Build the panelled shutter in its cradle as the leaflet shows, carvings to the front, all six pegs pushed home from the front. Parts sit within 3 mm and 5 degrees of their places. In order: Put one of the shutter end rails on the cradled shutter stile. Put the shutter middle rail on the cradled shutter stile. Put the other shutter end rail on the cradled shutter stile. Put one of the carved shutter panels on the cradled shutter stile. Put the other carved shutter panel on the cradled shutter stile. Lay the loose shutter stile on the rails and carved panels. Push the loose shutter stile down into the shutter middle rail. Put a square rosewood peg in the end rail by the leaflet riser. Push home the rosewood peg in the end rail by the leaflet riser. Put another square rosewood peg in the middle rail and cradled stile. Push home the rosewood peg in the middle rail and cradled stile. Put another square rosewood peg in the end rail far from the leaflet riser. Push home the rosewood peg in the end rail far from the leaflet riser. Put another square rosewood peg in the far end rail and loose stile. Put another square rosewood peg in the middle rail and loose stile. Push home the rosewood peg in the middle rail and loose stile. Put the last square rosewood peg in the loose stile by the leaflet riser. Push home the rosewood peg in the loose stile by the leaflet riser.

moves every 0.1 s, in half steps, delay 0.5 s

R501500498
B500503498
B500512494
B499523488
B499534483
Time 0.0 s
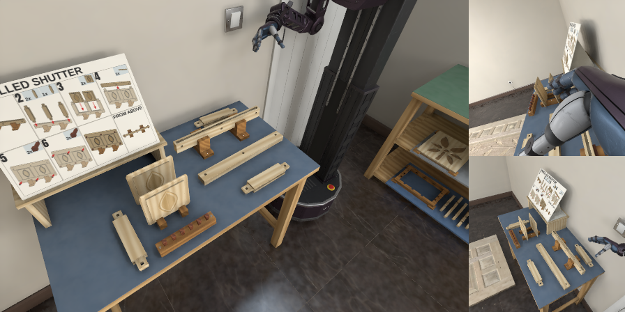C547 R536605488524541412405490469081t513490603i518589604m503590605r489590602l476588586e595614576

B499545478
B499553474
B499559470
B500562469
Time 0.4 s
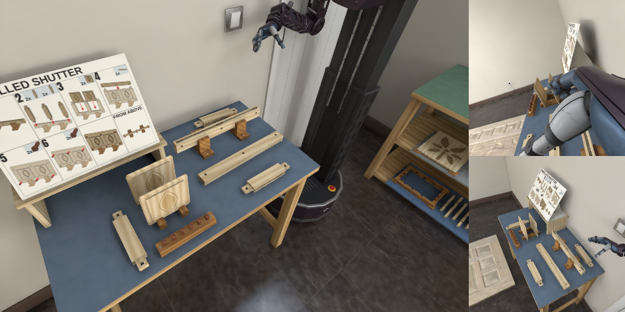C547 R537605488523541412405490471081t513490603i518589604m503590605r489590602l476588586e596614574

B500565468
B499563468
B499561469
B500557471
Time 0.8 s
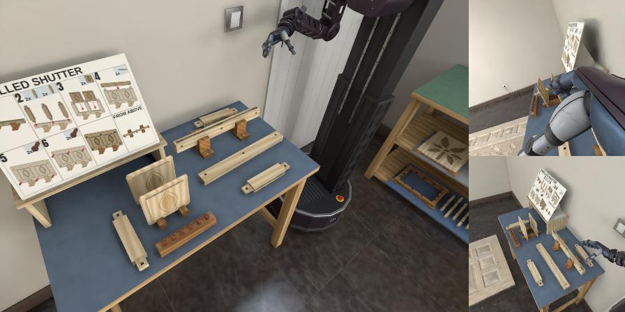C547 R546605475517541410403490477081t513490603i518589604m503590605r489590602l476588586e609614559

B500550475
B499541479
B499531484
B499520490
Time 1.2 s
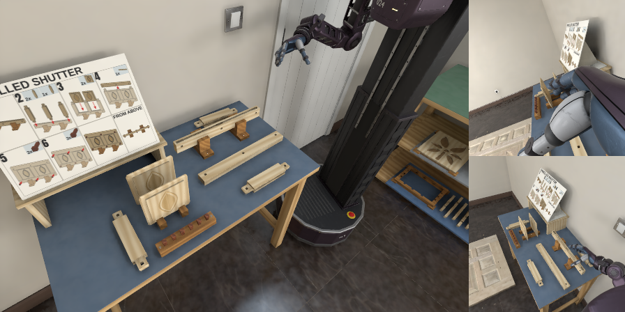C547 R555605459508541409401490487081t513490603i518589604m503590605r489590602l476588586e626614537

B499509496
hold
hold
hold
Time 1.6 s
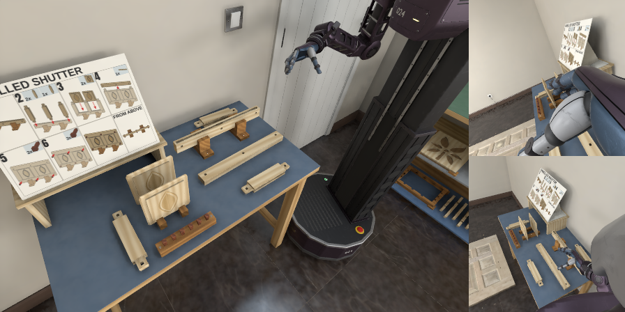C547 R561605446501542409401490494081t513490603i518589604m503590605r489590602l476588586e639614518

hold
hold
hold
hold
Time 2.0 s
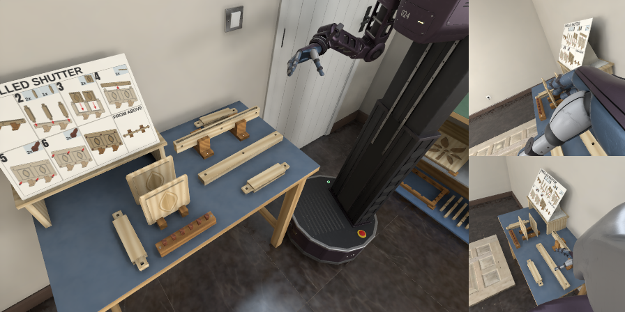C547 R562605445500541409401490496081t513490603i518589604m503590605r489590602l476588586e641614513

hold
R501502498
R501510496e500510500
R501522496e500524500
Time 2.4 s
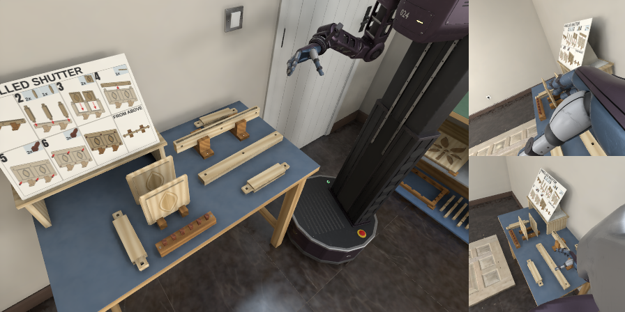C547 R562605445500541409401490495081t513490603i518589604m503590605r489590602l476588586e641614513

R499536498e498538499
R499546498e500544500
R499556498e503544503
R501554498e503542503
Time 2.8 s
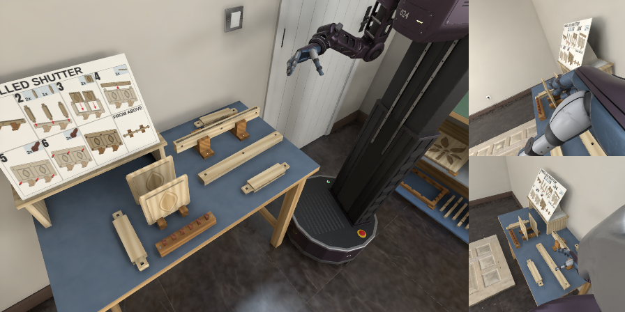C547 R562605445500541409401490495081t513490603i518589604m503590605r489590602l476588586e641614514

R501548498e501542502
R501540498e500544500
R501542498e498544499
R499544498e500546500
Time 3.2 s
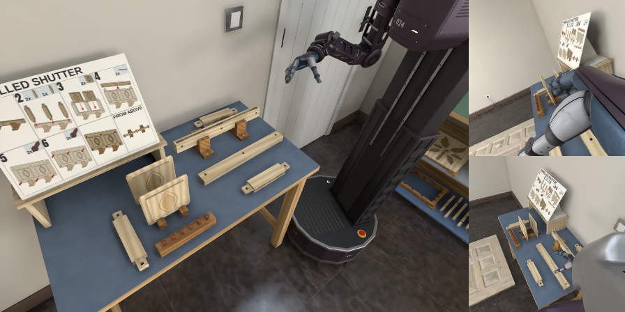C547 R562613445500541409401490495081t513490603i518589604m503590605r489590602l476588586e641620514

R499544498e500544500
R501544498e499542502
R501544498e499542502
R501542498e500544500
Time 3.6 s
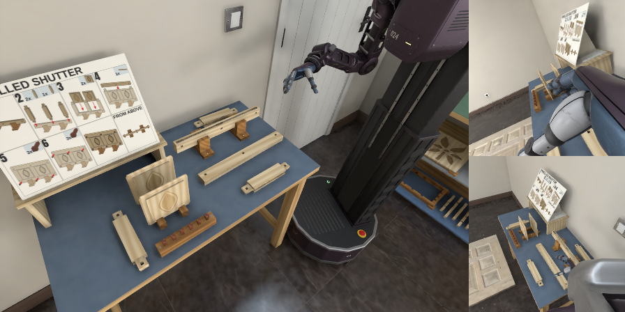C547 R562623445500541409401490496081t513490603i518589604m503590605r489590602l476588586e642629514

R501542498e498544499
R499542496e500544500
R499544496e500544500
R501540498e500544500
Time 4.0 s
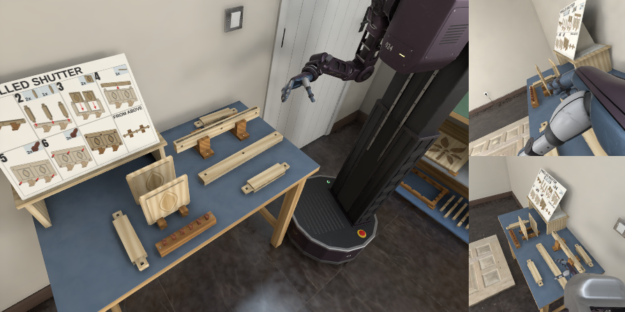C547 R562632445500541409401490496081t513490603i518589604m503590605r489590602l476588586e642638514

R501534498e496546499
R501522498e496534499
Re498516499
hold
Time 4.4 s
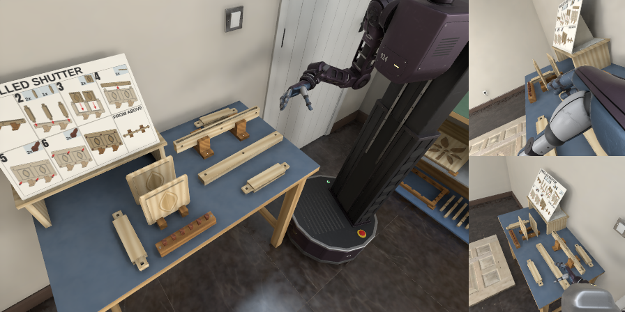C547 R562641445500541409401490496081t513490603i518589604m503590605r489590602l476588586e642647514

hold
hold
hold
R498504501504500501500
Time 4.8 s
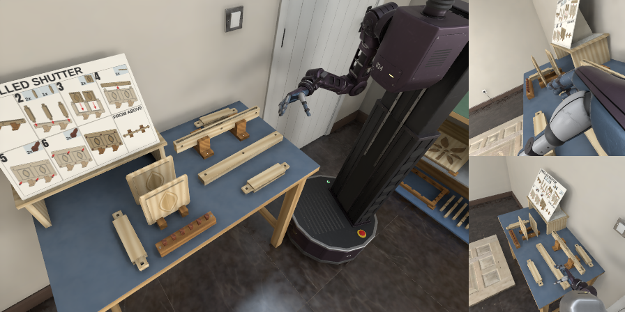C547 R562647445500541409401490496081t513490603i518589604m503590605r489590602l476588586e641656514

R494512515512498508500e494496513
R486526535526494518500e489492530
R475540557542488527500e481488546
R464548583559484535500e472480563
R455546608571478543500e467472574
R447538626580474548500e463464581
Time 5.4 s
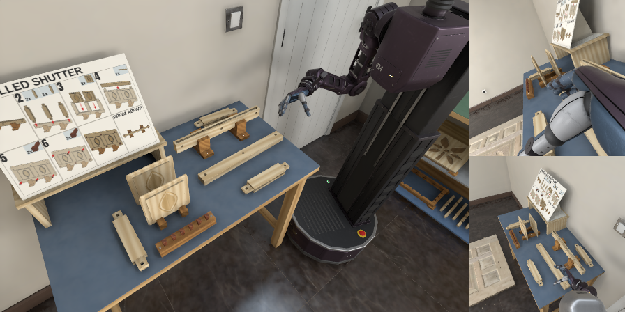C547 R562647445500542409401490495081t513490603i518589604m503590605r489590602l476588586e641656514

R442522637584470549500e460456582
R439504643584468549500e459450580
R440486637579466545500e460448574
R447474622570470539500e466448563
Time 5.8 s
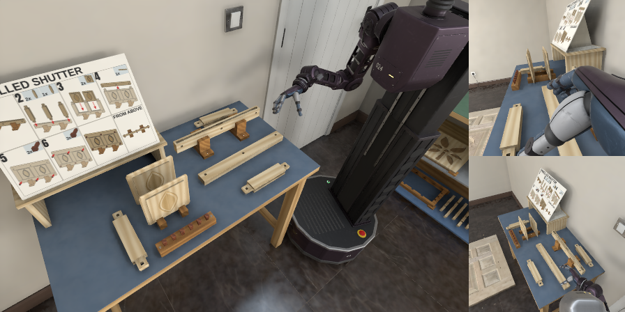C547 R557655457497565424405475483081t513490603i518589604m503590605r489590602l476588586e638653523

R455466601560474531500e471452550
R467468574545480523500e479462536
R479476546531486515500e485476523
R490490520
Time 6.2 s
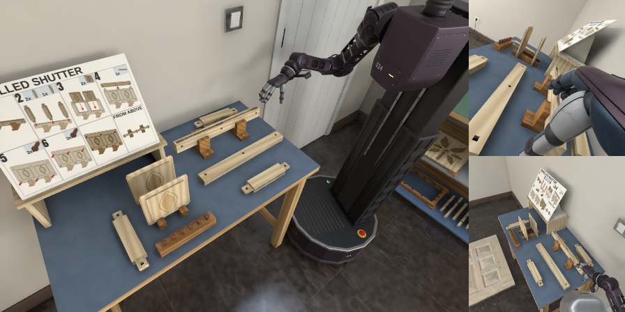C547 R545661486480593468422465447081t513490603i518589604m503590605r489590602l476588586e630645539

R496496505
hold
hold
hold
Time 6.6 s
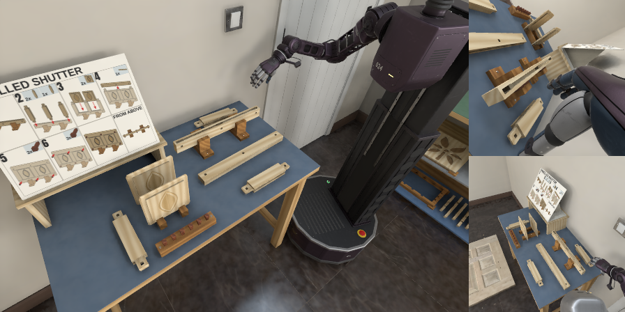C547 R535655509461592502442477422081t513490603i518589604m503590605r489590602l476588586e624635550

hold
R501500496
R502500494
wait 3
B500501500
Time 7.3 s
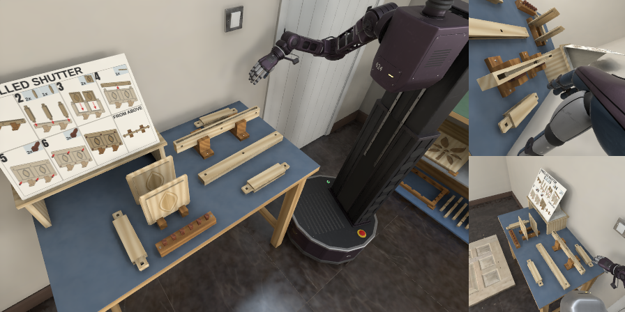C547 R533653512459591507445481419081t513490603i518589604m503590605r489590602l476588586e623634551

B499506499
B497515497
B494525494
R504496493501500502500 B493535493
B491543491
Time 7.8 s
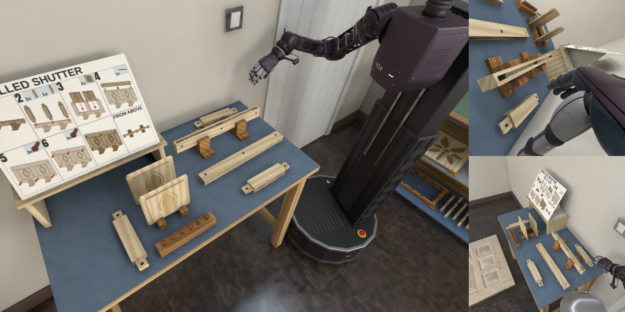C547 R534653511459591507445481419081t513490603i518589604m503590605r489590602l476588586e623634551

B490549490
B489555488
B488560487
B488563487
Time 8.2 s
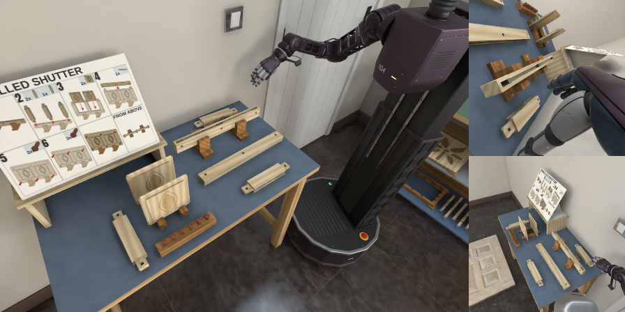C547 R537654508459591507444481420081t513490603i518589604m503590605r489590602l476588586e626634546

B487565487
B487566486
B487566486
B488563487
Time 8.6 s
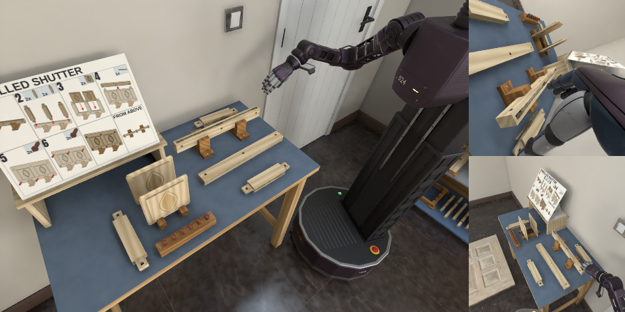C547 R548653491458591508442480421081t513490603i518589604m503590605r489590602l476588586e639634527

B488559488
B489553489
B491546490
B493539491
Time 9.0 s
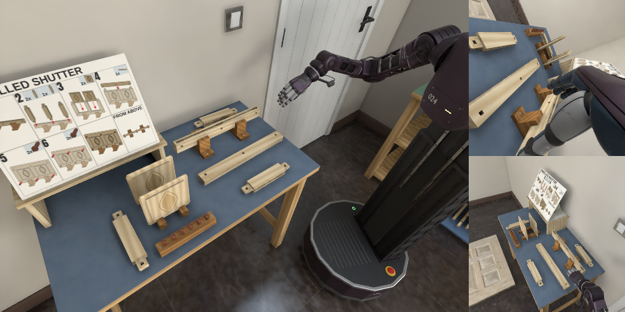C547 R563653470459591510438480424081t513490603i518589604m503590605r489590602l476588586e655634502

B494530494
B495521496
B497512497
B501503499
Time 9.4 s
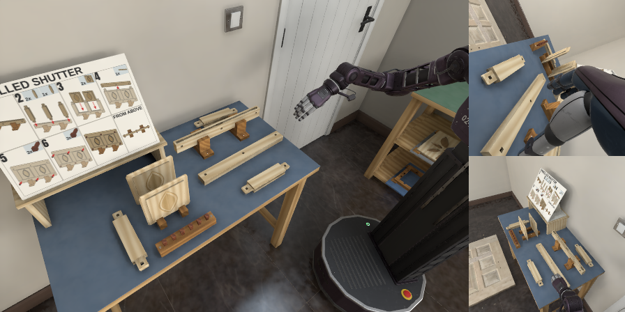C547 R575653449459590512435481426081t513490603i518589604m503590605r489590602l476588586e668634478

B507501499
B516502497
B525504496
B534506494
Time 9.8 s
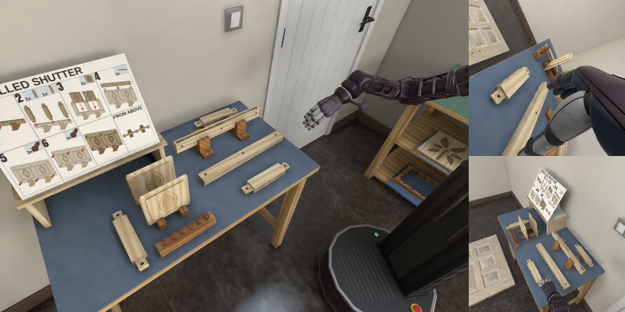C547 R581653438459590513434481428081t513490603i518589604m503590605r489590602l476588586e675634465

B541507493
B547508492
B553509490
B559510489
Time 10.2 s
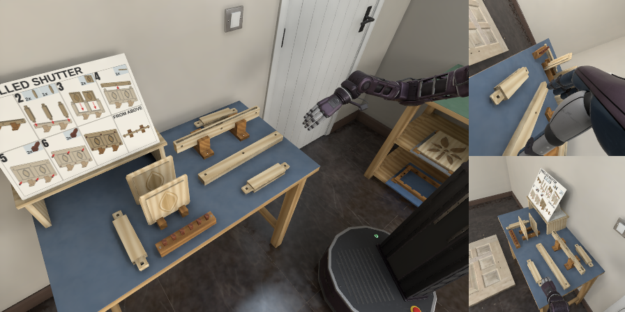C547 R579653438459590513433480428081t513490603i518589604m503590605r489590602l476588586e673634463

B563510489
B565511489
B568511488
B568511487
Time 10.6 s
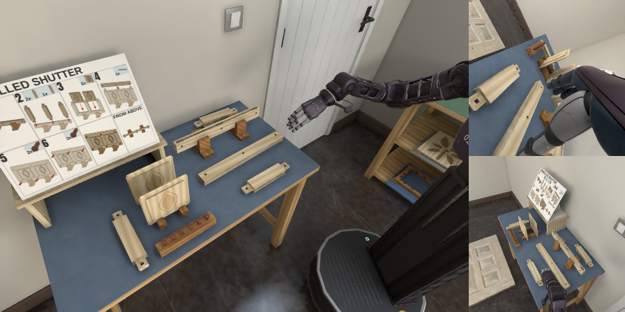C547 R563653435460590514432480429081t513490603i518589604m503590605r489590602l476588586e658634459

B567511488
B566511489
B563510489
B558510489
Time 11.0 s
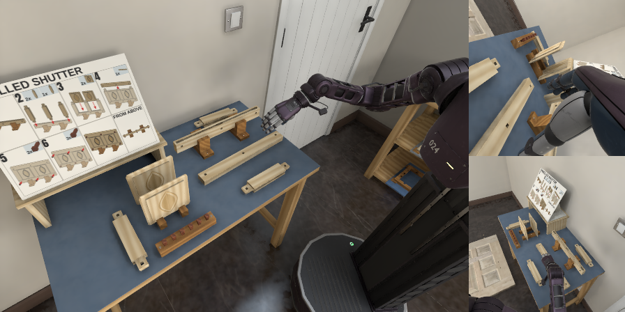C547 R539653432460590515430480432081t513490603i518589604m503590605r489590602l476588586e634634452

B553509490
B546508492
B541507493
B533506494
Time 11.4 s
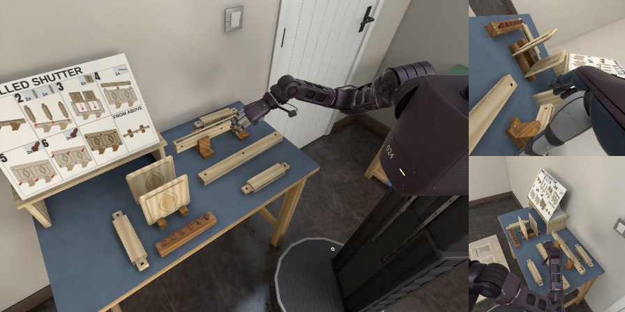C547 R512653429461591517427480434081t513490603i518589604m503590605r489590602l476588586e609634446

B525504495
B516502497
B507501499
hold
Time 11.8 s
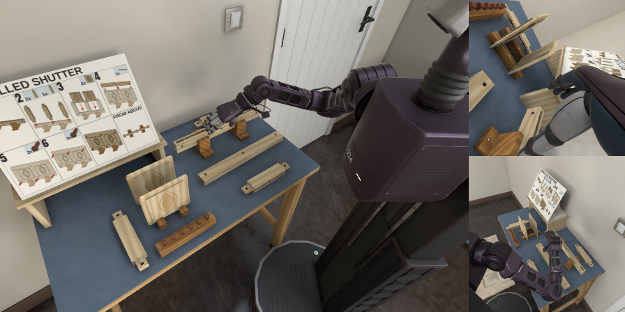C547 R491653428462591518425481437081t513490603i518589604m503590605r489590602l476588586e588634442

hold
hold
hold
R500500521501516498500t500503501i500497501m500496500r500497500l500498501
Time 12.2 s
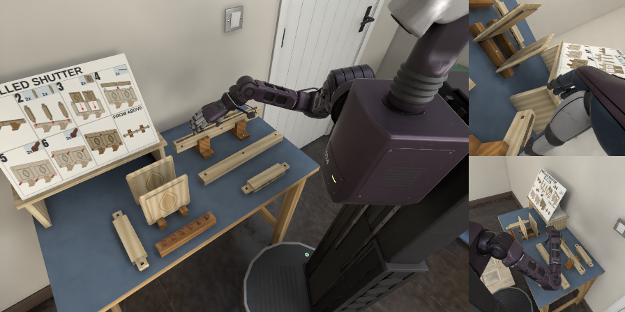C547 R480653427462591518424481438081t513490603i518589604m503590605r489590602l476588586e578634440

R506500543499530496500t500508501i500491501m500497500r500494500l500496502
R509500555499538496500t500513503i500493502m500496501r500494500l500496502
R508498558500540494500t500504500i500498500m500496500l500499501
R507498556500540494500t500503500i500497500m500496500r500495500l500495503
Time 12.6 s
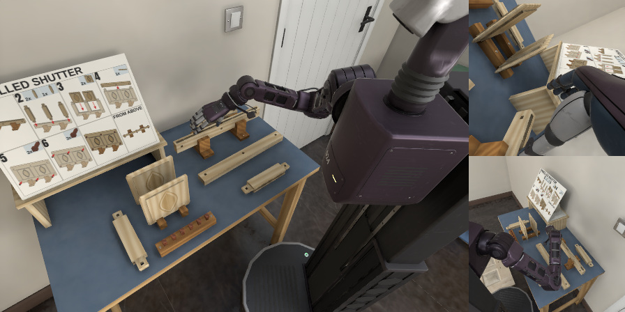C547 R481653427462590518424480438081t513490603i518589604m503590605r489590602l476588586e577634440

R505500555502540494500t500500499i500498499m500496499r500495500
R507500556502540494500t500502500i500497500m500495500l500497501
R507500556500538494500t500502500i500499500m500499500r500498500l500499501
R507500556499540496500t501522499i500489500m500494500
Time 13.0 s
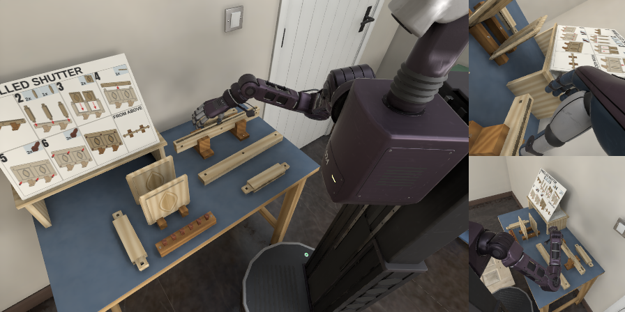C547 R482653435467591524414482451074t513497605i518582606m503586605r490584602l476584588e579635439

R507500556501540496500t500499500i500501500m500499500e487500502
R507504556502540494500t500512499i500493500m500494500e488490511
R506510558502538494500t499490499i500504499m500501500e485492510
R506520558500538494500m500501500
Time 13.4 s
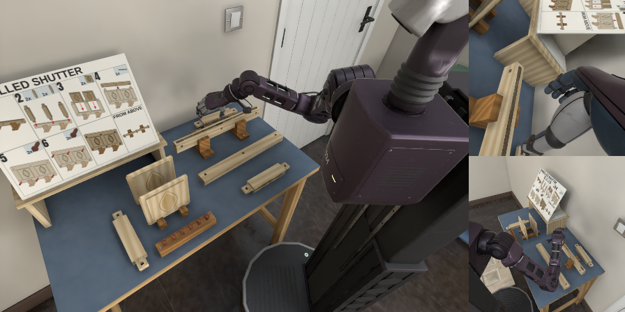C547 R484654447479593531404486477067t513500605i518579605m503581605r490579602l476580590e578637437

R508528558500540494500
R507536556502540494500i500502500
R507542556502538494500
R509546557501538496500
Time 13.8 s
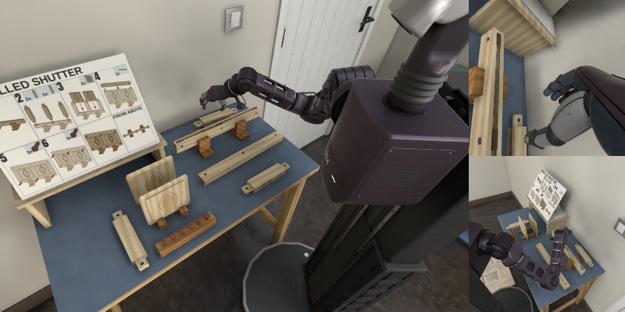C547 R486654459492593535401489505055t513508605i518575606m503577605r490578602l476580590e575637438

R508546558501540496500
R508548558500540494500
R506548558500538494500
R508546560502538494500
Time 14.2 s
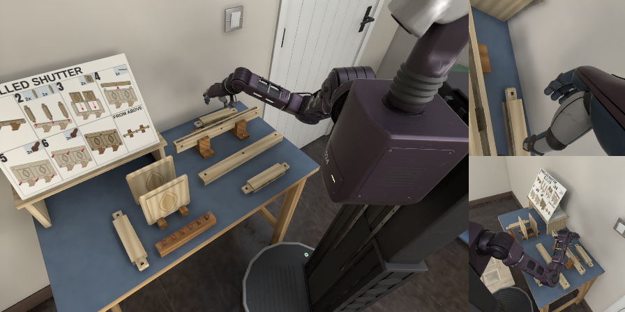C547 R488659472505594535406493532063t512502604i518577605m503578605r490578602l476579590e570638437

R508546560501538496500e441496487
R508546558501540496500
R506544552501536496500
R505528535501524496500
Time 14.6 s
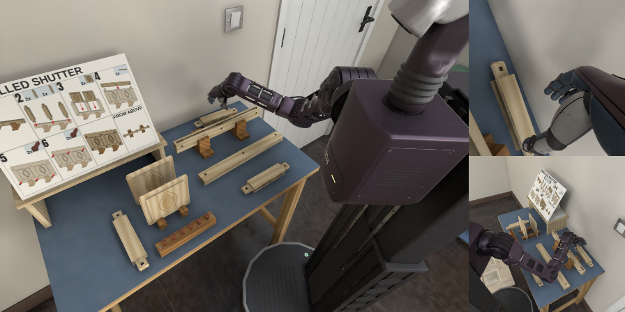C547 R490669484518593531418497557064t512502604i518578605m503578605r490578602l476579590e564640434

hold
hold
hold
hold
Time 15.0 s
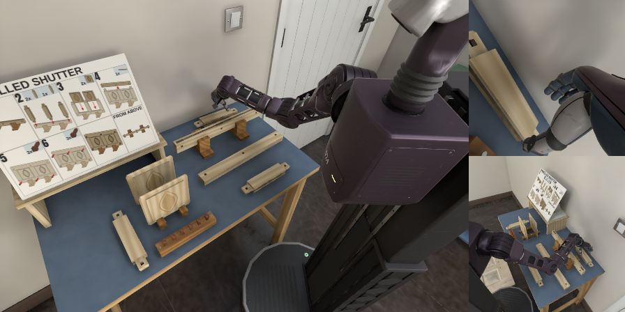C547 R492679496529593524437500577064t512501604i518578605m503578605r490578602l476579590e552639433

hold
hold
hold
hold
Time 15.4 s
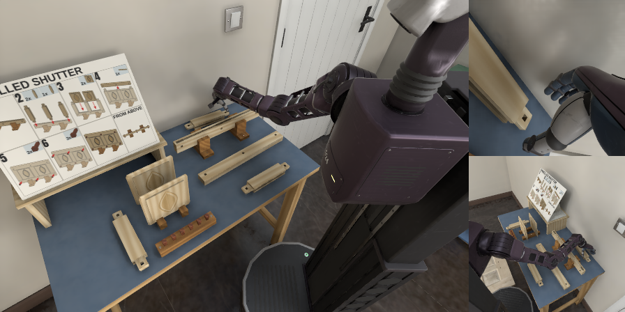C547 R493683501533592521445501584064t512501604i518578605m503578605r490578602l476579590e546636433

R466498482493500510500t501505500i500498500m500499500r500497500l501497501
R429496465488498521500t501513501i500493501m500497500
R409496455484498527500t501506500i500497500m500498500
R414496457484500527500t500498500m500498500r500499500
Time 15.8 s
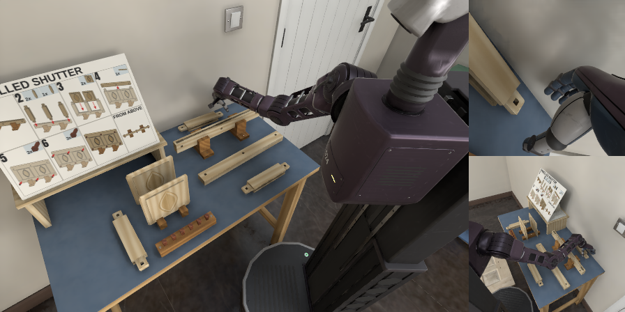C547 R493683501533592521445501584064t512501604i518578605m503578605r490578602l476579590e546636433

R448496471489500518500
R480496490i500501500
R496498499
Rt500499500m501504500
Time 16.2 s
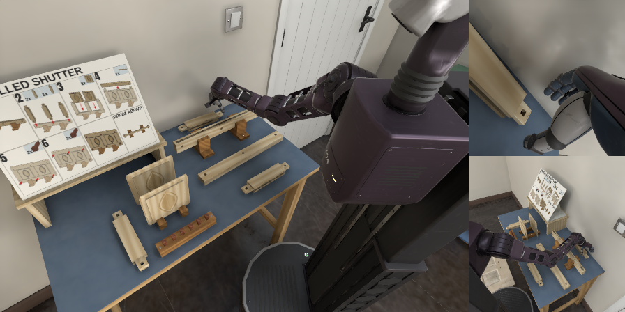C547 R486683498526595517445500583057t513506605i518575605m503577605r490576602l477577591e543636432

hold
R500516500m501505499
R503546497499498498500
R505564497m501505499
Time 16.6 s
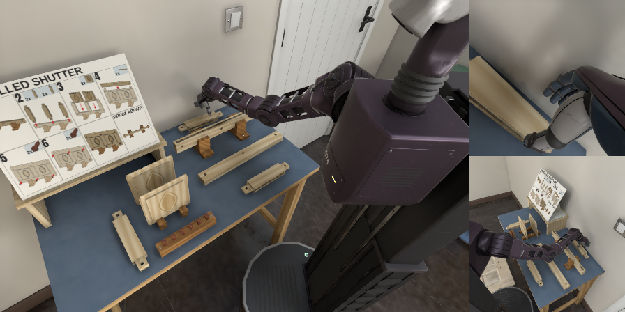C547 R474682491514599509445500583055t513505605i518574605m503572606r490575602l477577591e536634429

R504564499
R502544501
hold
R502504501
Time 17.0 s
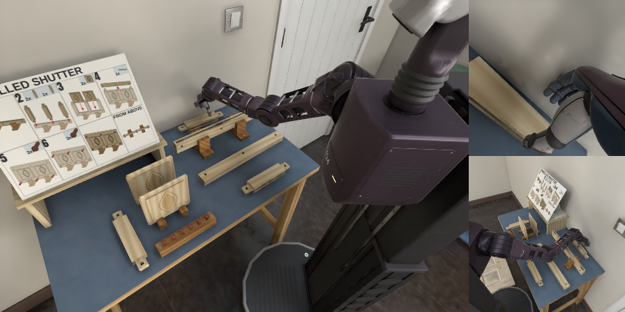C547 R474683491514599510445499583057t513504605i518575605m503573606r490575602l477577591e536634429

hold
hold
Rt500505500i500495500m500496500r500495500l500493501
Rm500495500
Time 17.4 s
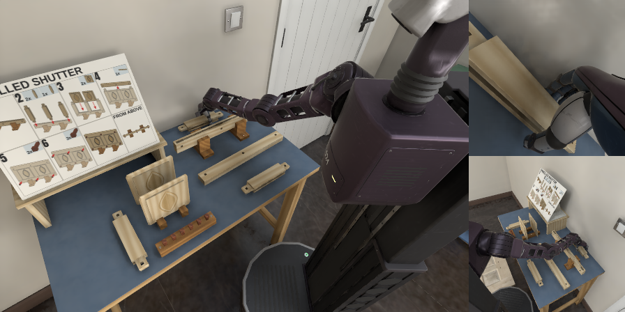C547 R474695491515598509444501583058t513504605i518575605m504576605r490575602l477577591e533633428

Ri500495500m500495500r500495500l500494500
Rt500504500i500502500m500495500r500495500l500496500
Rt500504500m500495500r500495500l500496500
Rt500504500m500495500r500495500l500495500
Rt500504500m500495500r500495500
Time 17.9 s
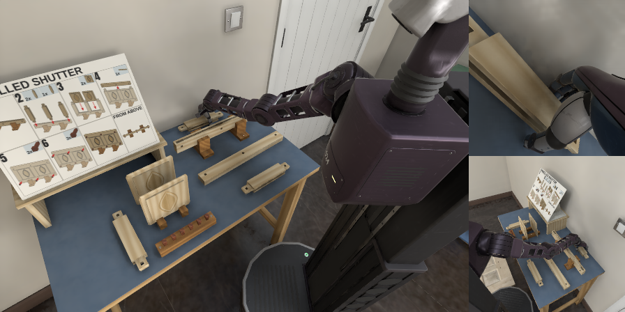C547 R474696491514599509444500583057t513505605i518574605m504575605r490574602l477575591e533633428

Rt500504500m500495500r500495500l500496500
Rt500505499i500497500m500499500r500499500l500502500
Rt501516497i500491500m500498499r500499500
Rt502526493i500486499m500495498
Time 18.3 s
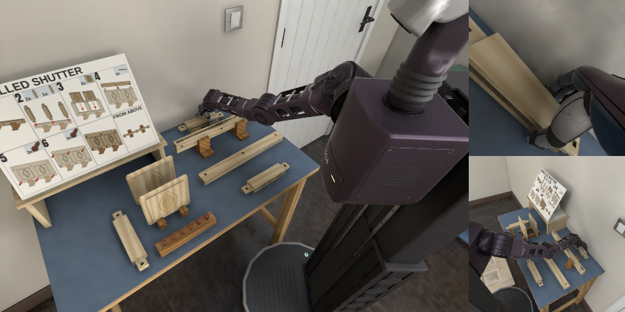C547 R474696491515598509444501583047t513511605i518572605m504568605r490568602l477567592e532632428

Rt501525494i500488499m500492498r500496499
Rt501525493i499487498m500487497r500494499l500498500
Rt500524494l500497500
Rt500525493i500486498
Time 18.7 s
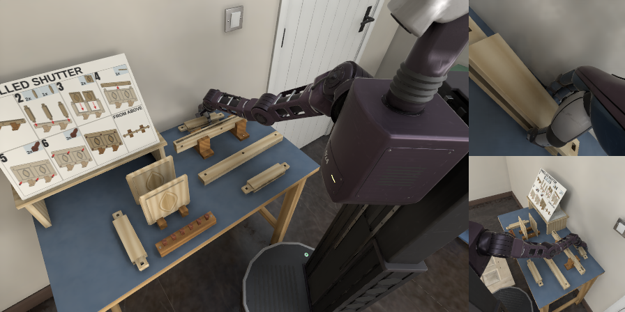C547 R475696491515598509444501583044t513513604i518572605m504566605r490565602l477564592e532632428

Ri500487498
hold
hold
hold
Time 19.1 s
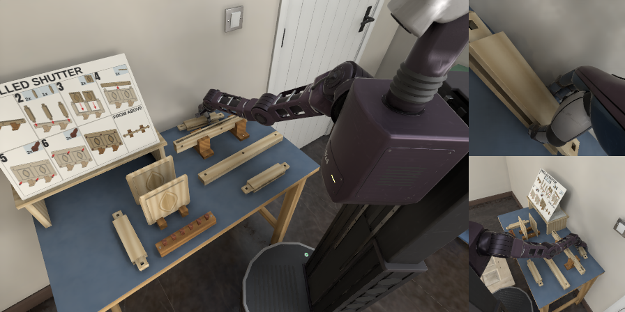C547 R475696491515598509444501583038t514517604i517568605m503566605r489565602l477565592e532632428

R503496497
R503494497
hold
hold
Rt499525493
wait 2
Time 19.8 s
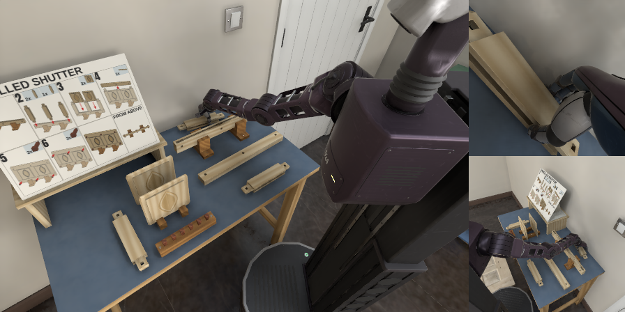C547 R475696491515598509444501583038t514516604i517567605m503566605r489565602l477563592e533632428

Re505494512
Re511490520
Rt498525493r501494499e512486524
Re510484524
Re508484523
Re506482523
Re505482520
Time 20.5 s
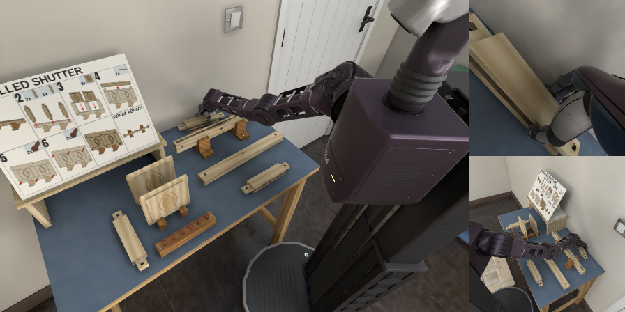C547 R475695491515598509444501583038t514516604i517567605m503566605r489565602l477563592e533632429

Re503480519
Re501478519
hold
hold
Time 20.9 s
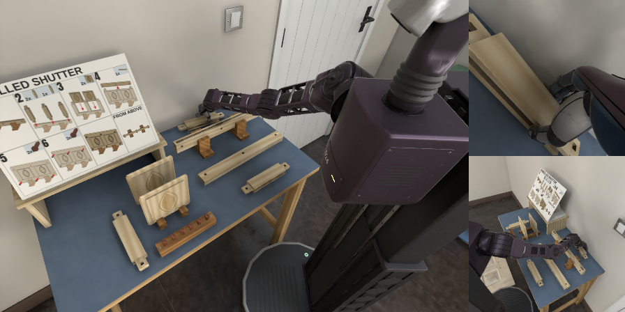C547 R475696491515598509444501583038t513516604i517567605m503566605r489565602l477563592e536630433

hold
R501464498e521484522
R499432496
R494410484500502508500
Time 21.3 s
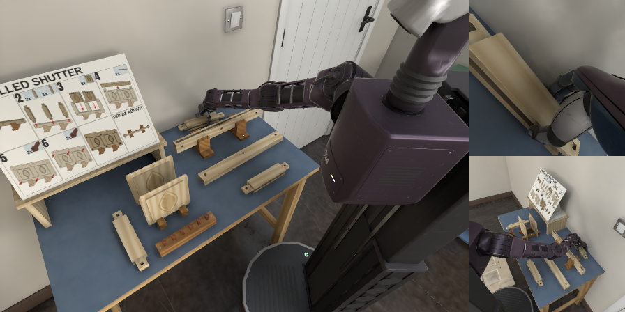C547 R475696491515598509444501583038t513516604i517567605m503566605r489565602l477563592e537626437

R485406467497506518500
R471410448495510526500
R462418437493512531500
R460428435494514536500
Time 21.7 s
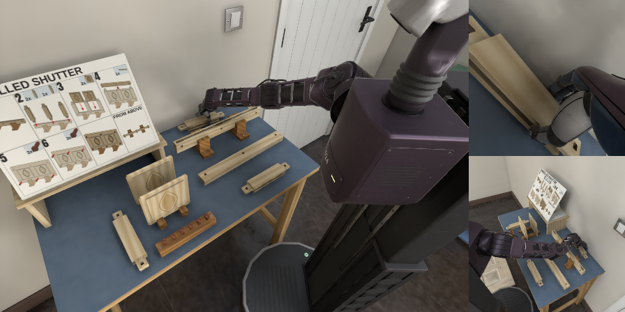C547 R475693491515598509444501583038t512516604i517567605m503566605r489565602l477563592e538625439

R466434436493516538500
R475444447493518538500
R483456458494520536500
R492470471495520534500
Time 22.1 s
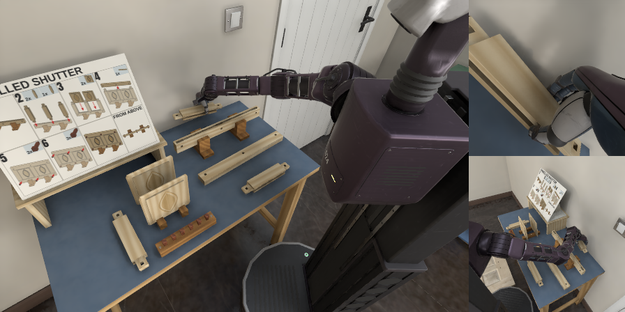C547 R471676485505600507448496585038t512516604i517567605m503566605r489565602l477563592e547620447

R502480480495522534500e522514496
R509486484495522532500e524516494
R510488486497524532500e524522490
R515490492497524532500
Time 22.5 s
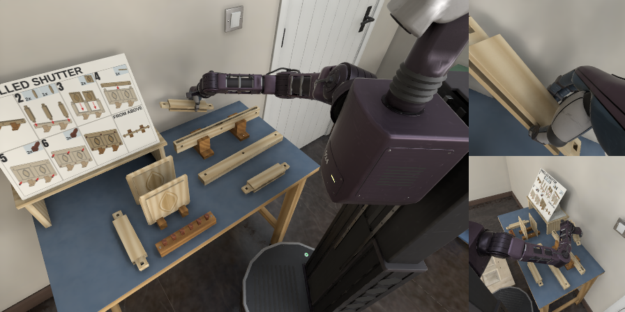C547 R463663473480598504459488591038t512516604i517567605m503566605r489565602l477563592e550620448

R523490498497526532500
R534490505500526531500
R540490511500526529500
R549492516503528528500
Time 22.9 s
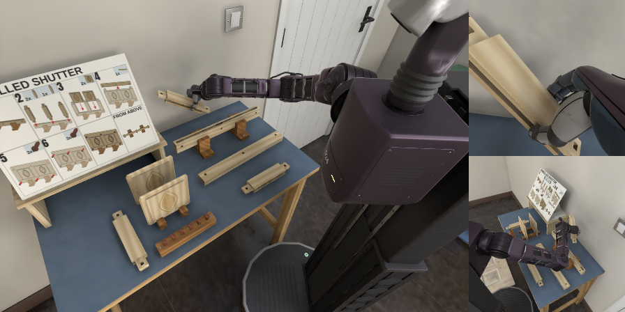C547 R462658469459591505477484596038t512516604i517567605m503566605r489565602l477563592e554624446

R555492520503530528500
R556492522503530528500e544520485
R556492522503528528500e541530474
R560490521505528526500e541546451
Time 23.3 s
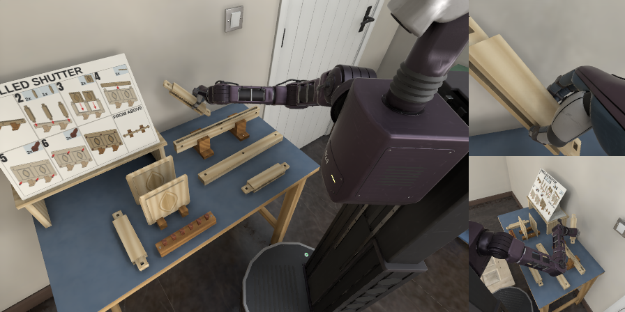C547 R466656469441580513498483598038t512516604i517567605m503566605r489565602l477563592e560629444

R569490522507530527500e538558432
R577486522509530526500e536560417
R583484522512532524500e534558410
R592484520514532523500e530550409
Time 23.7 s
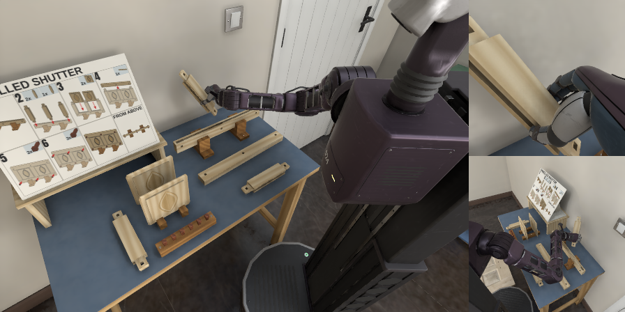C547 R476654474430566527521484596038t512516604i517567605m503566605r489565602l477563592e569634441

R596482519516532523500e532538418
R601482518517532521500
R601480518517532521500
R598480520515530521500e534508460
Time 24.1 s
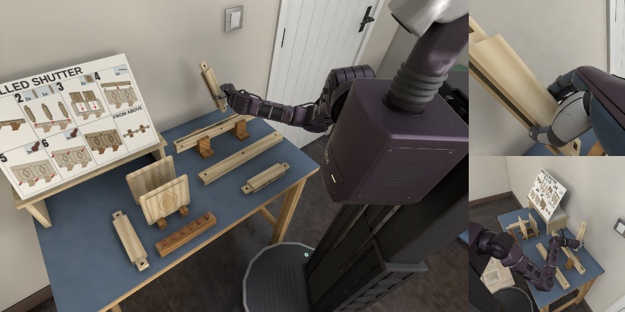C547 R490651479426551544543486589038t512516604i517567605m503566605r489565602l477563592e578644428

R593484518515530521500e530504467
R567508513512522516500e520502474
R540530507508514509500e515500485
R516526502t501526493i500489498e509498498
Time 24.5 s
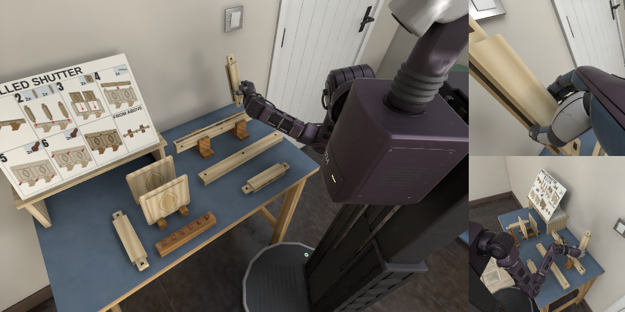C547 R510647484431534564564487576038t512516604i517566605m503566605r489565602l477563592e585652412

hold
hold
hold
hold
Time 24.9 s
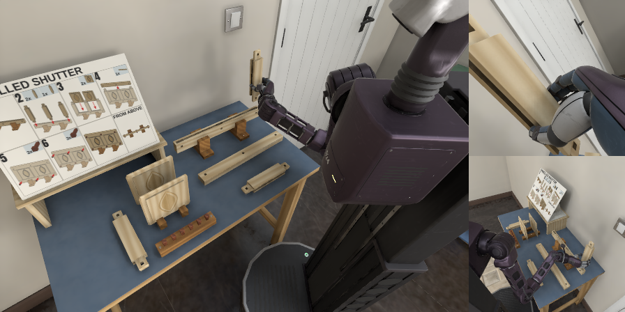C547 R529645488441519579578490561038t512516604i517566605m503566605r489565602l477563592e591653405

hold
R496500499
hold
hold
hold
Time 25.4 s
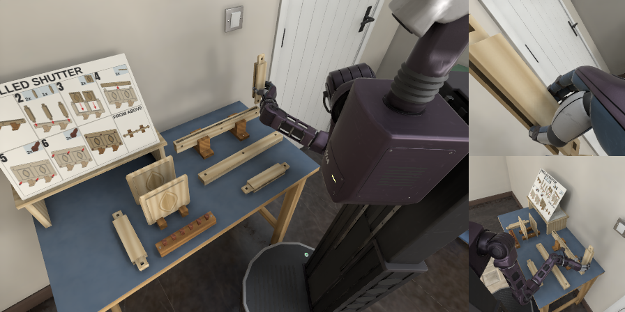C547 R531648489443517580580490559038t512516604i517566605m503566605r489565602l477563592e593652405

R499508498499500504500
R500520500496502505500
R500526500496502505500
R500524500496500505500
Rt502526493
R501504498
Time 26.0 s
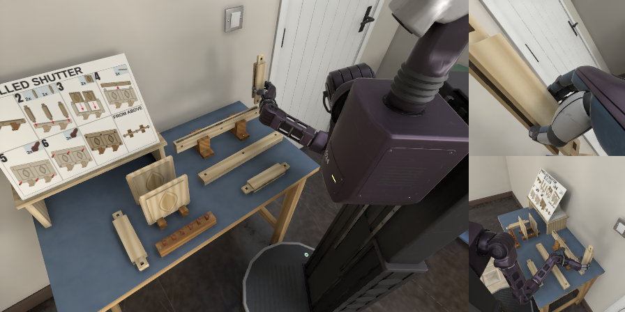C547 R530648489443517580580490559038t512516604i517566605m503566605r489565602l477563592e592652405

hold
hold
hold
R498502499501500498500
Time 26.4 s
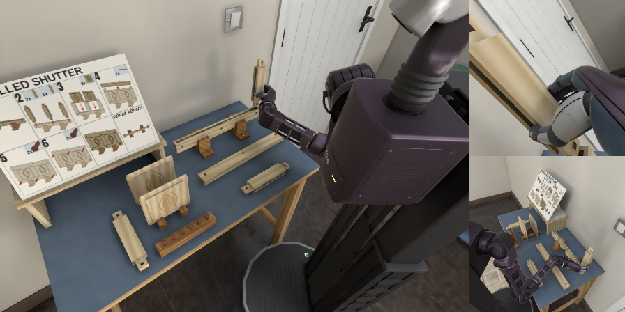C547 R531653490443517580581494559038t512516604i517566605m503566605r489565602l477563592e591653403

R498506499501500496500
R499508498
R499508498
R499512498500500500500
R498514499
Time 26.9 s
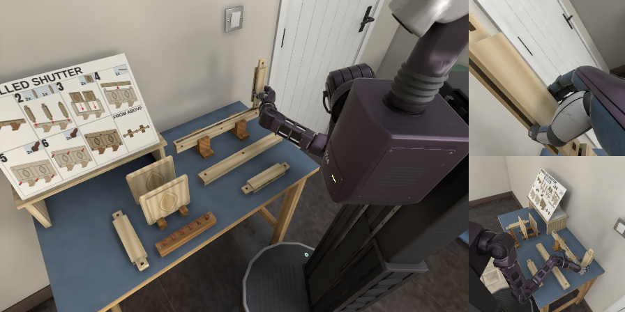C547 R531654490443517580581495559038t512516604i517567605m503566605r489565602l477563592e591653403

hold
hold
Rt496526493
hold
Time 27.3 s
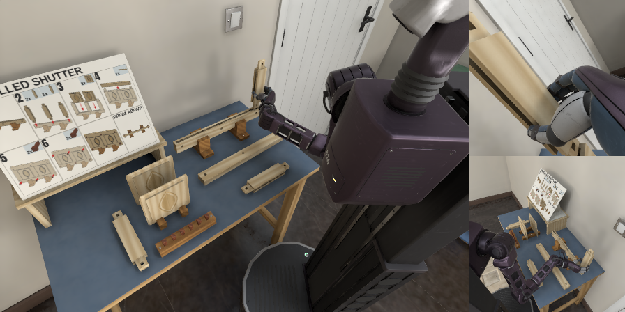C547 R531655490443517580581493559038t514516604i518567605m504566605r490565602l477563592e591653403

hold
R499502498
R499496498t495525493
R498492499
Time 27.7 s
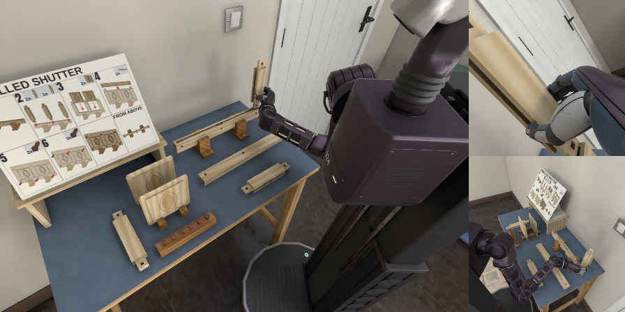C547 R531655490443516580581493559038t516516604i518567605m504566605r490565602l477563592e591653403

R501488498e506496508
R501488498
hold
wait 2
R500502494499500504500
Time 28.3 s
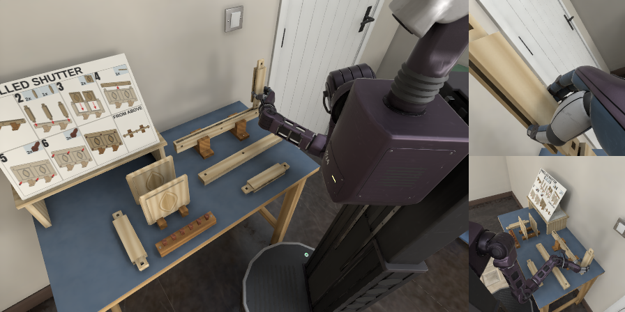C547 R531655490443517580581493559038t514516604i517566605m503566605r489565602l477563592e591653403

R500506492498502508500
R502504494498502508500
hold
hold
R499500498
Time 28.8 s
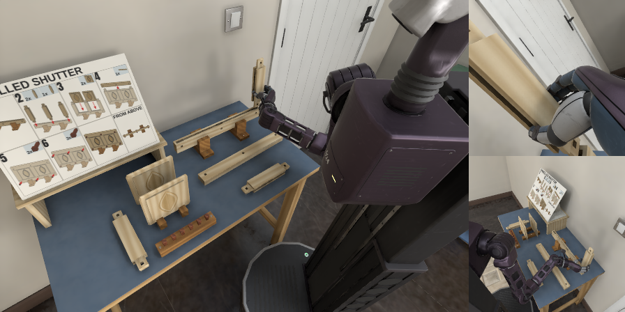C547 R531653490443517580581493559038t512516604i517566605m503566605r489566602l477563592e592653404

hold
R498498499
R499496502498500499500
R501494504
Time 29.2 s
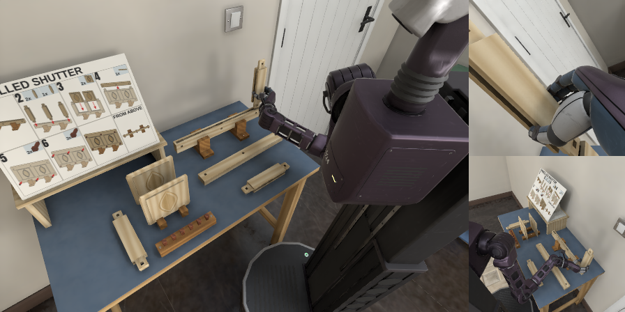C547 R531654489443516581581498558038t512516604i517566605m503566605r489566602l477563592e591653402

hold
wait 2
R497504497
R495508495
R497508495
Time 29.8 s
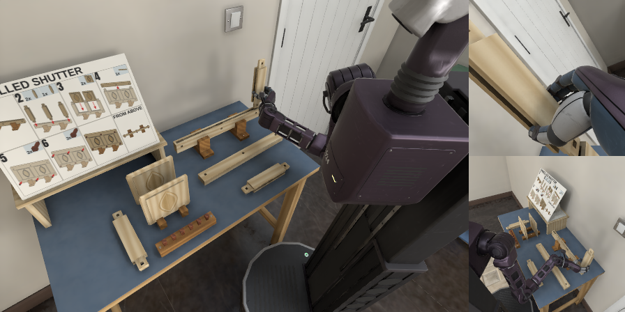C547 R531654490443517580581498558038t512516604i517566605m503566605r489566602l477563592e591653403

R499508498501498498500
R499512498
R498514499
R498514499
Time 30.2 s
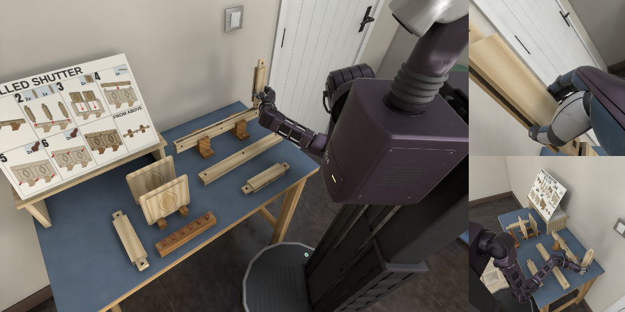C547 R531654490443517580581498558038t512516604i517566605m503566605r489566602l477563592e591653403

hold
hold
hold
R499504498
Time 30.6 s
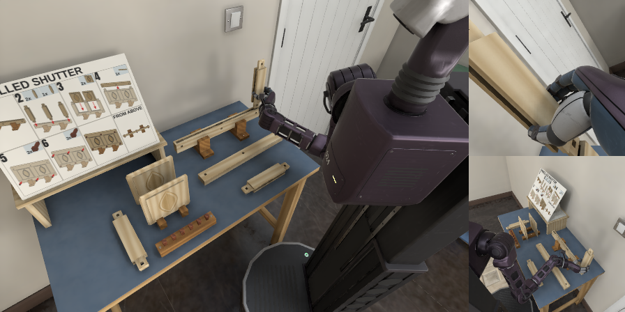C547 R531655490442516580581497559038t513516604i518566605m504566605r490566602l477563592e591653403

R499498498
R498492499
R499488498
R499488498i500490499m501487496r500494498
hold
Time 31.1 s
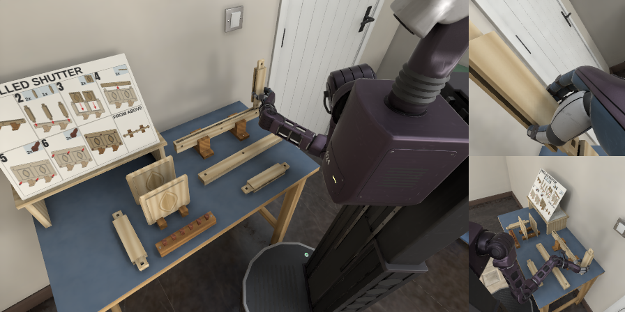C547 R531655490442516580581497559038t514516604i518566605m504566605r490566602l477563592e591653403

hold
hold
R499500498501502504500
R499502496502504507500
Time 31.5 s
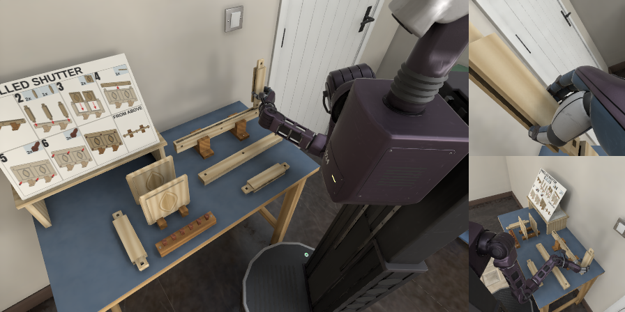C547 R531654490442517580581497559038t512516604i517566605m503566605r489566602l477563592e591654403

Rt501526493r501494499
R501502498501500502500
hold
hold
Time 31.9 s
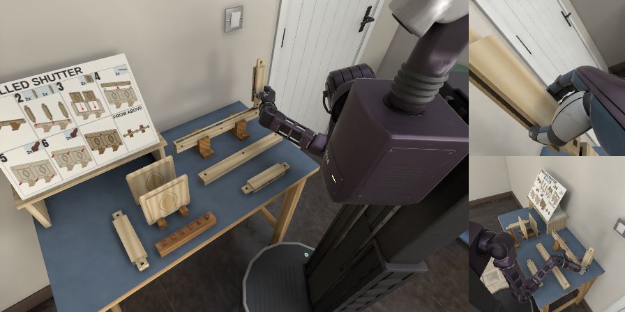C547 R531654490442517580581497559038t511516604i517566605m504566605r489566602l477563592e591653403

R499498498
R499500498
R499504498
R499508498
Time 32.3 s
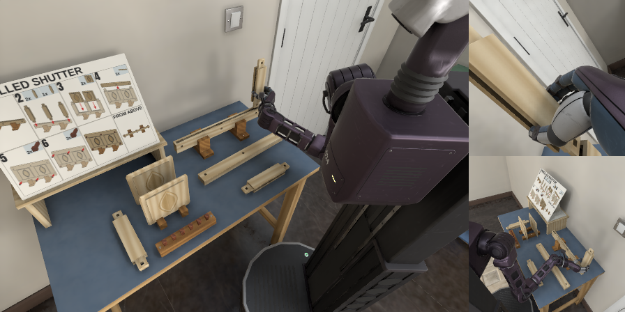C547 R531654490443514581582499557038t512516604i518566605m504566605r489566602l477563592e590654402

R499508498e501498504
R499508498e501498504
R499512498e499500502
R499512498
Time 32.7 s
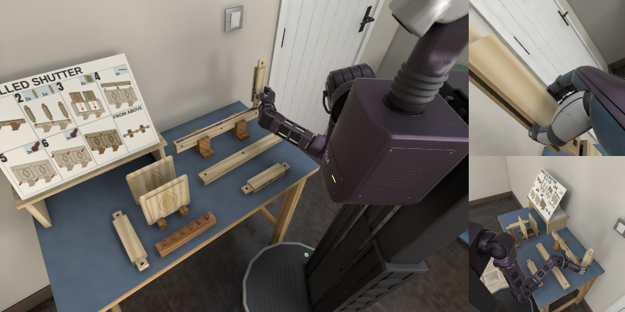C547 R531654490443514581582500558038t512516604i518566605m504566605r489566602l477563592e590654402

hold
hold
R498504499
R498498499
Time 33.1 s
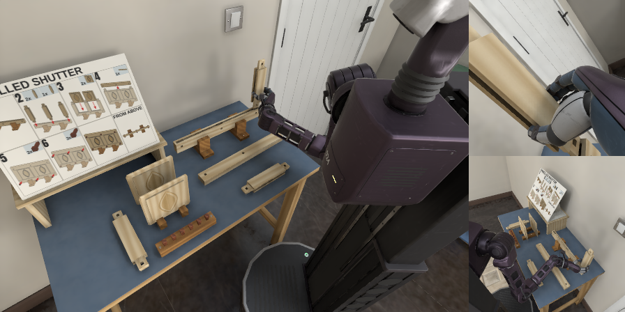C547 R531655490443513581582499558038t513516604i518566605m504566605r490566602l477563592e590654402

R498492499
R499488498
R499488496
hold
hold
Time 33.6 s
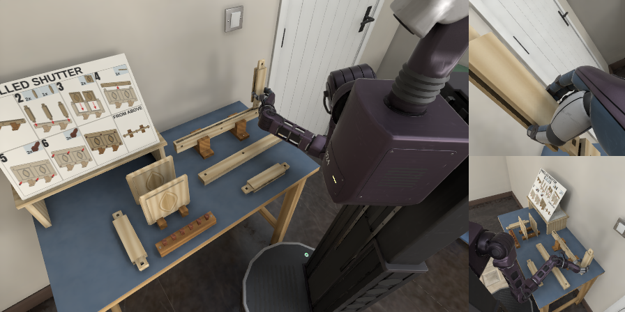C547 R531655490443514581582499558038t514516605i518566605m505566605r490566602l477563592e590654402

hold
R500502500501500498500
R499502502
hold
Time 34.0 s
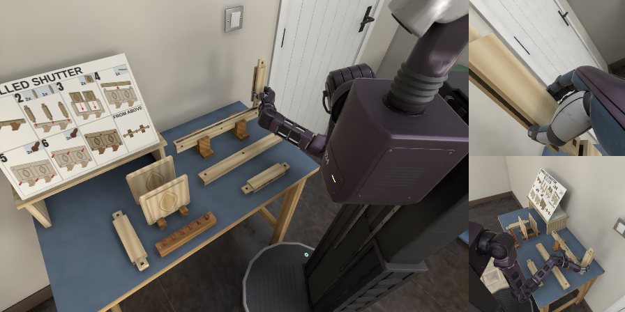C547 R531654490443514581582499558038t513516604i518566605m504566605r490566602l477563592e590654402

hold
hold
R499504496
R499508496498500499500
R499510496
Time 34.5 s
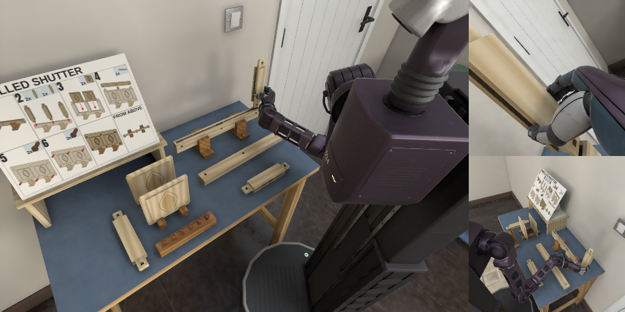C547 R531654490443515581582499558038t513516604i518566605m504566605r490566602l477563592e590654402

R499508496
R501512498
R500514500
R498514499
hold
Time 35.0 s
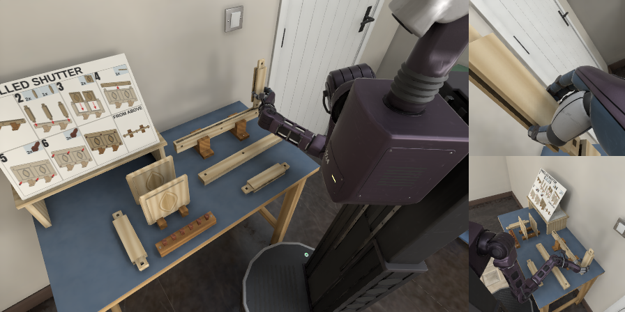C547 R531655490443515581582499558038t513516604i518566605m504566605r490566602l477563592e590654402

R499510498498500499500
hold
hold
R498504499t496526492
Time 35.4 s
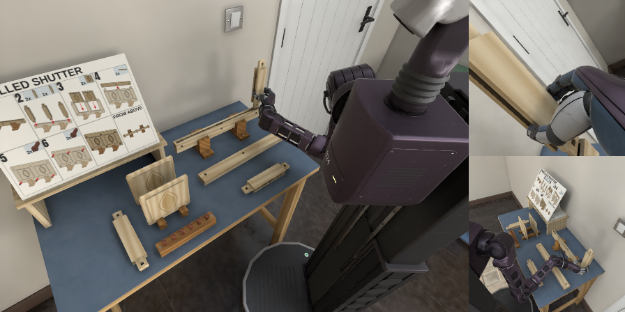C547 R531656490443514581582499558038t515516605i518566605m505566605r490566602l477563592e590654402

R498498499
R498492499
R499488498
hold
hold
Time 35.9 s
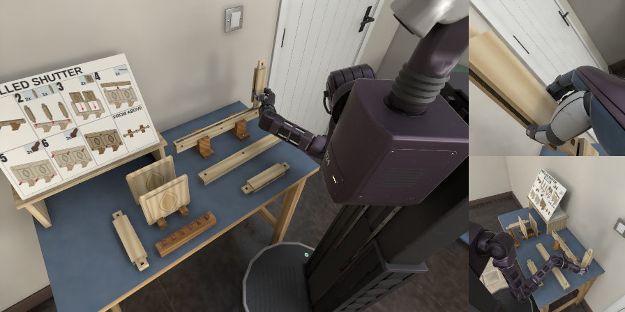C547 R531656489443514581582498558038t515516605i518566605m505566605r490566602l477563592e590654402

R501496498
hold
hold
R498500499499502504500e500498506
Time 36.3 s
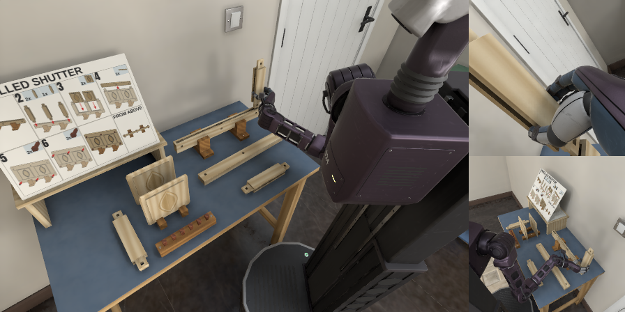C547 R531654490443515581582499558038t512515604i518566605m504566605r489566602l477563592e590654402

R498500499498502506500
R498500499498502506500t501526493r501494499
hold
hold
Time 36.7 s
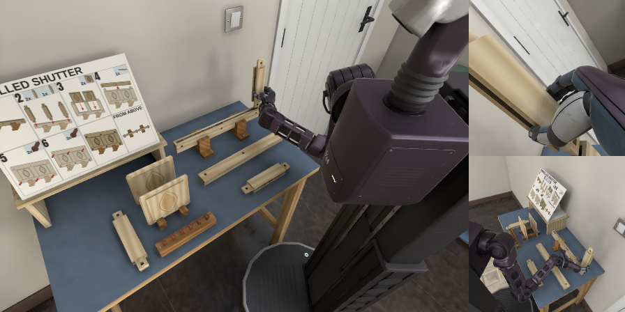C547 R531654490443515581582499558038t512515604i518566605m504566605r489566602l477563592e590654402

R501504496
R501508496
R501510496499498498500
R499508498
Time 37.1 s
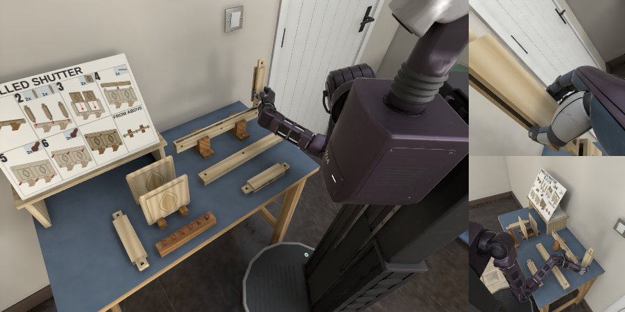C547 R531654490444514581582502557038t512515604i518566605m504566605r490566602l477563592e590654403

R499512498
R498514499
hold
hold
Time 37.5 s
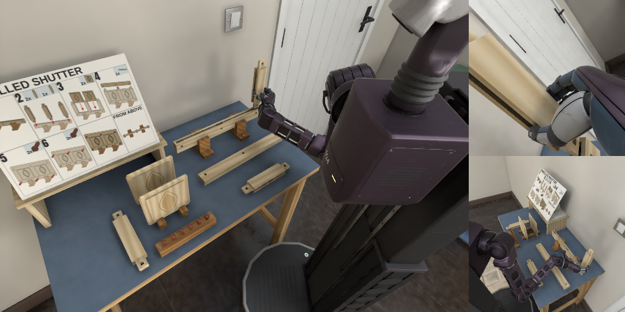C547 R531655490444514581582502557038t512515604i518566605m504566605r490566602l477563592e590654402

hold
R499504498
R499498498
R499492498
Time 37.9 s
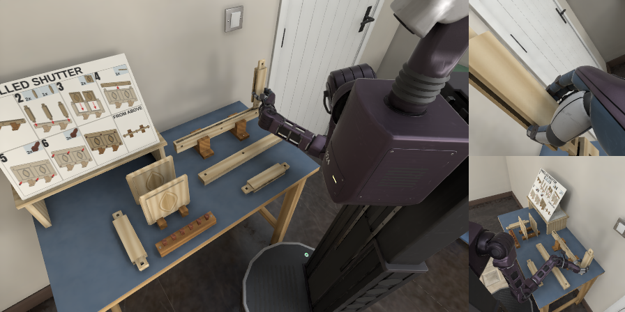C547 R531656490443514581582501557038t515515604i518566605m505566605r491566602l477563592e590654402

R499488498
hold
hold
hold
hold
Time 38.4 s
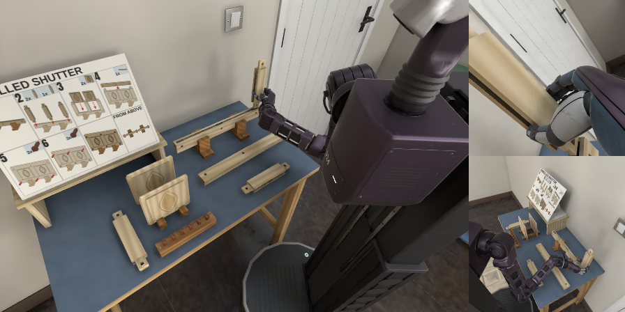C547 R531656490443515581582502557038t514515604i518566605m505566605r490566602l477563592e590654402

R493500496502500501500
R488500492
R490500493502500501500
R495498495
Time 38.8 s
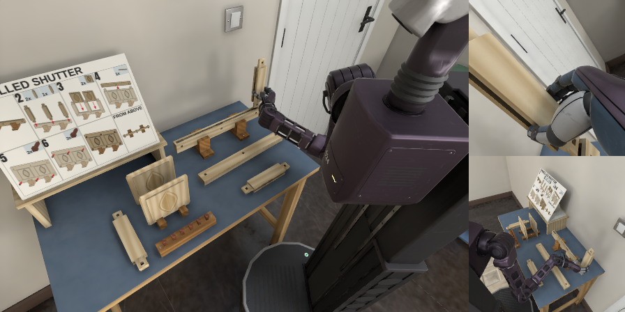C547 R531654490443515581582502557038t513515604i517566605m504566605r490566602l477563592e590654402

hold
R499498498
hold
R499502498501500498500
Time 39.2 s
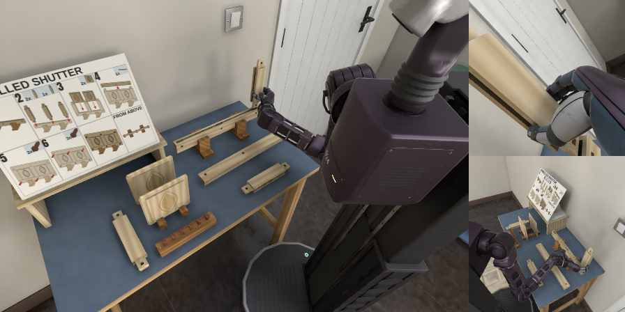C547 R530655489443515581582502557038t513515604i517566605m504566605r490566602l477563592e589654402

R499506498
R499508498t498527493m499487496r500495500
R499508498
R499508498
R499508498
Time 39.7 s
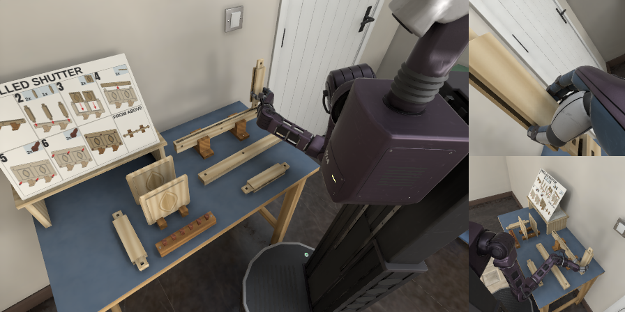C547 R529655489443514581582502557038t513515604i517566605m504566605r490566602l477563592e589654401

R501506498
hold
R501500498
hold
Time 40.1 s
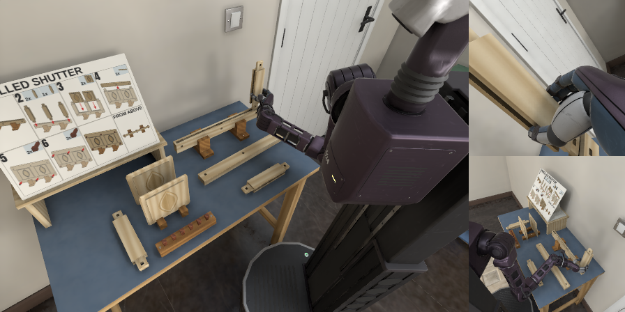C547 R529656489443515581582501557038t512515604i517566605m503566605r490566602l477563592e589654401

hold
R499510498
R499520498
R499524498t501527493m501487496e503498503
R501522498e503498505
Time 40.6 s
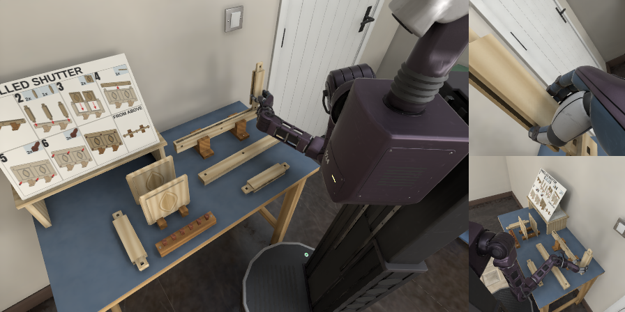C547 R529658489443515581582501557038t512515604i517566605m503566605r490566602l477563592e588655401

R501518498
R499516498
R499510498
hold
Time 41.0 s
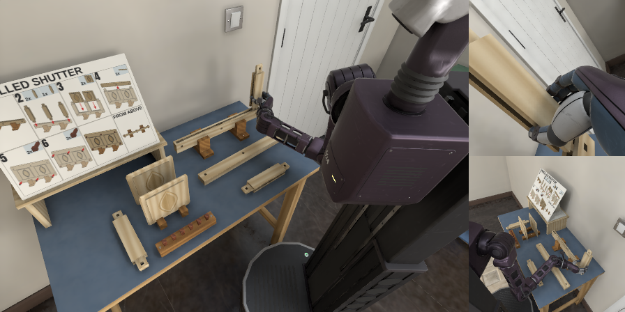C547 R529660489443515581582501557038t512515604i517566605m503566605r490566602l477563592e588655400

hold
Rt499520495i500493499m501490497r500496499
Rt500507499i500498500m500496499r500499500
Rt500499500i500501500m500501500r500501500l500501500
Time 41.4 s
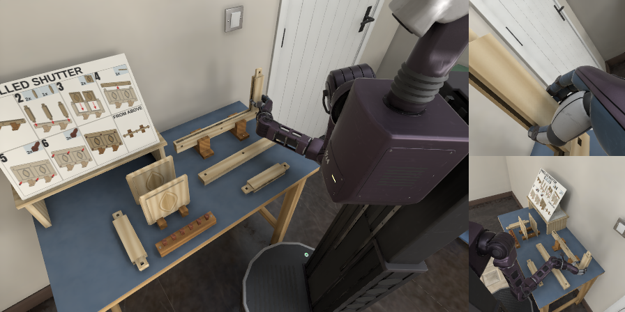C547 R529664489443514581582501557038t513515605i518566605m503566605r490566602l477563592e588655401

Rt500497500i500503500m499503500r500503500l500504500
Rt499496500i500505500m500505500r500505500l500506500
Rt499492500i500507500m500508500r500507500l500509500
Ri500503500m500503500r500503500l500507500
Rt500496500
Rt500500499
Rt500501500l500501500
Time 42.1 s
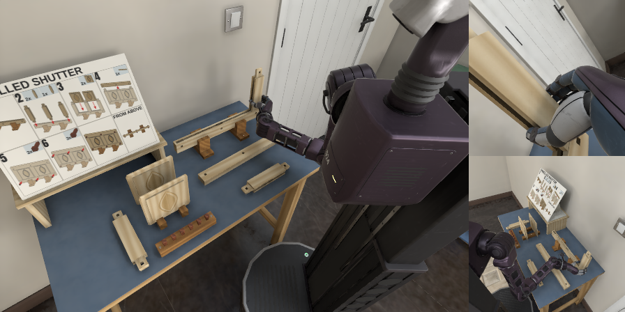C547 R529664489443515581582501557043t513512605i518568605m503568605r490568602l477565592e588655400

hold
hold
R525486463501498498500t500495500i500506500m500506500r500506500l500505498
R547472428503496497500
R542460412509488490500
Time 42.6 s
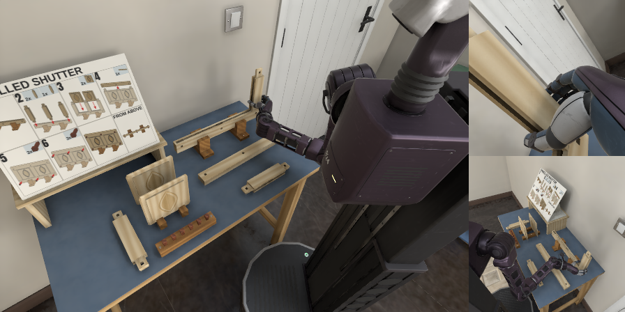C547 R529664489443515581582501557053t513506604i518572605m503572605r490573602l477574592e588655400

R519456420513480483500t500498500l500501500e571476462
R501458432517476478500e564474481
R490460439519472476500
R488460440519472476500
R488458440519472476500
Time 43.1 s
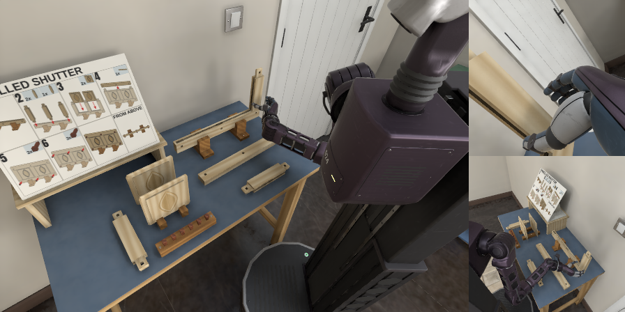C547 R535661480442515580581499559062t513502605i518577605m503577605r490578602l477579590e594654395

R488458440519472476500
R485458442519472476500e551462510
R484460439519472476500e552456536
R480462438519472476500e548450557
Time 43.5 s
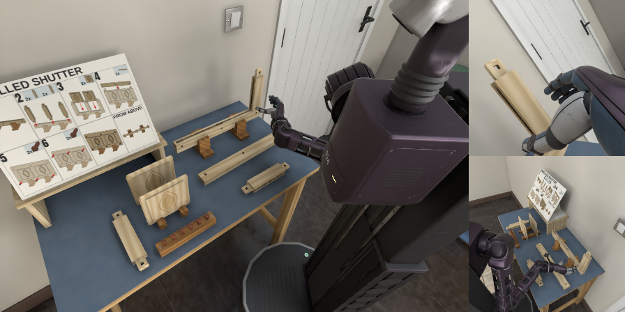C547 R535653466431516571568480571064t512501605i518578605m503578605r490578602l477579590e607649389

R473470434517472476500e534456570
R462476429517472476500e517470559
R451484424517472476500e498492535
R440490417519470476500e485510517
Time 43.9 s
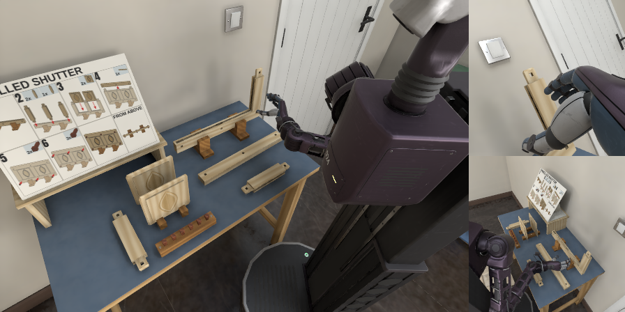C547 R533644453422521559548460578064t512501605i518578605m503578605r490578602l477579590e617643388

R435496413519470476500e474522509
R431498412517472476500e464530509
R431498412517472476500
R430498409517470476500
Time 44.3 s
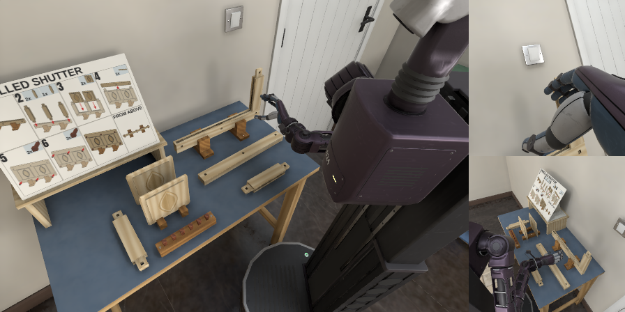C547 R527639439416528546525444579064t512501605i518578605m503578605r490578602l477579590e624635399

R430498409519470476500
R429496411517472476500e434542504
R429498411518472474500
R428498409518470474500
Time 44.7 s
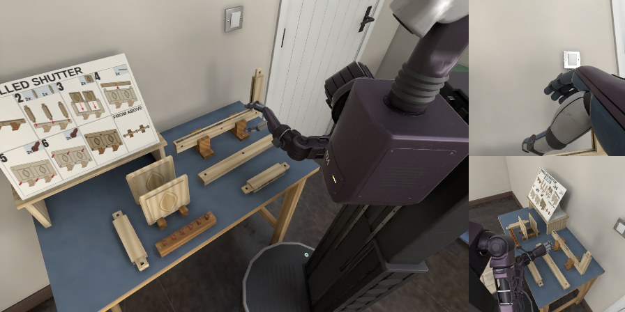C547 R514638422414538534500433574064t512501605i518578605m503578605r490578602l477579590e619638401

R428498409517470476500
R428498409517470476500e400534494
R430498409517470476500e393528495
R428498409520470474500e384522492
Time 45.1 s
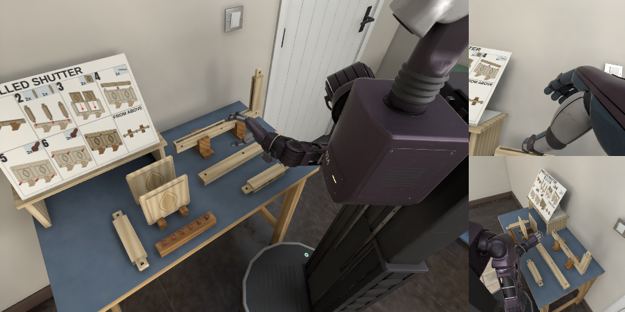C547 R501638404416549523474426563064t512501605i518578605m503578605r490578602l477579590e608646401

R428498409518472474500e376514490
R427498406518472474500e374506481
R429496407517470476500e382498471
R430496409517470476500e388490464
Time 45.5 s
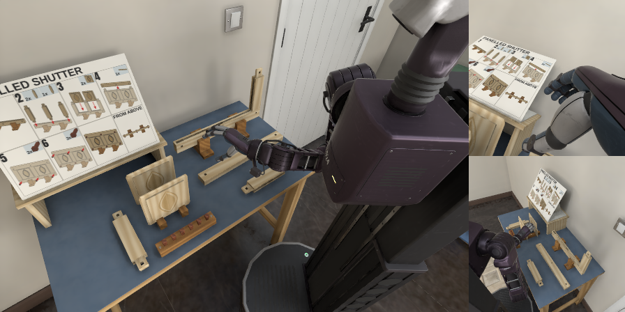C547 R487638386422561514451426546064t512501605i518578605m503578605r490578602l477579590e591654399

R431500412517472476500e392482463
R432506416518472474500
R435518428518472474500
R438530439517470476500
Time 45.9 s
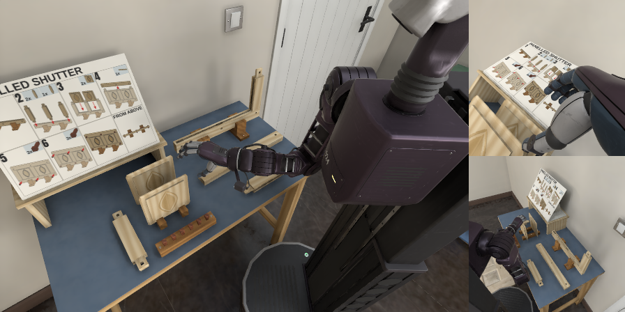C547 R473638367431572508431432525064t512501605i518578605m503578605r490578602l477579590e567658396

R442546455515470475500
R447560466515472475500
R449570475518472474500
R452574478517472476500
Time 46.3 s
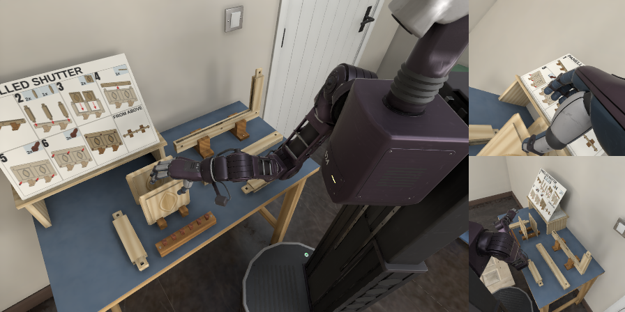C547 R460639350443582506418443502064t513501605i518578605m503578605r490578602l477579590e546655389

R452576480517472476500
R451576482517472476500
R451576482515474475500
R452576480515474475500
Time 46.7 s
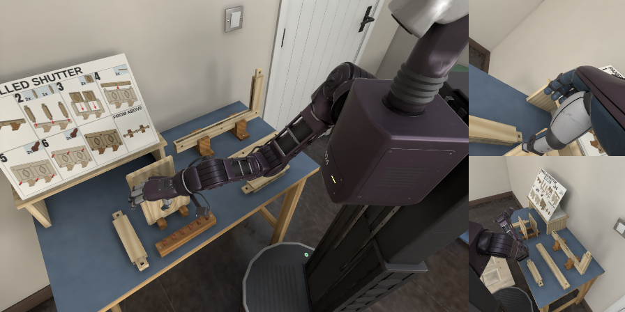C547 R449650342457590507411459479064t513501605i518578605m503578605r490578602l477579590e533649387

R452578480517472476500
R456570479515474477500e439434451
R472544488511484484500e456448465
R488514497
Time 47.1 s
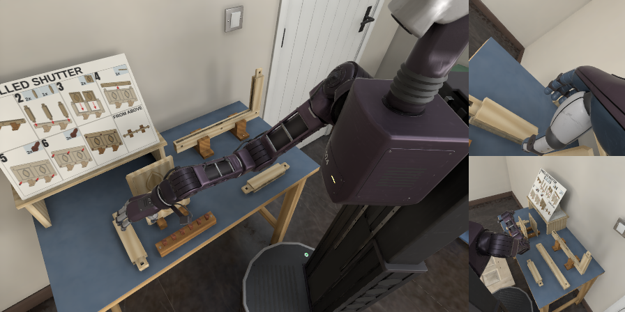C547 R440666338471595512412479458064t513501605i518578605m503578605r490578602l477579590e524643386

hold
hold
hold
hold
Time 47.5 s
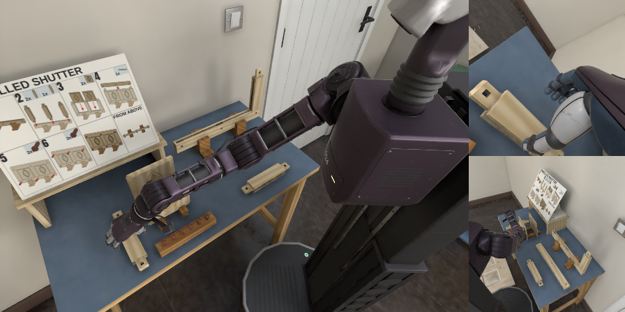C547 R431681335485597519419499441064t513501605i518578605m503578605r490578602l477579590e512633379

hold
R502498499
hold
hold
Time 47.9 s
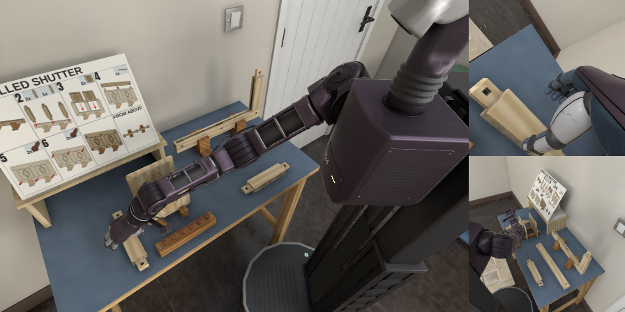C547 R430682335486597520420501440064t513501605i518578605m503578605r490578602l477579590e510630377

hold
R506532502e500500500
R508562502498500501500e498496493
R506568502e497492482
R502554501e493488473
R502532499
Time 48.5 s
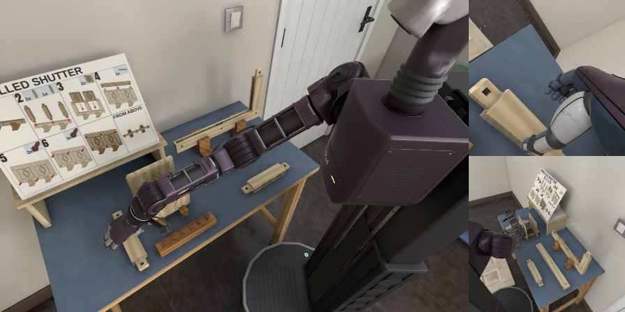C547 R430682335486597520420500440064t513501605i518578605m503578605r490578602l477579590e510630377

hold
hold
R502498501
hold
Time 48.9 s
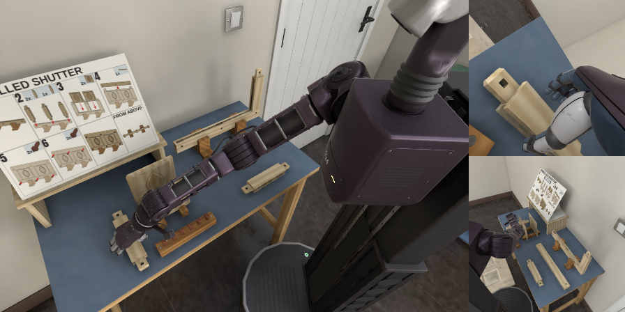C547 R431693335485597519420499440064t513501605i518578605m503578605r490578602l477579590e510629375

hold
hold
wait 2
Rt500505500i500495500m500495500r500495500l500496501
hold
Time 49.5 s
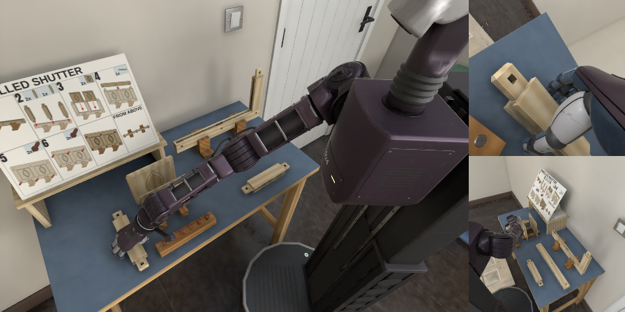C547 R431696335485597519420499440064t513501605i518578605m503578605r490578602l477579590e509628373

Ri500495500m500495500r500495500l500496501
Rt500504500i500495500m500495500r500495500l500493501
Rt500504500i500495500m500495500r500495500
Rt500504500i500495500m500495500r500495500l500495500
Rt500504500i500495500m500495500r500495500l500497500
Rt500504500i500495500m500495500r500495500l500497500
Rt500504500i500495500m500495500r500495500l500496500
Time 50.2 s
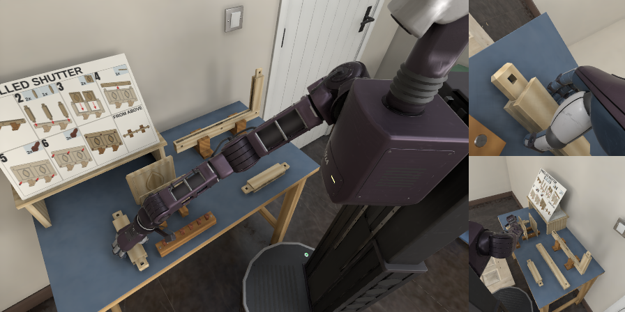C547 R431696335485597519420499440054t513506605i518573605m503573605r490573602l477574591e509628373

Rt500499500i500495500m501500500r500495500
Ri500495500m500501500r500501500l500497500
Rt500507500i500498500m500498500r500499500l500496500
Rt501519497i499495499m500495499r500498500
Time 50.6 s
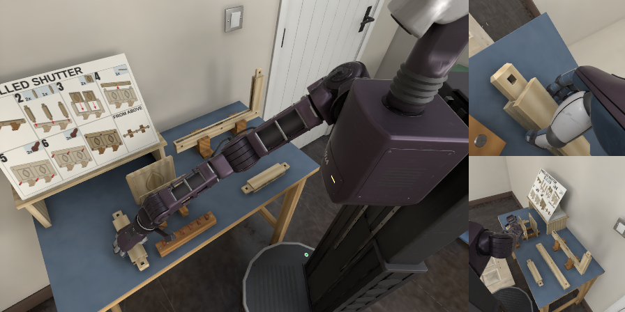C547 R431696335485597519420499440043t513510605i518566605m503567605r490567602l477567592e509628373

Rt502529493i499489497m500492498r500497499
R502500501t502528493i499487497r500496499
Rt501527493i500484496m500490497r500495499l500498500
Rm500489497
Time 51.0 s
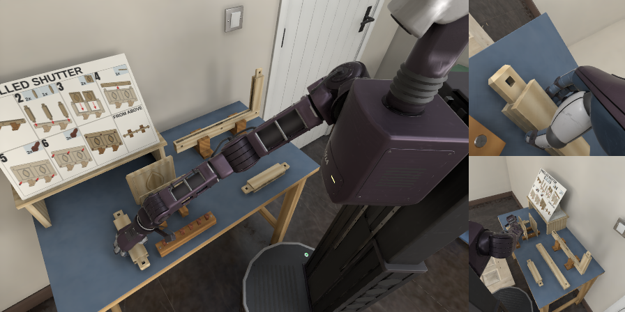C547 R431696335485597519420499440042t513509605i518562606m504565605r490565602l477563592e509628373

hold
R502498499
hold
hold
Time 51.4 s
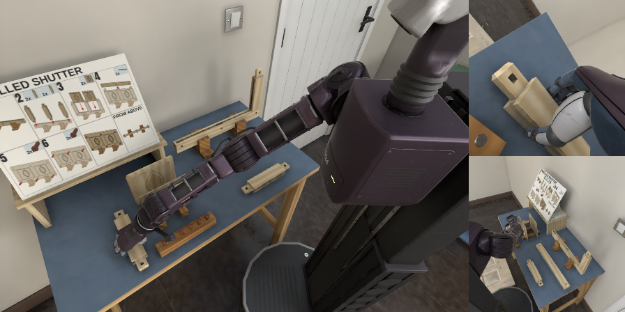C547 R431696335485597519420499440037t513514604i517563605m503564605r490565602l477560592e509628373

R501466498e494496527
R502434499e490494551
R502412501e486488556
R504404501502498501500
R502394499
R501388496502500501500
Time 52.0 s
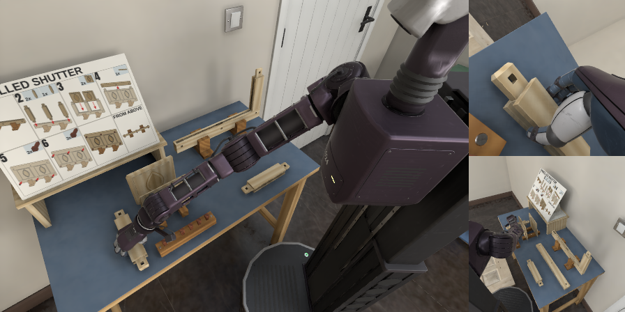C547 R431695335486597519420500440036t513514604i517562605m503564605r490564602l477559592e509628373

R501386496502500501500t499527493i500485497
R502386499503500503500
R503386503503500503500e473450523
R506386510505498504500e468430539
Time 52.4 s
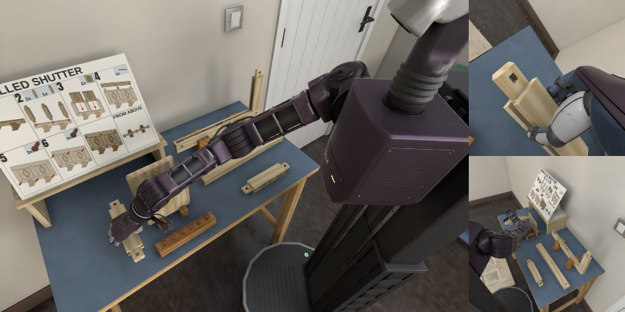C547 R431678335485597519420499440036t514514604i517562605m503564605r490564602l477559592e507626384

R514400533512496510500e475428559
R523420558517496515500e490434580
R533450582521496521500e505442599
R537478596524496524500e521462602
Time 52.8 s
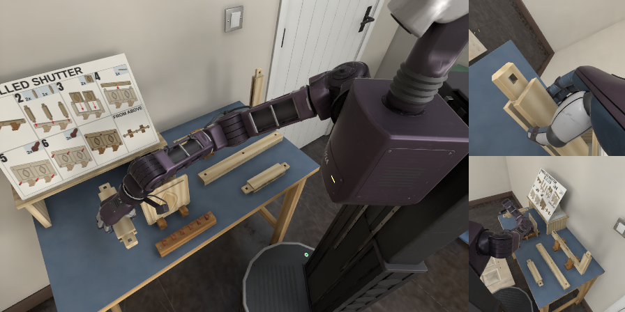C547 R432655335484597520420499440036t513514604i518562605m503564605r490564602l477559592e503620389

R539496603526494524500e535486597
R539500603526494524500e546498594
R539502603526494524500e553502590
R539502603528494527500e558496587
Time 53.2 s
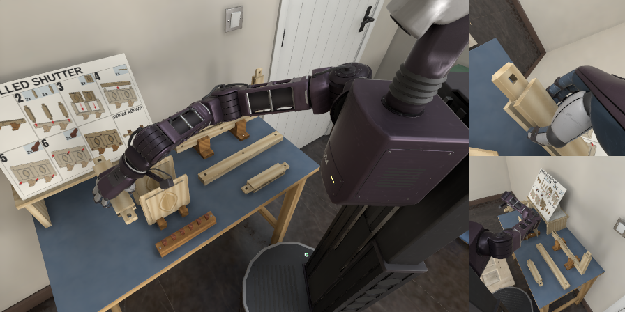C547 R434637344475593528422497438036t513514604i518561605m503564605r490564602l477559592e499607400

R538502602528494527500e564496583
R538502600526494524500e572500577
R535502591526496524500e573506566
R531502575526496524500
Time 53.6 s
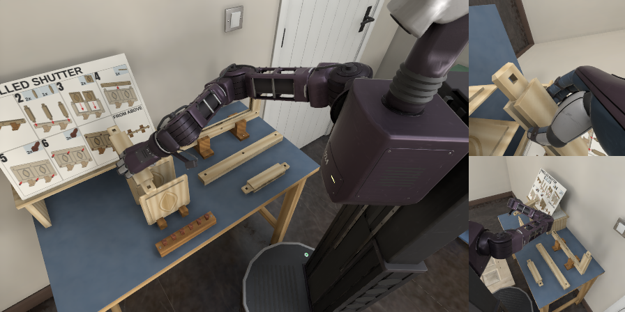C547 R441636365458581542425495434036t513514604i518561605m503564605r490564602l477559592e505603420

R519502543518496516500
R508500515
hold
hold
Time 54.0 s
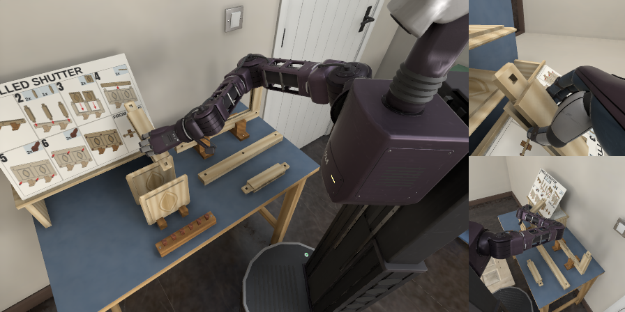C547 R448636387443563553429495430036t513514604i518561605m503564605r490564602l477559592e518603437

hold
B499501499
B494507491
Rt499527493i500486497 B485517477
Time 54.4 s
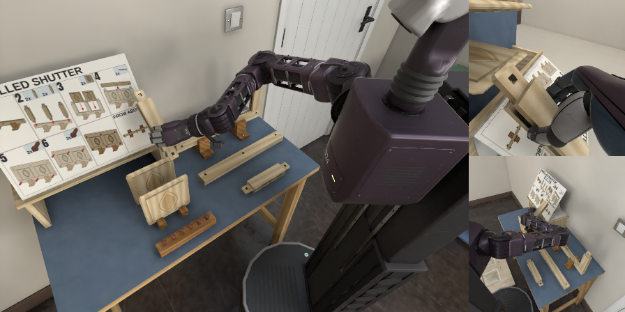C547 R451636395437552557431495428036t513514604i518561605m503564605r490564602l477559592e527603444

B477528462
B470538451
B466542446
B465543444
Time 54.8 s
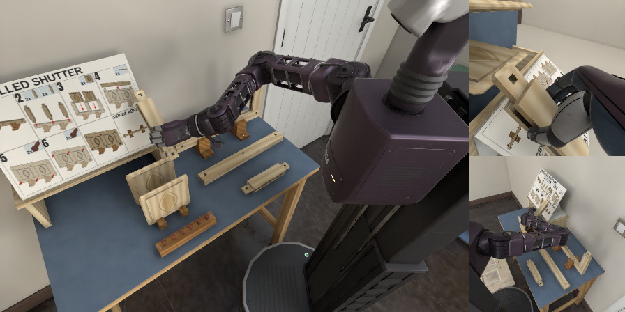C547 R451636395437552558430495428036t513514604i518561605m503564605r490564602l477559592e527603444

B470538450
B476529461
B486518477
hold
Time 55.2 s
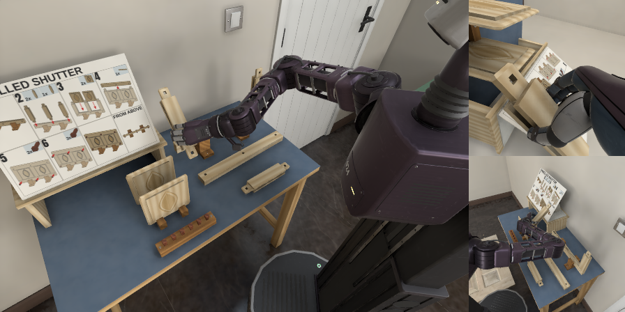C547 R470636397445552565422495437036t513514604i518561605m503564605r490565602l477559592e547603438

hold
hold
hold
hold
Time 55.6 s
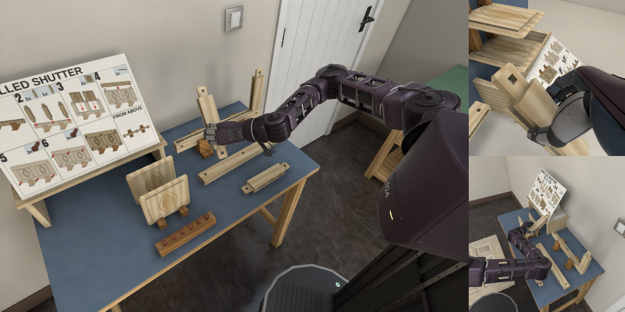C547 R492635398454551572414495449036t513514604i518561605m503564605r490565602l477559592e575603426

hold
hold
hold
R498508537512498508500
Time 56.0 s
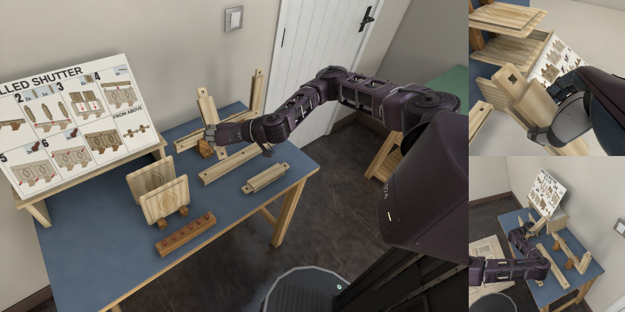C547 R491636399455552572414495449036t512514604i518561605m503564605r490565602l477559592e576603425

R500516575525496513500
R501522598532494518500
R501522600532494518500
R499522598532494518500
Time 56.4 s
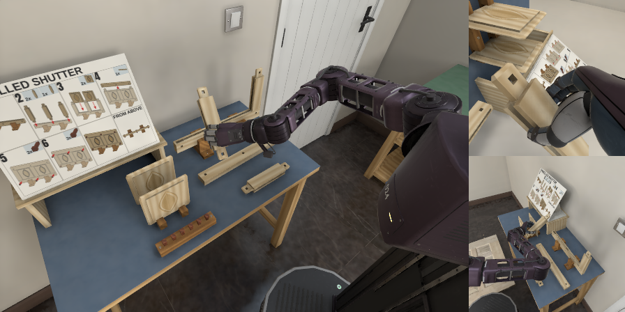C547 R491635398454552572414495449036t512514604i518561605m503564605r490565602l477559592e576603425

R499520598532494518500
R497520597532494518500e532502505
R499520599532494518500e520506502
R497520597532494518500e511514497
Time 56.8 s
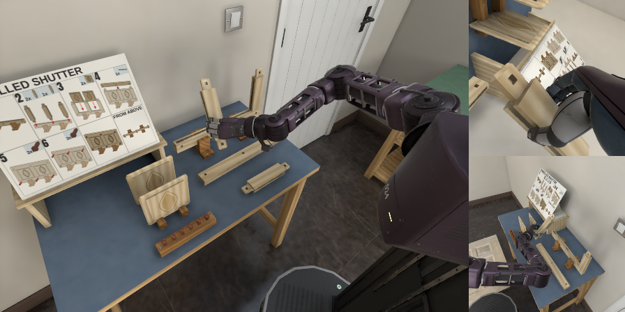C547 R491638413448534578416496446036t512514604i518562605m503564605r490565602l477559592e584604427

R499520598532494518500e500522492
R499522598532494518500e485526487
R499524591531494517500e469528483
R498536560522496510500
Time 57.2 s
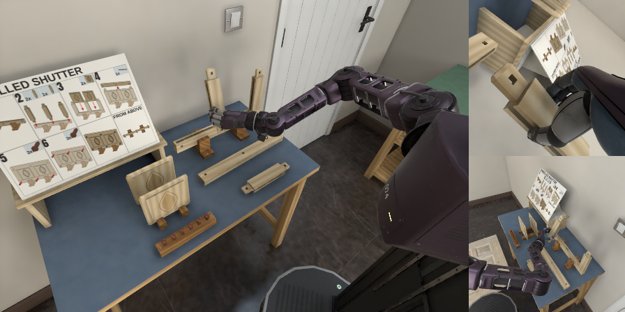C547 R491641434442510581419498442036t512514604i518562605m503564605r490565602l477559592e591605428

R496542530511498505500
R498532508
hold
hold
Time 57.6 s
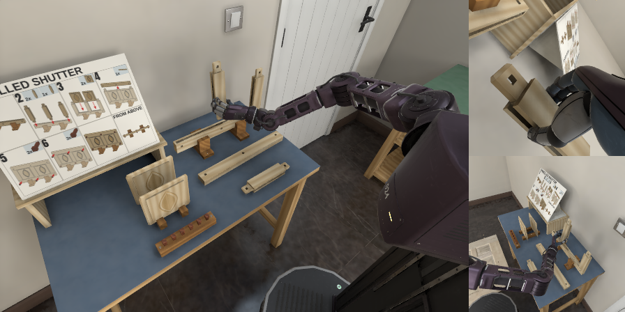C547 R492644454439484578421501439036t512514604i518562605m503564605r490565602l477559592e590609426

hold
hold
hold
R497500497
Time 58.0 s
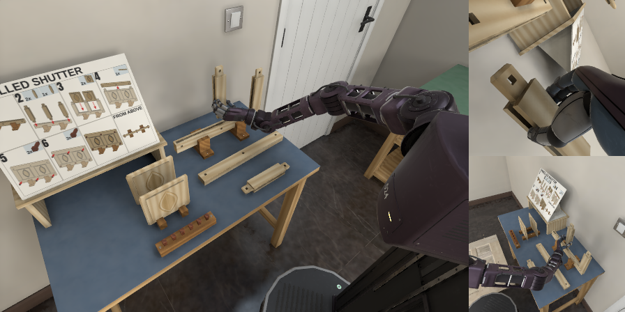C547 R491651460439476575422503438036t512514604i518562605m503564605r490565602l477559592e584615422

R495500496
hold
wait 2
R499512498499498502500
R499524498
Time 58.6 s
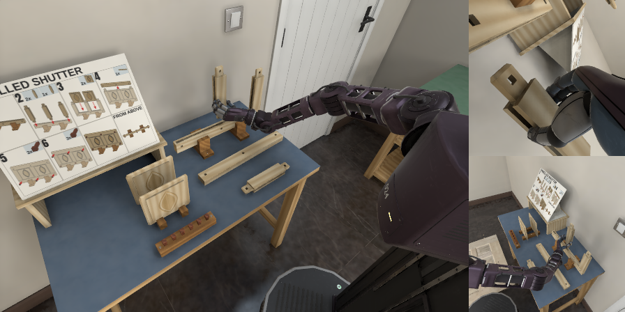C547 R491651460439476576422503438036t512514604i518562605m503564605r490565602l477559592e584615422

R499532496498498501500
R499528496498498501500
R499518496
hold
hold
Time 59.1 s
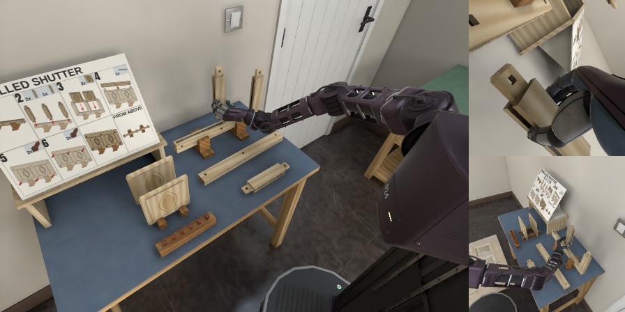C547 R491651460439476575422502438036t512514604i518562605m503564605r490565602l477559592e583616422

hold
R501504498
R503508497
R501510496
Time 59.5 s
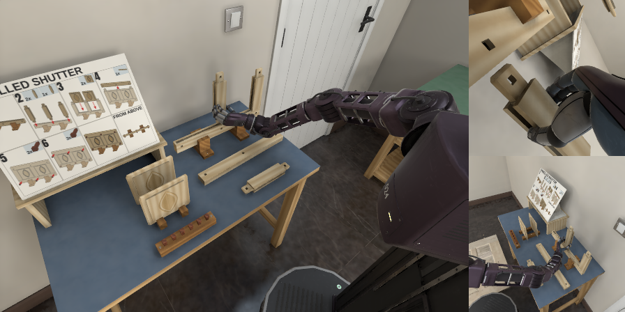C547 R491657460438476575423501436036t512514604i518562605m503564605r490565602l477559592e580620419

R499508498
R499508498
R499508498
R499506498
hold
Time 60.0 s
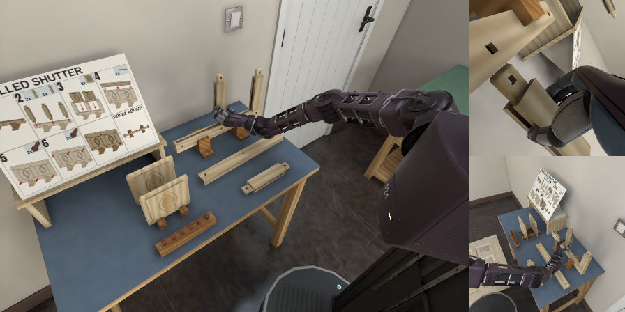C547 R492658460438477575423501436036t512514604i518562605m503564605r490565602l477559592e580620418

hold
hold
R498512499
R498522499
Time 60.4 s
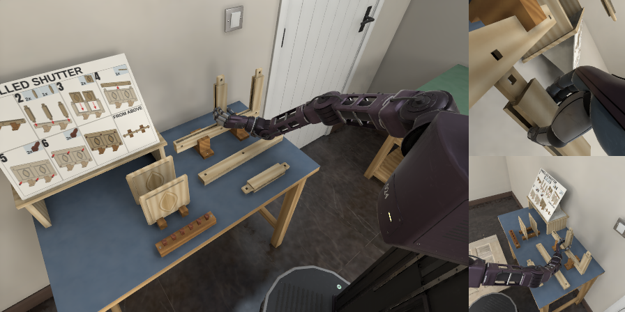C547 R492659460438476575423501436036t512514604i518562605m503564605r490565602l477559592e579621417

R499528498
R499526498
R499524498
R499520498
hold
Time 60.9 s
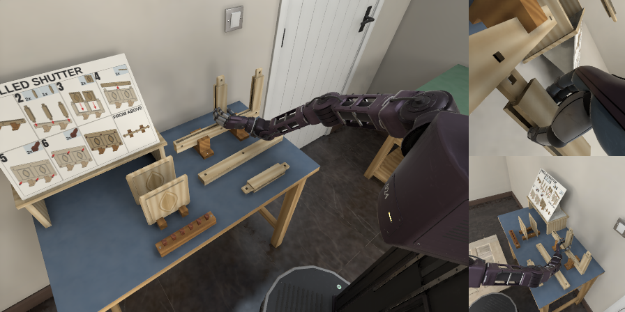C547 R492660460438476575423501436036t512514604i518562605m503564605r490565602l477559592e578622416

hold
R499504498
hold
hold
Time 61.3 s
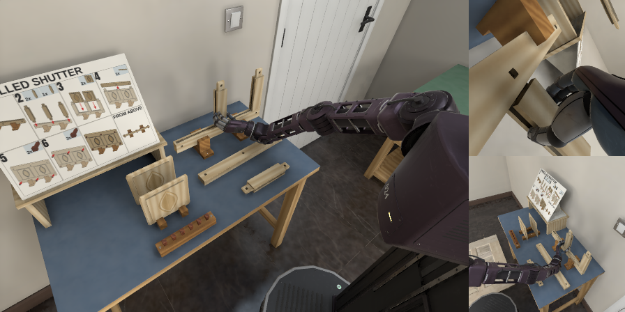C547 R492666460438476575423501436036t512514604i518562605m503564605r490565602l477559592e573627410

Rt500514498i500493499m501494499r500498500
Rt501500500i500499500m500499500r500499500
Rt500498500i500502500m500502500r500502500l500502500
Rt500496500i500504500m500504500r500504500l500505500
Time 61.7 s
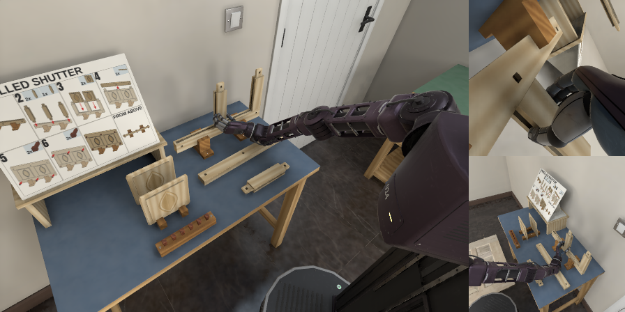C547 R492667460438476575423500436036t512514604i518562605m503564605r489565602l477559592e571629408

Rt500493500i500509500m500509500r500510500l500514500
Rt501494500i500510500r500506500l500511500
Rt501497500i500506500m500503499l500507500
Rt501500500i500501500l500504499
R499500498
hold
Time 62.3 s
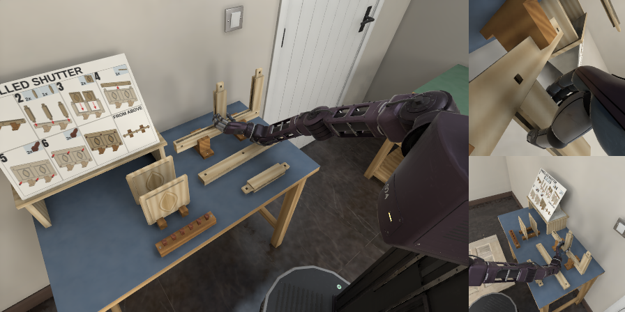C547 R492667460438477575423501436044t511510605i518565605m503567606r489568602l477562592e571629408

hold
R512496480t500495500i500505500m500506500r500505500l500505499
R525490463498500499500
R533484455
R532484453498500499500i500502500
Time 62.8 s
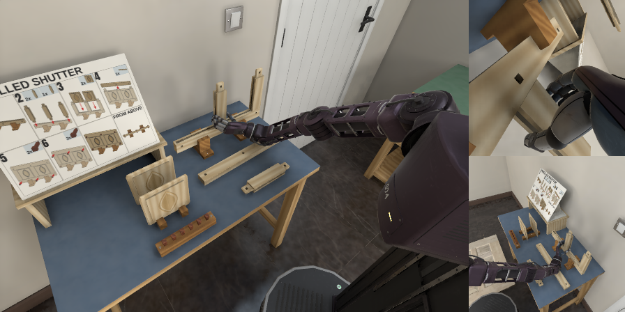C547 R492667460438476575423501436054t512506605i518572605m503572605r489573602l477574592e571629408

R530490452487504501500
R530494454474508503500
R525502461467512505500
R519506468465512505500
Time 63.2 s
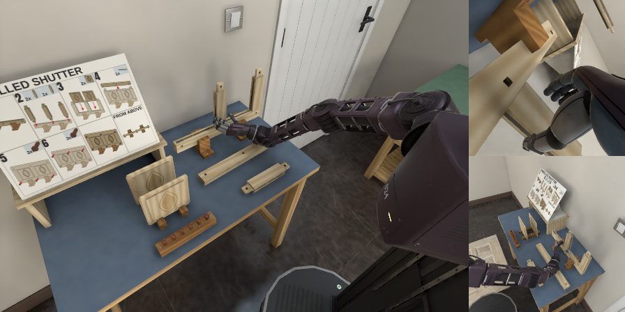C547 R495666456438477575423500437062t512502605i518577606m503577605r489577602l477579590e578626414

R516508473463514504500
R517508476463514504500
R517508476465514505500
R515508475465512505500
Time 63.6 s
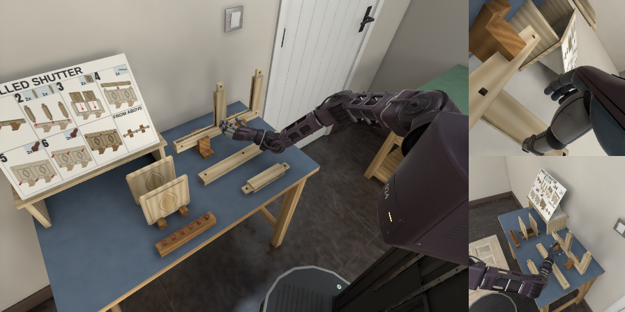C547 R502664447442486580420492440064t512501605i518578606m503578605r489578602l477579590e590622420

R515506475463512504500
R515506475463514504500
R517508476463514504500
R517508476463514504500e509490507
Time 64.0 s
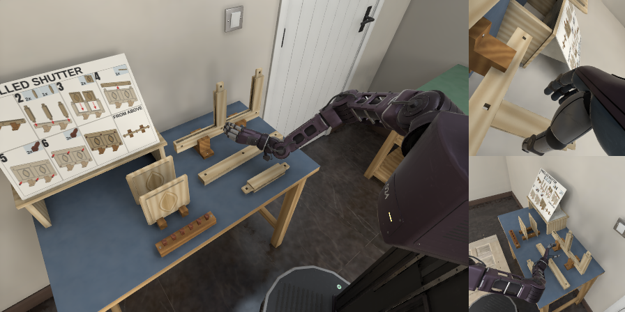C547 R506666442450506586415475453064t512501605i518578606m503578605r489578602l477579590e595621421

R515508477463514504500e510488507
R515508477463514504500
R517508478463514504500
R517508478464512502500
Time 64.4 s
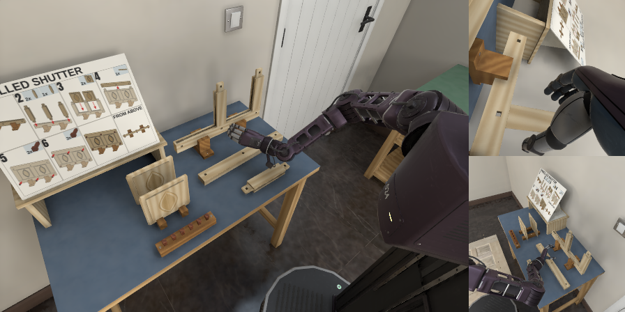C547 R510668437458527587413462469064t512501605i518578606m503578605r489578602l477579590e598621421

R516508480466512503500
R517508478463514504500
R517508478463514504500
R516508480463514504500
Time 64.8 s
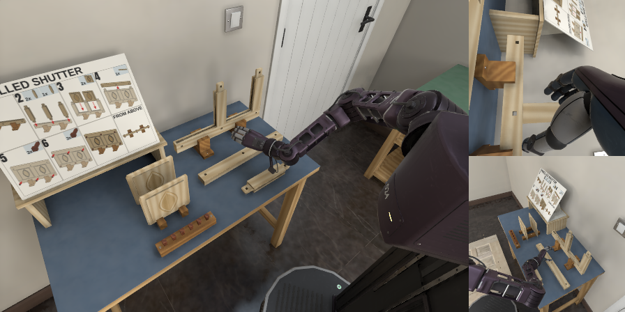C547 R514670433465548580412454489064t512501605i518578606m503578605r489578602l477579590e600620422

R516508480463514504500
R516510480463514504500
R516508480463514504500
R516508480464512502500
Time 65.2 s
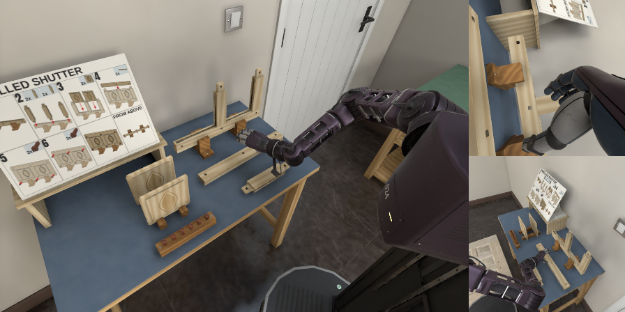C547 R519673428470566569413451509064t512501605i518578606m503578605r489578602l477579590e602619423

R516510480464512502500
R516510480463514504500
R518510480463514504500e514478510
R518510480463514504500
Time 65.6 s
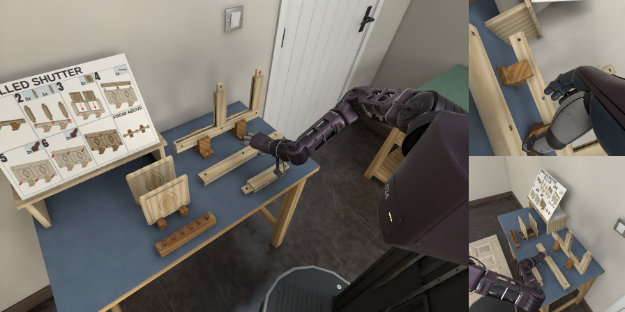C547 R522675424473581552417453530064t512501605i518578606m503578605r489578602l477579590e604618423

R518510480463514504500
R518510480464514502500
R516510480466512503500
R516512480465512505500
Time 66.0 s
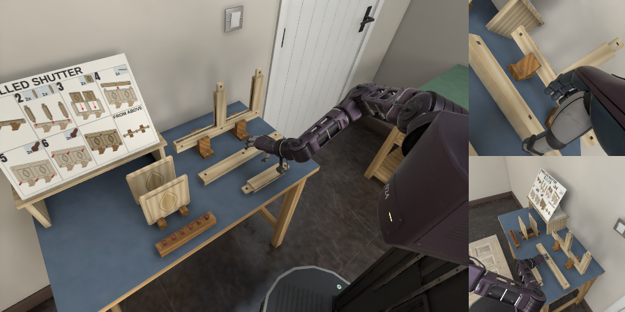C547 R527677419475591532422462549064t512501605i518578606m503578605r489578602l477579590e607616424

R518512482463514504500
R520512481463514504500
R518512480463514504500
R518512482466512503500
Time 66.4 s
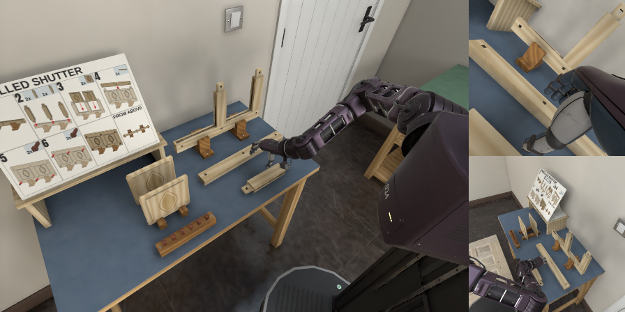C547 R531679414474596510428474565064t512501605i518578606m503578605r489578602l477579590e609613426

R510508486477508502500
hold
hold
hold
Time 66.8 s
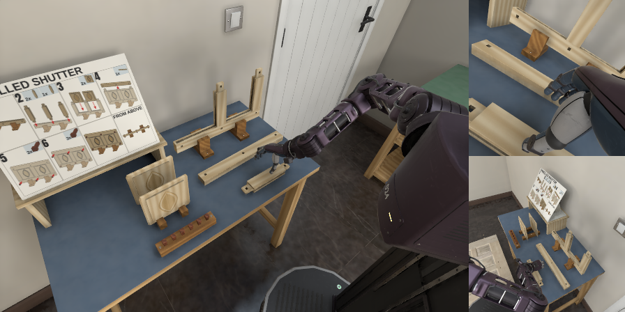C547 R535681410471595488436490576064t512501605i518578606m503578605r489578602l477579590e613610426

hold
hold
R496502499
hold
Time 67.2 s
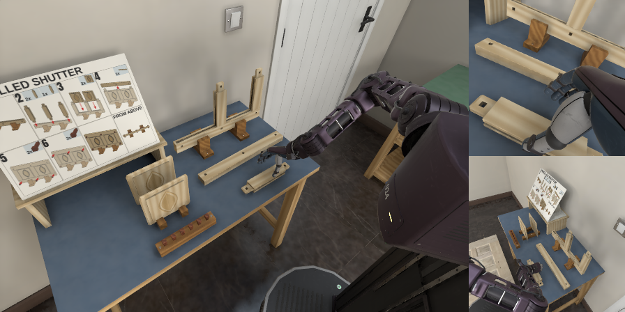C547 R537682407469592477440500580064t512501605i518578606m503578605r489578602l477579590e614608427

hold
R498502499
hold
hold
R499532498
R501560498498502499500
R501568498
R498556499
R499534498e498514493
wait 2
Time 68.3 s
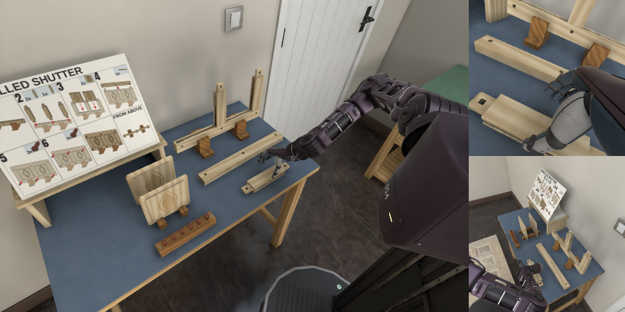C547 R537686407469592476440500580064t512501605i518578606m503578605r489578602l477579590e614609426

hold
Rt500505500i500496500m500495500r500495500l500497501
hold
Ri500496500m500495500r500495500l500497501
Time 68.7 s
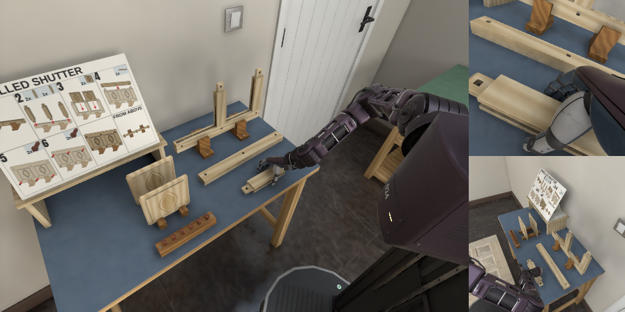C547 R537695407469592476440501580064t512501605i518578606m503578605r489578602l477579590e613617423

Rt500504500i500496500m500495500r500495500l500493501
Rt500504500i500496500m500495500r500495500
Rt500504500i500496500m500495500r500495500l500495500
Rt500504500i500496500m500495500r500495500l500496500
Rt500504500i500496500m500495500r500495500l500496500
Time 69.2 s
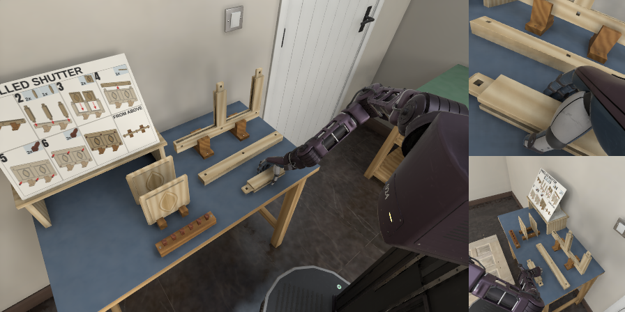C547 R537695407469592476440500580056t513505605i518574606m503573605r489574602l477577591e613617423

Rt500504500i500495500m500495500r500495500l500495500
Rt500499500i500495500m500501500r500499500l500496500
Ri500495500l500496500
Rt500501500i500499500m500499500r500499500l500496500
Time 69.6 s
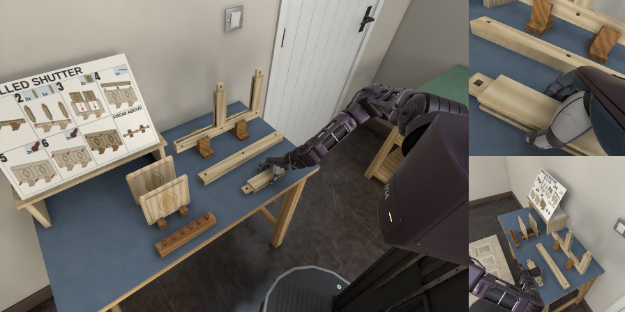C547 R537695407469592476440500580047t513509605i518570606m503568605r489568602l477569592e613616423

Rt501513499i500495499m500496500l500497500
Rt502524496i500491498m500493499r500497499l499500500
Rt502530493i500487497m500493498r500496499l500499500
Rt501527493i500486497m501493498
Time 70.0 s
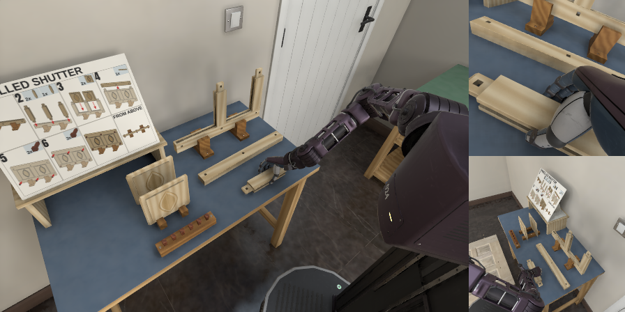C547 R537695407469592476440500580043t513509605i518565606m503566605r489565602l477564592e613616423

Rt501527493i500483496m501490498l501498500
Rr501496499
hold
Rt500527493
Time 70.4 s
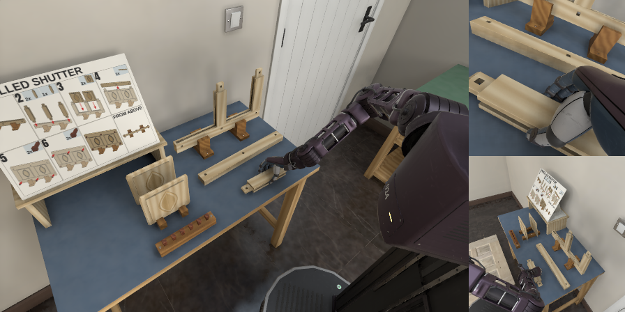C547 R537695407469592476440500580039t513513605i518564605m503564605r489563602l477563592e613617423

hold
R498496499
R496468499
R494436500502498501500
R482422503511492499500
R467428505518486497500
R452446509524482496500
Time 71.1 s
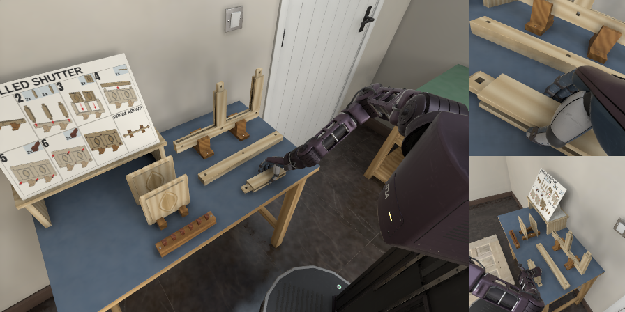C547 R537695407469592476440500580038t514513605i518564605m504563606r490563602l477562592e613617423

R443460511530478496500
R441470510533476495500
R441470510533476495500
R443470511532476497500
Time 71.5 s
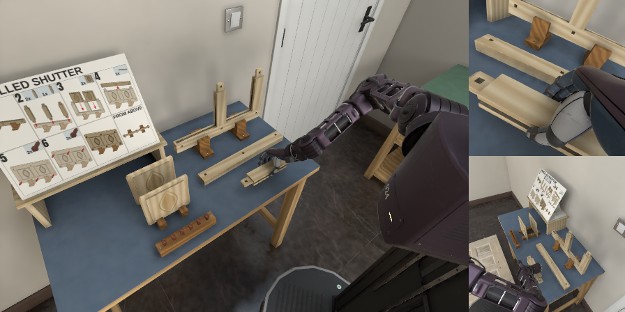C547 R536683408470593479437497578038t514513605i518564605m504563606r490563602l477562592e614610426

R442470513532476497500
R443472511532476497500e468496501
R443472511532476497500
R443472511532476497500
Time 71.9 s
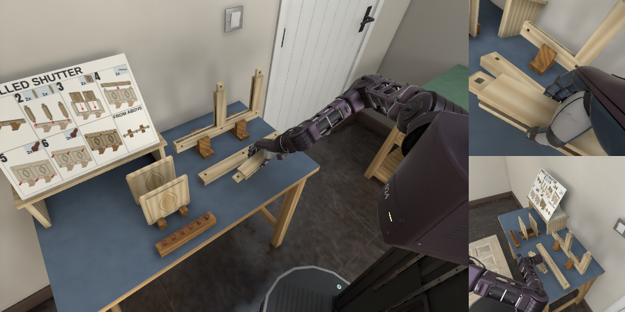C547 R525675411475597495426485565038t514513605i518564605m504563606r490563602l477562592e609610427

R443472511533476495500
R443472511533476495500t499527492m500491497r500497500l501498500
R443472511532476497500
R443472511532476497500
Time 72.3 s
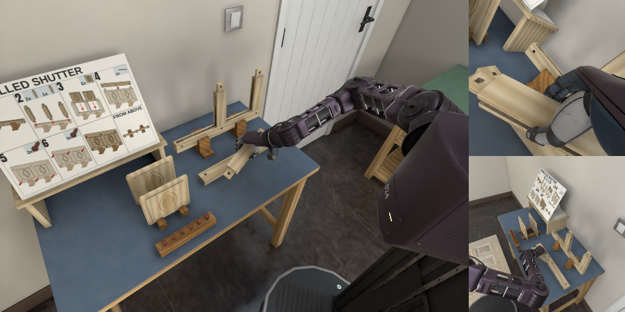C547 R514669414477597513416474547038t514513605i518564605m504563606r490563602l477562592e601612426

R443472511532474497500
R442472513532476497500
R445472511532476497500
R445472511532476497500
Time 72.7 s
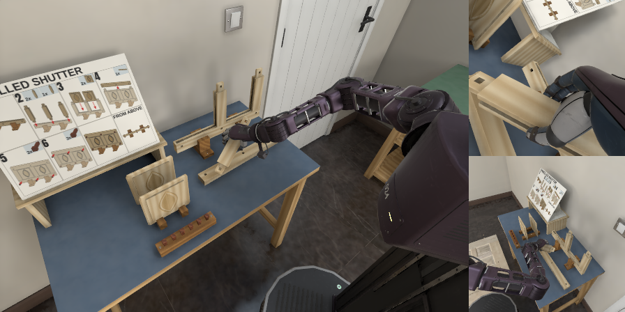C547 R503663417477592530408469525038t514513604i518564605m503563605r490563602l478562592e594612426

R445472511532476497500
R444474513533476495500
R444474513533476495500
R444472513532476497500e467474499
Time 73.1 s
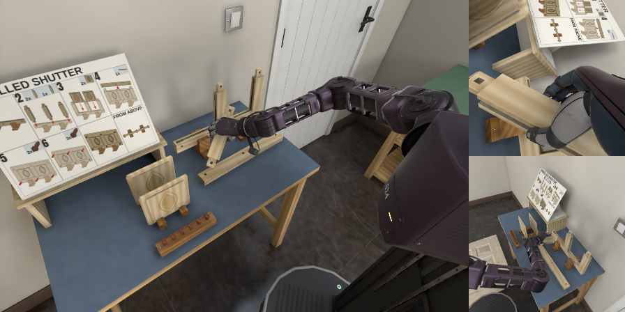C547 R491657421472584546405468501038t514513604i518563605m503563605r490563602l478562592e586612424

R445472511532474497500e471476498
R444472513532476497500e470476496
R445474511532476497500
R444474513533476495500t498527493r500496499l501499500
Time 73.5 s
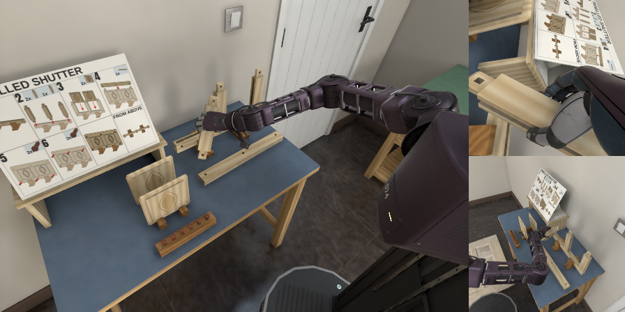C547 R480651424466573559406474478038t514513604i518563605m503563605r490563602l478562592e579610423

R446476514531476494500
R444474513532476497500
R449478512530476496500
R460502509524482496500
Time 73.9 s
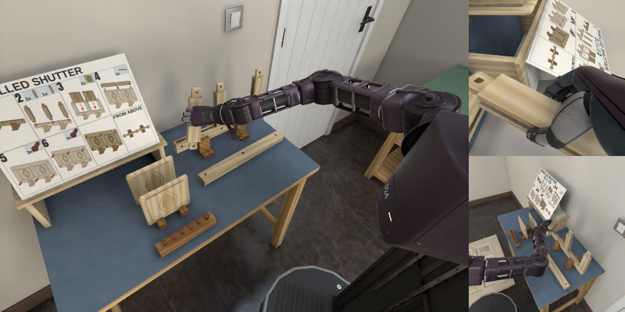C547 R469645427457560568411484457038t514513604i518563605m503563605r490563602l478562592e571606422

R476526506515490498500
R487528501r500497500l500499500
hold
hold
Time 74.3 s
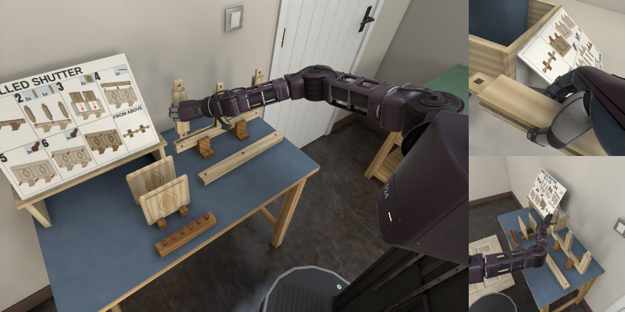C547 R458639430446545571420498441038t513513604i518563605m503563605r489563602l478563592e563601419

hold
R498512499499498502500
R500524500
R501530498498498501500
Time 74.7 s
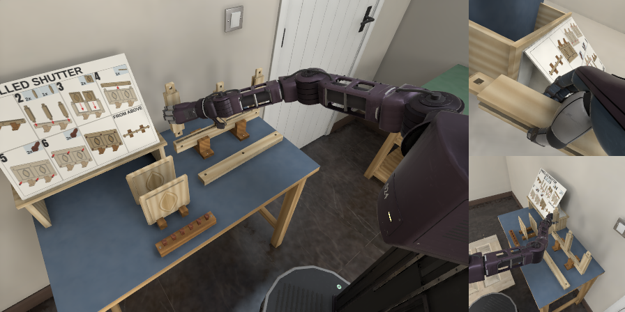C547 R453642432442539571424505435038t513513604i518563605m503563605r489563602l478563592e558601415

R501528498498500501500
R501518498499500502500
hold
hold
hold
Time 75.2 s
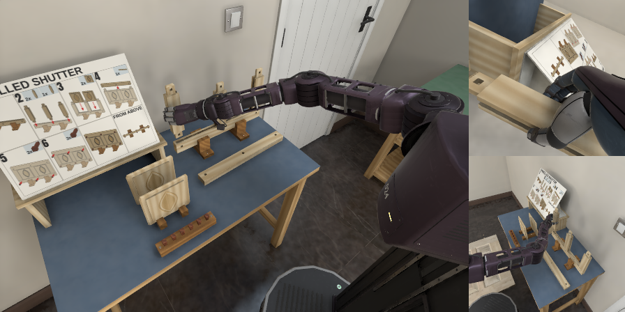C547 R453645432441539571424504435038t513513604i518563605m503563605r489563602l478563592e558604415

R497506497500502500500t500527493r501496499l499499500
R497510497
R497512497
R496510499
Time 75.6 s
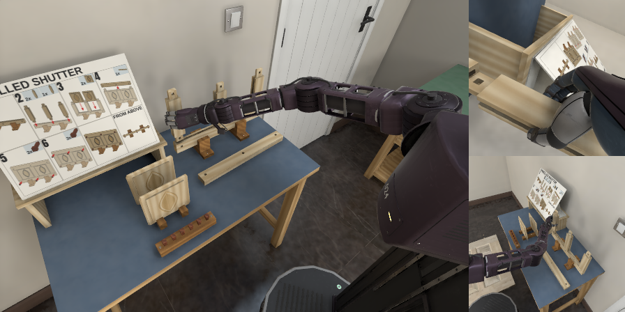C547 R454648432440539570424502435038t513513604i518563605m503563605r489563602l478563592e559607414

R498510499
R499510498
hold
R496504499
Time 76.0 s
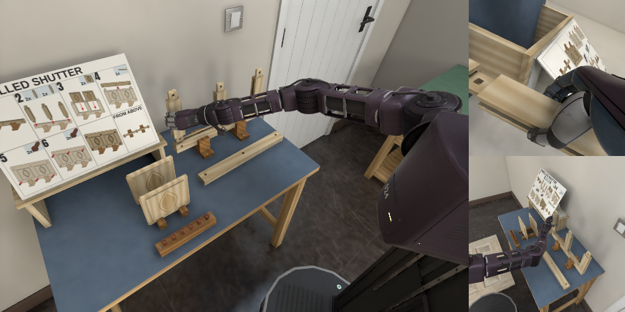C547 R454649432441539571424502435038t513513604i518563605m503563605r490563602l477563592e559608413

hold
hold
hold
R499510498
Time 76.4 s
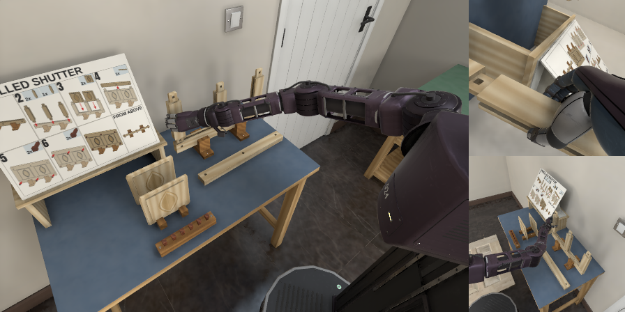C547 R454651432441539571424502435038t513513604i518563605m503563605r490563602l477563592e559610412

R499520498t501527494i499484497m501490497l501498500
R496526499
R496526499
R498524499
R499520498
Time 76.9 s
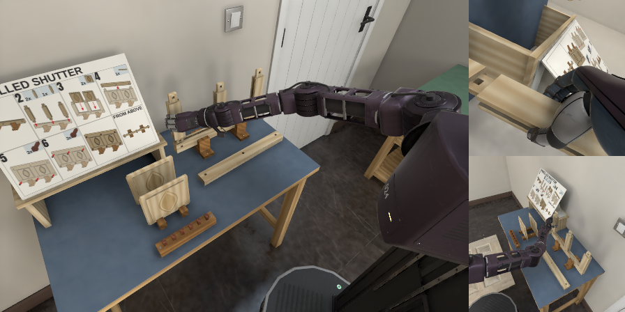C547 R454651432441539571424502435038t513513604i518563605m503563605r490563602l477563592e558610412

R497512497
hold
hold
Rt501522496i499489498m500493498r500498500l500499500
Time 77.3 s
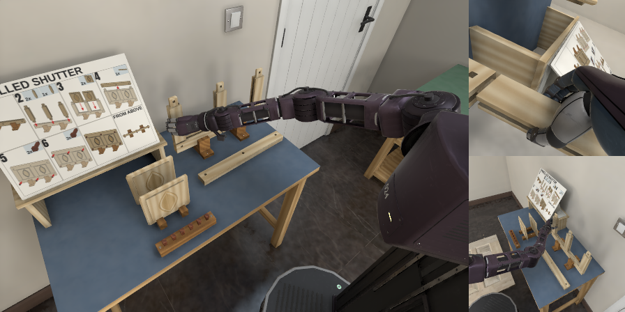C547 R454656432441539571424502435038t513513604i518563606m504563605r490563602l478563592e558613410

Rt500507499i500496499m500498499r500499500l500499500
Rt500499500i500501500m500501500r500501500l500501500
R498506499t500497500i500503500m500503500r500503500l500503500
Rt500496500i500505500m500505500r500506500l500505500
Rt501494500i500509500m500509500r500508500l500510500
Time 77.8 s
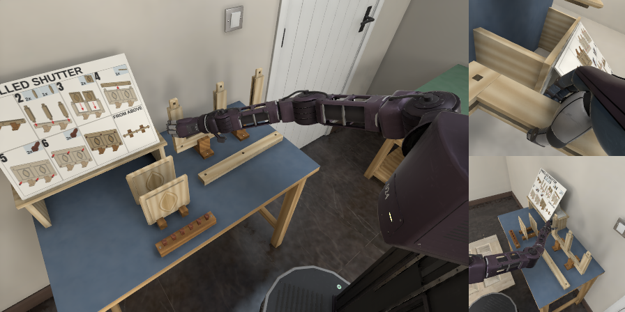C547 R454658432441539571424502435038t512512604i517563606m504563605r490563602l478563592e557615408

Rt501496500i500507500m500506500
Rt500499500i500503500l500505500
hold
Rt500501500
Rt500501500l499500500
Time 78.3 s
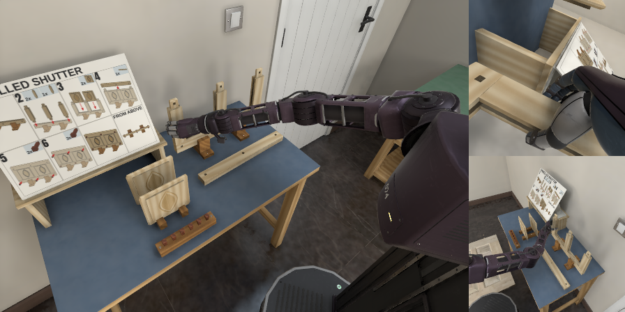C547 R454658432441539571424502435047t512508604i517567606m504567605r490567602l478567592e558616408

Rl499501500
Rl499502499
hold
R510494480t500505500i500496500m500496500r500496500l500497500
R534484445498502499500l500497500
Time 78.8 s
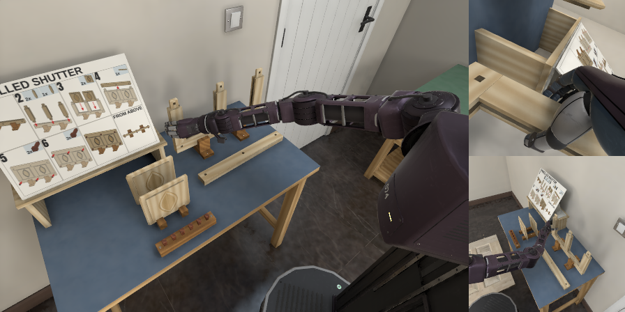C547 R454658432441539571424502435053t513506604i517572606m504572605r490572602l477574592e558616408

R544476427491506502500t500501500i501500500m500499500l500498499
R531472428481514503500t500508500i500497500m500498500l499500499
R508472442474520503500t501516498i500493499m500496499l499502498
R495478453470522504500t500501500i500498500m500499500l499504498e496500499
R491480460467524505500t500495500l500502498
R491478464467524505500i500503500l500501499
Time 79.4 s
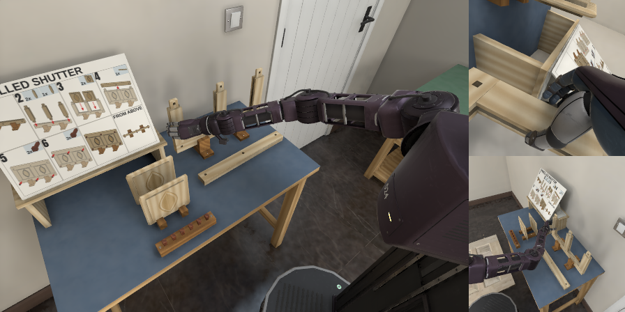C547 R457656427441539571423502436047t513509604i517569606m504569605r490569602l477569593e562615411

R489478464468524503500
R490480462470522504500t500498500
R490480462470522504500
R491480464469524506500
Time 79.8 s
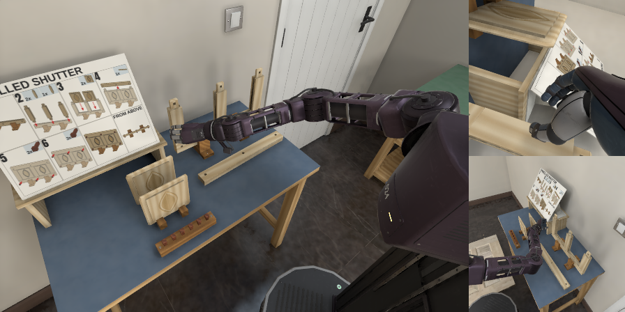C547 R461651415449550570416490446033t513520604i518565605m504566605r490568602l477569593e564616413

R489478464467524505500
R489480464468522503500
R489480464468522503500
R491482464470524504500
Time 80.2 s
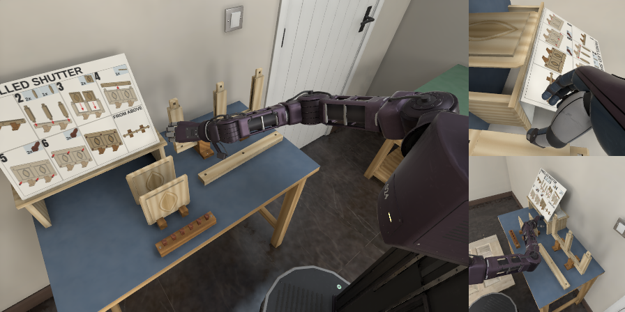C547 R460647407458564565409477464043t513512604i518567605m504568605r490568602l477570592e561617410

R491486464470524504500
R491492464469524506500
R491498466469524506500
R491504466470524504500e488506478
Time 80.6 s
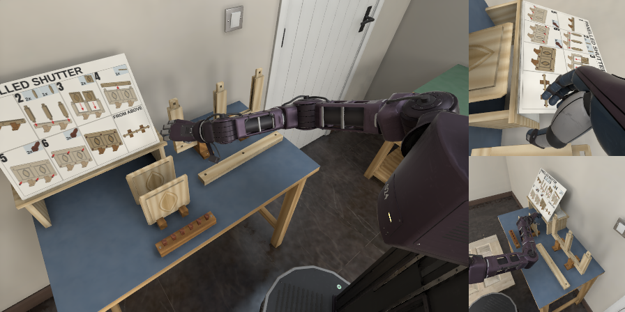C547 R459643400466576555406468486044t513511604i518568605m504568605r490568602l477570592e557619405

R489510464468522503500
R489512464467522505500
R491514466470522504500
R493514467470524504500
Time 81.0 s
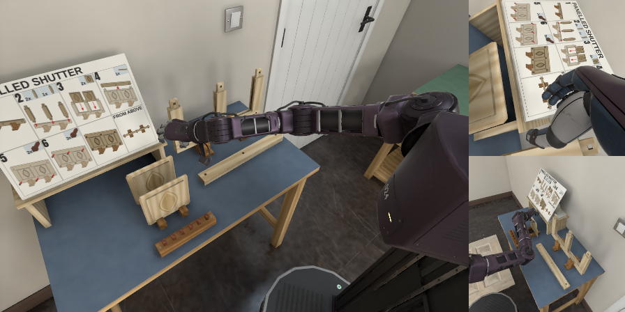C547 R458640393471586542407464510044t513511604i518568605m504568605r490568602l477570592e552620399

R493516465468524503500
R491516464469524506500
R491514464469524506500
R491516464470522504500
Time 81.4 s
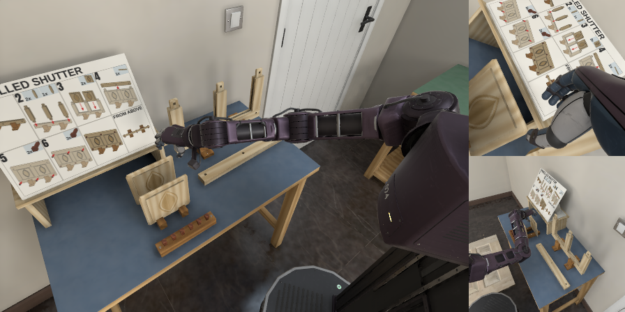C547 R457641385474593526412466532044t513511604i518568605m504568605r490568602l477570592e549622393

R493516467468522503500
R493516467468524503500
R493514465469524506500
R492516462469524506500
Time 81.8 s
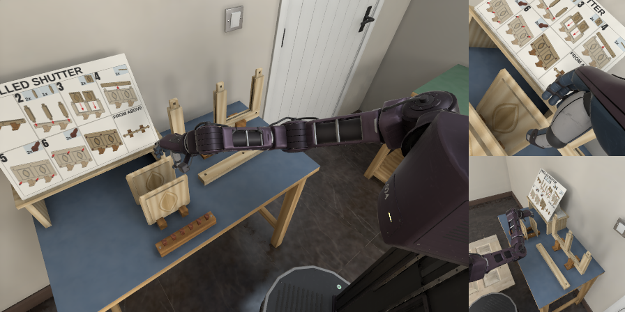C547 R456644378473596509420473554044t513511604i518568605m504568605r490568602l477570592e546625386

R494514471474518503500
hold
hold
R496504499
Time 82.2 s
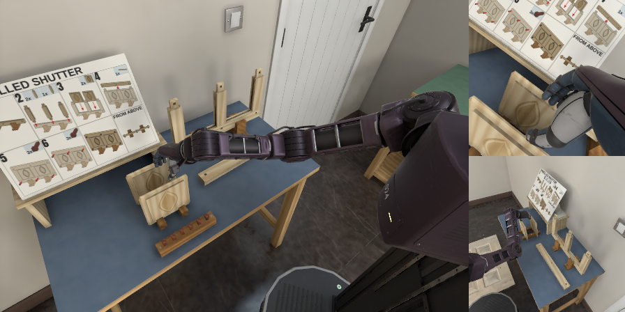C547 R455646371471595492431485571044t513511604i518568605m504568605r490568602l477570592e545627379

hold
R496508499
R498532501e513510512
R498560501502500501500
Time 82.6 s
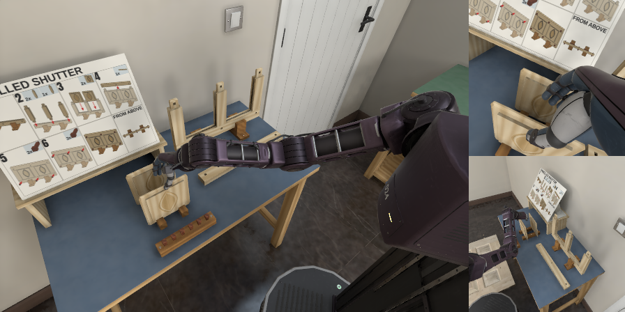C547 R454648365466592480441496580044t513511604i518568605m504568605r490568602l477570592e544629374

R498568501
R496558501
R496536499
hold
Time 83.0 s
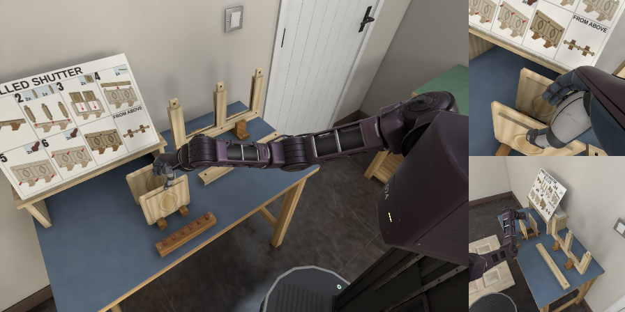C547 R454649365466592480440496580044t513511604i518568605m504568605r490568602l477570592e544629373

hold
hold
Rt501513500i501495501m499494501
Rt500512501i502493501
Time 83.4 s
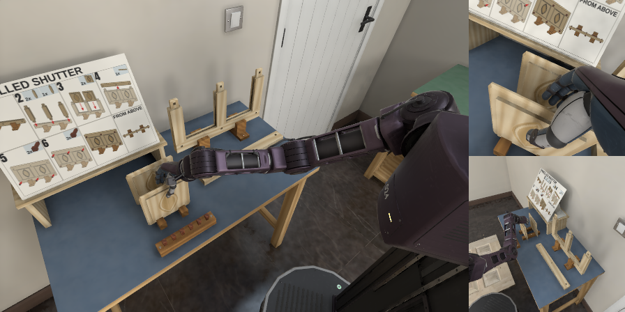C547 R454660365466592480440495580044t513511604i518568605m504568605r490568602l477570592e547632373

Rt501512501i501492500m499492499
Rt501512500i500491499m500491498
Rt502514499i499491499m500491498
Rt502511498i499492498m500493498
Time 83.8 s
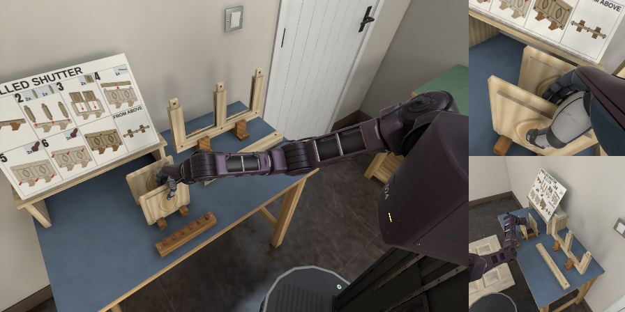C547 R454662365466592480440495580044t513511604i518567605m504568605r490568602l477570592e547633373

Rt501510497i499492498m501493498
Rt501512497i500491498m501492498
Rt500515496
Rt500519494
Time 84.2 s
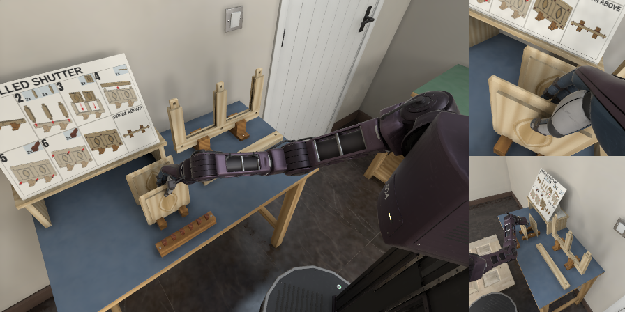C547 R454662365466592480440495580017t514527605i519557605m503557605r490568602l477570592e547633373

Rt499519494
Rt499519494i499492497
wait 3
R496504499
hold
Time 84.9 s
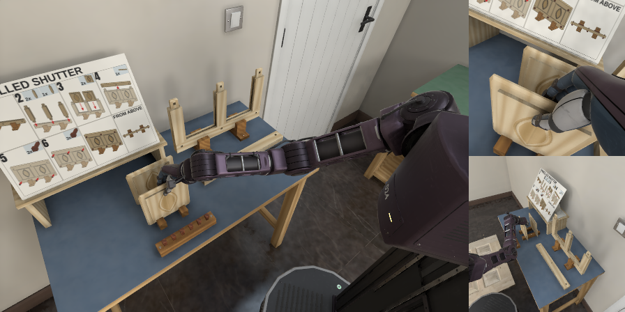C547 R454662365466592480440495580012t514530606i519554606m503555605r490568602l477570592e547633373

hold
Re505496520
R496504499500498500500e499484539
Re494472550
R496504499e492464552
Re490460549
Re489456545
Re489454540
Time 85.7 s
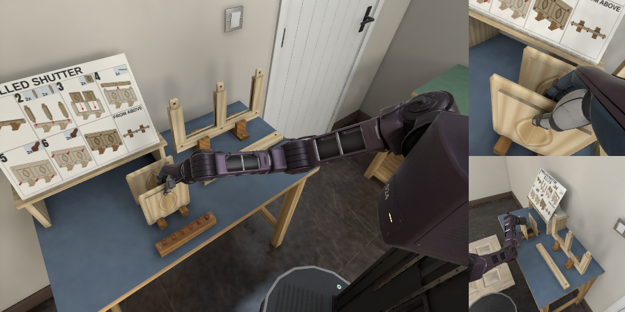C547 R454662365466592480440495580012t513530606i519555605m503555605r490568602l477570592e547632374

Re488452536
Re487450532
Re487448525
Re488456520
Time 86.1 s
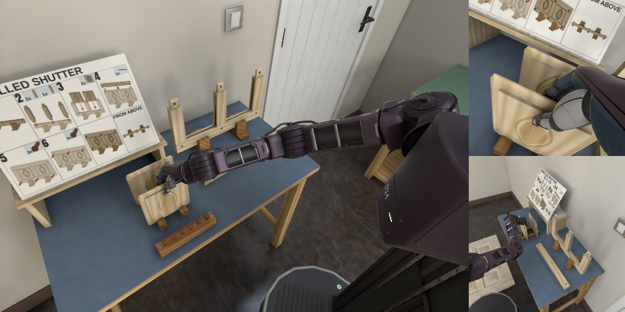C547 R454662365466592480440495580012t514530606i519555605m503555605r490568602l477570592e544625382

hold
R496504499500500500500
hold
hold
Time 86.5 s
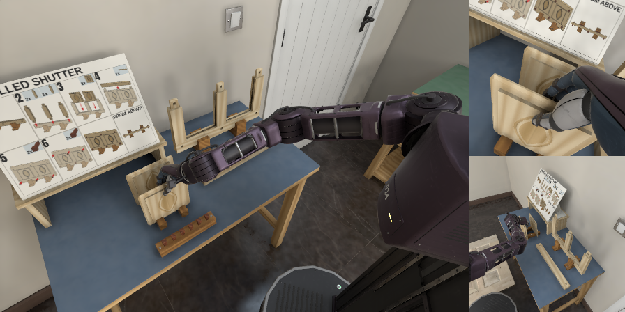C547 R454662365466592480440495580012t514530606i519555605m503555605r490568602l477570592e541615388

R496500499
R498472499
R499440498e503466528
R506418502501502498500e501452534
R516412509503502497500e506450539
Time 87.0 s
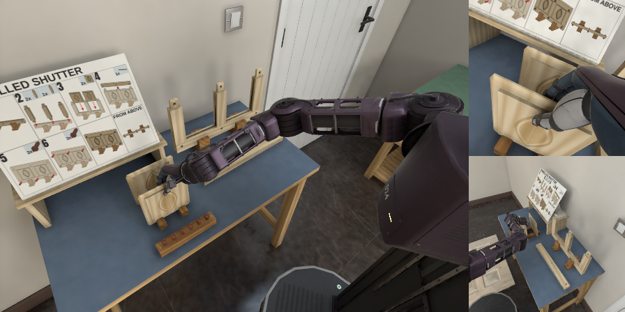C547 R454662365466592480440495580012t514530606i519555605m503555605r490568602l477570592e539609389

R531410523506504493500e512430551
R545412540509504490500e519408559
R547418553507504490500e528396562
R545420563505504489500
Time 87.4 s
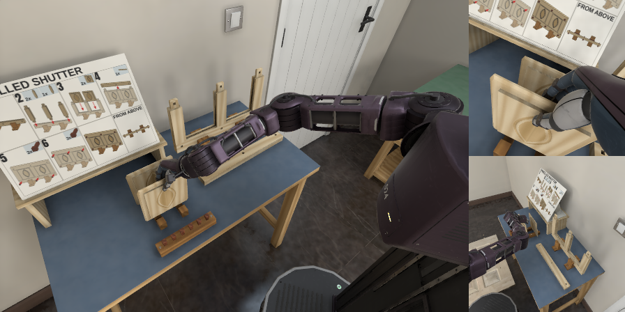C547 R454654366466592480440495580012t513530606i519555605m503555605r490568602l477570592e539607391

R537422569505504491500
R531424573502502492500
R523426579499502496500e556374539
R520428585e559374533
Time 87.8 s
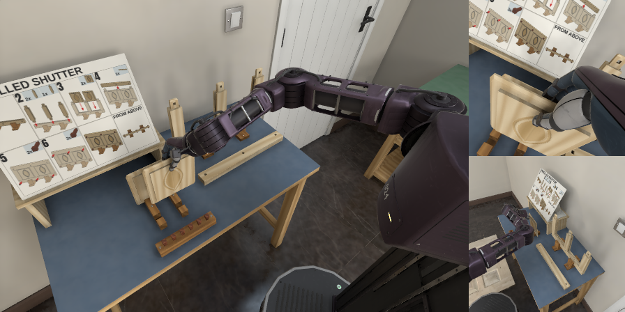C547 R462637372469594485442494581012t513530606i519555605m503555605r490568602l477570592e540593399

R516424592498502499500
R512430591496500499500
R507436593496498501500
R502438594
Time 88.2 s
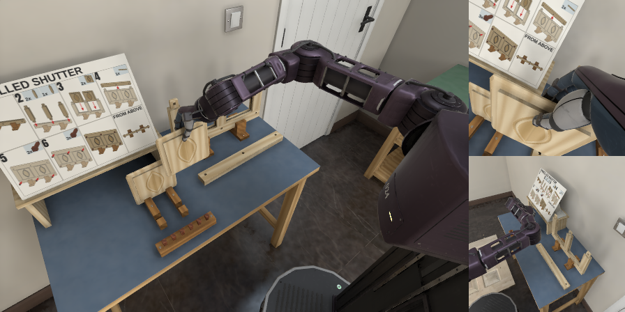C547 R470621386474596487444496582012t513530606i519555605m503555605r490568602l477570592e547580410

R500440594497498503500e543488523
R497442593496498505500e534494518
R494444596496498505500e525502513
R493446598496496507500
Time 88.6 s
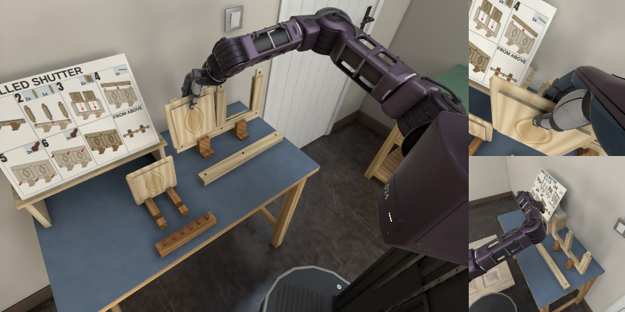C547 R473607404474596485444498583012t513530606i519555605m503555605r490568602l477570592e558563416

R491448597498496508500
R492454593498498508500
R492486566498498506500
R493516538
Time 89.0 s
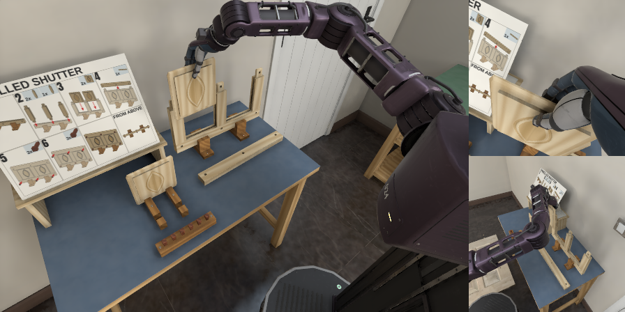C547 R474595424472594482442499582012t513530606i519555605m503555605r490568602l477570592e565561420

R496522515
hold
hold
R497500495
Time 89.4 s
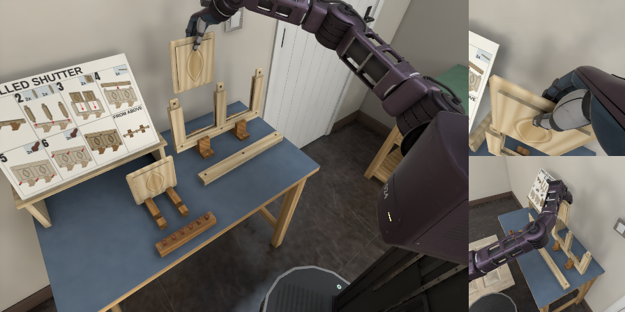C547 R473585443468592478441498580012t513530606i519555605m503555605r490568602l477570592e565561420

hold
hold
hold
hold
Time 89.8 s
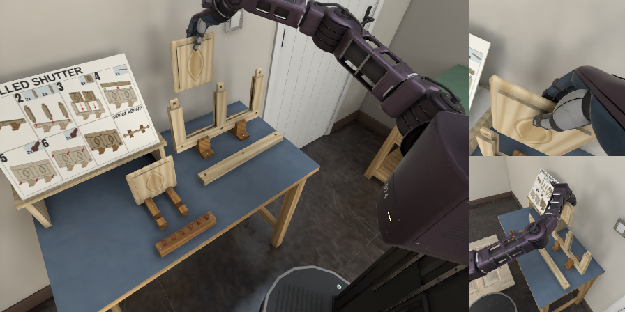C547 R472588447468592478440498580012t513530606i519555605m503555605r490568602l477570592e564563420

hold
R500518494499502496500
R502536494496506491500
R501548496
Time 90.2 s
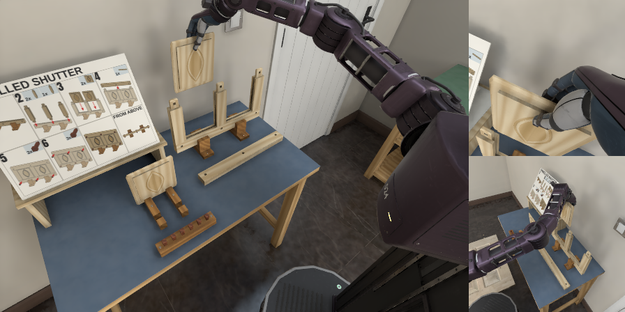C547 R472588447467592478440498580012t513530606i519555605m503555605r490568602l477570592e564563420

R499544498
R499526498
R499510498
hold
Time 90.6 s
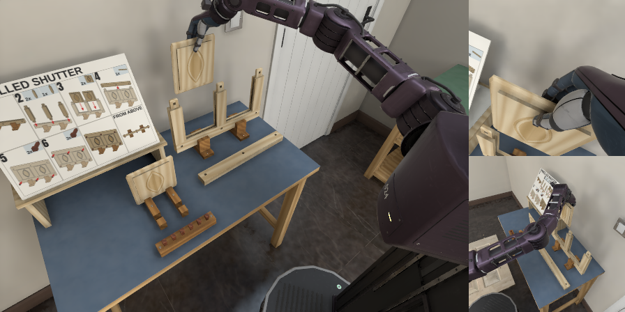C547 R472590446469593478441499581012t513530606i519555605m503555605r490568602l477570592e564564420

hold
hold
hold
R498498499
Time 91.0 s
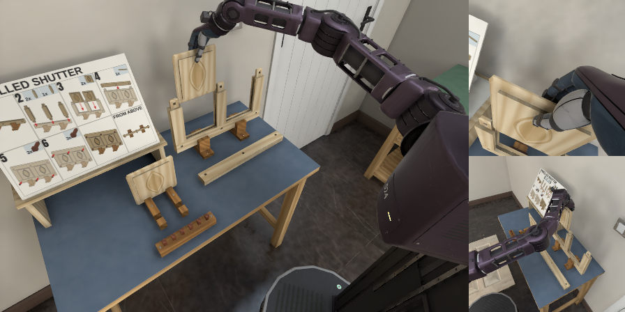C547 R473597446471593478442501582012t513530606i519555605m503555605r490568602l477570592e564567421

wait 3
R496506499501500496500
R496512499
R497516497501500496500
R497516497
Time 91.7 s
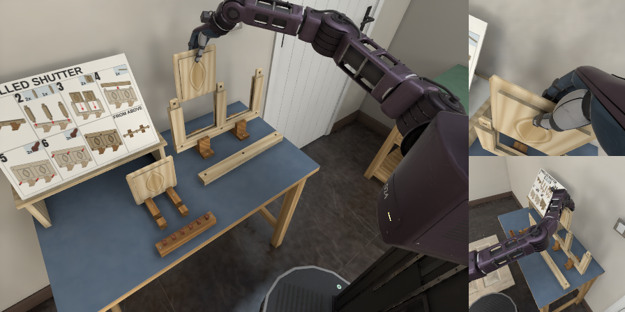C547 R473597446471593478442501582012t513530606i519555605m503555605r490568602l477570592e564567421

R497516497
R497514497
R499510498
hold
hold
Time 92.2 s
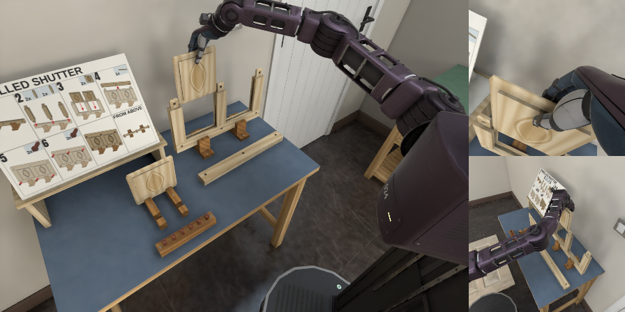C547 R473599446472594478442502582012t513530606i519555605m503555605r490568602l477570592e563567421

hold
R496530499e511506505
R498560499
R498578499
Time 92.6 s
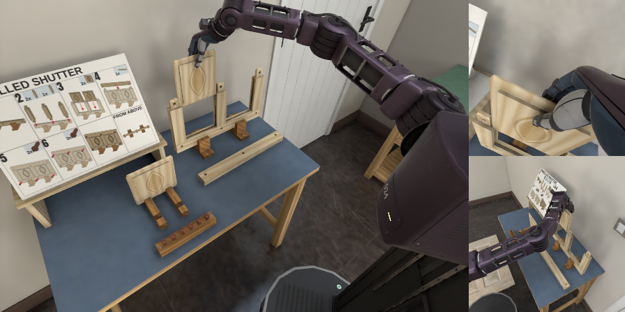C547 R473602446473594478442502582012t513530606i519555605m503555605r490568602l477570592e563569421

R499580498
R497578497
R497576497
R499578498
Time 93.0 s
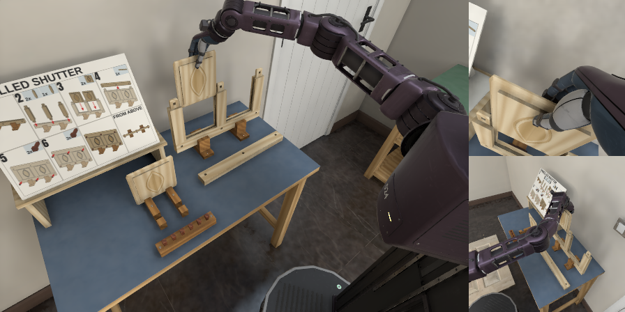C547 R473604446473594478442502582012t513530606i519555605m503555605r490568602l477570592e563569421

R499578498
R499568498e500526500
R499558498
R497540497
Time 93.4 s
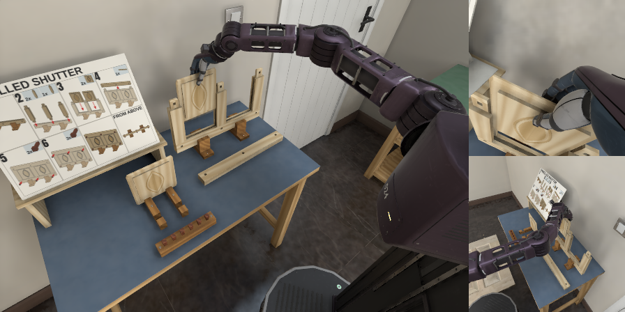C547 R473620446473594478442502582012t513530606i519555605m503555605r490568602l477570592e564576422

R499526498
hold
R499504498
hold
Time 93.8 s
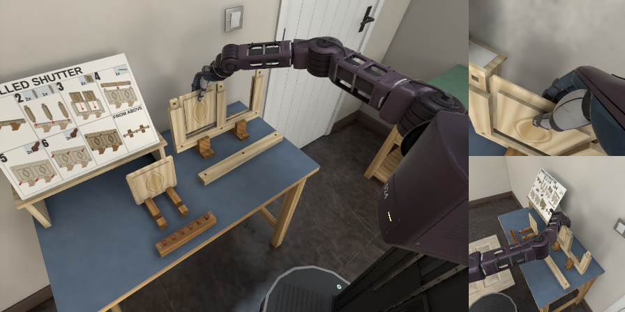C547 R473635446473594478442502582012t513530606i519555605m503555605r490568602l477570592e563582422

hold
Rt499503499i500496499m500496499
Rt499500500i500500501m500499500
Rt500498500i500502500m500502500r500502500l500502500
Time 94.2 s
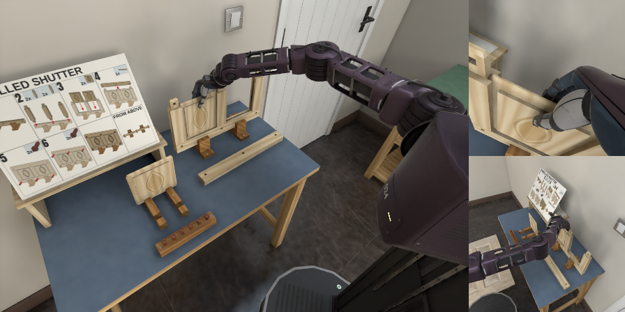C547 R473641446473594478442502582012t513530606i519555605m503555605r490568602l477570592e562585421

Rt500497500i500505500m500505500r500505500l500504500
Rt500486498i500511499m500511499r500511500l500509499
Rt500486498i499511500m500511500
Rt500491498i499505500m500504500r500503500l500502500
Ri499498500m500497500r500496500l500496501
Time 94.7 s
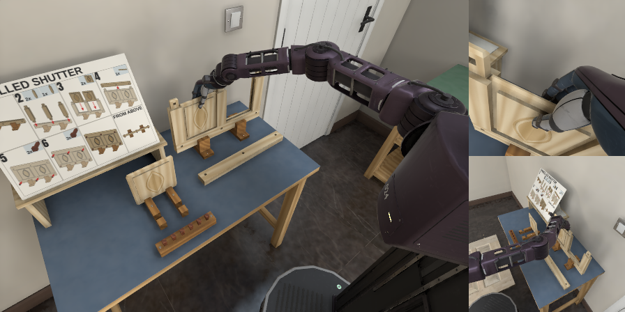C547 R473641446473594478442502582015t512528606i519555606m503555605r490568602l477570592e562585421

Rt500501500m500496500r500492500l500493501
Rr500491500l500493501
Rr500490500l500492500
Rr500492500l499495500
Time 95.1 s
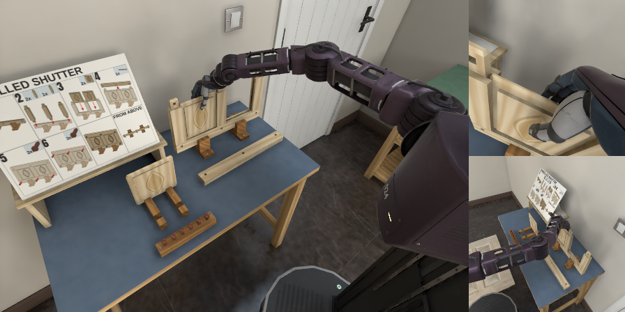C547 R473641446473594478442502582037t512516605i519566605m503566605r490578602l477579590e562585421

Rl500495500
R499494498t500495500i500505500m500505500r500503500l500503500
R497456495
R499414489
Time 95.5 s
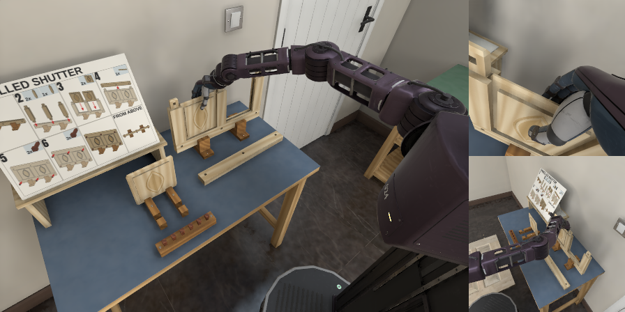C547 R473641446473594478442502582034t512516604i518563605m503563605r490569602l477571592e562585421

R502406457499500502500
R505424424501498502500e533454516
R503448401501498502500e524464511
R496466391501498502500e510474503
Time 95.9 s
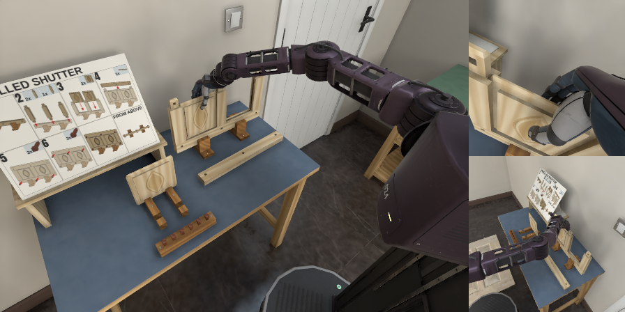C547 R473640446473594478442502582038t512514605i518565605m503565605r490565603l477568592e562585421

R475496389501498504500e484488489
R457524394501496502500e458508478
R439548406501498502500e439518464
R430560416
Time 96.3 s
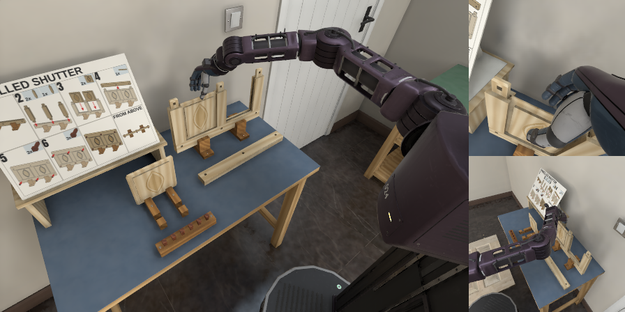C547 R474622436471593479442500582043t512512604i518568605m503568605r490568602l477570592e566576424

R428566423501498502500
R428564423
R428564423501498502500
R428564423
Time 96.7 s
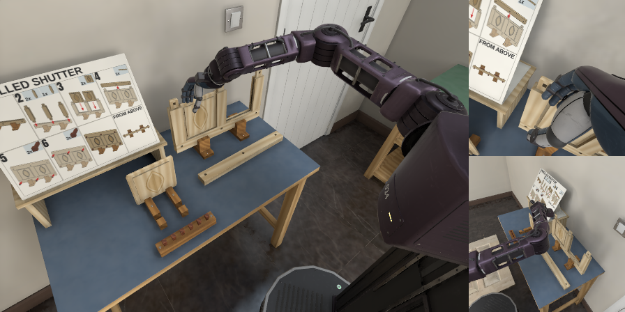C547 R468622415469593480441498581044t512511604i518568605m503568605r490568602l477570592e562574421

R428566425501500502500
R432562431501500504500e449542409
R455540454e471526440
R480516482
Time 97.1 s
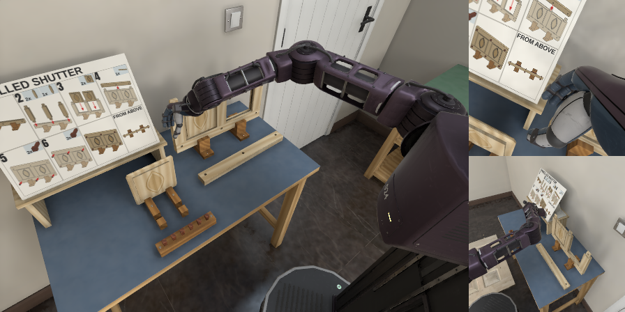C547 R454635399468593480440497580044t512511604i518568605m503568605r490568602l477570592e547580409

hold
hold
hold
hold
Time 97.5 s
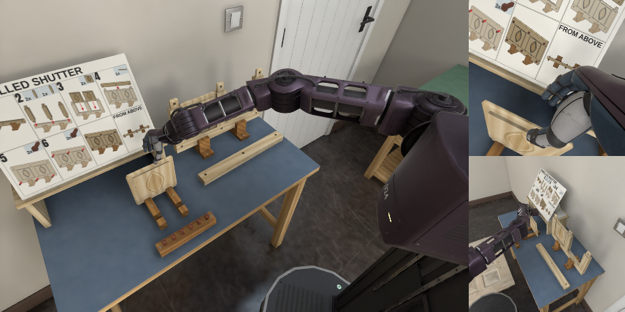C547 R441647385467592480440496580044t512511604i518568605m503568605r490568602l477570592e534590391

hold
R494502500
hold
hold
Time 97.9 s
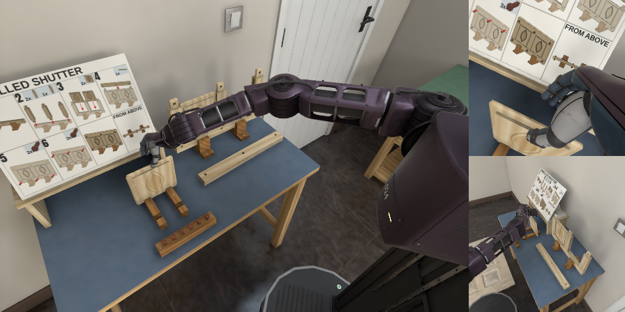C547 R440648384466592480440495580044t512511604i518568605m503568605r490568602l477570592e532592387

hold
R497536497
R495566496
R495574496
R496558501
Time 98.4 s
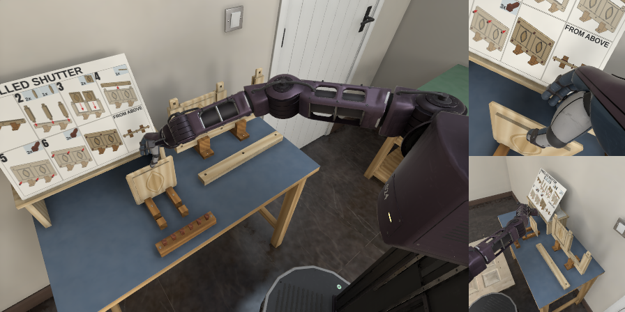C547 R440648384466592480440495580044t512511604i518568605m503568605r490568602l477570592e532592387

R496536501
hold
hold
hold
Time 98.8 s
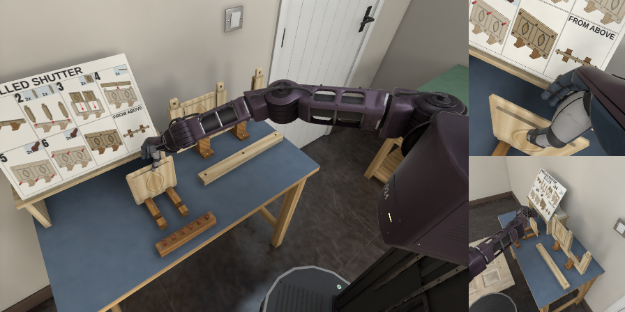C547 R440654384466592480440496580044t512511604i518568605m503568605r490568602l477570592e532596384

Rt501508500i500493500m500493500
Rt501511501i501496501m499495501
Rt501512501i501493500m500492499
Rt501512500i501493500m500492499
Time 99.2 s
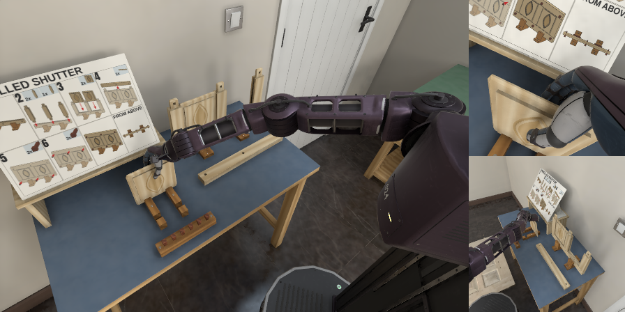C547 R440662384466592480440495580044t512511604i518568605m503568605r490568602l477570592e532601380

Rt502514498i500492499m500492498
Rt502512498i499492499m500492498
Ri499492499m501492498
Rt501515496i499492498
Rt501519494i500492498
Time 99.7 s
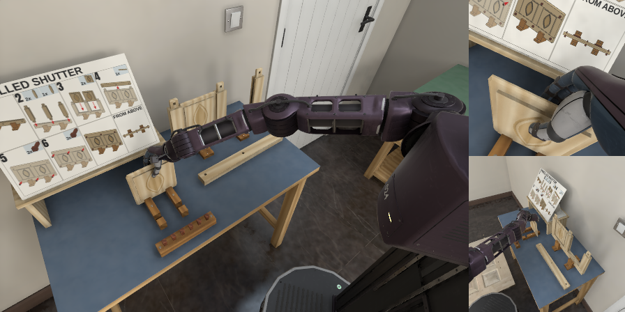C547 R440662384466592480440495580029t513521605i519562606m503562606r490568602l477570592e532601380

Rt500519494
Rt500519494
Rt499519493m500493497
Rt498519493
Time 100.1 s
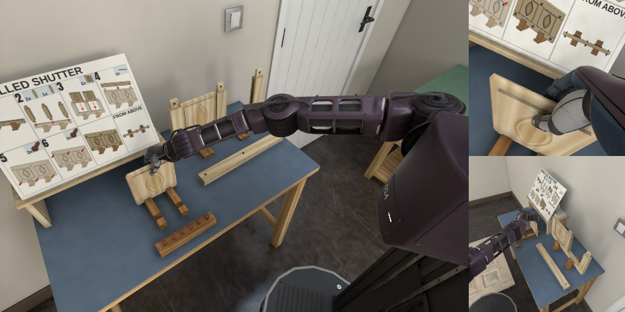C547 R440662384466592480440495580013t514529605i518555605m503555604r490568602l477570592e532601380

hold
hold
R494506498
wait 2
R496474499
R499440498
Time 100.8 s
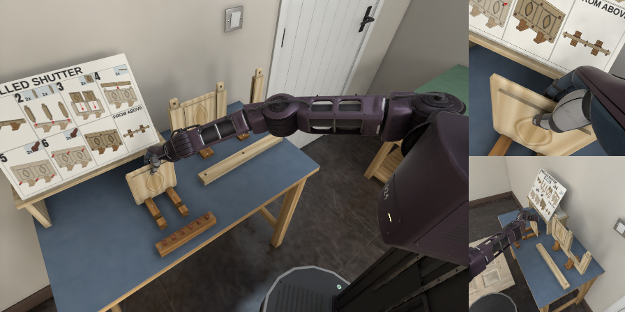C547 R440662384466592480440495580012t513531605i519555606m503555605r490568602l477570592e532601380

R505414505502500499500e510434559
R518410516505500497500e517426565
R537414531507502496500
R553422546510504494500
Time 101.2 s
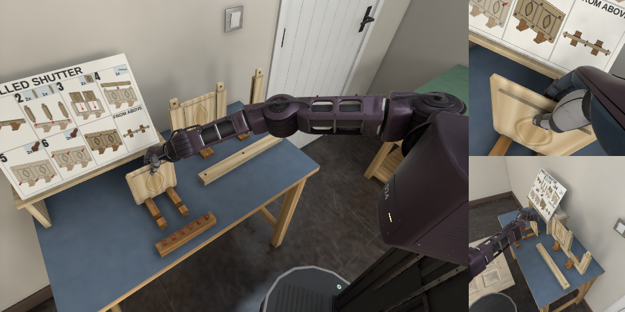C547 R440661384466592480440495580012t513531605i519555606m503555605r490568602l477570592e532601380

R559426556510504493500
R560426559510504493500
R562426559510504493500
R564428560508504494500e565448564
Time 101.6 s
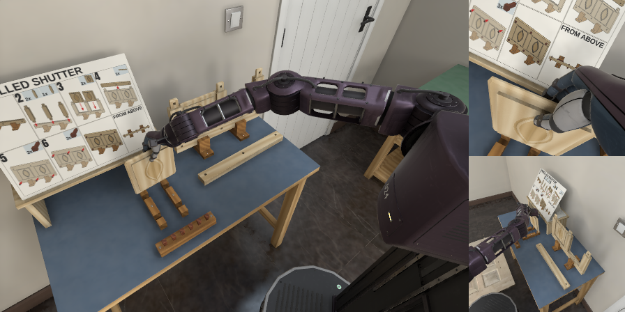C547 R443645386467593482440494580012t512531605i519555606m503556605r490568602l477570592e533591389

R564432562506504493500e569454559
R563434564506504493500e572458554
R562434566504504495500e575464550
R564434568502504494500
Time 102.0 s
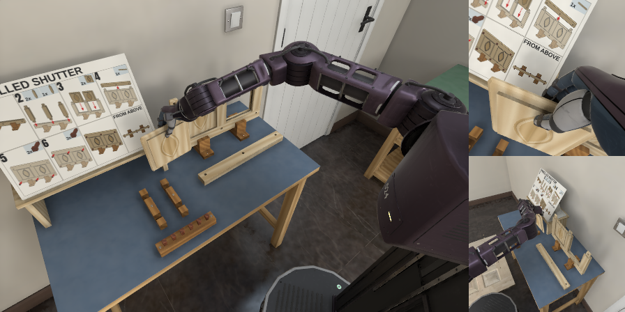C547 R455630398470595490443490581012t512531605i519555606m503556605r490568602l477570592e542579404

R564436568
R561440569501502496500
R562442574499502498500
R562446576497500497500
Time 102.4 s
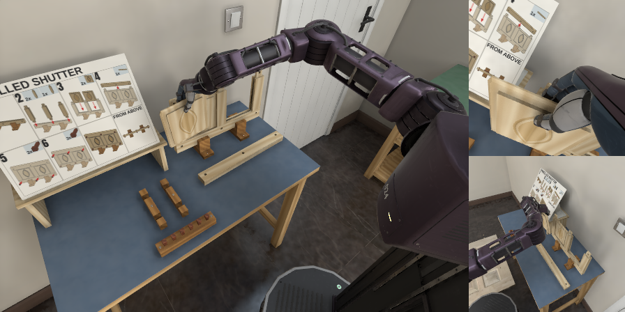C547 R469616411473596495445489582012t512531605i519555606m503556605r490568602l477570592e554569415

R561448580494500498500e578496526
R558450581494500500500e575498521
R555454584493498502500
R552458589493496504500
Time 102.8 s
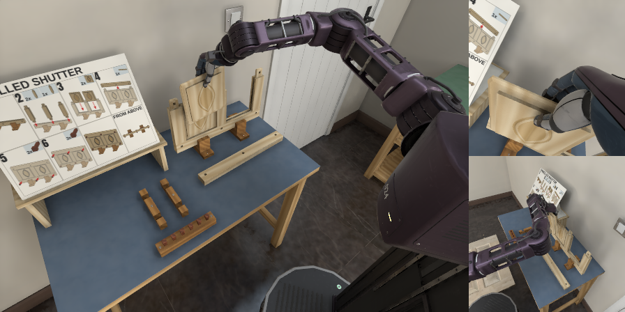C547 R482603425475597496446490584012t512531605i519555606m503556605r490568602l477570592e569565423

R547462597490494506500
R543468599490494507500
R537472604489494509500
R532480599489492509500
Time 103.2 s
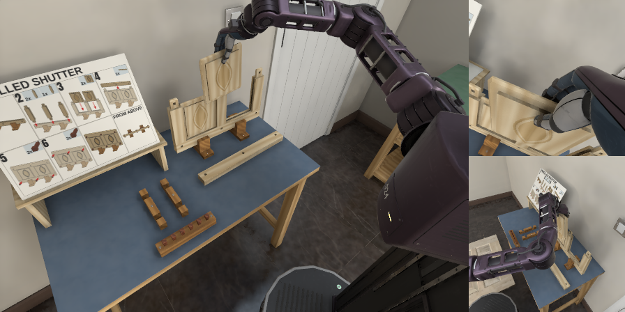C547 R495593442475596492446493584012t512531605i519555606m503556605r490568602l477570592e583564428

R522504571494494507500
R511528541497496503500
R504526516499500502500
hold
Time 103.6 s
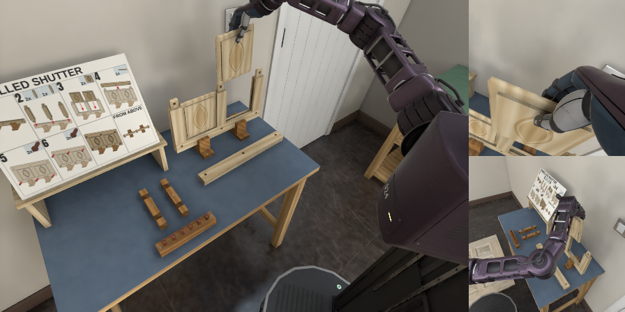C547 R505586462471594483443497582012t512531605i519555606m503556605r490568602l477570592e592566430

hold
R497500495
hold
R499510496498506499500
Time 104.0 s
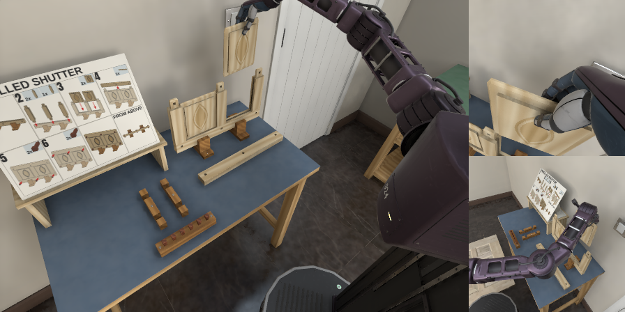C547 R509587475468592477439499580012t511531605i519555606m503556605r490568602l477570592e591567431

R502528492497514497500e518506503
R504542493497516497500e526510503
R502546494
R499538496
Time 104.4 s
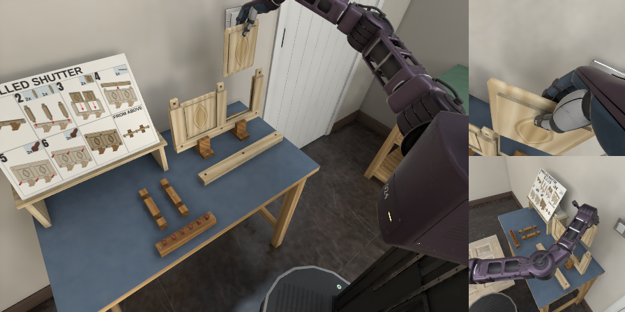C547 R510588475467592478440498580012t511531605i519555606m503556605r490568602l477570592e591568431

R497520497
hold
hold
hold
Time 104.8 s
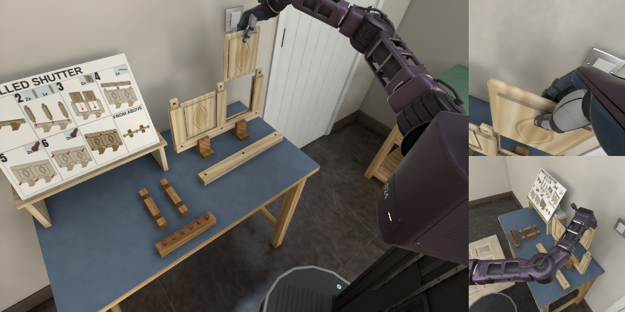C547 R510594474467592479447500585012t511531605i519555606m503556605r490568602l477570592e594569431

hold
hold
R499498496
R499496496
R499496496
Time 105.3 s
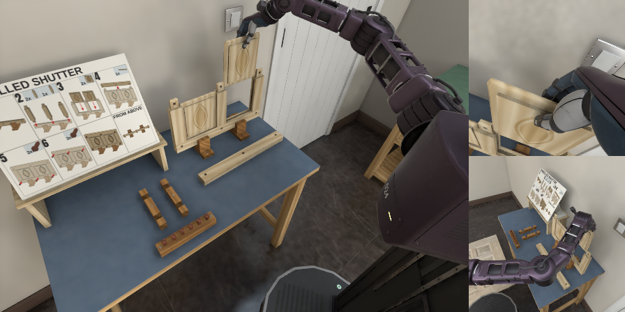C547 R510598474467592479447501585012t511531605i519555606m503556605r490568602l477570592e595571432

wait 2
R498506499498502499500
R498514499
R498516499
R499514498
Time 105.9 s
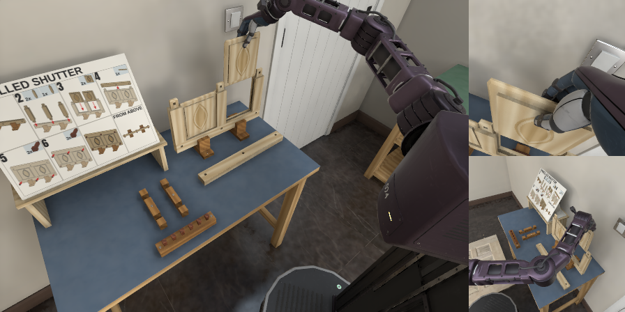C547 R511597474467592479447500585012t511531605i519555606m503556605r490568602l477570592e595571432

R499514498
R497514497
R497510497
hold
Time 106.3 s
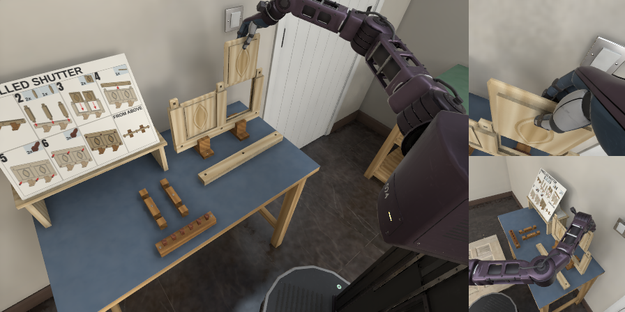C547 R511599474467592478448501585012t511531605i519555606m503556605r490568602l477570592e595571432

hold
hold
R499530498
R499560498
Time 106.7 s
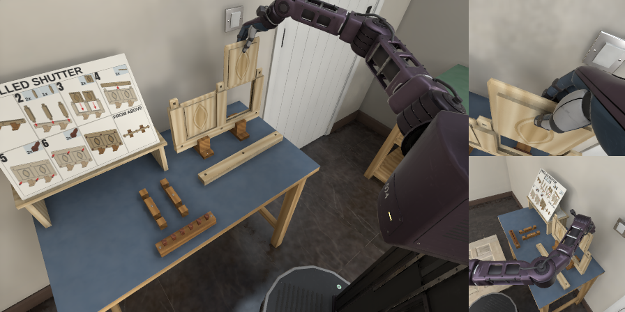C547 R511602475467592478448501585012t511531605i519555606m503556605r490568602l477570592e596572432

R499578498
R497576497
R497576497
R499576498
R499578496
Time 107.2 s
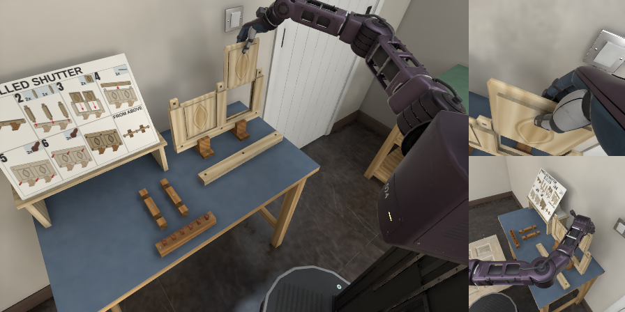C547 R511604474467592478448501585012t511531605i519555606m503556605r490568602l477570592e596573432

R499576496
R499568498
R499556498
R497538495
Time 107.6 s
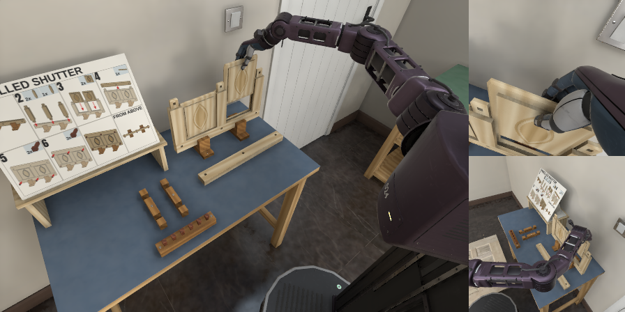C547 R510620475467592478448501585012t511531605i519555606m503557605r490568602l477570592e597578432

R497524495e496500501
hold
hold
hold
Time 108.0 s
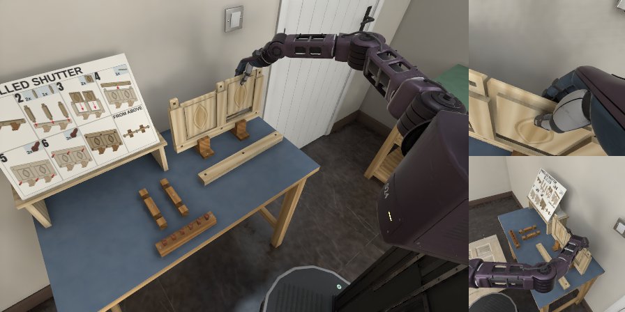C547 R511635475467592478448502585012t511531605i519555606m503557605r490568602l477570592e595582432

R499502498
hold
R499504496t499503499i500496499m500496499
Rt499500500i499500500m500499500
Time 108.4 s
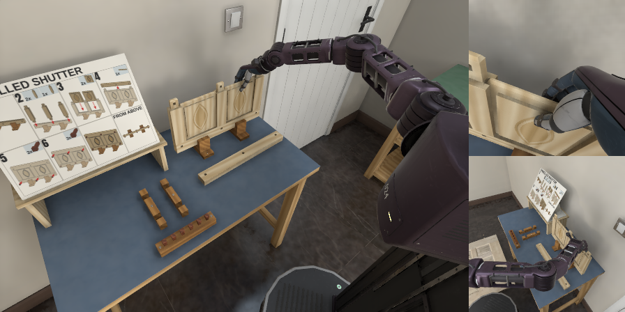C547 R510641475466592478448501585012t511531605i519555606m503556605r490568602l477570592e593583432

Rt500498500i500502500m500502500r500502500l500502500
Rt500497500i500505500m500505500r500505500l500504500
Rt501486499i500511500m500511500r500511500l500506499
Rt501486499i499509500m500510500r500507500
Rt501490499i499502500m500503500r500501500l501500500
Rt501497500m500496500r500494500l500498501
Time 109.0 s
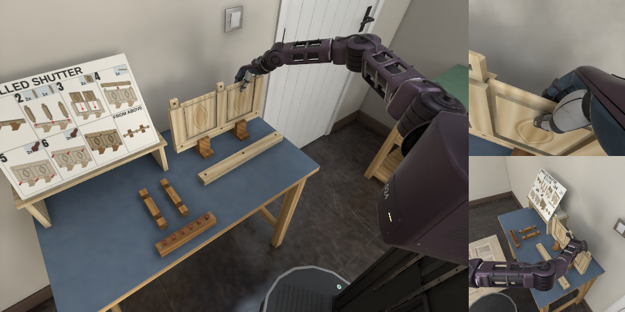C547 R511641475466592478448501585014t511529606i519555606m503556605r490568602l477570592e593583432

Rr500491500l500495501
Rt500501500i499499500r500491500l499495500
Rr500492500l499493500
hold
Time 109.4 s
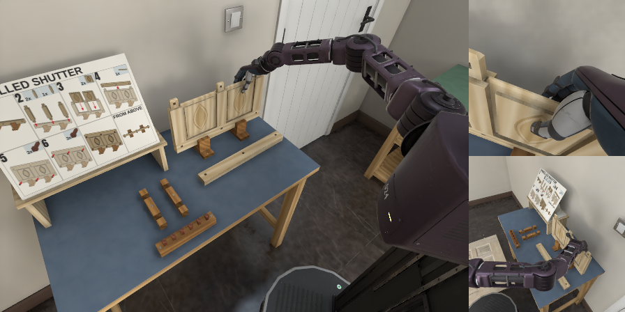C547 R511641475467592478448501585034t512519605i519565606m503566605r490577603l477575591e593583432

Rl500496500
R497494497t500494500i500505500m500506500r500504499l501503500
R497456495501500498500t500485500i500514500m500515500r500514499l501511499
R499418489501500496500
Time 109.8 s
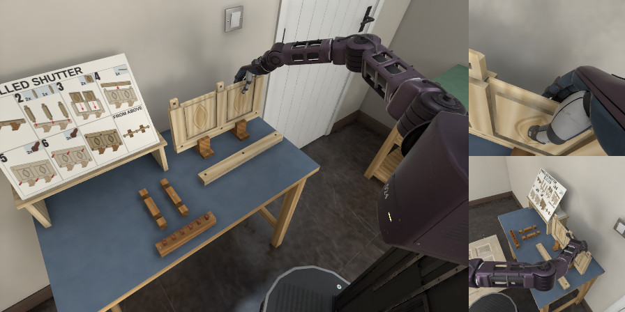C547 R511641475467592478448501585034t513516605i518563606m503563605r490568603l477570592e593583432

R505406468508496488500
R511420445514494479500
R516442430520492472500l500502500
R516468423521492471500
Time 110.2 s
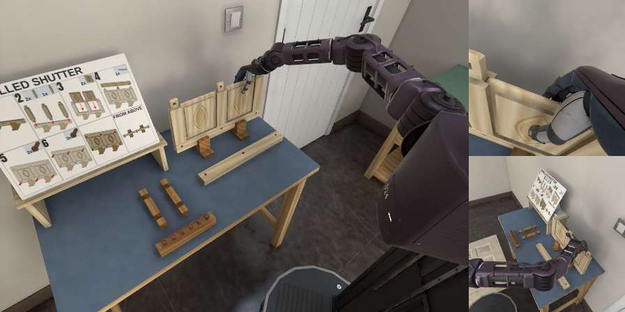C547 R511641475467592478448501585036t512515605i517564606m503564605r490564602l476566592e593583432

R516512430521494471500
R514554435518494474500
R508588448514494479500
R507606460511494484500e490514499
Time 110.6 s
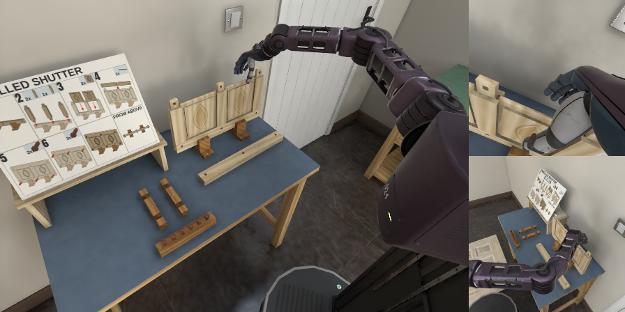C547 R512625469474595482446501584062t512502605i517576606m503577605r490577602l477577591e598578432

R505610468508496486500
R505610468508496488500
R505610468508496488500
R507610469508498488500
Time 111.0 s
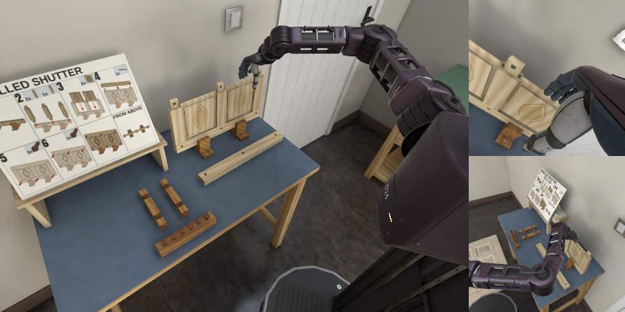C547 R517625456493600496443499582063t512501605i517577606m503577605r490577602l477577591e600577432

R505610468510498488500e455532491
R505608468510496488500e451536488
R505608468509496490500e452542484
R506602473507496490500
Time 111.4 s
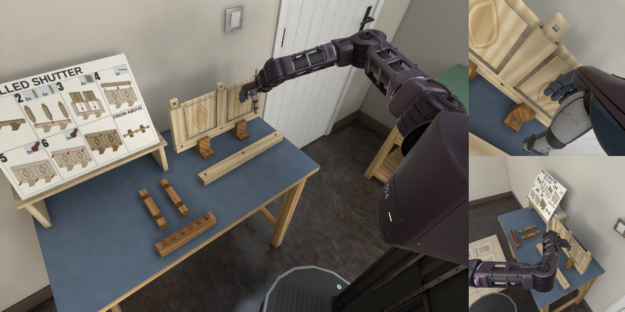C547 R518647449503600503440500580063t512501605i517577606m503577605r490577602l477577591e594580432

R504566480504498493500
R500526492
R499504498
hold
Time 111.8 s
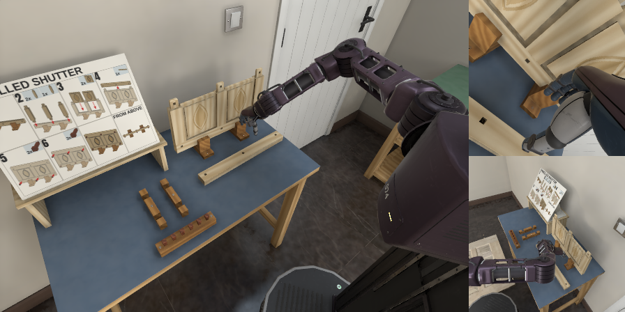C547 R520669443511599509438500579063t512501605i517577606m503577605r490577602l477577591e584587430

hold
hold
hold
R498500501
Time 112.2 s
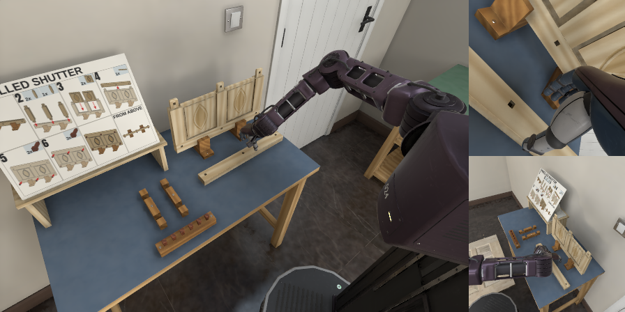C547 R522683440516598512437501578063t512501605i517577606m503577605r490577602l477577591e577594427

hold
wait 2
R502532499502500501500
R504562499
R503572497502500499500
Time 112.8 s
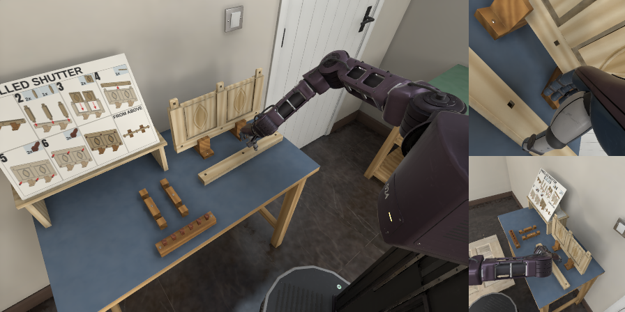C547 R522682440516598512437501578063t512501605i517577606m503577605r490577602l477577591e577594427

R501556498
R499534498
hold
hold
hold
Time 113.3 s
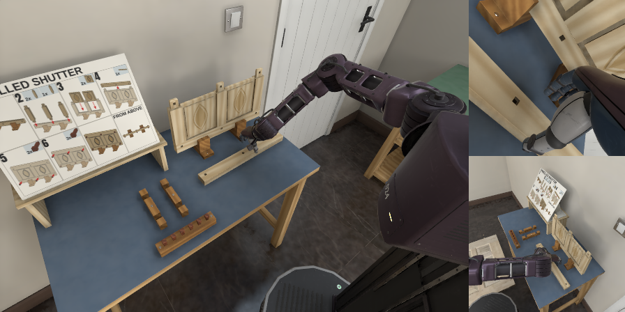C547 R522688440516598513437500578063t512501605i517577606m503577605r490577602l477577591e576597426

Rt500504500i500497500m500495500r500494500l500495501
Rl500495501
Ri500497500m500495500r500494500l499496500
Rt500503500i500497500m500495500r500495500l499500499
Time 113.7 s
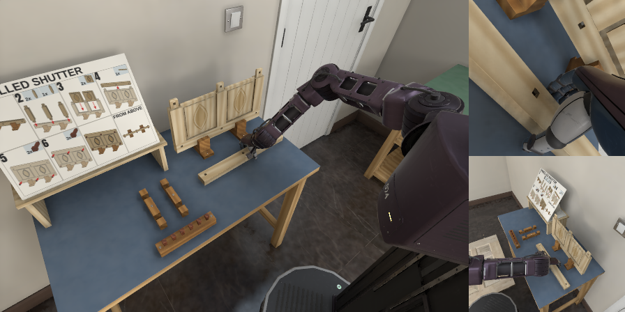C547 R522696440516598514437500578063t512501605i517577606m503577605r490577602l477577591e574602424

Rt500504500i500497500m500495500r500495500l499502499
Ri500497500m500495500r500495500l499502498
Rt500504500i500496500m500495500r500495500
Rt500504500m500495500r499500500
Rt500504500i500496500m500495500r500501500l500498499
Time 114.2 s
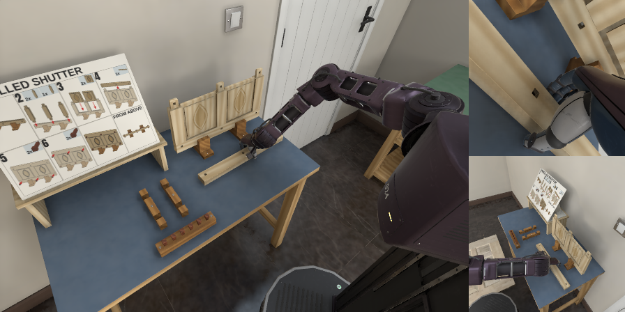C547 R522696440516598514437500578056t513505605i517574606m503572605r490572602l478569593e574602424

Rt500504500i500495500m500497500l500495500
Rt500499500i500495500m500500499l500494500
Ri500494500l500494500
Rt501518497i500491498m500494498r500498500l500495500
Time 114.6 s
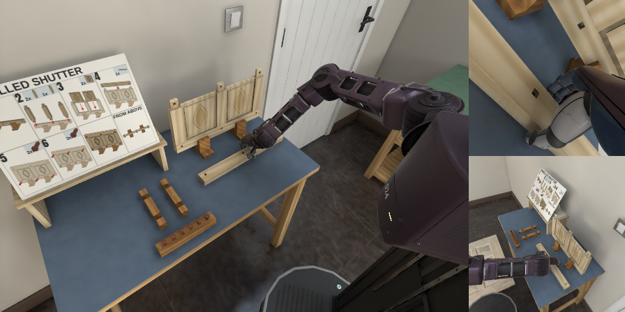C547 R522696440516598514437499578047t513509605i517570606m503566605r490566602l477569592e574602424

Rt503537488i500483495m500488497r500496500
Rt506549478i500476492m501485496r500494499
Rm501485495r500493499
Rt506547477i499475492m500482494l500497500
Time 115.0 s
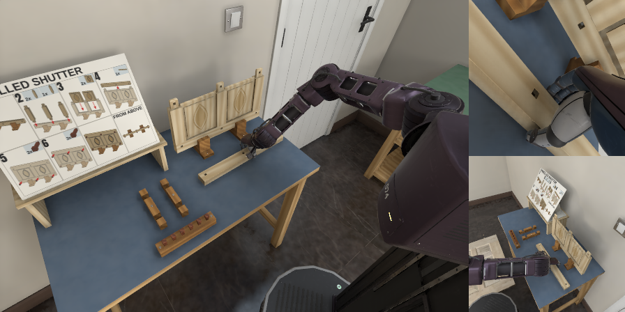C547 R522696440516598514437500578042t512511605i517565606m503564606r490567602l477565592e574602424

Rm500482494
hold
hold
hold
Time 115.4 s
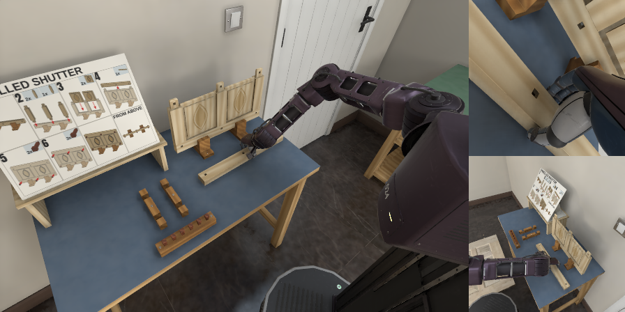C547 R523696440516598514437499578036t513514604i518562604m504563606r490566602l477560592e574602424

R498468499e513476512
R498434499e527454522
R497408497503494497500e544452527
R498400493507486491500t501546477r501494499
R496400491508476486500
R494402490511470482500
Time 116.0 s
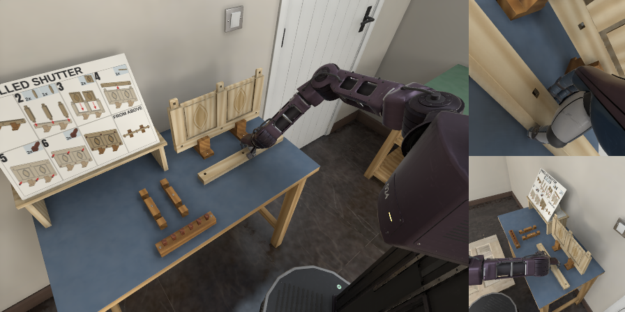C547 R523696440516598514437500577036t513514604i516562604m503563606r489565602l477558592e574602424

R497406489512468480500
R497408489512466479500t500546477
R499408489512466479500
R497406489512466479500
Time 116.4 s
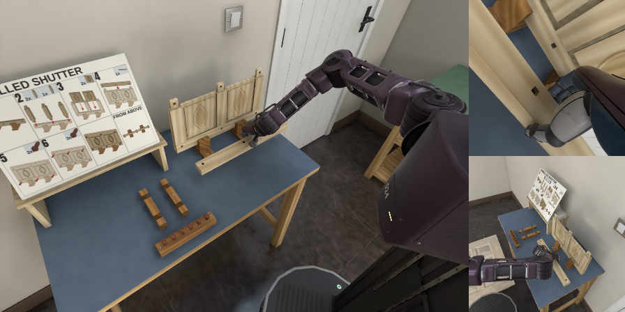C547 R523677440519597518432500573036t516514604i515562604m503563605r490564602l477558592e580594428

R497408489512466480500
R497412489512466480500
R494420492512466479500t500546477e522466502
R491430495512468479500e511464499
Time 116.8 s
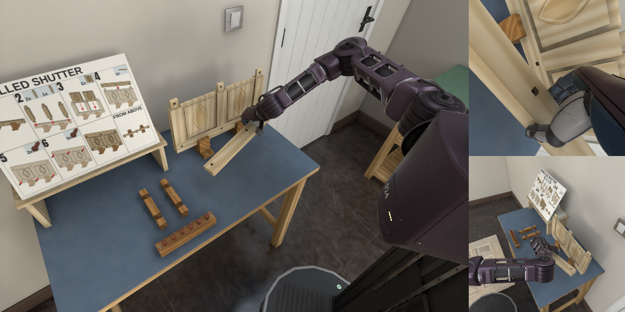C547 R523658438526591531417505556036t515514604i515562604m503563605r490564602l477558592e586585431

R487444501514468479500
R484458504514468481500
R483470508516468482500
R480478511516468482500
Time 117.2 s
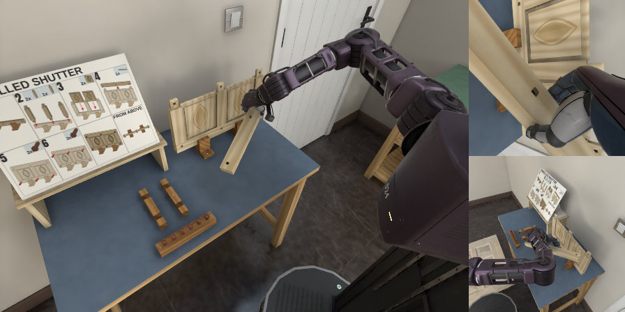C547 R523639437529584546407513536036t515514604i515562604m503563605r490564602l477558592e590579432

R478482510516468480500t500546478i502475493
R478484510516468480500
R480484511516468482500
R480484511516468482500i499477493r500493499
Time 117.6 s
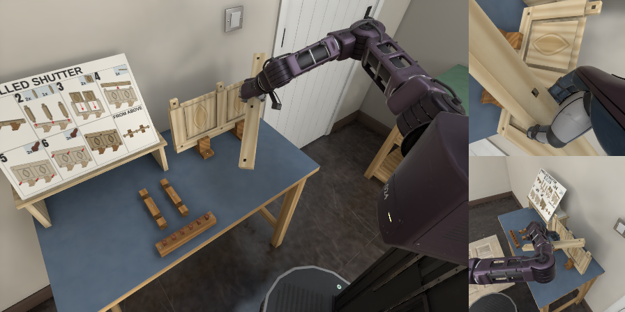C547 R521629438528575560404524516036t513514604i515562604m503563605r490565602l477558592e590573431

R480484513516468480500
R478484510516468480500
R478486510516470482500
R478488510518470482500
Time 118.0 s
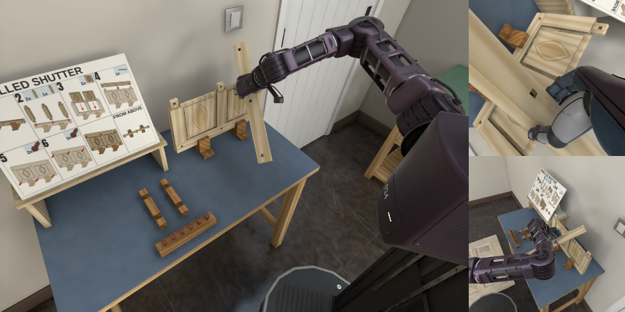C547 R517624441522563574407536497036t511514604i518561605m504563606r490566602l477558592e588571431

R476490512518470480500
R474490511520468481500t505546478e499488498
R474492511520468481500e500496500
R476492512519470483500e503508503
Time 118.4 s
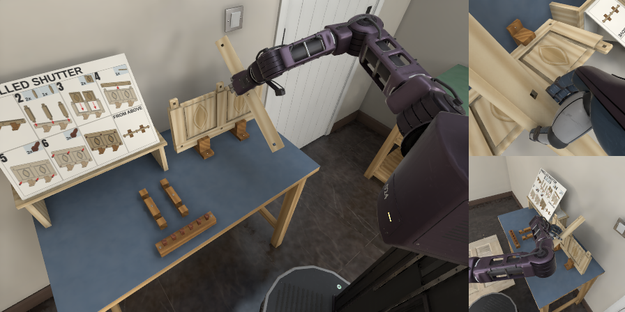C547 R513621444512552585415550482036t510514604i518561605m503563606r490566602l477558592e587570430

R476494512519470483500
R476492512520470481500
R476492510520470481500e506506502
R476492510520470481500e505514504
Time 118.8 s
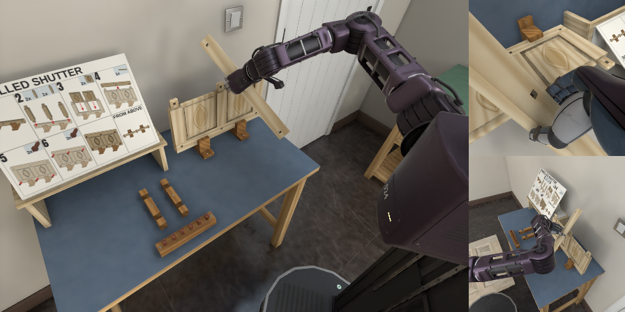C547 R508618448499539592428563472036t510514604i518562605m503563606r490566602l477558592e585568429

R476494512520470481500e501512502
R476492510522470481500e502498501
R475492507522470481500t506546477
R476490506522470481500
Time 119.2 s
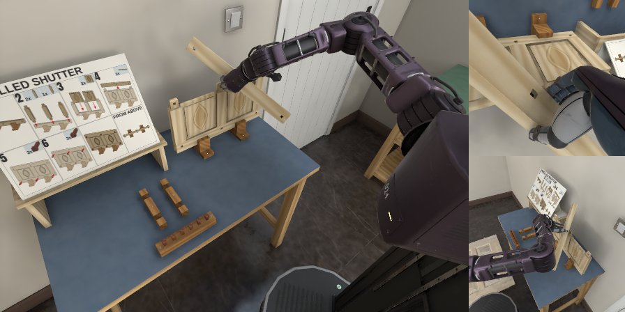C547 R503616451483527595443576468036t511514604i518562605m503563606r490566602l477558592e583568429

R476490506524472482500e503514503
R476492504524472482500e503514503
R477494506524472482500e506502502
R476492504523472484500
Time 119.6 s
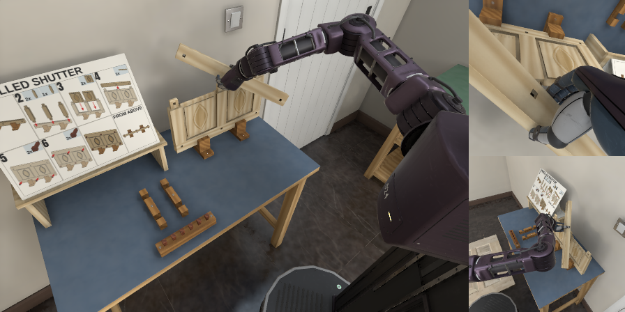C547 R498615453466517593460587470036t511514604i518562605m503563606r490566602l477558592e582569429

R476490504524472482500
R476490506524472482500e501510502
R476490506524472482500
R477496506523474484500
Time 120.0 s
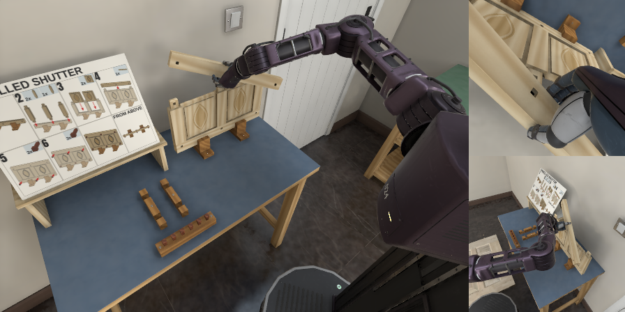C547 R493613455449508586477595478036t513514604i517562605m503563606r490565602l477558592e581570429

R482514503518480487500
R487532501511486491500
R494528498
R497514497502498499500t503546478i500475493m501481493
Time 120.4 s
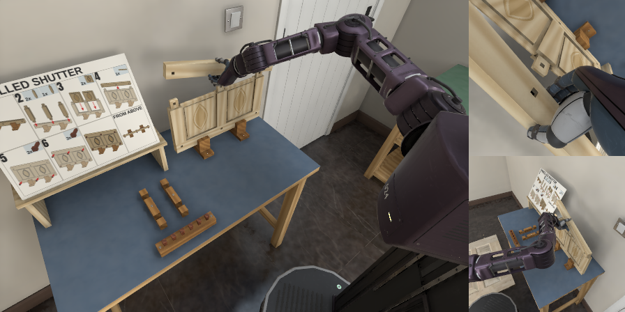C547 R488611455434502575492599491036t513514604i517562605m503563606r490565602l477558592e579569428

hold
hold
hold
hold
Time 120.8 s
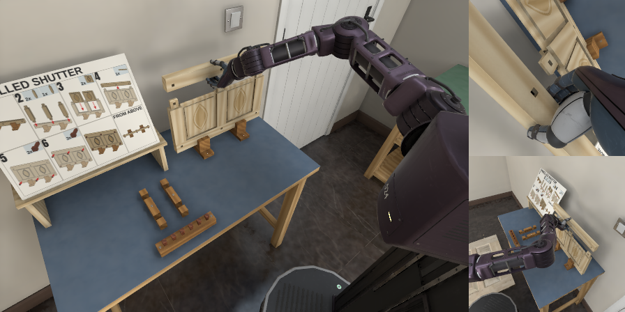C547 R485614456425500566501600501036t513514604i517562605m503563606r490565602l477558592e578571428

R499510496499504498500
R502520494497510497500
R502526494497508497500
R499524498
R499516498
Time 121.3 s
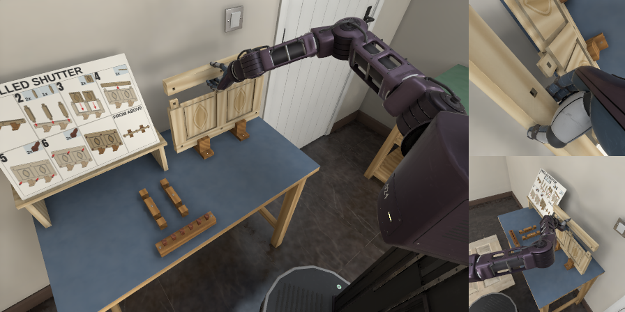C547 R485615456425500566501600502036t513514604i518562605m504563606r490566602l477558592e577572428

hold
hold
hold
R496500499
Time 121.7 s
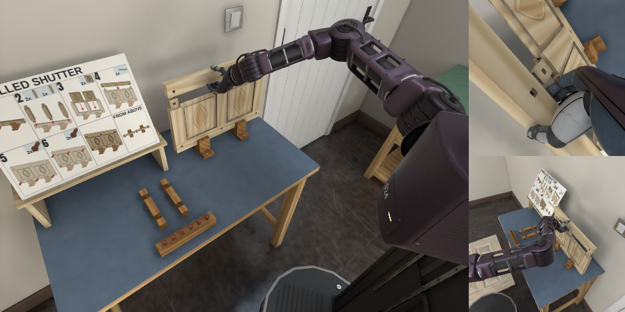C547 R486619456428502569502600500036t513514604i519562605m504563606r490566602l477558592e576572428

R496502499
R497508497
R497512497
R497516497
R498516499500502500500
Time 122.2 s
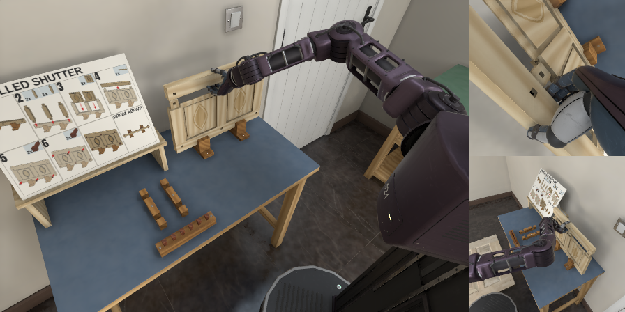C547 R486620456428502569502600500036t513514604i519562605m504563606r490566602l477558592e576573428

R499516498
R499516498
hold
R496504499501500498500
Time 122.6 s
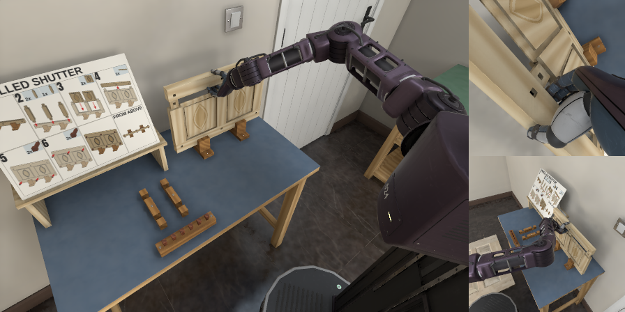C547 R486622456428502569502600500036t513514604i519562605m504563606r490566602l477558592e575574427

hold
hold
R499500498
Rt498508499i500499500m500499500r500499500
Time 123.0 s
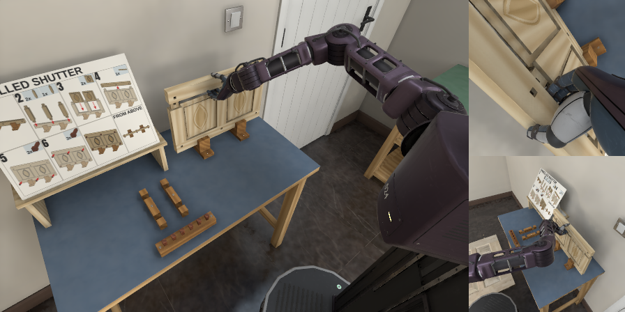C547 R486625456428502569502600499036t514514604i519562605m504563606r490565602l477558592e575575427

Rt497476499r500499500
Rt496475498
Rt497473495i500498500m500499500r500499500
Rt499493498r500501500
Rt501504501
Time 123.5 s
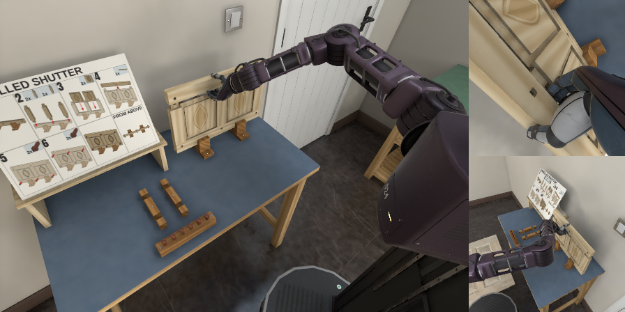C547 R486625456428502569503600499036t514514604i519562605m504563606r490566602l477558592e574576427

Rt501509502
Rm500499500
hold
Rt500501500
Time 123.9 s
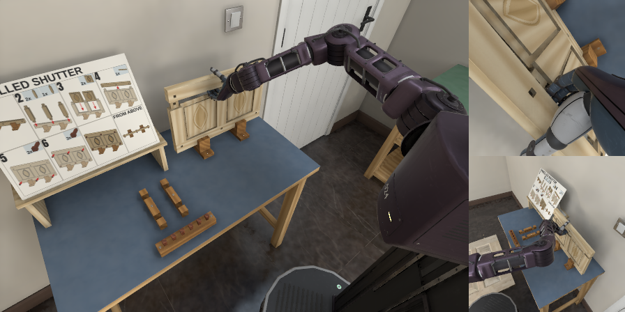C547 R486625456428502570503600499063t510488602i519564605m504564606r490565602l477558592e574575427

hold
hold
R499506496
R502510494
R503512490
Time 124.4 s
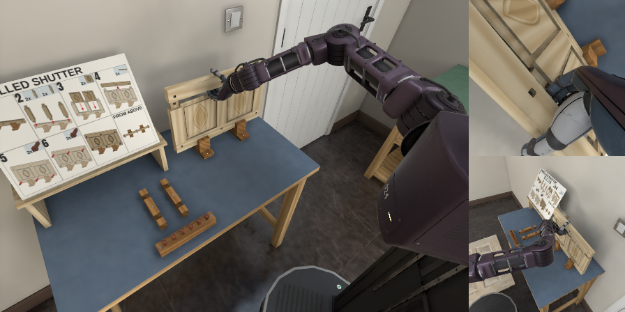C547 R486625456428502570503600499055t511497604i519564605m504564607r490566602l477558592e574575427

R505508489
R505508489i500499500
R502510492
R500512492
R500512492
R503512490t500501501
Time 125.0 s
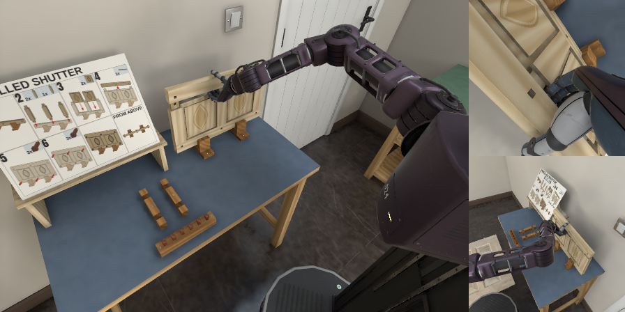C547 R487626455428502569503600499054t511497604i519563605m504563606r490566602l477558592e574576427

R505512489
R509510484t500501500
R512506479
R515504475
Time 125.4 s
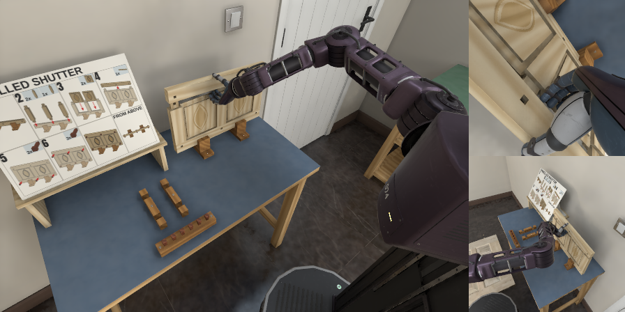C547 R488628453428502569503600499053t511497604i518562605m504563606r490566602l477558592e575577428

R515504475
R509504482
hold
hold
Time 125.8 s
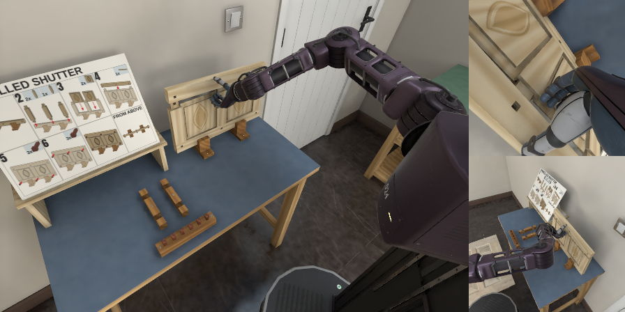C547 R489630451428502569503600499053t511497605i518562605m504563606r490566602l477558592e576578428

hold
hold
hold
hold
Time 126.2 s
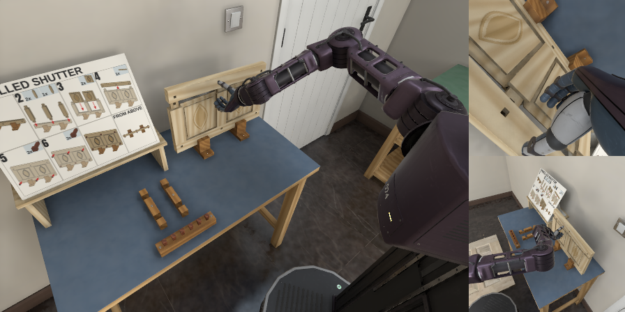C547 R493631447428502569503600499052t511498604i518562605m504563606r490566602l477558592e578578429

R497502497
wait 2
R471484484486500490500t502498500i499521500m499520499r499517500l498525497
R445468468474500480500t502497500i499520500m499521499r499519500l499526497
R428460461469500477500t501497500i499517499
R426466467469500477500l501506497
R430480484472500480500i500503500l501502499e438476462
R440498500478500483500
R460510503486500490500
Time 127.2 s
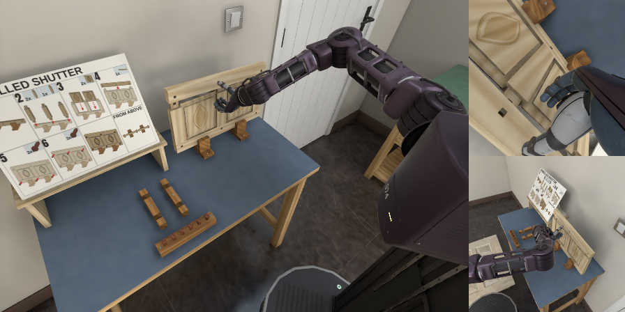C547 R491630446428506569505600496057t511497604i518567606m504567607r490570602l476564592e576577428

R479518502493500496500
R492520500
R496518499498500499500
R496512499
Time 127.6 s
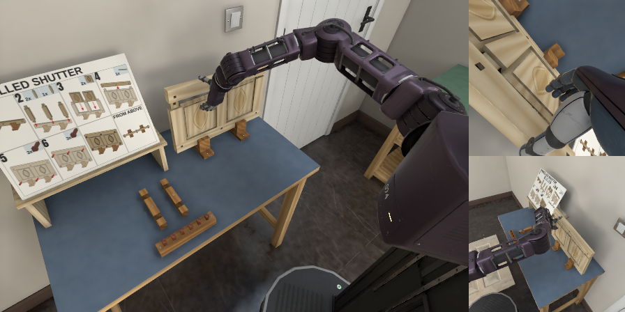C547 R477624440431531565520595476077t512494604i518584605m503584605r489585602l476582589e562570420

hold
hold
hold
Rt501503501
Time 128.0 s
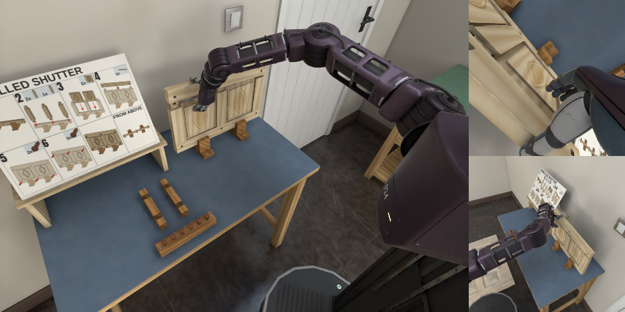C547 R472627441433539563525592470077t512494604i518584605m503584605r489585602l476584588e556572417

hold
R497506497
R497508495t501504501
R497508495
R497508497t500506502
R497510497t500507502
R497510495t499509503
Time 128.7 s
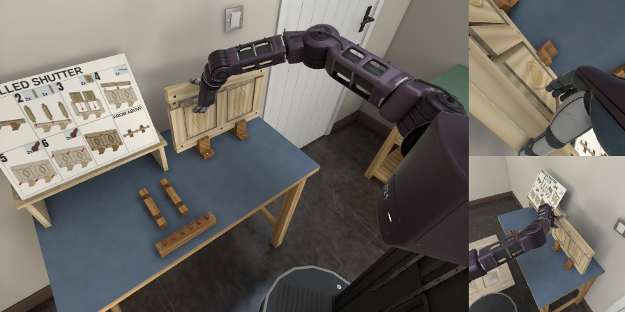C547 R472628440433539563525592469079t513492604i518584605m503584605r489585602l476584588e556573417

Rt499511503
Rt499512503
Rt500501500
Rt500496499
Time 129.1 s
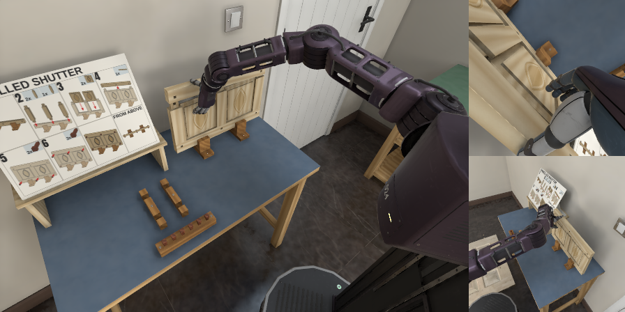C547 R472629440433539563525592469081t513490603i518584605m503584605r489585602l476584588e556573417

hold
R496502499t500497499
hold
R496508499
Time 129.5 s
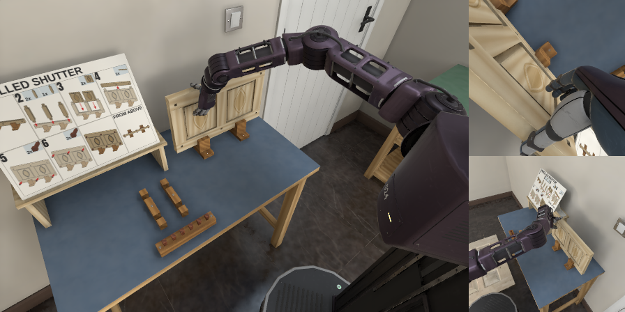C547 R472630440433539563525592469073t513499606i518584605m503584605r489585602l476584588e556574416

R498512499t500499500
R498516499
R496516499
R496516499
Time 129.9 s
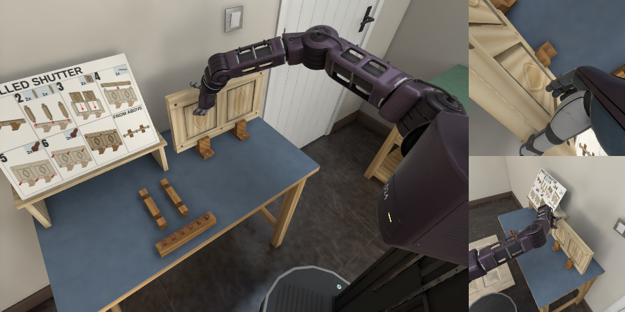C547 R472630439433539563525592469076t512495605i518584605m503584605r489585602l476584588e556574416

R496514499
R498510499
hold
hold
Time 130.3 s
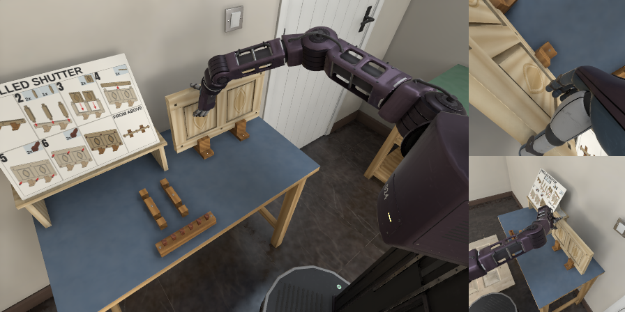C547 R472632440433539563525592469078t512494605i518584605m503584605r489585602l476584588e555574416

hold
R498490493t501502500
R499480487
R502484470
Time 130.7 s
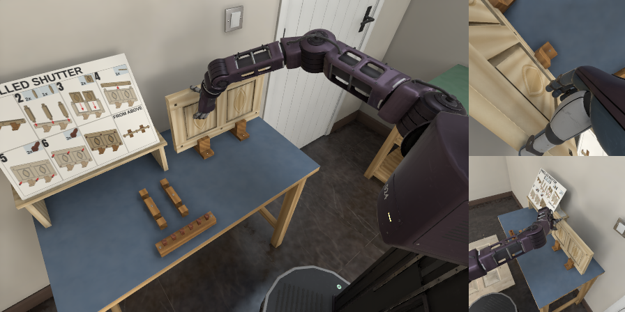C547 R472634440433539563525592469078t512493604i518584605m503584605r489585602l476584588e555576416

R503496453
R504502443t500499500
R503504445
R502504463
hold
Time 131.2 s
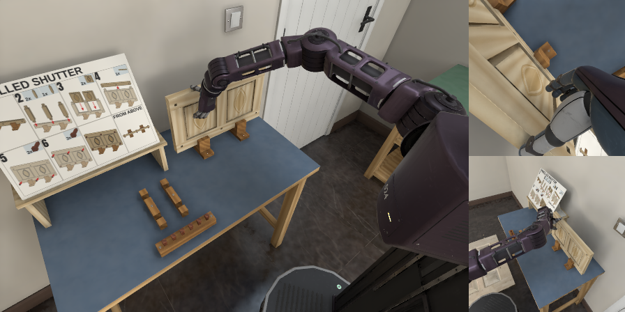C547 R472632439433539563525592469077t513495604i518584605m503584605r489585602l476584588e555575417

hold
hold
hold
hold
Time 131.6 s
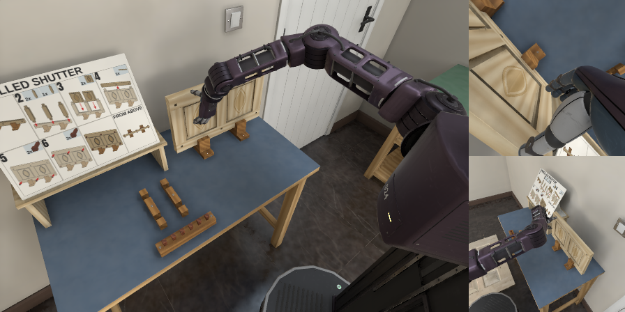C547 R474631429433539563525592469078t513494604i518584605m503584605r489585602l476584588e555573416

Rm500495500r500499500
Rt500498500i498502500m500476494r500483499l501493503
Rt500497499i496504499m501458476r501458485l503470503
Rt500496499i496504499m502462464r502453465l506451486
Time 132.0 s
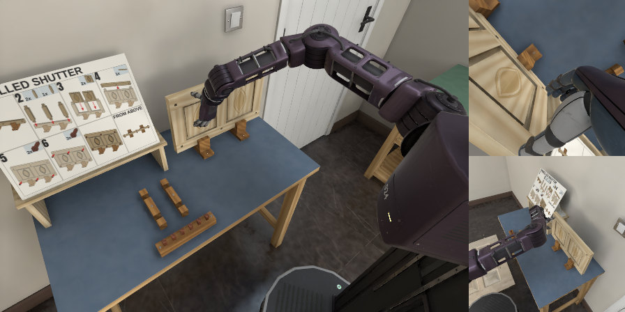C547 R474632427433539563525592469078t513494604i518584605m503584605r489585602l476584588e555573416

Ri497502499m502479468r502471459l505458464
Rr501490473l503480462
Rm500498494l500497479
Rm500499495r500500497l500502493
R495504495500502500500t500505501i500495501r500500496l500501496
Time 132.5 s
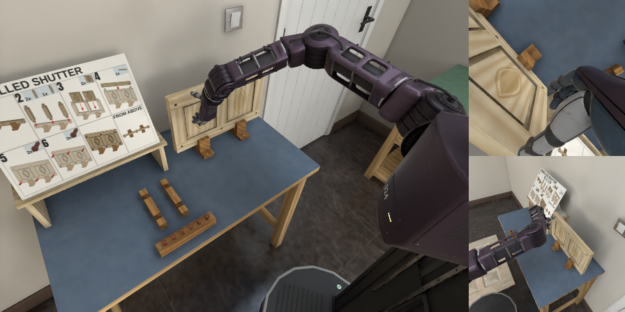C547 R474632427433539563525592469064t513492604i515588605m504549591r490553594l478564592e555573416

R493510479496512507500t500512501i500489501e500500500
R492518462490524514500t500515501i500485501e495504496
R493522452485532517500t500512500i500487500e491506493
R491522452484534518500t500512500i500487500
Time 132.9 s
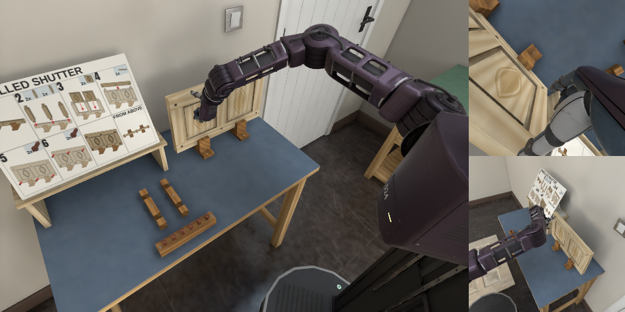C547 R474632427433539563525592469061t513489603i513589604m505537566r491534560l482532554e555573416

R491522452484534518500t500513500i500488500
R491524452484532518500t500512500i500488500
R490522454486532519500t500510500i500495500
R490522454486532519500t500503500i500495500
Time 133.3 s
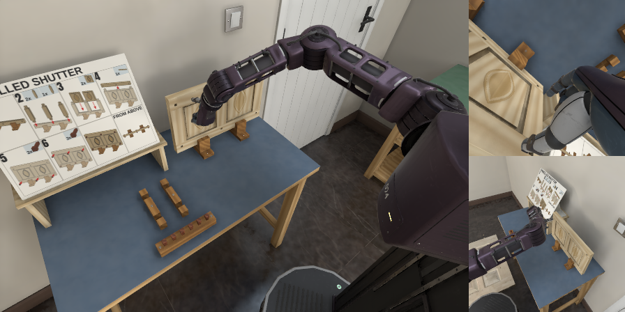C547 R473634422438538568515591462041t513502605i513575605m505536562r491534556l482533550e554573415

R490522454484534518500t500503500
R491524452482534518500t500503499i500495499r500500499
R490522454482532518500t501516496i502485496m500500498r500500498l500500498
R490524454482530518500t500506499i500495499m500501500r500500499l501500500
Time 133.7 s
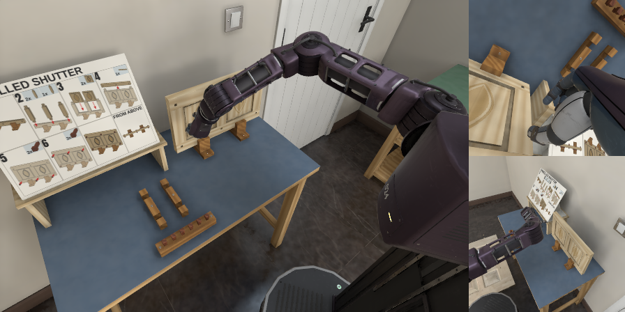C547 R473638413450539577493587451019t513517605i513560605m505536562r491534556l482533550e550576412

R490524456481530517500t501511497i502489497m500500498r500500498l501500499
R490526456481530517500t499492502i499509502m500500501r500500501l500500501
R492526456481530517500t499492502l500500501e489518487
R492526456479530517500m500500502
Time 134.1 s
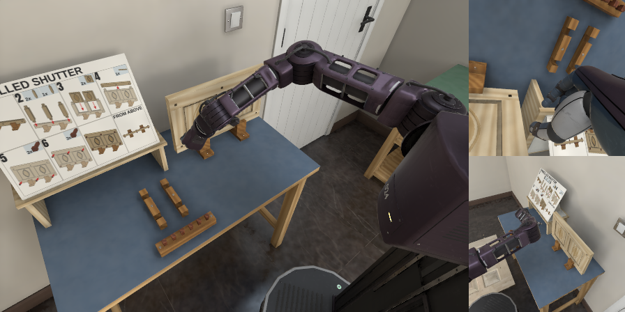C547 R472642404464542583470579447012t513522604i513556605m505536562r491534556l482533550e546580408

R490526456478530519500
R490526456478530519500
R492526456481530517500
R492524456481530517500
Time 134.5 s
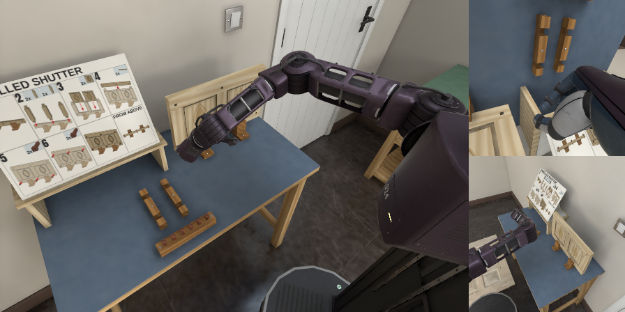C547 R471647395476550583449567446004t513527603i514551604m505536561r491534555l482533549e542585404

R491524458479530517500
R489526457478530519500
R489524459479528517500
R490524462479528517500
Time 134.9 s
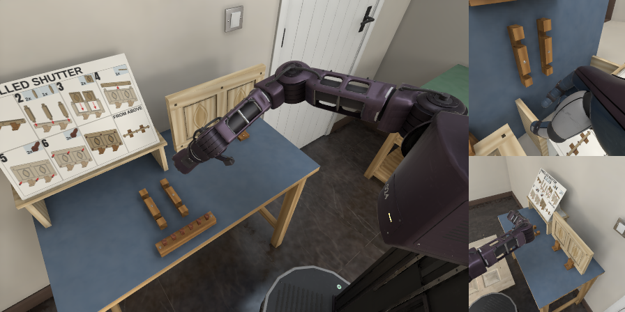C547 R470652386487560579430551450013t512522605i513557605m505536563r491534556l482533550e540590400

R489522464477528516500
R489522464475530516500
R489522464475530514500e498518487
R489522464477528514500
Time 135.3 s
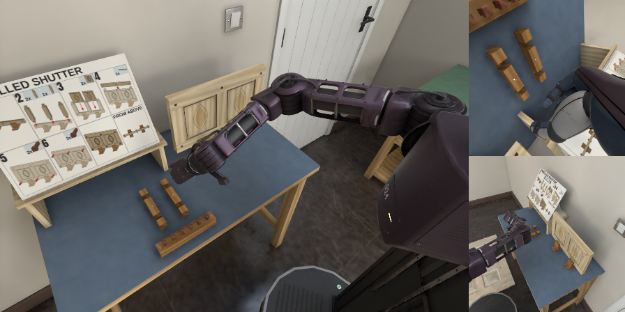C547 R469657377495570571415534460013t512521605i513557605m505536563r491534556l482533550e538596396

R489522464477528516500
R489522464475528516500
R489524466475530516500
R489524464477528514500
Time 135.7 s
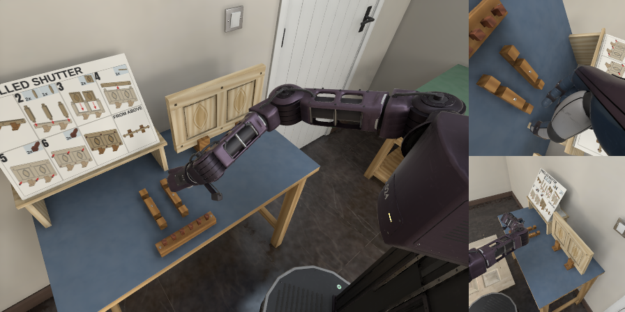C547 R467662370500581559405519475013t512521605i513557605m505536563r491534556l482533550e537601392

R491522466477528514500
R490520468477528514500
R490520470475530514500
R489520472475530514500
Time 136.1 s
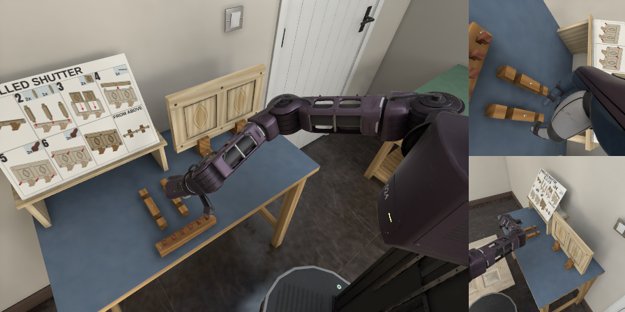C547 R466666362502590544400506493013t512521605i513557605m505536563r491534556l482533550e536606387

R490518476475530514500
R490518478476530512500
R489516480476530512500
R489518480478530512500
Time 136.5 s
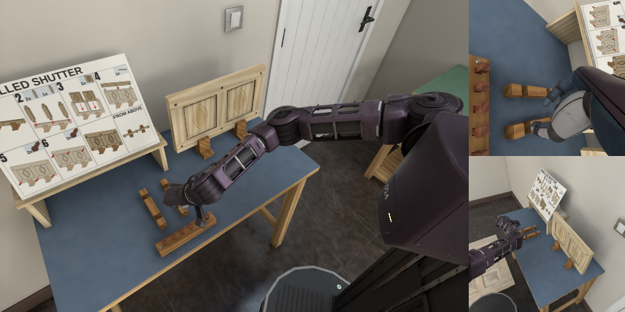C547 R464670355500596528401496513013t512521605i513557605m505536563r491534556l482533550e537612383

R489518480476530512500e507516491
R489516480475528514500e506514493
R489516480475528514500
R491518481476530512500
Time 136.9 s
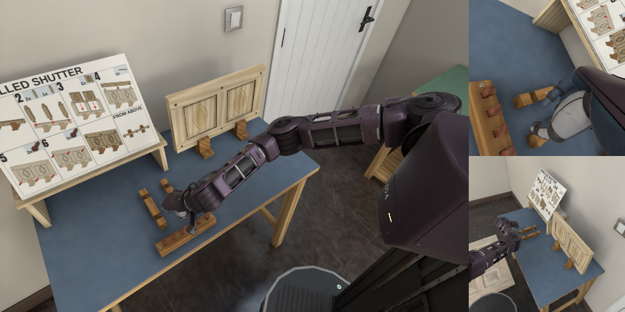C547 R463674350495599511407492535013t512521605i513557605m505536563r491534556l482533550e537617379

R489518480476530512500
R489518480476530512500
R489516480476530512500
R491516481478528510500
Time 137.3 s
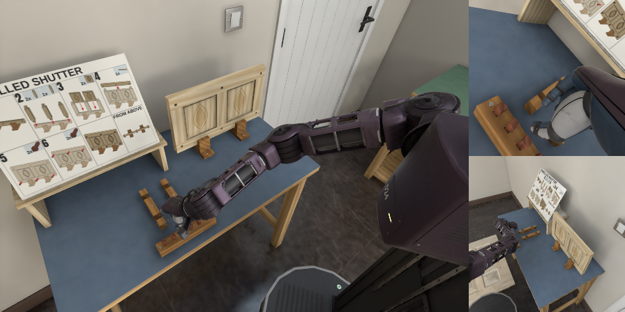C547 R461676346487599496417491555013t512521605i513557605m505536563r491534556l482533550e538620375

R494512486485518508500
hold
hold
hold
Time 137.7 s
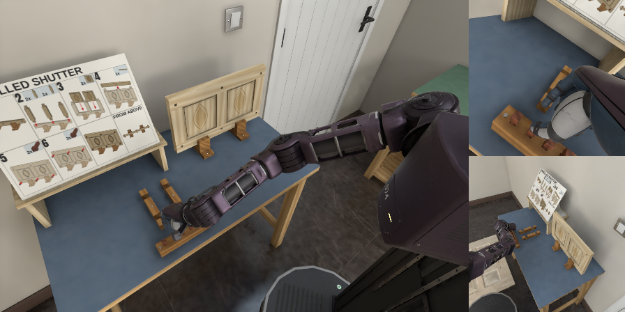C547 R459679342476596483431496573013t512521605i513557605m505536563r491534556l482533550e539624370

hold
hold
R490520493501502498500
R484536489501502496500e490492468
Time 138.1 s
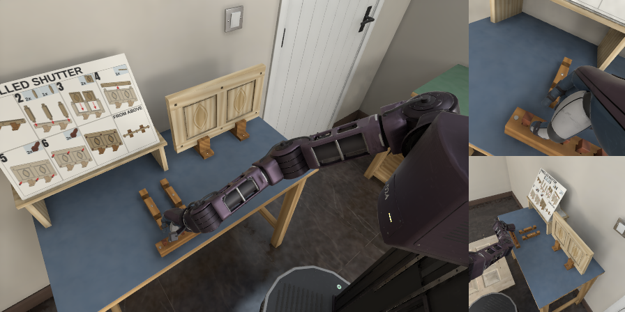C547 R458681339470592477440500580013t512521605i513557605m505536563r491534556l482533550e540626366

R482538484e488490463
R484528489e491492473
R490518493e498498487
Re499500502
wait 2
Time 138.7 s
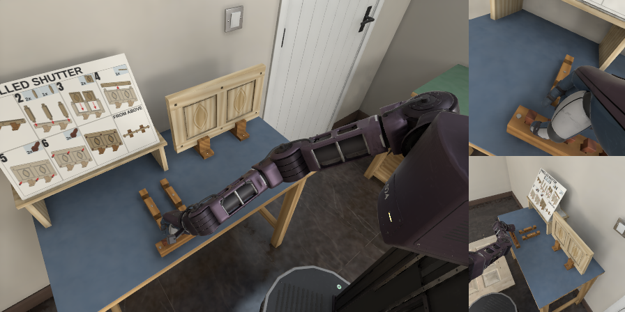C547 R457684339471593478440500580013t512521605i513557605m505536563r491534556l482533550e539626362

hold
hold
hold
R494506498
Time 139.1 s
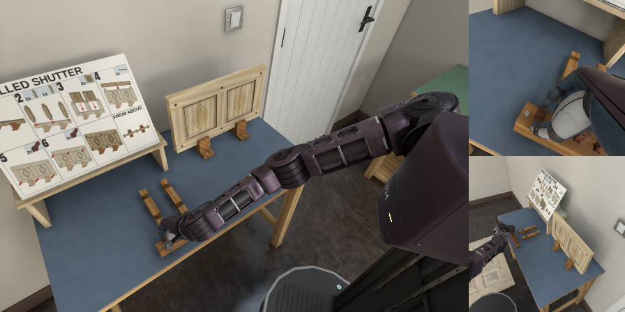C547 R455687337471593478440500580013t512521605i513557605m505536563r491534556l482533550e538624357

hold
hold
R496504499
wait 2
Rt500506500i499496500
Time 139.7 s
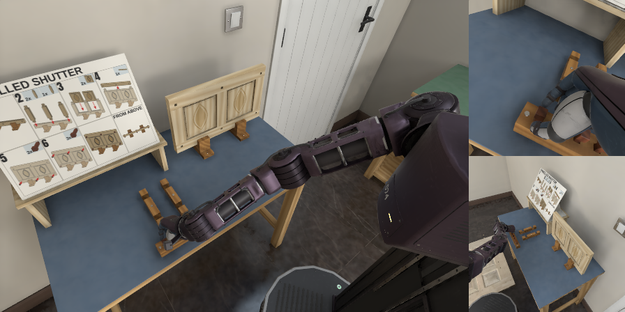C547 R455688337471593478440500580013t512521605i513557605m505536563r491534556l482533550e538624357

hold
Ri500496500
Rt500505500i500496500
Rt500505500i500496500
Rt500505500i501496500
Rt500503499
Rt500507497i501492497m500500498r500500498l500500499
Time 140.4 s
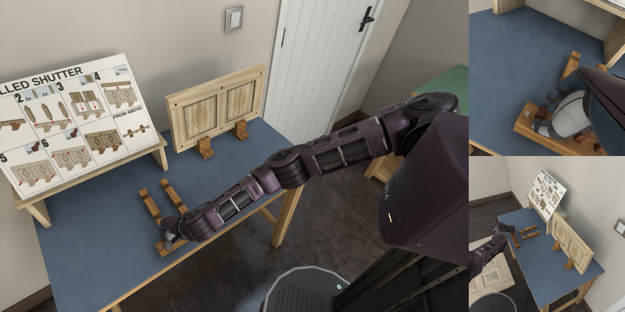C547 R455688337471593478440500580008t513525605i513555605m505536563r491534556l482533550e538624357

Rt501512495i502487495m500500497l501500498
Rt502513495r500500497
Rt502514495i502488496m500500497l501500498
Rr500500498l501500498
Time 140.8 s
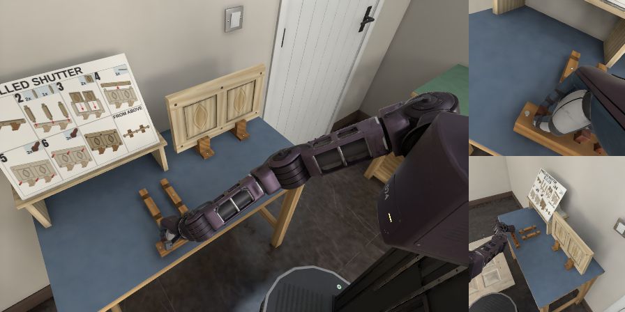C547 R455688337471593478440500580003t513529605i513552606m505536563r491534556l482533550e538624357

Rm500500497r500500498l500500498
Rr500500498l500500498
hold
R494498498m500500497r500500498l500500498
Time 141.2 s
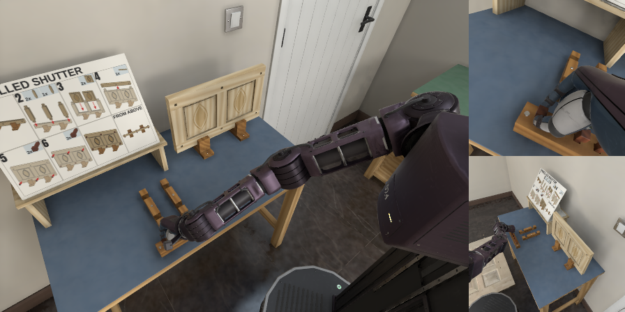C547 R455688337471593478440500580001t512530604i513550605m505537560r491534554l482533548e538624357

R494468498e494486536
R496438499502500501500e490474557
R498420506506496502500t502513496m500501498r500501498l500501499e489470568
R499418510510492501500e492470564
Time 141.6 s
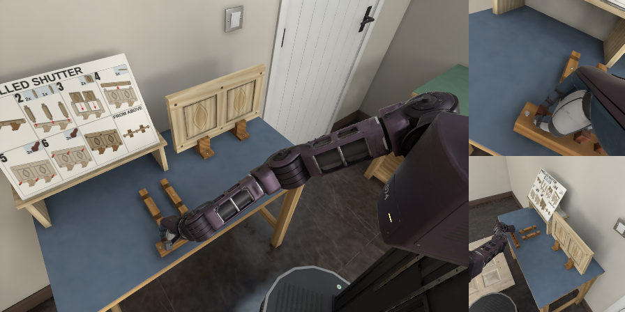C547 R455688337471593478440500580001t513530604i513551605m506537557r492533551l482533546e538624357

R501430519520486502500e494472559
R504450524529478502500
R506466529532476503500
R510472532531476500500
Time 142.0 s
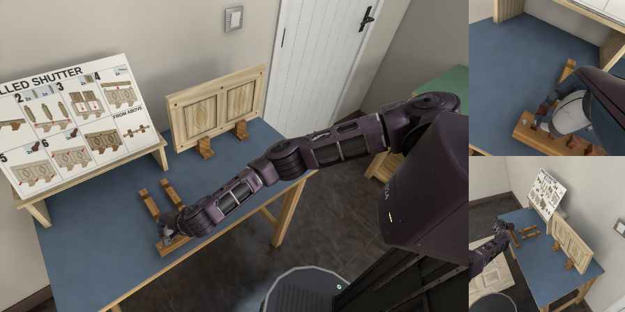C547 R455679337470593479440499580001t513530604i513551605m506537554r492533549l482533544e536621361

R515474533532476499500
R517476536534476499500
R523480538534476499500
R526482539534478497500e513472556
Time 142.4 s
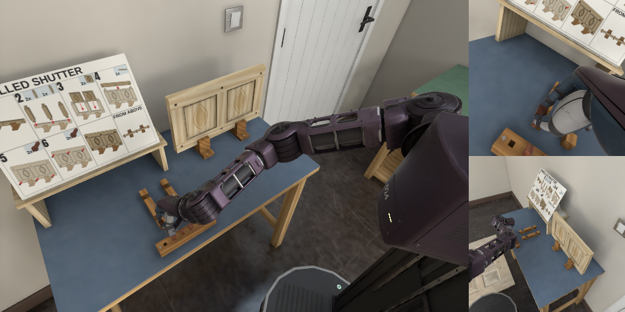C547 R456666342470595490431486571001t513530604i513551605m506538553r492534548l482534543e535616372

R530484540535480495500
R534486543533480493500
R539488544534480491500e513452556
R545490548534480489500e506426552
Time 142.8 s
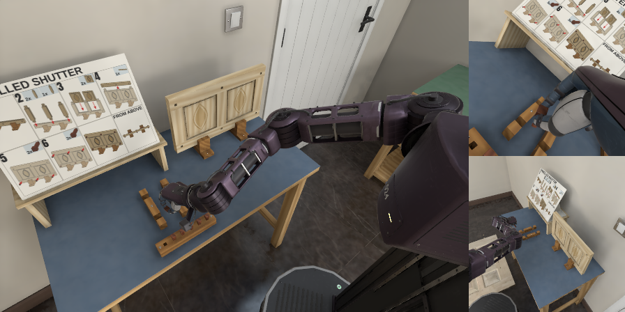C547 R460660350470595507421471554001t513530604i513551605m506538553r492534548l482534543e536612381

R550490552535480487500e501406542
R548492549532484488500e501408532
R532496534521490491500e503438519
Re505476512
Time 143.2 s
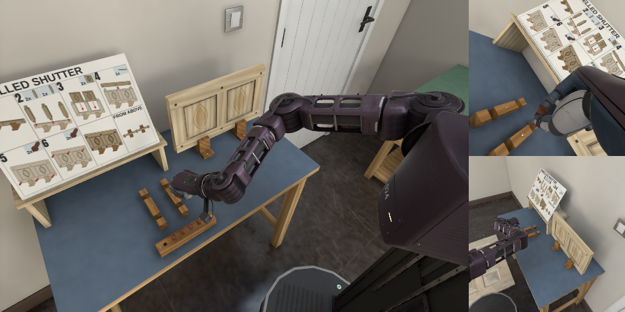C547 R467656359471592525413464534001t513530604i513551605m506538553r492534548l482534543e539607391

hold
hold
hold
hold
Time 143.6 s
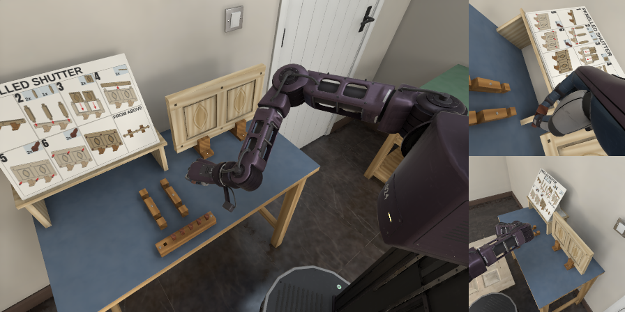C547 R477654370472586542408464513001t513530604i513551605m506538553r492534548l482534543e539591398

hold
R499500498
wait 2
R496502499
hold
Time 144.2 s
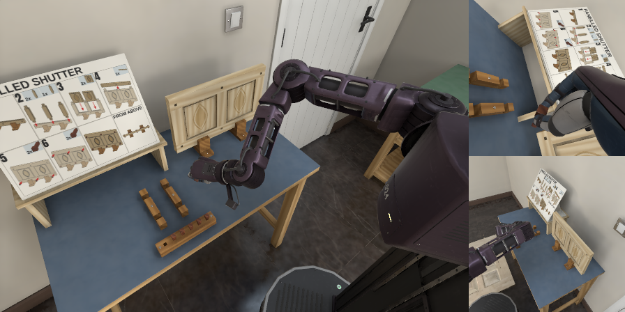C547 R478654371474586543407465512001t513530604i513551605m506538553r492534548l482534543e539588399

hold
R496506499
R496518499e503510505
R499536498e503528505
R498550499e503542505
R498558499e505552505
R496550499e505548505
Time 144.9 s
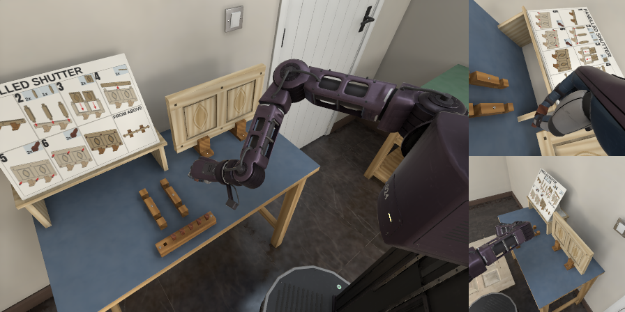C547 R478654370474586543407465512001t513530604i513551605m506538553r492534548l482534543e539588399

R497544497e504542507
R499544498e504540507
R498542499e504538507
R496528499e506528510
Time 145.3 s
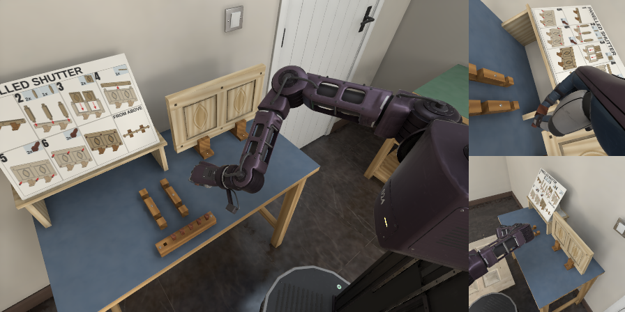C547 R478660370474586543407465512001t513530604i513551605m506538553r492534548l482534543e538593399

hold
hold
R498502499
hold
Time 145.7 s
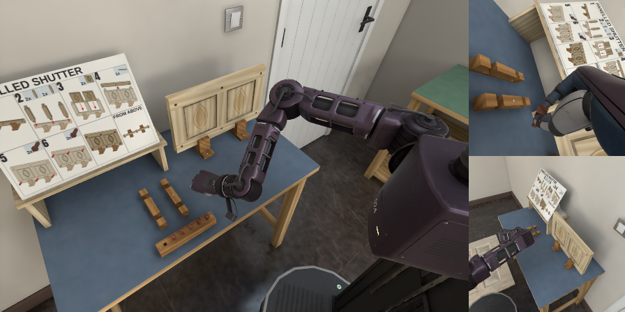C547 R478669370473586543407465512001t513530604i513551605m506538553r492534548l482534543e538603398

hold
R492508521513490498500
R488512542526482497500
R487514554532476497500
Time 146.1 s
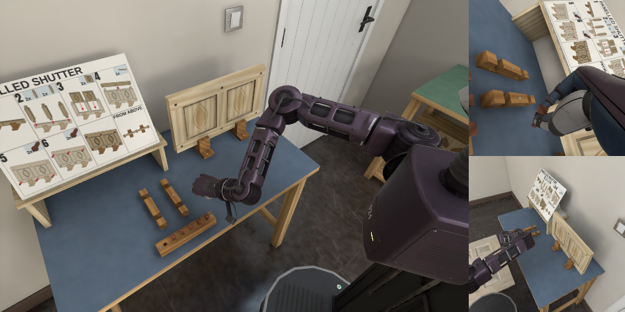C547 R478672370473586543407465512001t513530604i513551605m506538553r492534548l482534543e538607399

R487514554535476495500
R487514554535476495500e525510530
R487514554533476495500e538524542
R489516555532476497500i502487495r500501499l500501499e542530543
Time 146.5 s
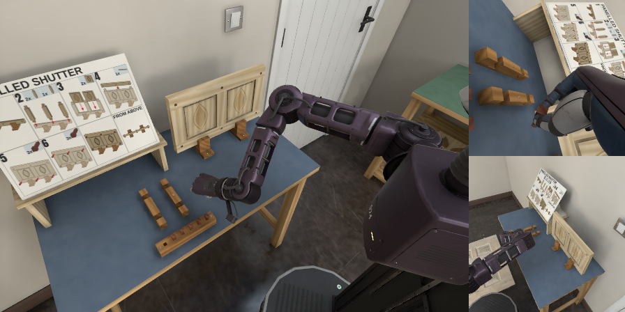C547 R477673373472584547406466506001t513530604i513551605m506538553r492534548l482534543e539607399

R487516554532476497500e541528539
R487516554534474497500e542526537
R489516555534476497500e544526535
R488516557535476495500e541528530
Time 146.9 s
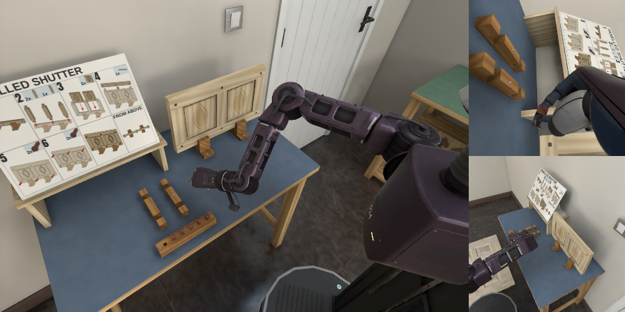C547 R475675385466572560406470483001t513530604i513551605m506538553r492534548l482534543e542606403

R486514556533476495500e538518527
R486514556532476497500e528510520
R486516556530476496500e526510518
R480512557521482498500e521516512
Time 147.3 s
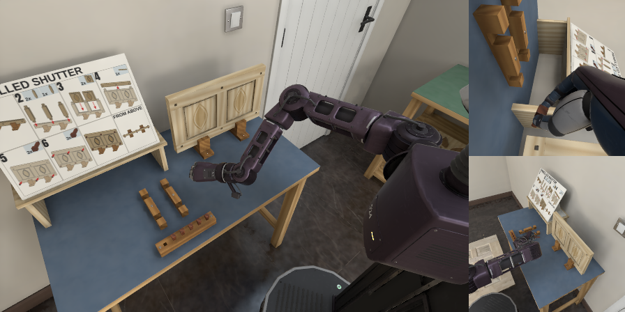C547 R473678397456558569411479461001t513530604i513550605m506538553r492535547l481535543e549612410

R473506553513490498500e513514506
R479504531
R488502511
hold
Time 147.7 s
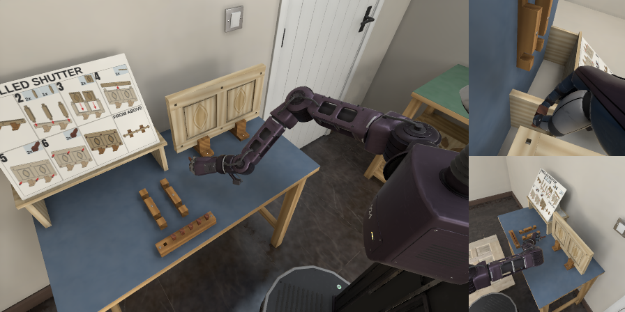C547 R470680409446543572418493443001t513530604i513550605m506538553r492535547l481535543e555616414

hold
hold
R493500504502500501500
R487500511
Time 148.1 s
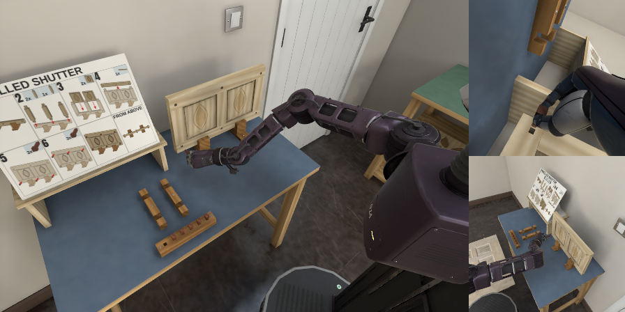C547 R466681417442537572422499437002t513530604i513550605m506538553r492535547l481535543e557619415

R484500514502500499500
R484500514502500499500
R487500511502500499500
R490502507
R491502508
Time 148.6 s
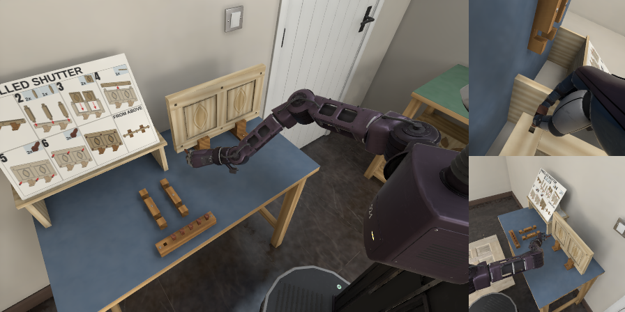C547 R465680418442537572422499437002t513530604i513550605m506538553r492535547l481535543e557619415

R492502506
hold
hold
hold
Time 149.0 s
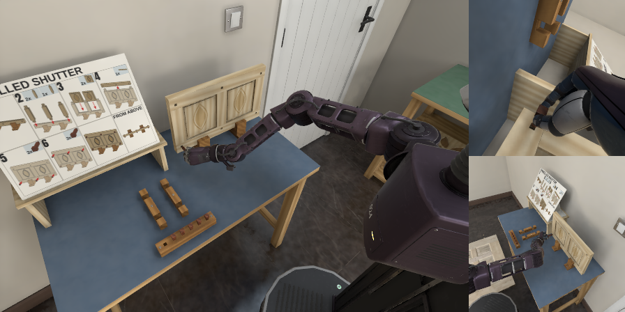C547 R463680421442536573422501437002t513530604i513550605m506538553r492535547l481535543e555619414

R491502508
R482502518
R478502525
R479500523
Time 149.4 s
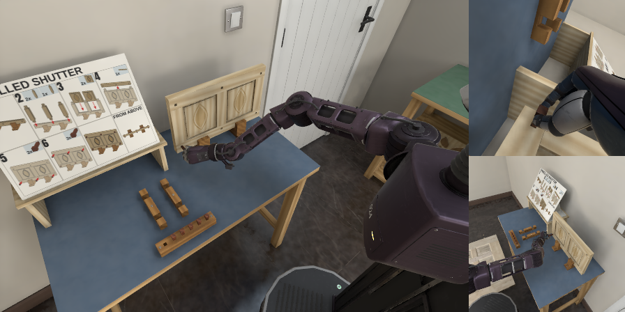C547 R462680422442536573422501437002t513530604i513550605m506538553r492535547l481535543e555620413

R488502513
hold
hold
hold
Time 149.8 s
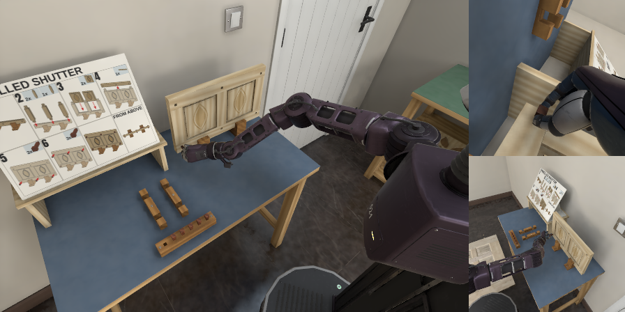C547 R460680425442536573422501437002t513530604i513550605m506538553r492535547l481535543e554621412

Rt500506498i501493498r500501500
Rt500501500i500499500r500500499
Rt500498500i500502500r500499500
Rt500496500i500504500r500499500
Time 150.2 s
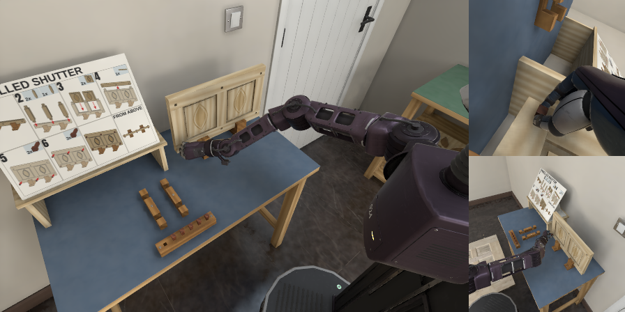C547 R458680428442536573422501437002t513530604i513550605m506538553r492535547l481535543e553622411

Rt500493500i500506500m500500502r500500501l500500501
Rt500493500i500506500m500500503r500501504l501498504
Rt500496500i500502500m500500505r500499504l500499503
Rm500500505r500499503l501499505
Rm500500505r500499505
Rm500500502l500499503
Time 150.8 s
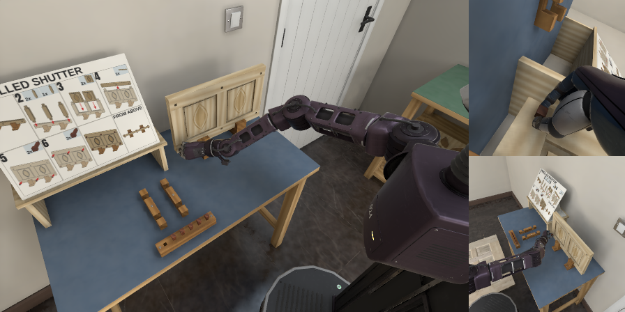C547 R458680428442536573422501437007t513527605i513554605m506538553r492534547l481535542e553622411

Rm500500502
Rl500500501
hold
R499500498m500500501
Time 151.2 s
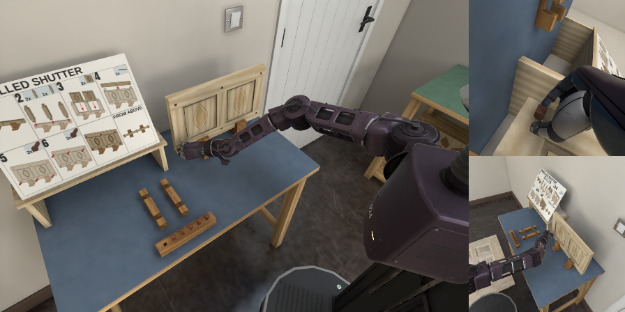C547 R458680428442536573422501437013t513521605i513557605m506537558r492534551l482533547e553622411

R505500489
R512502480
R518502482m500499501
R519502491
R518502503e516490517
R514504510
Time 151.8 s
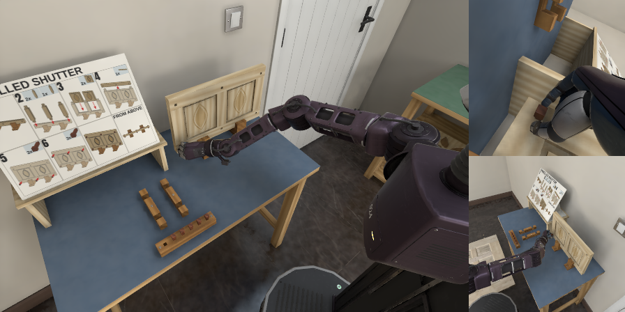C547 R458680427442536573422501437013t513521605i513557605m506537561r492534555l482533550e553622411

R504502514
R495502511
R490502512
R489502509
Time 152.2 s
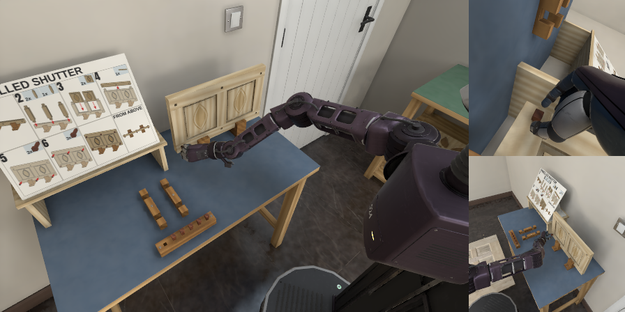C547 R462680425442536573422501437013t513521605i513557605m506537562r492534555l482533550e556621413

hold
hold
Ri499501500
hold
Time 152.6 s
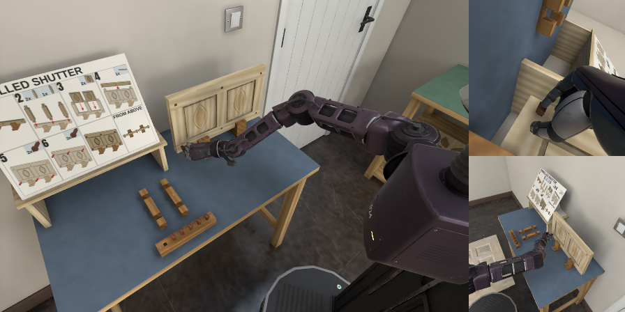C547 R463680427442536573422501437013t513521605i513557605m506536562r492534555l482533550e557620415

hold
R504492470496506499500i499502501
R511482441492514500500
R499474431488524497500
R480468440485530494500i500499500e461464476
R471472442480530490500
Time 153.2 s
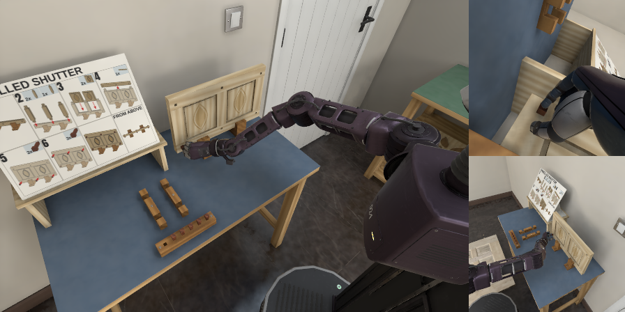C547 R463681428442536573422501437012t513521605i513556605m506536562r492534555l482533550e556621414

R474478439475528487500
R484488433472522482500
R492494427471518479500
R497498424471514477500e472474473
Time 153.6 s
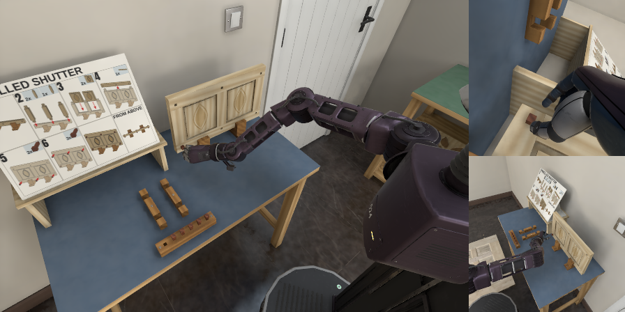C547 R464677420448540576417498444013t513521605i512558606m506536562r492534555l482533550e555617414

R499502423469510477500e474474474
R500502421467506476500
R500504419467502478500
R503506418467498478500
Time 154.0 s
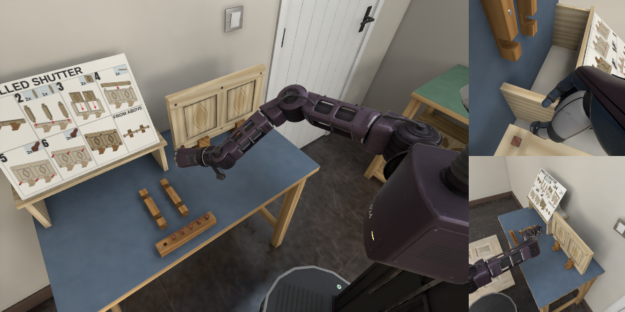C547 R460673407467556576408498461013t513521605i512557606m506536562r492534555l482533550e545611407

R503508416466496480500
R502508420466494480500
R501510423464492481500
R497510431465490484500e494504490
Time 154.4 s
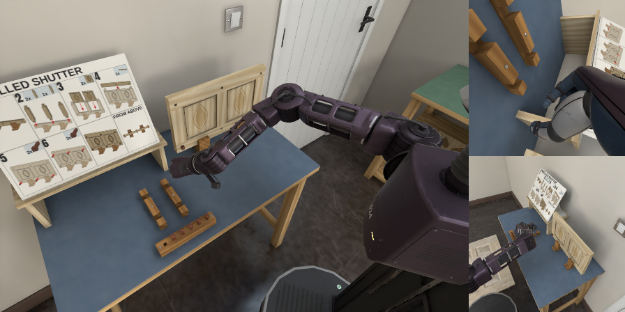C547 R461673392483575563405506468013t513521605i512557606m506536562r492534555l482533550e540606400

R494510434465490486500
R490510439465488486500
R487512442464486488500
R486514446465486490500
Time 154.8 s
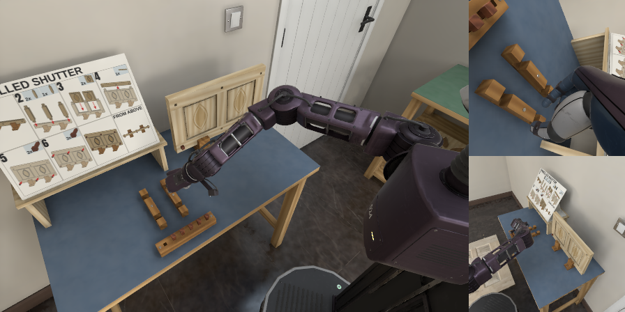C547 R462675374494590544408511464013t513521605i512557606m506536562r492534555l482533550e537605396

R486514446465486492500
R486514446465484490500
R487514451467486491500
R491510466478492496500
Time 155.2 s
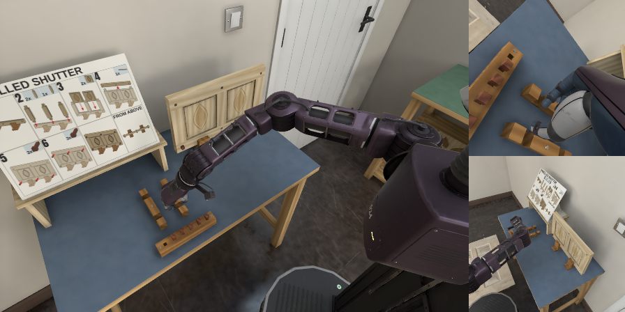C547 R462677360502598520412511454013t513521605i512557606m506536562r492534555l482533550e535608392

R494506486490496499500
hold
hold
hold
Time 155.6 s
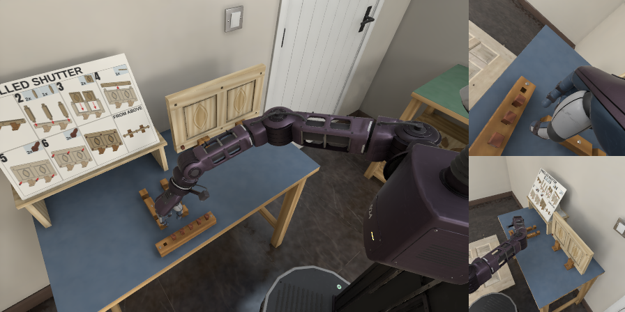C547 R460679348508600496418504443013t513521605i512557606m506536562r492534555l482533550e533617386

hold
hold
R496504501
hold
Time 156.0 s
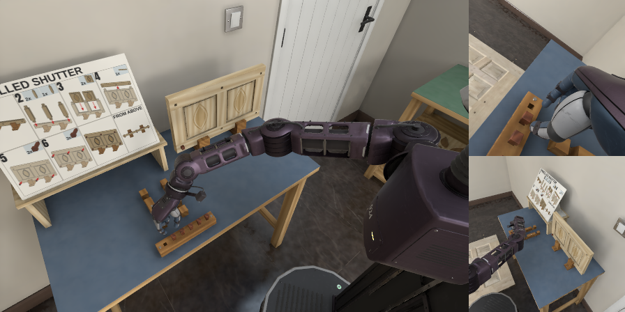C547 R459680344510599486420500440013t513521605i512557606m506536562r492534555l482533550e533621382

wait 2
R498522491501498498500
R498538485
R500542485501498498500
R501532490
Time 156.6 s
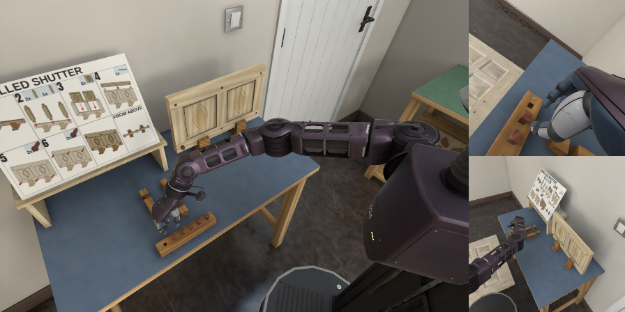C547 R459680344510599486420500440013t513521605i512557606m506536562r492534555l482533550e533622382

R500520494
hold
hold
hold
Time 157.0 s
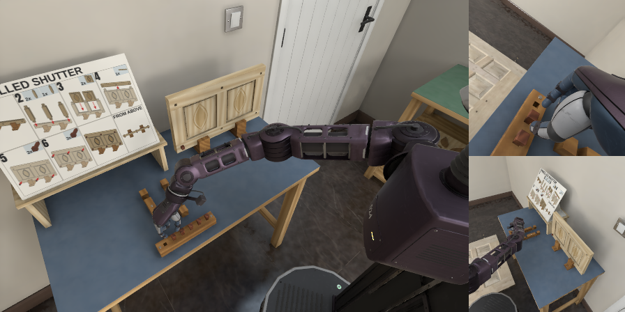C547 R459684342511598486421500439013t513521605i512557606m506536562r492534555l482533550e532624379

Rt500506500i501493500
hold
Ri501492500
Rt500505500i501493500
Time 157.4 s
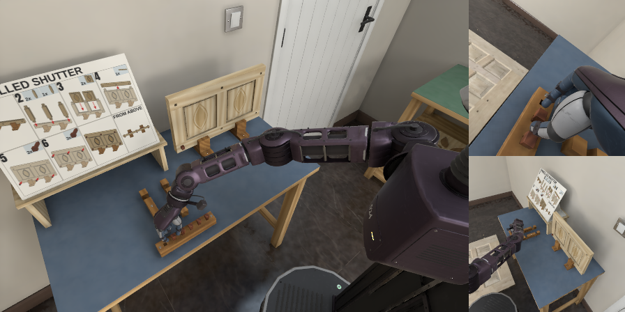C547 R460687341511598486421501439013t513521605i512557606m506536562r492534555l482533550e533626377

Rt500505500i501493500
Rt500505498i501494497
Rt501510496i502489495m500500498r500500498l500500499
Rt501515494i502486493m500500497l501500498
Ri502487495r500500497
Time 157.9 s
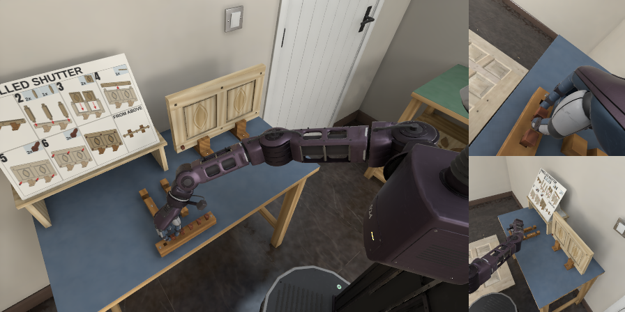C547 R460687341511598487421501439005t513526605i513551606m506536562r492534555l482533550e533626377

Rm500500497l501500498
Rr500500498l500500498
Rt502513496i502486495m500500497r500500498l500500498
hold
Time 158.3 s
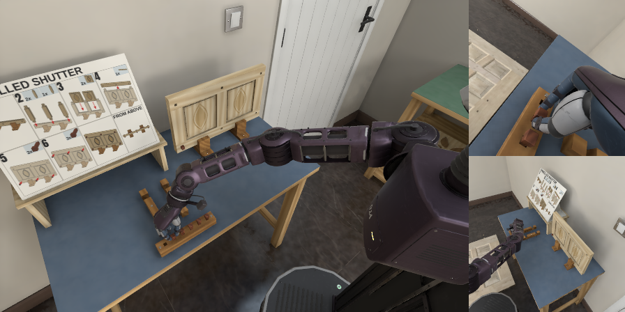C547 R460687341511598487421501439003t513527605i514548606m506536562r492534555l482533549e533626377

R496498499m500500497r500500498l500500498
R496472499
R496442501502500501500e501456542
R500424508506500502500m500500498r500501498l500501499e502440552
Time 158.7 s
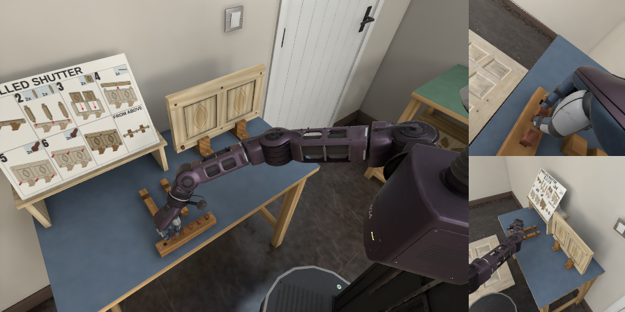C547 R460687341511598487421501439002t512528604i513549606m506536558r492534552l483533547e533626377

R509424521509500505500e511436565
R522442546515500513500
R533462568524500519500m500501499r499501499l500501499
R540476580529498523500
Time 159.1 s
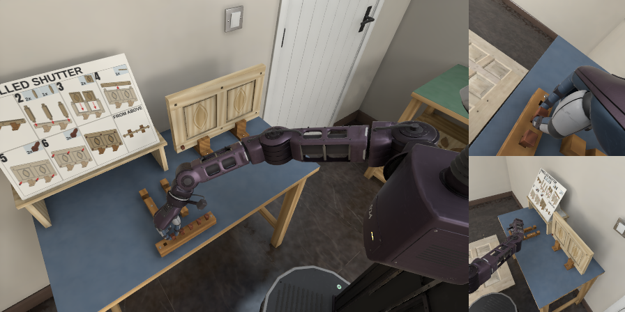C547 R460685341511598486421501439002t513528604i513548606m506537555r492533549l482533545e533625379

R540484578529498523500
R540486578529498523500
R542486580531498523500
R542488580531500523500
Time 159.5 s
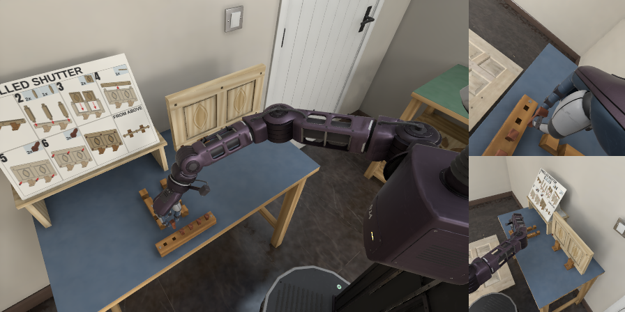C547 R462670346506600493421501439002t513528604i513548606m506537553r492534548l482534544e534613390

R540488580531500523500
R538490579531500523500e568496553
R540494580531498523500
R540504580531498523500
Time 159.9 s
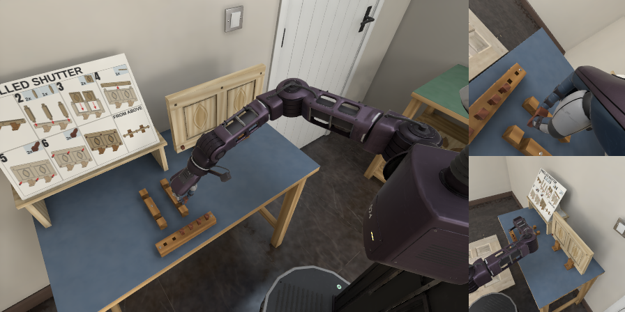C547 R470666363489598513421500439002t513528604i513548606m506538553r491535547l482535543e545604407

R539514582531500523500
R539522582531500523500
R539530582531500523500
R539536582530500525500
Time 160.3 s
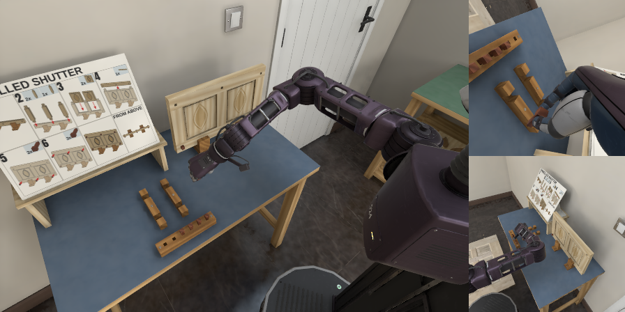C547 R478663381473590534421499439002t513528604i513548606m506538553r491535547l482535543e557602418

R539540582530498525500
R539540582531498523500e571528514
R539540582531500523500
R537540581530500525500
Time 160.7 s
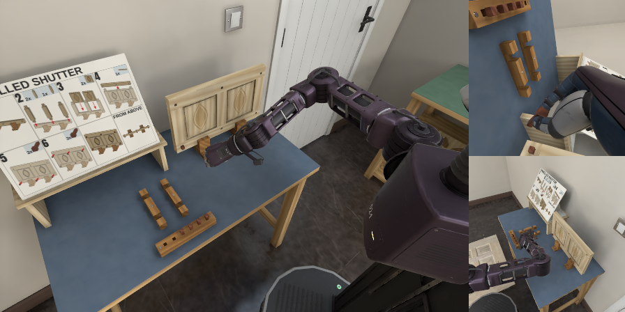C547 R487664398459575551422499438003t513528604i513548606m506538553r491535547l482535543e572607426

R537540583532500526500
R539540584533500524500
R533538580529498523500
R511526570520498516500
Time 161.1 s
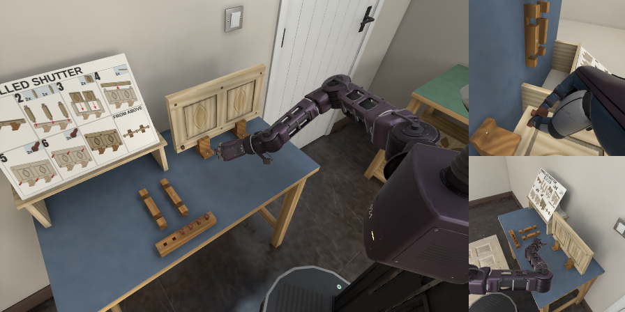C547 R495671416447555565422499437003t513528604i513548606m506538553r491535547l482535543e586614430

R489514553512498510500
R483504531
hold
hold
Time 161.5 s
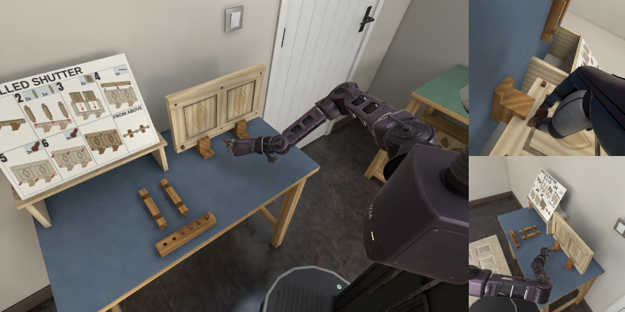C547 R503678433440530574422499437003t513528604i513548606m506538553r491535547l482535543e595621430

hold
hold
hold
hold
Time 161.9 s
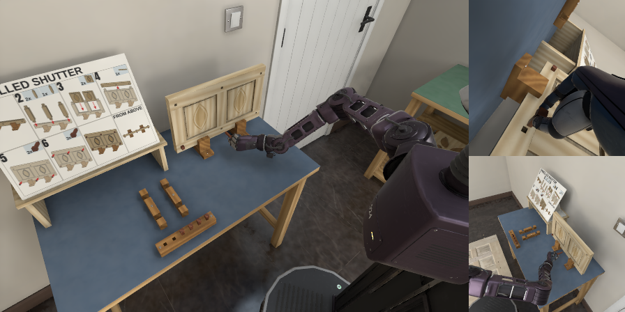C547 R504681445437517576423499436003t513528604i513548606m506538553r491535547l482535543e595624429

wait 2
R490498506497504497500e498490501
R482496513493506494500e491488502
R481498515491506493500
R484500514493504494500
R487498511
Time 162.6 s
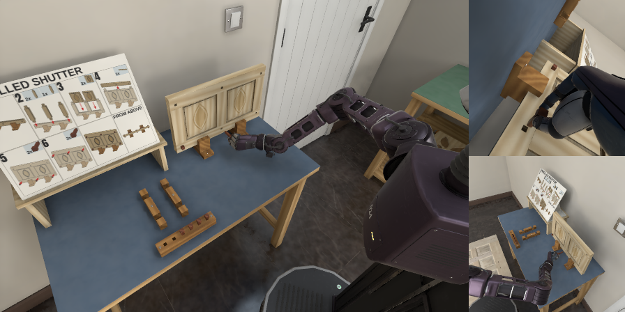C547 R503681445437517576423499436003t513528604i513548606m506538553r491535547l482535543e595624429

R489500509t503514496r500501500
R493502504
hold
hold
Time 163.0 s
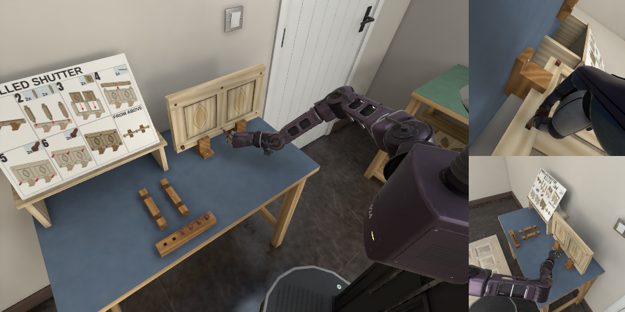C547 R501681448440523577421499439003t513528604i513548606m506538553r491535547l482535543e593623429

hold
R491500508
R482500518
R478500525
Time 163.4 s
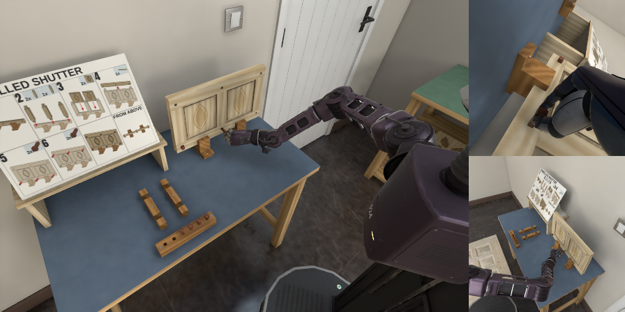C547 R499681450441524577421499439002t513528605i513548606m506538553r491536547l482535543e592623428

R479500521
R486500513
hold
hold
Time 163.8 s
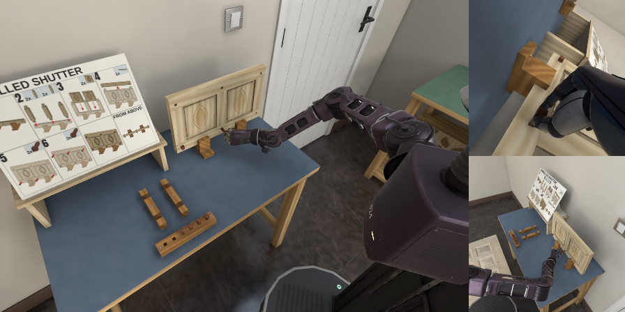C547 R499680451441524577421499439002t514528605i513548606m506538553r491536547l482535543e591623428

hold
Rt500507498i501493498
Rt500501500i500499500
Rt500498500i500502500
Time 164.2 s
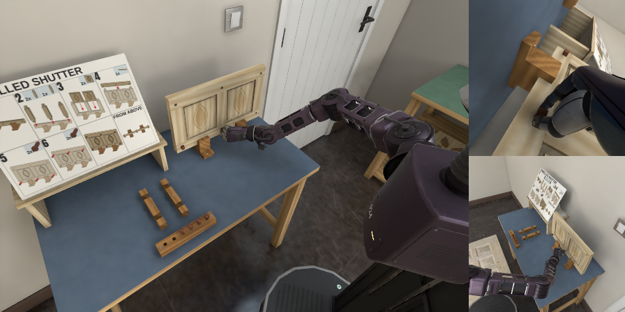C547 R496681455441524577421499439002t514528605i513548606m506538553r491536547l482535543e589624428

Rt500496500i499504500
Rt500492499i499509499m500500502r500500501l500500501
Rm500498504r500499504l500499503
Rt500498500i500504500m499499506r500499503
Rm499500503r500499505l501498504
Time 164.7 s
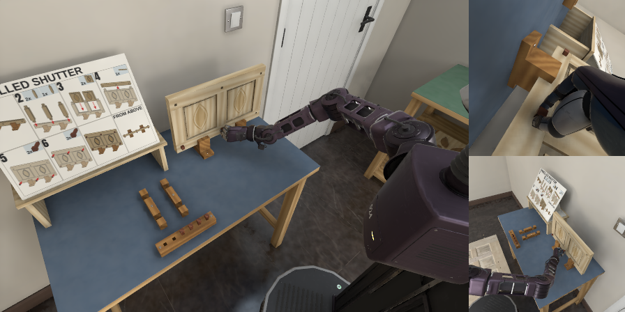C547 R496681455441524577421499439003t513528605i513549606m506538553r491536547l482535543e588624428

Ri500499500m500500502r500499504l500500503
Rt499501500m500500502r500499504
Rr500500502l500500501
Rm500500502l500500501
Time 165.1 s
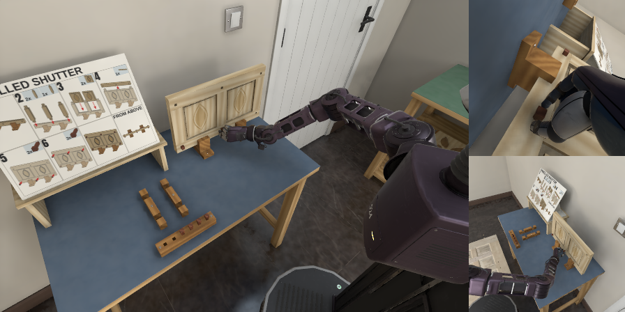C547 R496681455441524577421499439014t513521604i512557605m506537555r492535549l482535544e588624427

Rm500500502r500500501
R499500496
R506500487m500500502
R514500479l501499501
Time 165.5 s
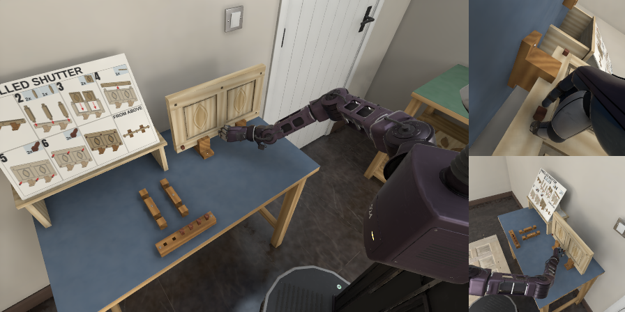C547 R496681455441524577421499439013t513521605i512557606m505536559r492534554l481534548e588624427

R520502481m500501501
R521502491
R520502504
R515502513
R506502514
R497502512
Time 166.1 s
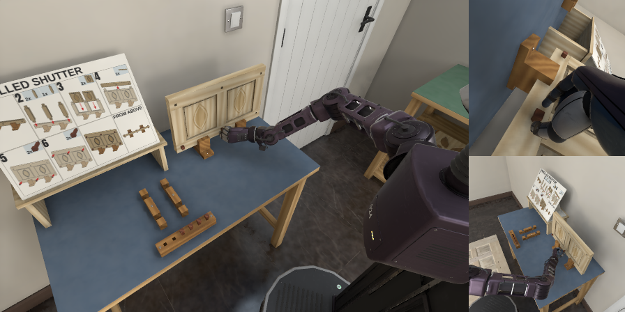C547 R497680453441524577421499439012t512522604i512557606m505536562r492534556l482533549e590624428

R491500510
R487500509
hold
hold
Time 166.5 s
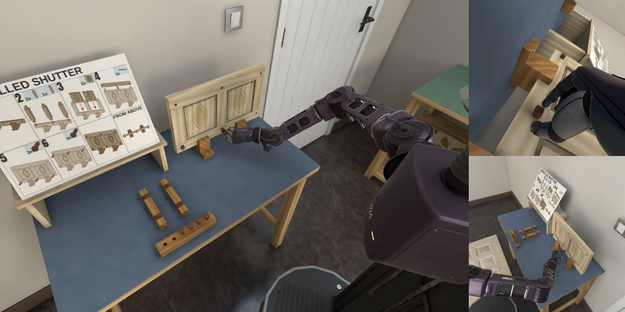C547 R501681453441524577421499439013t512522604i512557606m505537562r492534556l482533550e593623429

hold
R507494475498508501500
R513486454495518503500
R500476456491528502500
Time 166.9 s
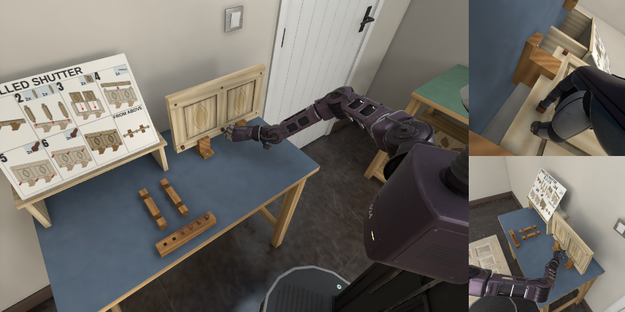C547 R501681456441524577421499439013t512522604i512557606m505537562r492534556l482533550e592623428

R480470476489536501500e479490500
R465468484488538499500
R464472481484538498500
R469478470481536495500
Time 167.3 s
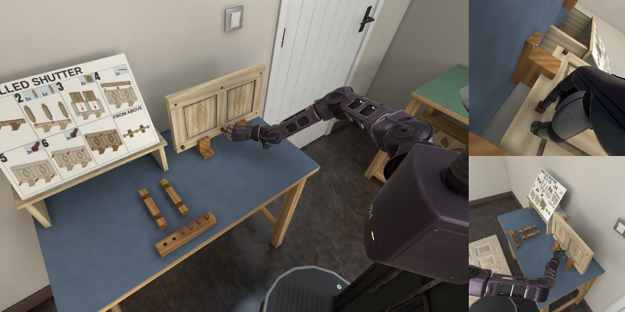C547 R501680455442524578420498441013t512522604i512557605m505537562r492534556l482533550e593623429

R475484457477532492500
R478490446475528487500
R482496439471524484500
R484502431469522483500
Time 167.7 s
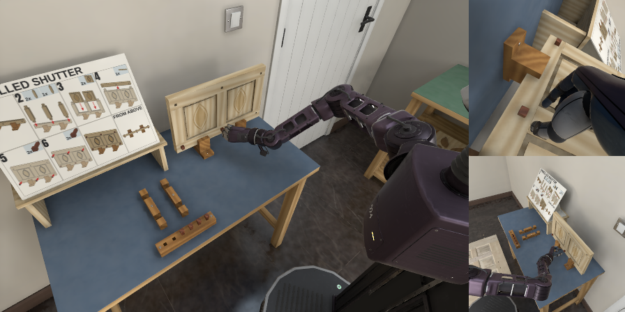C547 R499675449460529587408494460013t512522604i512557605m505537562r492534556l482533550e590621429

R485502427468518482500
R487504421466514480500e460490487
R484502417466510480500e459490484
R484504410466504482500e463494483
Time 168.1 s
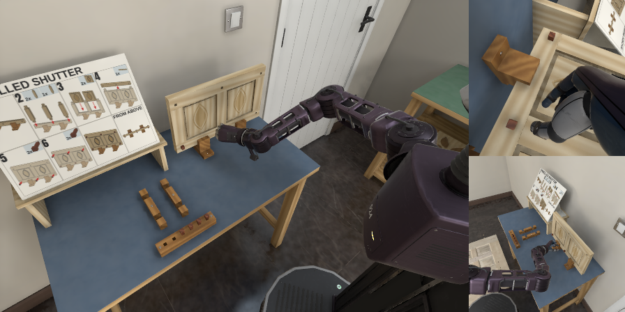C547 R495671442483544588402495483013t512522604i512557605m505537562r492534556l482533550e581621427

R484504404463500483500e469494485
R485504400461496483500e471492485
R484502402463494483500e467484484
R482504401463494483500e466482482
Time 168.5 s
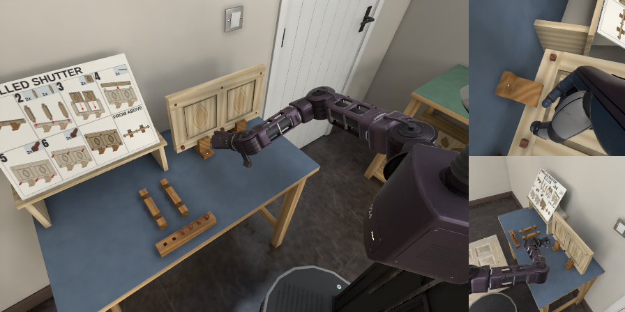C547 R493672427500564577400505496013t512522604i512557605m505537562r492534556l482533550e571621423

R480504401461494485500e462478479
R476506408462492487500e470484481
R472508415462488489500
R467510424463486492500
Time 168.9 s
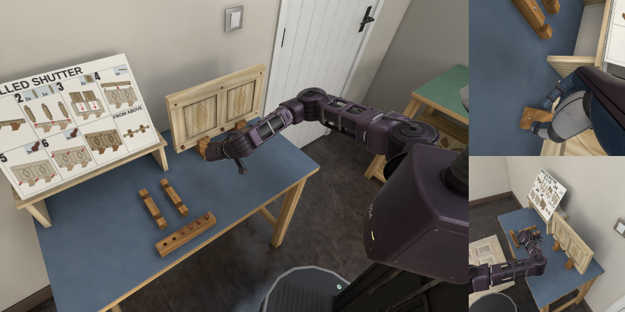C547 R491673407510581558402516494013t512522604i512557605m505537562r492534556l482533550e563619419

R461510431462484493500
R459512439463484498500
R456512444463482500500
R455514446463482500500
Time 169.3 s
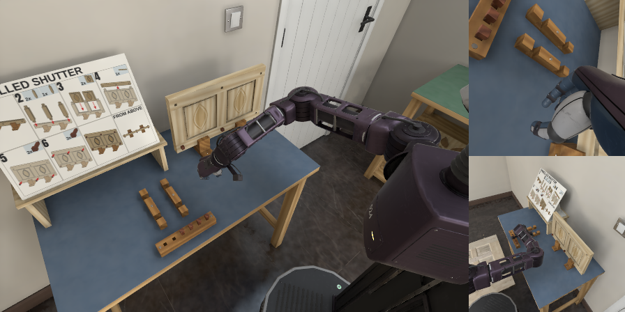C547 R487674387517592536404524484013t512522604i512557605m505537562r492534556l482533550e554616414

R455512448463482500500
R455514446463482498500
R453514445465482498500
R453516445465482500500
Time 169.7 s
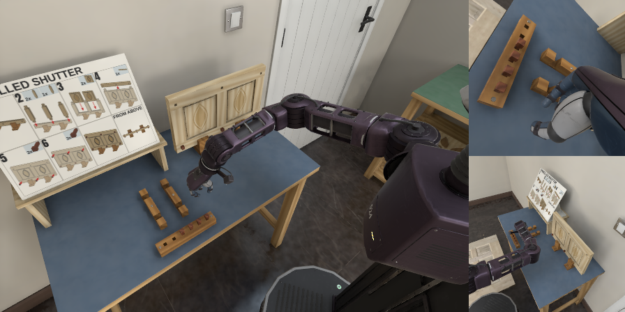C547 R480676372519597513408522468013t512522604i512557605m505537562r492534556l482533550e549619408

R456516448466482501500
R472512467479488500500
R487506486492496500500
hold
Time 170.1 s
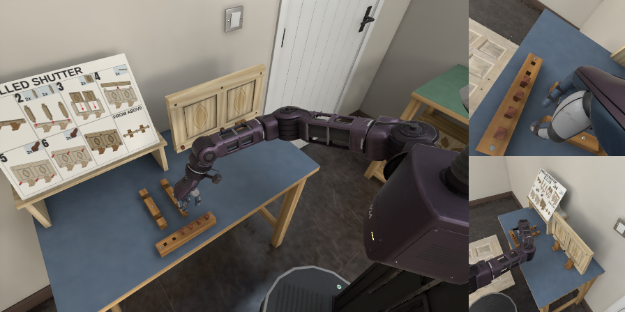C547 R472678360520597489414512451013t512522604i512557605m505537562r492534556l482533550e543625399

hold
hold
hold
R496504499
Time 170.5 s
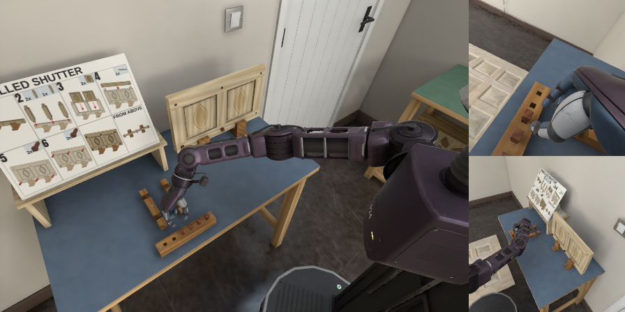C547 R464680349523593471420501440013t512522604i512557605m505537562r492534556l482533550e535628383

R496506501
hold
hold
hold
R496520491
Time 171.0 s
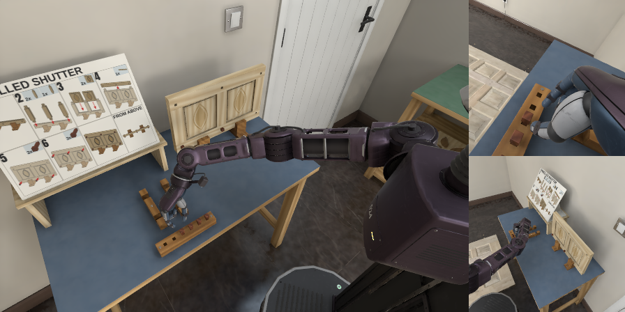C547 R464680349522593470420500440013t512522604i512557605m505537562r492534556l482533550e535628382

R499536481
R502538480
R502528484
R502518492
hold
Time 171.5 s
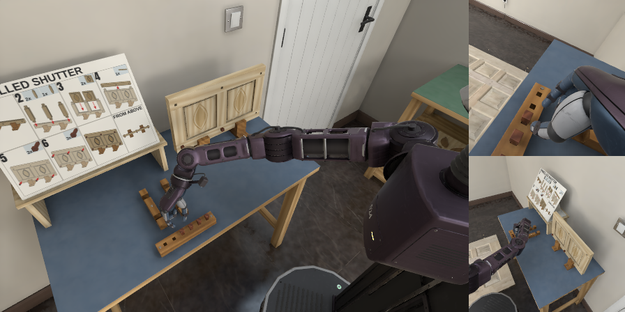C547 R464681350522593470420500440013t512522604i512557605m505537562r492534556l482533550e535628382

R496504499
hold
hold
Rt500505500i500494500
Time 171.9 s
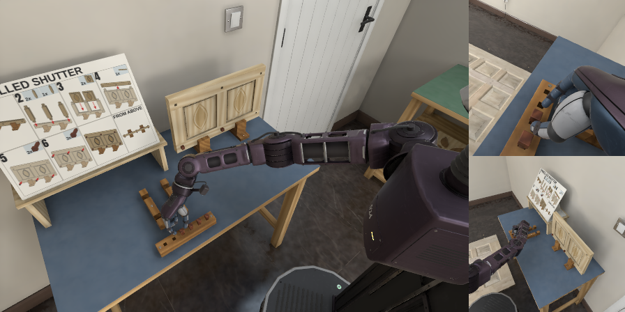C547 R465687346522593470420500440013t512522604i512557605m505537562r492534556l482533550e536631379

hold
Rt500505500i501494500
Rt500504500i501494500
Rt500504500i501494500
Rt500501500i500496500
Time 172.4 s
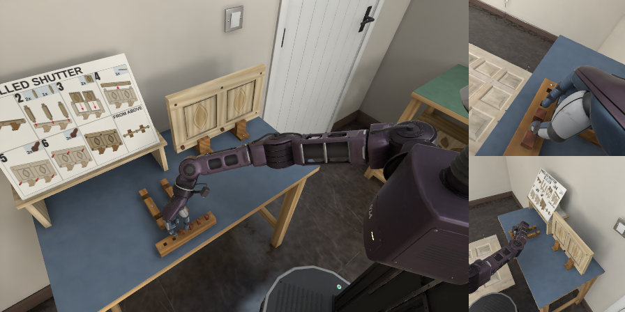C547 R465687346522593470420500440013t512522604i512557605m505537562r492534556l482533550e536632379

Rt501506498i501494497r500500499
Rt501511496i502489495m500500497r500500497l500500498
Rt501515495i502487495
Rl501500498
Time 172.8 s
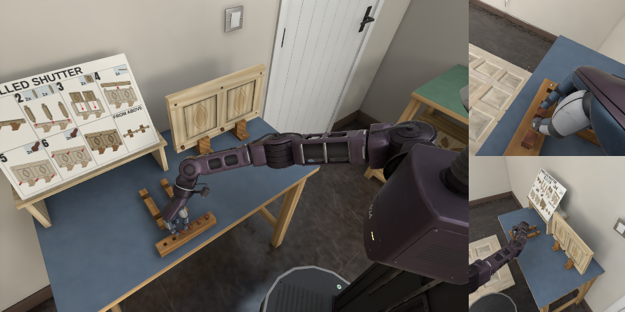C547 R465687346522593470420500440005t512527605i513551606m505537562r492534556l482533550e536632379

Rm500500497r500500498l501501498
Ri502487495r500500498
Rm500500497r500500498l500500498
hold
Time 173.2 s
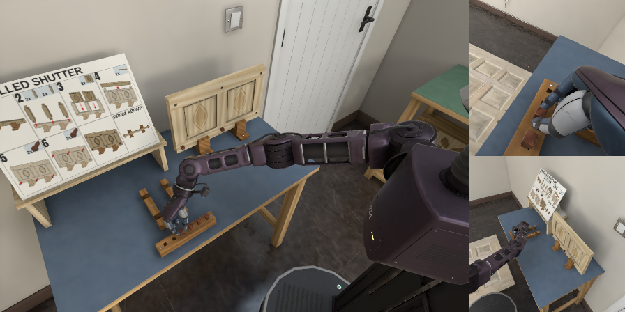C547 R465687346522593470420500440003t513527605i513548605m505537562r492534555l482533550e536632379

Rt502514495i502488495m500500498r500500498l500500498
R496498499
R496474499m500500498r500500498l500501498
R496444501
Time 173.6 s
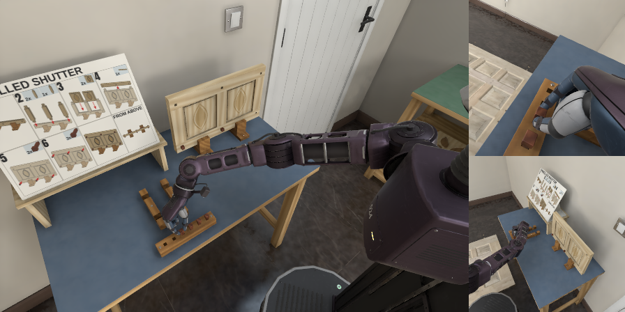C547 R466687346522593470420500440002t512528604i513548605m506537557r492534552l483534547e536632379

R498426506501500502500e510466559
R504426516505500505500t502513496i502487495m500501498r500501499l500501499
R514436537511498512500
R523448558518496518500
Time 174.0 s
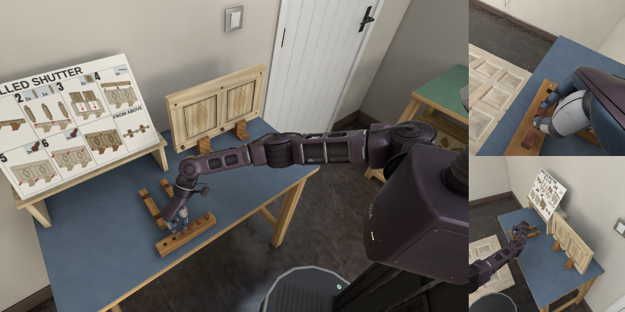C547 R466687346522593470420500440002t512528604i513548605m506537555r492534549l482534545e536632379

R530460571523494523500
R533470576524494524500r499501499
R533482576524494524500
R531492575526494526500
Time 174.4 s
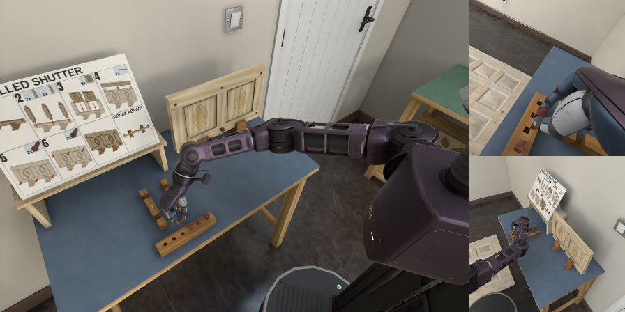C547 R466672348519594473420499440002t512528604i513548605m506538553r492534548l482535543e537626389

R531508575526494526500
R533522576524494524500
R533536576524494524500e572502547
R533544576524494524500e573506542
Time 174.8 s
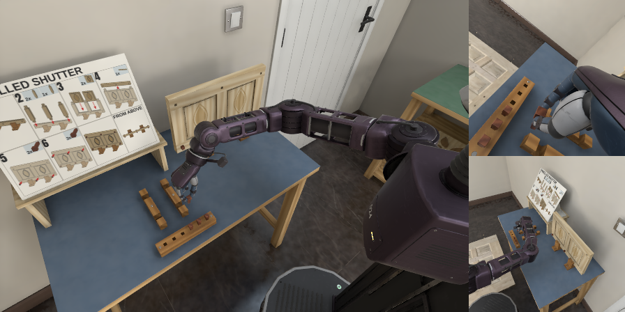C547 R472664364504599489422496437003t512528604i513548605m506538553r492535547l482535543e547621405

R533550576526494526500e573508537
R530548571524494524500
R518530545517496515500
R506514516
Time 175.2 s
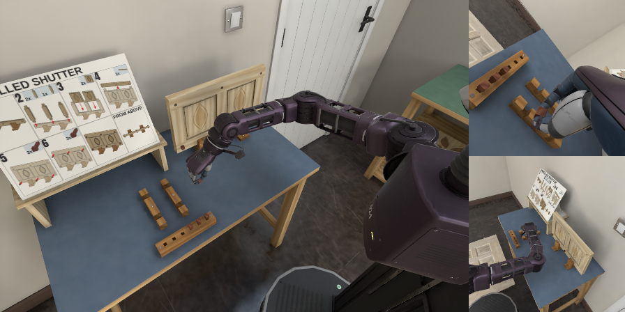C547 R479666380486599507426494433003t512528604i513548605m506538553r491535547l482535543e559621416

R498504499
hold
hold
hold
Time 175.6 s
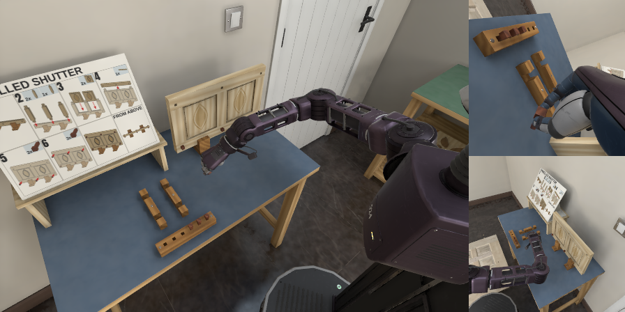C547 R485675396469592522430493429003t512528604i513548605m506538553r491535547l482535543e573622423

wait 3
B500500495
B500500482
R499500498 B499500464
B499500450
B499500442
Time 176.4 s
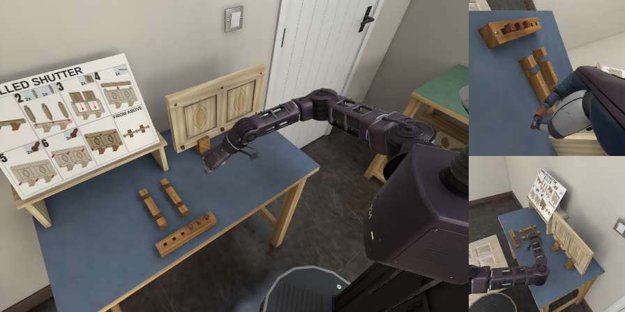C547 R485675397468592523430493429003t512528604i513548605m506538553r491535547l482535543e574623424

B498500443
B498500450
B498500464
B499499481
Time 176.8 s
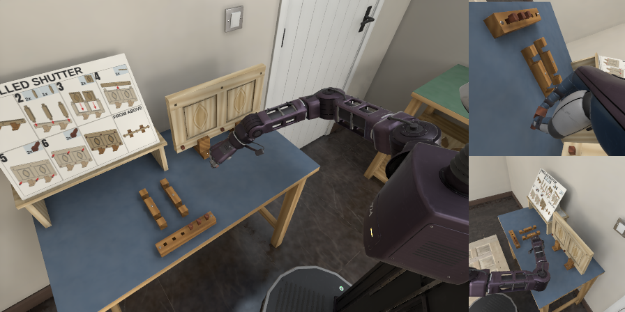C547 R492675406470592526425493435003t512528604i513548605m506538553r491535547l482535543e581623426

hold
hold
hold
hold
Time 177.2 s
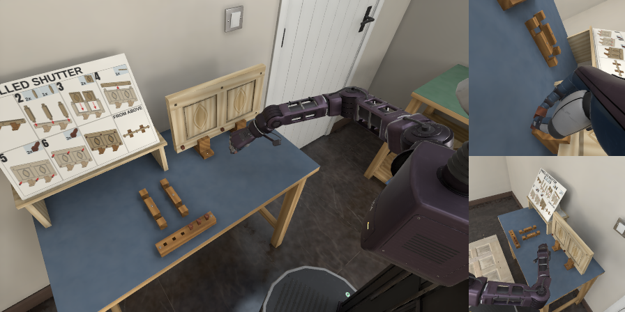C547 R509675423474592530415494448003t512528604i513548605m506538553r491535547l482535543e601622429

R497494503506490510500
R491490510511480520500
R492492521516476525500
R498494529519478528500
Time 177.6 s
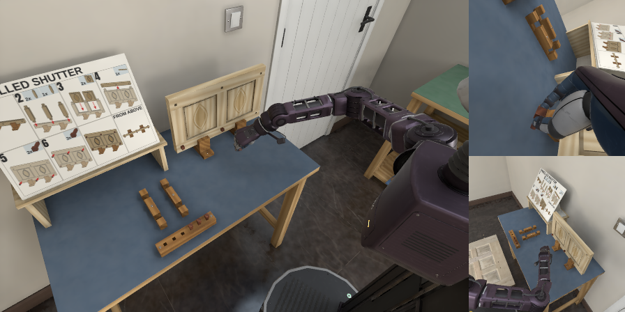C547 R511676425475592531414493449003t512528604i513548605m506538553r491535547l482535543e606622429

R509498540521482529500
R521500552523488529500
R535506566527494529500
R550510574530500525500
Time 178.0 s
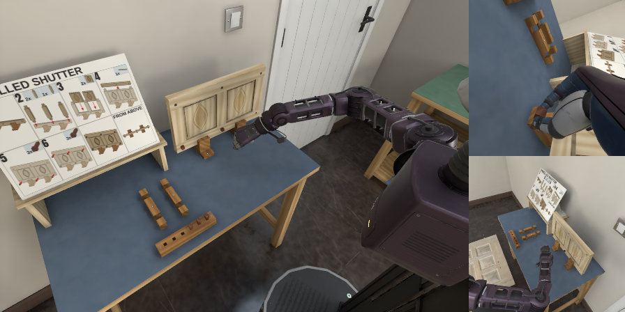C547 R510674426464588532420489442003t512528604i513548605m506538553r491535547l482535543e607622429

R563514578531504521500
R572516577532506518500
R579518572532510513500
R582520569530512511500
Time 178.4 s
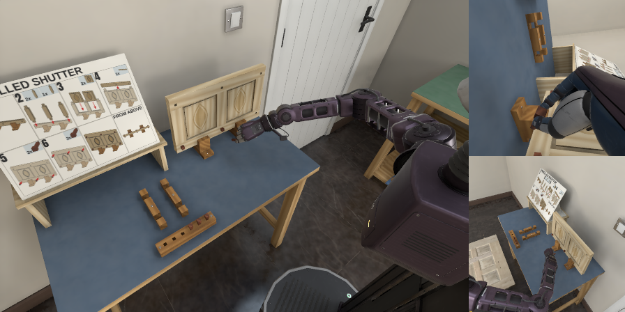C547 R512674436444573539430483431003t512528604i513548605m506538553r491535547l482535543e613624429

R583518565529514508500e554538463
R580518564527514506500e540542461
R545512563522510504500
R509508555512506501500
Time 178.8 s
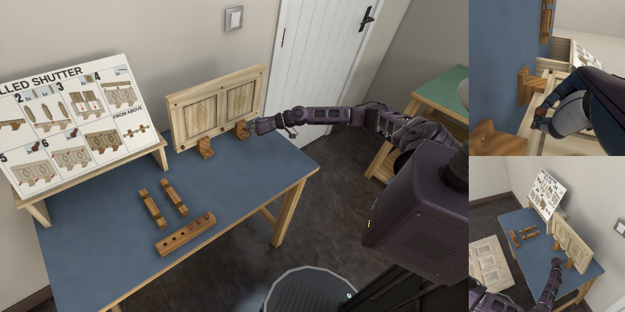C547 R525676453437555554430488430003t512528604i513548605m506538553r491535547l482535543e625633424

R491502533
R493500510502502501500
hold
hold
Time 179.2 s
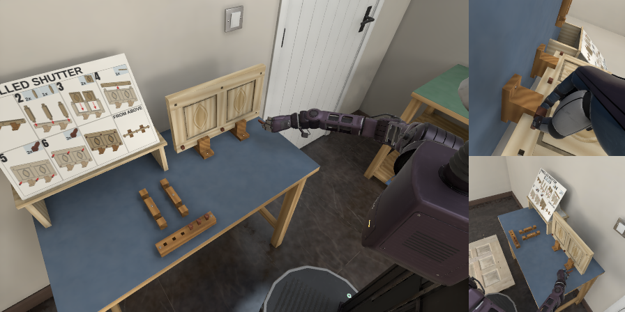C547 R541680467440540569424497435003t512528604i513548605m506538553r491535547l482535543e636642417

hold
hold
hold
R501494496
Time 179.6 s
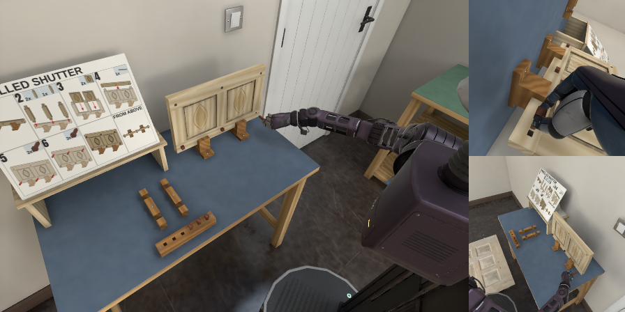C547 R541680473441537571423499436003t512528604i513548605m506538553r491535547l482535543e632646415

hold
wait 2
R494500507
R490500514500498500500
R487500517500496500500
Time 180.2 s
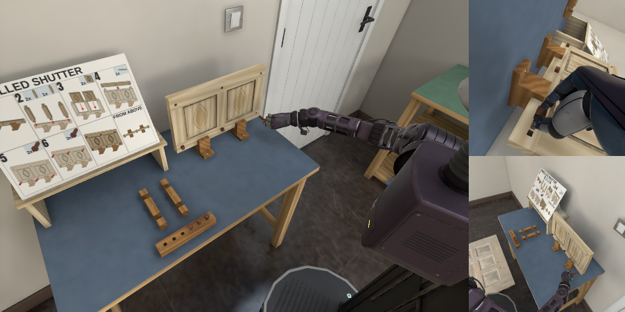C547 R541680473441537572423499437003t512528604i513548605m506538553r491535547l482535543e633645415

R485500517
R488500513
R491500510
R494498507
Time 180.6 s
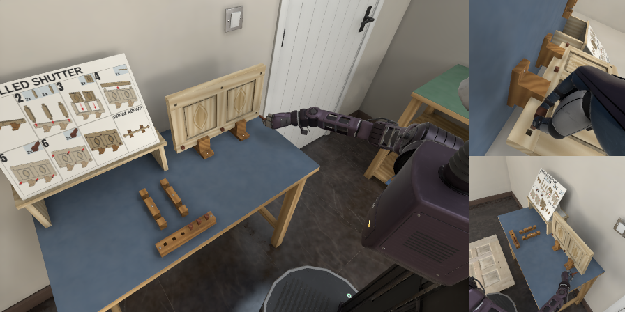C547 R541680473441537572423499437003t512528604i513548605m506538553r491535547l482535543e632645415

R492498506
hold
hold
hold
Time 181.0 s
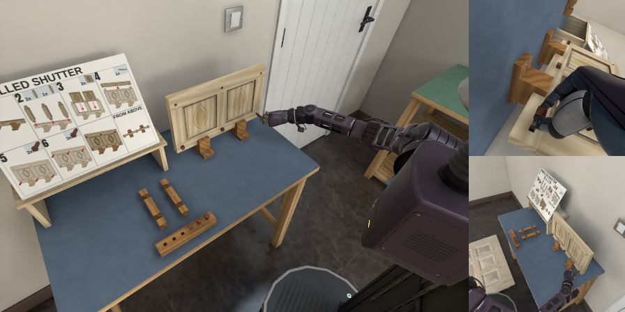C547 R538680477439537570424498435003t512528604i513548605m506538553r491535547l482535543e627646416

hold
hold
R501498498
hold
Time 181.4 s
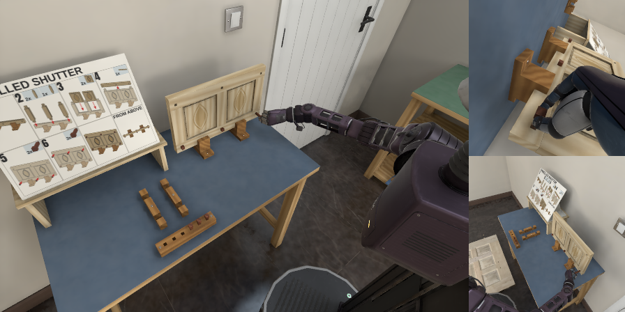C547 R537680479439537570424498435003t512528604i513548605m506538553r491535547l482535543e624646417

hold
R493498509
R487498517
R481498522
R481498522
R488498513
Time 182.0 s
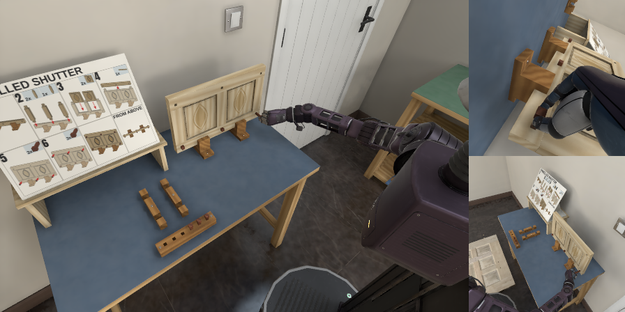C547 R537680479439537570424499435003t512528604i513548605m506538553r491535547l482535543e624646417

hold
hold
hold
Rt501507498i501493498
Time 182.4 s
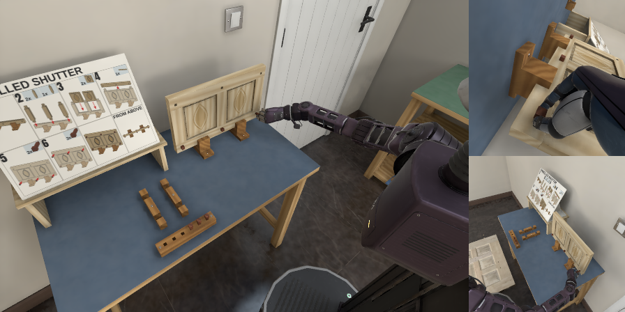C547 R534680482439537570424498435003t512528604i513548605m506538553r491535547l482535543e619646417

Rt500501500i500499500
Rt500498500i500502500
Rt500496500i499504500
Rt500493500i499507500m500500502r500500501l500500501
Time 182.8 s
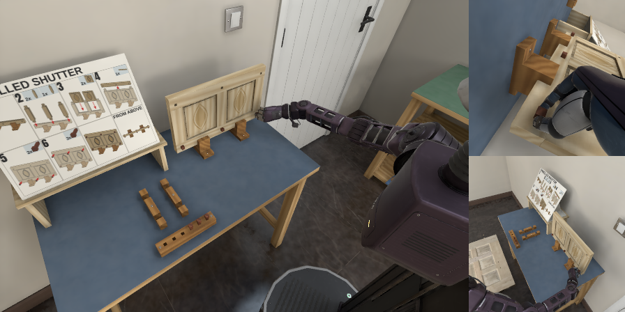C547 R533680484439537570424498435003t513528604i513548605m506538553r491535547l482535543e616646418

Rt500495500i499507500m500499505r500499505l501498503
Rt500498500i500504500m500499504r500499504l500499503
Rm500499506l501498503
Rm500500503r500500502l500499504
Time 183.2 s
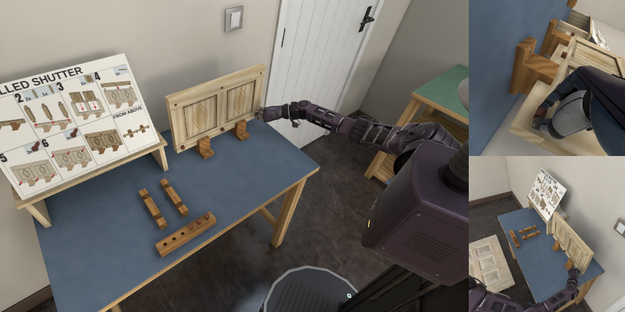C547 R533680484440537570424499435006t512526604i513550606m506538553r491535547l482535543e616646418

Rm499501503
Rm499500502r500500502
Rm500499503r500500502l501500501
Rm500500501
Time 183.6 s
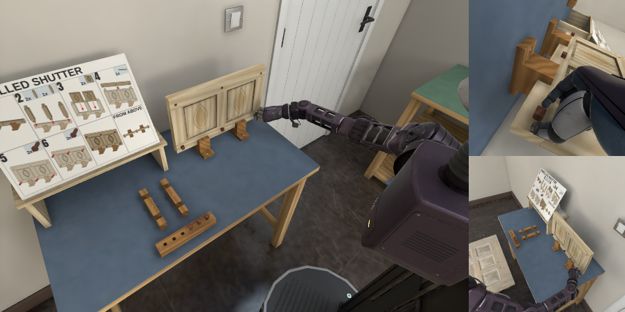C547 R533680484440537570424499435013t512521604i512557606m506537557r491534551l482534546e616646418

Rm500500501r500500502
Rl500500501
R501500496
R508500488
R517498478
R522496481
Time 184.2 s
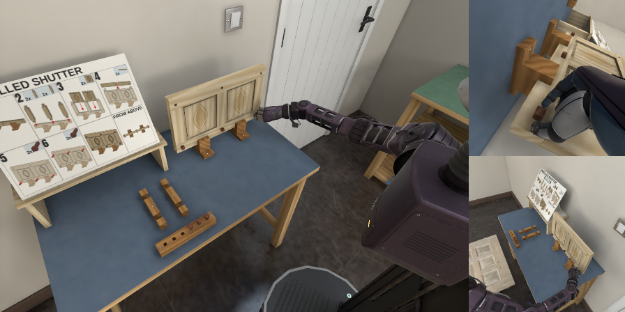C547 R533680484440537570424499435013t512522604i513557606m505537562r491534555l482533550e616646418

R525498493
R522500504
R519500514
R508500515
R499500512
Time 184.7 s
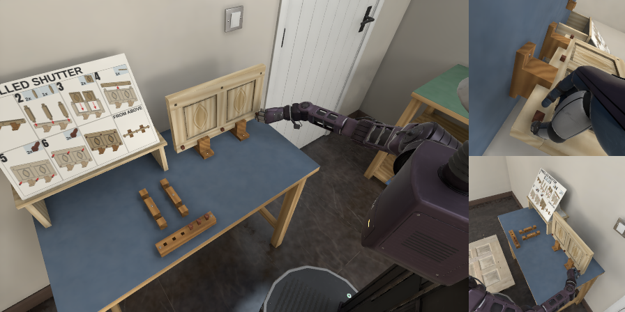C547 R535680481440537570424499435013t512522604i513557606m505536562r491534555l482533550e619646417

R491498510
R491498510
hold
hold
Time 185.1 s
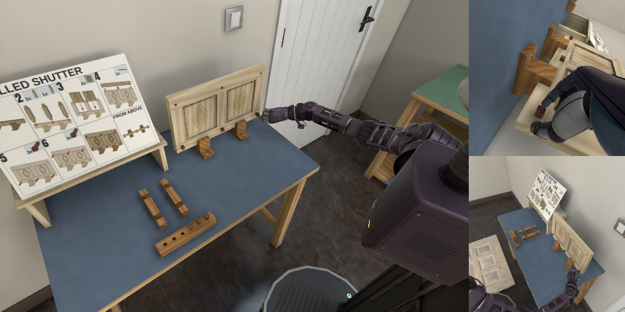C547 R539680483440537570424499435013t512522604i513557606m505536562r491534555l482533550e623646417

hold
R504498464497498497500
R505496424489496495500e574490496
R483494399479490492500e560476507
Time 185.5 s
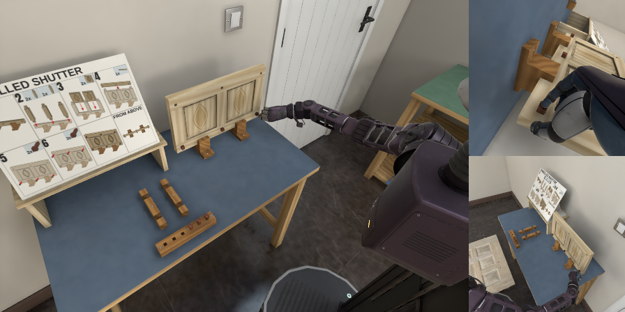C547 R538680485439537570424498435013t512522604i513557606m505536562r491534555l482533550e619646418

R454490400474488490500
R434490404472486488500
R429492407470484487500
R431492406470484487500
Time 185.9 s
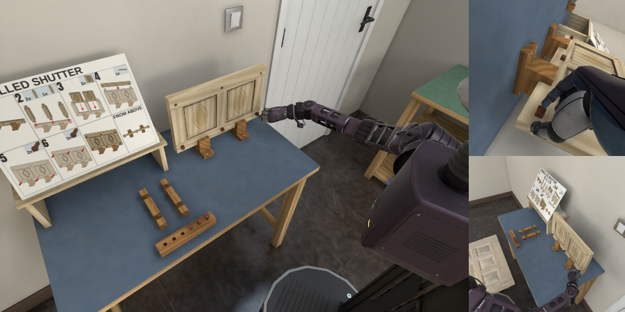C547 R538681481439539569424498434013t512522604i513557606m505536562r491534555l482533550e621646417

R434490404470486487500e456480517
R436488403473488486500
R437488401473488484500
R440488398476490481500
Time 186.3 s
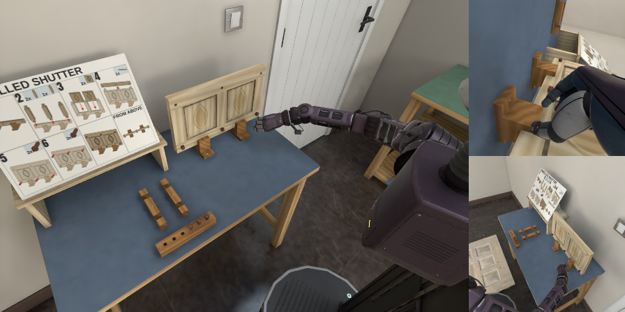C547 R529680461438555556430492430013t512522604i513557606m505536562r491534555l482533550e628641420

R444488397481490480500
R447488395483492479500
R447488394483492479500e432488497
R449488394483494479500
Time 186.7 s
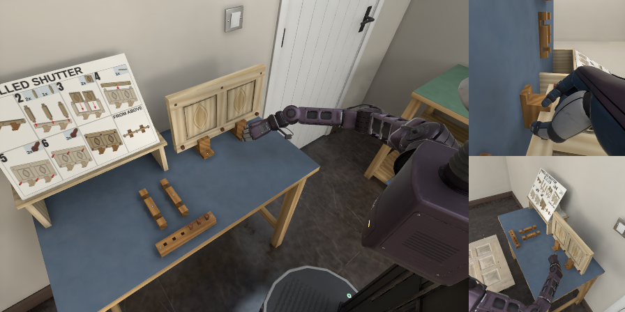C547 R516678441439570538435483426013t512522604i513557606m505536562r491534555l482533550e619636423

R450488392486496477500
R451490393491498479500
R452490391495500480500
R453494389498502479500
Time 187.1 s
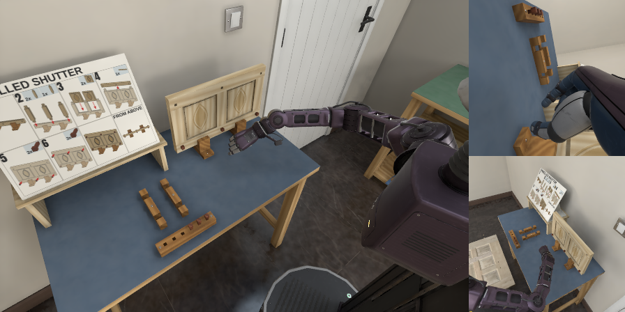C547 R504677420448582524437483424013t512522604i513557606m505536562r491534555l482533550e607634424

R455496387502506480500
R457498388504510485500
R459502389507512490500
R459506389510516494500
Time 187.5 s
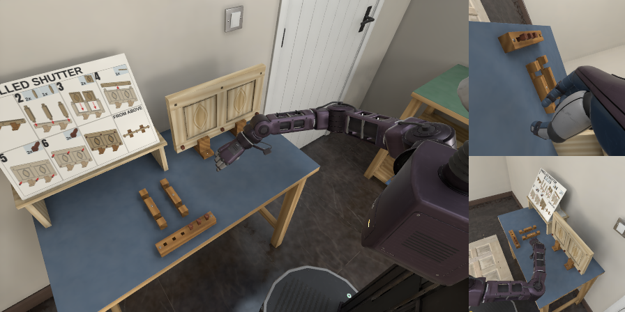C547 R494675398461591516437486424013t512522604i513557606m505536562r491534555l482533550e592633421

R457512386510520501500
R458516384513522506500
R462518393514522510500
R477510429508516509500e465512440
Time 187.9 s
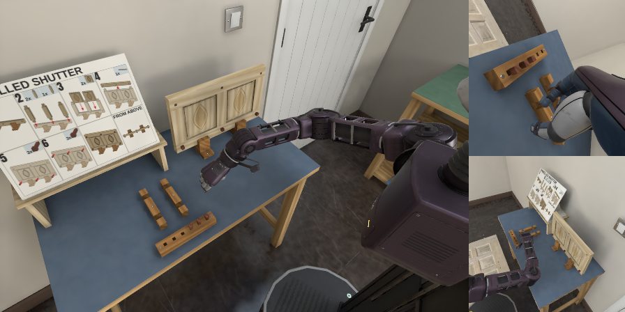C547 R485675376474595518432495427013t512522604i513557606m505536562r491534555l482533550e575633413

R492504471503506503500
hold
hold
R502500499
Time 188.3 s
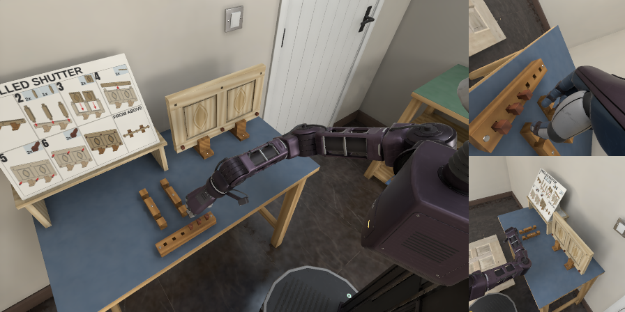C547 R477678354477593529423500437013t512522604i513557606m505536562r491534555l482533550e560637397

R498512499
R493534504502498501500
R490544506
R492538506
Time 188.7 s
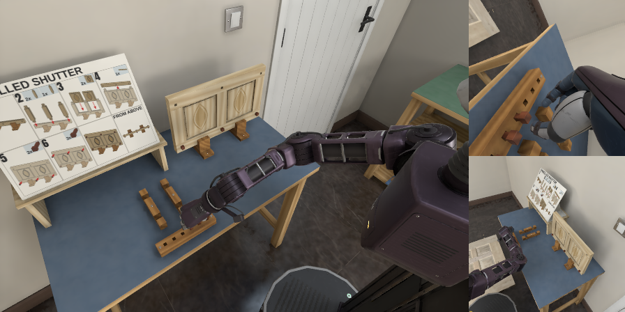C547 R474679348476591533420500440013t512522604i513557606m505537562r491534555l482533550e556638389

R495524503
hold
hold
hold
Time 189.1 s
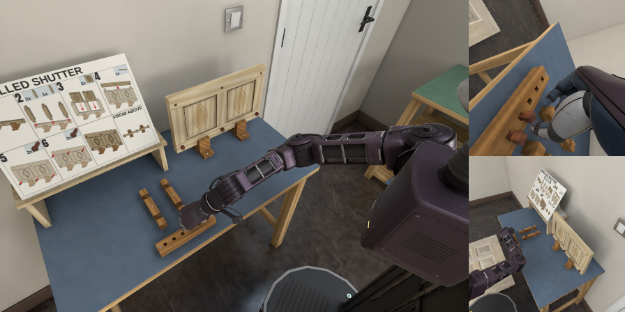C547 R473683349476591533420501440013t512522604i513557606m505536562r491534555l482533550e556639388

Rt500505500i500494500
R500500500
Rt500505500i500493500
Rt500504500i501493500
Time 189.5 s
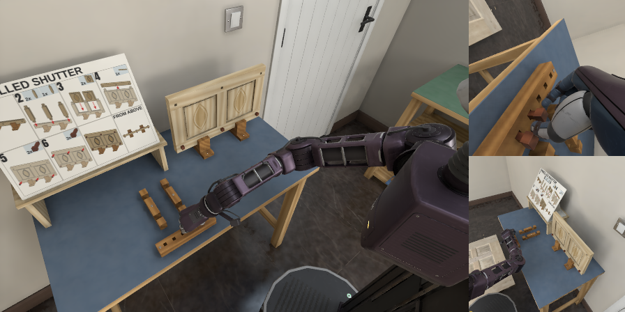C547 R472687350476591533420500440013t512522604i513557606m505537562r491534555l482533550e556641387

Rt500504500i501493500
Rt501502500i501496499
Rt501507498i501492497m500500499r500500499l500500499
Rt501513495i502488494m500500497r500500497l501500498
Rt501515494i502486494
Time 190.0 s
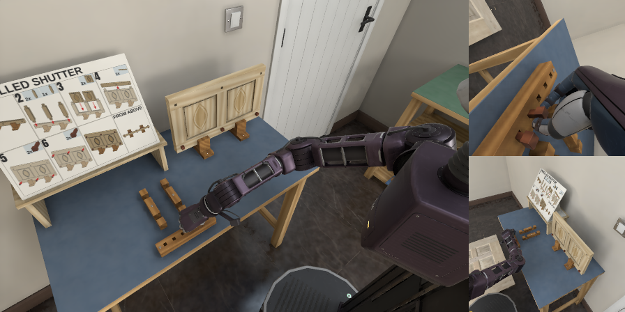C547 R472688350476591533420500440005t512527605i513551606m505537562r491534555l482533550e556641387

Rt501515495i502486495m500500497l501500498
Rm500500497r500500498l501500498
Rt502514496r500500498
Ri503485494m500500497r500500498l500500498
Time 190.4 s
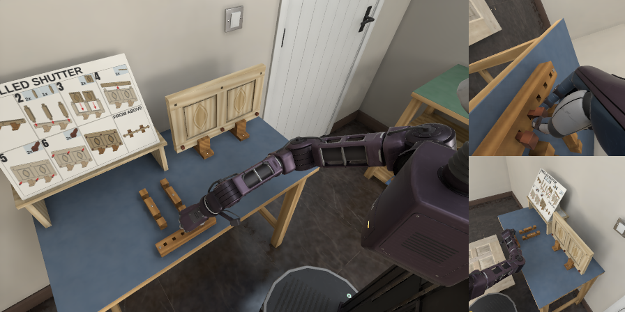C547 R472688350475591533420500440003t513527605i513548606m505537562r491534555l482533550e556641387

hold
R501482498m500500498r500500498l500500498
R501450498m500500498r500500498
R505424504501500502500
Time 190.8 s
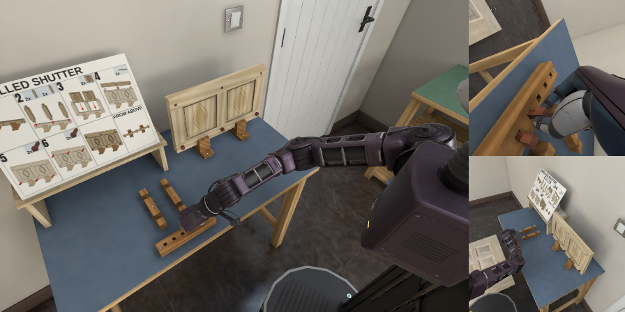C547 R472688350475591533420500440002t512528604i513548606m505537558r491534552l483533547e556641387

R511414512503500503500
R524422532510500507500t503514495i501486495m500501498r500501499l500501499
R538434557519500514500
R551446577524500519500
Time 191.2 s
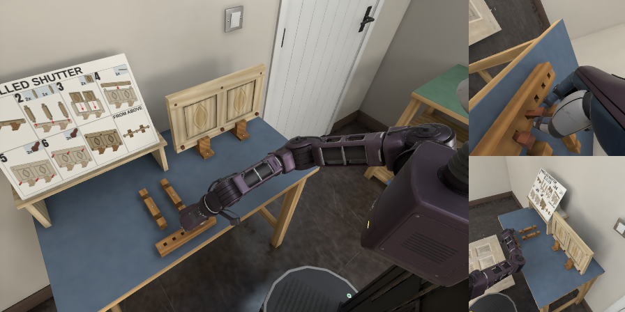C547 R472685350475591533420500440002t512528605i515548606m505537555r492534550l482533545e556641387

R557454585526498520500e559482577
R558458587528498520500r500501499l500501499e566480575
R558460589529500521500e572482570
R556460587529500521500e575482565
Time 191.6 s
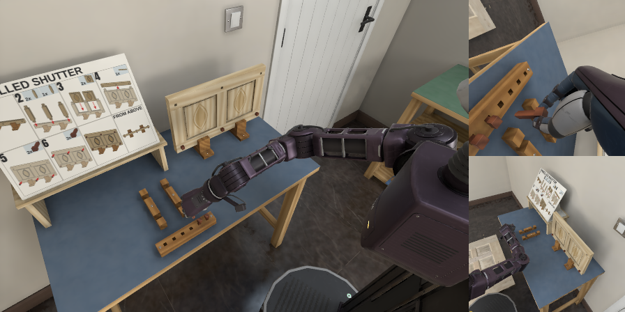C547 R475669354471588537420500439002t513528604i514548606m505538553r492534549l482533544e556635393

R556458587528500520500
R556458587528500520500
R556460587528500520500
R556460587529500521500
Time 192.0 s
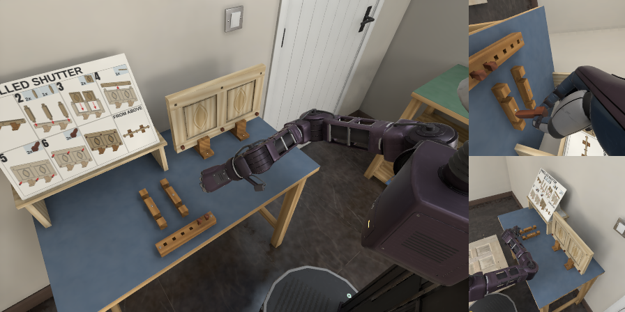C547 R486659372459575552421499439003t513528604i514548606m505538552r492535548l482534543e568631409

R558462589529500521500
R558468589529500521500
R557472591529500523500
R557478593529500523500
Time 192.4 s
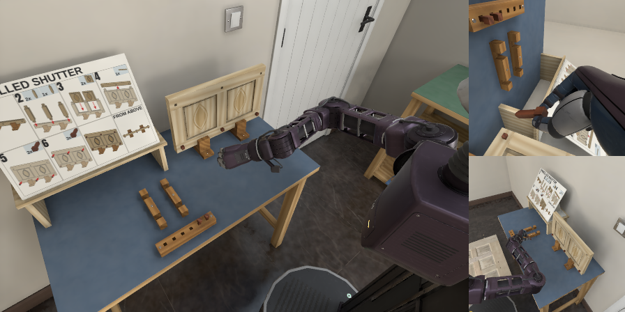C547 R497650391449557564421499438002t513528604i513548606m505538552r492535547l482535543e584628421

R557482593529500523500e603472504
R559486594529500523500
R560488596531500523500
R558488595531500523500
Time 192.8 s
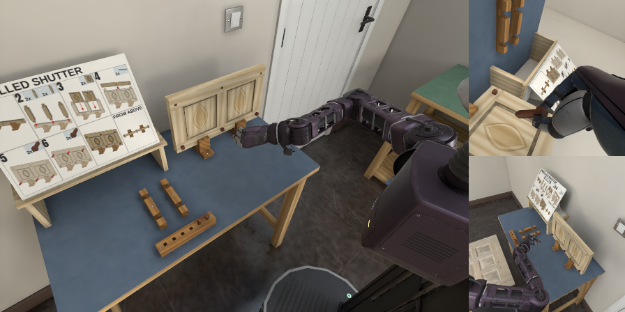C547 R509642410442535574421500438002t513528604i513548606m505538552r492535547l482535543e605624428

R556488595531500521500
R556488595531500521500
R556488595531498523500
R556488595531498523500
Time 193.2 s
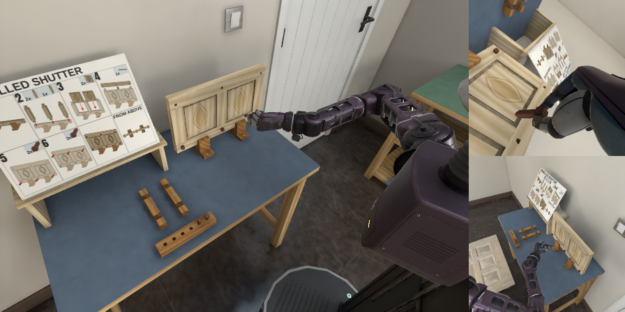C547 R521638430438510578422500438002t514528604i513548606m505538552r492535547l482535543e626619429

R556488595529498523500
R539490584524498519500
R508492569515498513500
R489496547t500513496i502485494r500501499l500501500
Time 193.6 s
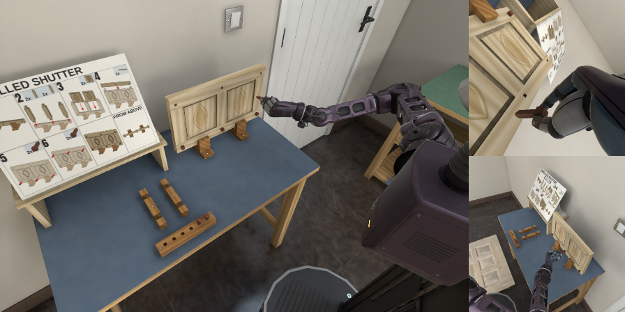C547 R533635450439483577421501438002t514528604i513548606m505538552r492535547l482535543e639616427

R490498522
R497500503502502501500
hold
R499498496
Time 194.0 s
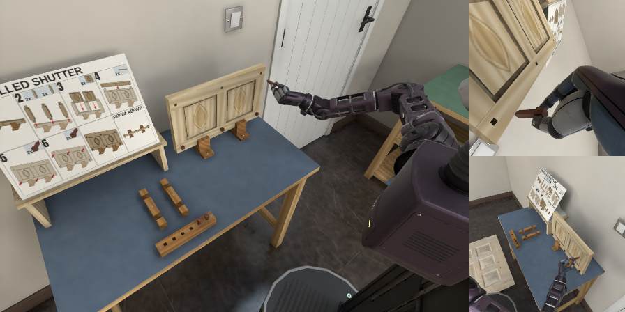C547 R543632468441461571423501437002t514528604i513548606m505538552r492535547l482535543e641615426

hold
R498498499
R495500505502498501500
R487500511
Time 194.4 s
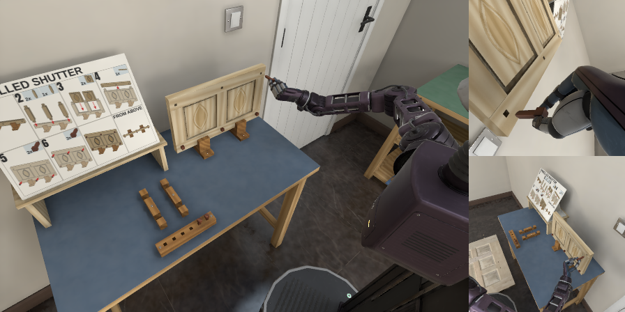C547 R541632473442459570422502437003t513528604i513548606m505538552r492536547l481535543e638618427

R483502516504496501500
R483502516504496499500
R486500513
R490498507502500501500
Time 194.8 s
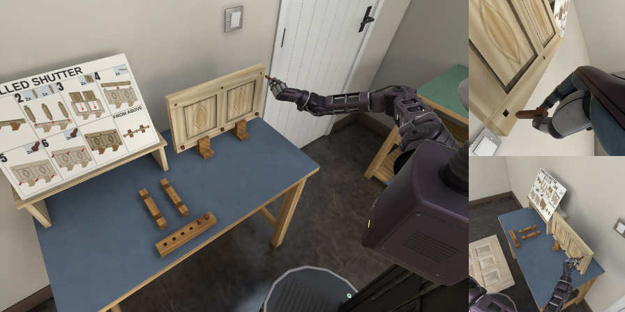C547 R541632473442459570422502437003t513528604i513548606m505538552r492536547l481535543e638618427

R492500506
R494500507
hold
hold
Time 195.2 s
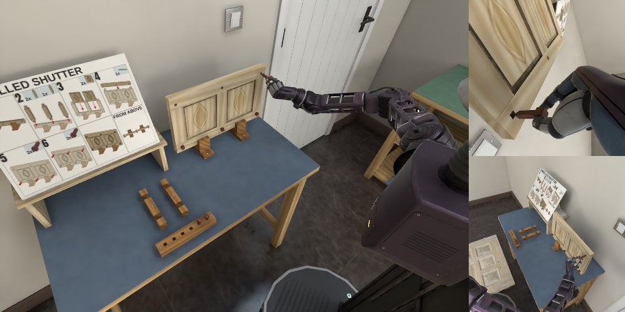C547 R538632477441457568424503435003t513528604i513548606m505538552r492536547l481535543e633621427

hold
R492498506
R485498517
R479500521
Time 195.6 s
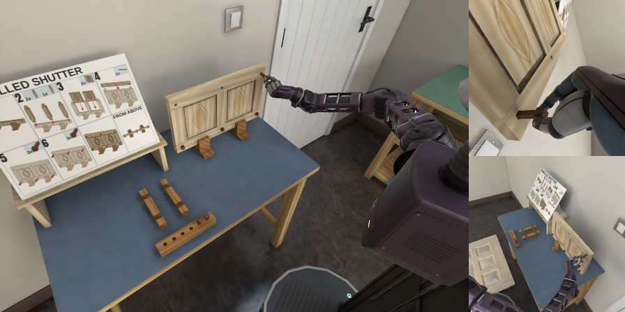C547 R537632479441456568424503435003t513528604i513548606m505538552r492536547l481535543e631622427

R481498522
R488498513
hold
hold
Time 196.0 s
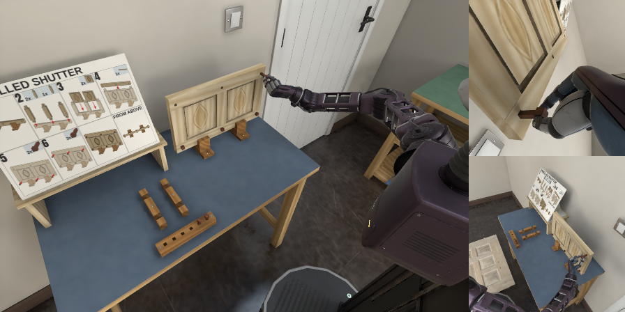C547 R536632480441456568424503435003t513528604i513548606m505538552r492536547l481535543e630622428

hold
Rt501507498i501493498
Rt499500500i500499500
Rt500498500i500502500
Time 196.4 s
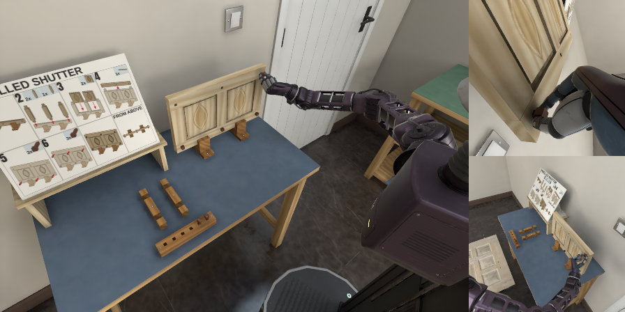C547 R532632484441456567424503435003t513528604i513548606m505538552r492536547l481535543e624624428

Rt500496500i499504500
Rt500493500i499510499m500500502r500500501l500500501
Rm500497504r500497503l501498504
Rt500498500i500505499m500500505r500499504l500499503
Rm500498504r500498504l501498504
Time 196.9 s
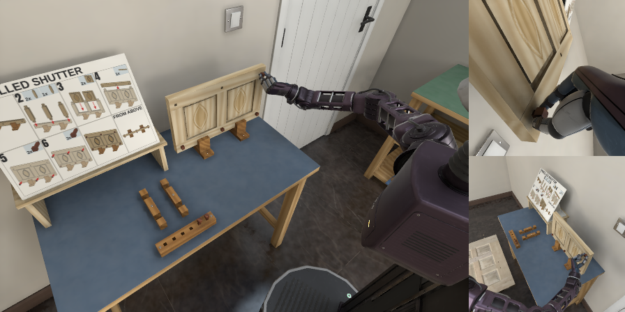C547 R533632484441456568424503435005t512526605i513549606m505538552r492536547l481535543e624624428

Ri500499500m500500506r500500505l500500503
Rl500500501
Rm500501503l500500501
Rr500500502l500500501
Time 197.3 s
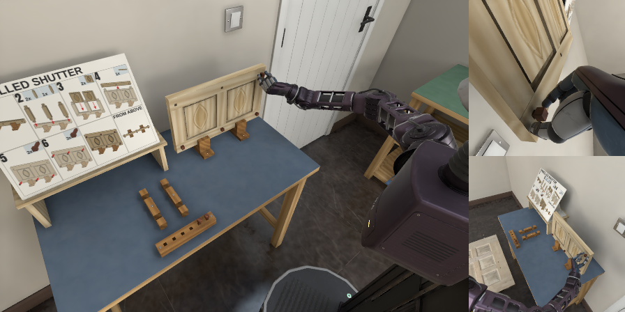C547 R533632484441456568424503435014t512520605i512558605m505536555r492534549l482534545e624624428

Rm500501501
R501498496l500500501
R508498488l501499501
R516498480
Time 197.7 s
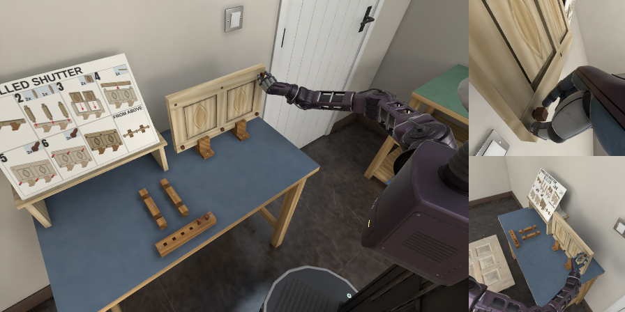C547 R533632484441456568424503435013t512521605i512558605m505536561r492534554l482534548e624624428

R522498481
R522498490
R520500502
R518500511
R508500515
R499498512
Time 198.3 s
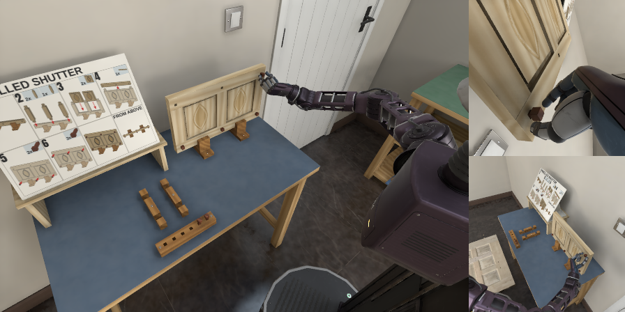C547 R534632482441456568424503435014t512521605i512558605m505537562r492534556l482533550e627623428

R491498510
R491500508
R495498505
hold
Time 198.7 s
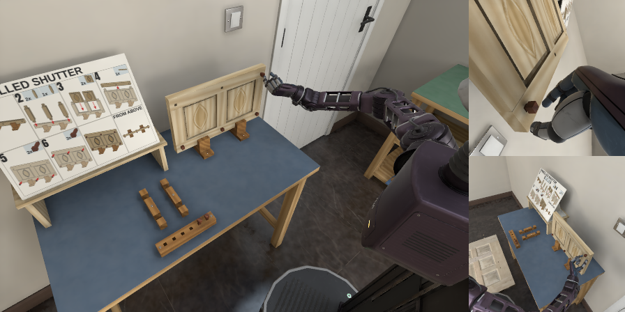C547 R538632482441456568424503435014t512521605i512558605m505537562r492534556l482533550e630622428

hold
Ri500499500
hold
R505502476499500498500
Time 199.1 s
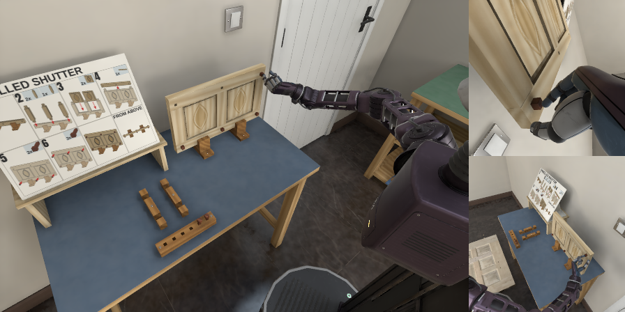C547 R538632485441456567424503435014t512521605i512558605m505537562r492534556l482533550e627623428

R514508437493500494500
R508514407486500490500
R484520396478502483500
R461528395472502480500
R450532397471500477500e502502499
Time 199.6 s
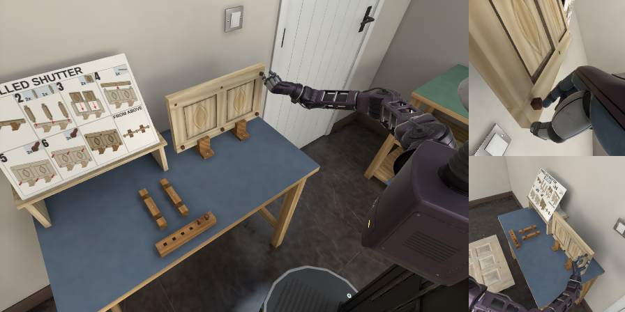C547 R537632485441456568424503435014t512521605i512557605m505537562r492534556l482533550e627623428

R450532398471500477500e489508501
R450532397471500477500e479514502
R452530397473500478500
R452530397471500477500
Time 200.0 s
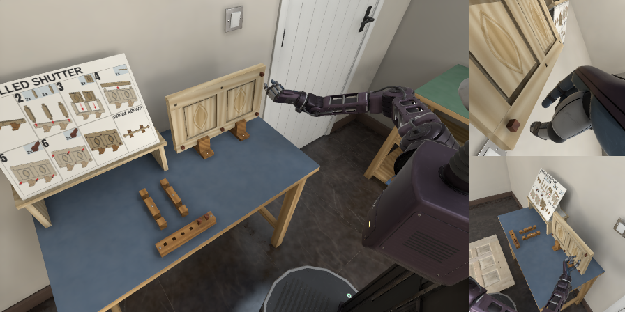C547 R537636470439467572423502436013t512521605i513557605m505537562r492534556l482533550e637619427

R452532399471502477500
R452534399472502475500
R452534399472500475500
R452532397472500475500e416514501
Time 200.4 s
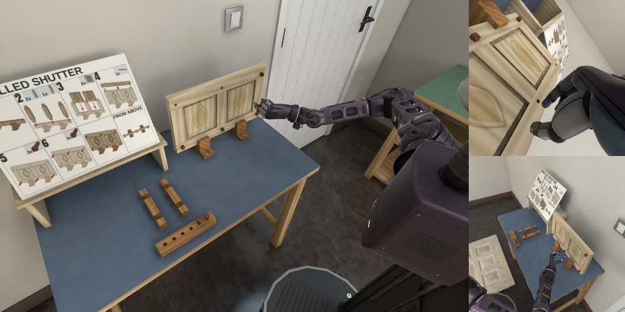C547 R527643450436492577423501436013t512521605i513557605m505537562r492534556l482533550e636621427

R452532399472502475500
R451532401471502477500
R451532401469502477500
R451532401471502477500
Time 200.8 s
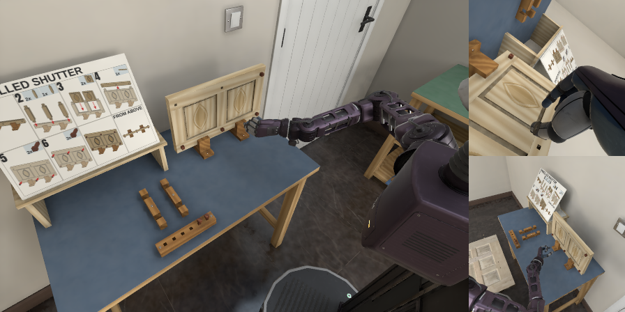C547 R518650429438517577422500437013t512521605i513557605m505537562r492534556l482533550e625625428

R452532399471500477500
R450532398471500477500e408516459
R449532400471502477500e409512453
R451532401471502477500e415514447
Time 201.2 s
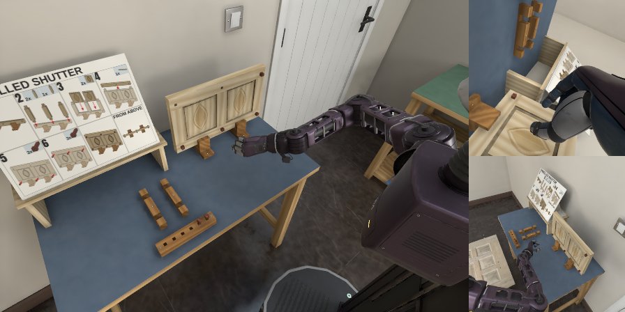C547 R508658409444542571422500438013t512521605i513557605m505537562r492534556l482533550e607629427

R451532401471502479500e421514442
R451532401471502479500
R451532401471502477500
R451532401471502477500
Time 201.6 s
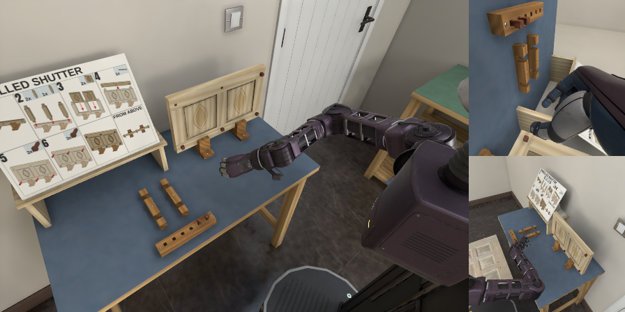C547 R498666388453564560421500438013t512521605i513557605m505537562r492534556l482533550e587634419

R460526420476500483500
R481512457488500492500
R497502489
hold
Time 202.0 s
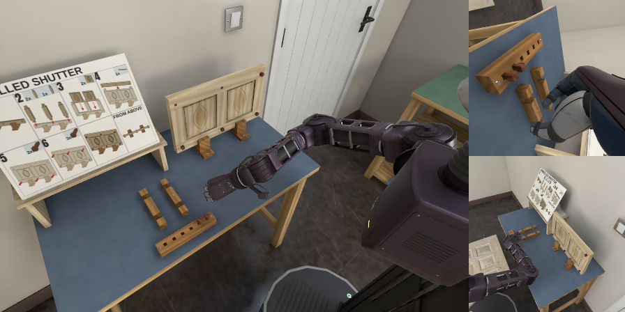C547 R488673368465582546420500440013t512521605i513557605m505537562r492534556l482533550e570637408

hold
hold
hold
R501500498
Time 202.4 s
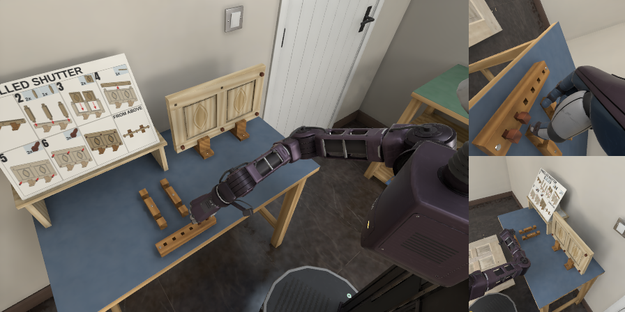C547 R480679352476591533420501440013t512521605i513557605m505537562r492534556l482533550e560638396

hold
hold
R493522502499498502500
R488544507497496503500
R490546507497496503500
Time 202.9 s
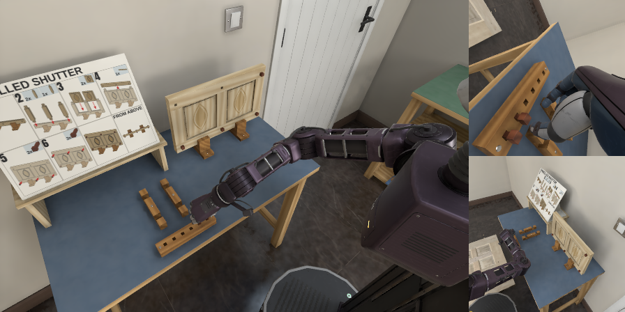C547 R481679353476591533420500440013t512521605i513557605m505537562r492534556l482533550e560638396

R494532507
R499518502
R500506500
Rt501500500
hold
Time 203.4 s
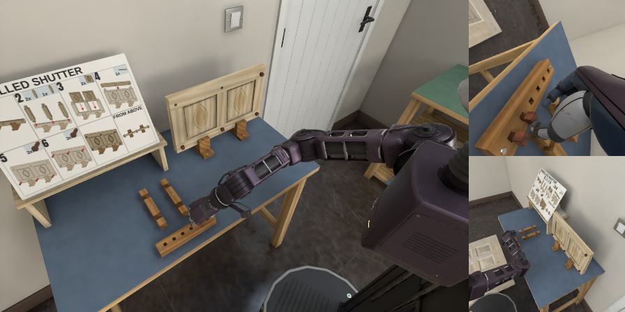C547 R479684354474591531421499439013t512521605i513557605m505537562r492534556l482533550e561640395

hold
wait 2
Rt500505500i500495500
hold
Ri501495500
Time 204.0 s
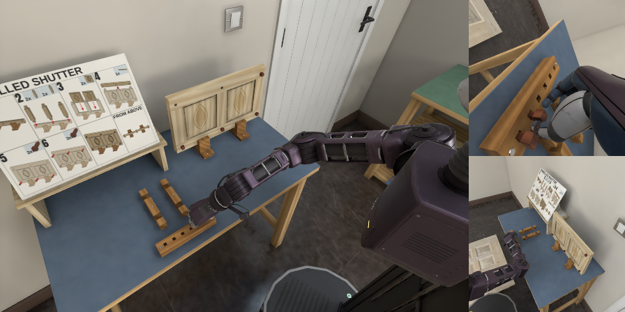C547 R478688354474591531421498438012t513522604i513557605m505537562r492534556l482533550e562642394

Rt500504500i501495500
Rt500504500i501495500
Rt500503500i500496500
Rt500505498i500495498r500500499
Rt501510496i501490496m500500497r500500498l500500498
Rt501514495i502487495r500500497
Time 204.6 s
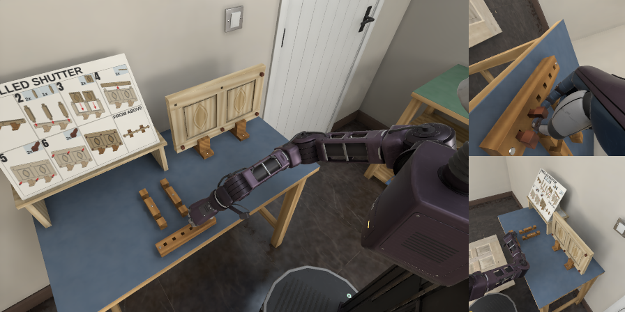C547 R478688355473591531421498438005t513527604i513552605m505537562r492534556l482533550e562642394

hold
Ri502487495m500500497r500500498l501500498
Rr500500498
Rt502513496m500500497r500500498l501500498
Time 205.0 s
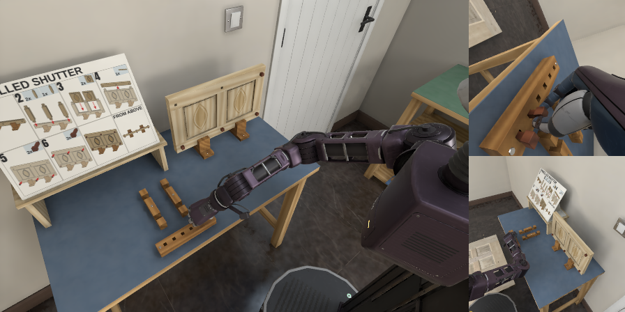C547 R478688355473591531421498438003t513528605i513550606m505537562r492534556l482533550e562642394

hold
R501482498m500500498r499500498l500500498
R501452498
R501426502501500502500m500500498r500500498
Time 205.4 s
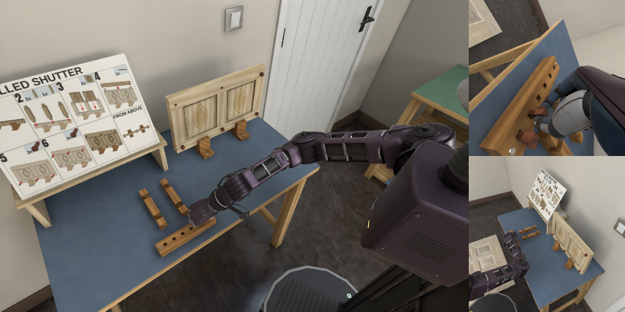C547 R478688355473591531421498438002t512529604i513549605m505537558r492534552l483533547e562642394

R506416510505500504500
R511422526512500510500m500500498r500501498l500501499
R520440547522500517500e518470545
R526456561528500520500
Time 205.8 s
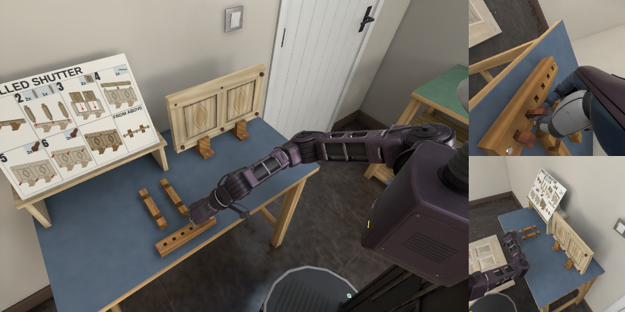C547 R478685355473591531421498438002t513529604i513549605m506537556r492534550l483533545e562642395

R528464568531500523500
R526468570531500523500
R526470570531500523500
R527472568531500521500
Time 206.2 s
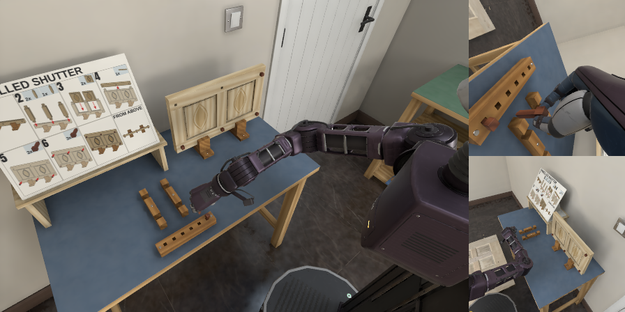C547 R480670358469588536421497438002t513529604i513549605m506537554r492534548l482533544e561635400

R527470568533500522500
R527470568533500524500
R526470570531500523500
R526470570531500523500e558490531
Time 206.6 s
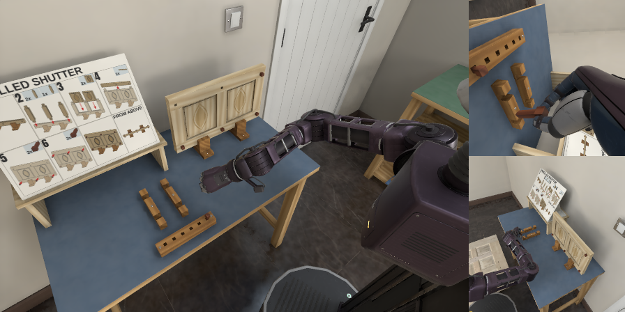C547 R485662373456572553422498438002t513529604i513549605m506537553r492534548l482534544e569632410

R525470572533500524500e558490529
R526472570531500523500e559494525
R526472570531500523500e562496522
R524470569531500523500
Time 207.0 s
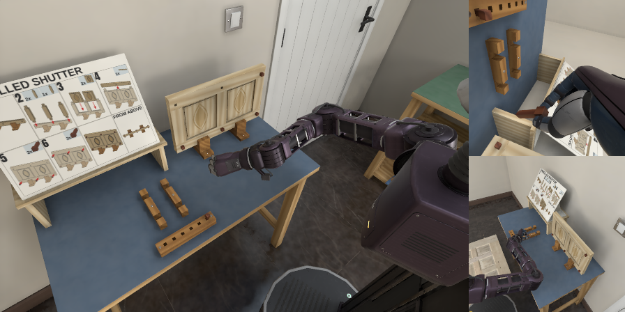C547 R490655388445551567422499437002t513529604i513549605m506537553r492534548l482534544e580631417

R524470569533500524500
R523472571531500523500
R523470573530500525500
R523470573530500525500
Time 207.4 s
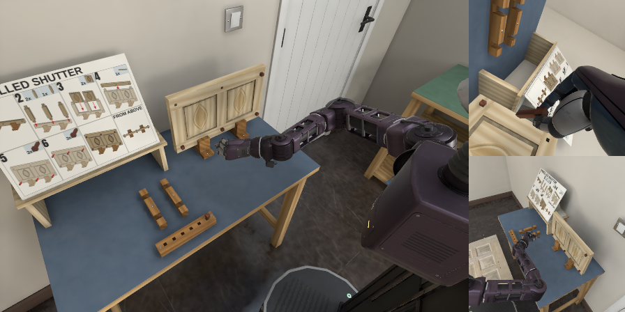C547 R495648404439526575422500437002t513529604i513549605m506537553r492534548l482534544e592630423

R523470571533500524500
R523470571533500524500e537500502
R523470571531500523500e529498502
R512474568526500520500e515500500
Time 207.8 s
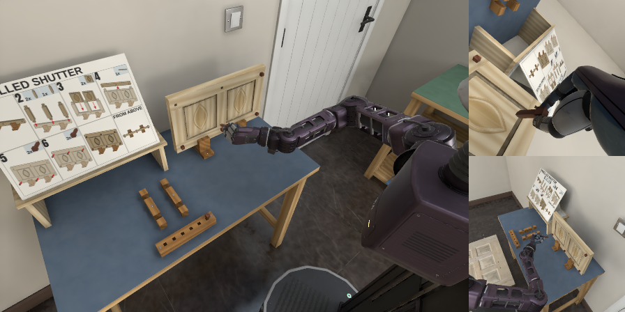C547 R500641419437499577423501437002t513529604i513549605m506537553r492534548l482534544e604629426

R493486560517500513500e492500500
R484492541509500507500
R486496519
hold
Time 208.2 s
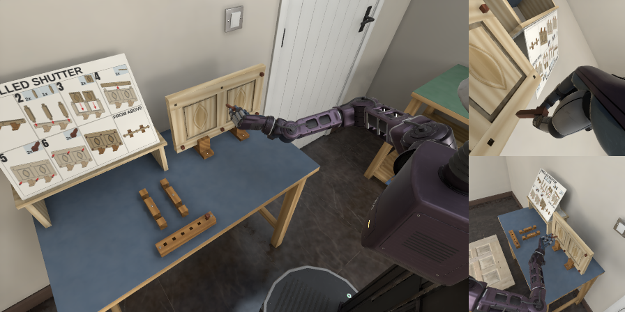C547 R505635434439472574422502437002t513529604i513549605m506537553r492534548l482534544e613630427

hold
hold
hold
hold
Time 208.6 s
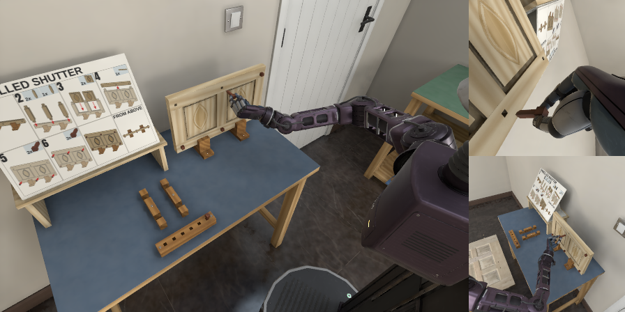C547 R504632445442460570422502437002t513529604i513549605m506537553r492534548l482534544e613630427

R501498496
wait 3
R495500505502498499500
R488500511504496499500
R485502515
R485502515504498501500
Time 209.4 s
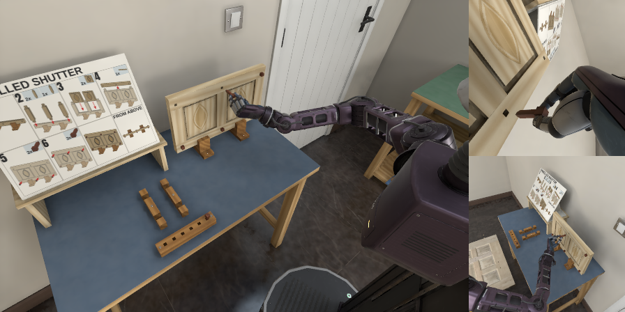C547 R504632445442460571422502437002t513529604i513549605m506537553r492534548l482534544e612630427

R487500511
R491498510
R494500507
R494500507
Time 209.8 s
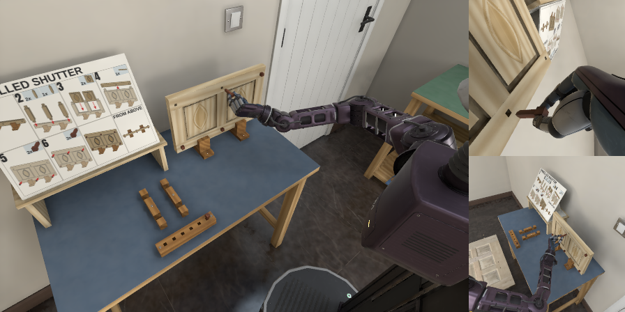C547 R502632447441458569423503436002t513529604i513549605m506537553r492534548l482534544e611629427

hold
hold
hold
R494496507
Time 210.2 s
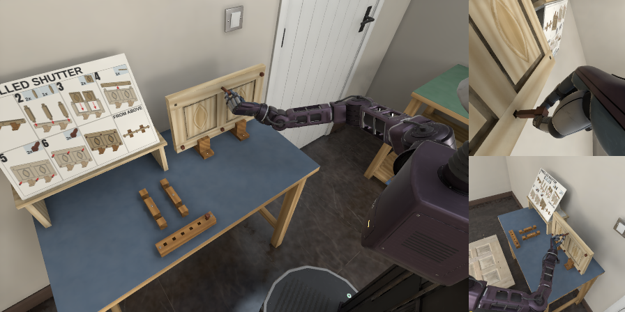C547 R500632450440457568424504435002t513529604i513549605m506537553r492534548l482534544e608629427

R485498517
R481498522
R482500520
R488498511
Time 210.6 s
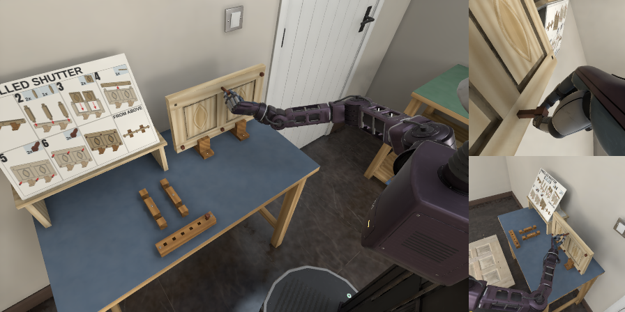C547 R499632451440457568424504435002t513529604i513549605m506537553r492534548l482534544e607629426

R497498503
hold
hold
hold
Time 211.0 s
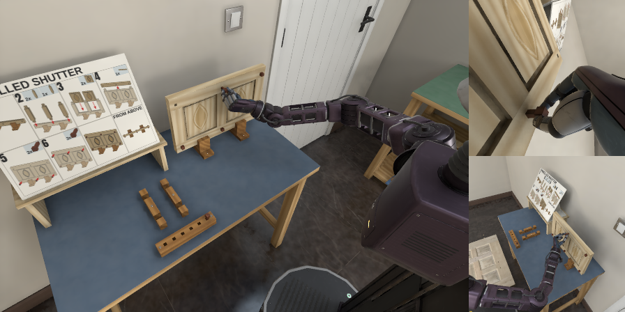C547 R496632454440457568424504435002t513529604i513549605m506537553r492534548l482534544e604629426

Rt501510497i502490497r500501500l500501500
Rt500503499i500497499l500501500
Rt500499500i500501500r500499500l500499500
Rt500497500i499503500r500499500l500499500
Rt500495500i499505500
Rt500494500i500507500m500500502r500500503l500500502
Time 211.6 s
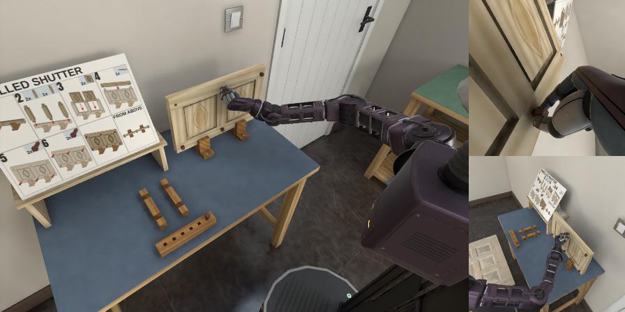C547 R495632456440457568424504436002t513529604i513549605m506537553r492534548l482534544e602629426

Rt500496500i500505500m500499506r500499503
Ri500502500m500500505r500500506l500501504
Rm500500502l501499504
Rm500500502
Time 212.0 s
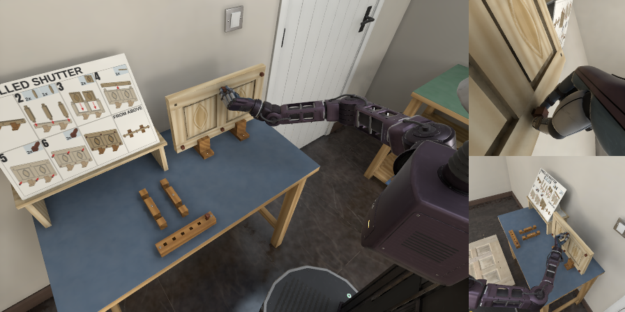C547 R495632456440457568424504436005t513527604i513551605m506537553r492534548l482534543e602629426

Rr500500502l500500501
Rl500500501
Rm500500502l500500501
hold
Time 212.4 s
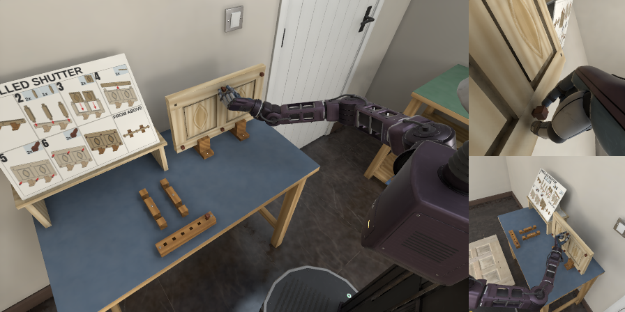C547 R495632456440457568424504436013t513522604i513557606m506537558r492533551l482534546e602629426

R505498491m499500502
R512498480
R519498478
R524500482
R523500492500498500500
R522500504
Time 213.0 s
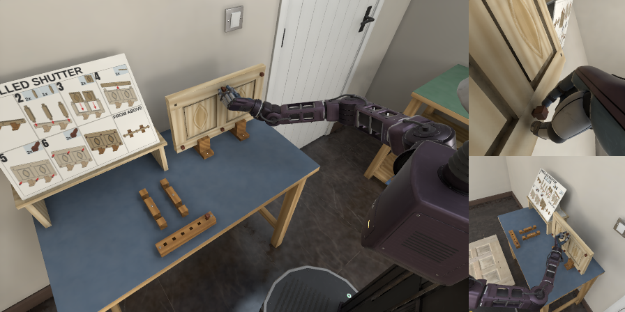C547 R495632456440457568424504436013t513522604i513557606m506536561r492534555l482533550e602629426

R513500512
R502500513
R495500511
R491498510
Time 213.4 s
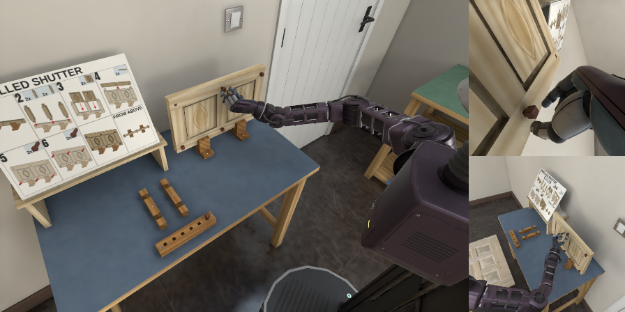C547 R499632453440458568424504436013t513522604i513557606m505536562r492534555l482533550e606629427

R492498506
hold
hold
R501498498
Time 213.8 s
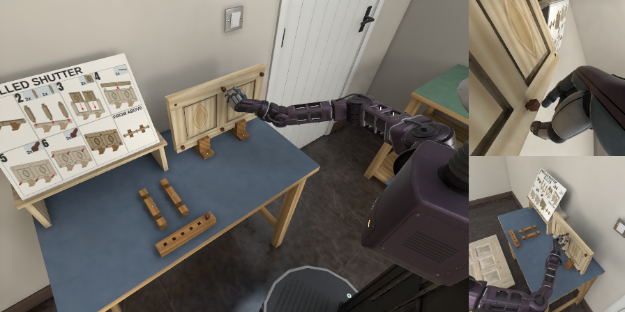C547 R501632455440458568424504435013t513522604i513557606m505536562r492534555l482533550e609628427

hold
R502500492
R515504461495502496500
R527512427488502490500
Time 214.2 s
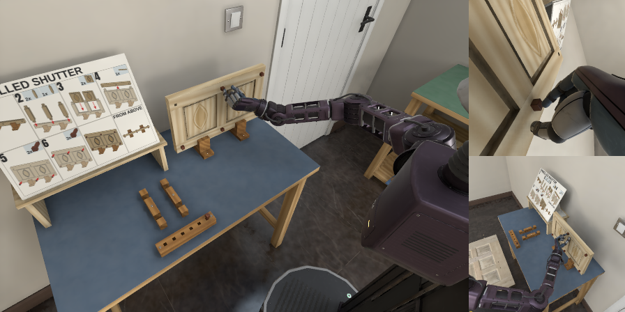C547 R500633456440457568424504435013t513522604i513557606m505536562r492534555l482533550e607628427

R519520412482502484500
R500526411474502480500e511508497
R487532415471500477500e490500499
R482534416469500477500e479492502
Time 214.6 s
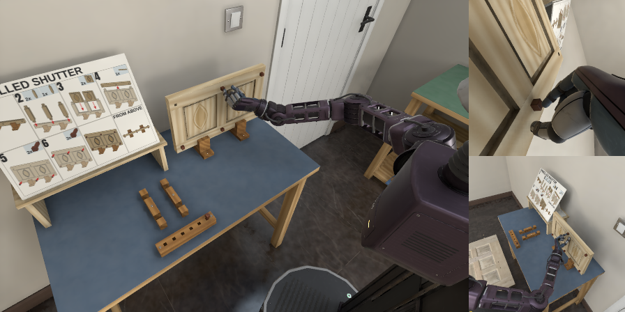C547 R500633456440458568424504435013t513522604i513557606m505536562r492534555l482533550e607628427

R484536417468502474500
R484534417468502474500
R486534417470502475500
R486536417470502475500
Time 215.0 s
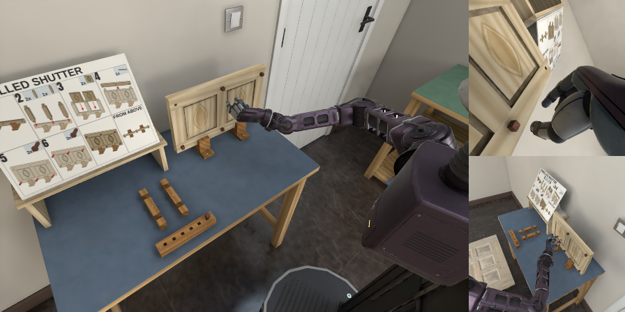C547 R503637441438472573423503436013t513522604i513557606m505536562r492534555l482533550e613631426

R486536419468502474500
R484536418468502474500
R484534418469502477500e446500487
R484534418469502477500
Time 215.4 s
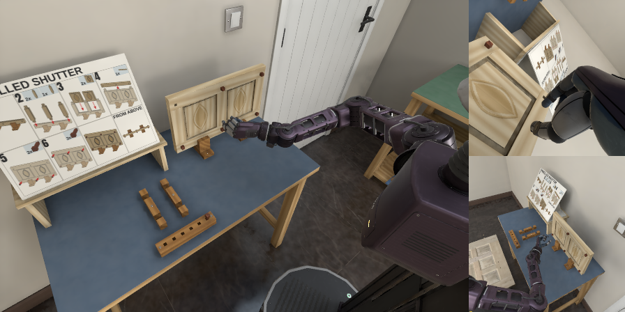C547 R500645424436500577423501436013t513522604i513557606m505536562r492534555l482533550e607630426

R484532418467502476500
R483534420468502474500
R483534422470502475500
R483534420469502477500
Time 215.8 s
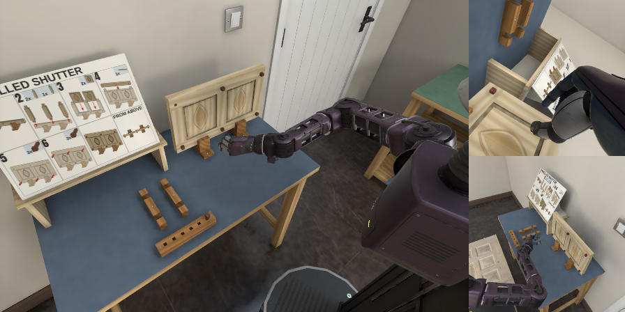C547 R497653408440528575422501437013t513522604i513557606m505536562r492534555l482533550e597631424

R484534418467502476500
R483534420467502476500
R483536420469502477500
R483536420469502477500e455508460
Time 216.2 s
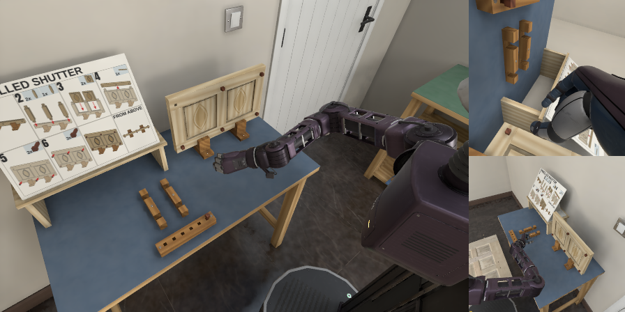C547 R494661392448553567421500438013t513522604i513557606m505536562r492534555l482533550e585632420

R484536423469500477500
R485532427471500477500
R491522452481502486500
R496508478
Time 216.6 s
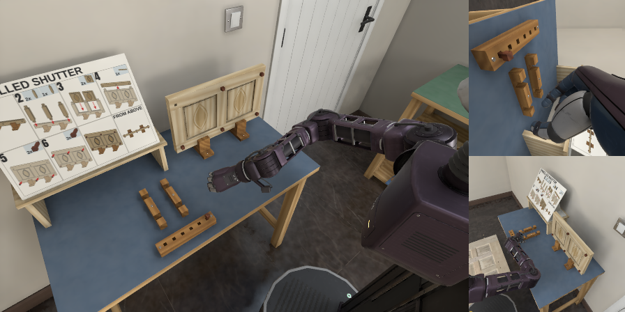C547 R490669376459574553421500439013t513522604i513557606m505536562r492534555l482533550e575635412

R501500496498500499500
hold
hold
hold
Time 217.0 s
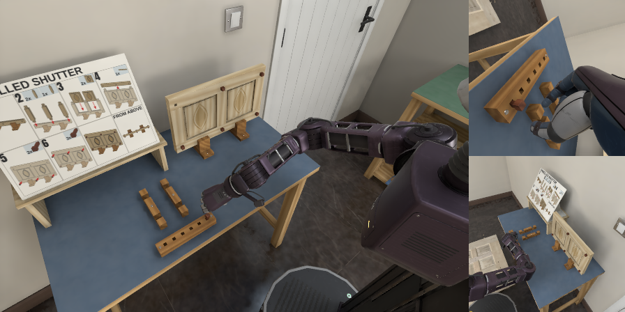C547 R487677360473589536420500440013t513522604i513557606m505536562r492534555l482533550e566637404

hold
hold
R500500500
hold
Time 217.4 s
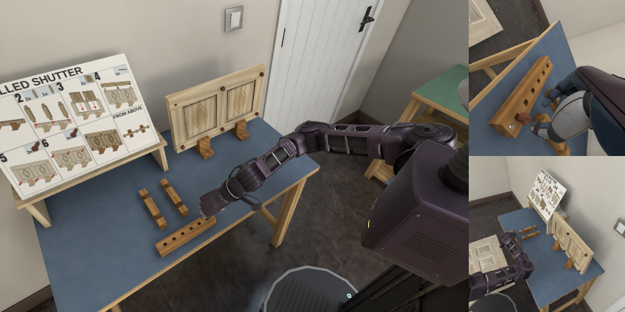C547 R487679357476591533420500440013t513522604i513557606m505536562r492534555l482533550e565637402

hold
R501500498
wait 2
R497522503499498502500
R493542509498496501500
R493546510498496501500
R494534507
R498518501
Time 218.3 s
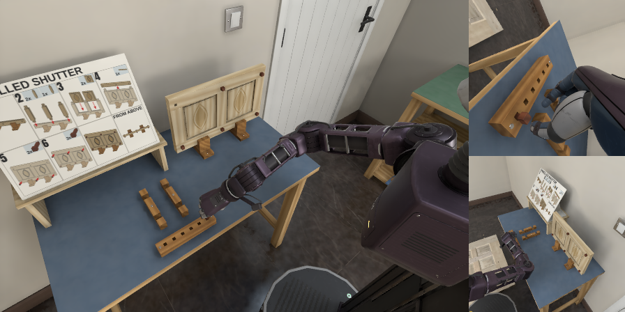C547 R487679357476591533420500440013t513522604i513557606m505536562r492534555l482533550e565637402

R501506498
hold
hold
hold
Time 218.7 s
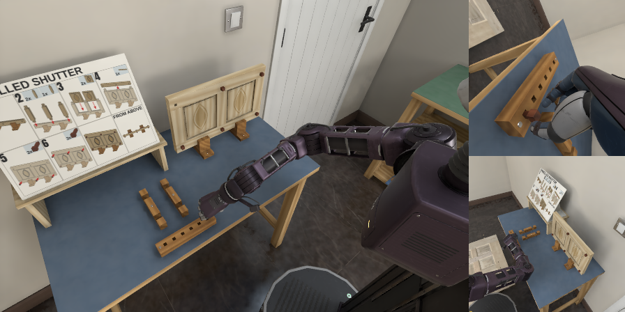C547 R486685359474592531421499439013t513522604i513557606m505536562r492534555l482533550e567640402

Rt500505500i500494500
hold
Ri500494500
Rt500504500i501494500
Rt500504500i501494500
Rt500504500i500498499
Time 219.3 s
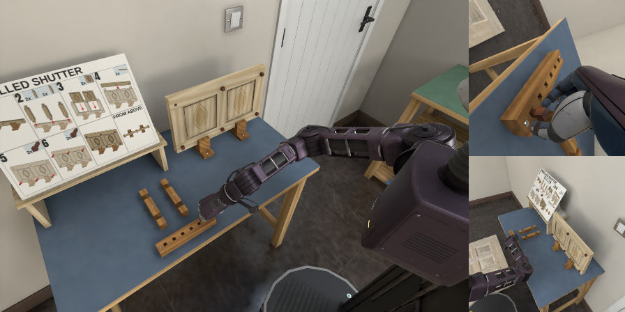C547 R485688359474592531421498439013t513522604i513557606m505536562r492534555l482533550e567641401

Rt500504499i501493498
Rt501509497i502489496m500500498r500500498l500500499
Rt502513495i503485494l501500498
Rt501513495m501500497r500500497
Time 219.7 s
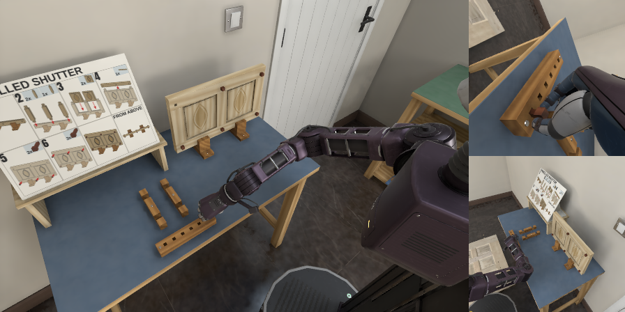C547 R485688359474591531421498439005t513527604i513551606m505536562r492534555l482533550e567641401

Rt501513495i502484494m501500497l501500498
Rt501513496r500500498l500500498
Rm500500497r500500498l500500498
hold
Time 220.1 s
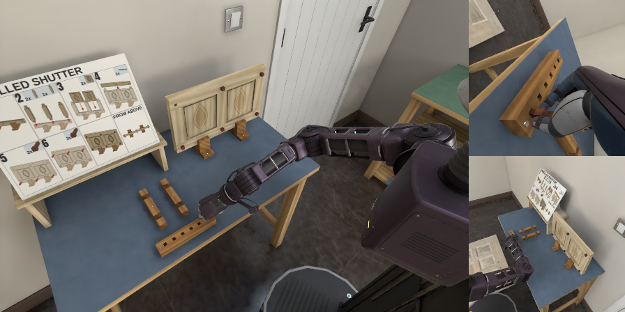C547 R485687359474591531421498439002t513528605i514549606m505537561r492534554l482533549e567641401

Rm500500497r500500498l500500498
R501494498
R501468498i503485494m500500498r500500498l500501498
R500438500
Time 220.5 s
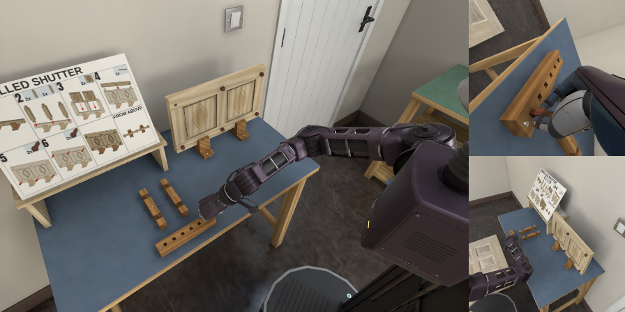C547 R485688359474591531421498439002t513528604i513549606m506537558r492533552l483533547e567641401

R499418504503500503500
R497414510509500507500m500501499r499501499l500501499
R495430519518500511500
R491448531526500518500
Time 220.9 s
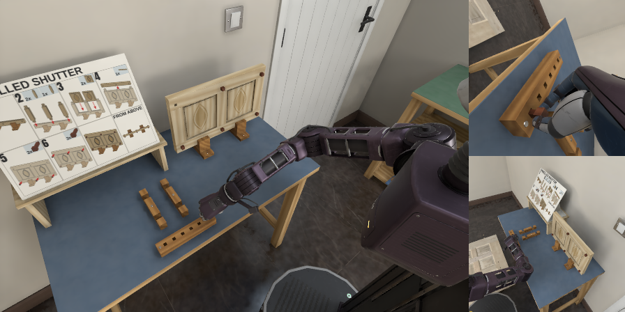C547 R485687359474592531421498439002t513528604i513548606m506537555r492533550l482533544e567641401

R491462539531500523500
R490468541533500524500t503514495r500501499
R489470540531498523500
R489470540531498523500e510488515
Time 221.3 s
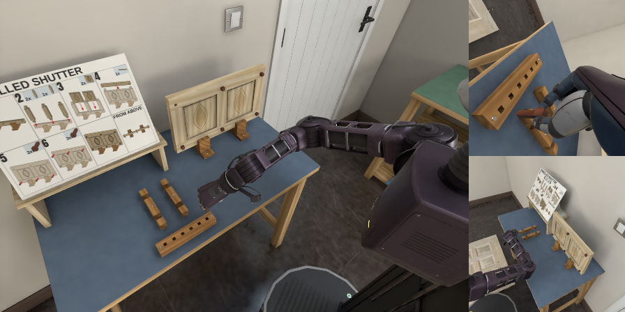C547 R485671361471589534421498438002t512528604i515548606m506537553r492534548l482534543e565635404

R489468540530500525500e510490515
R490470541532500526500
R489470540533500524500
R489470538531500523500
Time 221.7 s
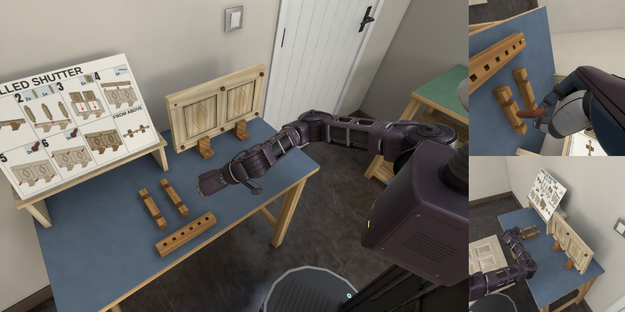C547 R482663370458575552421499438002t512528604i515548606m506538553r491535547l482535543e566631408

R489470540531500523500
R489470540531500523500
R488470542531500523500
R488472542530500525500t504514496i501486495r500501500
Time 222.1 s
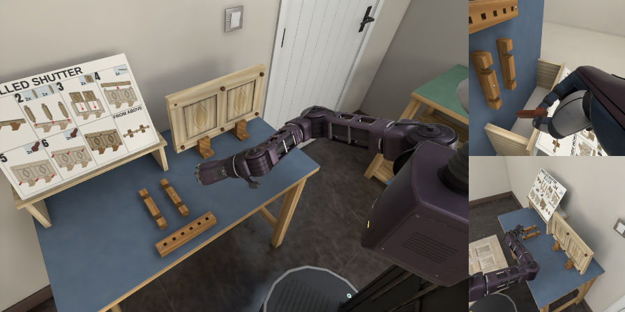C547 R480656379447554565422499437002t513528604i515548606m506538553r491535547l482535543e569630411

R488472542530500525500
R488472542533500524500
R488470542531500523500e510498507
R486470542531500523500
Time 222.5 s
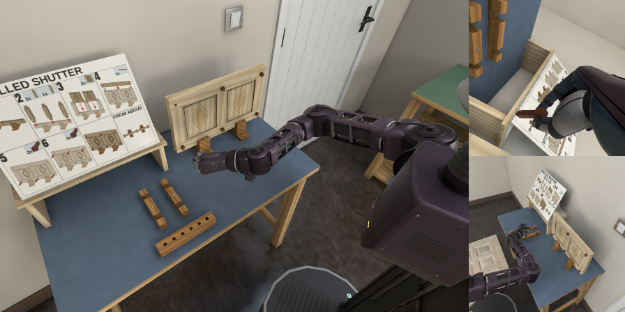C547 R477649388440529574422500437002t513528604i515548606m506538553r491535547l482535543e572630413

R486470542530498525500
R487472544530500525500
R487470544533500524500
R486472544531500521500
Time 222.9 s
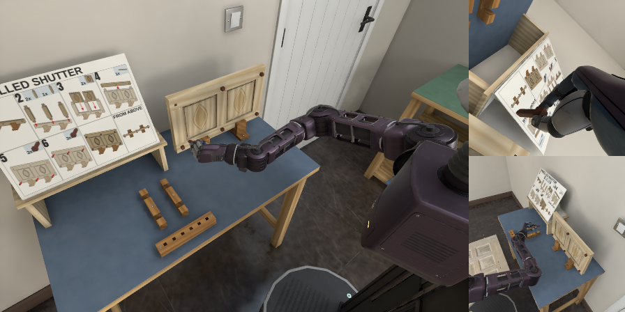C547 R474643398437502578422501437002t515528605i514549606m506538553r492536547l482535543e575631414

R479480544520500516500
R473488544512500510500
R480494528
hold
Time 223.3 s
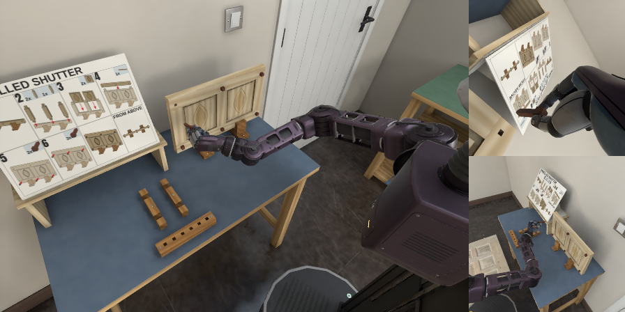C547 R471636407439475575422500437002t515528605i514549606m506538553r492536547l482535543e576632415

Rt500513495
hold
hold
hold
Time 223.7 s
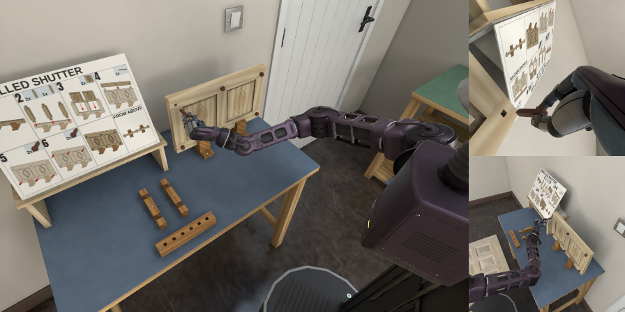C547 R467632417442460571422501437002t515528605i514549606m506538553r492536547l482535543e575632414

hold
R501498496
hold
R501498496
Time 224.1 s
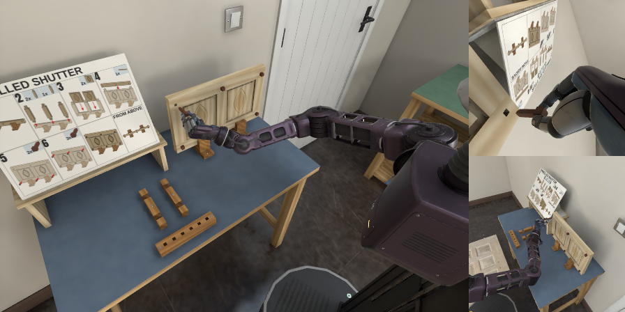C547 R466632417442460571422501437002t514528604i514549606m506538553r492536547l482535543e574631413

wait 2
R493500504504500501500
R487500511506502500500
R484500514507502498500
R484500512505502497500
R488500511502502499500
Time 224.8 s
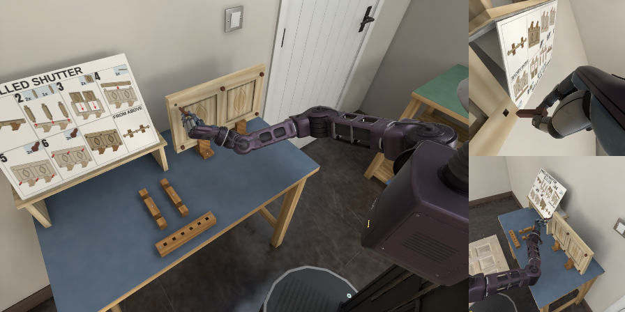C547 R466632417442460571422501437002t514529604i514549606m506538553r492536547l482535543e574631413

R491500508
R494500507
R495500505
hold
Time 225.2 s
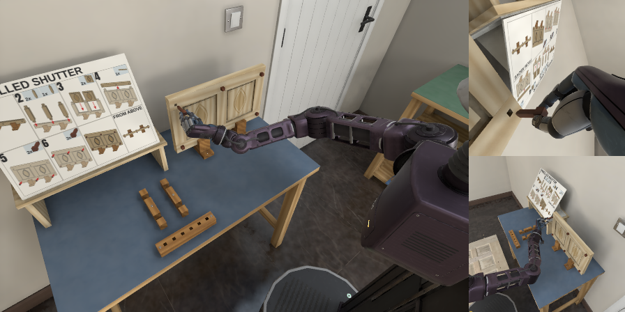C547 R464632419443458570422504438002t514529604i514549606m506538553r492536547l482535543e572631412

hold
R501498498
hold
hold
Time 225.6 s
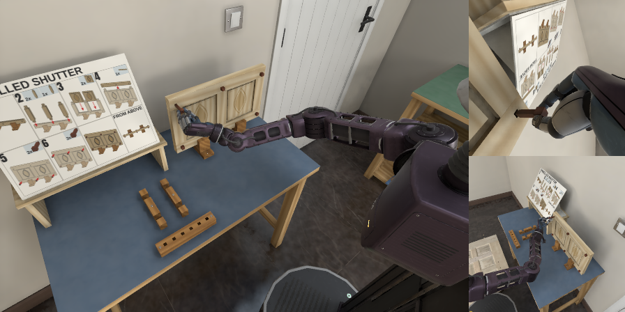C547 R462632422443457570421505439002t514529604i514549606m506538553r492536547l482535543e570631411

R494498507
R487498517
R481498522t502513496i501484494
R482498520
R488498511
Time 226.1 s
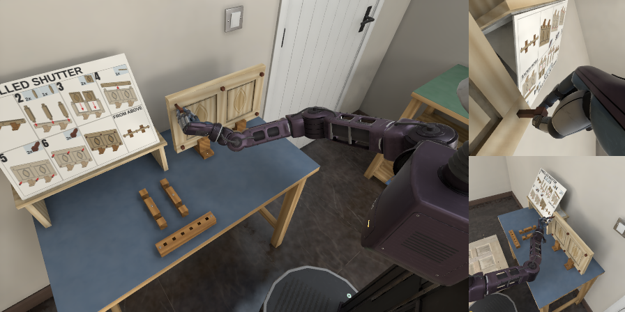C547 R462632422443457570421505439002t514529604i514549606m506538553r492536547l482535543e570630411

hold
hold
hold
Rt501507498i501493497
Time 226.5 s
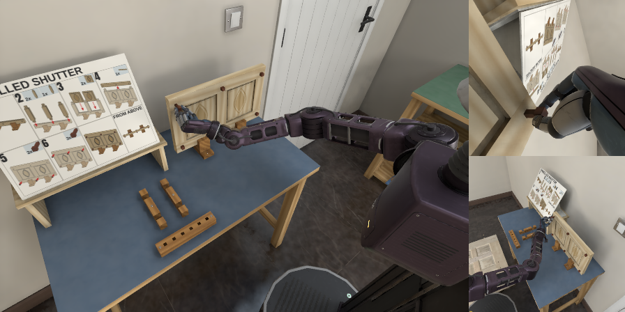C547 R459632425443457570421505439002t514529604i513549606m506538553r492536547l482535543e568629410

Rt499500500i500499500
Rt500498500i500502500
Rt500496500i499504500
Rt500492500i499510499m500500502r500500501l500500501
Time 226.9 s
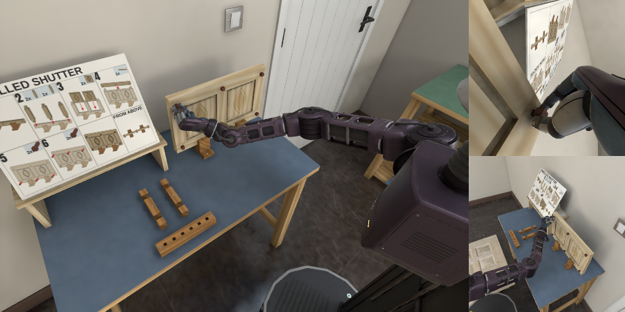C547 R458632427443457570421505439002t514528604i513548606m506538553r492536547l482535543e566629408

Ri500508499m500499504r500499504l500499504
Rt500498500i500505500r500499503
Rt499501500i500501500m500498504r500499505l500499502
Ri500499500m499500505r500499504l501498503
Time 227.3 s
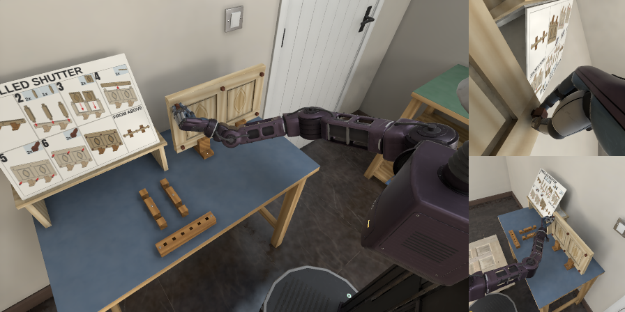C547 R458632427443457570421505439006t513526605i513550606m506538553r492536547l482535543e566629408

Rm500500502r500499504l501499503
Rm500500502r500500502
Rm500500502r500500501
Rl500500501
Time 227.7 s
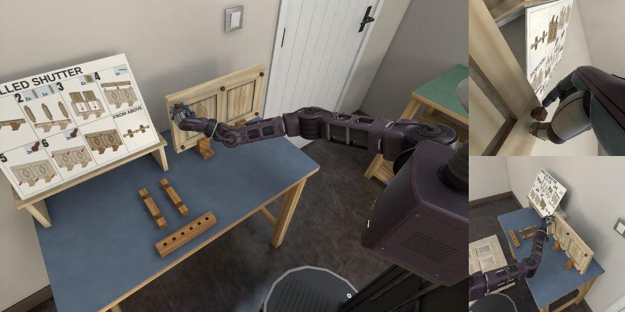C547 R458632427443457570421505439015t513520605i513558606m506537557r492535551l482534546e566629408

R503498497
R510498488e506498508
R516498480
R522498479
R524498490
R522500502
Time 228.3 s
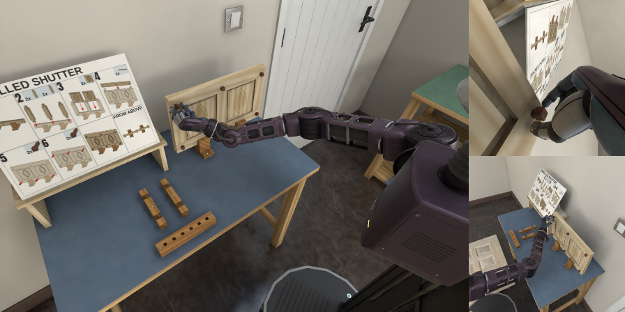C547 R458632427443457570421505439013t512521605i513557605m505536562r492534555l482532549e566629408

R520500512
R509500513
R499498512
R491498508
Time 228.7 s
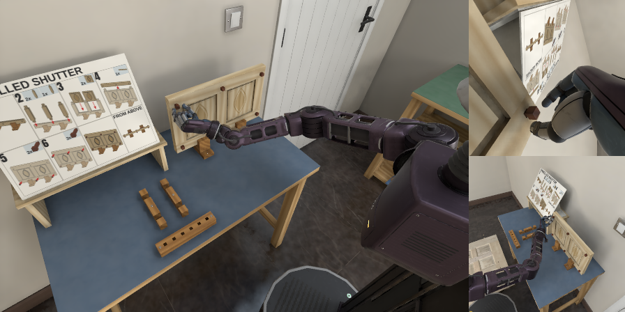C547 R460632425443457570421505439013t512521605i513557605m505536562r492534555l482532550e569629411

R491498508
hold
hold
hold
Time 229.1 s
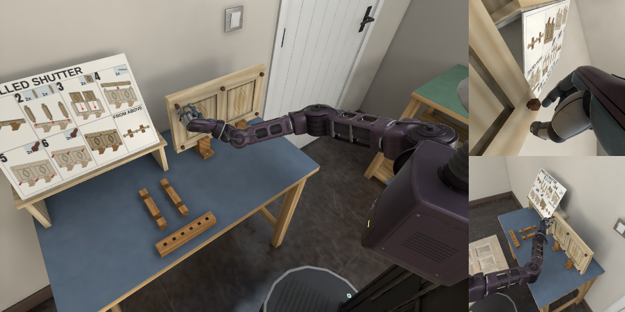C547 R464632427443458570421505439013t512521605i513557605m505536562r492534555l482532550e572629413

hold
hold
hold
R527496464t500489500i500512500
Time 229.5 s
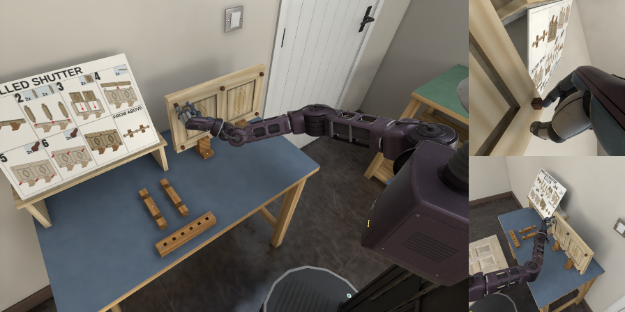C547 R462632429443457570421505439013t512521605i513557605m505536562r492534555l482532550e571629412

R551492429t500481500i500523499e545512525
R566482413i500518500e550510529
R566474413i500508500e540506522
R564472412e533504516
R559474417e524502511
R541482445
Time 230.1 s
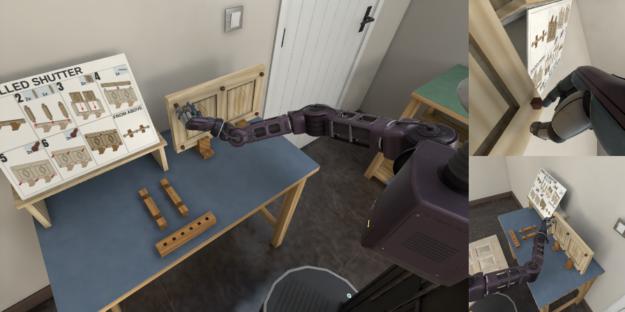C547 R464632427443457570421505439016t512519605i513560606m505536562r492534555l482532550e572630413

hold
hold
hold
hold
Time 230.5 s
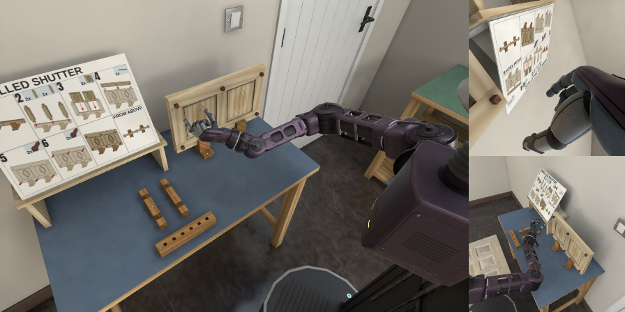C547 R477628409443458570421505439042t512502605i513577606m505536562r492534555l482532550e581631418

hold
hold
hold
hold
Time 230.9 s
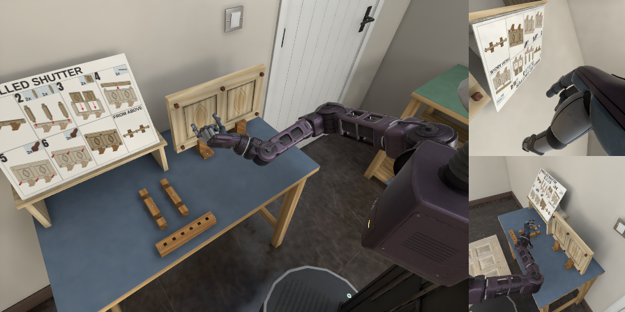C547 R482626403443458570421505439042t513502605i513577606m505536562r492534555l482532550e583631419

hold
hold
hold
hold
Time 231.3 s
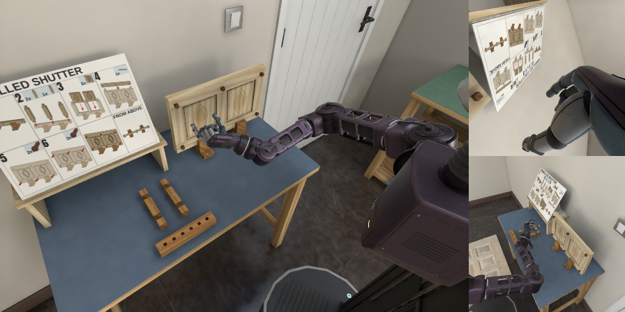C547 R482626403443457570421505439042t513502605i513577606m505536562r492534555l482532550e583631419

hold
hold
hold
hold
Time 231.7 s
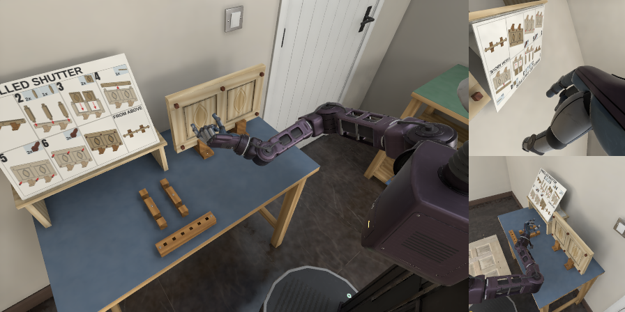C547 R482626403443457570421505439042t513502605i513577606m505536562r492534555l482532550e583631419

done
